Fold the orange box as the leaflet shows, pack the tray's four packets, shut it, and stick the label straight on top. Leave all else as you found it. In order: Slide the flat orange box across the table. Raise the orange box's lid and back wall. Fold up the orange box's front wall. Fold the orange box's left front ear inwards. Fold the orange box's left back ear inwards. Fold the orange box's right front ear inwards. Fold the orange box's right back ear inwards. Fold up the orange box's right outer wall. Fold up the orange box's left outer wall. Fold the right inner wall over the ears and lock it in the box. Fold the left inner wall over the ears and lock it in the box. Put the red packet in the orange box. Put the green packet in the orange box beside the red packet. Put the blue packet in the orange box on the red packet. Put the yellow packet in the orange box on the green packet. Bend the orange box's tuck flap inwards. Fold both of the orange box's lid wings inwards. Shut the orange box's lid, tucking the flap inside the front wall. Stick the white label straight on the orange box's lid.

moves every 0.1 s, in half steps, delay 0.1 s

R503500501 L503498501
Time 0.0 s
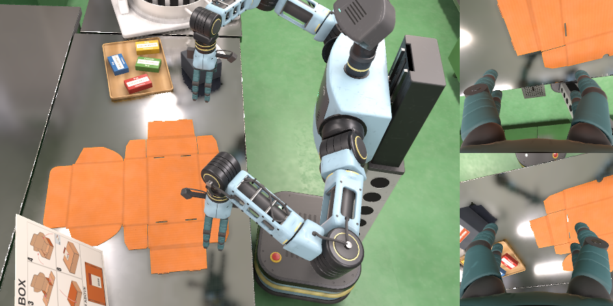C552 R498746514500600500485500401112t519434631i519566631m481566631r481434631e545703574 L510760401500600500515500599112t519566631i519434631m481434631r481566631e574725364

B497504503
B491514511
B482527522
R507494491 B473538532
B468544537
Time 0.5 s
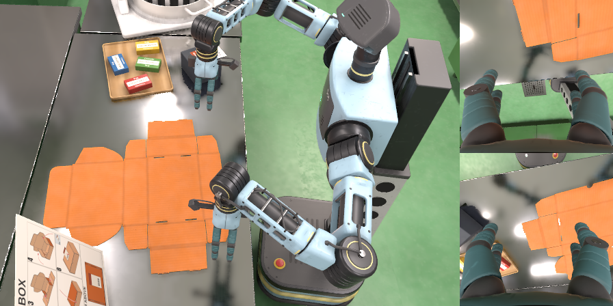C552 R502746498500600500491500400112t519434631i519566631m481566631r481434631e545703559 L521759385501600500509500600112t519566631i519434631m481434631r481566631e587725351

B467545538
B470542534
B476533528
B485521518
B494508508
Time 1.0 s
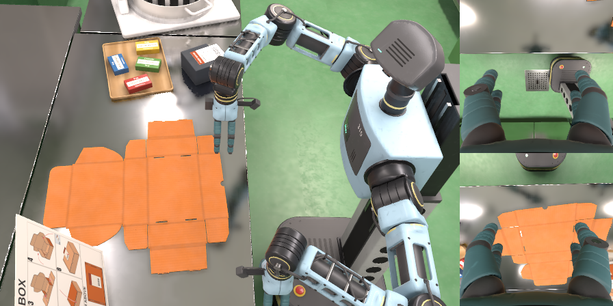C552 R514745462500600501503501400112t519434631i519566631m481566631r481434631e549703530 L545760352500600501498499600112t519566631i519434631m481434631r481566631e614725328

hold
hold
hold
hold
hold
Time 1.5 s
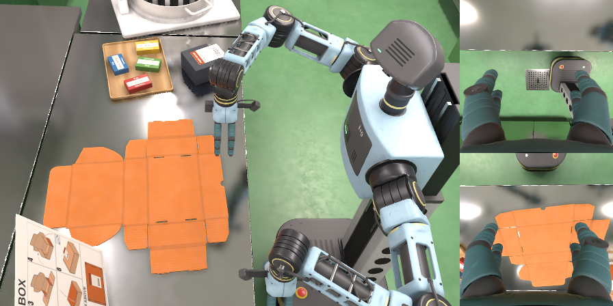C552 R513746463500600500503500400112t519434631i519566631m481566631r481434631e549703530 L545760353500600500497500600112t519566631i519434631m481434631r481566631e614725328

hold
hold
hold
hold
hold
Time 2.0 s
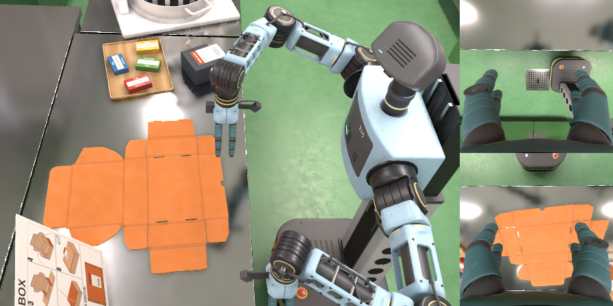C552 R514746463500600500503500400112t519434631i519566631m481566631r481434631e549703530 L545760353500600500497500600112t519566631i519434631m481434631r481566631e614725328

hold
hold
L500500500503504501500
L497500497507508502500
L495502493511512502500
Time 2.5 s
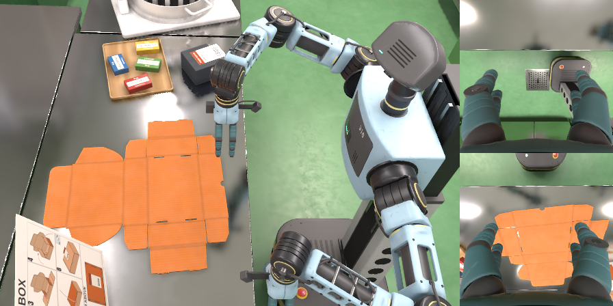C552 R514746463500600500503500400112t519434631i519566631m481566631r481434631e549703530 L545760353500600502499498600112t519566631i519434631m481434631r481566631e615725328

Re499500496 L493504492514516504500e501516502
L488506491517520507500e501524502
L483508493522526509500e499528503
L478510497525532510500e491530503
L471512502526538514500e489534504
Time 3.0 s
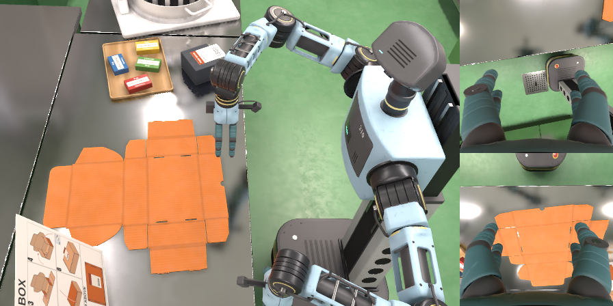C552 R514746463500600500503500400112t519434631i519566631m481566631r481434631e549703530 L542762351497599516516484597112t519566631i519434631m481434631r481566631e615730328

L465514508528544518500e483540506
L457512515530548524500e471538508
L450510526531552527500e465538510
L444506534528556531500e455532512
L437502543525560534500e443526514
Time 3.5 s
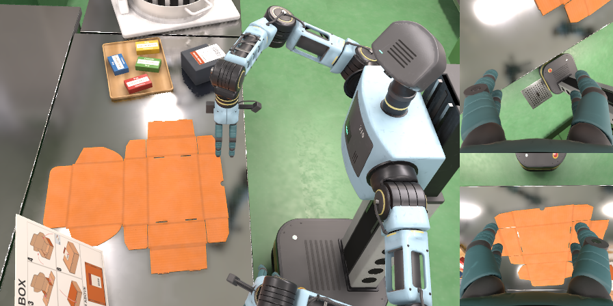C552 R514746463500600500503500400112t519434631i519566631m481566631r481434631e549703530 L532764355492591540553470579112t519566631i519434631m481434631r481566631e609738330

L433496549522562537500e438520516
L430488554518562538500e432512518
L430480559515562541500e430500518
L431474558510560541500e431492520
L435470555504558541500e433478520
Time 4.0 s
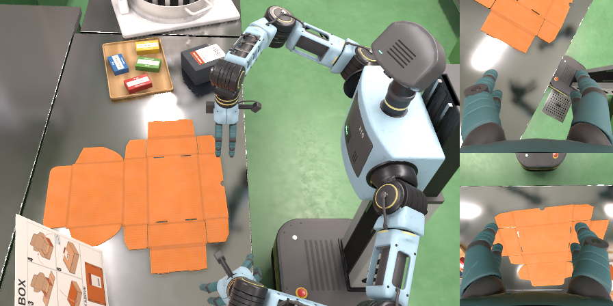C552 R514746463500600500503500400112t519434631i519566631m481566631r481434631e549703530 L518763365491583555587480546112t519566631i519434631m481434631r481566631e597741333

L440466551499554540500e437474520
L446462545496550537500e443468520
L452460538495544534500e447462519
L460462531494536530500e457460515
L466466525492530526500e467466514
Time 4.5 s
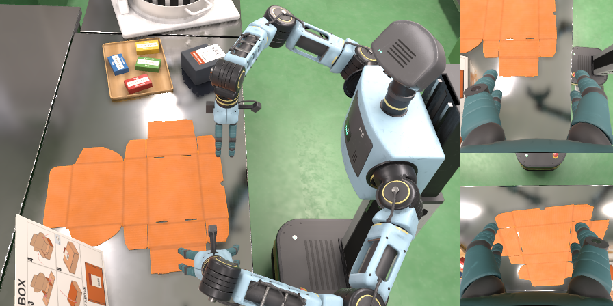C552 R514746463500600500503500400112t519434631i519566631m481566631r481434631e549703530 L504755375490581558600508506112t519566631i519434631m481434631r481566631e582733337

L474470518493524522500e475474513
L481476513495518517500e480476509
L488482508496512512500
hold
hold
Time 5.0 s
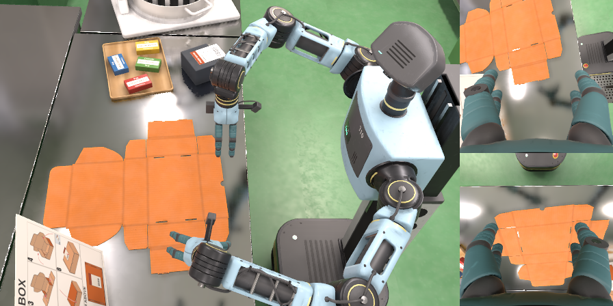C552 R514746463500600500503500400112t519434631i519566631m481566631r481434631e549703530 L499750378488582556598519492112t519566631i519434631m481434631r481566631e578728339

hold
hold
hold
L503498503
L506498504
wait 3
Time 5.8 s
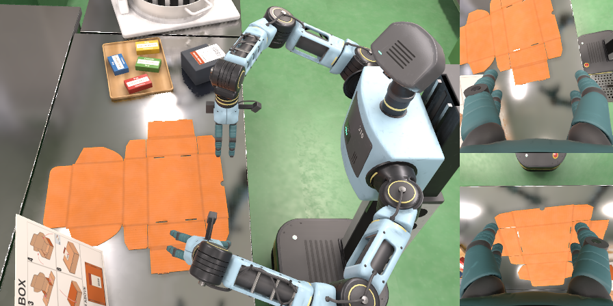C552 R514746463500600500503500400112t519434631i519566631m481566631r481434631e549703530 L500750378488582556598520492112t519566631i519434631m481434631r481566631e579728339

R472528516500498500500
R442556529500494500500 L501496502
R420578537500492500500
R414582539498492501500e488538491
R415582541499492503500
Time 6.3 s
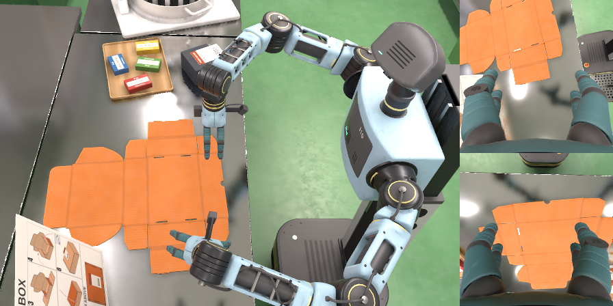C552 R502757468501600500506500400112t519434631i519566631m481566631r481434631e547709529 L499750378488582556598520492112t519566631i519434631m481434631r481566631e579728339

R415582541499492503500
R415582541501492502500
R418578537501492502500
R444556528
R474528516
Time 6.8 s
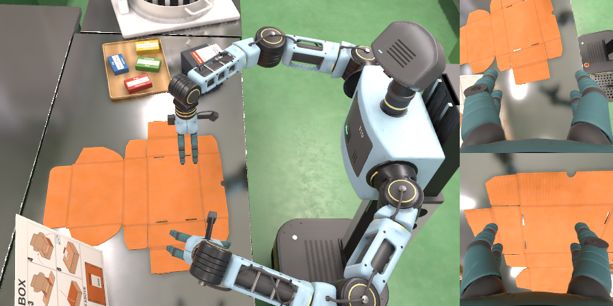C552 R484774475502600500512500401112t519434631i519566631m481566631r481434631e545718522 L499750378488582556598520492112t519566631i519434631m481434631r481566631e579728339

R494508506
hold
hold
hold
hold
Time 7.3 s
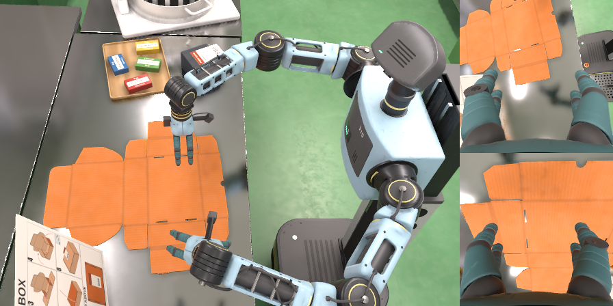C552 R483775476500600500512500401112t519434631i519566631m481566631r481434631e545719522 L500750378488582556598520492112t519566631i519434631m481434631r481566631e579728339

hold
hold
R503496503
hold
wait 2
R503538501 L487512511513496502500
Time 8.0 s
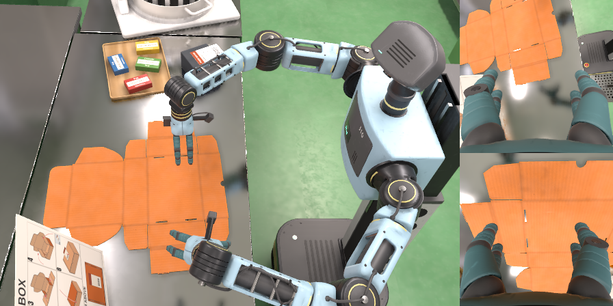C552 R483774476500600500512500401112t519434631i519566631m481566631r481434631e545719522 L500750378488582556598520492112t519566631i519434631m481434631r481566631e579728339

R503574501 L472528518527490503500
R503598501 L460540525536486504500
R501594502e500542489 L458540525536486504500
R503572503e501528491 L471526519525490504500
R503548503 L487512511
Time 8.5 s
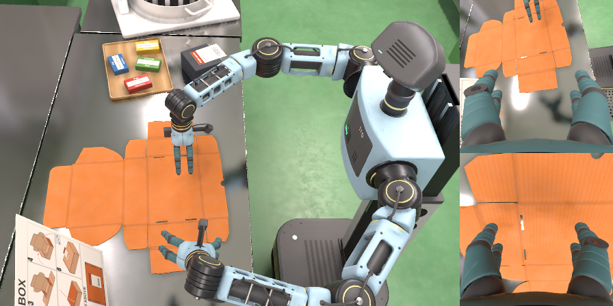C552 R483789476501600500512500401112t519434631i519566631m481566631r481434631e545725521 L493755381483571569598522502112t519566631i519434631m481434631r481566631e578732340

R503530503
R503522501
R503514501
hold
hold
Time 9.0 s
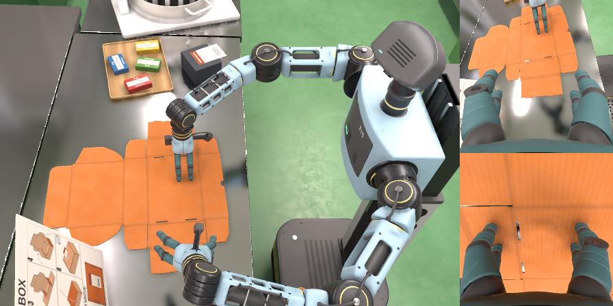C552 R483796476500600500512500401112t519434631i519566631m481566631r481434631e545728520 L491757383480567572597523505112t519566631i519434631m481434631r481566631e578734340

hold
hold
R510506503 L493504511511490483500
R520508503500502500500 L486510520521478469500
R539508503 L480516528529470456500
R558508503500504500500 L478516529530468453500
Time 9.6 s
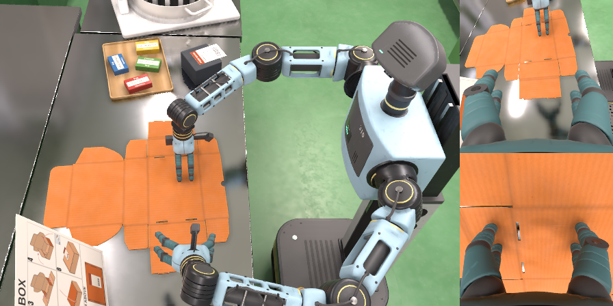C552 R484796476500600500512500401112t518434631i519566631m481566631r481434631e545728523 L490758384482563575598511514112t519566631i519434631m481434631r481566631e575735343

R582508503500504500500 L478514529532468453500
R596508502499506498500 L478514529533468455500
R605508503499506498500e519494565 L479516531533468455500
R609508504501506497500t500501500e517490555 L478516529531468455500
R609508504501506497500r500501500e517488549 L478518529530468453500
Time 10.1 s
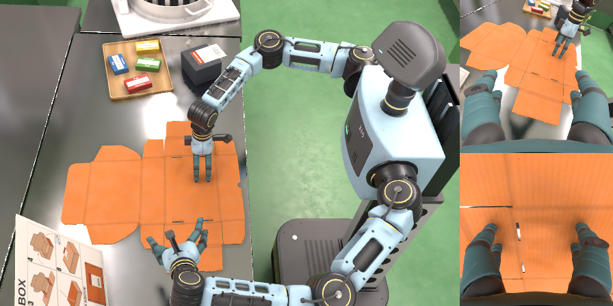C552 R501796476498600500508500400112t518433631i519566631m481566631r481434631e548726537 L485761391483549585589471534112t519566631i519434631m481434631r481566631e570739348

R608508504501506496500t501501501 L478516529530468453500
R597508504499506496500 L478516529532468453500
R582508505r500501501 L479516531533468455500
R563508503499504498500 L478516529531468455500
R544508504 L481518530530468453500
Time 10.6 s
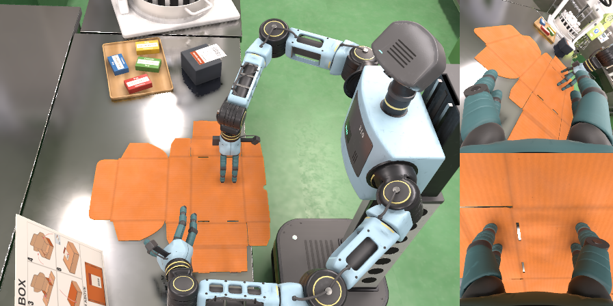C552 R521796476499600500504500400112t519433631i519567631m481566631r481434631e552725546 L480765397477535591563434541112t519566631i519434631m481434631r481566631e569744351

R526508501 L481516530530468453500
Rt500502500 L481516530532468453500
L480516528533468455500
R505508502499500498500i500499500 L480514528530468458500
Ri500499501 L488510521521478469500
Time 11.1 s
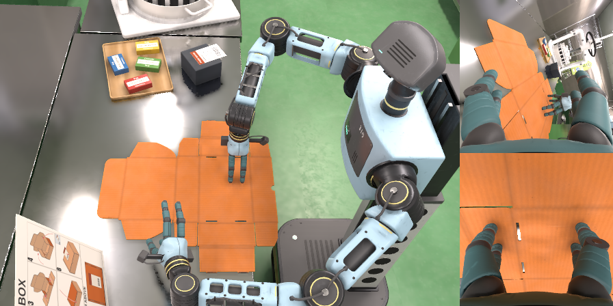C552 R525796476499600500503500400112t518434631i519566631m481566631r481434631e552725546 L474769403466523591525409532112t519566631i519434631m481434631r481566631e570749352

Rt501502501
hold
Ri500498501
hold
R507506502 L501502502
R510494503i500498500m500499501 L497526510
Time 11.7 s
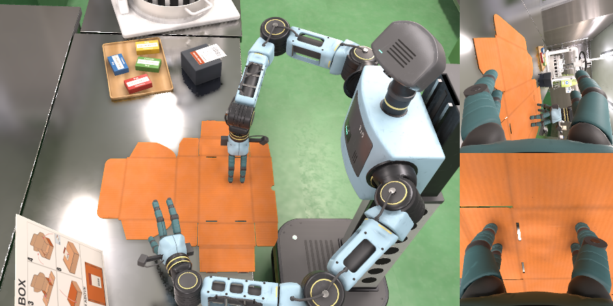C552 R525796476500600500503500400112t519434631i519566631m481566631r481434631e552725546 L473770405461521590513405527112t519566631i519434631m481434631r481566631e571750352

R516482497499500503500r500502500 L496550518
R536476464499500522500 L498548518
R559476426500500542500t500499500i500501500r500500499
R576480397499500558500m500500499r500499500
R579486394498500560500e462488397
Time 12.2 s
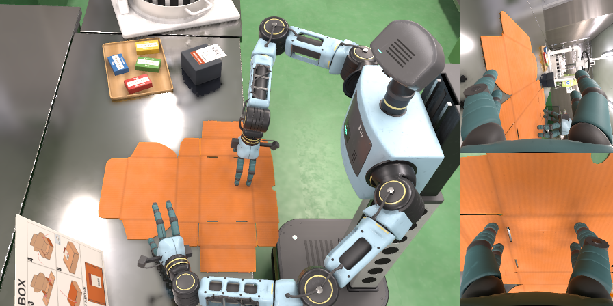C552 R533792466480598500503501400112t519434631i519566631m481565632r481435631e549722541 L472777407462521590513405527112t519566631i519434631m481434631r481566631e569753356

R558498424496500550500r500499500e471492411
R534510463496500536500
R514516491497500522500
R507518502499500515500
R503516503500500513500
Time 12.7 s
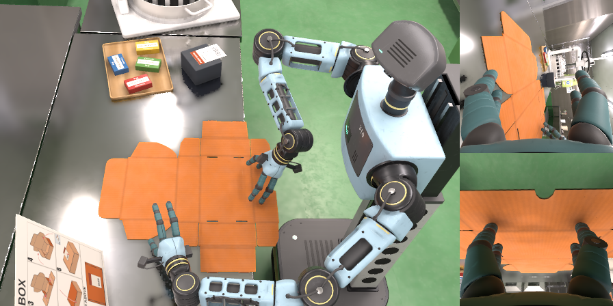C552 R540793456455589499503500400112t519434631i519566631m481566631r481434631e546722528 L472777407462521590513405527112t519566631i519434631m481434631r481566631e569753356

R503514501500500511500
R503516501500500511500t499500500
R503516501500500511500 L501500502
R503512501
Rt500501500
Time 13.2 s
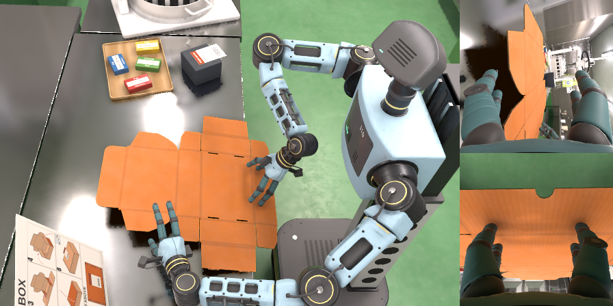C552 R540796456447585499502500400112t518433631i519566631m481566631r481434631e545724525 L472777407462521590513405527112t519566631i519434631m481434631r481566631e569753356

R501504502
Ri500500499
hold
hold
Rt500502500
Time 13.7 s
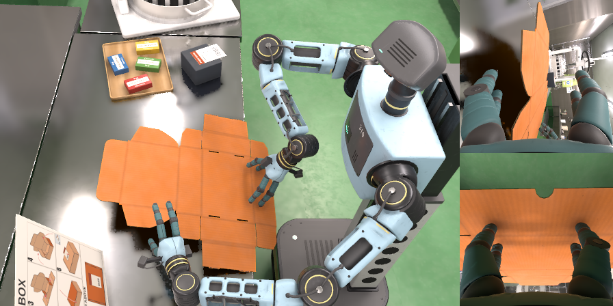C552 R540797456447585499502500400112t518433631i519566630m481566631r481434631e545724525 L472777407461521590513405527112t519566631i519434631m481434631r481566631e569753356

L500498506t500494500i500506500m500506500r500494500
Rt501502501i500499501 L490500527t500488500i500512500m500512500r500488500
L478502552t500488500i500512500m500512500r500488500
L471504568t500489500i500511500m500511500r500489500
L470506572t500489500i500511500m500511500r500489500
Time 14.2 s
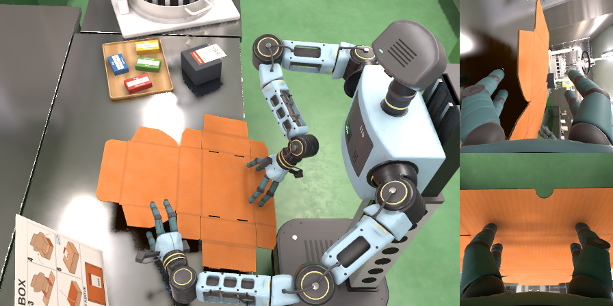C552 R540796456447585499502500400112t519433631i519566631m481566631r481434631e545724525 L470777412462520590513405527092t519554631i519445631m481445631r481555631e567753359

L474506564t500489500i500511500m500511500r500489500
R501500502t500502501 L481506553t500489500i500511500m500511500r500489500
R501494502 L488506532t500496500i500509500m500509500r500491500
R501486502 L495506515t500496500i500504500m500504500r500496500
R501480502i500499501 L499506503t500499500i500501500m500500499r500500499
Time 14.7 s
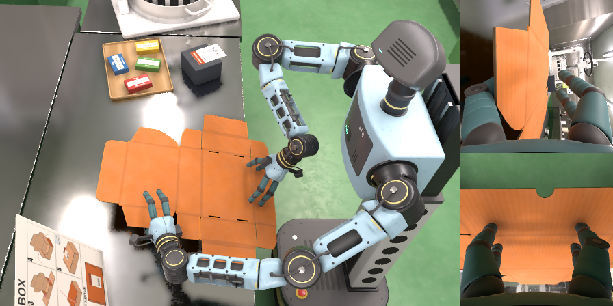C552 R540796457447585499502500400112t519434631i519566631m481566631r481434631e545724525 L464779423462521590513405527064t519540631i519460631m481460631r481540631e561753369

R498476501499500504500 L500504500t500494499i500508499m500508499r500492499
R484464497498500520500t500499500 L502504499
R466454493498500537500 L502504499t500492499i500511499m500511499r500489499
R452464489499500545500i500500499 L502506499t500503500i500497500m500497500r500503500
R448482491501500544500 L502506499i500494501
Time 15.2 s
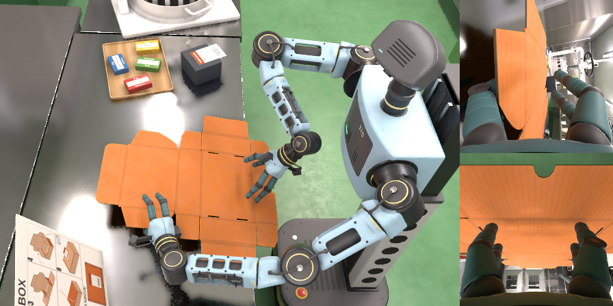C552 R536789456437577498503500400112t519434632i519566632m481566631r481434631e545721524 L464781423462520590513405527048t519533630i519468631m481468630r481532630e560753370

R448498491499500540500e497498463 L502506499i500492501
R451504492498500537500i500501500 L502506499i500495500
R466516495499500526500 L502506499
R485526499 L502506499
R498528501 L502504499i500500499
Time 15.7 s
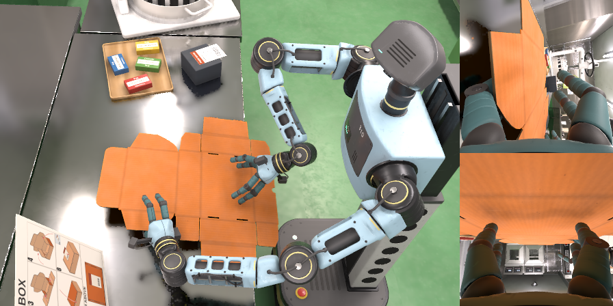C552 R525790454418558498502500400112t519434632i519566631m481566631r481434631e544722517 L463783422461520590513405527062t519538631i519460631m481462631r481538631e560753372

R503522501 L504504499i500501500
R503516501 Li500502500
R503514501t500500499
Li500502500
R503510503 Li500502500
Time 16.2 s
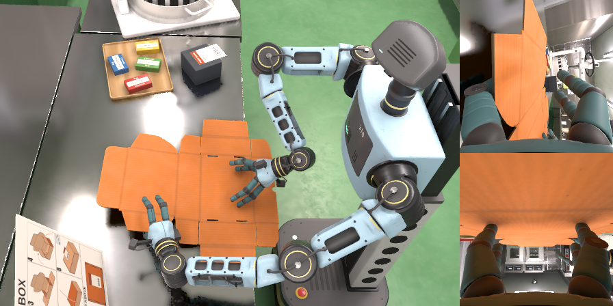C552 R525793454418557498502499400112t518434631i519566631m481566631r481434631e544724516 L464784422461520590513405527062t519538631i519461631m481461631r481538631e559753372

Rt502501500i500499500 Li500502500
Lm500502500
Li500503501m500502501
Rt503501501
Re502530516 Lm500503501
R503508501e506562534
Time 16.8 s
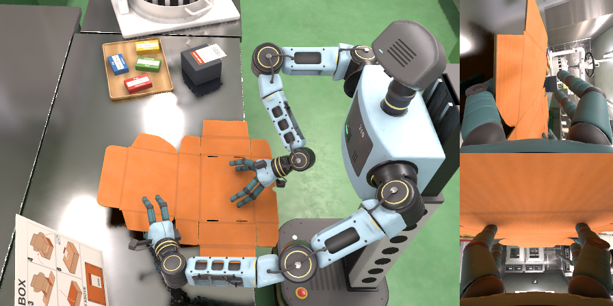C552 R525793454418557498502499400112t518433631i519566631m481566631r481434631e544725516 L464784422461520590513405527060t519538631i519462631m481461631r481538631e559754372

Rt503501501e513590548 L501498504
Re521598548 Li500501500m500502500
Rt503502501e526596544 Lm500502499
Re523572530
hold
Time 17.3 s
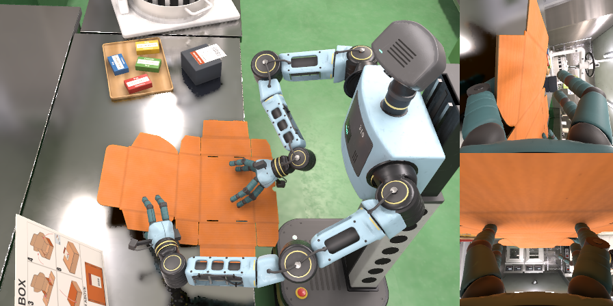C552 R525793453418557498502500400112t518433631i519566631m481566631r481434631e548743525 L464784422461521590513405527059t519538631i519463632m481462631r481538631e559754372

Rt503502501i500499501 Li500500499
R503508503
Rt503502500 Lm500503499
Lm500503500
Rt503502500 L503496501499500503500
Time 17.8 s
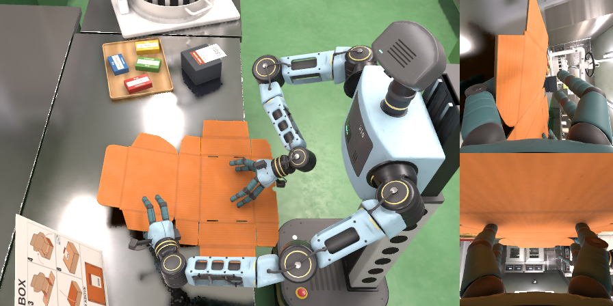C552 R525793454418557498502500400112t518434631i519567631m481566631r481434631e549744526 L463784422461520590513405527060t519538631i519462631m481461631r481538631e559754372

L507488502496502508500m500503500
L513480502495506517500
Rt504502501 L519470500497512527500m500504500
Ri500498501 L525462500496518536500e506494481
L535454498497524546500
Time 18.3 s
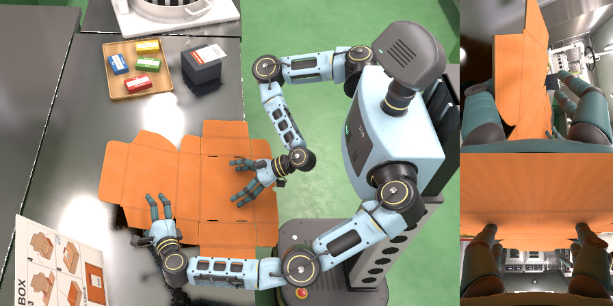C552 R525793454418557498502500400112t518434631i519567631m481566631r481434631e549744526 L465780422463518591525407529060t519538631i519462631m481462631r481538631e561754370

Ri500497501 L544448497495526553500i500501501
L552450497497528556500
L556452497499530558500
L560458496499528558500
L563462497499526558500
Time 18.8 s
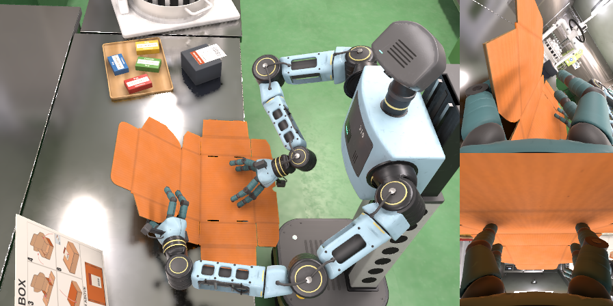C552 R525793454418557498503500400112t518434631i519567631m481566631r481434631e549744526 L475770422476508597564426522061t519538631i519461631m481461631r481538631e564755364

L564468496497524558500i500503500
L567472498497522556500
Ri500496501 L569478497497520556500e529506468
L570482499494518555500m500504500
L571490498494514555500
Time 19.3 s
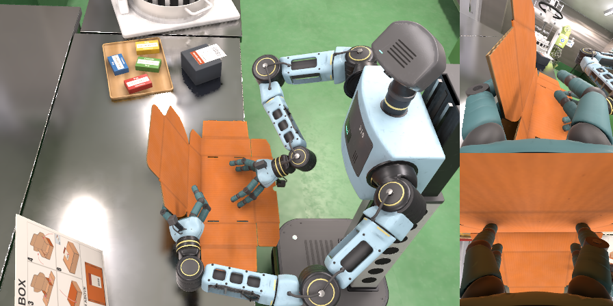C552 R525793454418557498503500400112t519434631i519567631m481566631r481434631e549744526 L491763421490504599593465510061t519538631i519462631m481462631r481538631e572758356

L572496500492512556500i500503500
L572502500494510555500
L572508500494510555500m500504499
Rt503503501i500495502 L570514501494510555500
L568520501492510556500
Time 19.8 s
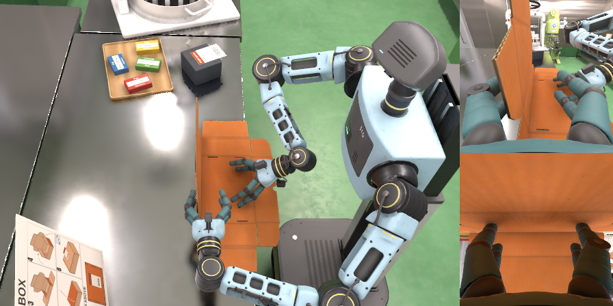C552 R525793454418557498503500400112t519434631i519567630m481566631r481434631e549744526 L506764420495506600600507504059t519538631i519463631m481463631r481538631e584761349

L566526500491508554500
L564532501489508553500i500501499m500502499
L561536500489508548500m500502500e549500476
L559540498489508546500m500501500
Ri500494502 L555544500488508544500
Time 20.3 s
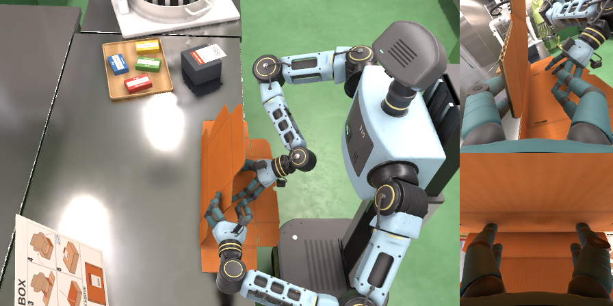C552 R525793454418557498503500400112t519434631i519567630m481566631r481434631e549744526 L520771420497512599589545497059t519538631i519463631m481463631r481538631e595762344

L551546499488508544500
Ri500494503 L542544500491506539500i500500501
L534540499492506532500
L525532500493504524500i500499500
L517524500495504517500i500499500m500502501
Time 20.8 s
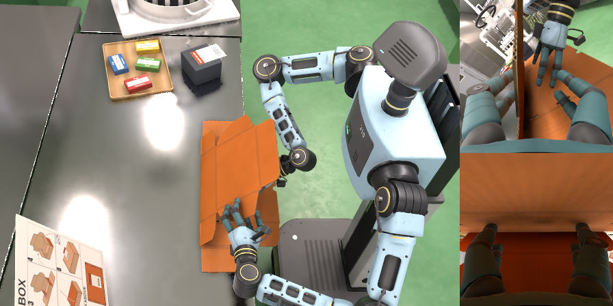C552 R525793454418557497503500400112t519434631i519567631m481566631r481434631e549744526 L529780420497518598573568490059t519538631i519463631m481462631r481538631e603762342

Ri500493502 L511516500497502510500
L506510500498502505500
L503506501m500505500
Li500502500
Li500503500m500507500
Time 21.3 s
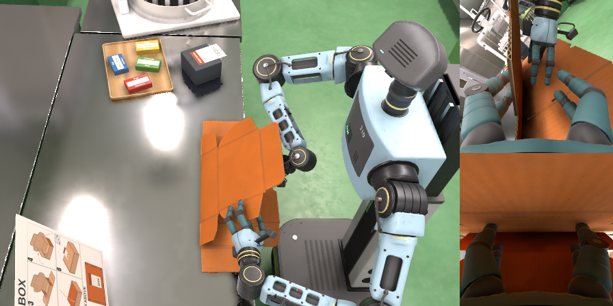C552 R525793453418557498503500400112t519434631i519567631m481566631r481434631e549744526 L530782420497519598568572488062t519538631i519460631m481459632r481538631e604763342

Lm500507499
Li500504500m500508499
Ri500493503 L499498503t500507500i500497500m500501500r500507500
Rt502503501 L489484504504498486500t500519501i500482500m500487501r500519501
L474464505506496470500t500526500i500469498m500473500r500527500
L455446505511492454500i500476499m500472498
L441436506514490442500t500510499i500488499m500479496
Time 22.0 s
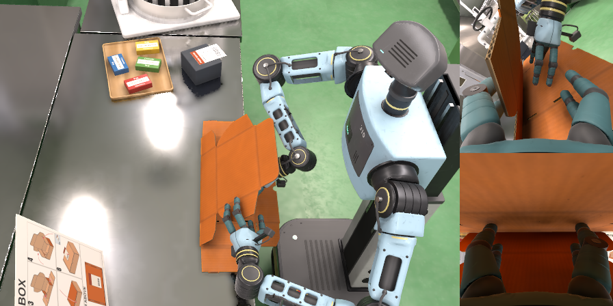C552 R526793453418557497503500400112t519434631i519566631m481566631r481434631e549744526 L528778420498517598576565490105t519560632i519439632m481442633r481558632e600763342

Ri500493502 L424434506516490431500i500497500m500495499e433492520
L412438503516490424500m500502500
L401448503516490418500m500505501
L395458503514488412500i500501500
R499508504500500500500 L393472504511486411500i500502500
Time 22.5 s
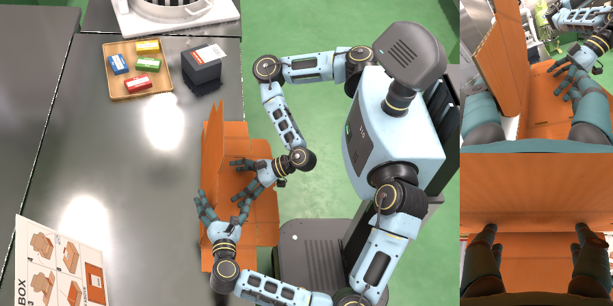C552 R526793453418557498503500400112t518434631i519566631m481566631r481434631e549744526 L512767420498508600597523500112t519566631i519432631m481433631r481566631e587761347

L394486506510484414500
L405500506509482423500
L417508500506482432500
L449510459503486454500
Rt503504501 L479508416500490475500e493476487
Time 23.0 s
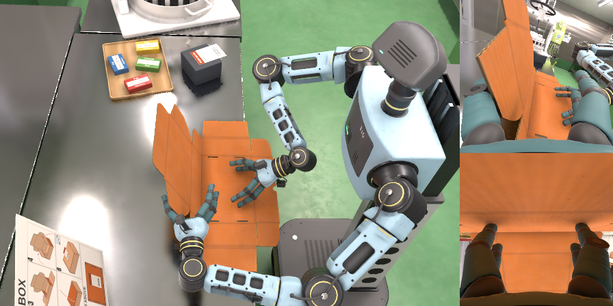C552 R525793454418557498503500400112t519434631i519566631m481566631r481434631e549744526 L490763420491503600592462509112t519566631i519434631m481434631r481566631e571758358

R501508502 L504504392498498494500
Ri500492503 L515500399495504510500
L523498433489516534500
L530496464483524553500
L535494484480530564500
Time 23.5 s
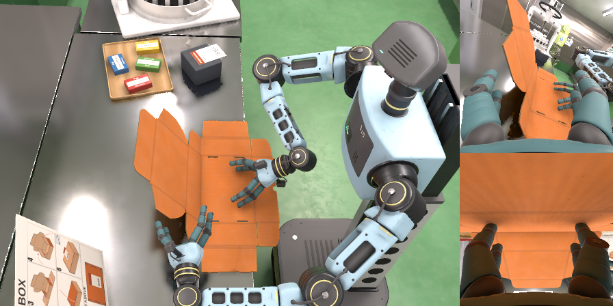C552 R525793453418557497503500400112t519433631i519566631m481566631r481434631e549744526 L490764401492507599592462510112t519566631i519434631m481434631r481566631e569752355

Rt502504502 L537494491479532567500
L536494494478534569500
R499504504 L536494494478534569500
R499488504 L536494494478534569500e505482483
R496472508501500496500 L538492493479534567500e511480477
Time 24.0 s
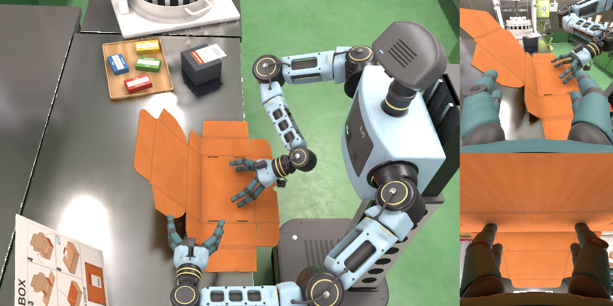C552 R526793453418557497503500400112t519434631i519566631m481566631r481434631e549744526 L497764399507521597599507491112t519566631i519434631m481434631r481566631e569750354

R484472521501500478500t501503501i500495502 L538492493479534567500
R469482538501502460500t499499499i500503499 L542492492479534567500
R459494553502502444500t498497499i500506498 L542492494477534567500
R453498559501500438500 L540492494477534567500
R453500559501500436500 L538492495480532569500
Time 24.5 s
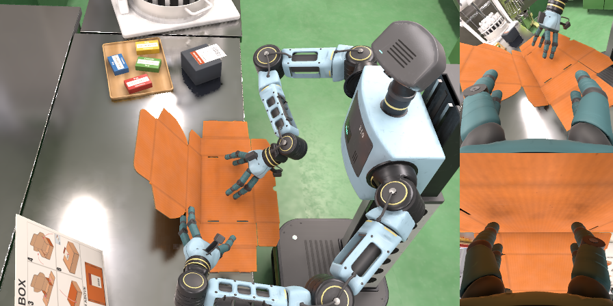C552 R520790460434575499502501400112t519435632i519563632m481566631r481434631e550738538 L506763396514545588574554460112t519566631i519434631m481434631r481566631e575746346

R452500557499500437500i500502499 L540494492480532569500
R452502557498500435500 L540494492479534567500
R452502557501500436500 L542494492479534567500
R452504557501500436500 L540494494479534567500e551478463
R457506551500500441500 L545496501476530564500
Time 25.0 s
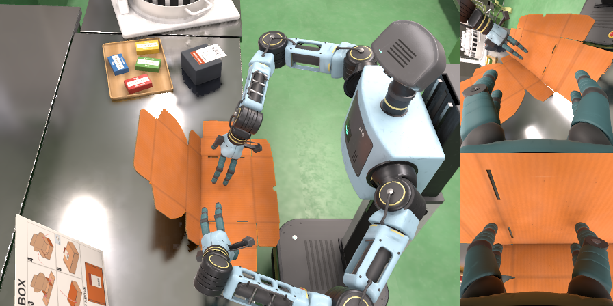C552 R510791473477597500503501400112t519434631i519566631m481566631r481434631e552735543 L514762394506564576528572437112t519566631i519434631m481434631r481566631e586744338

R472516535499500460500 L558504533464520549500
R488526519499500479500 L573516570451506534500
R498530507 L585524597443496524500
R503528503 L589528609440490521500
R503520501 L584530611442488521500
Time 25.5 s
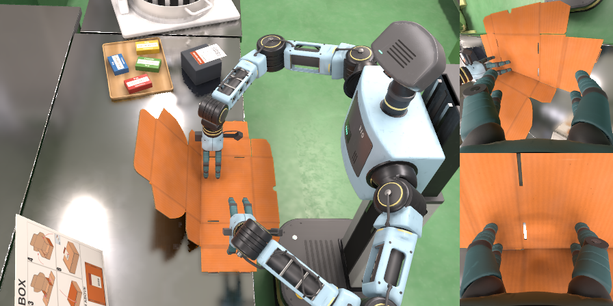C552 R506795478501600500503500400112t519434631i519566631m481566631r481434631e551737540 L527766405489585551500551414112t519566631i519434631m481434631r481566631e592739334

R501510502 L573530612442488521500
R490508501 L557532620450490520500
R480508503 L547532628458492519500e361534628
R471508502t500501500 L549536627468496518500e375504627
R466508501m500501501 L559542619476498517500e393476625
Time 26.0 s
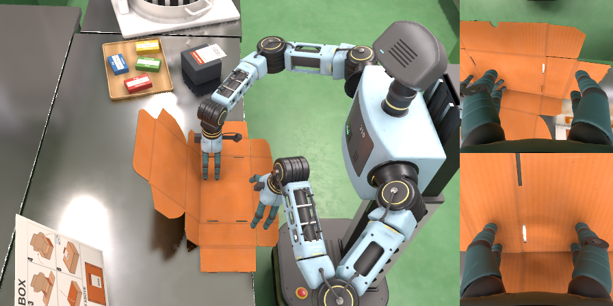C552 R504796478501600500503500400112t519433631i519566631m481566631r481433631e550737539 L540773427475595516502517401112t519566631i519434631m481434631r481566631e572746349

R466508501 L566550608484498514500e412458622
R470508500m500500501r500501501 L567560599486500515500e425454624
R481510500 L565572594489500517500e438454632
R494512500t499501500 L561576582492500520500e458470634
L543558555496500514500e478486595
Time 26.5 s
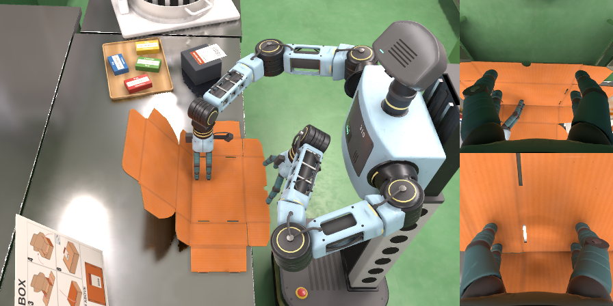C552 R498796478500600500503500400112t519434631i519566631m481566632r481433631e549737535 L554786452460592500503501400112t519566631i519434631m481434631r481566631e550737383

R501514502 Le493496545
Rr500501500 L506510506
Rm500499500
Rm500499499
Rt500501501i500499500
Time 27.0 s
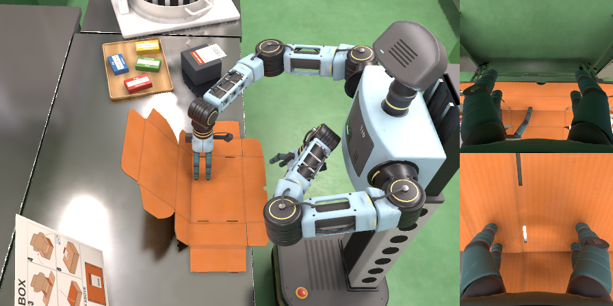C552 R498796478500600500503500400112t518434630i519567631m481567631r481434631e549737535 L558791457456590499503500400112t519566631i519434631m481434631r481566631e549737389

Ri500498501
Rr500502501 L497500499
R501512502 L497502499
Rt499501501m500499501
hold
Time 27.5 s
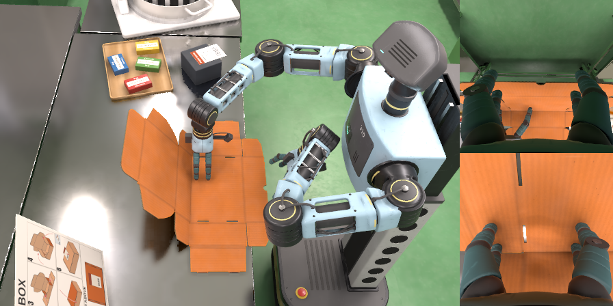C552 R498796478500600500503500400112t519434631i519567631m481566630r481433631e549737535 L558791457456590499503501400112t519566631i519434631m481434631r481566631e549737389

L498500501
Ri500498501m500498501
Rt500502501
L503510501
Rt500502500 L509534501499500504500
Rr500503501 L509558501499500509500
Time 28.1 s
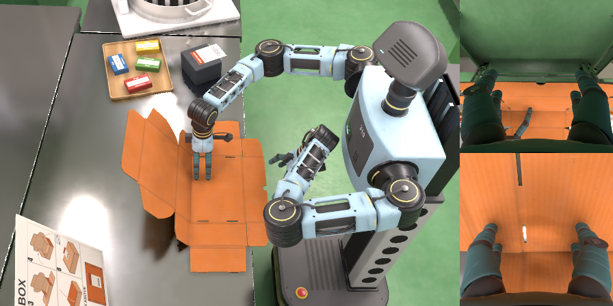C552 R498796478500600500503500400112t519434631i519566631m481566631r481434631e549737535 L558792457456590499503501400112t519566631i519434631m481434631r481566631e549737389

Ri500497501m500498501 L498572501499500515500
L478570499500500519500
L463558498499502528500
L455534499501502532500
L461504499501500532500
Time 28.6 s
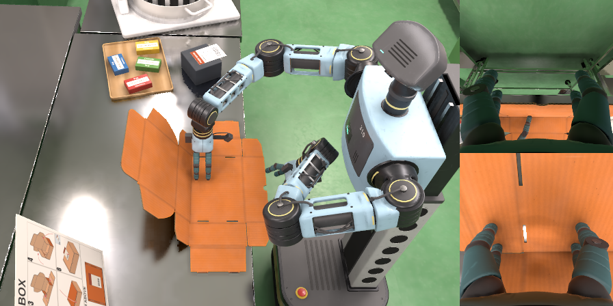C552 R498796478500600500503500400112t519434631i519566631m481567631r481434631e549737535 L554806457444583499502500400112t519566631i519434631m481434631r481566631e550742393

L470478500500500523500
L478462499
L485454501r500499501
Rt499502501 L490448501500498500500
Rm500498501 L490448501501498496500r500498501
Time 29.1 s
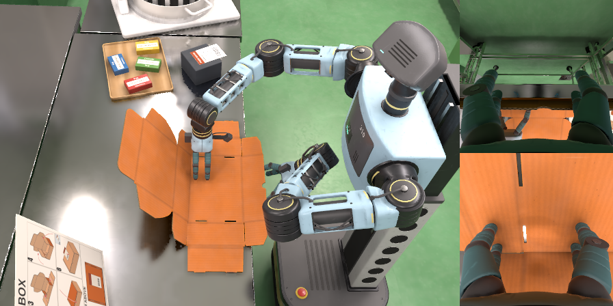C552 R497796478500600500502500400112t518434631i519567631m481566631r481434631e549737535 L550801457433574499502500400112t519566631i519434631m481434631r481568630e549739394

Ri500496501 L483450500500498494500
Rm500498501 L477454500501500491500m500499500r500498501
Rt500503502 L468458501501500491500r500498501
Ri500496502 L462462501501500491500
L460468499499498492500r500498501e498470475
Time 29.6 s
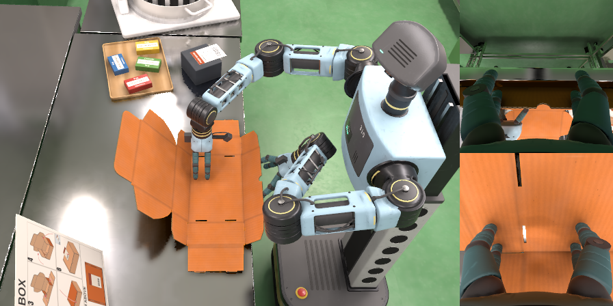C552 R497796478500600500502500400112t518433631i519566630m481566631r481434631e549736535 L546792457437577499502500400112t519566631i519434631m481434631r481566631e549735390

L455474499501498491500m500499500
Rr500503502 L453478500500500489500
Rm500499501 L451484500501500485500
Rt501504501 L451488500501500478500
Rr500503501 L451494500501498474500r500499500
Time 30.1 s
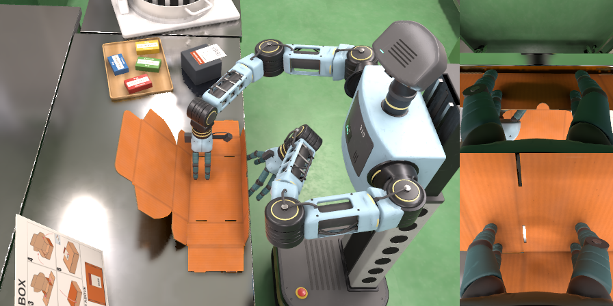C552 R498796478500600500502500400112t518433631i519566631m481566632r481434631e549736535 L536787456444583499502500400112t519566631i519434631m481434631r481566632e549730383

Rm500499500 L451500498501498474500
L451506498501498474500
Rm500498500 L455514499503498473500
L461516499501500474500m500501500
L470516500502500480500
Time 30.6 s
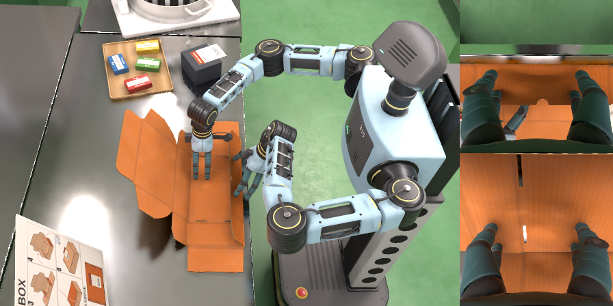C552 R498796478500600500502500400112t519434631i519566631m481566631r481434631e549737535 L528788456460592499502500400112t519566631i519434631m481433631r481565631e549731381

L478514499501500485500
L483512500m500502501r500499500
L485514499500498494500r500499500
hold
hold
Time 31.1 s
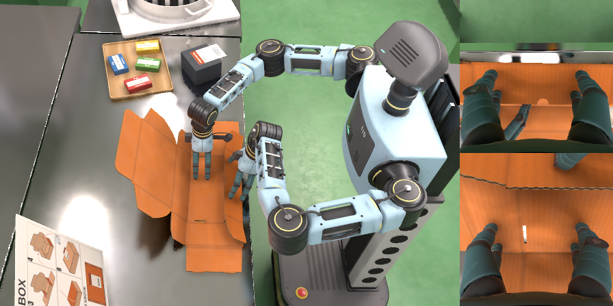C552 R498796478499600500502500400112t519434631i519566631m481566631r481434631e549737535 L525790456470595500501500400112t519566631i519434631m481433631r481566631e550732381

hold
Rt500503501 Lm500502501r500499501
hold
Rr500504501 L497502499499498504500
Ri500495502 L509488497500500517500
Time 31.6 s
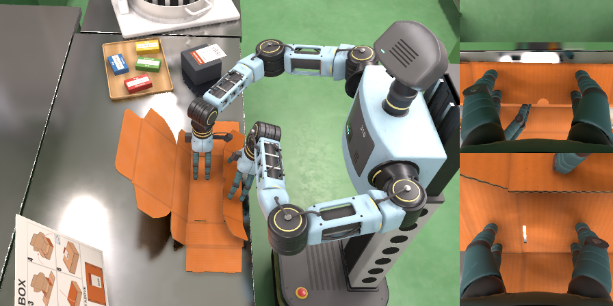C552 R497796478499600500502500400112t518434631i519566631m481566631r481434631e549737535 L525790456470595500501500400112t519566631i519434631m481433631r481566631e550732381

L533472497499502528500m500502501
L563458497501502532500m500503501
L574446487500500519500
Rm500498501 L561438464500500494500m500501500e507466466
L534434435499500468500m500499499e520468429
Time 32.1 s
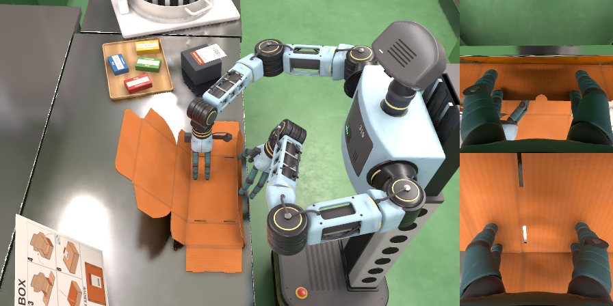C552 R497796478500600500502500400112t519434631i519566631m481566631r481434631e549737535 L535782454455589500500501400112t519566631i519434631m481435632r481565632e550728378

L508436408498500452500
L495448389499500449500r500501500
Rt500502501 L493468377500500458500m500499500
L496486370499500468500
L500498367500500475500
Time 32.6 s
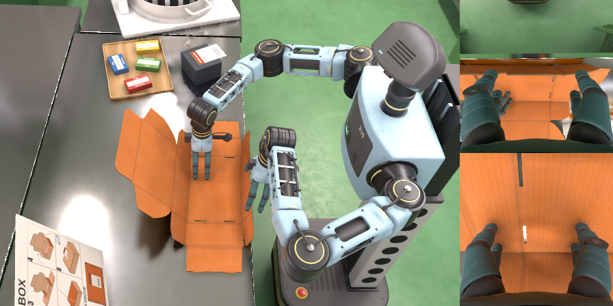C552 R497796478500600500502500400112t519434631i519566631m481566631r481434631e549737535 L536773434482598500500500400112t519566631i519434631m481434631r481566631e557725361

Rm500498501 L499500365498500477500e585498404
L500502367498500477500
L511502369500500481500
L533508376500500487500
Rr500504502 L549524394
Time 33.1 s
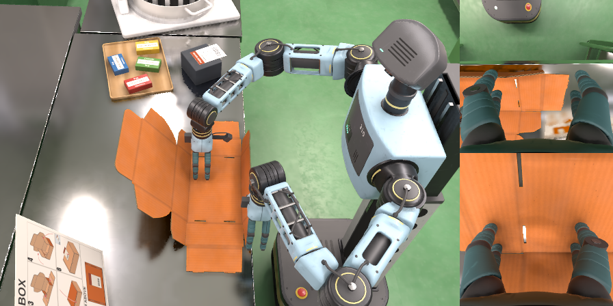C552 R497796478500600500502500400112t518434631i519566631m481566631r481434631e549736535 L538774402499600501500501400112t519566631i519434631m481434631r481566631e580725338

Rt501503501 L552552424
L540570456
L519570481
Rr500505502 L492556496
Ri500496501 L459544504
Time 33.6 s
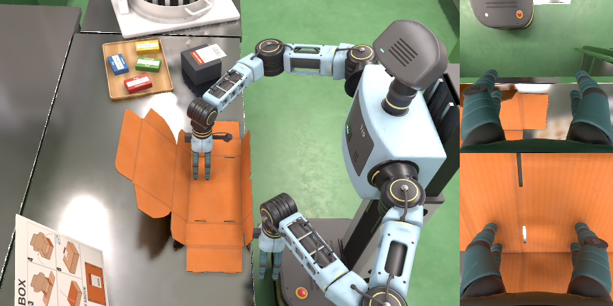C552 R497796478500600500502500400112t519434631i519566631m481566631r481433631e549736535 L544786392500600501500501400112t519566631i519434631m481434631r481566631e592727332

L433526509
Rt500503502 L421504515
L423484527e435502533
L431476544e430498542
Rt500504501m500499500 L436478552e429494546
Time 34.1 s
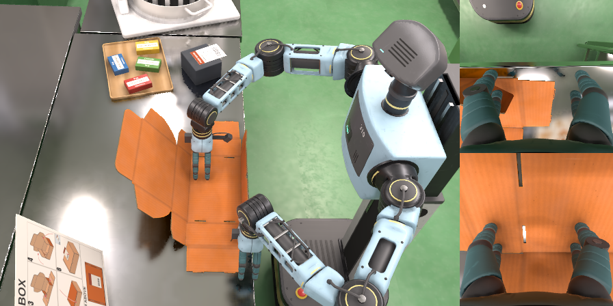C552 R497796478500600500502500400112t519433631i519566631m481566631r481433631e549736535 L529788395500600501500501400112t519566631i519434631m481435631r481566631e579729338

L438488554e434498549
Rr500506502 L439496549
L438502545
Rm500499501 L448508550
Ri500496502 L468516560
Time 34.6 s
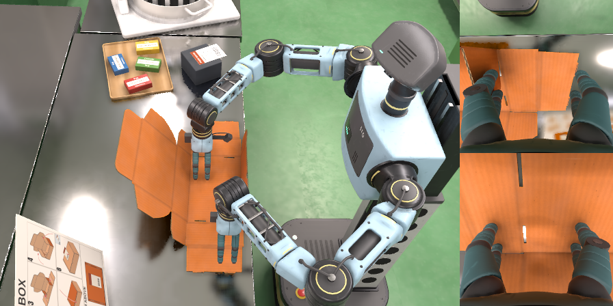C552 R497796478500600500502500400112t519434631i519566631m481566631r481434631e549737535 L516786405501600500500500400112t519566631i519435631m481434631r481566631e569729347

L494522566
L516526562i500497500
L529524553i500497499
L533522539500500500500
L531516527i500498499
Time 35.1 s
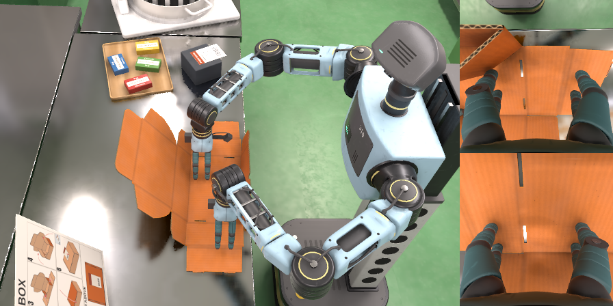C552 R497796478500600500502500400112t519434631i519566631m481566631r481434631e549737535 L517792418500600500500500400112t519566631i519434631m481434631r481566631e561733356

Rr500505502 L525510517
L518506509
hold
hold
hold
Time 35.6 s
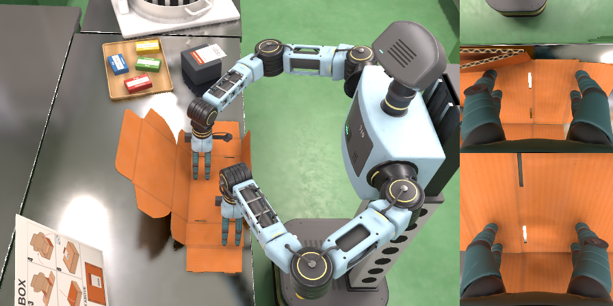C552 R497796478500600500502500400112t519434631i519566631m481566631r481434631e549737535 L521793420500600500500500400112t519566631i519433631m481434631r481566631e562734356

L476484479
L458470458i500501500
Rm500498501 L468468439i500501500
Rt499502501i500495502 L496476436
L517480435
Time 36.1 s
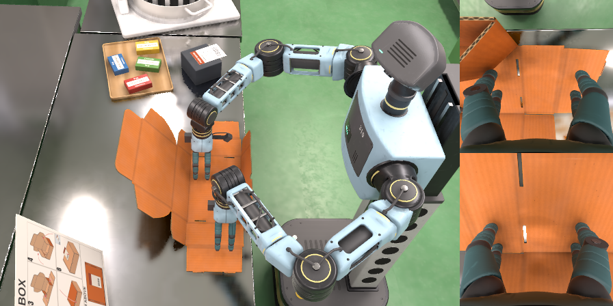C552 R497796478500600500502500400112t519434631i519566631m481566631r481434631e549737535 L516789412500600500500500400112t519566631i519434631m481434631r481566631e564732352

Rm500498500 L520482431
Rm500498500 L500490415e540482458
Rt500503501 L471498400e535486467
L439502400
L415502415
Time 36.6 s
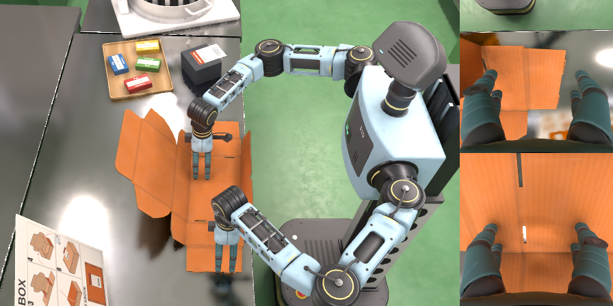C552 R497796478500600500502500400112t518434631i519566631m481566631r481434631e549737535 L514787393500600501500501400112t519566631i519434631m481434631r481566631e572729344

L395504437
L380504455499500503500
L372506473498500507500
Rt501503501i500496501r500505501 L368506485498500513500
L369508495498500520500
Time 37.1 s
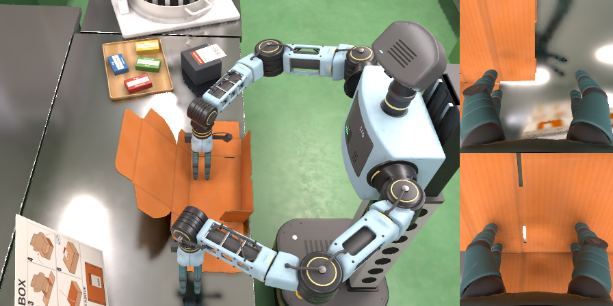C552 R497796478500600500502500400112t518434631i519566631m481566631r481434631e549737535 L488788382499600501500501400112t519566631i519434631m481434631r481566631e561730355

L374508504498500524500
Rt500503501r500505502 L402510516
Rm500498501 L436510529
L474508541
L502504548498500501500
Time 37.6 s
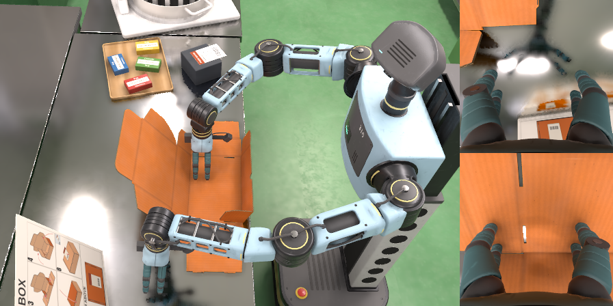C552 R497796478500600500502500400112t519434631i519566631m481566631r481434631e549737535 L469790385489599501500501400112t519566631i519434631m481434631r481566631e551731375

L532498537499500496500e505498479
L552490522499500492500e518490454
L564484513500500489500e519490447
Ri500495502 L565480517500500487500
Rr500505503 L562478531500500487500
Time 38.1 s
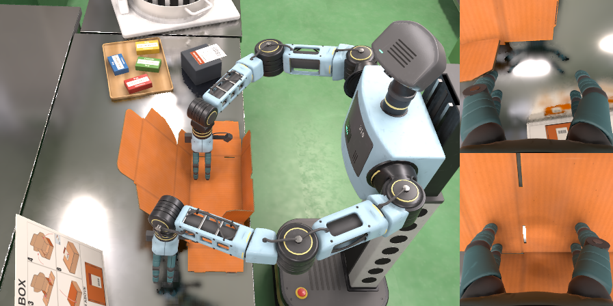C552 R498796478500600500503500400112t519434631i519566631m481566631r481434631e549737535 L479788391494600500500500400112t519566631i519434631m481434631r481566631e555729366

L558476545500500487500
Ri500496502m500498502 L557478554i500499500
Rt500503502 L560484557
Rm500498501r500506502 L570490560i500498500
L578498564501500497500
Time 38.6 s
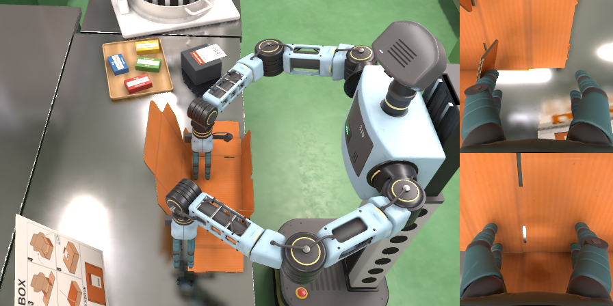C552 R498796478500600500503500400112t519434631i519566631m481566632r481434632e549736535 L492784402499600500500500400112t519566631i519436632m481434631r481566631e557729361

L562510567i500497499
Rr500506501 L538522571
L509530569i500500499
L490532561i500501500m500496498e476512547
L478532546m500496498e478508546
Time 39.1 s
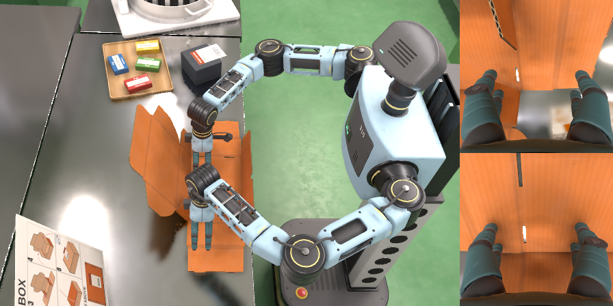C552 R498796478500600500503500400112t519434632i519566631m481566631r481434631e549736535 L500787415500600500501500400112t519566631i519433631m481436632r481566631e557731362

Rt500504500r500505502 L475528532
Rm500498500 L478520521m500497499
Ri500496501 L483512512
Rt500503501 L491506505
Ri500496501m500498501
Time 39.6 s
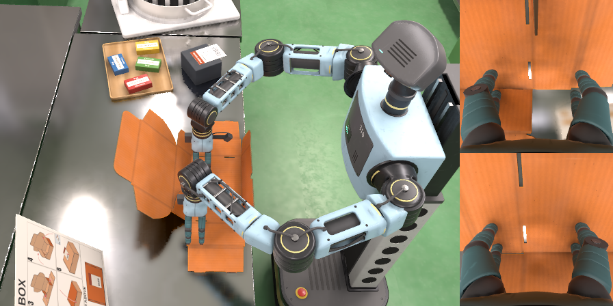C552 R498796478500600500503500400112t519434630i519566631m481566631r481434631e549737535 L495792420500600500500500400112t519566631i519434631m481432630r481566631e553732370

Lm500501500
Lm500501501
Rt500503502
L501496497m500502501
L510478486
L517456475
L522430471500498500500m500502501
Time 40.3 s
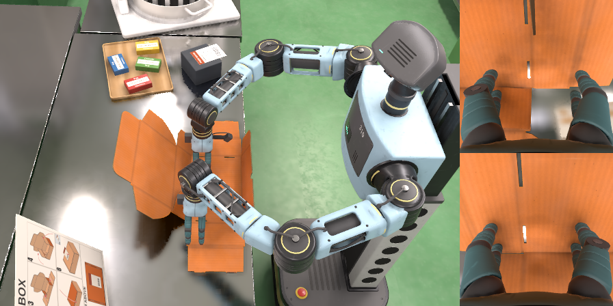C552 R498796478500600500503500400112t519434631i519566631m481566631r481434631e549737535 L496790419500600500500500400112t519566631i519434631m481433631r481566631e553732370

R504508501r500505503 L519414476
R508486499 L518408491m500501500
R515458505m500498501 L518420509m500500499
R537434527i500498502 L523470530m500499499e494482508
R562422555500502500500t500499499i500502500m500501500r500499499e527468575 L530524542
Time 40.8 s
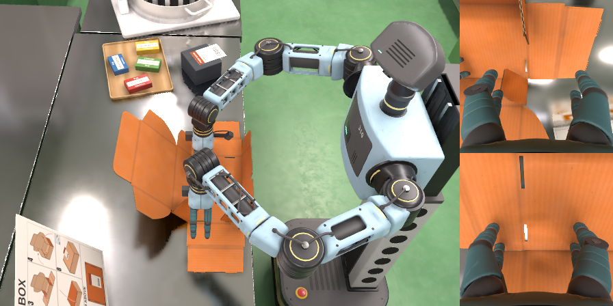C552 R499793478500600500503500400110t518437632i519563632m481565632r481438633e549736536 L499774417500600500501501400112t519566631i519434631m481435631r481566631e556726364

R579420574t500497499i500503499r500496498e542466595 L534574543
R584424583500502500500e550468595 L531596534
R586438588e564476598 L524598521
R589456596501502497500e573482593 L517586511
R591468602e585486591 L510564505
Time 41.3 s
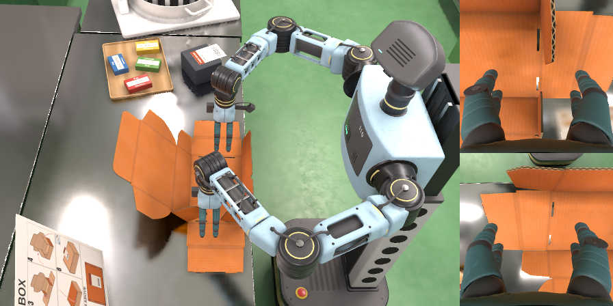C552 R517776497499600499502499400112t518434631i519566631m481566631r481435632e561729560 L505791424500600500501500400112t519566631i519434631m481435631r481566631e555732366

R594476603e596484587 L507542502
R605490586 L503526501
R616508565 L502518499
R606540541 Lr500499500
R583566524
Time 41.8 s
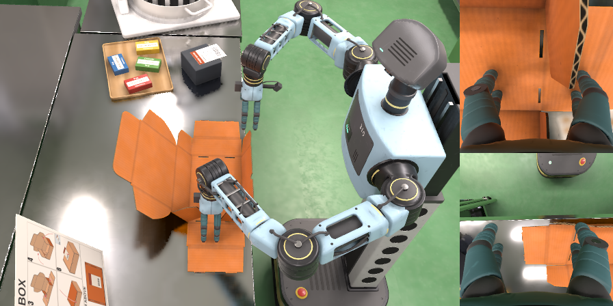C552 R539776514499600499501499400112t518434631i519566631m481566631r481435632e583726576 L506796425500600500501500400112t519567631i519434631m481434631r481567631e555734366

R546574511 Lt500499501r500498500
R512566504
R471550497
R440536493 Lt500498501m500499500
R423512487 Lr500497501
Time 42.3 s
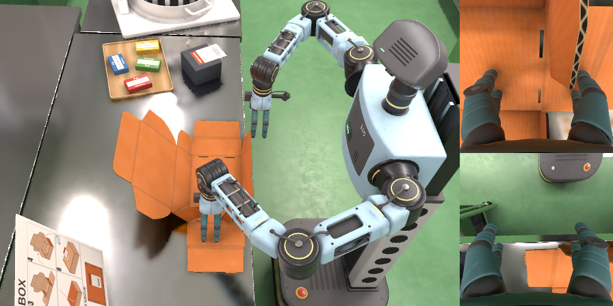C552 R540789515500600500501500400112t518434631i519566631m481566631r481435632e585730577 L506796425500600500501500400112t519567631i519434631m481434631r481567630e555734366

R421492479 Lm500499501
R428478464501500502500 Lr500497502
R433478449m500500499e432500456 Lt500497501
R438486445m500501499
R437494448
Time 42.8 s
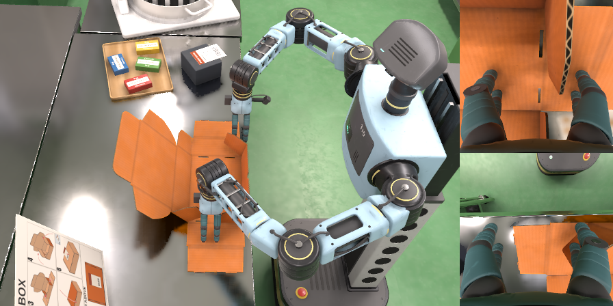C552 R525786508501600500501500400112t518434631i519566631m481564632r481435632e571731568 L506796425500600500501500400112t519566631i519434631m481434632r481567631e555734366

R437500452 Lm500500499r500497501
R439504454m500503499
R458512447
R482520436 Li500501501
R508526433i500502499m500500501 Lr500496502
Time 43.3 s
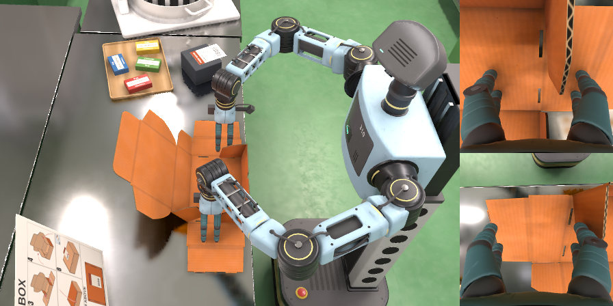C552 R514788497501600500501500400112t518434631i519564632m481567631r481435632e560733557 L506796425500600500501500400112t519566631i519433631m481434631r481567631e555734366

R526526440m500499500 Lt500497501
R533522455i500503499 Li500502501
R534518469
R528514482 Lm500501500r500496501
R519510489i500502499
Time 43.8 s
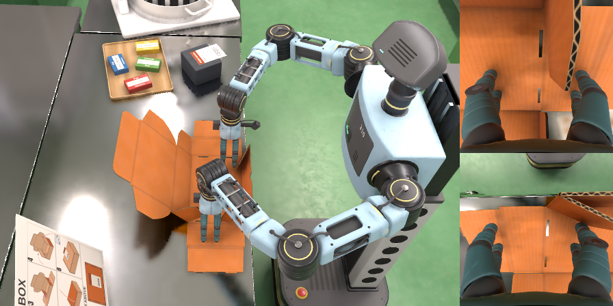C552 R520793487500600500501500400112t518434631i519567631m481566631r481435632e558736553 L506796424500600500501500400112t519566631i519433631m481433631r481566631e555734366

R511504494
Lm500501501
Li500503501
R500500500i500501500
hold
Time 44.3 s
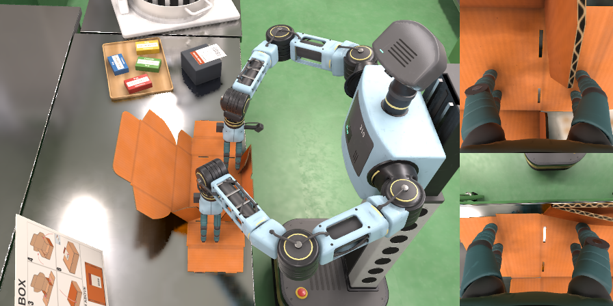C552 R521793487500600500501500400112t518434631i519567631m481566631r481435632e558736554 L506796425500600500501500400112t519566631i519433631m481433631r481566631e555734366

Ri500500499
Ri500499500 Lr500495502
hold
R499500498
Li500503501m500502501
hold
Li500504501
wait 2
R475486519
R457472541
R467468558i500499501
R495476563e530478542
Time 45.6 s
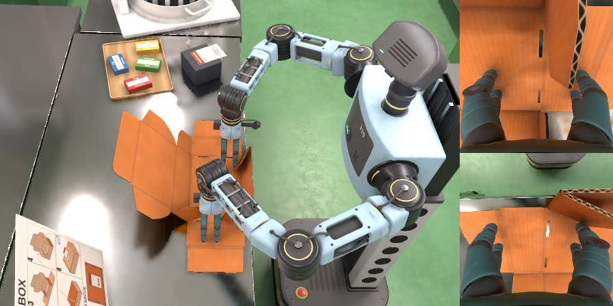C552 R518791489500600500501500400112t518434631i519566631m481566631r481435632e558735554 L506796425500600500501500400112t519566631i519434631m481434631r481566631e555734366

R517480566
R520484569
R498490585i500501499 Lt499497502
R469498600 Lr500494503
R437502599 Lm500503501
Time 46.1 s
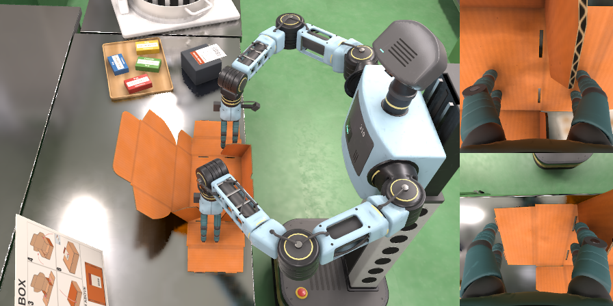C552 R518786507500600500501500400112t518434631i519566631m481566631r481435632e568731566 L506796425500600500501500400112t518567631i519434631m481434631r481566631e555734366

R414504586 Lt500496501i500504502
R393504563
R378504545
R370506527501502508500 Lr500494502
R367508515501502515500e438494426
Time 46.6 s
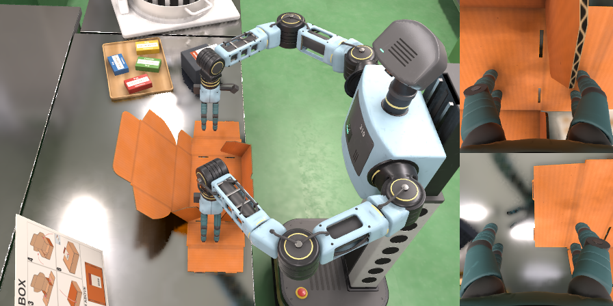C552 R497787523501600499501499400112t518434631i519566631m481566631r481435632e562732559 L506796425500600500501500400112t518566631i519434631m481434631r481567631e555734366

R368508504501500521500e440494419
R373508496504500522500
R398508483502500518500 Lr500494502
R432510471
R471508459501500504500 Lr500493502
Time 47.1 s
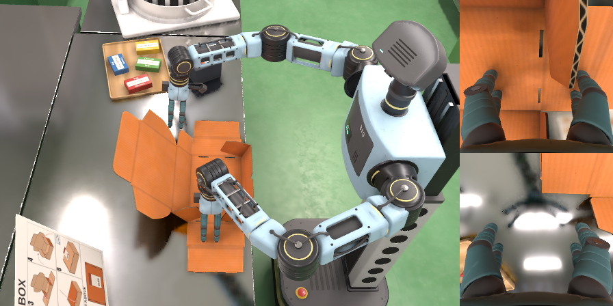C552 R471789523490599499501499400112t518434631i519566631m481566631r481435632e550731541 L506796425500600500501500400112t518566631i519434631m481434631r481566631e555734366

R500506453502500499500
R530498464502500495500
R552490479501500491500
R562484489500500489500 Lr500494502
R564480484500500487500
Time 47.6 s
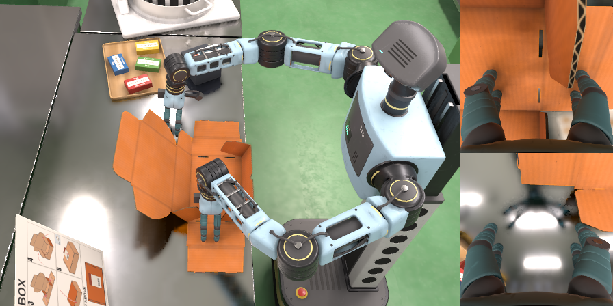C552 R473790517491600500501500400112t518434631i519566631m481566631r481435632e550732541 L506796424500600500501500400112t518566631i519434631m481434631r481566631e555734366

R563482467500500487500i500500501
R560478453500500489500
R557480446
R560484441500498494500e506494511
R568490440i500502499e510496516
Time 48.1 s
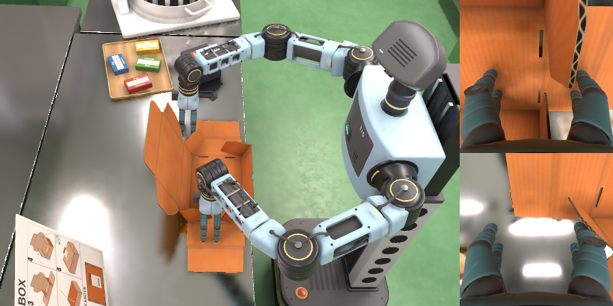C552 R487785509498600500500500400112t518434631i519565632m481566631r481435632e554731549 L506796425500600500501500400112t518566631i519434631m481434631r481566631e555734366

R575496437e510500516
R563508433499500498500i500502498e503508503 Lt500496502i500505502
R539520429e491512482
R510530431m500503500
R489534438i500500501m500504499 Lr500493502
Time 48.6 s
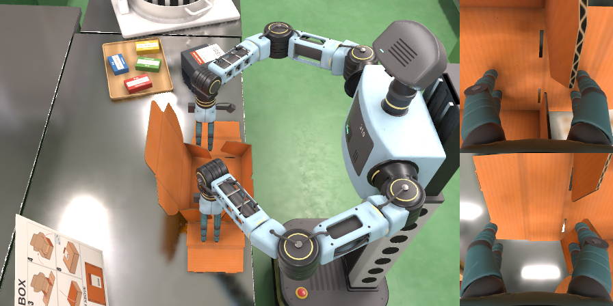C552 R500786495500600500501500400112t518434631i519566631m481563632r481435632e553732548 L506796425500600500501500400112t518566631i519434631m481434631r481566631e555734366

R478532455i500500501m500504499
R476528468
R478520480 Lt500495501
R483514489m500502499 Lr500494503
hold
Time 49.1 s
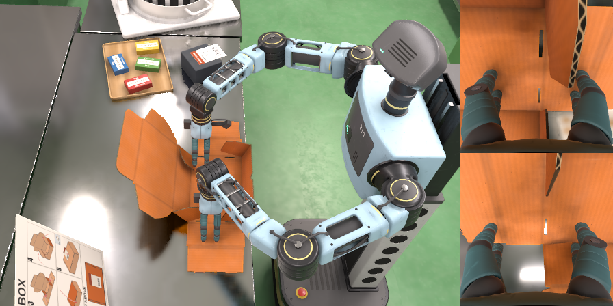C552 R496792486501600500501500400112t518434631i519566631m481567631r481435632e550735540 L506796424500600500501500400112t519566631i519434631m481434631r481566631e555734366

Lt500496501
hold
hold
R513488512m500499500
R527476529
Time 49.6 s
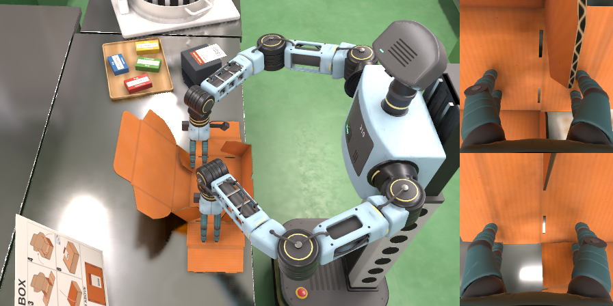C552 R495792486500600500501500400112t518434631i519566631m481568630r481435632e550735539 L506796424500600500501500400112t519566631i519434631m481434631r481566631e555734366

R534466554
R532466572 Lt500497502
R524474587m500499501 Li500506502
R518486593
R518496598 L502512499m500503501r500493502
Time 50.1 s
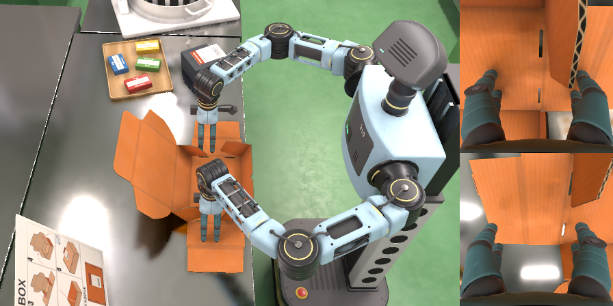C552 R502786502500600500501500400112t518434631i519566631m481566631r481435632e558732554 L506796425500600500501500400112t519566631i519434631m481434631r481566631e555734366

R528502598e552490564 L506508498
R567502599502504499500e577486581 L525506500m500503501
R609502604502508499500 L547506500
R649498602500510500500 L575508501
R668498602499512498500 L591508500500498500500r500494502
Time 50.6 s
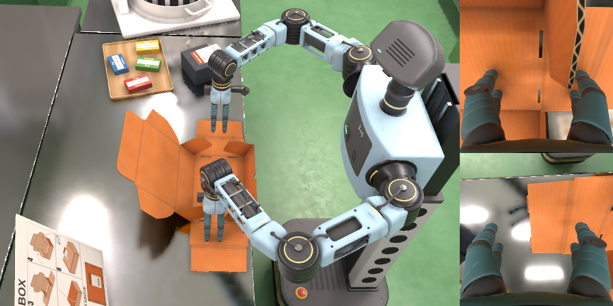C552 R517786524499600500497500400112t518434631i519566631m481566631r481435632e577730573 L511796425499600500501500400112t518566631i519434631m481434631r481565631e557734363

R672502596497514499500 L595508498
R659510590493516498500 L587508499501496497500
R619522573487514498500 L559510498
R575530556482512498500 L527514497r500495501
R535526532487508498500 Lt501497501i500505501r500496501
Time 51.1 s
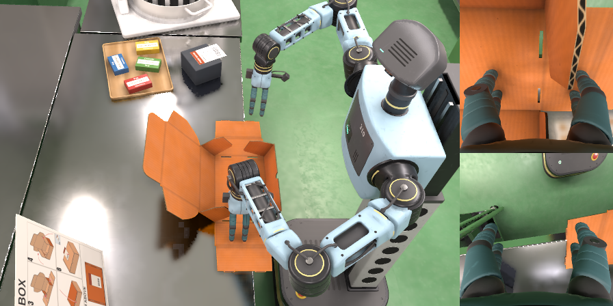C552 R546788541498600494488494401112t518434631i519566631m481566631r481435632e609722583 L526796425499600500503500400112t518566631i519434631m481434631r481565631e561735357

hold
R503504503 Lr500496502
Li500505502
Lr500496502
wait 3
R501498496 Lr500497502
Li500505503
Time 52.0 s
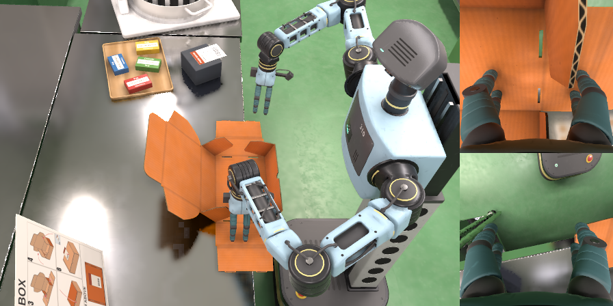C552 R549791544498599490485490402112t518434631i519566631m481566631r481435632e616720583 L526796425500600500503500400112t519566631i519434631m481434631r481566631e561735357

Lm500503502
Lt500497501r500497501
Li500505502
hold
R500520500492500501500
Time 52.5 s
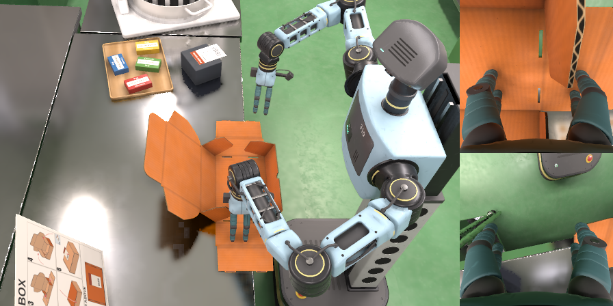C552 R549791544498599490485490402112t518434631i519566631m481566631r481435632e616720583 L526796425500600500503500400112t519566631i519434632m481434632r481565632e561735357

R499558503476500504500 Lm500503501
R499590498463502504500
R500606487456502507500 Li500505501r500498500
R501592472460500508500
R502564457467500508500 Lm500503500
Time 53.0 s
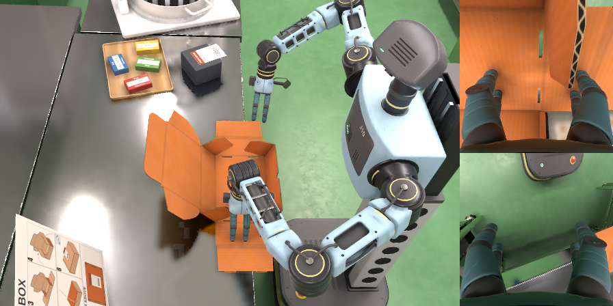C552 R548806543496595469486468406112t518434631i519566631m481566631r481435632e616721583 L526796425500600500503500400112t519566631i519434631m481434632r481566631e561735357

R502522457479500505500 Lt500498501
R500476470488502502500e511502502
R500442483
R502420487500500500500 Lt500497501
R500416477504500501500
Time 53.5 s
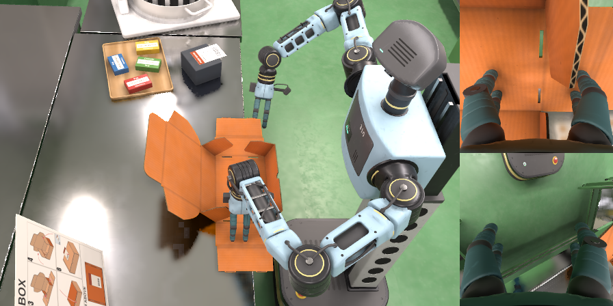C552 R548804536493590457486456411112t518434631i519566631m481565632r481435632e617721583 L526796425500600500503500400112t519566631i519434631m481434631r481566631e561735357

R500420464506500500500m500501499
R501436449 Lm500503502
R501458432
R502480421502496499500m500503499 Lr500498502
R500494415506492498500m500503499
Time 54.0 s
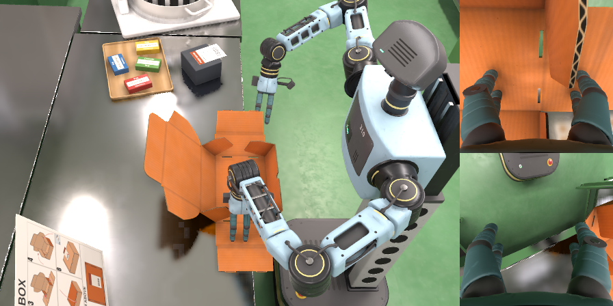C552 R549791525494591460486459410112t518434631i519566631m481565631r481435632e616721583 L526796425500600500503500400112t518566631i519434631m481434631r481566631e561735357

R493496415514488497500m500503499
R486488418523484498500m500502499 Li500504502
R477478423525480500500
R472474433525478500500e385522475
R472478444515482499500e408516473
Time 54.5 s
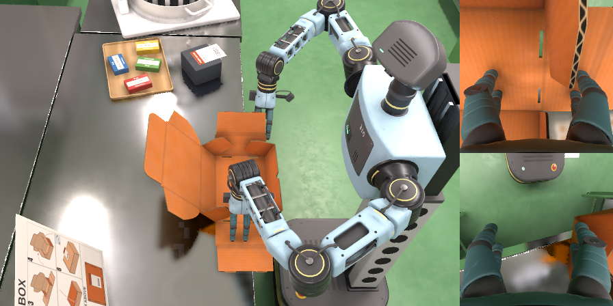C552 R546789509499596473497473404112t518434631i519565632m481565631r481435632e596727581 L526796425500600500503500400112t519566631i519434631m481434631r481566632e561735357

R478486457504488501500i500501499e440506479 Lr500497500
R487494469496496501500 Lm500502501
Rm500504498
Ri500503498
Ri500504498m500507497
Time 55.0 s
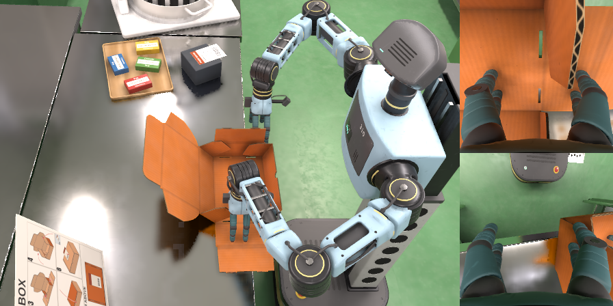C552 R543787503500597475503475403112t518434631i519563632m481562632r481435632e588728578 L526796425500600500505500400112t519566631i519434631m481434631r481566631e561735357

Ri500505498m500508497
R497498497i500506498m500509497
Rm500510497
Ri500506497m500510496
Ri500506498 Lm500502500
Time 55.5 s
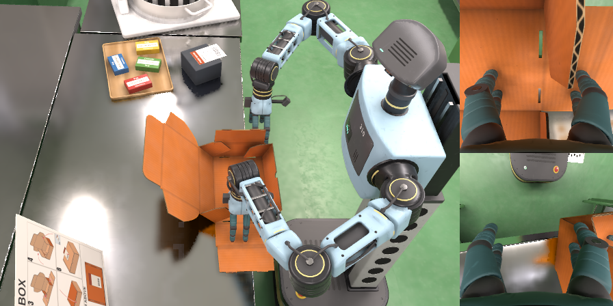C552 R543787503500597475503475403112t518434631i519565631m481564632r481435632e588728578 L526796425500600500505500400112t519566631i519434631m481434631r481566631e561735357

Ri500506498m500509496
Ri500506498m500509496 Lr500497502
Rm500509496
hold
hold
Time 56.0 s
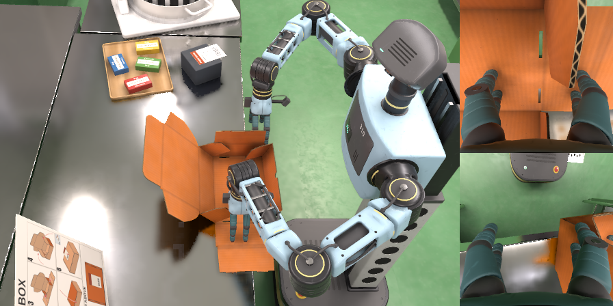C552 R543787503500597475503475403112t518434631i519566631m481566631r481435632e588728578 L526796425500600500505500400112t519566631i519434631m481434631r481566631e561735357

Li500504501m500501501
hold
R507498527502502499500
R518498570508502499500
R517492613515502499500i500503498 Lt500497502
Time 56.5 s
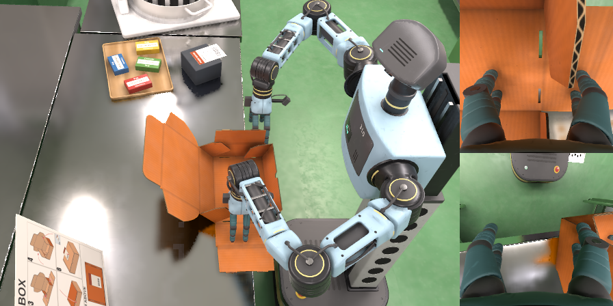C552 R544787507500597476503476403112t518434631i519570630m481570629r481435632e592727580 L526796425500600500505500400112t519566631i519434631m481434631r481566631e561735357

R502484639517502500500i500498500m500503498
R478456643519500500500i500496502m500501500
R463426636521500499500m500495503
R452394587523500498500m500493503 Lt500497501i500503502
R449376522525500500500
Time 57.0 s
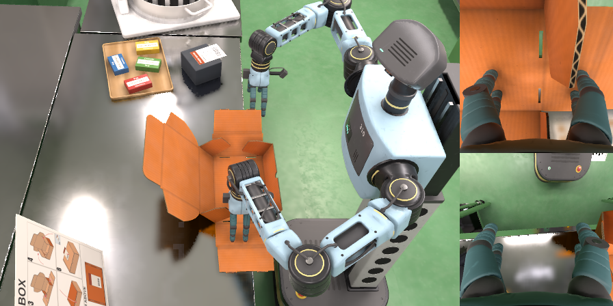C552 R541779534500599488503488401112t518434631i519567631m481571629r481435632e604723583 L526796425500600500505500400112t519566632i519434631m481434631r481566631e561735357

R449384446521500499500
R454408387515500501500e359492454 Le502508499
R461442348 Lt500497500
R472470330504500501500
R479496321
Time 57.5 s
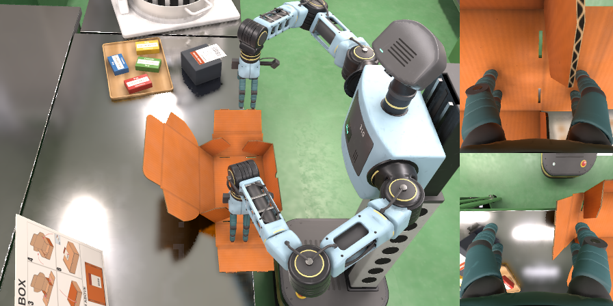C552 R530758514500600500503500400112t518434631i519566631m481566631r481435632e576722572 L526796425500600500504500400112t519566631i519434631m481434631r481566631e561735357

R483514319 Li500504501
R484534323e391506384
R487550331e409510381 Lt499498501r500496501
R489572349e429518389
R492592369e448536400 Le500504500
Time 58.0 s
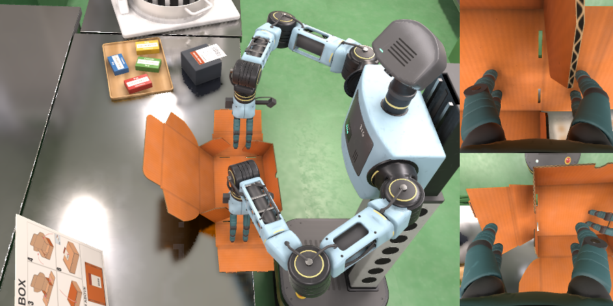C552 R526766477500600501502501400112t518434631i519566631m481566631r481435632e553723547 L526796425500600500505500400112t518566631i519434631m481434631r481566631e561735357

R495612402e469550424
R497626437e485556450
R499624468e498556475 Lr500497501
R500608487e503546490 Lt500498502
R501580496
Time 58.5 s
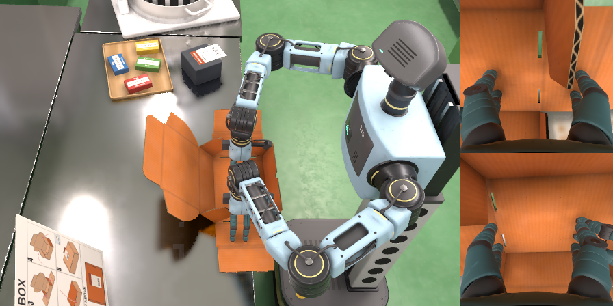C552 R526790463500600501502501400112t518434631i519566631m481566631r481435632e549734536 L526796425500600500505500400112t518566631i519434631m481434631r481566631e561735357

R502556499
R501534502
Li500505502
Rt500501500i500499500 Lt500498500
Lm500502501
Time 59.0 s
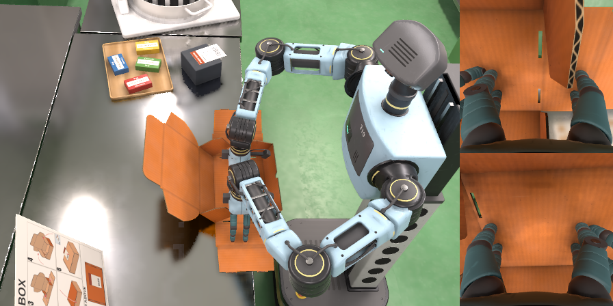C552 R526796463500600500503500400112t518433631i519567631m481566631r481434631e549736536 L526796425500600500505500400112t518566632i519434631m481434631r481566631e561735357

R501512502
L504512499
L506486487
Rt500502501m500499501r500501500 L508448474500498500500
L512400456r500499501
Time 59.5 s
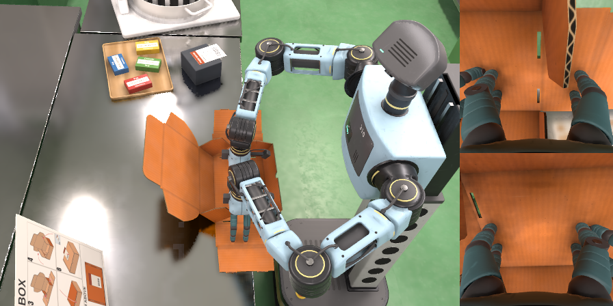C552 R526796463500600500503500400112t519433631i519567631m481566631r481434631e549736536 L527795424500600500504500400112t518564632i519436632m481434631r481564631e561735357

Ri500498501 L517362445t500501500i500499500m500500499r500502500
R501512502r500501500 L530374417i500497498m500499499
L542412385499500498500t500502499i500496498r500502499
L558458359
Rt500503501 L567490347
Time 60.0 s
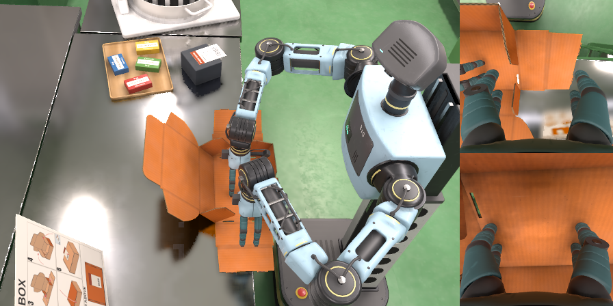C552 R526796463500600500503500400112t519433631i519567631m481566631r481433630e549736536 L532773407499600501506501400112t518566631i519435631m481434631r481566631e571726345

L576518348501494497500
Rm500499500 L580536353506484498500
Rr500502501 L579560364510476499500
L575580376515474501500
Rt500504501i500498500 L559610403525480504500e641482497
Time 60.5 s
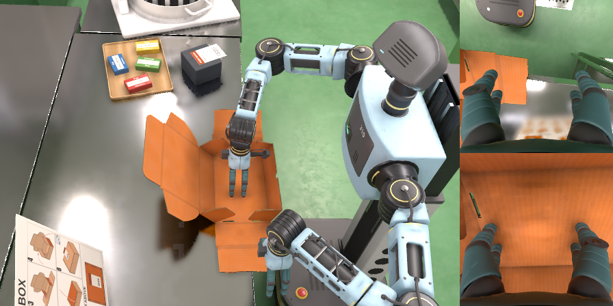C552 R526796463500600500503500400112t519433631i519566631m481566631r481433630e549736536 L548779376499600506515506401112t518566631i519434631m481434631r481566631e606724328

L540636433534486505500e590492502
Ri500498501 L519642470539492509500
Rt500504502r500503502 L507630502542496511500
L501596527537498510500
L499560545531500508500
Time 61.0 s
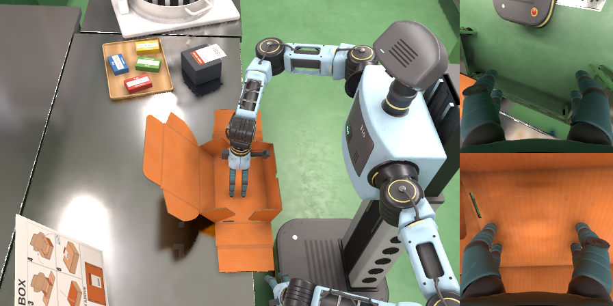C552 R526796463500600500503500400112t519433631i519566631m481566631r481433631e549736536 L555807367493594533522533408112t518566631i519434631m481434631r481566631e625722328

Ri500497501 L498512541519500506500
Rt500505502 L499468528
L499436515
L499420515497500499500
L498416524496500499500m500499500
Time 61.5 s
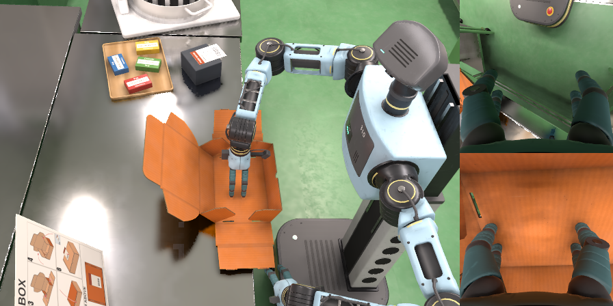C552 R526796463500600500503500400112t519433631i519566631m481566631r481433631e549736536 L554805373490590543521544413112t518566631i519434631m481435631r481566631e624722328

Rr500504501 L497420539495500498500
L497440556
L496462572497502499500
Rt500505502 L494484580497504499500m500497499
L491496584493508498500
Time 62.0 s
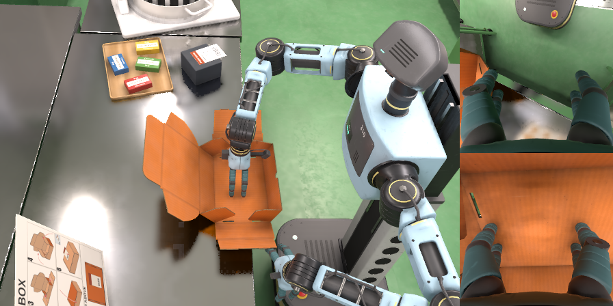C552 R526796463500600500503500400112t519434631i519566631m481566631r481434631e549736536 L554791383491591540521541411112t518566631i519434631m481435632r481566631e625721328

Rm500499501 L486496581486512496500
L479488578476518498500
L470478570474522499500m500498499
Ri500497502 L467474563476522498500
L469478551487518498500
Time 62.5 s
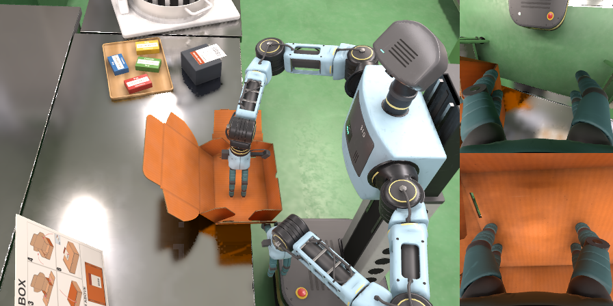C552 R526796463500600500502500400112t519434631i519566631m481566631r481434631e549736536 L549789400498597526509526404112t518566631i519435631m481435632r481566631e601727329

Rt500505502 L476488540498508501500i500499500m500497499
Rt500505502 L486496526504502501500
Lm500495498
Ri500496501 L496500506i500498499
Li500497499m500493497
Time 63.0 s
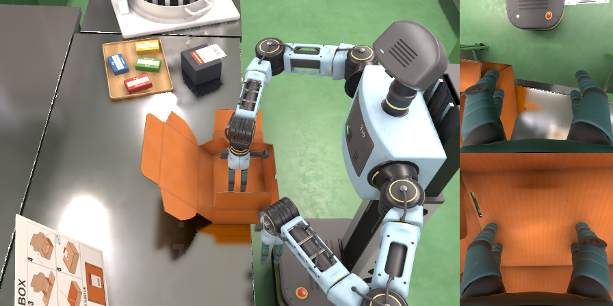C552 R525796463499600500501500400112t519434631i519567631m481566631r481434631e549736536 L546787405499597525504525403112t518566631i519436632m481437632r481566631e594728332

Ri500496501m500498500 Li500496499m500492497
Lm500491496
Ri500495501 Li500495498m500491496
Lm500491496
Ri500495502 Lm500490496
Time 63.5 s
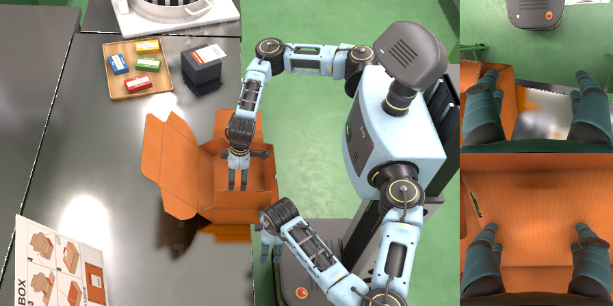C552 R525796463499600500501500400112t519434631i519566631m481566631r481434631e549736536 L546787406499597525504525403112t518566631i519435632m481436632r481566631e593728332

Rt499505501
hold
Rm500498501 Li500496498m500491496
Rr500504502 Lm500491496
hold
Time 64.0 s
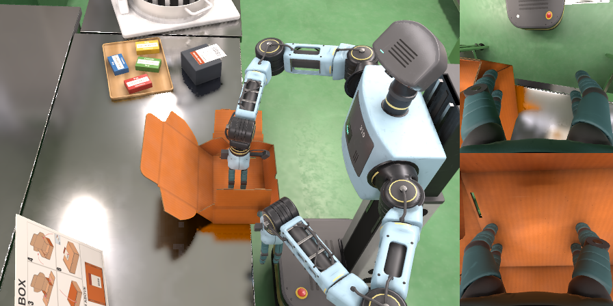C552 R525796463499600500501500400112t518434631i519567631m481566631r481434631e549736536 L546787406499597525504525403112t518566631i519434631m481434631r481566631e593728332

Rt500504502
L498498501t500498500i500500499m500496497r500497500
L499496473498502501500t500487500i500512500m500510499r500488500
Ri500494503 L498496433492506501500i500513500m500512500r500488500
R503510503m500498502 L491492391487508500500t500488500i500513501m500513501r500489500
R499506503 L483484368485504499500t500488500i500513500m500512500r500489500
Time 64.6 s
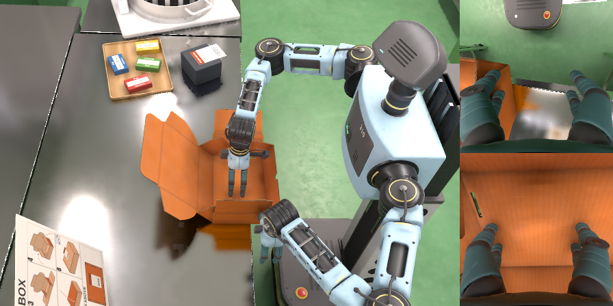C552 R525796463499600500501500400112t519434631i519567631m481566631r481434631e549736536 L546787399499597523502523403095t518554631i519444631m481443631r481555631e599727330

R488506502i500494502 L460456363480502498500t500488500i500512500m500512500r500489500
R475506502i500494502 L437424370478500499500t500488500i500512500m500511500r500489500
R458506502 L412394419477498500500t500488500i500512500m500511500r500489500e443484512
R444508503m500497500e496496489 L394376482477498500500t500488500i500512500m500512500r500489500e389478533
R436508504t499503501e491498475 L380386562478500497500t500490500i500512500m500511500r500489500e340472563
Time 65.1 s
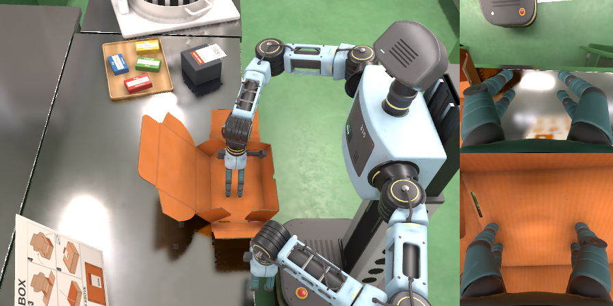C552 R522796463500600500502500400112t519435631i519566631m481566632r481435632e549736535 L536776375500599511500511401063t518538631i519459631m481458631r481542631e601724329

R434506504r500503500 L374412623483500493500t500495500i500505500m500510500r500489500e318470598
R438506505i500494501 L380454665490500491500t500497500i500505500m500505500r500495500e324474626
R446506504t500502501r500502500 L395494683496500489500i500502500
R465508504r500502501 L411536680499500492500t500493498i500511498m500509498r500491498
R488512502 L423568665500500494500t500499500i500502500m500502500r500498500
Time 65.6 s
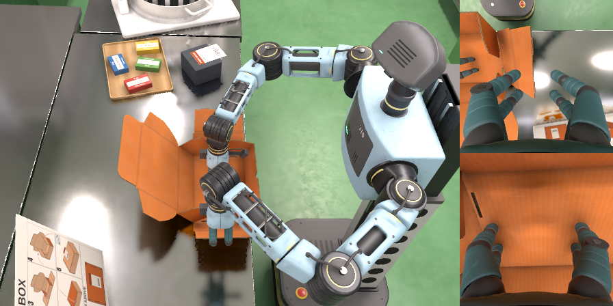C552 R509796463501600500503500400112t518435631i519566631m481566631r481435631e547735529 L510760398506600500501500400043t518529631i519469631m481470631r481530632e565719350

L445568619t500501500i500501500m500501500r500499500
Ri500495502 L470544566
L489518523
Ri500495502 Li500499500
hold
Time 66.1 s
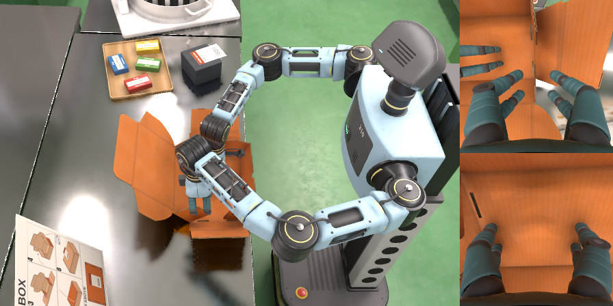C552 R507796463500600500503500400112t518434631i519566631m481566631r481434631e547735528 L500770421509600500501500400039t518528631i519473631m481473631r481527631e552722371

Rt500503501
L504506501500496500500
L512516498500492500500
Ri500496503 L512524498
L508528497
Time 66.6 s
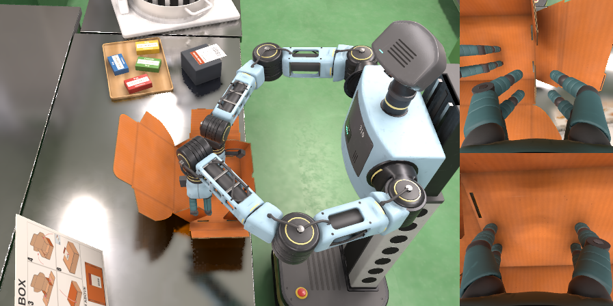C552 R507796463500600500503500400112t518434631i519566631m481566631r481434631e547735528 L501772421509600500503500400040t518528631i519472631m481473631r481527631e553724370

Rr500504502 L504528499500498500500
Rt500503501m500498502 L500528500
Ri500496501 L500522500
L500516500
Rm500498501 L502510499
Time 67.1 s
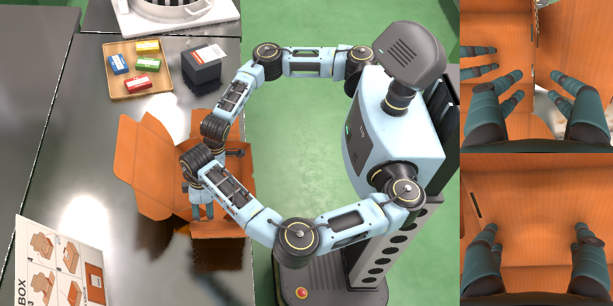C552 R507796463500600500503500400112t518434631i519566632m481566632r481434631e547735528 L501777421509600500505500400040t518528631i519472631m481473631r481527631e553726369

hold
Ri500496501 L501502502
Rm500498500r500503501
hold
L500500500
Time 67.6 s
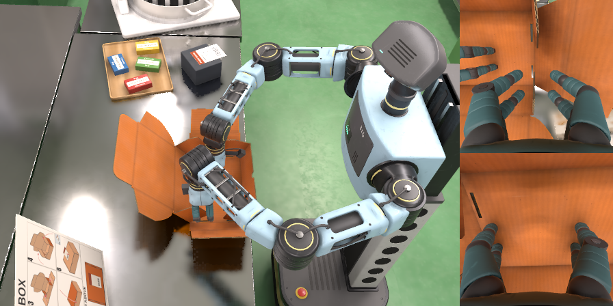C552 R507796463500600500503500400112t518434631i519566631m481566631r481434631e547735528 L501778421509600500505500400040t518528631i519472631m481473631r481527631e553726369

hold
Lt500499500i500505500m500504501r500496501
Lm500508498r500492498
Lm500508498r500492498
Lm500508498r500492498
Li500501500m500508498r500492498
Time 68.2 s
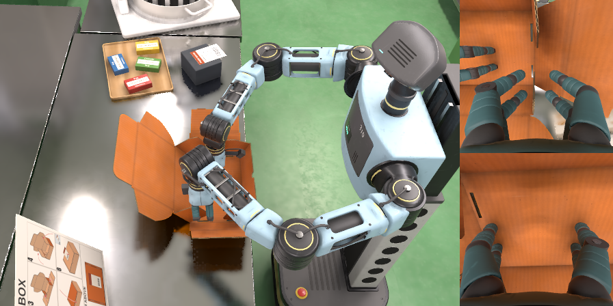C552 R507796463500600500503500400112t518434631i519566631m481566631r481434631e547735528 L501778421509600500505500400034t518527631i519476631m481479630r481521630e553726369

Lm500508497r500492497
Lm500507497r500493497
Lm500507497r500493497
Lm500507497r500493497
Ri500497501 Lm500507497r500493497
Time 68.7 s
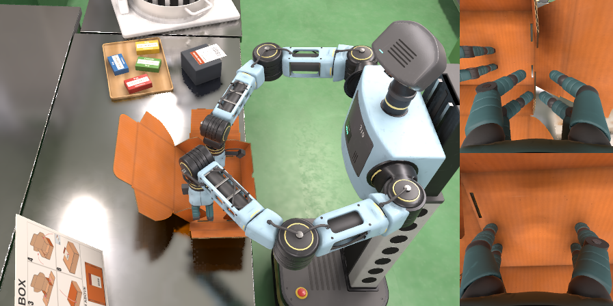C552 R507796463500600500503500400112t518434631i519566631m481566631r481434631e547735528 L501778421509600500505500400034t518527631i519477631m481489627r481511627e553726369

Rt501503501 Lm500507496r500493496
hold
Lm500507497r500493497
Lr500494497
Lm500506497
hold
Rt500502501 L503498501
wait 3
Rr500504501 L513502502e504496492
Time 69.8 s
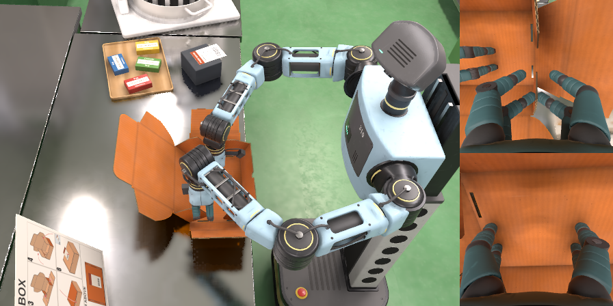C552 R507796463500600500503500400112t519434631i519566631m481566631r481434631e547735528 L501778421509600500505500400034t518527631i519477631m481492625r481508625e553726369

Rt499503502 L527506503e507500485
L536512504e510502480
L537518504
Rt500503501i500497502 L535522503
L533526503
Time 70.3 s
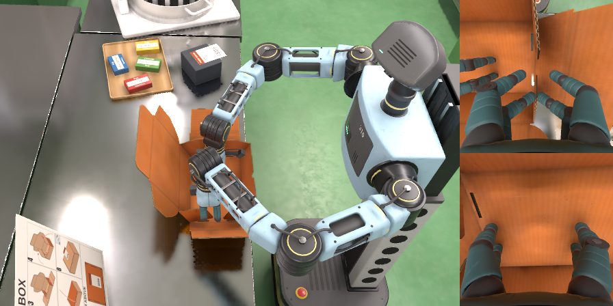C552 R507796463500600500503500400112t518434632i519566631m481566631r481434631e547735528 L508781421508600500505500400034t518527631i519477631m481493625r481508625e555727365

L529528503
L526530501
Rt500503500 L518522502
hold
Ri500496501m500498501r500503502
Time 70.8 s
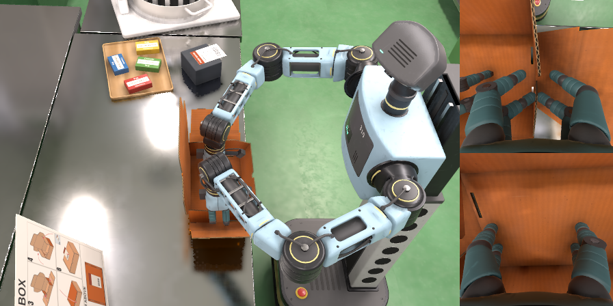C552 R507796463500600500503500400112t518434631i519566632m481566631r481434631e547735528 L512786422508600500505500400034t518527631i519477631m481493625r481508625e556729363

L500502500
Rt500502501
Rr500503501 Lt500493500i500503501
Lt500493501i500508498
Ri500497501 Lt500488497
Lt500488496i500508498
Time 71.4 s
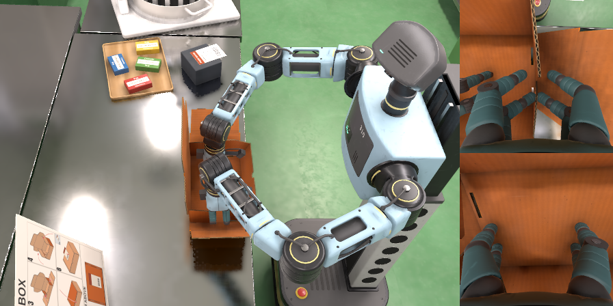C552 R507796463499600500503500400112t518434631i519566631m481566631r481434631e547735528 L513786422508600500505500400023t518521631i519481630m481493625r481508625e556729363

Lt500488496i500507497
Rt500503502 Lt500491497i500507497
Lt500492498i500507497
Lt500492498i500507497
hold
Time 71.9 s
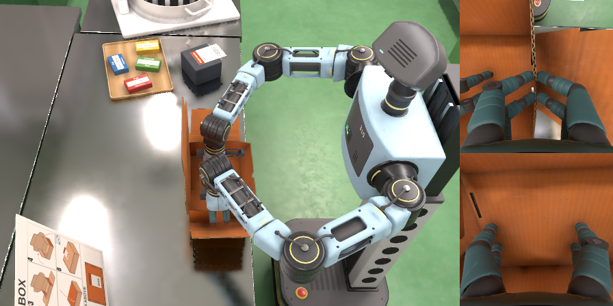C552 R507796463500600500503500400112t518434631i519566631m481566631r481434631e547735528 L513786422508600500505500400001t518507626i519490627m481493625r481508625e556729363

Rt501503501 Lt500492497
Lt500492496
hold
Ri500497501 Lt500493497i500508497
Lt500494497i500507497
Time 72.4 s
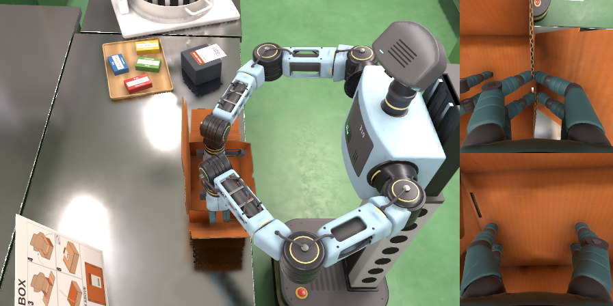C552 R507796463500600500503500400112t519434631i519566631m481566631r481434631e547735528 L513786422509600500505500400000t518503626i519488628m481493625r481508625e556729363

L498502501
L497510503501500502500
L496520506499500504500
Rt500502500 L496528508501500508500
L497536510500500511500
hold
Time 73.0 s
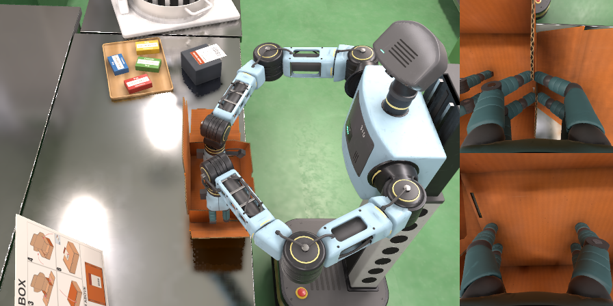C552 R507796463499600500503500400112t519434631i519566631m481566631r481434631e547735528 L512788423505600501505500400000t518502626i519488627m481493624r481507624e557730363

Rt500502501 L499528503
R501512502
Rm500497501
Li500505498m500504499r500497499
Rt500507500i500492500m500492500r500507500
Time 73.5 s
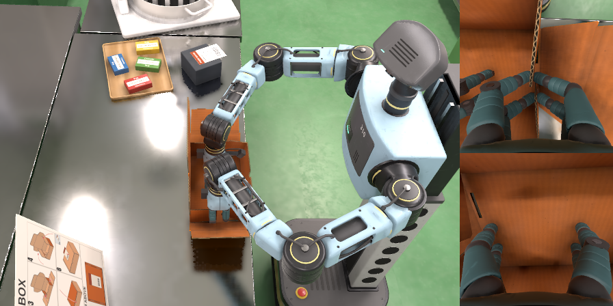C552 R507796463499600500503500400112t519434631i519566631m481566631r481434631e547735528 L512789424502600501505501400000t518501625i519487627m481493624r481507624e556731363

Rt500513500i500487500m500487500r500512500 L502526499499500503500
R501510502r500513500 L503530501498500507500
Rt500515501i500484501m500485501r500515501 L503534503499500509500
R500502500t500515502i500484502m500484502r500516502 L503538503498502507500i500504499m500502499r500498499
R498472501499498498500t500507502i500491502m500491502r500508502 L503536503499502504500r500498500
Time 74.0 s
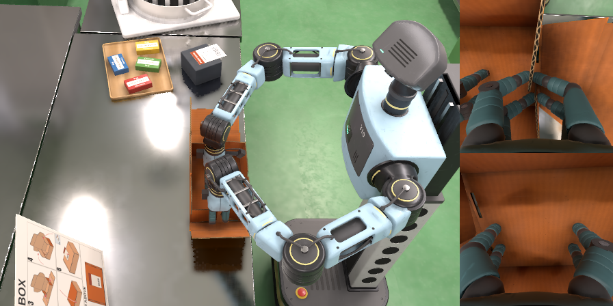C552 R507796463500600500503500400102t519441630i519560630m481560630r481441630e547735528 L511791424498600501505501400000t518500625i519486627m481493623r481507623e557731362

R497434503500496500500t500510502i500486502m500486502r500513502
R504392518t500511501i500484501m500484501r500515501
R511368538t500509500
R514372569t500499499i500502499m500502499r500498499 Li500503499r500498500
R507414563
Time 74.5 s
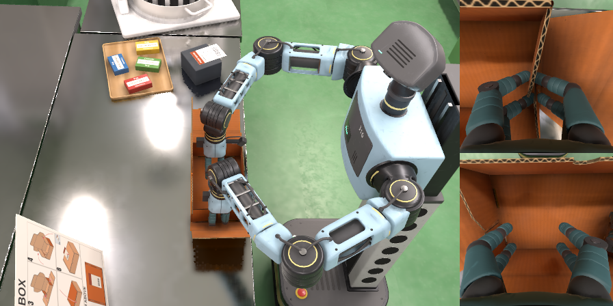C552 R507781466499600500504500400065t519458632i519540632m481540632r481460632e547729532 L511794425495600501505501400000t518500625i519485627m481493623r481508623e557733362

R504458541 Li500504499
Ri500504500
hold
hold
L500500500500500500500
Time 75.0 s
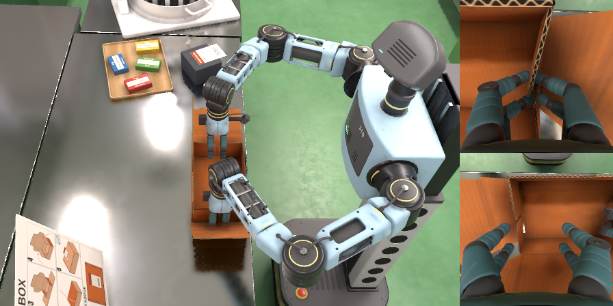C552 R508770474499600500504500400076t519454631i519546631m481546631r481454631e548725538 L511794425495600501505501400000t518500624i519484628m481493623r481508623e557733362

hold
hold
L502502499
hold
R502490523 L502506499
R500460591 L504514499499500498500
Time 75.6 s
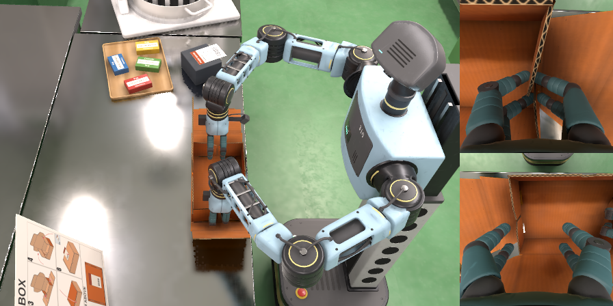C552 R508770474500600500504500400077t519454631i519547631m481546631r481454631e548725538 L511794425495600501505501400000t518500625i519484628m481492624r481508623e557732362

R497436660 L504518499497500499500
R496444694 L504518501r500499500
R496470692499498498500e578490606 Li500503499m500501500
R494502680
R492530670
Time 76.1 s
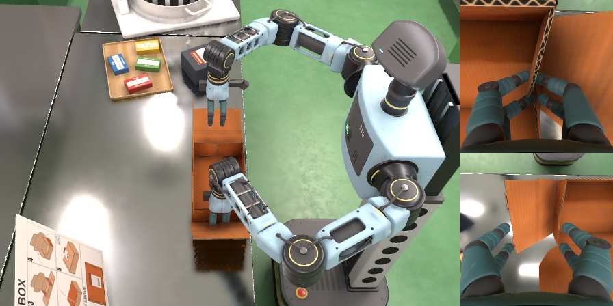C552 R507761503499600499505499400077t519454631i519547631m481546631r481454631e559723557 L511794425495600500505500400000t518499624i519484627m481493623r481508623e557733362

R493572660
R494608634500500500500
R498640585494500500500
R499634528485500499500
R503578467477500500500e508520504
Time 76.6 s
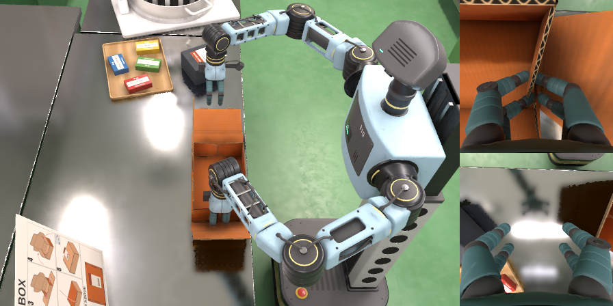C552 R506777534500600497505497400077t519454631i519547631m481546631r481454631e573728570 L511794425495600500505500400000t518499624i519484627m481492623r481508623e557733362

R505506424470502500500
R506442402466500499500
R506416396465500497500
R505420394465500497500
R504440392465500497500
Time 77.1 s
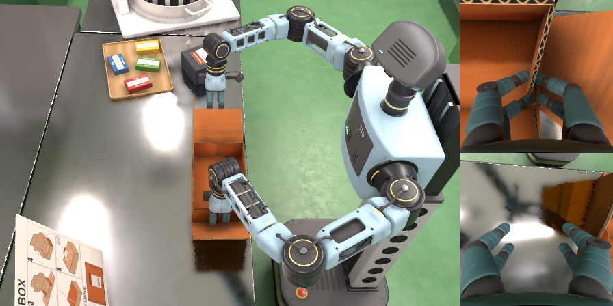C552 R507778519501597474505474404077t519454631i519547631m481546631r481454631e572729570 L511794425495600500505500400000t518499624i519484627m481492623r481508623e557733362

R506462390466500499500
R506480390470500498500
R506496398477500500500
R504506409483500500500
R504516422m500501500e477512476
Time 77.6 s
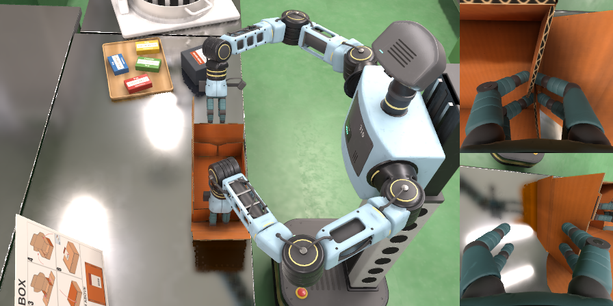C552 R508771498502589455504455411076t519454631i519546631m481546631r481454631e568731566 L511794425495600500505500400000t518499624i519484627m481492623r481508623e557733362

R503520437m500502500e477508476
R502516459i500504499m500503500e486504486
R502510480e494500494
Rm500503500e497500497
R501502497i500503500
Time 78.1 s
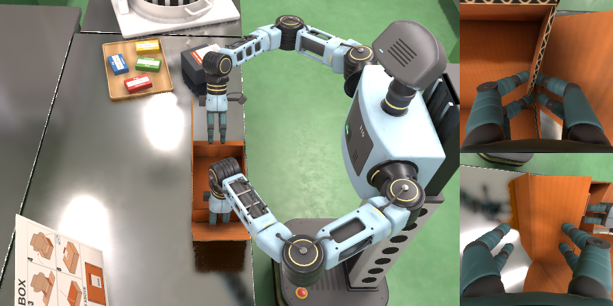C552 R508774486502587451504451413076t519454631i519546631m481545631r481454631e565733562 L511794425495600500505500400000t518499624i519484627m481492623r481508623e557733362

Ri500500501m500503500
R502504493t500505500i500494500m500496500r500505500
R507516478i500494500
R511532464t500505500m500495500r500505500
R509546461504500499500t500505500i500494500m500495500r500505500
R505550466508500499500t500505500i500494500m500495500r500505500
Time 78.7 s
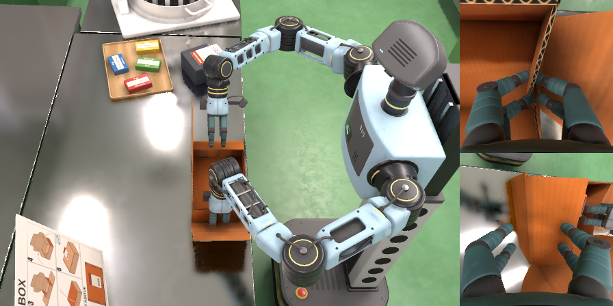C552 R509776483502587451504451413069t519458631i519543631m481543631r481458631e564734562 L511794425495600500505500400000t518499624i519484627m481492623r481508623e557733362

R503546478520500502500t500505500i500494500m500495500r500505500
R502542487532500501500t500505500i500495500m500495500r500505500
R501536496544500504500t500505500i500500501m500500501r500505500
R500534500549500502500t500500501r500505500
R501532502552500503500t500498500r500505500
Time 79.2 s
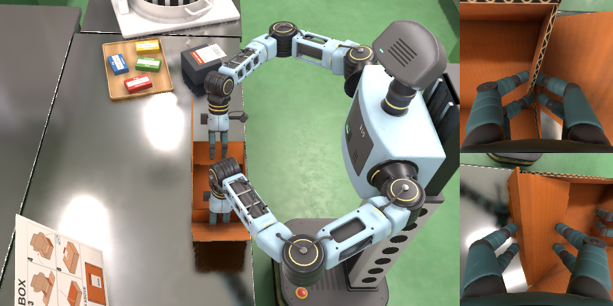C552 R510786480501594465504465406053t519466631i519535631m481535631r481464631e559735556 L511794425495600500505500400000t518499624i519484627m481492623r481508623e557733362

R499528504549500502500t500498500i500501500m500502500r500505500
R500524506547500502500r500505500e467480448
R499518509543500502500r500505500
R498512507537500502500r500505500
R499510504529500503500r500505500
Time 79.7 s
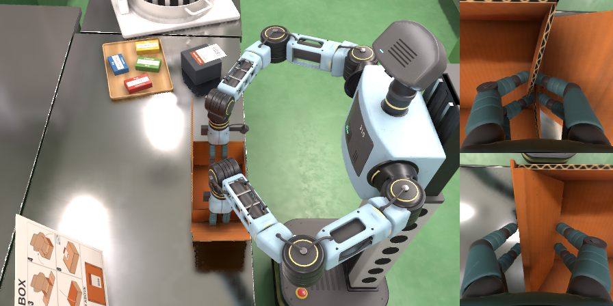C552 R510791481500600499505499400056t519464631i519537631m481537631r481471631e552732545 L511794425495600500505500400000t518499624i519484627m481492623r481508623e557733362

R499506498518500502500r500505500
R501506496507500502500r500505500
R499502498496500499500r500505500
R499500504487500500500r500505500
R499498509478500499500t500506499i500491499m500491499r500509497
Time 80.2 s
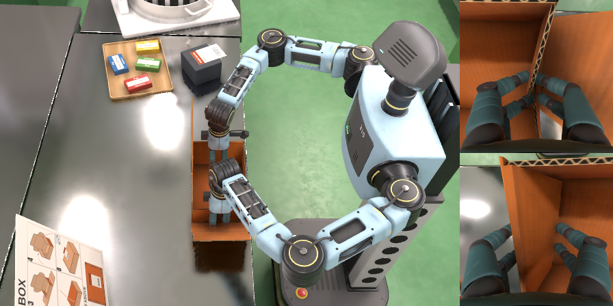C552 R510792481499600509505509401057t519464631i519537631m481538631r481478631e550731542 L511794425495600500505500400000t518499624i519484627m481492623r481508623e557733362

R500498511472500499500t500516497i500476496m500476496r500521492
R498498513468500499500t500523494i500463489m500464489r500531484
R498498513465500497500t500519494i500466488m500467488r500531483
R500498511465500497500t500518494i500471487m500472488r500534482
R500500506470498498500t500513496i500480491m500480491r500529485
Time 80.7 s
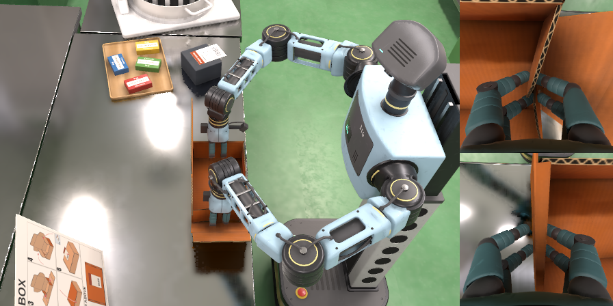C552 R509792484500600490504490401010t519486626i519512626m481512626r481492626e555733550 L511794425496600500505500400000t518499624i519484627m481492623r481508623e557733362

R499500504477498500500t500508498
R501500502485498499500t500505499i500478489m500478489
Ri500476487m500477487r500528483
R502500499496498499500
hold
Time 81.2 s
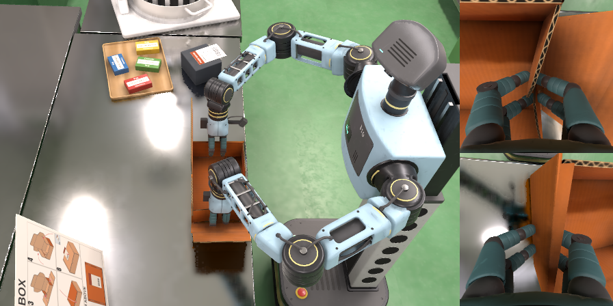C552 R509793484500597475504475403004t519492626i519513628m481513628r481493628e559736556 L511794425496600500505500400000t518499624i519484627m481492623r481508623e557733362

hold
hold
R501498497511498500500t500504498i500478487m500478488r500527484 L502502499
R501500497523498500500t500503499i500479488m500480489r500525485 L502492499
R502504495534498501500t500502500i500481490m500481490r500524487 L502490499
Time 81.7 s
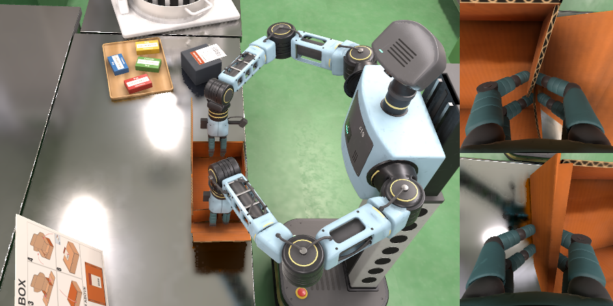C552 R509793484500598480504480402004t519492626i519512628m481513628r481493628e558735554 L511794425496600500505500400000t518500624i519484627m481492623r481509624e557733362

R502506493539498501500t500501500i500482491m500482491
R504508494539498501500i500483491m500483491r500523487
R504512494540498501500i500485492m500485492r500523487e464484439 Lt500496498i500503499
R504516494542498500500i500486493m500486493r500523487
R502516495545498501500i500487494m500487494
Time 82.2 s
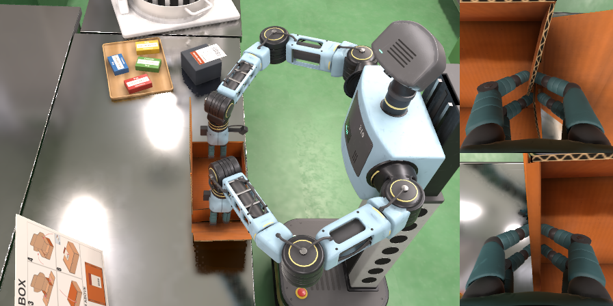C552 R509793484499600509504509400004t519490627i519511627m481511627r481492629e551731543 L512793425496600500505500400000t518499625i519484628m481492624r481509624e557732362

R503516497545498501500i500488495m500488495
R503516497540498501500i500489495m500489496r500523488
R504514499528498501500i500490496m500490496
R503514501
Rm500491497
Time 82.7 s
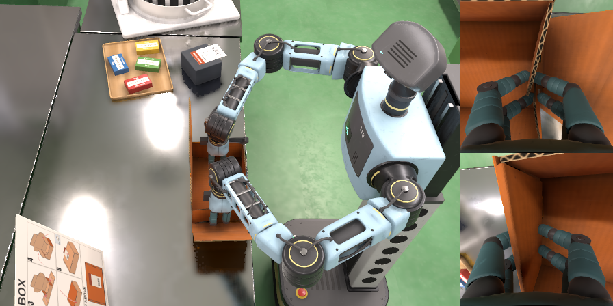C552 R509794483497594533504533406005t519488628i519509626m481509625r481490630e547730532 L512793424496600500505500400000t518499625i519483628m481492624r481509624e557732362

hold
Rm500492497
R503514503501498497500t500504498i500493498m500494498r500523488
R502516506506500498500t500502499i500496500m500496500r500520490
R502516506508500499500t500501499i500498500m500498500r500518491
R503518508510500499500t500499500i500499501m500499501r500516493
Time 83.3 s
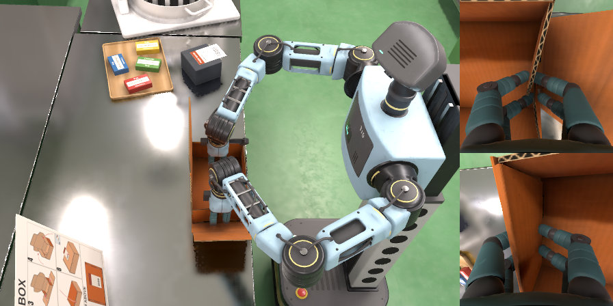C552 R509794483497593536504536407006t519487628i519509626m481510626r481490630e546730530 L512793424496600500505500400000t518499625i519483628m481492624r481509624e557732362

R503520508510498499500i500500501m500500501
R503520508t500499500i500501501m500501501r500515493
R503520508506498498500m500502502r500514494
Rt500499501i500502502
hold
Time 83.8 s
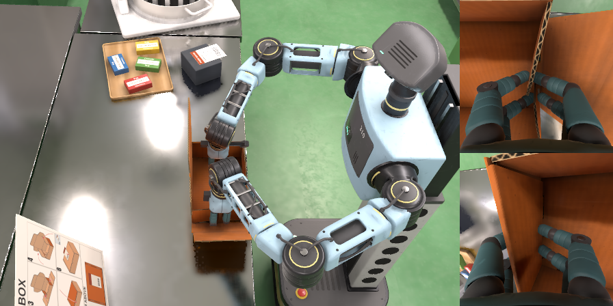C552 R509794483497592540504540409007t519486628i519509625m481510625r481489631e546730528 L512793424496600500505500400000t518499625i519483628m481492624r481509624e557732362

Rm500503502r500514494
hold
hold
Ri500503502
hold
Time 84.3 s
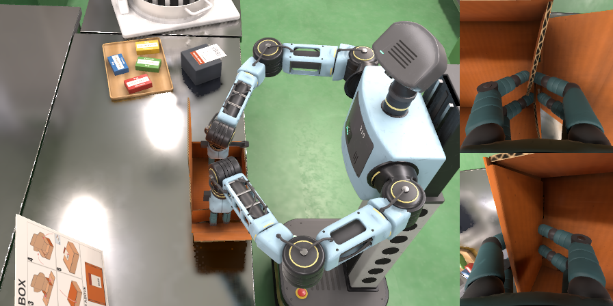C552 R509794483497591541504541409008t519485629i519510626m481510625r481490630e546730528 L512793424496600500505500400000t518499625i519483628m481492624r481509624e557732362

hold
Ri500502502r500513495
hold
hold
hold
hold
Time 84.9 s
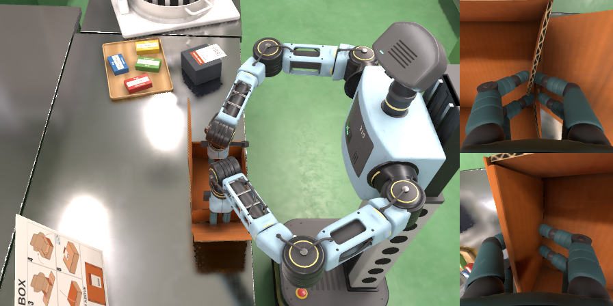C552 R509794483497591541504541409009t519485629i519510626m481510626r481490630e546730528 L512793424496600500505500400000t518499625i519483628m481492624r481509624e557732362

hold
hold
hold
hold
hold
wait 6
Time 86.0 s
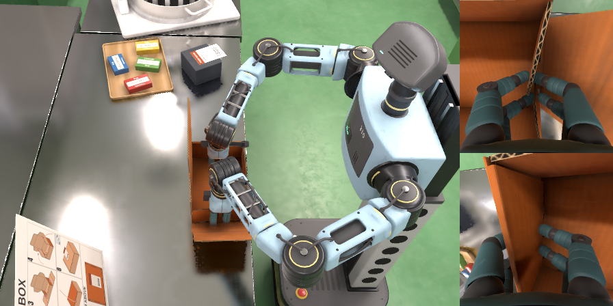C552 R509794483497591541504541409009t519485629i519510626m481510626r481490630e546730528 L512793424496600500505500400000t518499625i519483628m481492624r481509624e557732362

hold
hold
hold
hold
hold
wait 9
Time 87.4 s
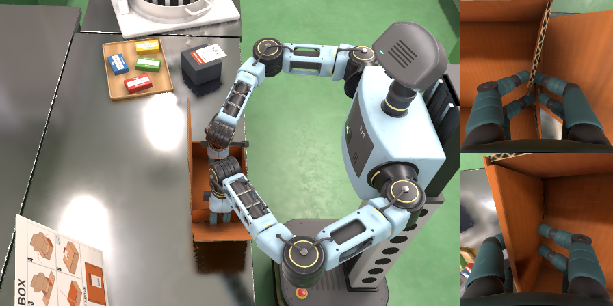C552 R509794483497591541504541409009t519485629i519510626m481510626r481490630e546730528 L512793424496600500505500400000t518499625i519483628m481492624r481509624e557732362

hold
hold
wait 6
R503512508484500497500
R503506508469500496500t500504498i500496500m500496500r500519491
R503504509461500497500t500507497i500492498m500492498r500523488
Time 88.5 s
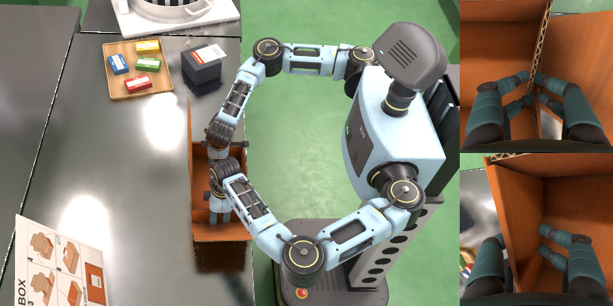C552 R509794483497593537504537407009t519485629i519510626m481511626r481490630e547730532 L512793424496600500505500400000t518499625i519483628m481492624r481509624e557732362

R503504508473498497500i500491497r500523488
Rm500491496
Rt500503499i500490496m500490496
Rt500502499i500489495
R503500501500500500500
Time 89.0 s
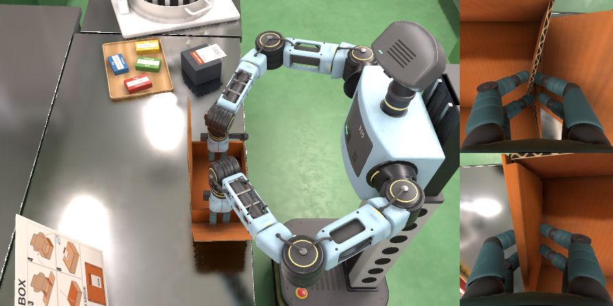C552 R509794484498597523504523403006t519489627i519511627m481511627r481491630e548731537 L511793424496600500505500400000t518499625i519483628m481492624r481509624e557732362

hold
hold
hold
hold
R503496503474498499500 L503498501
R501490504454496495500m500489495 L503496501
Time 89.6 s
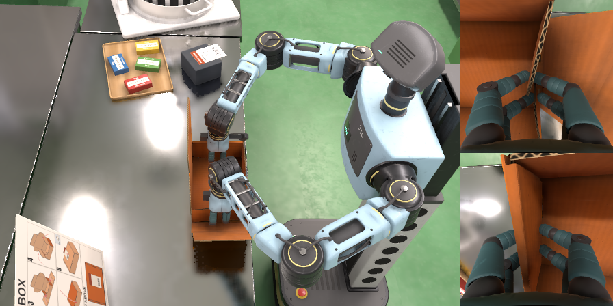C552 R509793484498597522504522403006t519489627i519511627m481511627r481491630e549731539 L511793424496600500505500400000t518499625i519483628m481492624r481509624e557732362

R502490506456496496500
R501492504474498499500
Rt500501500i500488494r500521489
Rm500488494
hold
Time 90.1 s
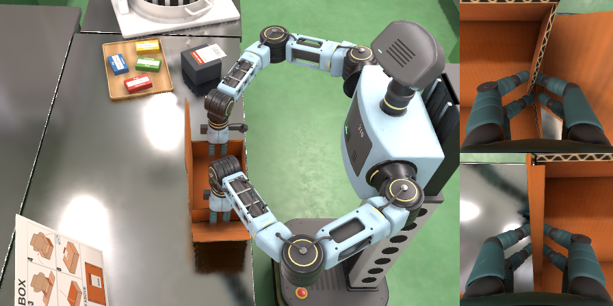C552 R509792484499600500505500400006t519489627i519511627m481512627r481491630e553733547 L511793425496600500505500400000t518499625i519483628m481492624r481509624e557732362

Rt500500501m500504499r500503497
Rr500496499
hold
Rt500502499m500504499r500496499
Ri500491495m500505500r500496499
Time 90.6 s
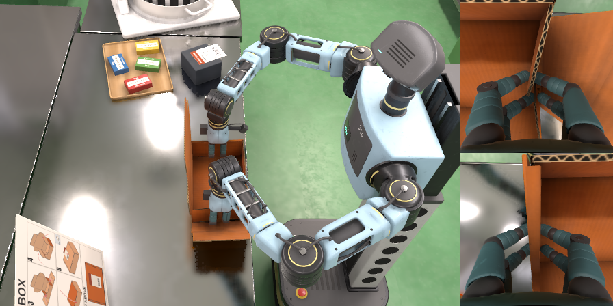C552 R509792484500600500505500400005t519487628i519509627m481515626r481487629e553733547 L511793425496600500505500400000t518499625i519483628m481492624r481509624e557732362

Ri500491496m500506501r500496499
Rm500506501r500495500
hold
hold
hold
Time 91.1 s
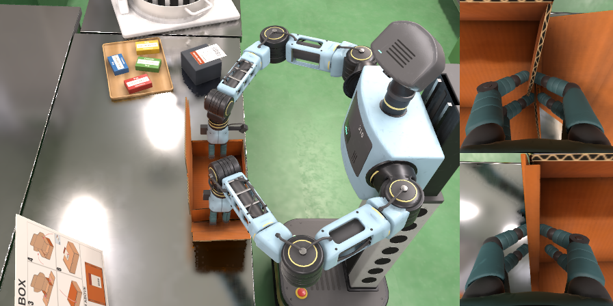C552 R509792484500600500505500400005t519487628i519509627m481522627r481481629e553733547 L511793425496600500505500400000t518499624i519483628m481492624r481509624e557732362

hold
R503500501
R505500502
hold
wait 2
R503498503500500511500 L502496499t500498498i500503499
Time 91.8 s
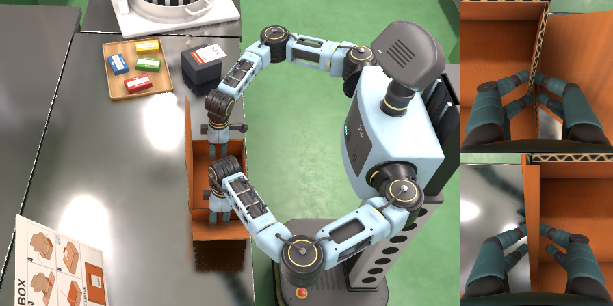C552 R509792484500600500505500400005t519487628i519509627m481523627r481481629e553733547 L511793425496600500505500400000t518499624i519483628m481492624r481509624e557732362

R504496505499500522500 Lt500499500i500501500m500501500r500499500
R506496504498500530500 L503494501t500501500i500499500m500499500r500501500
R506494504497500535500 L503494501t500503500i500497500m500497500r500503500
R507494502497500535500 L503494501t500505500i500495500m500495500r500505500
R506494500497500535500 L502490499t500526505i500481502m500479505r500521505
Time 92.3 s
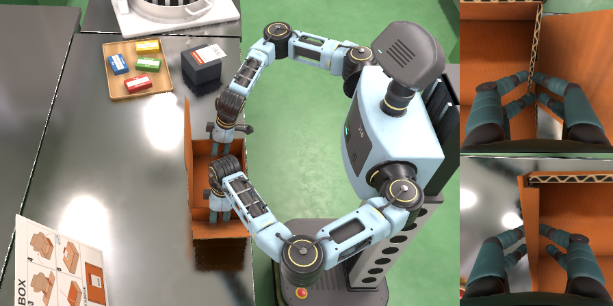C552 R509792485481598499505500400005t519487628i519509627m481523627r481480629e556732552 L511792425496600500505500400004t518501625i519481628m481490624r481511624e557732362

R506494500499500534500 L502476499t500534507i500469504m500465507r500535507
R506494500497500535500 L503460497501500497500t500543506i500460503m500456506r500544506
R506496500497500535500 L503450497t500539502i500472502m500462503r500534503
R506496500497500535500 L505446496501500496500t500530499i500480499m500475500r500530498
R506496500499500534500e512502515 L505446496m500487499r500516498
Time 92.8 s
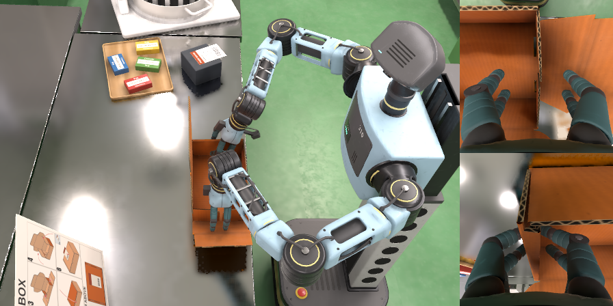C552 R510791485457590498505500400005t519487628i519509627m481523627r481480629e560733557 L512785424497600500505500400097t518554633i519441632m481443633r481556633e557730361

R506496500499500532500 L503444497499500496500t501507499r500507499
R506496498498498524500 L503444497
L502446499t500501500r500499500
L500454511501500497500
R503500501500500500500 L495464523
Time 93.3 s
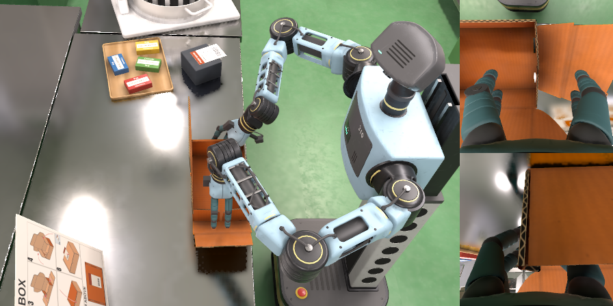C552 R510790485441581496506500400005t519487628i519508627m481523627r481480629e562734560 L512773424499600500505500400112t519566631i519434631m481434631r481566631e557726361

L489476536
L486482543e478488546
R502498499 L483486548e477488550
L484486550e478484552
R502498499 L484488550
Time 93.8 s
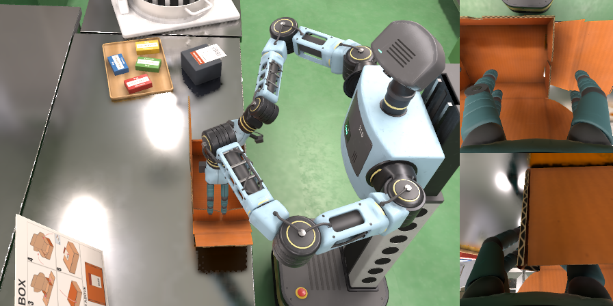C552 R510790485442581496506500400005t519487628i519508627m481523627r481480629e562734560 L508768433500600500505500400112t518566631i519434631m481434631r481566631e552722371

L486490550
L486496550
L486500551
L486502551
L488504551
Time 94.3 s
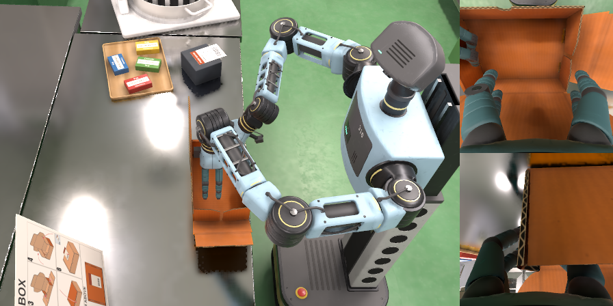C552 R510790485442581496506500400005t519487628i519508627m481523627r481480629e562734560 L505768445500600500505500400112t518566631i519434631m481434631r481566631e549721382

L488504551
L488504551
L486504551
L486506551
L488506551
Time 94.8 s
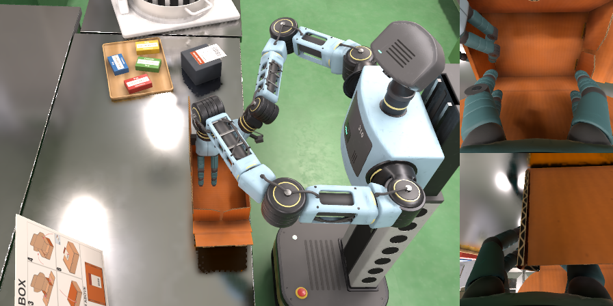C552 R510790485442581496506500400005t519487628i519508627m481523627r481480629e562734560 L501769456500600500505500400112t518566631i519434631m481434631r481566631e547721395

L490508550
L493514547
L496524544
L499534532
L500540519
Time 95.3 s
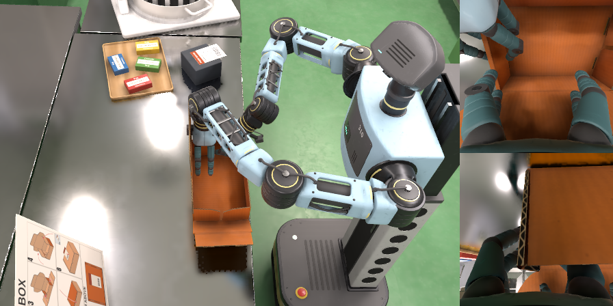C552 R510790485442581496506500400005t519487628i519508627m481523627r481480629e562734560 L499773466500600500505500400112t518566631i519434631m481434631r481566631e548723407

L502530506
hold
L504504499
hold
hold
Lm500500499
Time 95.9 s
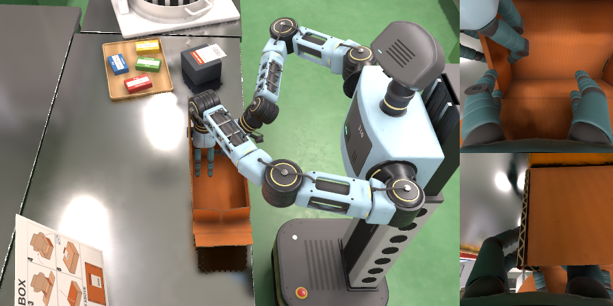C552 R510790485442581496506500400005t519487628i519508627m481523627r481480629e562734560 L499777468500600500505500400112t518566631i519434631m481434631r481566631e548725408

hold
L505498496
L504500494
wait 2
Lm500500501
Li500501500
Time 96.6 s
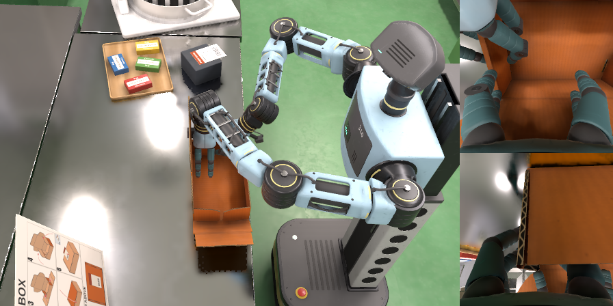C552 R510790485442581496506500400005t519487628i519508627m481523627r481480629e562734560 L499777467500600501505501400112t518566631i519433631m481434631r481566631e548725407

hold
R501502497 L503506501
R501504497 L502512506
R502504499 L502518506
L503520503
L503520501m500501500
Li500503501
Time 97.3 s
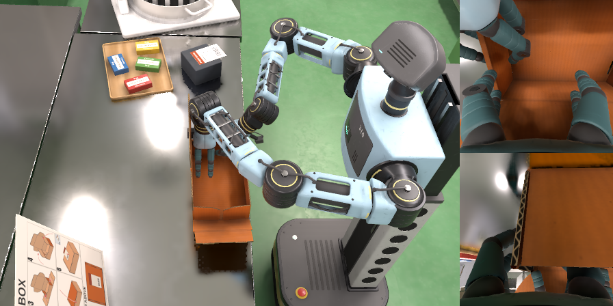C552 R510791485441581497506500400005t519486629i519507627m481523627r481480629e563734560 L499778468499600502505502400112t518566631i519432630m481432630r481566631e548726407

R501500497 Lm500504501
L503514497493500498500i500506503m500506502
Li500507503m500507503
Rt500494502i500510505m500501504r500500502 L502508495t500494500i500512503m500512503r500494500
R501496497 L504480488t500488500i500517502m500517502r500488500e499480504
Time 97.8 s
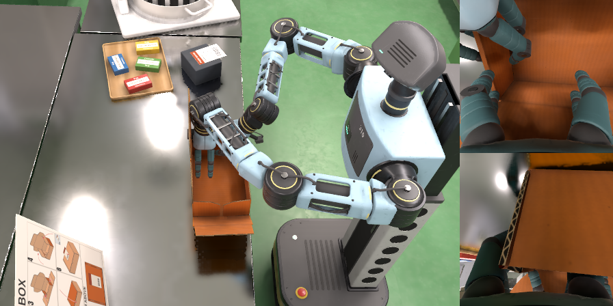C552 R510791485441581497506500400005t519485629i519507626m481523627r481480629e562734560 L499779468499600504505504400112t518566631i519430629m481430629r481566631e548726407

R499492498501500497500m500500503 L506450475t500489500r500488500
R497494499502500482500t500498501m500498501r500501501 L513440447t500489500i500513501m500513501r500489500
R497496499503500467500t500499501m500496501 L526446423t500496500i500504500m500504500r500497500
R497500497503500454500m500496500 L534460403t500495500i500508501m500508501r500492501
R497502497502502451500t500505499i500495498m500493499r500508498 L534468397i500504500m500504500r500496500
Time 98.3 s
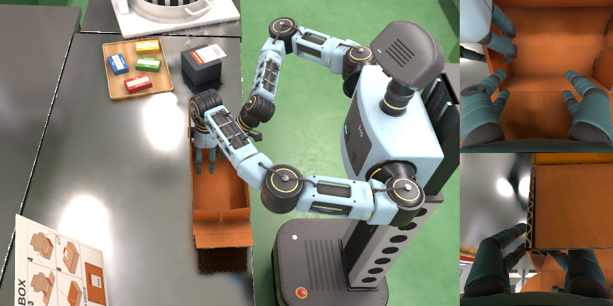C552 R510791485452587498506500400021t519479631i519516631m481522631r481481631e560733558 L502770459499600501505501400087t518551632i519448631m481448631r481552631e547722394

R497504497503500448500t500502500i500503500m500498500r500500501 L534472397t500496500i500504500m500504500e515490393
R497504499503500448500r500499500 L534476397t500500499i500500499m500501500
R497504499503500448500 L533478395t500492500i500512500m500512500r500488500
R497504499502500451500r500498500 L531480396t500499500i500501500m500501500r500498500
R499504498501500466500 L530482394t500493500i500510500m500509500r500491500
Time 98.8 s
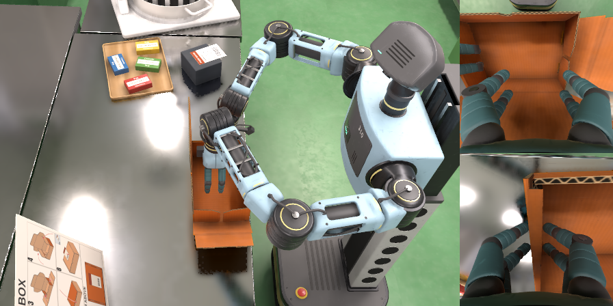C552 R509792485489599500505500400021t519481631i519518631m481519631r481482631e555732550 L508765437499600500505500400072t518544631i519456632m481457632r481543632e552720372

L529482401t500503500i500496500m500496500r500504500
L522488431
L513492466
R503498501500500500500 Lm500497499r500503499
Lm500499499
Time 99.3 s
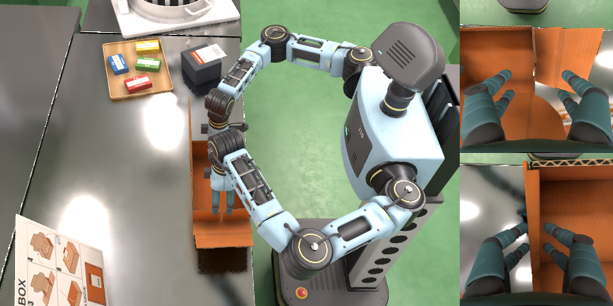C552 R510792485500600500506500400021t519481631i519519631m481519631r481481631e553733548 L513762421500600500505500400076t518546631i519454632m481454632r481546632e557721360

hold
hold
hold
hold
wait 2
R502506499511500500500t500505500i500495500m500495500r500505500 L504494409e541498441
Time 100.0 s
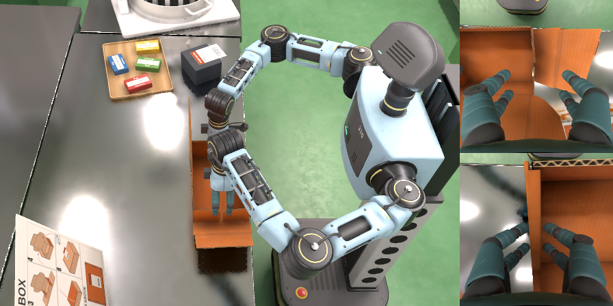C552 R510792485500600500506500400021t519481631i519519631m481519631r481481631e553732548 L513762421500600500505500400077t518546631i519454632m481454631r481547631e557721361

R502512499522500501500 L510492323e584498394
R502512495522500501500t500506500i500495500m500495500r500505500 L513502279
Rt500506500i500495500m500500501r500505500 L516524293
R502500499t500505500i500495500m500501500r500505500 L512562328
Rt500500499i500495500r500505500 L510598361
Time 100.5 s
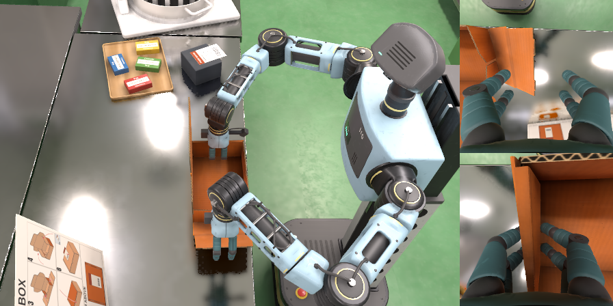C552 R510794484500599510506510401008t519489632i519513631m481515631r481488631e551732543 L514765383500600501505501400077t518546631i519453632m481454631r481547631e577723340

R499500504504500501500i500500499r500505500 L506632409504500501500
R501500502507500502500t500501500i500498500m500499500r500501500 L504640458513500502500e536530481
R502500499511500500500t500511497i500486494m500486495r500512494 L501590521524500502500e509522497
R502500499511500500500t500518492i500474486m500474487r500524486 L499520568529500503500
R503500501511500500500t500523487i500466478m500468480r500532478 L498452596533500503500
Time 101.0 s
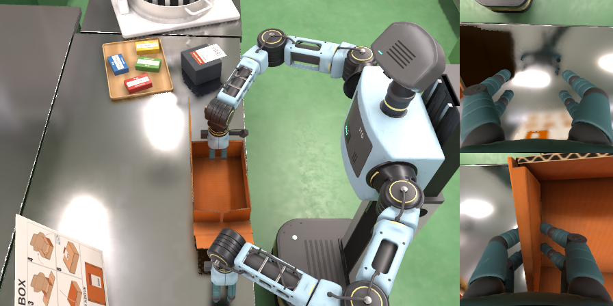C552 R509794485500599516505516401004t519491631i519511631m481512630r481491631e550732541 L515787376499599513505513401077t518547631i519453632m481454631r481547631e584729336

R503500501511500500500m500470481r500531479 L500418602535500503500
Ri500468479m500471482 L499418604535500503500
R502498499504500501500 L497434607534500501500
L496458609534500501500
L496476609532500501500e467506522
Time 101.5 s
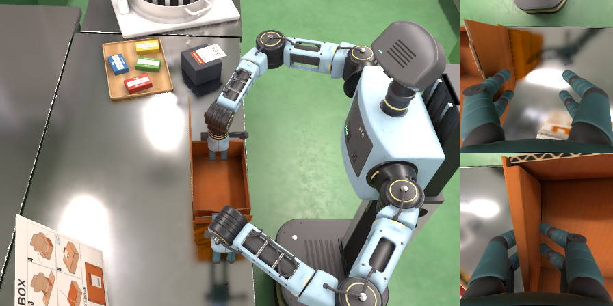C552 R510794485499598520505520402003t519491631i519510630m481511630r481492630e549731539 L514773397498594534505534406077t518547631i519453632m481454631r481547631e581728338

L499492600526500501500e469506521
L500504589518500502500
L500514578511500500500i500500499
L500520566
L501516544i500498499m500498500
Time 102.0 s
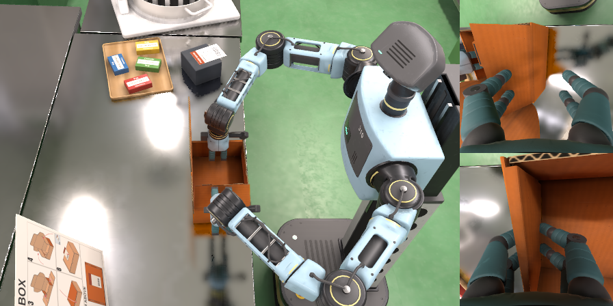C552 R509794485499598520505520402003t519491631i519510630m481511630r481492630e549731539 L513773419497588548505548413075t518547631i519455631m481456631r481547631e573730343

L502510523
Lm500496500
Lm500495500
hold
L502502506t500496499i500506500m500504500r500494500
L505512520
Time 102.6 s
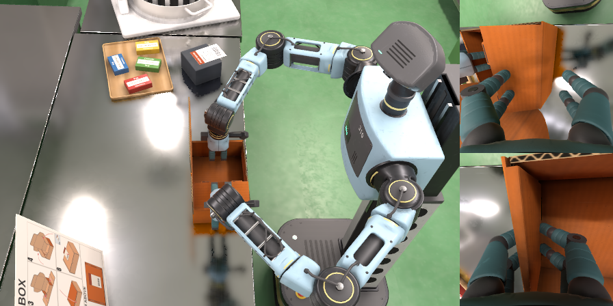C552 R510794485499598520505520402003t519491631i519510630m481511630r481492630e549731539 L513774421497587549505549413077t518546631i519454631m481455631r481547631e572731344

L506526534t500495500i500506500m500505500r500494500
L506542540497502499500t500494500i500506500m500506500r500494500
L504548537494502500500t500494500i500506500m500506500r500495500
L502546525483500500500t500495500i500505500m500505500r500495500
L503540514470500500500t500495500i500505500m500505500r500495500
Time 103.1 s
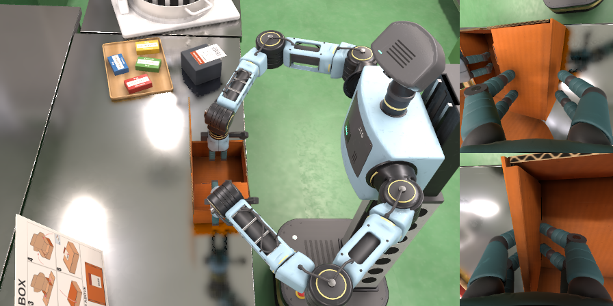C552 R510794485499598520506520402003t519491631i519510630m481511630r481492630e549731539 L513781428498588547504547412059t518538631i519463631m481464631r481538631e568734348

L501534504458500500500t500495500i500505500m500505500r500495500
L502534499451500498500t500499500i500501500m500501500r500498500
L501532497451500498500t500496500i500508500m500507500r500492500e455480554
L502528495451500498500i500506500
L501522491453500498500t500494499i500508499m500508499r500491499
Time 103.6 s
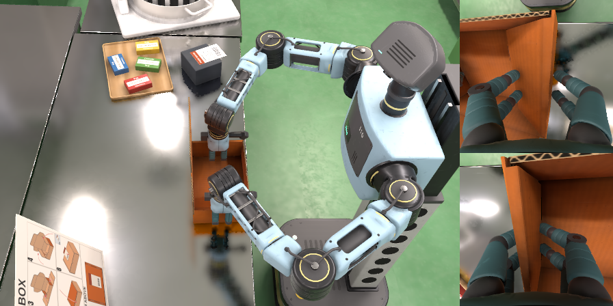C552 R510794485499598520506520402003t519491631i519510630m481511630r481492630e549731539 L513789428499598519505519402045t518532631i519471630m481471630r481531631e559731358

L501518491457498498500t500493499i500507499m500507499r500492498
L502512493470498500500t500494499i500506499m500506499r500493498
Lt500495500i500505500m500505500r500494499
L501502496494500500500t500496500i500504500m500505500r500495500
Lt500495500i500505500m500506500r500494500
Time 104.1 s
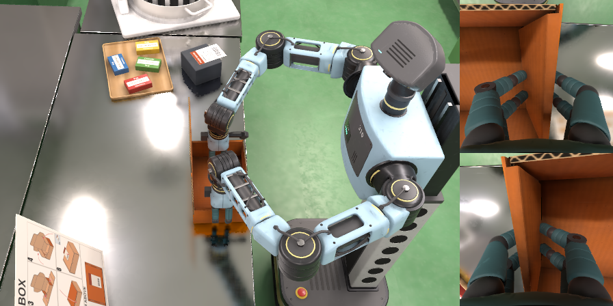C552 R510794485499598520506520402003t519491631i519510630m481511630r481492630e549731539 L513792426500600496505496400028t518524630i519480629m481480629r481522629e555729365

L501500497t500495499i500507499m500507499r500492499
R502500499500500500500 L502500499t500494499i500508499m500509498r500490498
R500500500 L501502502494500500500t500494499i500509498m500509497r500489497
R499498498t500522486i500468480m500472483r500530480 L499506503487500500500t500493498i500510497m500510496r500488496
R499498498503502501500 L498506501i500511497m500511497r500486496
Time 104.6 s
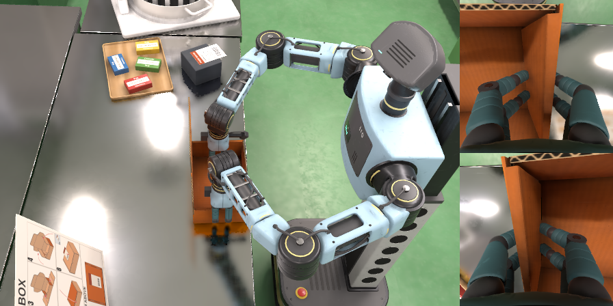C552 R509794485499598520506520402003t519491631i519510630m481511630r481492630e549731539 L513792426500600494505494400022t518520630i519482629m481483629r481521630e554729366

L499504496500500500500t500492497i500512496m500512496r500485495
L499504492513500500500t500490497i500512496r500483494
L500502487526500501500i500513495m500513495r500481493
R502498499500500500500 L500502487532500501500t500489497i500514495m500513495r500481493
L501502485535500503500t500489496i500515494m500515494r500481493
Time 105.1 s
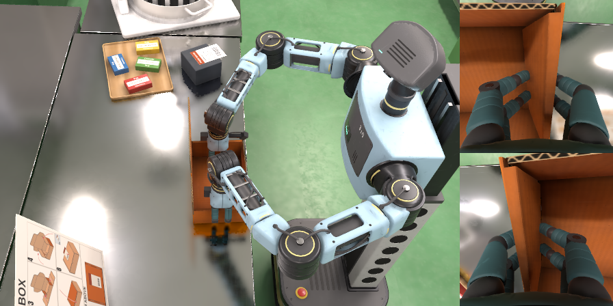C552 R509794485499598521505521402003t519491630i519510630m481511630r481492630e549731538 L513792426500600497505497400019t518519630i519484629m481485629r481520630e556730364

L501502485532500501500i500518493m500517493r500481493
R500500500 L501502485532500501500i500519491m500519491
L500500489526500501500t500493498i500519491m500519491r500484494
L502500493520500502500t500494498i500518491m500518491r500485494
L501500497513500500500r500486494
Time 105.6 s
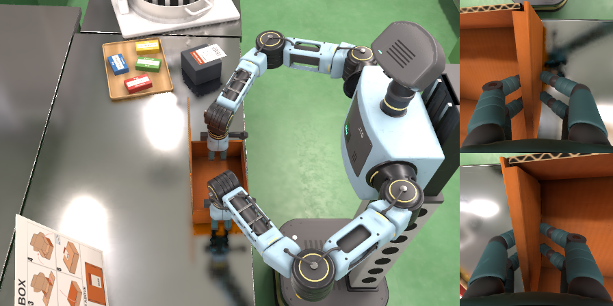C552 R509794484499598520505520402003t519491630i519510630m481511630r481492630e549731539 L513792423499598522505522403005t518511627i519490627m481491627r481511627e564733353

Lt500495498i500516491m500516491r500485493
L502500499t500494498i500517491m500517491r500484493
Lt500493498i500519490m500518490r500483493
L502500499t500493497i500520489m500519489r500483492
Lt500492496i500521487m500521487r500482491
hold
Lt500493497
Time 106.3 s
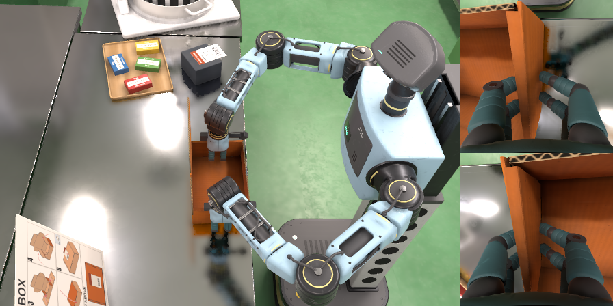C552 R509794484499598520505520402003t519491630i519510630m481511630r481492630e549731539 L513793423499597526505526403004t518510626i519490628m481491628r481510627e564734352

L503500501492500501500t500495498i500519489m500518489r500485493
L503500501481500500500t500496499i500517490m500517490r500487494
L501504504470502498500t500497499m500516491r500488495
L502508506465502497500i500516491
L502512506461500497500t500497499i500515492m500514492r500489496e460486556
L502516506459500498500i500514493m500513493e462484560
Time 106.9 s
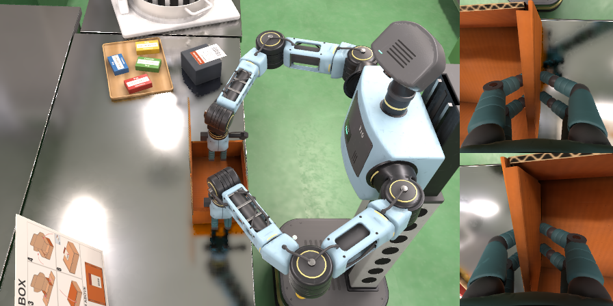C552 R509794484499598520505520402003t519491630i519510630m481511630r481492630e549731538 L513793423499599511505511401004t518511627i519491627m481491627r481511627e560732357

L501518504457500498500i500513493m500512494
L501518504457502498500i500511494m500511495
L501518504456502496500t500495498i500510495r500486494
L501516504456500496500i500510496
L503516501468500499500
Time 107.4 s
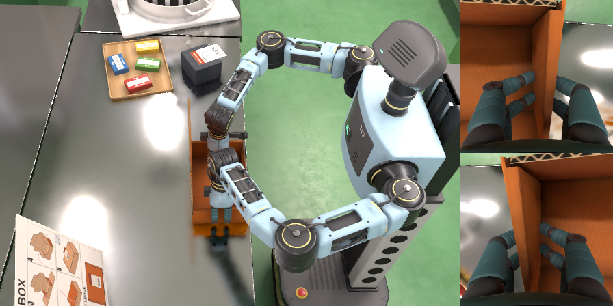C552 R509794484499598520505520402003t519491630i519510630m481511630r481492630e549731538 L513793424501598480505480402004t518513627i519492625m481493626r481513628e552729371

L502514499i500509497m500509496
hold
hold
R501498502489500500500 L502506493519502500500
R501496502478500499500t500520489i500472483m500476487r500526484 L501498491538502499500t500494498i500506498m500507498r500486494
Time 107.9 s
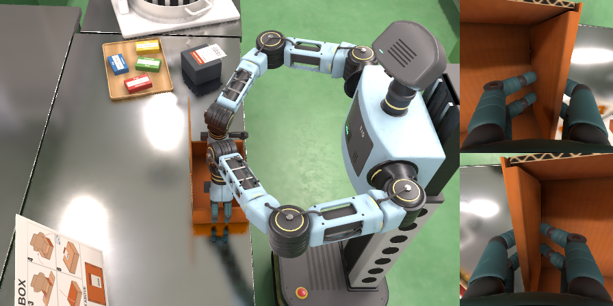C552 R509794484499598520505520402003t519491630i519510630m481511630r481492630e549731539 L513794424501594466505466406004t518514628i519493625m481494625r481514628e550728376

R501496502470500498500t500518490i500474485m500479489r500523486 L502492489553500500500t500495499i500505499m500505499r500487495
R501494502470500498500t500517491i500476487m500480491r500521488 L502488489554500502500t500496499m500506498r500489496
R503496501478500499500t500516492i500478488m500482491r500520489 L501488491539500503500t500497499i500507497r500490496
Rt500515493i500478489r500518491 Lt500498499m500508496r500492497
R503498501496500501500t500514493i500478489m500482491r500517491
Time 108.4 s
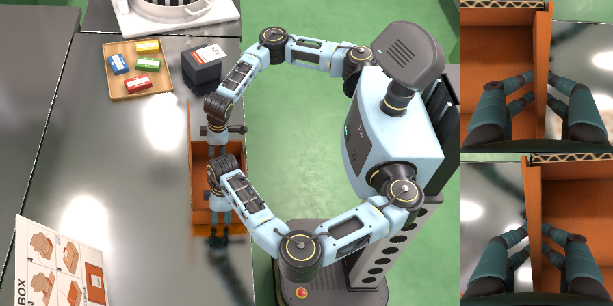C552 R509794484500600502505502400003t519492630i519511631m481512631r481492630e553733546 L513792423500600497505497400005t518513628i519491627m481492627r481513628e557730362

Rt500513494i500479490m500482492r500517492 L503498501
Rm500483492r500516492 Lt500499500
Lr500493498
B504495502
Rr500515493 B511487506
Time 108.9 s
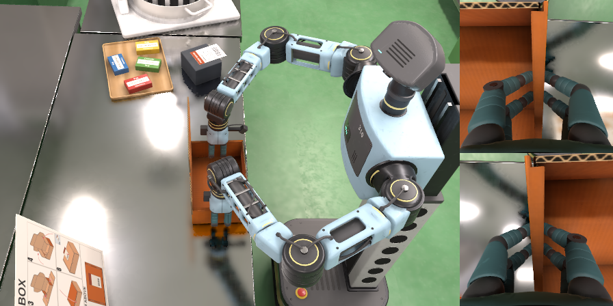C552 R509794484500600500505500400003t519492630i519512631m481512631r481492630e553733547 L513792423500600499505500400006t518513628i519491627m481492627r481513628e557730361

Rt500512494i500480490 B519477511
B526468515
B532460518
Lr500493498 B536455520
Li500508496 B540451522
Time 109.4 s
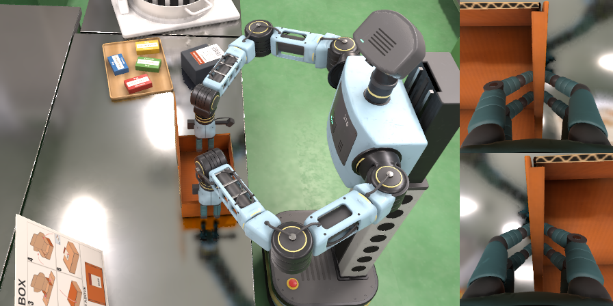C552 R494794493500600500510500401004t519492630i519512631m481512631r481492630e533733560 L501792432500600500510500401006t518513628i519491627m481492627r481513628e547730375

B542450523
B542450524
B540452523
Lr500494498 B536455521
B532461518
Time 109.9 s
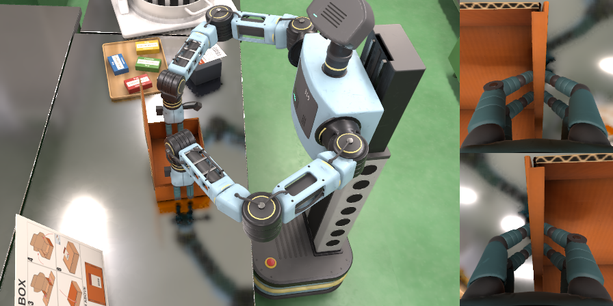C552 R471794505500600500518500402004t519492630i519512631m481512631r481492630e507733573 L482792445500600499518499402006t518513628i519491627m481492627r481513629e535730390

Li500508495m500508495 B526468514
Lt500499500 B519476510
B511486507
hold
hold
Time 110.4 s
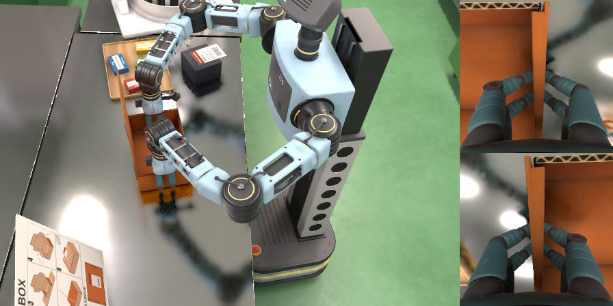C552 R456794513500600500523500403004t519492630i519512631m481512631r481492630e488733582 L470792453500600499523499403006t518513628i519491626m481492627r481513629e525730399

hold
hold
R499500503t500512495i500479489r500514494
hold
Lm500509495
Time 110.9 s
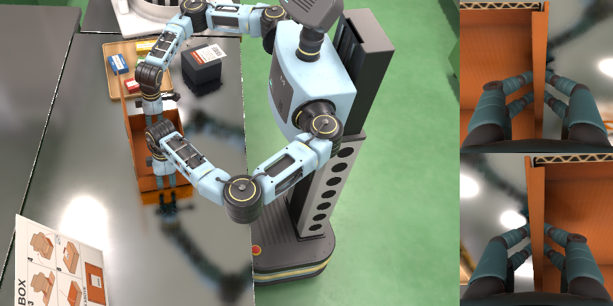C552 R456794512500600500523500403004t519492630i519511631m481512631r481492630e488733582 L470792453500600499523499403006t518513628i519491626m481492627r481513629e525730400

hold
Li500509496
hold
hold
R502496499500502500500t500508497i500486494m500488495r500509496 L502496499500502500500i500506497m500506497r500496499
Rt500502499i500497499m500497499r500502499 L502492499500504500500t500499500i500501499m500501499r500499500
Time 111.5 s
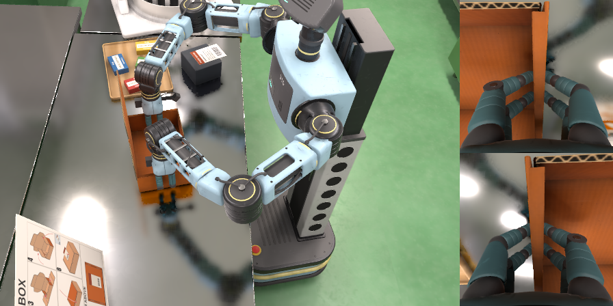C552 R456794512500600500522500403004t519492630i519512631m481512631r481492630e488733582 L470792453500600499523499403006t518513628i519491627m481492627r481513629e525730400

R504492499500504500500t500499500i500502500m500502500r500498500 L503490497t500502500i500498500m500498500r500502500
R504484499500504500500t500497500i500503500m500503500r500496500 L501482497502504499500t500504500i500497500m500496500r500503500
R502446499t500493500i500506500m500506500r500492500 L501448497i500497500r500503500
R503406508t500480500i500519499m500519499r500480500 L499410498500504500500t500502500
R510390535t500469500i500529499m500530499r500470500 L501392496501514504500
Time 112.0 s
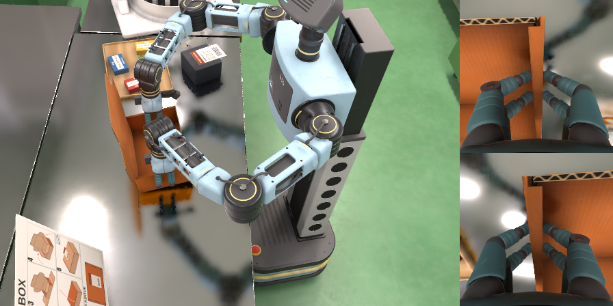C552 R456786512500600500520500402022t519482631i519520632m481521631r481483631e488730582 L470784452500600500520500402014t518517628i519487627m481488627r481517629e526727399

R520398567499498503500t500474500m500523499r500473500 L504396494500526506500t500502501i500496502m500495502r500503501
R518428604496490514500t500485500m500513500 L507410491501540510500t500504502i500493503m500492503r500504502
R506460625493482524500i500506500 L509418488502550512500t500504502i500492503m500492503r500505502
R478488631495474523500e571492606 L508424487501556515500t500504501i500494502m500494502e522468479
R450508624496470514500e562496580 L507426485501558515500t500502501i500496502m500496502
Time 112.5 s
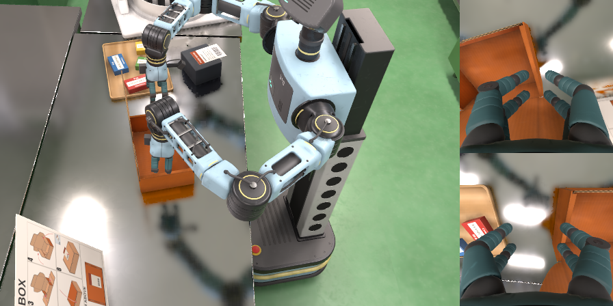C552 R458771530491600497527499404071t519456631i519543631m481543631r481457631e495725597 L471765450494600502495502400024t518521630i519481630m481481630r481521631e528722396

R428520614500470506500 L507428483501558515500i500497501m500497501
R420528609501470502500 L507428483503558514500r500501500
R420540604503476501500 L502426487505558513500t500501500
R428548596502482499500 L494422494506558511500
R451540566501490502500 L487420500508558510500
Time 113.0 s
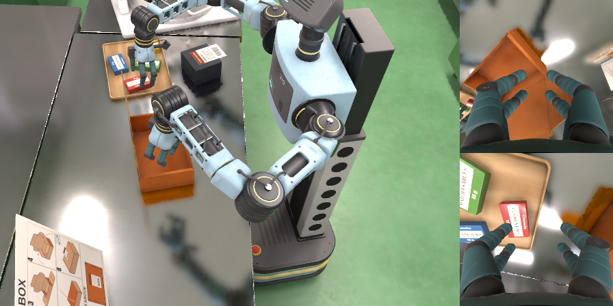C552 R440778556488599493548499412071t519456631i519544631m481544631r481456631e505727610 L471748447485598510449501414030t518523631i519477631m481477631r481523631e533715392

L483418506510558509500
R494506508501498502500 L481418507510558509500
L479418507510558511500
L479416507510558511500
R502500499 L475418509512558511500
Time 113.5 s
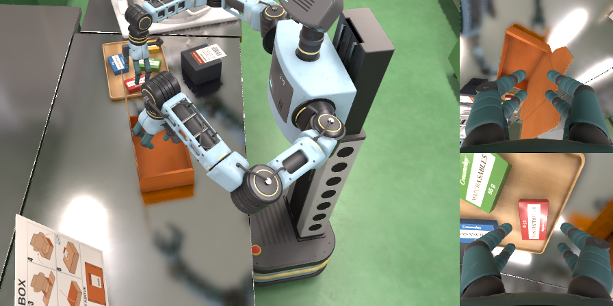C552 R437781560488599493550500413071t519456631i519544631m481544631r481456631e505727610 L466730449485596524417501444030t518523631i519477631m481477631r481523631e530711396

L460426508509554507500
L439436507508548506500
L416448508506538504500
L401460509506530504500
L424478508501520504500
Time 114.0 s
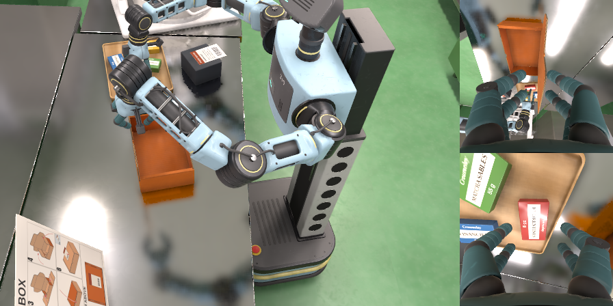C552 R437781560488599493550500413071t519456631i519544631m481544631r481456631e505727610 L454717451492594534404501474030t518523631i519477631m481477631r481523631e522705407

L459490504
hold
hold
hold
hold
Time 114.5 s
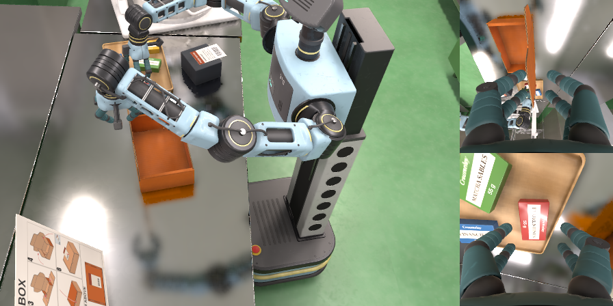C552 R437781560488599493550500413071t519456631i519544631m481544631r481456631e505727610 L447715452493593535402500480030t518523631i519477631m481477631r481523631e517700420

hold
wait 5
R501498497
hold
R501496497
hold
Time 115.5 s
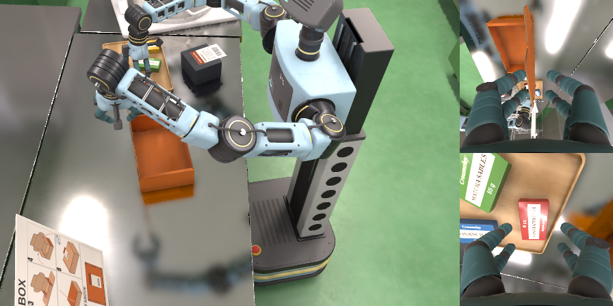C552 R437781560488599493550500413071t519456631i519544631m481544631r481456631e505727610 L446715452493594535402500480030t518523631i519477631m481477631r481523631e517700420

hold
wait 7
R500526506500504500500
R498552511500506500500
R498566511500506500500
R500560506
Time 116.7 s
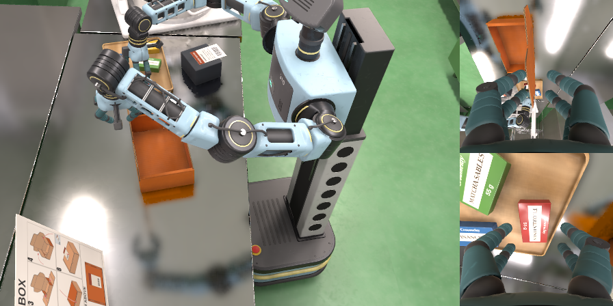C552 R436786561488599493548499412071t519456631i519544631m481544631r481456631e505729610 L446715452493594535402500480030t518523631i519477631m481477631r481523631e517700420

R503538501
hold
hold
hold
Rt500505500i500495500m500495500r500505500
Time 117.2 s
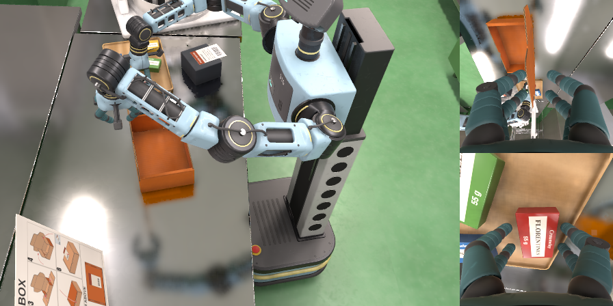C552 R436793562488599493547500412071t519456631i519544631m481544631r481456631e506731610 L446715452493594535402500480030t518523631i519477631m481477631r481523631e517700420

hold
Rt500505500i500495500r500505500
Rt500505500i500495500m500495500r500505500
Rt500505500i500495500m500495500r500505500
Rt500505500i500495500m500495500r500505500
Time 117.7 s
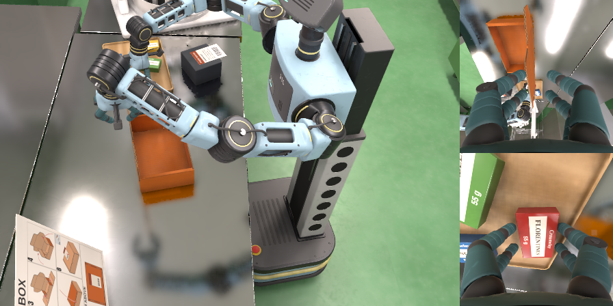C552 R436793562488599493547500412057t519464631i519537631m481537631r481463631e506731610 L446715452493594535402500480030t518523631i519477631m481477631r481523631e517700420

Rt500505500i500495500m500495500r500505500
Rt500505500i500495500m500495500r500505500
Rt500499500i500500499m500500499r500505500
Rt500503499i500495499m500495499
Rt500506499i500489499m500489499r500509499
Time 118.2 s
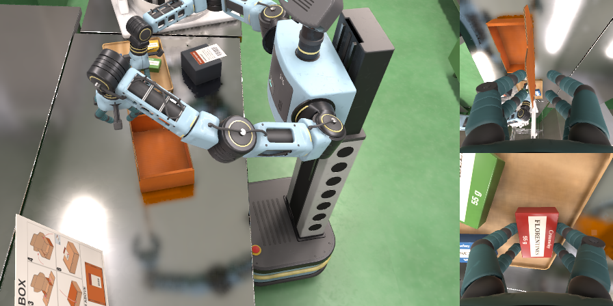C552 R436793562488599493547500412052t519467631i519535631m481535631r481467631e506731610 L446715452493594535402500480030t518523631i519477631m481477631r481523631e517700420

Rt500510499i500485498m500484498r500513498
R502494499t500509499
R502472499m500487498
R504444494
R523414469e496472499
R544400438500502500500
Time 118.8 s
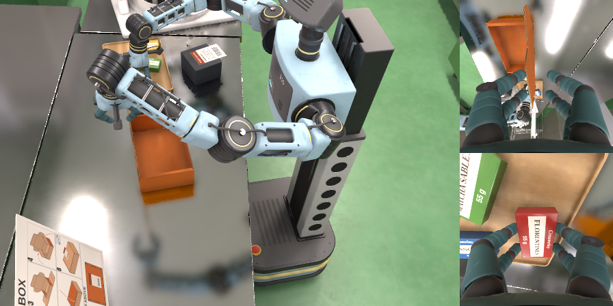C552 R436787561488599493547500412049t519468631i519533631m481533631r481468631e506729610 L446715452493594535402500480030t518523631i519477631m481477631r481523631e517700420

R567412406500510500500
R579436387500520500500
R583458375502528499500
R581468368499528498500e450490443 L504500499
R566480358499520498500e439490422
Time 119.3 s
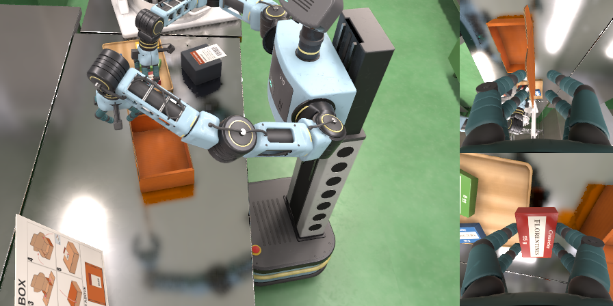C552 R451772540486599495536501407049t519468631i519533631m481533631r481468631e500725604 L446715452493594535402500480030t518523631i519477631m481477631r481523631e517700420

R551488350499512498500 Le503496501
R541496346500508500500
R536496343
R536498343498504501500
R537498345497504499500
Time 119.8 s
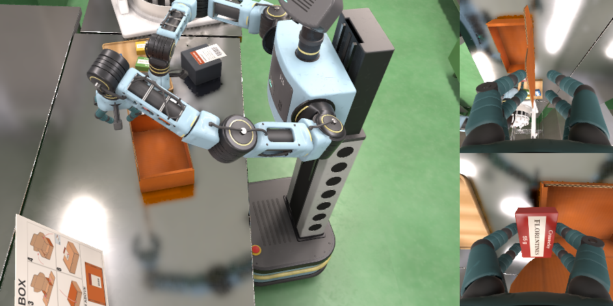C552 R460770508486599497528501404049t519468631i519533631m481533631r481468631e487724580 L446715451493594535402500480030t518523631i519477631m481477631r481523631e517700420

R537498345497504499500
R534506350498504501500
R530544375
R523588409e505534413
R516608450e507544453
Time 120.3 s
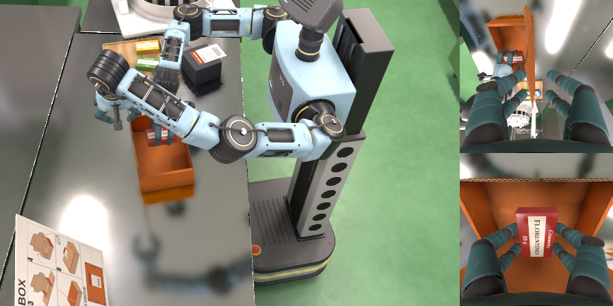C552 R467774477487599498525501403049t519468631i519533631m481533631r481468631e485726553 L447715451493593535402500480030t518523631i519477631m481477631r481523631e517700420

R508602480e506542481
R503578497
R503554501
R503528501
hold
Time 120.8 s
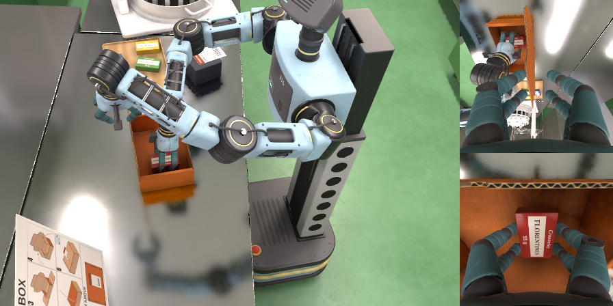C552 R468792473487599497525500403049t519468631i519533631m481533631r481468631e486733550 L446715451493594535402500480030t518523631i519477631m481477631r481523631e517700420

hold
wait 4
R501498504
hold
hold
hold
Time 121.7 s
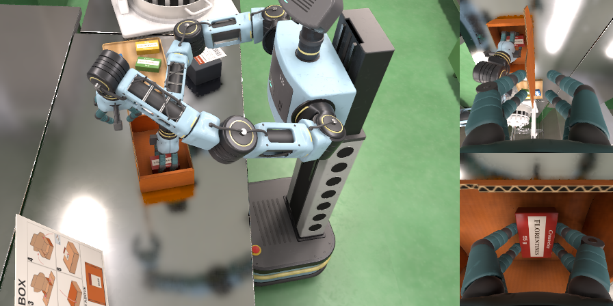C552 R468793473486599497525500403049t519468631i519533631m481533631r481468631e486733551 L446715451493593535402500480030t518523631i519477631m481477631r481523631e517700420

Rt500506499i500490499m500490499r500510498
R503496501t500502500i500497500m500497500r500503500
R503494501t500499500i500501500m500501500r500499500
R503484501t500497500i500503500m500503500r500497500
R501442502t500495500i500505500m500505500r500495500
R499398509t500489500i500510500m500510500r500489500
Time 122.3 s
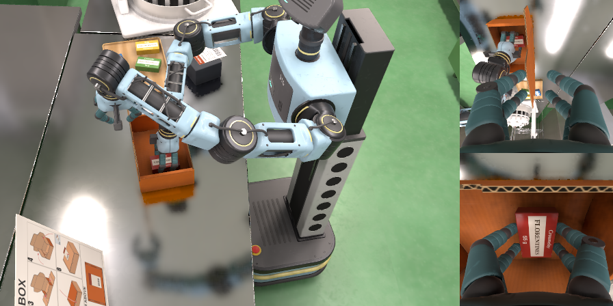C552 R468792473486599497525500403053t519466631i519535631m481535631r481466631e485733551 L446715451493593535402500480030t518523631i519477631m481477631r481523631e517700420

R493386545500502500500t500492500i500507500m500507500r500492500
R486404588
R478440624500504500500e499474611
R473470645502506499500e509486628
R469488653502508499500e521496632
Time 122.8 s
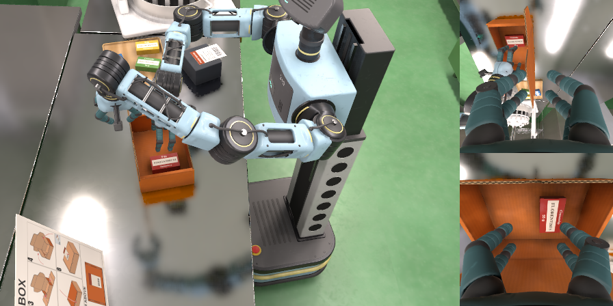C552 R465772488486599496524499403070t519457631i519543631m481543631r481457631e485724568 L447715451493593535402500480030t518523631i519477631m481477631r481523631e517700420

R470494655501508497500e532498633
R470496655502508499500
R470496655502508499500
R470498655502508499500
R468500656502510499500
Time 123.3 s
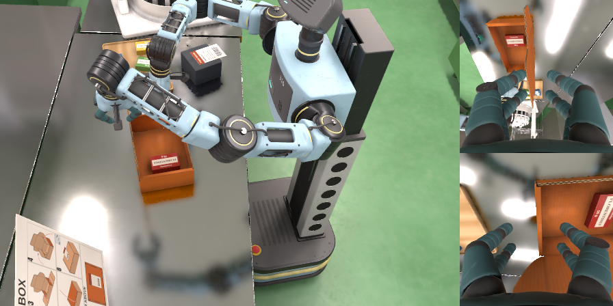C552 R458771521486599497518499402070t519457631i519543631m481543631r481457631e494724596 L446715452493593535402500480030t518523631i519477631m481477631r481523631e517700421

R468506656502514499500
R470512655502520499500e570498577
R470518655502524499500e568496567
R469518653502524499500
R469518653502524499500
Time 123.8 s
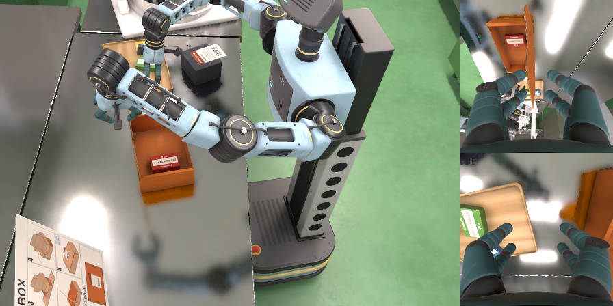C552 R451772551486599498508499400070t519457631i519543631m481543631r481457631e507724611 L446715452493594535402500480030t518523631i519477631m481477631r481523631e517700420

R470520650502524499500
R470532644503520501500
R474542630503516501500
R483534589
R493518545
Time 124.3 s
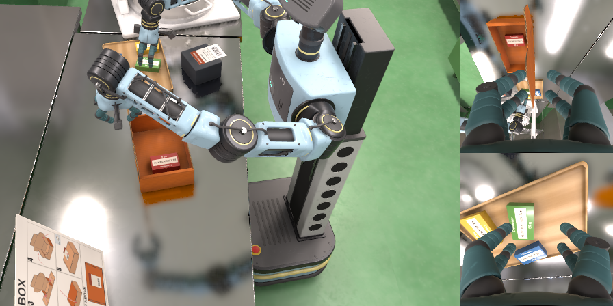C552 R444780585486599500491499400070t519457631i519543631m481543631r481457631e520725621 L446715452493594535402500480030t518523631i519477631m481477631r481523631e517700420

hold
hold
hold
hold
hold
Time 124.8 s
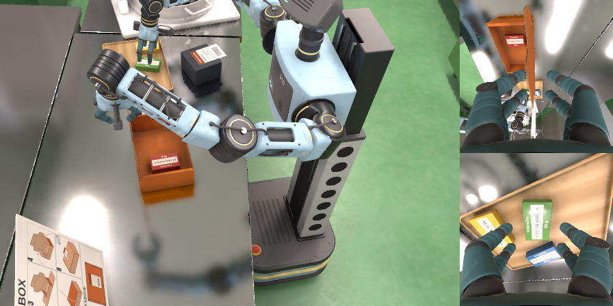C552 R443781588486599501490500401070t519457631i519543631m481543631r481457631e520725621 L446715452493594535402500480030t518523631i519477631m481477631r481523631e517700420

hold
R502498495
hold
hold
hold
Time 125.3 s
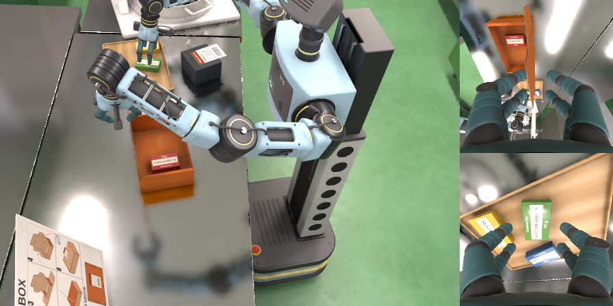C552 R443781588486599501490500401070t519457631i519543631m481543631r481457631e520725621 L446715452493594535402500480030t518523631i519477631m481477631r481523631e517700420

hold
R500526500500502500500
R499552503
R499566503
R501558502
R502538499
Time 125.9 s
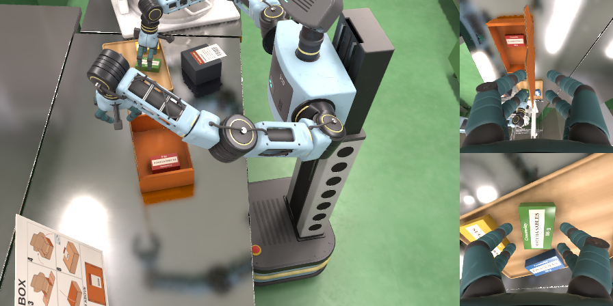C552 R442789588486599501489500401070t519457631i519543631m481543631r481457631e519727620 L446715452493594535402500480030t518523631i519477631m481477631r481523631e517700420

hold
hold
hold
hold
Rt500505500i500495500m500496500r500505500
hold
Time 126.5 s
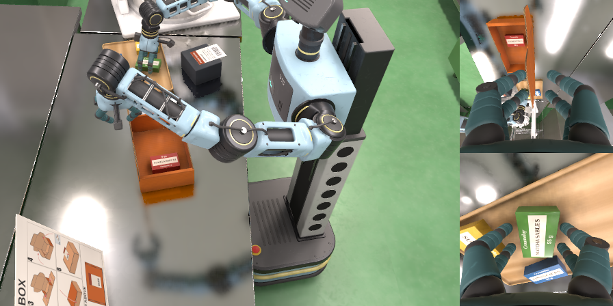C552 R442793589486599501489500401070t519457631i519543631m481543631r481457631e519728620 L446715452493594535402500480030t518523631i519477631m481477631r481523631e517700420

Rt500505500m500496500
Rt500505500i500495500m500496500r500505500
Rt500505500i500495500m500496500r500505500
Rt500505500i500495500m500495500r500505500
Rt500505500i500495500m500495500r500505500
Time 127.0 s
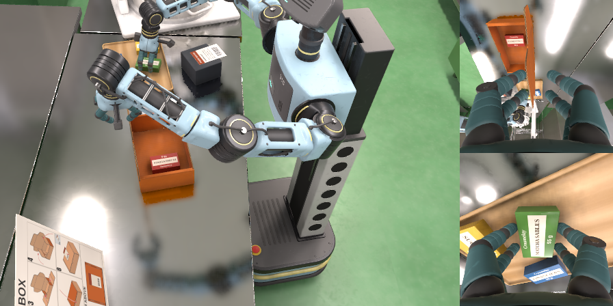C552 R442793589486599501489500401053t519466631i519536631m481536631r481465631e519728620 L446715452493594535402500480030t518523631i519477631m481477631r481523631e517700420

Rt500505500i500499500m500495500r500505500
Rt500499500m500500499r500505500
Rt500502499i500496499m500496499r500504499
Rt500506499i500489498m500490498r500508498
Rt500510498i500484497m500484497r500512497
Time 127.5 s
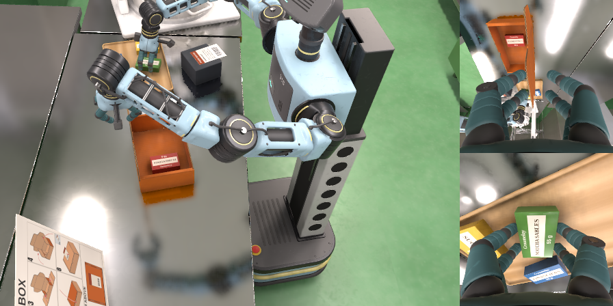C552 R442793589486599501489500401050t519468631i519534631m481535631r481468631e519728620 L446715452493594535402500480030t518523631i519477631m481477631r481523631e517700420

R502482499m500485498r500513498
R502456499r500513498
R507426478
R516404443
R524406405500496500500e472482487
R529430373500488500500e457486473
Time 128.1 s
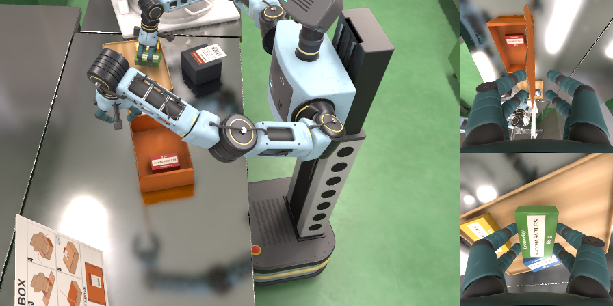C552 R444781583486599501489500401049t519468630i519533631m481534631r481469631e518726620 L446715452493594535402500480030t518523631i519477631m481477631r481523631e517700420

R534458355500480500500e445490464
R537476345500474500500
R538480344500472500500
R538480344500472500500
R538482342499474498500
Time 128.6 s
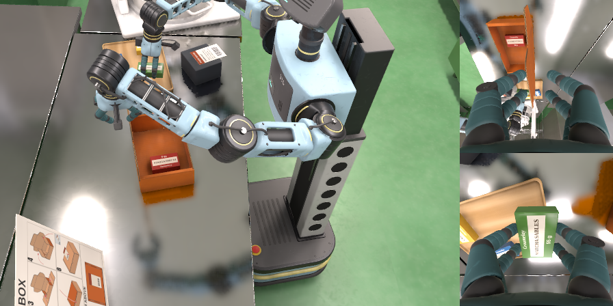C552 R451773552486599500505501400049t519468630i519533631m481534631r481469631e505724610 L446715452493594535402500480030t518523631i519477631m481477631r481523631e517700420

R538488342499478498500
R535492341497482499500e427496401
R533494342498484501500
R533494342498486501500
R533494342498488501500
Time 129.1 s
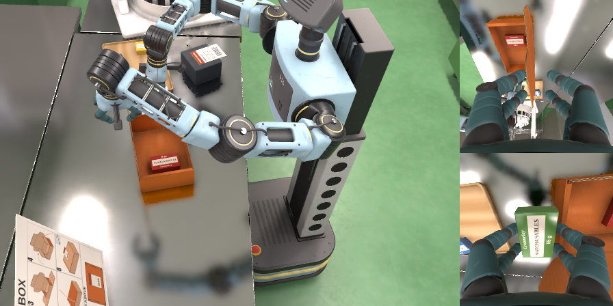C552 R458771518486599498520501402049t519468630i519533631m481534631r481469631e490724588 L446715452493594535402500480030t518523631i519477631m481477631r481523631e517700420

R530520358498490501500
R526566387
R519600428e490542436
R511608464e498540471
R505590490
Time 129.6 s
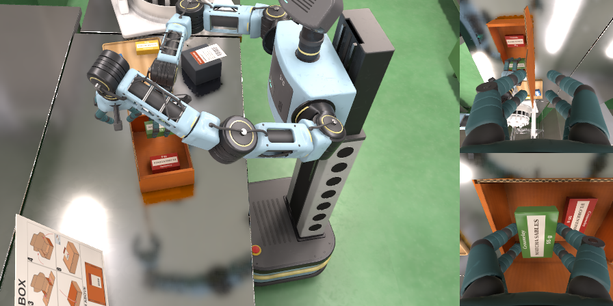C552 R463781493487599497525501403049t519468630i519533631m481534631r481469631e485729569 L446715451493593535402500480030t518523631i519477631m481477631r481523631e517700420

R502566499
R501540502
R501520502
hold
hold
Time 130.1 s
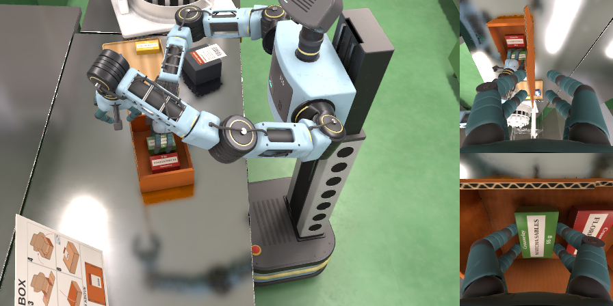C552 R463793492486599497525500403049t519468630i519533631m481534631r481469631e485733569 L446715451493594535402500480030t518523631i519477631m481477631r481523631e517700420

hold
R503498501
hold
R503498501
R503498503
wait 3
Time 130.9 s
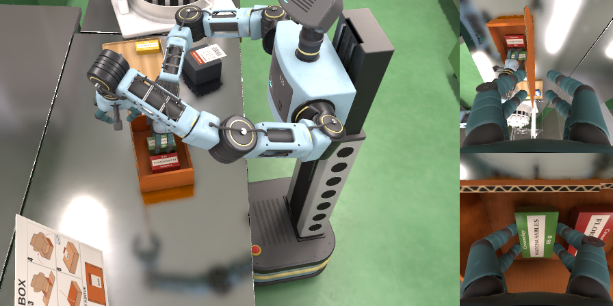C552 R463793492486599496525500403049t519468630i519534631m481534631r481469631e485733569 L446715451493594535402500480030t518523631i519477631m481477631r481523631e517700420

Rt500506499i500490498m500490498r500510498
R501496502t500502500i500496500m500497500r500503500
R501494502t500499500i500501500m500501500r500499500
R503484501t500497500i500503500m500503500r500497500
R503442501t500495500i500505500m500505500r500495500
R501398508t500489500i500511500m500511500r500488500
R492384543500504500500t500491500i500507500m500507500r500490500
R486404586500510500500m500504500r500494500
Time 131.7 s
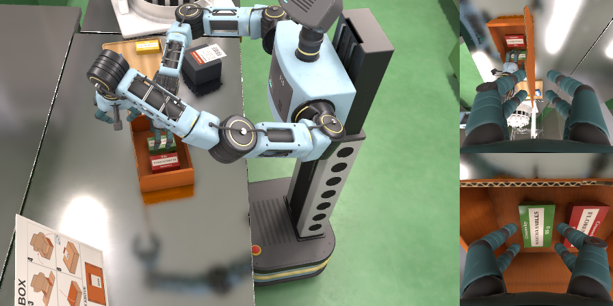C552 R463782493486599496525500403066t519459631i519542631m481542631r481460631e485728572 L446715451493593535402500480030t518523631i519477631m481477631r481523631e517700420

R478438624500522500500
R475468647502534499500e537482612
R472484654502542499500
R471490652502544499500
R465494629501550497500
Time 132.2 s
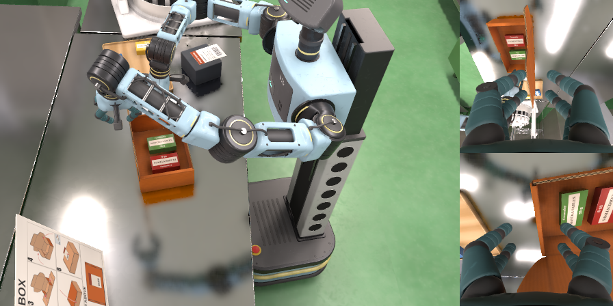C552 R458771521485599499505499400071t519456631i519543631m481544631r481457631e493724595 L446715452493593535402500480030t518523631i519477631m481477631r481523631e517700420

R458498604501554497500
R448500576502560499500
R442502559503562501500
R441502548503564501500
R440502547503564501500
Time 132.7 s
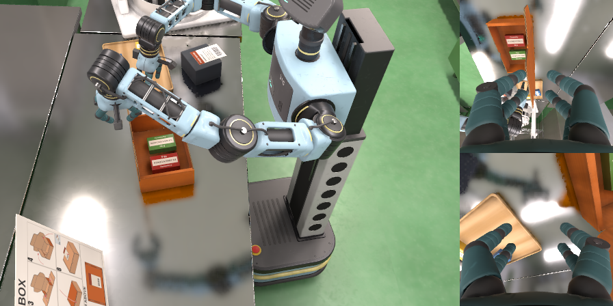C552 R447771540487599505463500407071t519456631i519543631m481544631r481457631e497725600 L446715452493594535402500480030t518523631i519477631m481477631r481523631e517700420

R438504560501562502500
R435508580501556502500e500496500
R430512603501552502500
R426514621501546502500
R425516630501544502500
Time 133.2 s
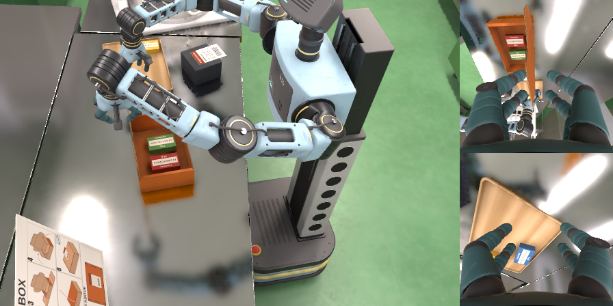C552 R432773557491599510427500431071t519456631i519543631m481544631r481457631e497724600 L446715452493594535402500480030t518523631i519477631m481477631r481523631e517700420

R426520634501542502500
R430532631501538502500
R436542618503528501500
R457536581503516501500
R480520541
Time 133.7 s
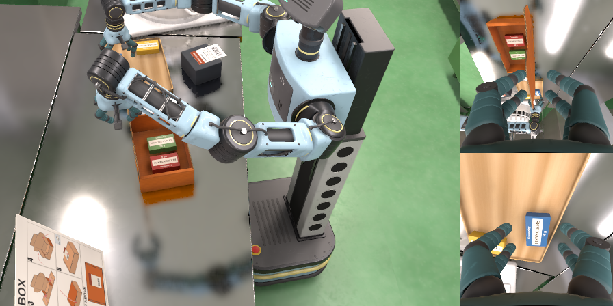C552 R416779584495599511411501454071t519456631i519543631m481544631r481457631e494727595 L446715452493594535402500480030t518523631i519477631m481477631r481523631e517700420

hold
R503498501
hold
R502502499500500500500
R502524499490500497500
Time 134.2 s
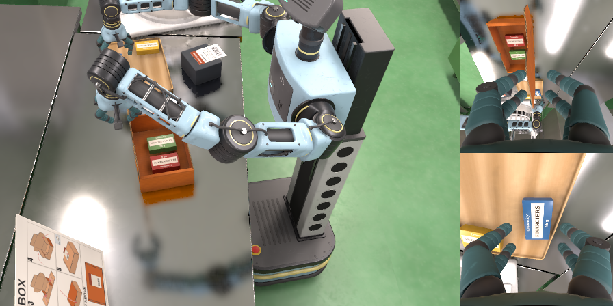C552 R415781587494599512411500455071t519456631i519543631m481544631r481457631e494727595 L447715452493594535402500480030t518523631i519477631m481477631r481523631e517700420

R503546501482500491500
R503560501482500491500
R502556499
R504538499
hold
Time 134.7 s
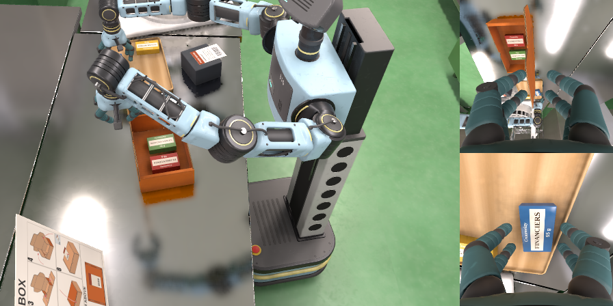C552 R415790588499600503410500455071t519456631i519543631m481544631r481457631e492731592 L446715452493594535402500480030t518523631i519477631m481477631r481523631e517700420

hold
hold
hold
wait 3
R505496496
hold
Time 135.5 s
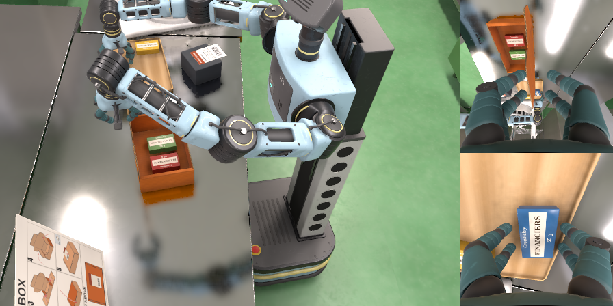C552 R415793587499600503410500455071t519456631i519543631m481544631r481457631e492732592 L446715452493594535402500480030t518523631i519477631m481477631r481523631e517700420

R503498497
hold
hold
hold
Rt500506501i500495500m500495500r500505500
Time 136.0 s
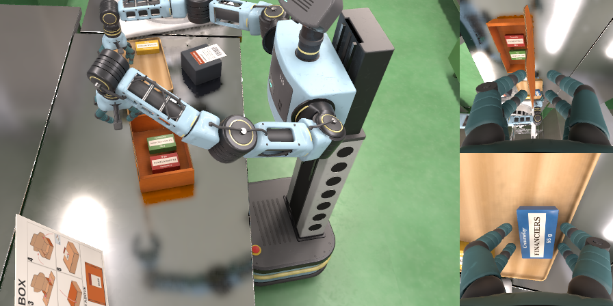C552 R415793587499600503411500455071t519456631i519543631m481544631r481457631e492732592 L446715452493594535402500480030t518523631i519477631m481477631r481523631e517700420

hold
Rt500506500i500495500m500495500
Rt500505500i500495500m500495500r500505500
Rt500505500i500495500m500495500r500505500
Rt500505500i500495500m500495500r500505500
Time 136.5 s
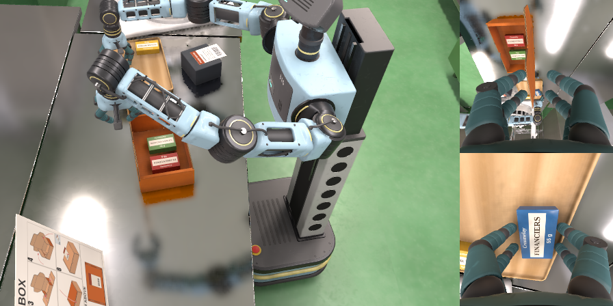C552 R415793587499600503410500455057t519464631i519537631m481538631r481463631e492732592 L446715452493594535402500480030t518523631i519477631m481477631r481523631e517700420

Rt500505500i500495500m500495500r500505500
Rt500501500i500499500m500495500r500505500
Rm500499500r500501500
Rt500504499i500494499m500494499r500505499
Rt500508498i500488498m500489498r500511498
Rt500510498i500485497m500485497r500514497
R504482499i500486498
R504456499i500486498e498476501
R513426483
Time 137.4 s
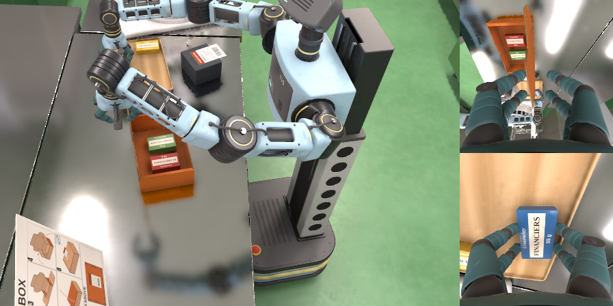C552 R415792587499600503410500455049t519468631i519534631m481533631r481468631e492732592 L446715452493594535402500480030t518523631i519477631m481477631r481523631e517700420

R530402451m500487498
R550406419500492500500
R566430392500478500500
R575458376500464500500
R579476368499456498500
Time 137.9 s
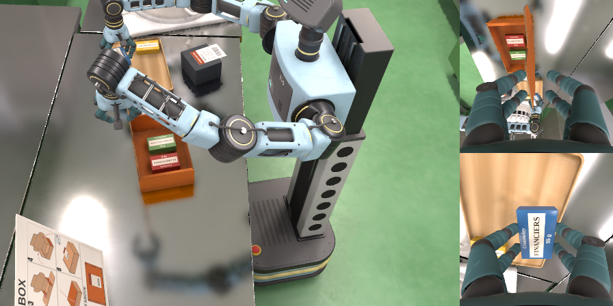C552 R423775573498600503414500449049t519468631i519534631m481533631r481468631e496725599 L447715452493594535402500480030t518523631i519477631m481477631r481523631e517700420

R579482368499452498500e496498495
R578484373499450498500e492494488
R575486389497446499500
R574490415497442499500
R567494438499438498500
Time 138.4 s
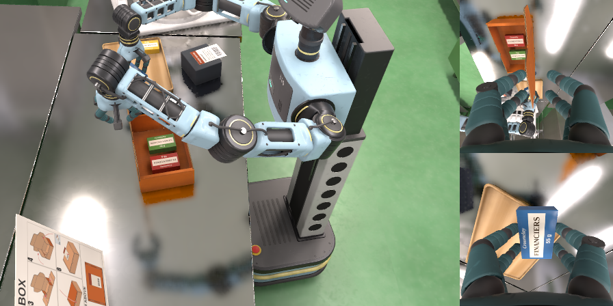C552 R439771547496600503438500421049t519468631i519534631m481533631r481468631e496724599 L446715452493594535402500480030t518523631i519477631m481477631r481523631e517700420

R566496451499436498500
R564496454499436498500
R564496454499436498500
R558496435499444498500
R549496404499454498500
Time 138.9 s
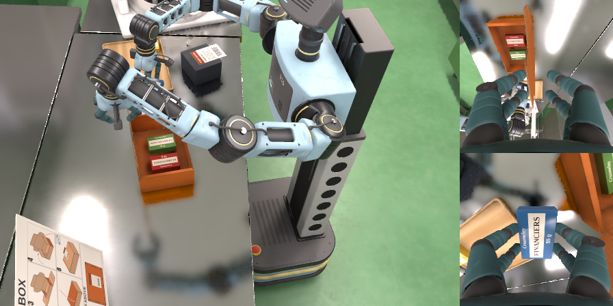C552 R451771537496600501476500403049t519468631i519534631m481533631r481468631e497725600 L446715452493594535402500480030t518523631i519477631m481477631r481523631e517700420

R540496373499464498500e452494419
R534496356500470500500
R534496350500474500500
R534496350498474501500
R534496350498474501500
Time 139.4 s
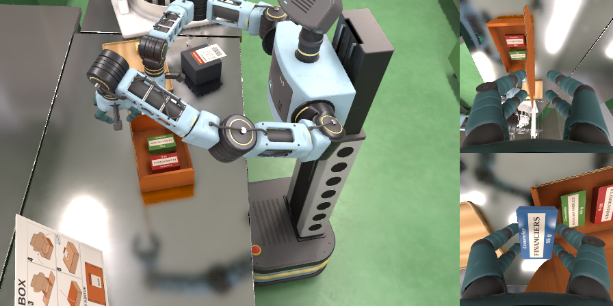C552 R461770509497600501507501400049t519468631i519534631m481533631r481468631e486724577 L446715451493594535402500480030t518523631i519477631m481477631r481523631e517700421

R534496350498474501500
R534510356498478501500
R532532368498482501500e504510378
R524558400e509518410
R516574443
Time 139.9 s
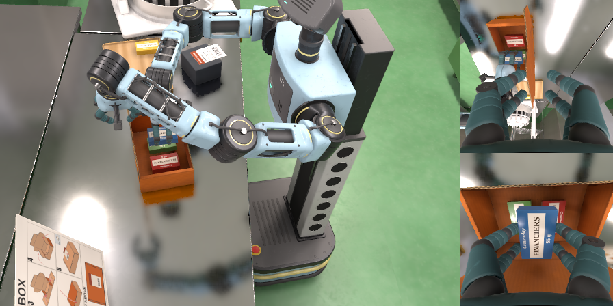C552 R468773478497600500524501403049t519468631i519534631m481533631r481468631e485726551 L446715451493594535402500480030t518523631i519477631m481477631r481523631e517700420

R505574479
R501560497
R499538503
R501520504498500501500
hold
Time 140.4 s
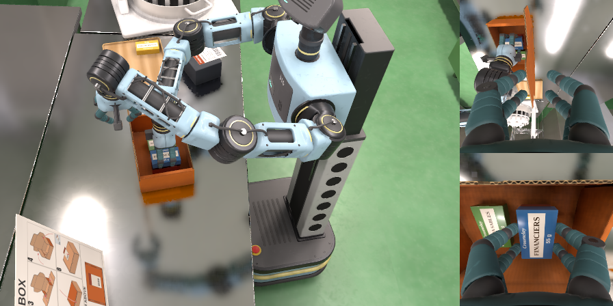C552 R468786473497600500525500403049t519468631i519534631m481533631r481468631e486731548 L446715451493594535402500480030t518523631i519477631m481477631r481523631e517700420

R503500501
hold
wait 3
R499498504
hold
hold
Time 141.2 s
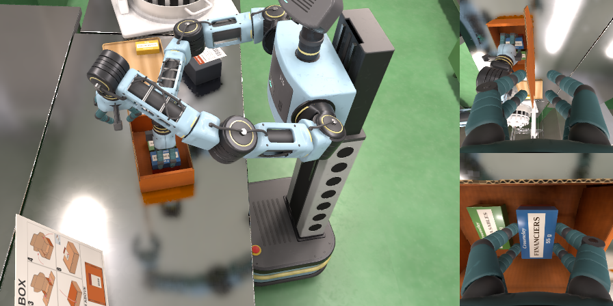C552 R468787473497600499525500403049t519468631i519534631m481533631r481468631e486731549 L446715451493593535402500480030t518523631i519477631m481477631r481523631e517700420

hold
Rt500506500i500490499m500490499r500509499
R503496503t500502500i500497500m500497500r500503500
R503494503t500499500i500501500m500501500r500499500
R501486504t500497500i500503500m500503500r500497500
R498452518t500495500i500505500m500505500r500495500
R494418536t500489500i500511500m500511500r500489500
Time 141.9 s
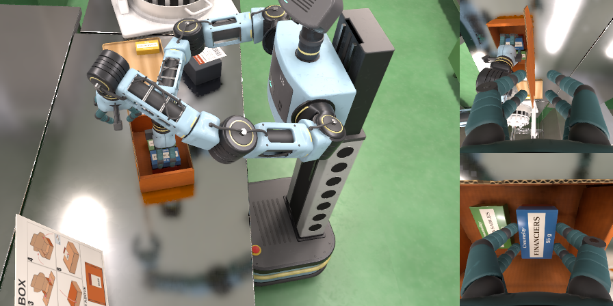C552 R468784474497600499525500403056t519465631i519537631m481536631r481465631e485730550 L446715451493593535402500480030t518523631i519477631m481477631r481523631e517700420

R487414572499500503500t500491500i500507500m500508500r500491500
R482436606499500504500m500504500r500494500e495470599
R476466631499500504500m500501500r500498500
R472484643500500506500
R472492648500500506500
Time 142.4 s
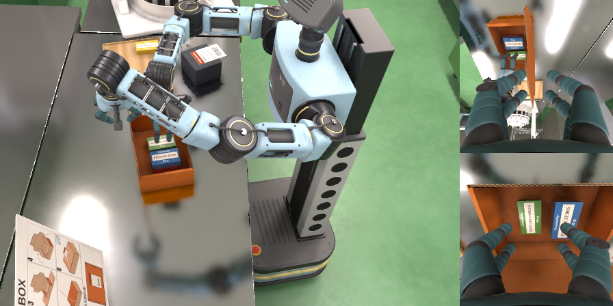C552 R464772495493600498525499403071t519456631i519544631m481544631r481457631e485725571 L446715451493593535402500480030t518523631i519477631m481477631r481523631e517700420

R472496648500500506500
R473496647500502506500
R473496645500502506500e556498618
R473498647500502506500e564494609
R472500648
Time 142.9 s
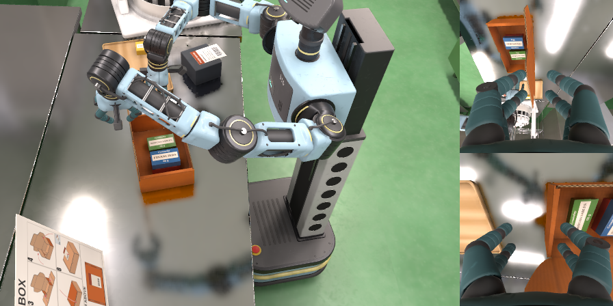C552 R457771524488599496524499403071t519456631i519544631m481544631r481457631e493725593 L446715452493593535402500480030t518523631i519477631m481477631r481523631e517700420

R473504645501500504500
R473508645
R473510645503502501500
R473510645
R475510645
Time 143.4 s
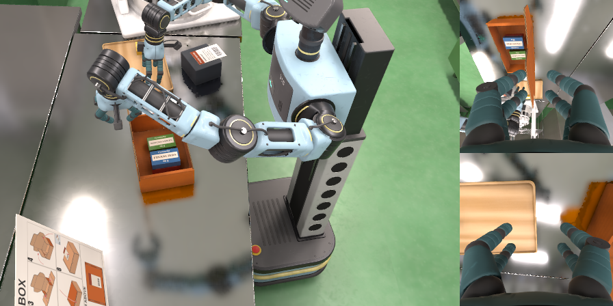C552 R450773559486599496524499403071t519456631i519544631m481544631r481457631e511725615 L446715452493594535402500480030t518523631i519477631m481477631r481523631e517700420

R474510643502502499500
R474510643
R474510643
R474510643501502502500
R474512643
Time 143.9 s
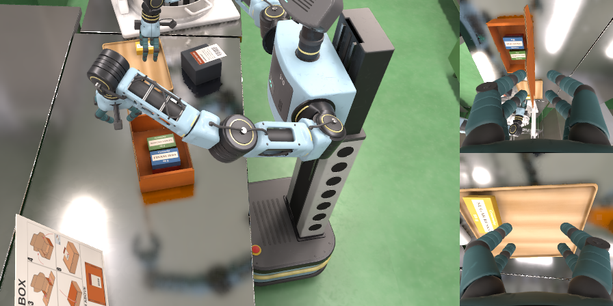C552 R445775587487599496523499403071t519456631i519544631m481544631r481457631e521725621 L446715452493594535402500480030t518523631i519477631m481477631r481523631e517700420

R475524638
R478536624503502501500
R485532584
hold
R499504509
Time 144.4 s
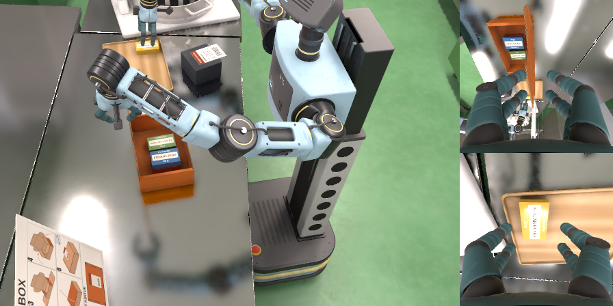C552 R439781613487599496522499402071t519456631i519544631m481544631r481457631e523725622 L446715452493594535402500480030t518523631i519477631m481477631r481523631e517700420

hold
hold
hold
hold
R501498496
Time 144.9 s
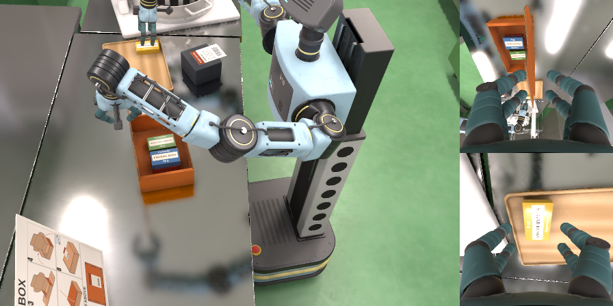C552 R439781613486599497522500402071t519456631i519544631m481544631r481457631e523725622 L446715452493594535402500480030t518523631i519477631m481477631r481523631e517700420

hold
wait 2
R503498497
hold
hold
R500524500
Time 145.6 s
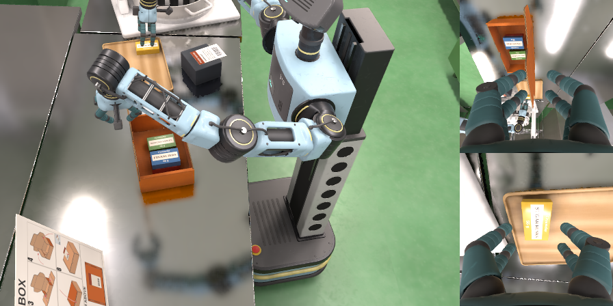C552 R439781613486599497522500402071t519456631i519544631m481544631r481457631e523726622 L446715452493594535402500480030t518523631i519477631m481477631r481523631e517700420

R500550500
R500564500e490506497
R502558499
R502536499
hold
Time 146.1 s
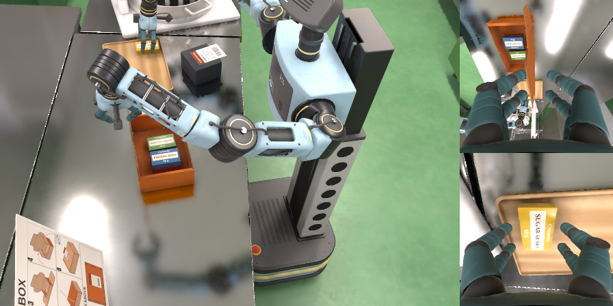C552 R439791613487599497522500402071t519456631i519544631m481544631r481457631e522727622 L446715452493594535402500480030t518523631i519477631m481477631r481523631e517700420

hold
hold
Rt500505500i500495500m500495500r500505500 Lt500495500i500505500m500504500r500495500
hold
Rt500505500i500495500m500495500 Lt500498500i500502500m500502500r500499500
Rt500505500i500495500m500495500r500505500 Lt500497499i500506499m500506499r500495499
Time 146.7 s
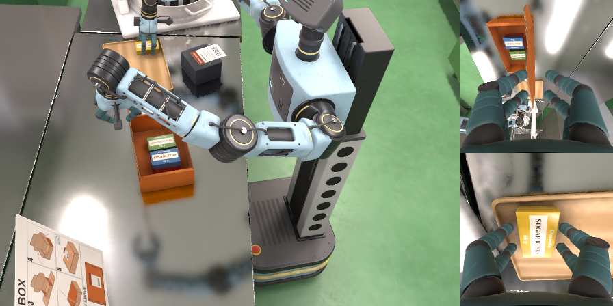C552 R439793613486599497522500402063t519460631i519540631m481540631r481460631e522727622 L446715452493594535402500480022t518519631i519481631m481480631r481519631e517700420

Rt500505500i500495500m500495500r500505500 Lt501500500i500501500m500500501r500499500
Rt500505500i500495500m500495500r500505500 Lt500497500i500505499m500504499r500495499
Rt500505500i500495500m500495500r500505500 Lt500494498i500509497m500508497r500491497
Rt500505500i500495500m500495500r500505500 Lt500500501i500499500m500499500r500501500
Rt500501500i500499500m500499500r500501500 Lt500502501i500496501m500497501
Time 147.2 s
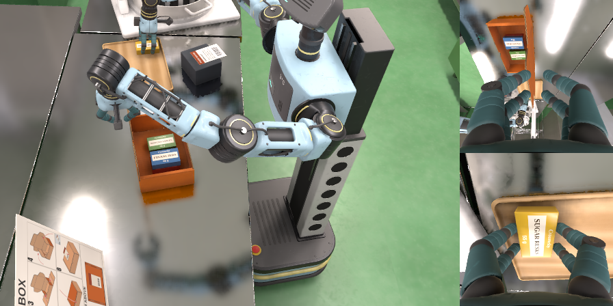C552 R439793613486599497522500402052t519467631i519535631m481534631r481466631e522727622 L446715452493594535402500480011t519515630i519487629m481486629r481513629e517700420

Rt500503499i500494499m500494499r500505499 Lr500505502
Rt500507499i500488498m500489498r500511498 Lm500498501
Rt500509498i500485497m500485497r500514497
R501494497i500486498
R501470497
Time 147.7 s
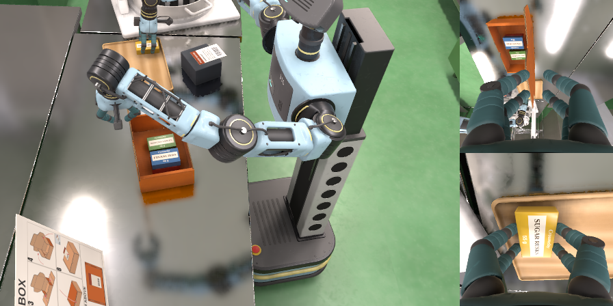C552 R439793613486599497522500402049t519468631i519533631m481533631r481468631e522727622 L446715452493594535402500480020t519518631i519482631m481482631r481518631e517700420

R504442492
R509414465
R517404428
R523420392
R528448369
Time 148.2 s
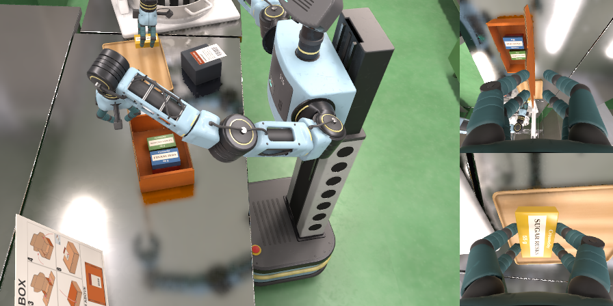C552 R441777603486599497522500402049t519468631i519533631m481533631r481468631e523724622 L447715452493594535402500480020t519518631i519482631m481482631r481518631e517700420

R530472358
R533484353
R533488348497498499500e456498477
R533490348
R533488348
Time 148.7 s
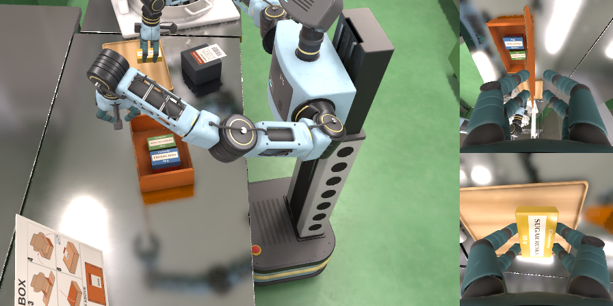C552 R447773572486599497522500402049t519468631i519533631m481533631r481468631e517724619 L446715452493594535402500480020t519518631i519482631m481482631r481518631e517700420

R533490348499498498500
R533488348
R533488348500496500500e425500433
R533490348e427498424
R534492350e426496411
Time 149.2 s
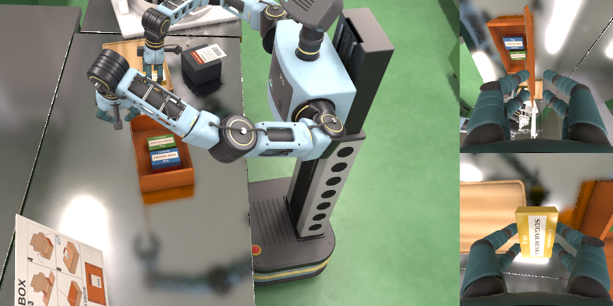C552 R454771540486599498524501403049t519468631i519533631m481533631r481468631e501725606 L446715452493594535402500480020t519518631i519482631m481482631r481518631e517700420

R532494349e428496398
R532494349497498499500 L506500500
R530496350 L522506501502494499500
R531500353 L536514504502490499500
R529526367 L533528510
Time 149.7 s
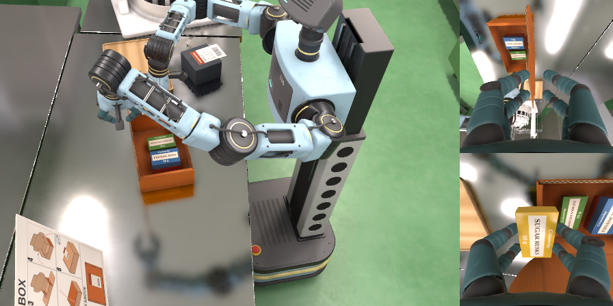C552 R460770507487599497524501403049t519468631i519533631m481533631r481468631e488724582 L449716452492593535403500477020t519518631i519482631m481482631r481518631e518702416

R526554387 L520542514500496500500
R517576428 L505550520
R508584468 L499552522
R504570494 L497546522
R503552503e502518499 L500540519
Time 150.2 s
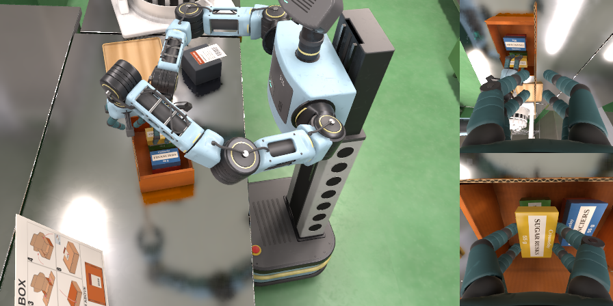C552 R463785492487599497525500403049t519468631i519533631m481533631r481468631e485731569 L450726455491593535403500475020t519518631i519482631m481482631r481518631e519708411

R503528503 L502526512
hold
hold
hold
L505500502497500510500t500495500i500505500m500505500r500495500
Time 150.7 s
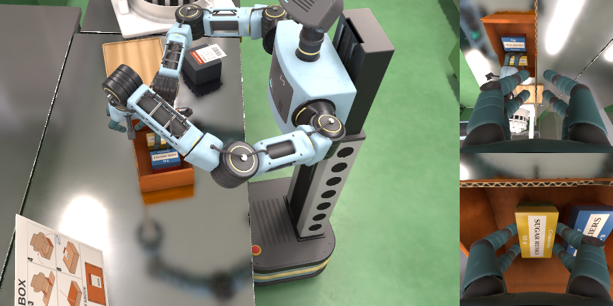C552 R463788492487599496525500403049t519468630i519533631m481533631r481468631e485732569 L450729457491593535403500475020t519518631i519482631m481482631r481518631e519710410

L512500504495500521500
L520500503490500537500t500494500m500505500r500495500e538508444
L527502505488500551500t500494500i500505500m500505500r500495500
L532508508485500565500t500495500i500505500m500505500r500495500
L537514510482500574500t500494500i500505500m500505500r500494500
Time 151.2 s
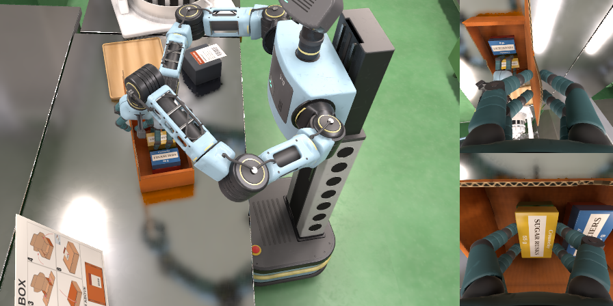C552 R463788492487599496525500403049t519468630i519533631m481533631r481468631e485732569 L453730457464589527408470476004t519509631i519489631m481489631r481511631e527713399

L537518510481500579500t500495500i500505500m500505500r500500499
L537522510479502579500i500499500m500505500r500500499
L531530510480502577500t500495497i500507497m500506497r500489495
L527534510480502577500t500486492i500518490m500517489r500473487
L522540507480502577500t500479487i500529482m500526481r500462477
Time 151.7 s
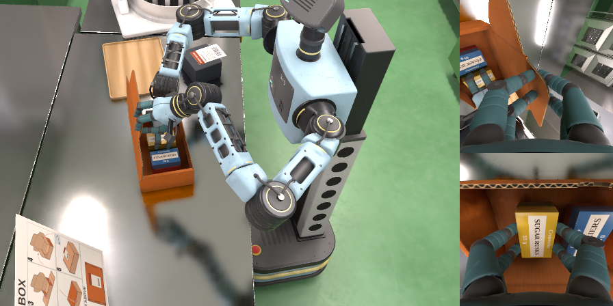C552 R464788492487599496525500403049t519468630i519533631m481533631r481468631e485732569 L459733459419556515442420484000t519507631i519492630m481497629r481513632e541720386

L517546505480502577500t500478486i500530481m500525482r500461475
L510548505480502577500i500530481r500464477
L505550502480500575500
L503548501478500576500
L498548501479500578500e507576514
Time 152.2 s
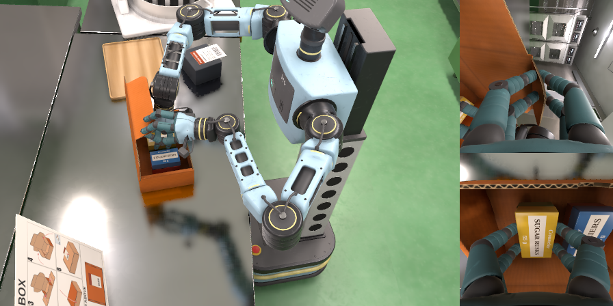C552 R464788492487599496525500403049t519468630i519533631m481533631r481468631e485732569 L461739459401504511496400498000t519507631i519495629m481498628r481511631e547735384

L496548499479498578500e497570520
L491548499480498575500
L491542499482500564500
L492534501486500550500m500526482r500467479
L494524502492500531500
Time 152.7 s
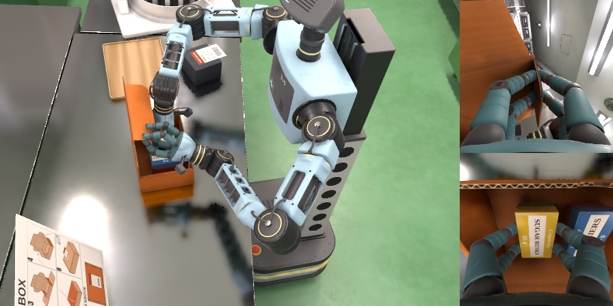C552 R463788492487599496525500403049t519468630i519533631m481533631r481468631e485732569 L460746459412455515546412512000t519507631i519495630m481497629r481510631e546747388

L496516501
Lm500527480
hold
hold
Rt500504500i500493499m500493499r500506499 L501500502505498483500t500488494i500515491m500515491r500483491
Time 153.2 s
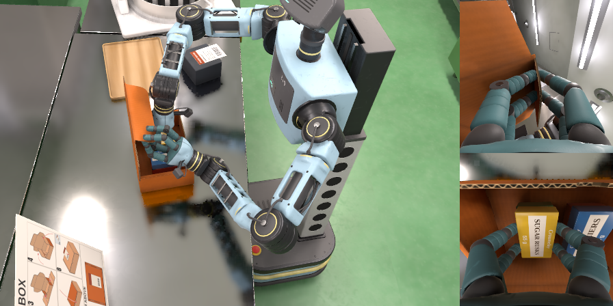C552 R464788492487599497525500403049t519468630i519533631m481533631r481468631e485732569 L460747459415450516552416513000t519507631i519495630m481497629r481509631e545749389

Rt500501500i500500501m500499500r500499500 L505494502510498467500t499500500i500499500m500500501r500499500
Rt500498500i500502500m500502500r500498500 L511488502511498458500t500502500i500498500m500498500r500502500
R501492504t500496500i500504500m500504500r500496500 L518488502511498458500t500503500i500496500m500496500r500504500
R502452512t500493500i500506500m500506500r500494500 L532490499508498463500t500509499i500489500m500488500r500509499
R505408526501498502500i500506500m500506500 L540496492513498464500t500519499i500481501m500479501r500519499
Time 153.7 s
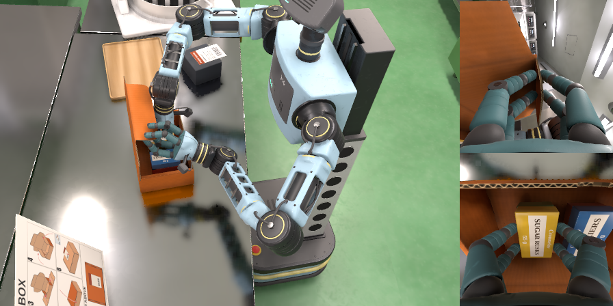C552 R463787492487599497525500403055t519465631i519536631m481536631r481464631e485732569 L462745460406470513531405508005t519513632i519492630m481493629r481515632e548746386

R499390558499492504500i500503500m500504500 L516508462526496446500t500520498i500483501m500481501r500519498e536454470
R493400587496484506500m500501500 L487516433543496423500t500516498i500488501m500487501r500515498
R481424602491466512500 L476510419551500410500t500502500r500508498
R474444600488450519500 L485496422553506409500t500496501r500502499
R471454591485440522500 L497482431552512414500r500496499
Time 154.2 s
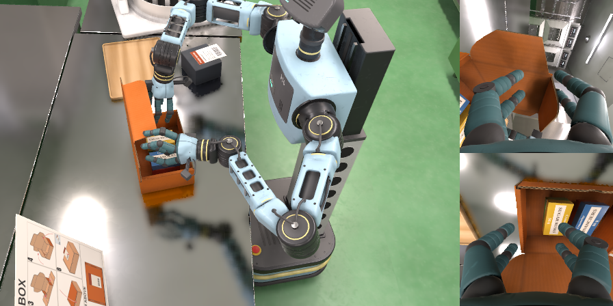C552 R461767509481598489541497409064t519460631i519540631m481540631r481460631e490724588 L462748447403522512476405481042t519531630i519473631m481473631r481540630e560731378

R470460583485440524500 L498474439550518421500t500497501r500492501
R470462578486442522500 L494472447551522423500r500491501
R470464576486442522500 L485476452553524422500t500499500r500492501
R470464570484444521500 L481482458553528422500r500495501
R469468549483450517500 L480488469551530429500
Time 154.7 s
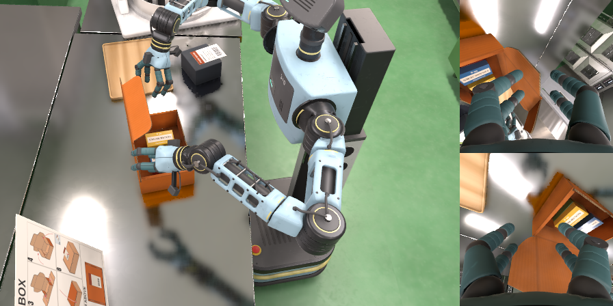C552 R454758525475591467577498436064t519460631i519540631m481540631r481460631e504724608 L460745434433563540426447459040t519528631i519472631m481472631r481529631e564722377

R468476524482458510500 L481494477548530437500
R470480506483462506500 L482500479544528440500
R467482497482462504500 L480504479540526446500
R458478496479454505500 L486502486529518462500
R449472493472442506500e470510470
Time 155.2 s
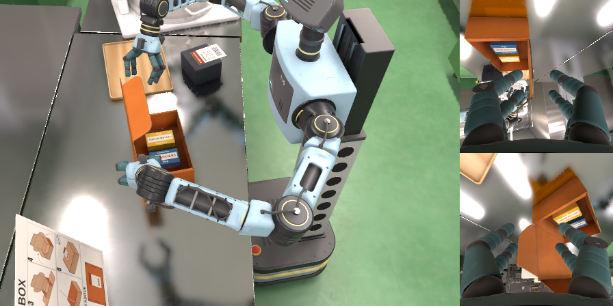C552 R446753527484584448593496464064t519460631i519540631m481540631r481460631e506726610 L456745430473565571405497468039t519528631i519472631m481472631r481528631e546723383

R442468493467434508500e459512455
R438464492465432508500e445512435
R435466491465432508500e433504411
R437468490467436509500e431496395 Le496496499
R459478493475454507500e449494414
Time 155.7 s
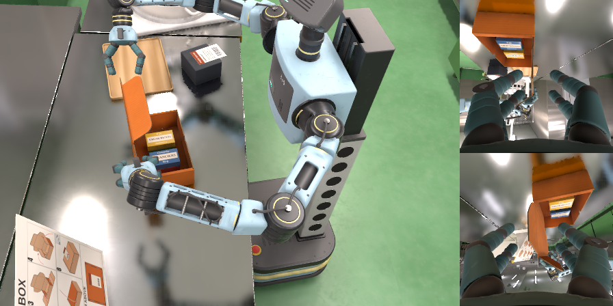C552 R433746525513568428599497515064t519460631i519540631m481540631r481460631e494727595 L456745430476564573405500468039t519528631i519472631m481472631r481528631e545723384

R482488496
hold
L505498502
hold
hold
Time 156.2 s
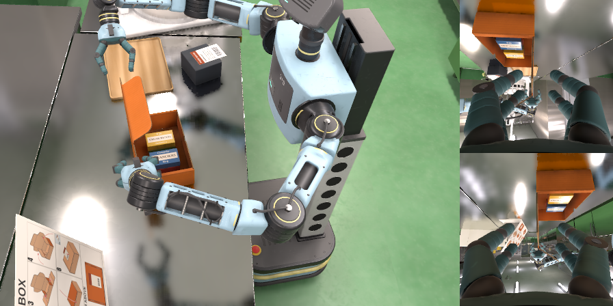C552 R430744524519564425597500525064t519460631i519540631m481540631r481460631e491727590 L457745430475564573405500468039t519528631i519472631m481472631r481528631e546723383

hold
R503500501
R503500503 L503500501
hold
hold
hold
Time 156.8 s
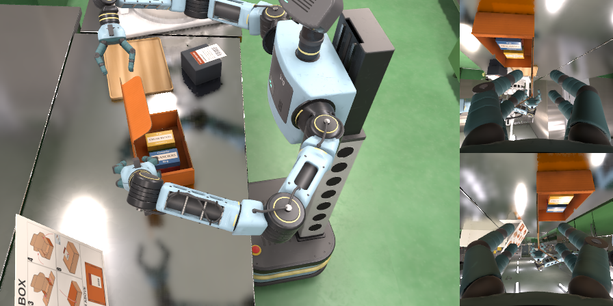C552 R430745525519564426597500525064t519460631i519540631m481540631r481460631e491727590 L456745430475564573405500468039t519528631i519472631m481472631r481528631e545723384

R506506492500498500500t500506500i500494500m500494500r500506500 L500506506500506500500t500494500i500506500m500506500r500494500
R509514482501496502500t500512500i500488500m500488500r500512500 L501512515500510500500t500498500i500503500m500503500r500497500
R510520473t500512500i500488500m500488500r500512500 L499518522500510500500t500491497i500515496m500515496r500485496
R509522471500498500500t500512500i500488500m500488500r500512500 L497522527t500495500i500505500m500505500r500495500
R511522471t500512500i500488500m500488500r500512500 L495524529i500504501m500503501r500496501
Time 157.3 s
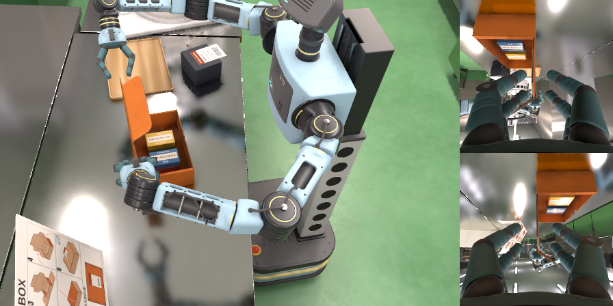C552 R431748521520564426596500526039t519473631i519529631m481528631r481472631e491728589 L456748433479564574404500473022t519520630i519482630m481482629r481518630e543724385

R511524471t500508500r500508500 L495524529t500498502i500501502m500501502r500499502
R510524473t500503499i500493498m500494499r500506499 L495522527t500498499i500504499m500504499r500496499
R508520476t500503500i500495500m500496500r500504500 L496520525t500488496i500519493m500519493r500481493
R509516482t500502500i500496499m500497499r500503499 L497516520t500495499i500507498m500506498r500493498
R508512487t500505499i500493498m500493498r500507498 L499512515t500492497i500512495m500512495r500488495
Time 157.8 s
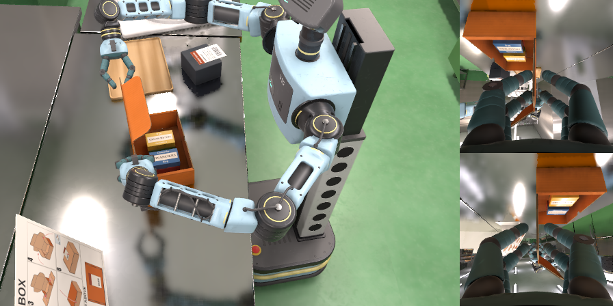C552 R433753515521564426596500527020t519482631i519518631m481518631r481482631e490731588 L454753438479564574404500473003t519512629i519492628m481492628r481509628e541726386

Rt500501500i500498500m500498500r500502500 L500506511t500505503i500489504m500490504r500510504
Rt500503499i500495499m500495499r500505499 Lt500506502i500487504m500488504r500511504
Rt500500501i500500501m500501501r500499501 Li500486505m500486505r500513505
Rt500503499i500495499m500495499r500504499 Li500495501m500495501r500504501
Rt500498501i500504501m500503501r500497501 Li500501500m500500501
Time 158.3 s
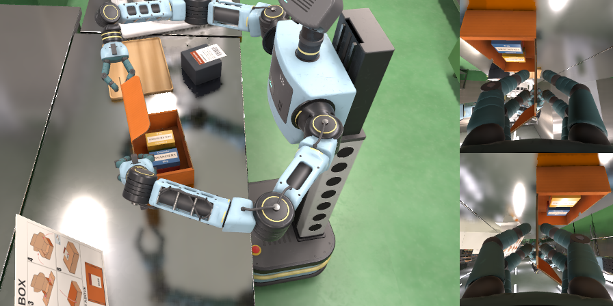C552 R433754514521564426596500527012t519485630i519513630m481514630r481486630e490732588 L454754440479564574404500473020t519517631i519481632m481481632r481519632e541726386

Ri500504501 Li500502499m500502499r500498499
hold
R503498501m500502501
L503498501
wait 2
R505498502500506500500t500505500i500496500m500495500r500504500 L506498500500494500500t500496500i500505500m500504500r500495500
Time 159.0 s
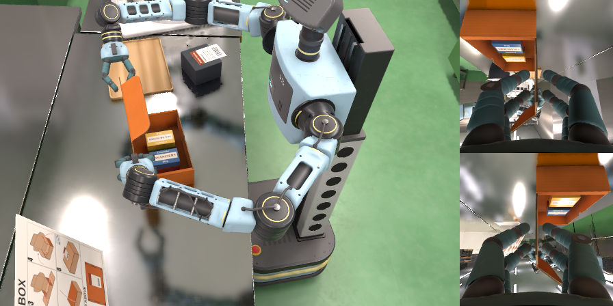C552 R433753514520564426596500527018t519483631i519517631m481517631r481483631e490732588 L454753440479564574404500473018t519517631i519483631m481483631r481518631e541726386

R507498502500510500500 L509498501500488500500
R510498503500516500500t500505500i500496500m500495500 L510498503500484500500t500496500m500504500r500495500
R511498502500518500500t500505500i500496500m500495500r500504500 L510498505500482500500t500496500i500505500m500504500r500495500
R513500502500526500500t500505500i500496500m500495500r500504500 L512498504500476500500t500496500i500505500m500504500r500495500e528488484
R516500503500534500500t500505500i500496500m500495500e531502551 L515500505500466500500t500496500m500504500r500495500
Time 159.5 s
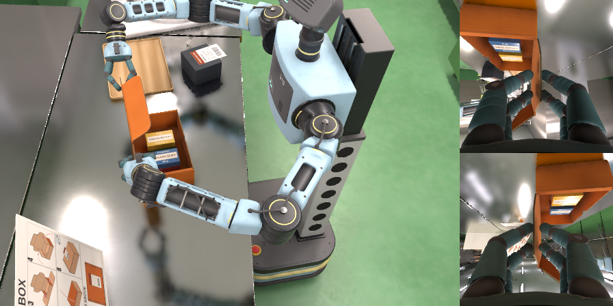C552 R434753514512564424599500515005t519490631i519511631m481510631r481488631e494733594 L455753440471564571407500462005t519511631i519490631m481488631r481511631e546726383

R520500502500542500500t500499500i500496500m500499500r500504500e540498560 L518498509500456500500t500500501i500505500m500504500r500495500
R523498500500550500500i500496500r500504500e542494559 L521498512500450500500t500501500i500505500m500504500r500495500
R527498497500554500500t500500499i500496500e543492555 L522498514500446500500t500497499i500502499m500502499r500497499
R526500495500554500500i500496500r500504500e541486549 L521500516500446500500t500491496i500508496m500509496r500491495
R525500493498554501500t500505498i500497499m500495498r500502499 L517498519500446500500t500485494i500514492m500515492r500485491
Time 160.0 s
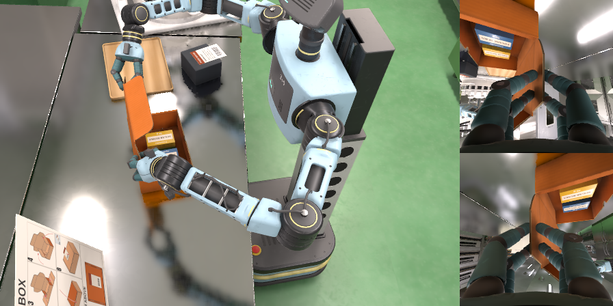C552 R438753515483565426598500478002t519487632i519506631m481510632r481493631e503731607 L458754441447565555428500431000t519512631i519495630m481490631r481506631e557722379

R522500490498554501500t500510496i500491495m500488495r500509496 L514498521502446499500t500485493i500515491m500518490r500484490
R519498487497556499500t500515493i500485491m500481491r500515491 L507498521502444499500i500514492m500518491r500484491
R511498483499556498500t500515493i500485491m500481490r500517490 L501498521501444502500t500487494m500517492
R506498481499556498500t500514494m500482491 L495498523501444502500m500516492
R503498478500556500500 L491498522501444502500
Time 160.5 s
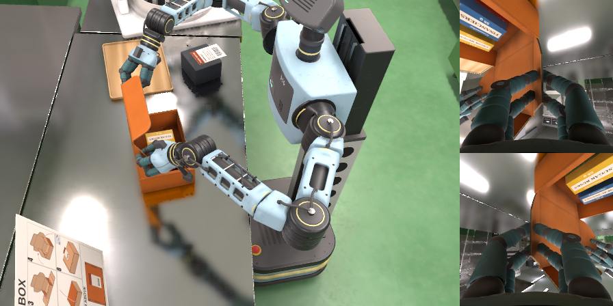C552 R441753513457565437583500444000t519490631i519503629m481508630r481494630e507729611 L460754444431565532458500409000t519510631i519496629m481492630r481506630e558720379

R500498477498556501500 L488498521501444502500
R497500473499556503500 L486498522501444502500
R497500473499556503500 L485498522501444502500
R494498472501556502500 L483498523501442502500
R494498472498558501500 L480498522499442503500
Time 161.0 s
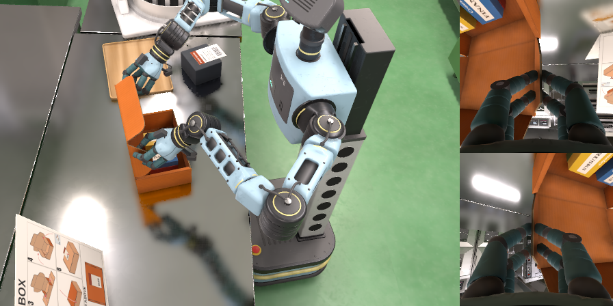C552 R440753508434565462550500413000t519490630i519504629m481506630r481493630e498729602 L457753448424565498502500400000t519509630i519496629m481493630r481507631e542719386

R492498471498558501500 L480498522499444503500
R492498471501558502500t500512495m500485492 L478498523499444503500
R493498473501552504500e457498407 L479498520499448503500
R500502483498534513500e476502445 L493502515496466512500
R511508496493512524500e498508488 L508508510493486524500m500514493r500481490
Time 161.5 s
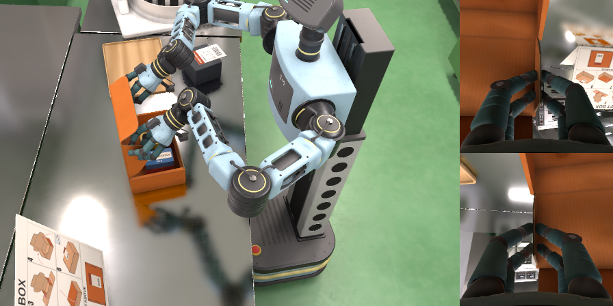C552 R438754504423563490513499401000t519491630i519505630m481506630r481492630e489730585 L452754451429563469540500408000t519509630i519496629m481493630r481507631e526718399

R518514504492500532500 L520516508489500534500
R521520505491498539500 L524520507488502538500
R520524503491498541500t499511495r500520488 L522524507489502540500
R518526504491500541500 L519528506489502540500
R517528505491498541500m500485493r500519490 L517530505487502541500
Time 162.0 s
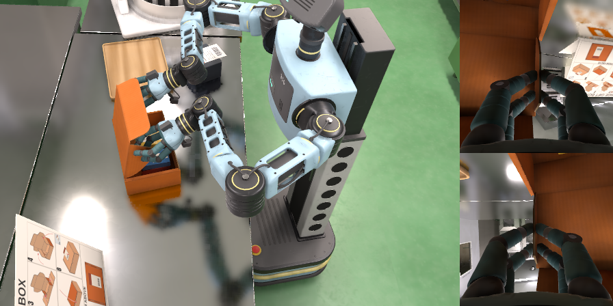C552 R442757505409540486513496401000t519491630i519505630m481506630r481492630e492735589 L456757452415540465540505408000t519509630i519496629m481493630r481507631e525722399

R517530505492496543500e510526509 L516534503485504541500e489528512
R518532509494490544500e517532519 L518536502482510540500e493524509
R519534510499484545500 L521538499480514539500
R517536513501482544500 L520540497477518536500
R517534511505482543500 L520538497476518534500e508542497
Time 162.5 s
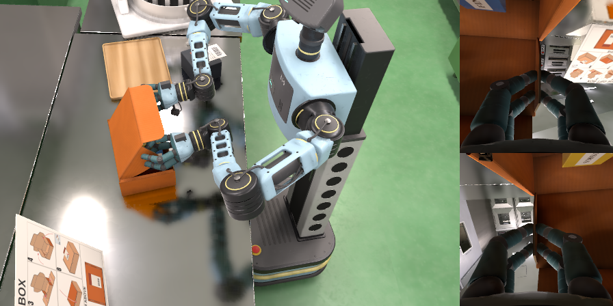C552 R445763506403512479521496402000t518491630i519505630m481506631r481492630e495741592 L460763452406512468532504406000t519509630i519496629m481493630r481507631e525727400

R511526507504488530500 L514530497481512524500e509540495
hold
R502504499503498508500
R500498500501500504500
Rt500510496m500486492r500520489
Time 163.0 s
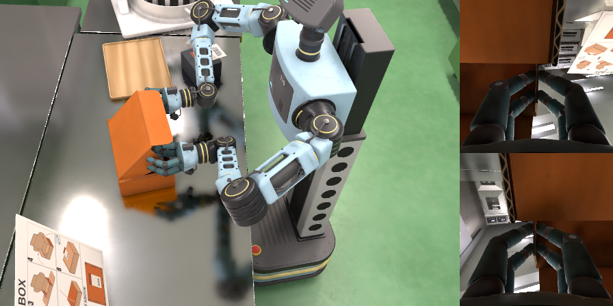C552 R447767508404497472528500404000t518491630i519505630m481506631r481492630e498745596 L462766452403497475525500403000t519508630i519494630m481493630r481507631e526733399

hold
Ri500483491
B496505498
B489513493
B481523488
B474531484
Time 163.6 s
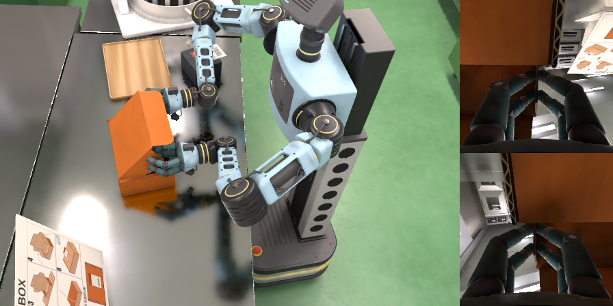C552 R449768507404497473527500404000t519491630i519505630m481506630r481492630e504745593 L464767452403497476524499403000t519508630i519494630m481493630r481507631e529733396

Lt500491496m500515492 B467539481
B463545478
B460549475
Rr500521488 B458551474
B458551474
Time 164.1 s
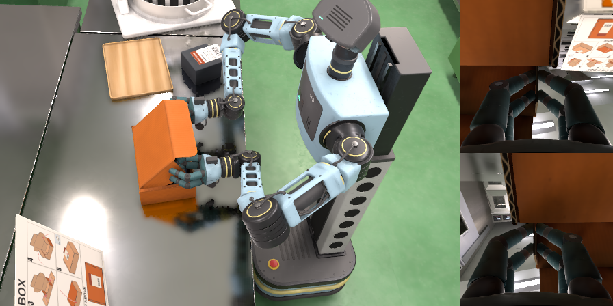C552 R473767498402497481519501402000t519491630i519505630m481506630r481492630e536745579 L483767441401497484516500401000t519508630i519494630m481493630r481507631e544733381

L499502498498500501500 B460549475
B463545476
R497500499 B467540479
B472534483
B478526487
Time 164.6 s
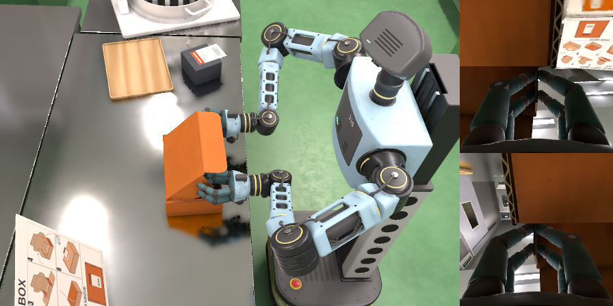C552 R495767488401497489511501401000t519491630i519505630m481506630r481493630e561745566 L500767431400497492508500400000t519508630i519494630m481493630r481507631e555733368

B486517491
B494507496
hold
hold
Li500517491
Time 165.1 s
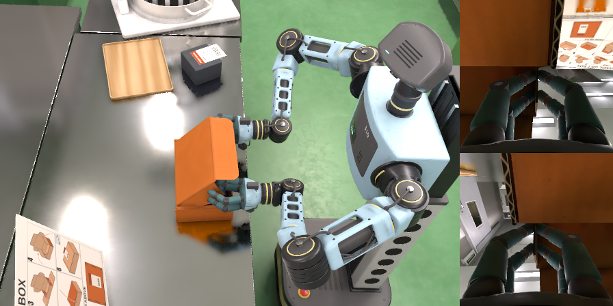C552 R502767484400497492508501400000t519491630i519505630m481506630r481493630e570745560 L506767427400497494506500400000t519508630i519494630m481493630r481507631e559733363

hold
hold
hold
hold
R502498499500500500500 L497500499t500495498i500510495m500508496r500489495
Rt500509497m500486493 L494500496t500499500i500501500m500501500r500499500e506510494
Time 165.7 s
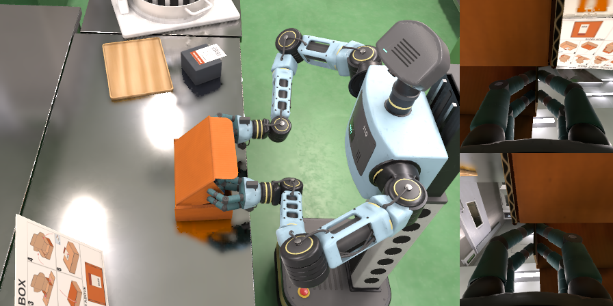C552 R502767485400497492508501400000t519491630i519505630m481506630r481493630e570745560 L506767427400497494506499400000t519508630i519494630m481493630r481507631e559733363

L494502496498502501500t500502500i500498500m500498500r500502500e511516488
Rr500522487 L501502496496502501500t500504500i500496500m500496500r500504500e510514486
L507502495t500510500i500490500m500491500r500511500e507510491
L516500498t500522501i500475500m500478500r500523500e504508494
L530498500t500525501i500472501m500474501r500527500e507516495
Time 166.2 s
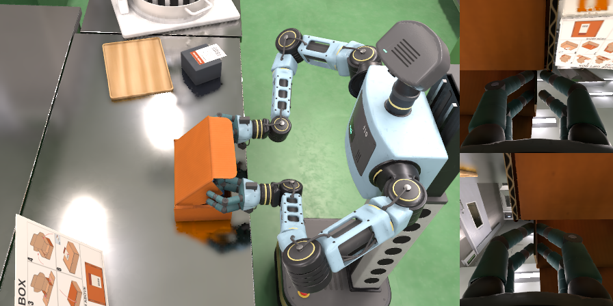C552 R502767485400497492508500400000t519492631i519505630m481507631r481493630e570744560 L506767427400497496505498400021t519519631i519482631m481483631r481518631e560735361

L544500499500500500500i500479500e515530488
L564500494504500501500i500490500e526544478
L575500484511500500500r500504500e539552471
L571504467518496502500e553556458
L553508447524494502500i500499500e566546447
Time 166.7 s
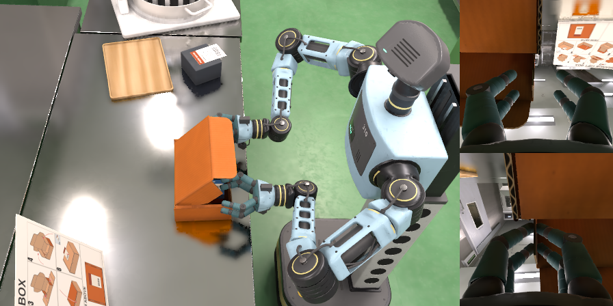C552 R502767485400497492508500400000t519492631i519505630m481507631r481493630e570744560 L517767425400497496504501400058t519537631i519463631m481463631r481538631e564742357

L521510427529490498500e569520437
L488508417532488493500e561490438
L456498418533484486500
L436486427535480479500
L426466441539476471500
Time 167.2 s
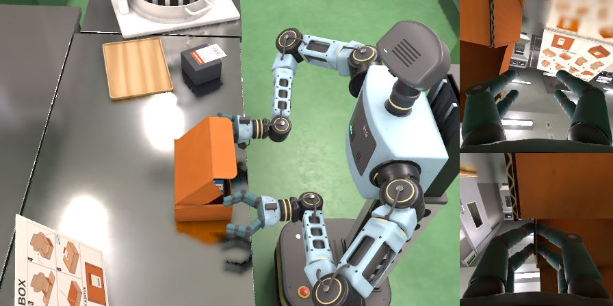C552 R502767484400497492508500400000t519492631i519505630m481507631r481493630e570744560 L517769410401504487514523404059t519537631i519462631m481463631r481538631e578745345

L427448460543476466500
L442430480545476461500
L459416498546478456500e470446511
L482404521547478452500e454440525
L500400542548478449500e440436540
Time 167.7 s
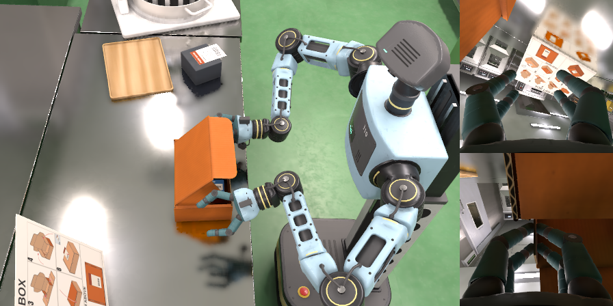C552 R502767484400497492508500400000t519492631i519505630m481507631r481493630e570744560 L504757403410537476540544420059t519538631i519462631m481463631r481538631e577735343

L513402567545476448500
Re502506499 L518410587543476449500e419440588
L516424607542472451500e420428604
L513442621542466451500e432410615
L511462632538462453500e445404627
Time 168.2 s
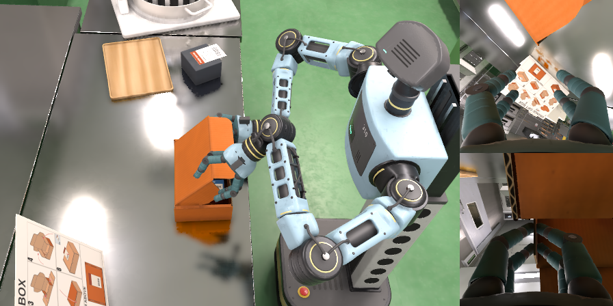C552 R502767484400497492508500400000t519492631i519505630m481507631r481493630e570745560 L506737422439577481574546450059t519538631i519462631m481463631r481538631e559717362

L508476642535460454500e464402632
L503494647533460456500e478416635
L499510647532460459500e483448639
L497524641532460463500e487486636
L494534634529462468500
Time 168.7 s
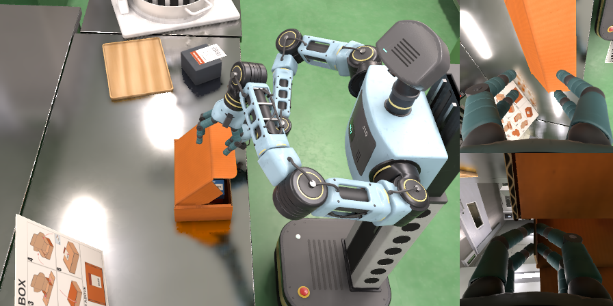C552 R502767485400497492508500400000t519492631i519505630m481507631r481493630e570745560 L507736454473596489596525486059t519538631i519462631m481463631r481538631e552702392

L494542616527466474500
L492548598522472477500
L492552562514482486500
L490554527
L492540503
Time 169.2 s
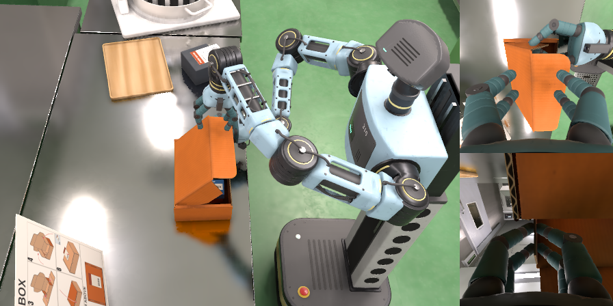C552 R502767485400497492508500400000t519492631i519505630m481507631r481493630e570745560 L505746473490599498599510507059t519538631i519462631m481463631r481538631e552708412

Rt499508497i501482490m501486493
hold
hold
hold
hold
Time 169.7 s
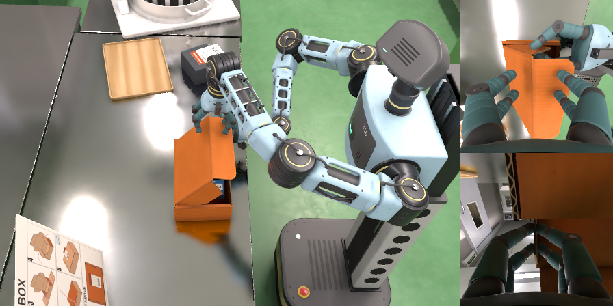C552 R502767485400497492508500400000t518492631i519505630m481507631r481493630e570745560 L505749473490599499599510507059t519538631i519462631m481463631r481538631e552709411

Lt500501500
hold
L501502496r500500499
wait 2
Lt500499500
Lr500500501
hold
Re506512500 Lt499499500
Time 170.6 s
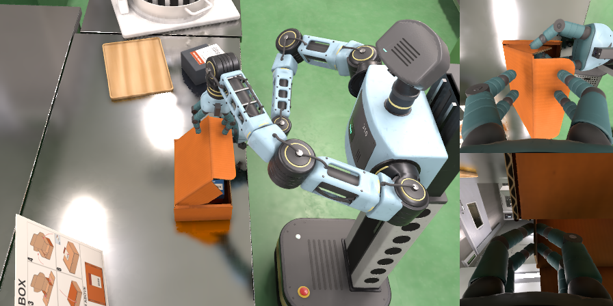C552 R502767485400497492508500400000t518492631i519505630m481507631r481493630e570745560 L504749473490599499599510507060t519539631i519462631m481463631r481538631e552710411

Re523536505
Re540560505
Re552574503
Re557576499 Lt501500500
Re561576491
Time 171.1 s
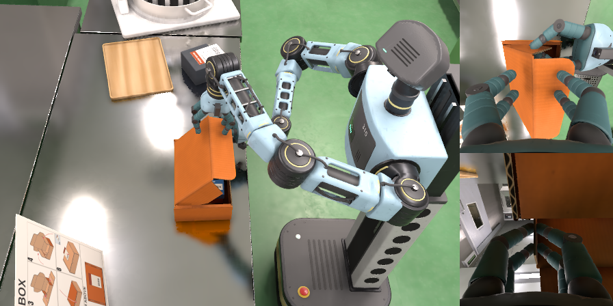C552 R502767485400498492508500400000t518492631i519505630m481507631r481493630e579756561 L504749473490599499599511507060t518538631i519462631m481463631r481538631e552710411

Re562574484 Lr500500499
Re564574477
Re568574470
Re571574462
Re576574450
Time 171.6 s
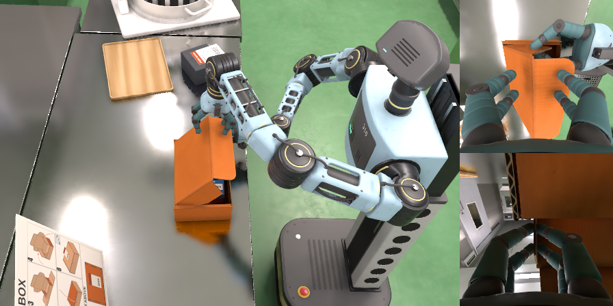C552 R502767485400498491509500400000t518492631i519505630m481507631r481493630e590769558 L504749473490599499599511507060t519538631i519462631m481463631r481538631e552710411

Re579572440 Lt499500500r500500501
R501498497t500504498i500490495m500493497r500511494e563556444
R497498497t500499500i500499500m500499500r500499500e534534458
R494498496503500503500t500498500i500502500m500502500r500498500
R497500497503498503500t500496500i500504500m500504500r500496500
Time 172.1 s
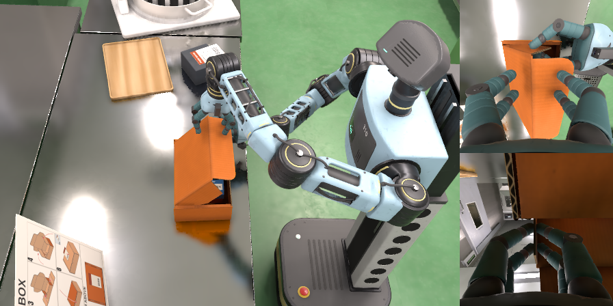C552 R502767484400497491509501400000t519490631i519506630m481508631r481490631e604783547 L504749473489599499599511507060t518538631i519462631m481463631r481538631e552710411

R504500499t500490500i500512500m500512500r500490500
R513500500t500486500i500517500m500514500r500485500 Lt501500500r500501500
R524498502t500490500i500513500r500489500
R537500502t500496500i500507500 Lr500500499
R553498505498498501500
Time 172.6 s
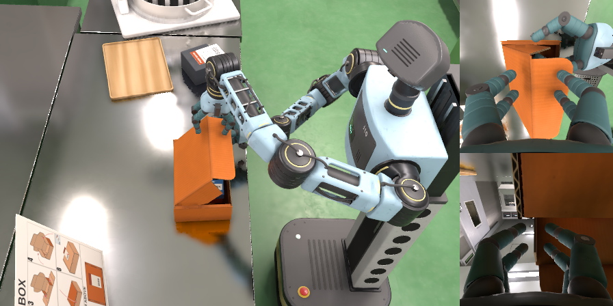C552 R504767485401496491509502400029t519477631i519522631m481522631r481477631e606782549 L504749473490599499599511507060t519538631i519462631m481463631r481538631e552710411

R569498510492494503500
R572500523484492502500
R556504540478494499500
R523508553476494492500 Lt499500500r500500501
R483510561474494486500
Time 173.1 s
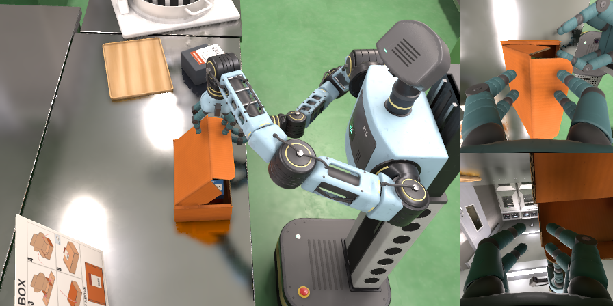C552 R516768490401496487513493401029t519477631i519523631m481523631r481477631e616779556 L505749473489599499599511507060t519538631i519462631m481463631r481538631e552710411

R445510562474492475500e470444559
R420504556476488462500
R401500545478486449500
R388498531477484442500
R380498515478482438500 Lt501500500
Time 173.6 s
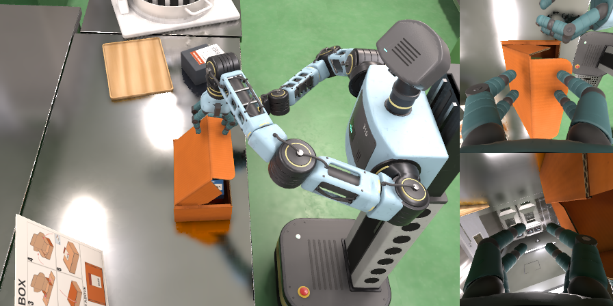C552 R502770502404517478516471406029t519477631i519523631m481523631r481477631e609766568 L504749473489599499599511507060t518538631i519462631m481463631r481538631e552710411

R377500501478478438500
R383502488479478440500 Lr500499499
R389506473477478442500
R399510461479478446500
R410516449480476450500
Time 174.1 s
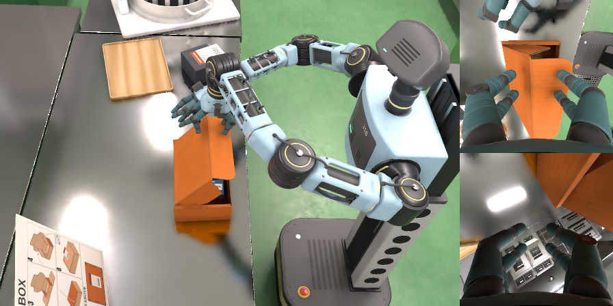C552 R474773500427554458510447416029t519477631i519523631m481523631r481477631e578752564 L504749473489599499599511507060t519538631i519462631m481463631r481537631e552710411

R430524440481476454500
R451536433481476458500 Lt499500500r500501501
R475548428481476464500
R496562427480476469500
R508556438485480476500
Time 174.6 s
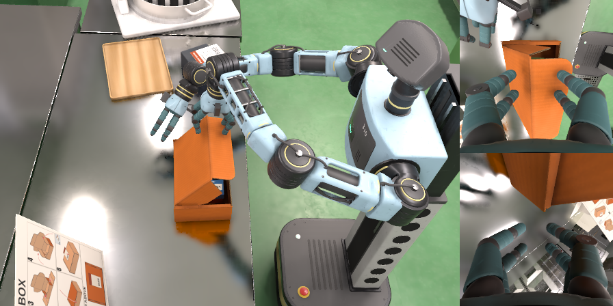C552 R463782486455564438506432426029t519477631i519523631m481523631r481477631e561751544 L504749473489599499599511507060t518538631i519462631m481463631r481538631e552710411

R509536461
Lt501500500
R505502496
R504498499500500500500
hold
hold
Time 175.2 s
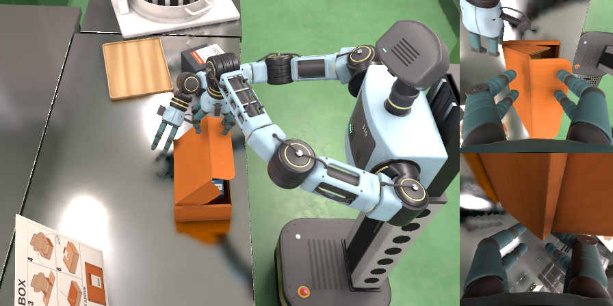C552 R465786481462564433505429429029t519477631i519523631m481523631r481477631e559752539 L504749473489599499599511507060t519538631i519462631m481463631r481538631e552710411

R510498499 Lr500500499
R519498500
R521500499 L506506498
L506516498
R508498497 L508530497
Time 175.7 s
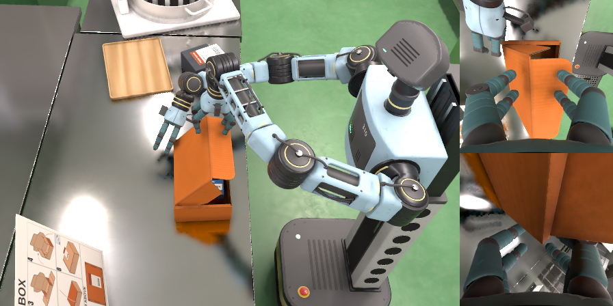C552 R467786481462564433505429429029t519477631i519523631m481523631r481477631e561753541 L505749473489599499599511507060t519538631i519462631m481463631r481538631e552710410

L508540497t499500500r500500501
L508546497
L504550499501500502500e495522491
L499554496501500508500e495518485
L497558497500500517500
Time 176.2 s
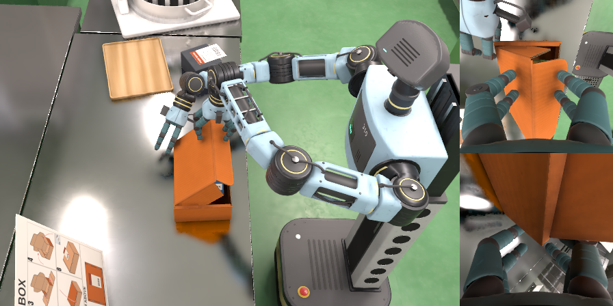C552 R467786481462564433505429429029t519477631i519523631m481523631r481477631e561753542 L505757473489599499599511507060t518538631i519462631m481463631r481538631e551714409

L495558498499500522500
L494554496498500520500r500499500
L497546497498500520500
Ri500500501 L503536497500500519500t501499501r500498500
L508528497500500519500r500497500
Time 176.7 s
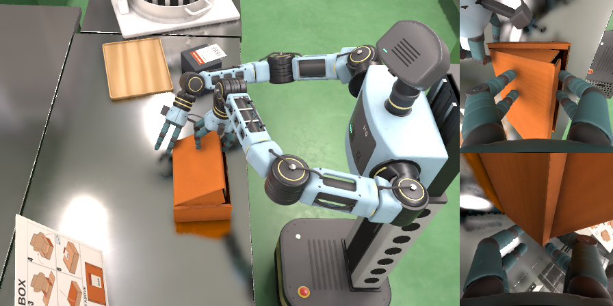C552 R467786481462564433505429430030t519477631i519523631m481523631r481477631e561753541 L504769473477597498597523507061t518539631i519462631m481463631r481540631e550718405

L512522498501502515500i500502500m500501500r500498500
L510516499t500494499i500508499m500508499r500492499
Lt500493499i500510499m500510499r500490499
hold
hold
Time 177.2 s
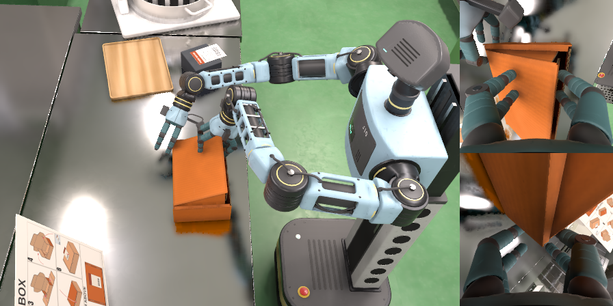C552 R467786481462564433505429430030t519477631i519523632m481523631r481477631e561753541 L506773473468595498594532506059t519538631i519463631m481463631r481539631e549719402

Lt500496500r500493500
Ri500500499
L506502498t500498500i500506500m500506500r500496500
L515504499500500494500t500499500i500502500m500502500r500499500
L523506500500500489500t500501500i500499500m500499500r500501500
L525508500500500477500t500503500i500498500m500498500r500503500
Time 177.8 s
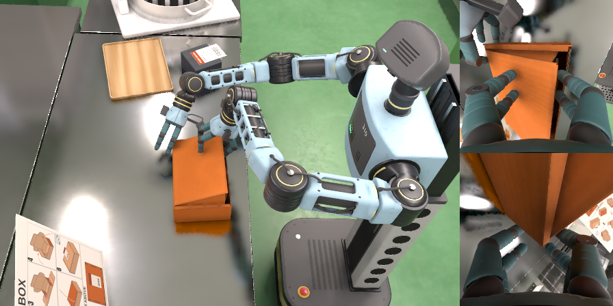C552 R467786481462564433505429430030t519477631i519523631m481523631r481477631e561753542 L506774473468595498595532506061t519538631i519460631m481461631r481539631e549719402

L521508499503500465500t500503500i500499500m500499500r500503500
L515510499504500456500t500502500
L510512499504500456500
L508514499503500465500
L506514500503500478500i500502500m500503500
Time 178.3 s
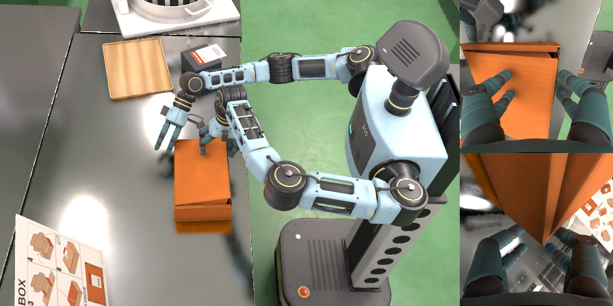C552 R467786481462564433505429429030t519477631i519523631m481523631r481477631e561753542 L510776473490599499599510507069t519541631i519456631m481456631r481542631e549722405

R504498499 L506514500i500503500m500504500
L506512498500500494500
L504508499i500503501m500506501
hold
Lm500505501
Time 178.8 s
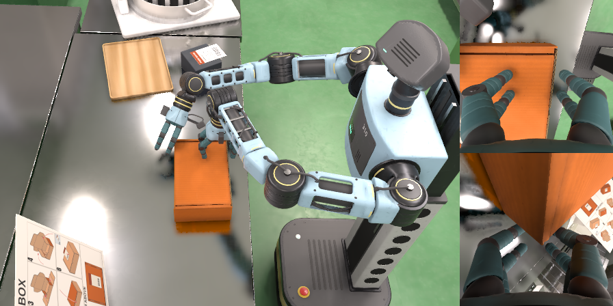C552 R467786481462564433505429429030t519477631i519523631m481523631r481477631e561753542 L511778473499600500600501507068t519542631i519457631m481457631r481542631e550724407

Li500503500m500505500
hold
R500494500t500503500i500497500m500497500r500503500 L504498499t500507500i500496500m500498500r500506500
R493474511t500504499i500495499m500494498r500505499 L504478499t500519500i500482500m500483501r500518500
R489448523500502500500t500502500i500497500m500498500r500503500e492488494 L502456493501504497500t500520501i500475500m500477501r500520501e500476500
R499420545494516496500t500504499i500495499m500494498r500505499e506476534 L494452470499522498500t500514500i500479499m500479499r500518499
R518406562491530493500t500499501i500501501m500501501r500499501 L485464446499542498500t500508499i500490499r500510499
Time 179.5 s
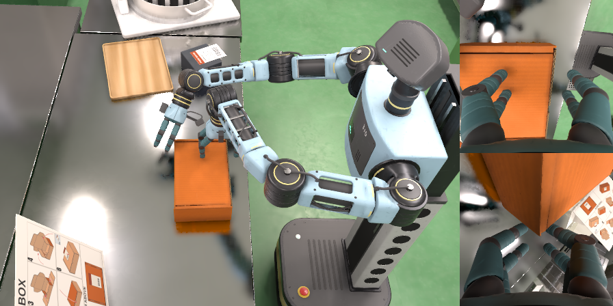C552 R466781484462564433504429430023t519480631i519520630m481519630r481480630e561751543 L510774473500600500600500505105t519561632i519439632m481441633r481559632e550721406

R536406578488538489500t500499501i500501501r500499501 L480476426497558499500m500496499
R546420588488536489500 L476482421497564499500
R556446599488530491500 L476482419497564499500
R563472607492522494500 L476484419497564497500
R568490616494518496500 L476484419497564497500
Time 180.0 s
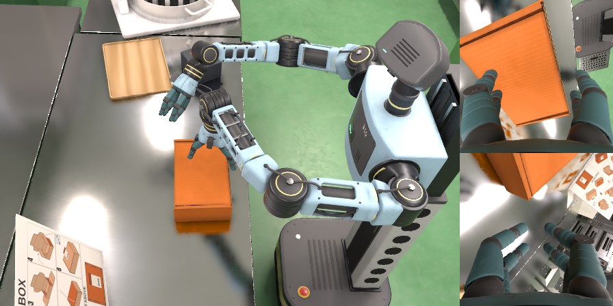C552 R473765503450562439483424437024t519480632i519520631m481520631r481480631e574748563 L505769458500600498593499463112t519566631i519434631m481434631r481566631e549720394

R572496619494516496500 L478484419497564497500e505488454
R572496619494516496500 L478482419497564499500
R571494617496514495500 L478482419497566499500
R570494620496514495500e593444554 L476484419496566499500
R570496620495516493500 L476484419495566498500
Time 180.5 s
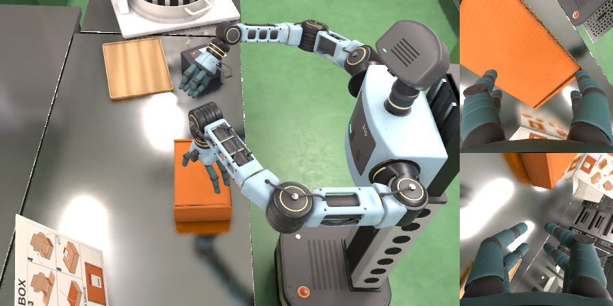C552 R487764526444561443474422443024t519480632i519520631m481520631r481480631e591743575 L501766442501600497568497427112t519566631i519434631m481434631r481566631e550718386

R570496621494516494500 L476484419495564498500
R572496619494516496500 L478484419497564497500
R572494619496514495500 L476484419497564499500
R570494620496516495500 L477484423497562499500
R570492620496516495500e551416495 L485488446497544499500
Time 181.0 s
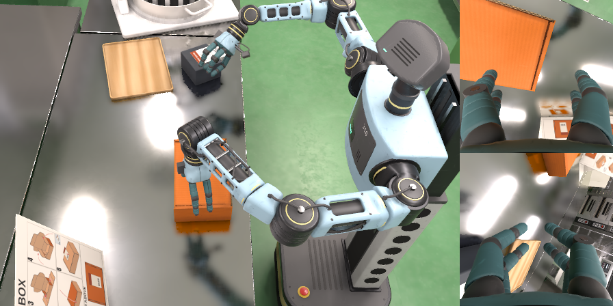C552 R501763552440561447464421450024t519480632i519520631m481520631r481480631e611722583 L495763425500600494526494404112t519566631i519434631m481434631r481566631e552717377

R570494621496518495500e549448493 L494494470
R571494623494516496500e549480495
R571496623494516496500e545498497
R572496619494516496500e540512499
R567500616496516495500e532522499
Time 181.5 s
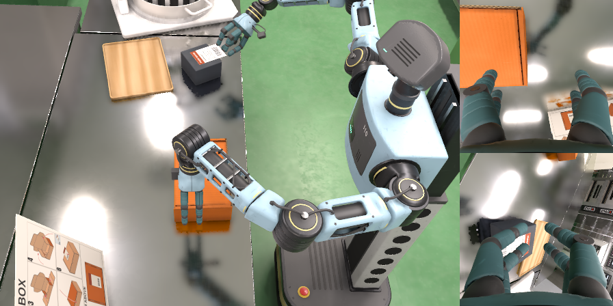C552 R517761582436560453455421459024t519480632i519520631m481520631r481480631e624711582 L493761418500600493507493400112t519566631i519434631m481434631r481566631e553717375

R545520616495520493500e505542507
R522542609495520493500
R505542575496516495500
R499526539
hold
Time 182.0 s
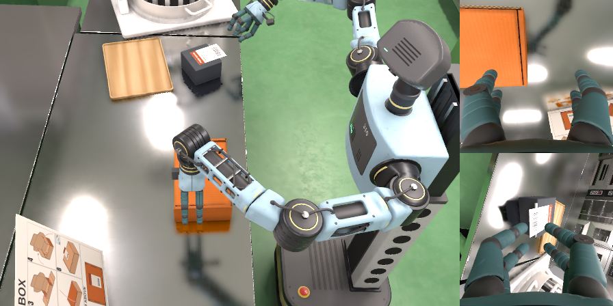C552 R524767604432561459448421468024t519480632i519520631m481520631r481480631e623717583 L493761418500600493507493401112t519566631i519434631m481434631r481566631e553717375

hold
hold
L502498499
R501500497
R493518492499500503500
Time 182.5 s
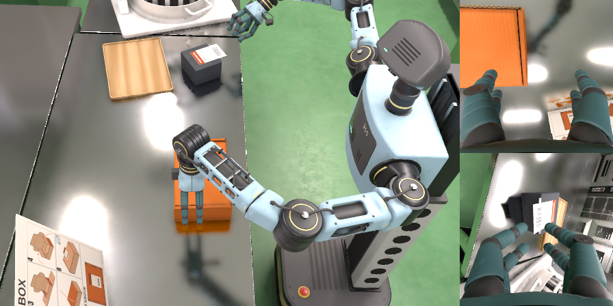C552 R524767605432561460447421469024t519480632i519520631m481520631r481480631e623717583 L493761418500600493507493401112t519566631i519434631m481434631r481566631e553717375

R477554478495500510500
R464572470492502513500
R457566468493502511500
R453542470496502506500
R453518470
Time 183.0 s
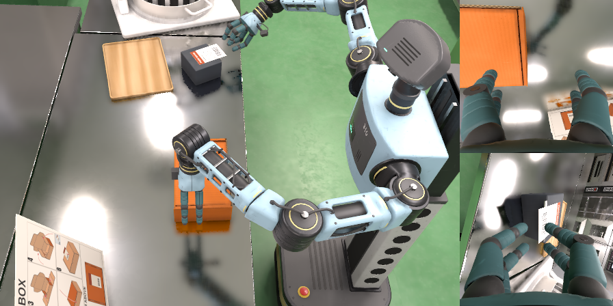C552 R517779600428555458452417472024t519480632i519520631m481520631r481480631e617722584 L493761418500600493507493401112t519566631i519434631m481434631r481566631e553717375

R461504473
hold
R493496492
hold
hold
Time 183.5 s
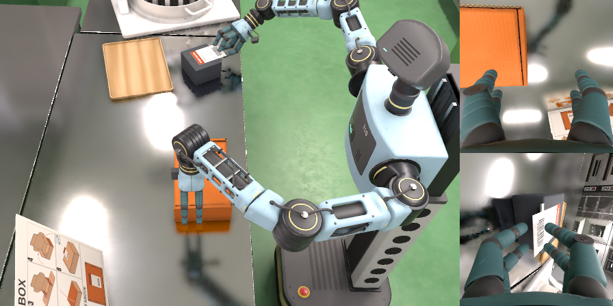C552 R511780596428555458453416473024t519480632i519520631m481520631r481480631e614724584 L493761418500600493507493401112t519566631i519434631m481434631r481566631e553717375

hold
hold
R501498497
hold
R501498496
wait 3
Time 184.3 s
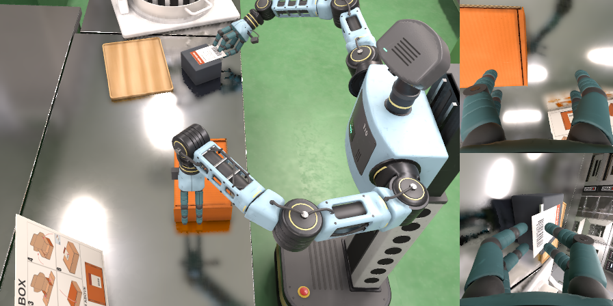C552 R511780596428555458453416473024t519480632i519520631m481520631r481480631e614724584 L493761418500600493507493401112t519566631i519434631m481434631r481566631e553717375

Rt500506500i500495500m500495500r500505500
hold
Rt500506500i500495500m500495500r500505500
Rt500506500i500495500m500495500r500505500
Rt500506500i500495500m500495500r500505500
Rt500506500i500495500m500495500r500505500
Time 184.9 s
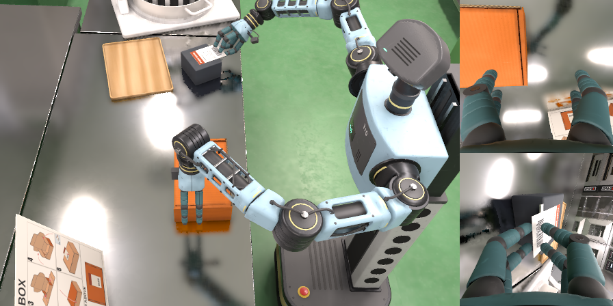C552 R511780596428555458453416473008t519489632i519513631m481513631r481487631e614724584 L493761418500600493507493401112t519566631i519434631m481434631r481566631e553717375

Rt500506500i500495500m500495500r500505500
Rt500505500i500495500m500495500r500505500
R501494497i500495500m500494500r500505500
R499480496499500503500t500503498i500498499m500498499r500501499
R494460494499500504500t500509496i500489495m500490495r500509496
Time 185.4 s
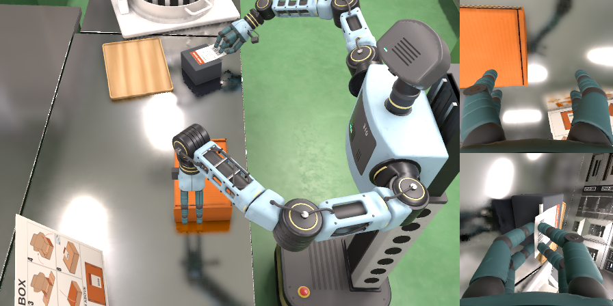C552 R511779596428554458453416473000t519493632i519509632m481508632r481492631e614724584 L493761418500600493507493401112t519566631i519434631m481434631r481566631e553717375

R488440491498500505500t500514493i500481490m500482490r500517491
R485420488t500516491i500476486m500477486r500521487
R483400489501500497500r500519489
R487388481504502494500m500478487
R489414445504508492500
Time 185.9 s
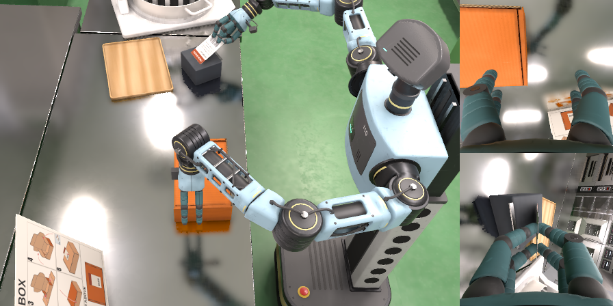C552 R507762594427554458453416473000t519497630i519507631m481506630r481495630e616721584 L493761418500600493507493401112t519566631i519434631m481434631r481566631e553717375

R491450401502516495500
R492480369501522497500
R494490356500524500500
R493492354500524500500
R492492352498524501500
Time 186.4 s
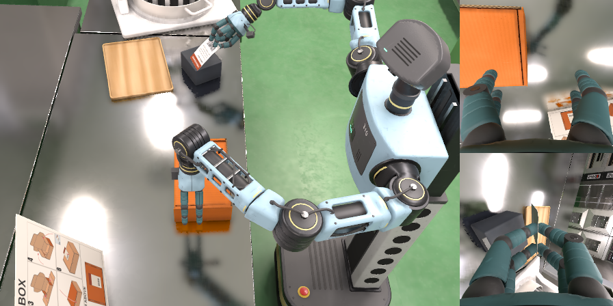C552 R505756569424558471446418479000t519497630i519507631m481506630r481495630e623715583 L493761418500600493507493401112t519566631i519434631m481434631r481566631e553717375

R494494351498522501500
R494494350498522501500
R492492352498524501500
R491490355499526503500
R491488359499526503500
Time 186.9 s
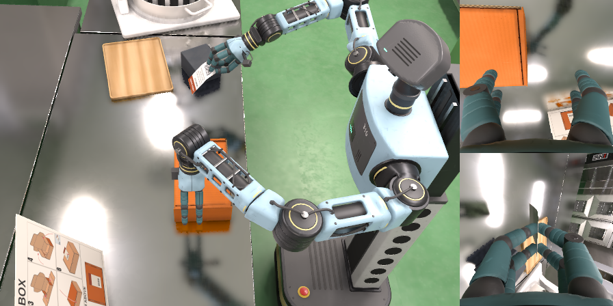C552 R503755537420558484443419488000t519497630i519507631m481506630r481495630e614719584 L493761418500600493507493401112t519566631i519434631m481434631r481566631e553716375

R491490359499524504500e370600474
R497494359498518511500
R505500358499510522500
R509506357497504529500
R509508357499502532500
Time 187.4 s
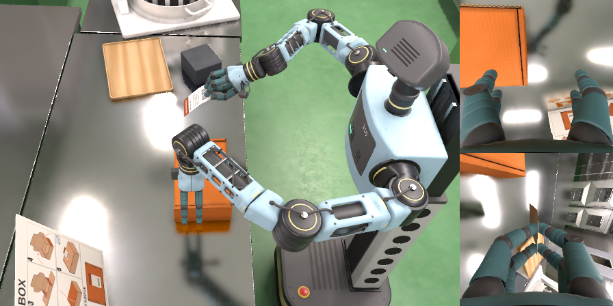C552 R502755507414550493450413496000t519497630i519507631m481506630r481495630e589740575 L493761418500600493507493401112t519566631i519434631m481434631r481566631e553717375

R511510356497502533500
R516512359497500533500t500513493i500476485e422582398
R520516359497500529500e432572392
R518520360499500526500e439562386
R517526361498498520500
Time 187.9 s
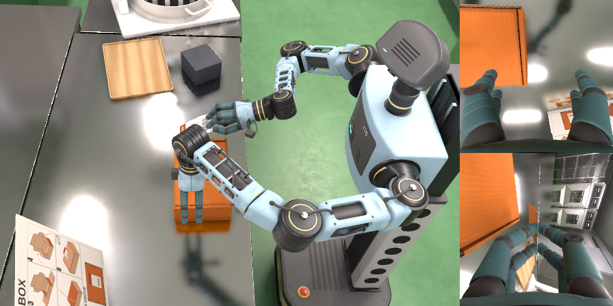C552 R505758477405530494470405498000t519497630i519507631m481506630r481495630e572758553 L493761418500600493507493401112t519566631i519434631m481434631r481566631e553716375

R515528368500498517500
R510520407
R507510453
hold
R503500501
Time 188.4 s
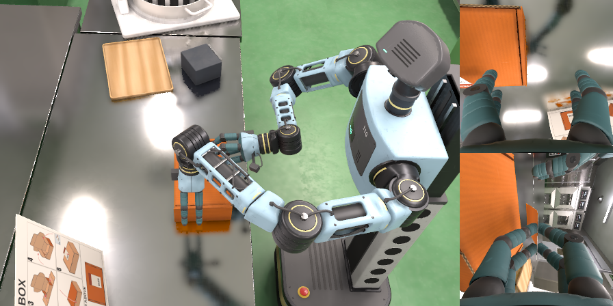C552 R507762459403523493477403498000t519497630i519507631m481506630r481495630e567764537 L493761418500600493507493400112t519566631i519434631m481434631r481566631e553716375

hold
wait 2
R501500502
R499500504
hold
hold
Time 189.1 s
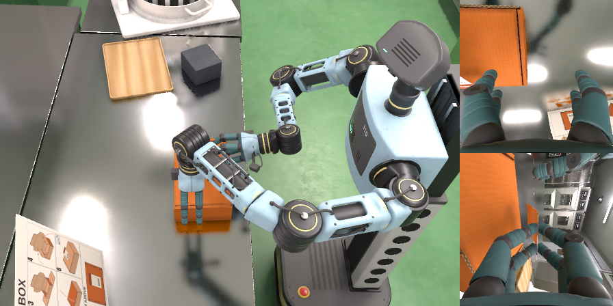C552 R506762459403523493477403498000t519497630i519507631m481506630r481495630e567764537 L493761418500600493507493400112t519566631i519434631m481434631r481566631e553716375

hold
R504518501t500512494i500478487m500480488r500516491 L503504537
R506536500499500498500t500510495i500480489m500482490r500514493 L503508575
R511544502500500489500t500509496i500482490m500484491r500512494e508508504 L502516601
R514538504501500478500t500508496i500483491m500485492r500511494e502502499 L500522602
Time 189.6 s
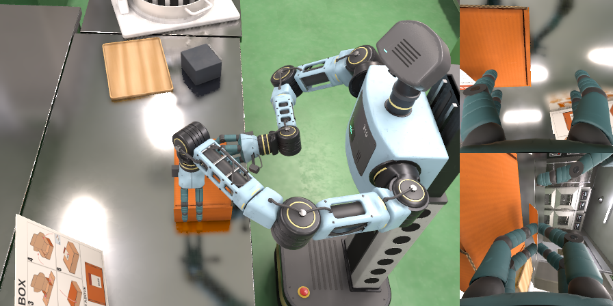C552 R507766459403523493477403498000t519496630i519507631m481506630r481495630e568766538 L493762425500600493507493400112t519566631i519434631m481434631r481566631e551717382

R513530502501500468500t500508497i500484492m500486493r500510495e496498495 L498534585
R511524500502500463500t500507497i500485492 L498542566
R508518499503500461500m500487493r500510495 L500546542
R504516499504500463500m500488494r500509496 L502544523501500502500
R502512499502500470500i500486493 L503540508
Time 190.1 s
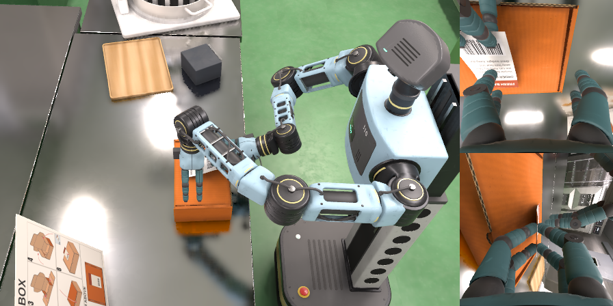C552 R509772460412546494454411497000t519496631i519507631m481506630r481495630e567765536 L492770441500600492507492401112t519566631i519434631m481434631r481566631e549721394

R501508497501500478500 L503534501
R499504498500500487500t500507497 L501528497
R497502499 L503524497
R496502499 L503520497
L503518497
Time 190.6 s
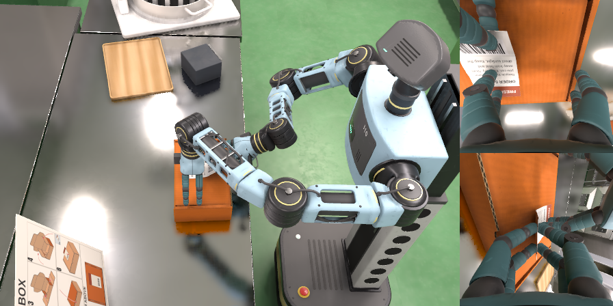C552 R508775459418557494443418496000t519495631i519507631m481506630r481495630e567765534 L492777441499600493507493400112t519566631i519433630m481434631r481566631e549724393

R498498501 Li500502501
L502514499
R500498500500500500500 Li500503502m500502501
R500498500 Li500504502
hold
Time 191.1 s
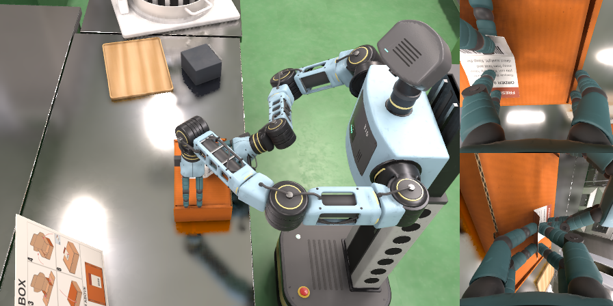C552 R508775459418557494443418496000t519495631i519507631m481506630r481495630e566765534 L492778441499600496507496400112t519566631i519432630m481433630r481566631e549724392

Rt500505498i500489495m500491496r500506497 Li500505502m500503501
R498496501t500502499i500496498m500497498r500502499 Li500505502
R496494499t500499500i500501500m500501500r500499500 Li500506502
R496492499t500497500i500503500m500503500r500497500
R498492501t500495500i500505500m500505500r500495500
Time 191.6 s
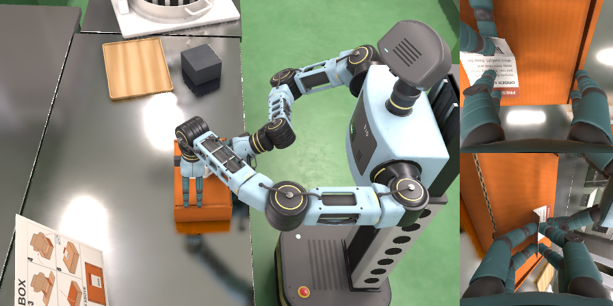C552 R507774459418557494443418496000t519494631i519509631m481508631r481494630e566765534 L492778441499600496507496400112t519566631i519432630m481433631r481566631e549725392

R502492499t500484499i500513500m500513500r500485500 Lm500503501
R504492501t500484499i500510500m500510500r500483500 Li500506503
R506494500t500486498m500507500r500484500 Lm500503502
R506496500t500493499m500503500r500489500
R509496501i500499500m500499500r500496500 Li500507503
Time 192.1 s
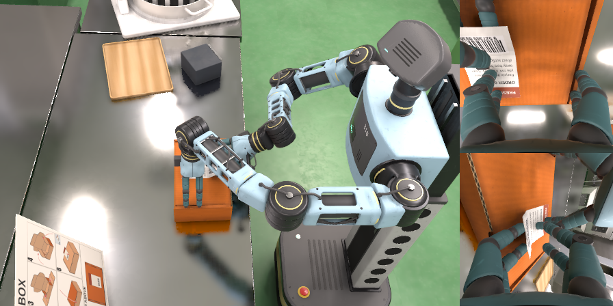C552 R507773459418557494443418496029t519474631i519520631m481519631r481475630e566765534 L492778441499600496507496400112t519566631i519433631m481434631r481566631e549724392

R511496500t500506499i500493498m500493498r500508499
R513498502t500510498i500488496m500488496r500516497
R513498502t500511498i500487496m500488496r500517496
R515496501t500508498 Li500507502
R515494501t500507499m500495499r500510497 Lm500503501
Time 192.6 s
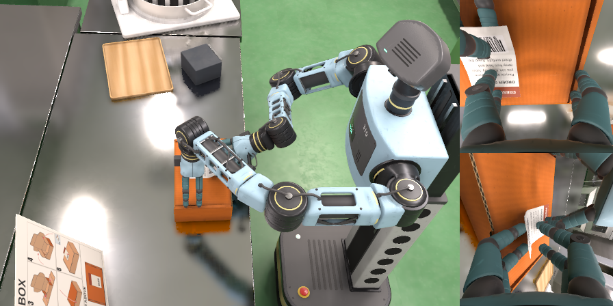C552 R508773459418557494443418496014t519480630i519510628m481510628r481482630e566765534 L492778441499600496506496400112t519566631i519433631m481434631r481566631e549724392

R515494501t500504500i500500501m500499501r500506499
R515494501t500502500i500502502m500502502r500503499 Li500507502
R515494501i500503502m500503502
Rm500503502r500502499 Li500508503
R515494499i500503501r500502499
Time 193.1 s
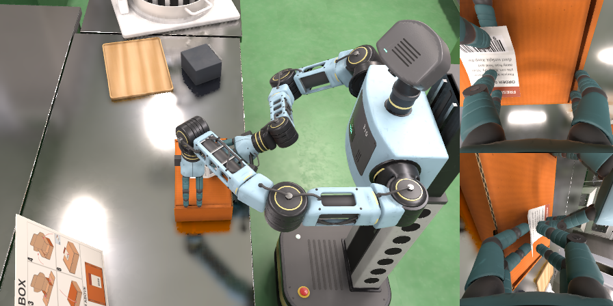C552 R510773460418557494443418496010t519482631i519508629m481508629r481483631e567765534 L492778442499600496506496400112t519566631i519433631m481434631r481566631e549724392

R515496501i500503501m500503501r500501499
R517496500t500500501
R523496500t500497501i500505501m500505501r500501499
R527500503t500496501i500510501m500510501r500497500e499498504
R533502503i500509501 Lm500504501
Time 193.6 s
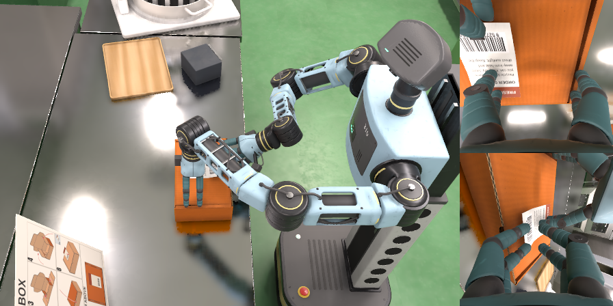C552 R513772460418557494443418496014t519482631i519513630m481512630r481483631e567766535 L492778442499600496506496400112t519566631i519434631m481434631r481566631e549725392

R542500504501500504500i500506501
R547498502500500506500
R537498502500500506500
hold
hold
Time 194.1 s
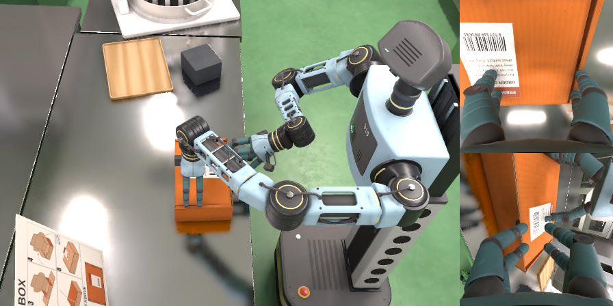C552 R521772460417555494445416496023t519480631i519520631m481520631r481480631e568767536 L492778442499600496506496400112t519566631i519434631m481434631r481566631e549725392

Li500509503
Lm500504502
hold
hold
R497502499
hold
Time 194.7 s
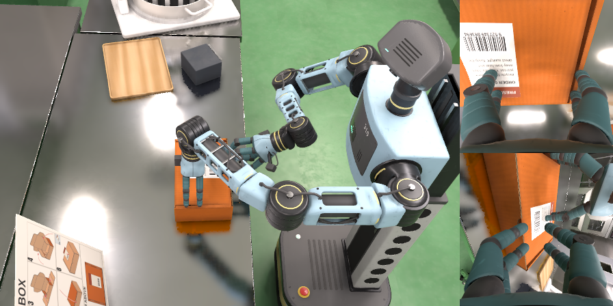C552 R522772460416554494446416496023t519480631i519520631m481520631r481480631e568767536 L492778442499600496507496400112t519566631i519434631m481434631r481566631e549725392

hold
hold
R516510498500500506500 L499508498m500504502
R532522499500500511500 L497506499
R537540502 L496500501485498499500
R529552503 L499494503476498498500i500508503
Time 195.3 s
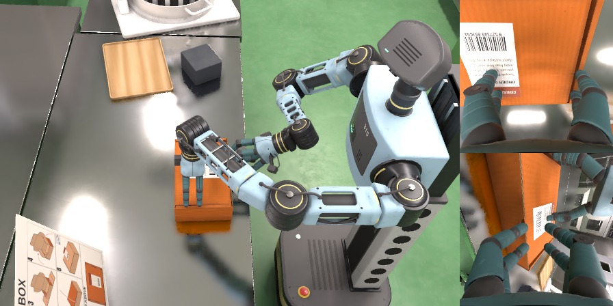C552 R525774460414551494449414496023t519480631i519520631m481520631r481480631e571769537 L492777442499600496506496400112t519566631i519435631m481434631r481566631e549724393

R513560502 L499490504469498496500
R500558500e515508512 L499488504467498497500
R491548499500500500500e507502508 L499488504467498497500i500506502m500502501
R485538499 L503488503469498496500i500504502
L511494502476498498500i500503501
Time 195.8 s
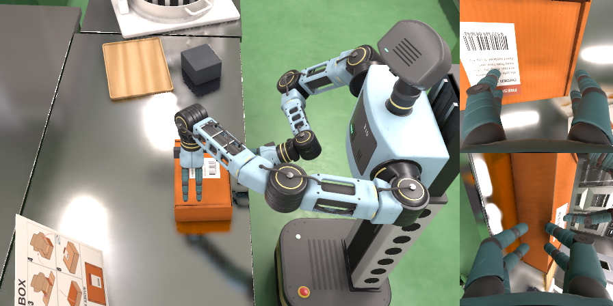C552 R526786460414550494450413496024t519480631i519520631m481520631r481480631e574771539 L492774443501597477506477403111t519566631i519438633m481435632r481566631e550721407

R494510500 L523500500i500501500
L534504499i500499500m500502500
L539506497i500497499e496498470
L538506499i500496499e498494475
L538506499i500497499m500501500e496500478
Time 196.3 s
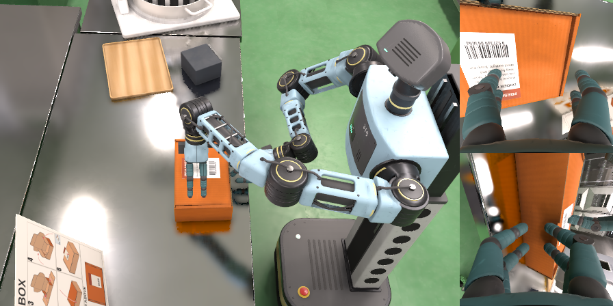C552 R525788461414550494450413496023t519480631i519520631m481520631r481480631e574771539 L496773443501596471508471405112t519566631i519438633m481436632r481566631e549720404

L539506501i500497499e496504482
Ri500501500m500501501 L539506501m500499500e498506482
L539506501i500498499e498504484
L536506500i500498499e499504485
L527506499e499504492
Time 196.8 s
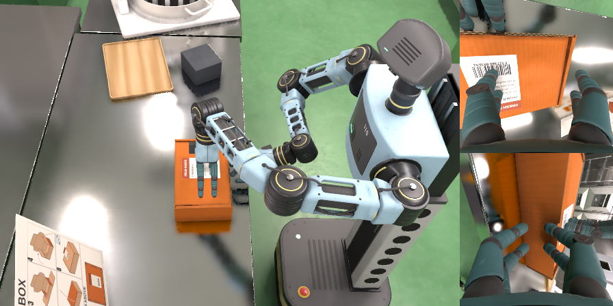C552 R525788461414550494450413496023t519480631i519520631m481519631r481480631e574770539 L503773444501596471508471405112t519566631i519434632m481434631r481566631e549720399

Li500499499e500500500
hold
hold
Li500501500
R502498499t500494500i500506500m500508500r500494500 L504500499m500502501
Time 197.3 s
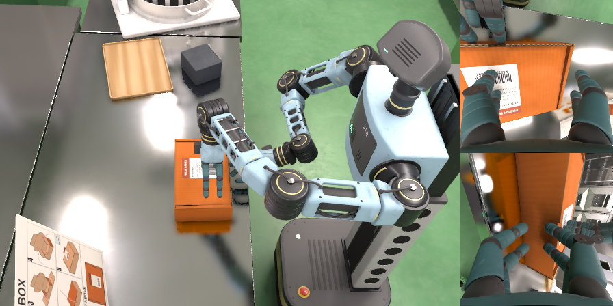C552 R525788461414550494450413496023t519480631i519520631m481519631r481480631e574771539 L506774444501596471508471405112t519566631i519433630m481433631r481566631e549720397

R510488499t500492500i500510500m500513500r500492500 L502478499
R520474502i500511500m500514500 L500454494497502499500m500503501e503470503
R524444507m500512500 L503442465508502506500m500501500e505458449
R520420514i500502500m500504500 L510446431519502512500e514464389
R502404516501500502500i500499500m500498500 L515454405529502517500e527478348
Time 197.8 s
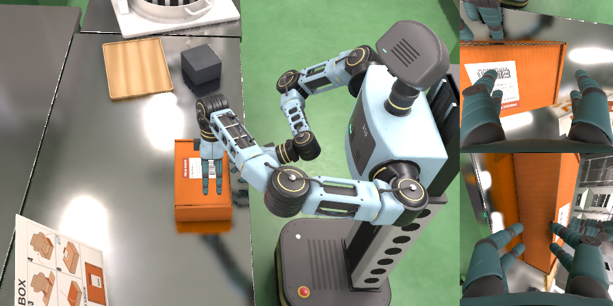C552 R528782462414550494450414496041t519472631i519530631m481532631r481472631e573770539 L505767441499596472507472404112t519566631i519434631m481435631r481566631e550714390

R480404516499502504500m500496500 L518458396533504520500m500499500e543490340
R462406518500502506500m500496500 L518460396533504520500
R454414520500502506500 L517462405531502521500
R467440516500500506500 L513472434522502514500
R484468510 L509486465
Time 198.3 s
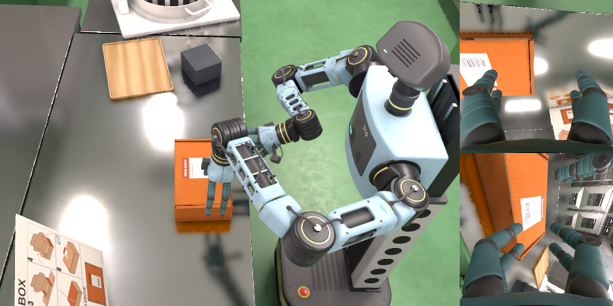C552 R522762465413548494452412497040t519472631i519529631m481529631r481472631e567764539 L508758420484599496507497400112t519566631i519434631m481434631r481566631e561714359

hold
hold
hold
hold
hold
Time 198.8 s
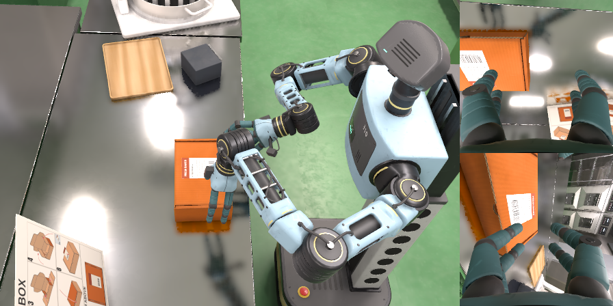C552 R520760466412547494453412497040t519472631i519529631m481528631r481472631e567763540 L509757418483598499507500400112t519566631i519434631m481434631r481566631e562714357

R504500501 L503498501
L501498504
R504500501
hold
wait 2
L496514536498500494500
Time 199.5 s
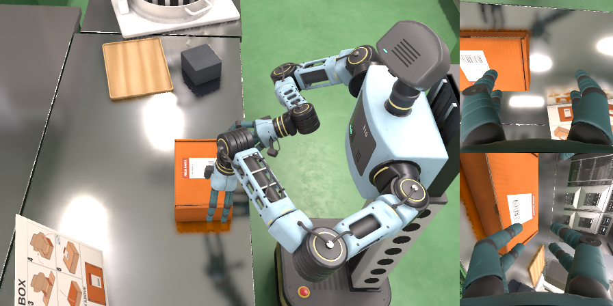C552 R521760466412547494453412497040t519472631i519529631m481528631r481472631e567763540 L509757418483598498507500400112t519566631i519434631m481434631r481566631e562714357

L487532570496498489500
L480544598495498485500
L479548603492498484500
L483548595493500486500e459512608
L487548583495500487500
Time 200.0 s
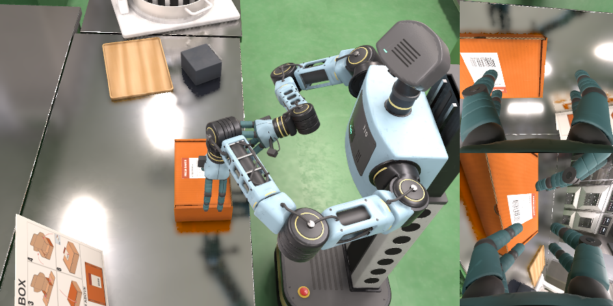C552 R521760466412547494453412497040t519472631i519529631m481528631r481472631e567763540 L505765434492600495507495400112t519566631i519434631m481434631r481566631e552716376

L491548554497500492500
L497548527
L500544506
L503538501
L502528499
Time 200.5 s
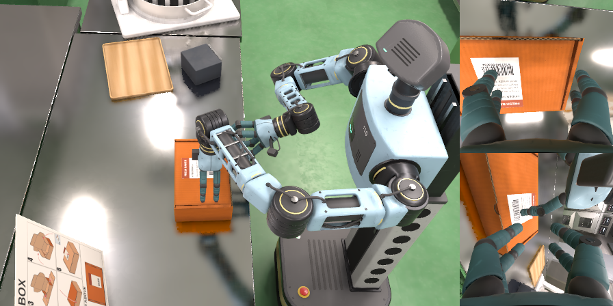C552 R521760466412547494453412497040t519472631i519529631m481528631r481472631e567763540 L503775443497600492507493401112t519566631i519434631m481434631r481566631e550721385

L501522497
hold
Li500500501
L502508499
Li500501501
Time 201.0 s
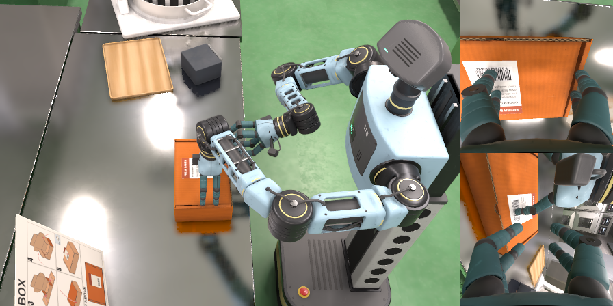C552 R521760466412547494453412497040t519472631i519529631m481528631r481472631e567763540 L503778442497600494507494400112t519566631i519433630m481433631r481566631e550722384

Lm500502500
L502504499i500502501
L498484501m500502501
L489466504495500498500
L455464518497500497500
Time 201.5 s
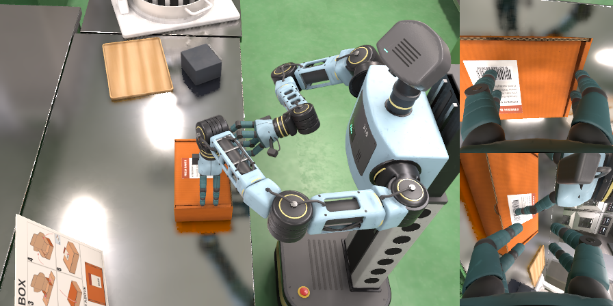C552 R521760466412547494453412497040t519472631i519529631m481528631r481472631e567763540 L503777442497600494507494400112t519566631i519434631m481434631r481566631e550722384

L428476532499500496500
L433502528i500500499m500499500
L459522517499500498500i500499499
L484530503
L497528497
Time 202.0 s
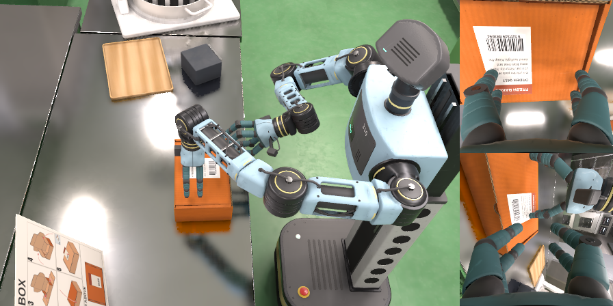C552 R521760466412547494453412497040t519472631i519529631m481528631r481472631e567763540 L492776447501600493507493400112t519566631i519434631m481434631r481566631e549721399

L501518496
Lm500501500
hold
Li500501501m500503501
Li500502501
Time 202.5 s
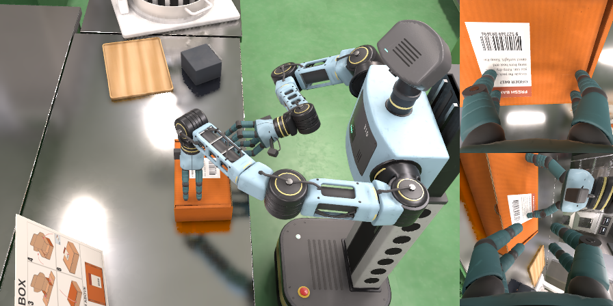C552 R521760466412547494453412497040t519472631i519529631m481528631r481472631e567763540 L491778447500600495507495400112t519566631i519433631m481432630r481566631e549723399

L502502499m500504501
L504474501e503478508
L509442495496500501500i500502501e501466496
L527424463498500507500e505458435
L549426428503500514500i500499500m500499500
L566436398506500517500i500499500
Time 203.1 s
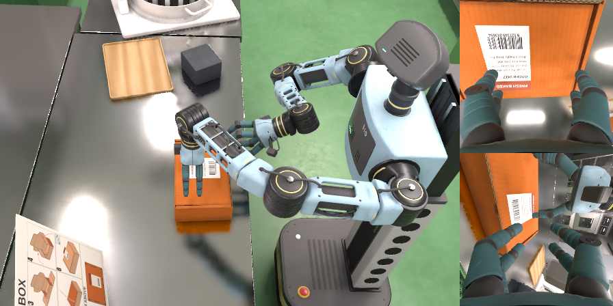C552 R521760466412547493453412497040t519472631i519529631m481528631r481472631e567763540 L493769444497600494507494400112t519566631i519435631m481435631r481566631e550717389

L570438386506500517500
L570440386506500517500
L566444394505500515500
L548460426503500509500
hold
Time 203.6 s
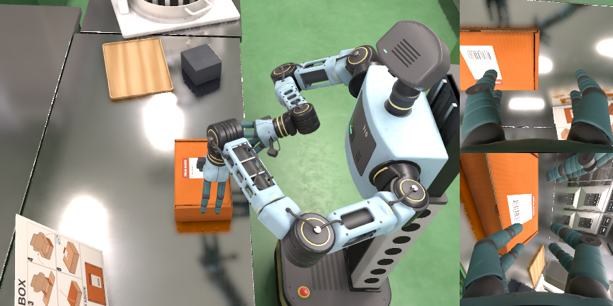C552 R521760466412547493453412497040t519472631i519529631m481528631r481472631e567763540 L507756421483599499507500400112t519566631i519434631m481434631r481566631e561714359

hold
hold
hold
hold
L504498499
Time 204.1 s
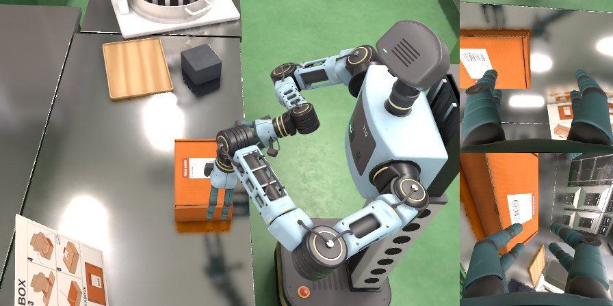C552 R521760466412547494453412497040t519472631i519529631m481528631r481472631e567763540 L509755418483598499507500400112t519566631i519434631m481434631r481566631e562713358

hold
hold
hold
hold
hold
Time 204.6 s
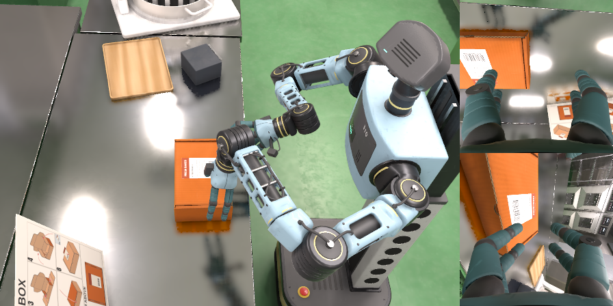C552 R521760466412547494453412497040t519472631i519529631m481528631r481472631e567763540 L509755418483599499507500400112t519566631i519434631m481434631r481566631e562713358

hold
hold
hold
hold
hold
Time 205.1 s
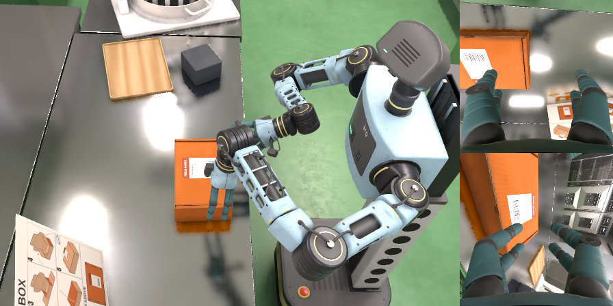C552 R521760466412547494453412497040t519472631i519529631m481528631r481472631e567763540 L509755418483599499507500400112t519566631i519434631m481434631r481566631e562713358

done
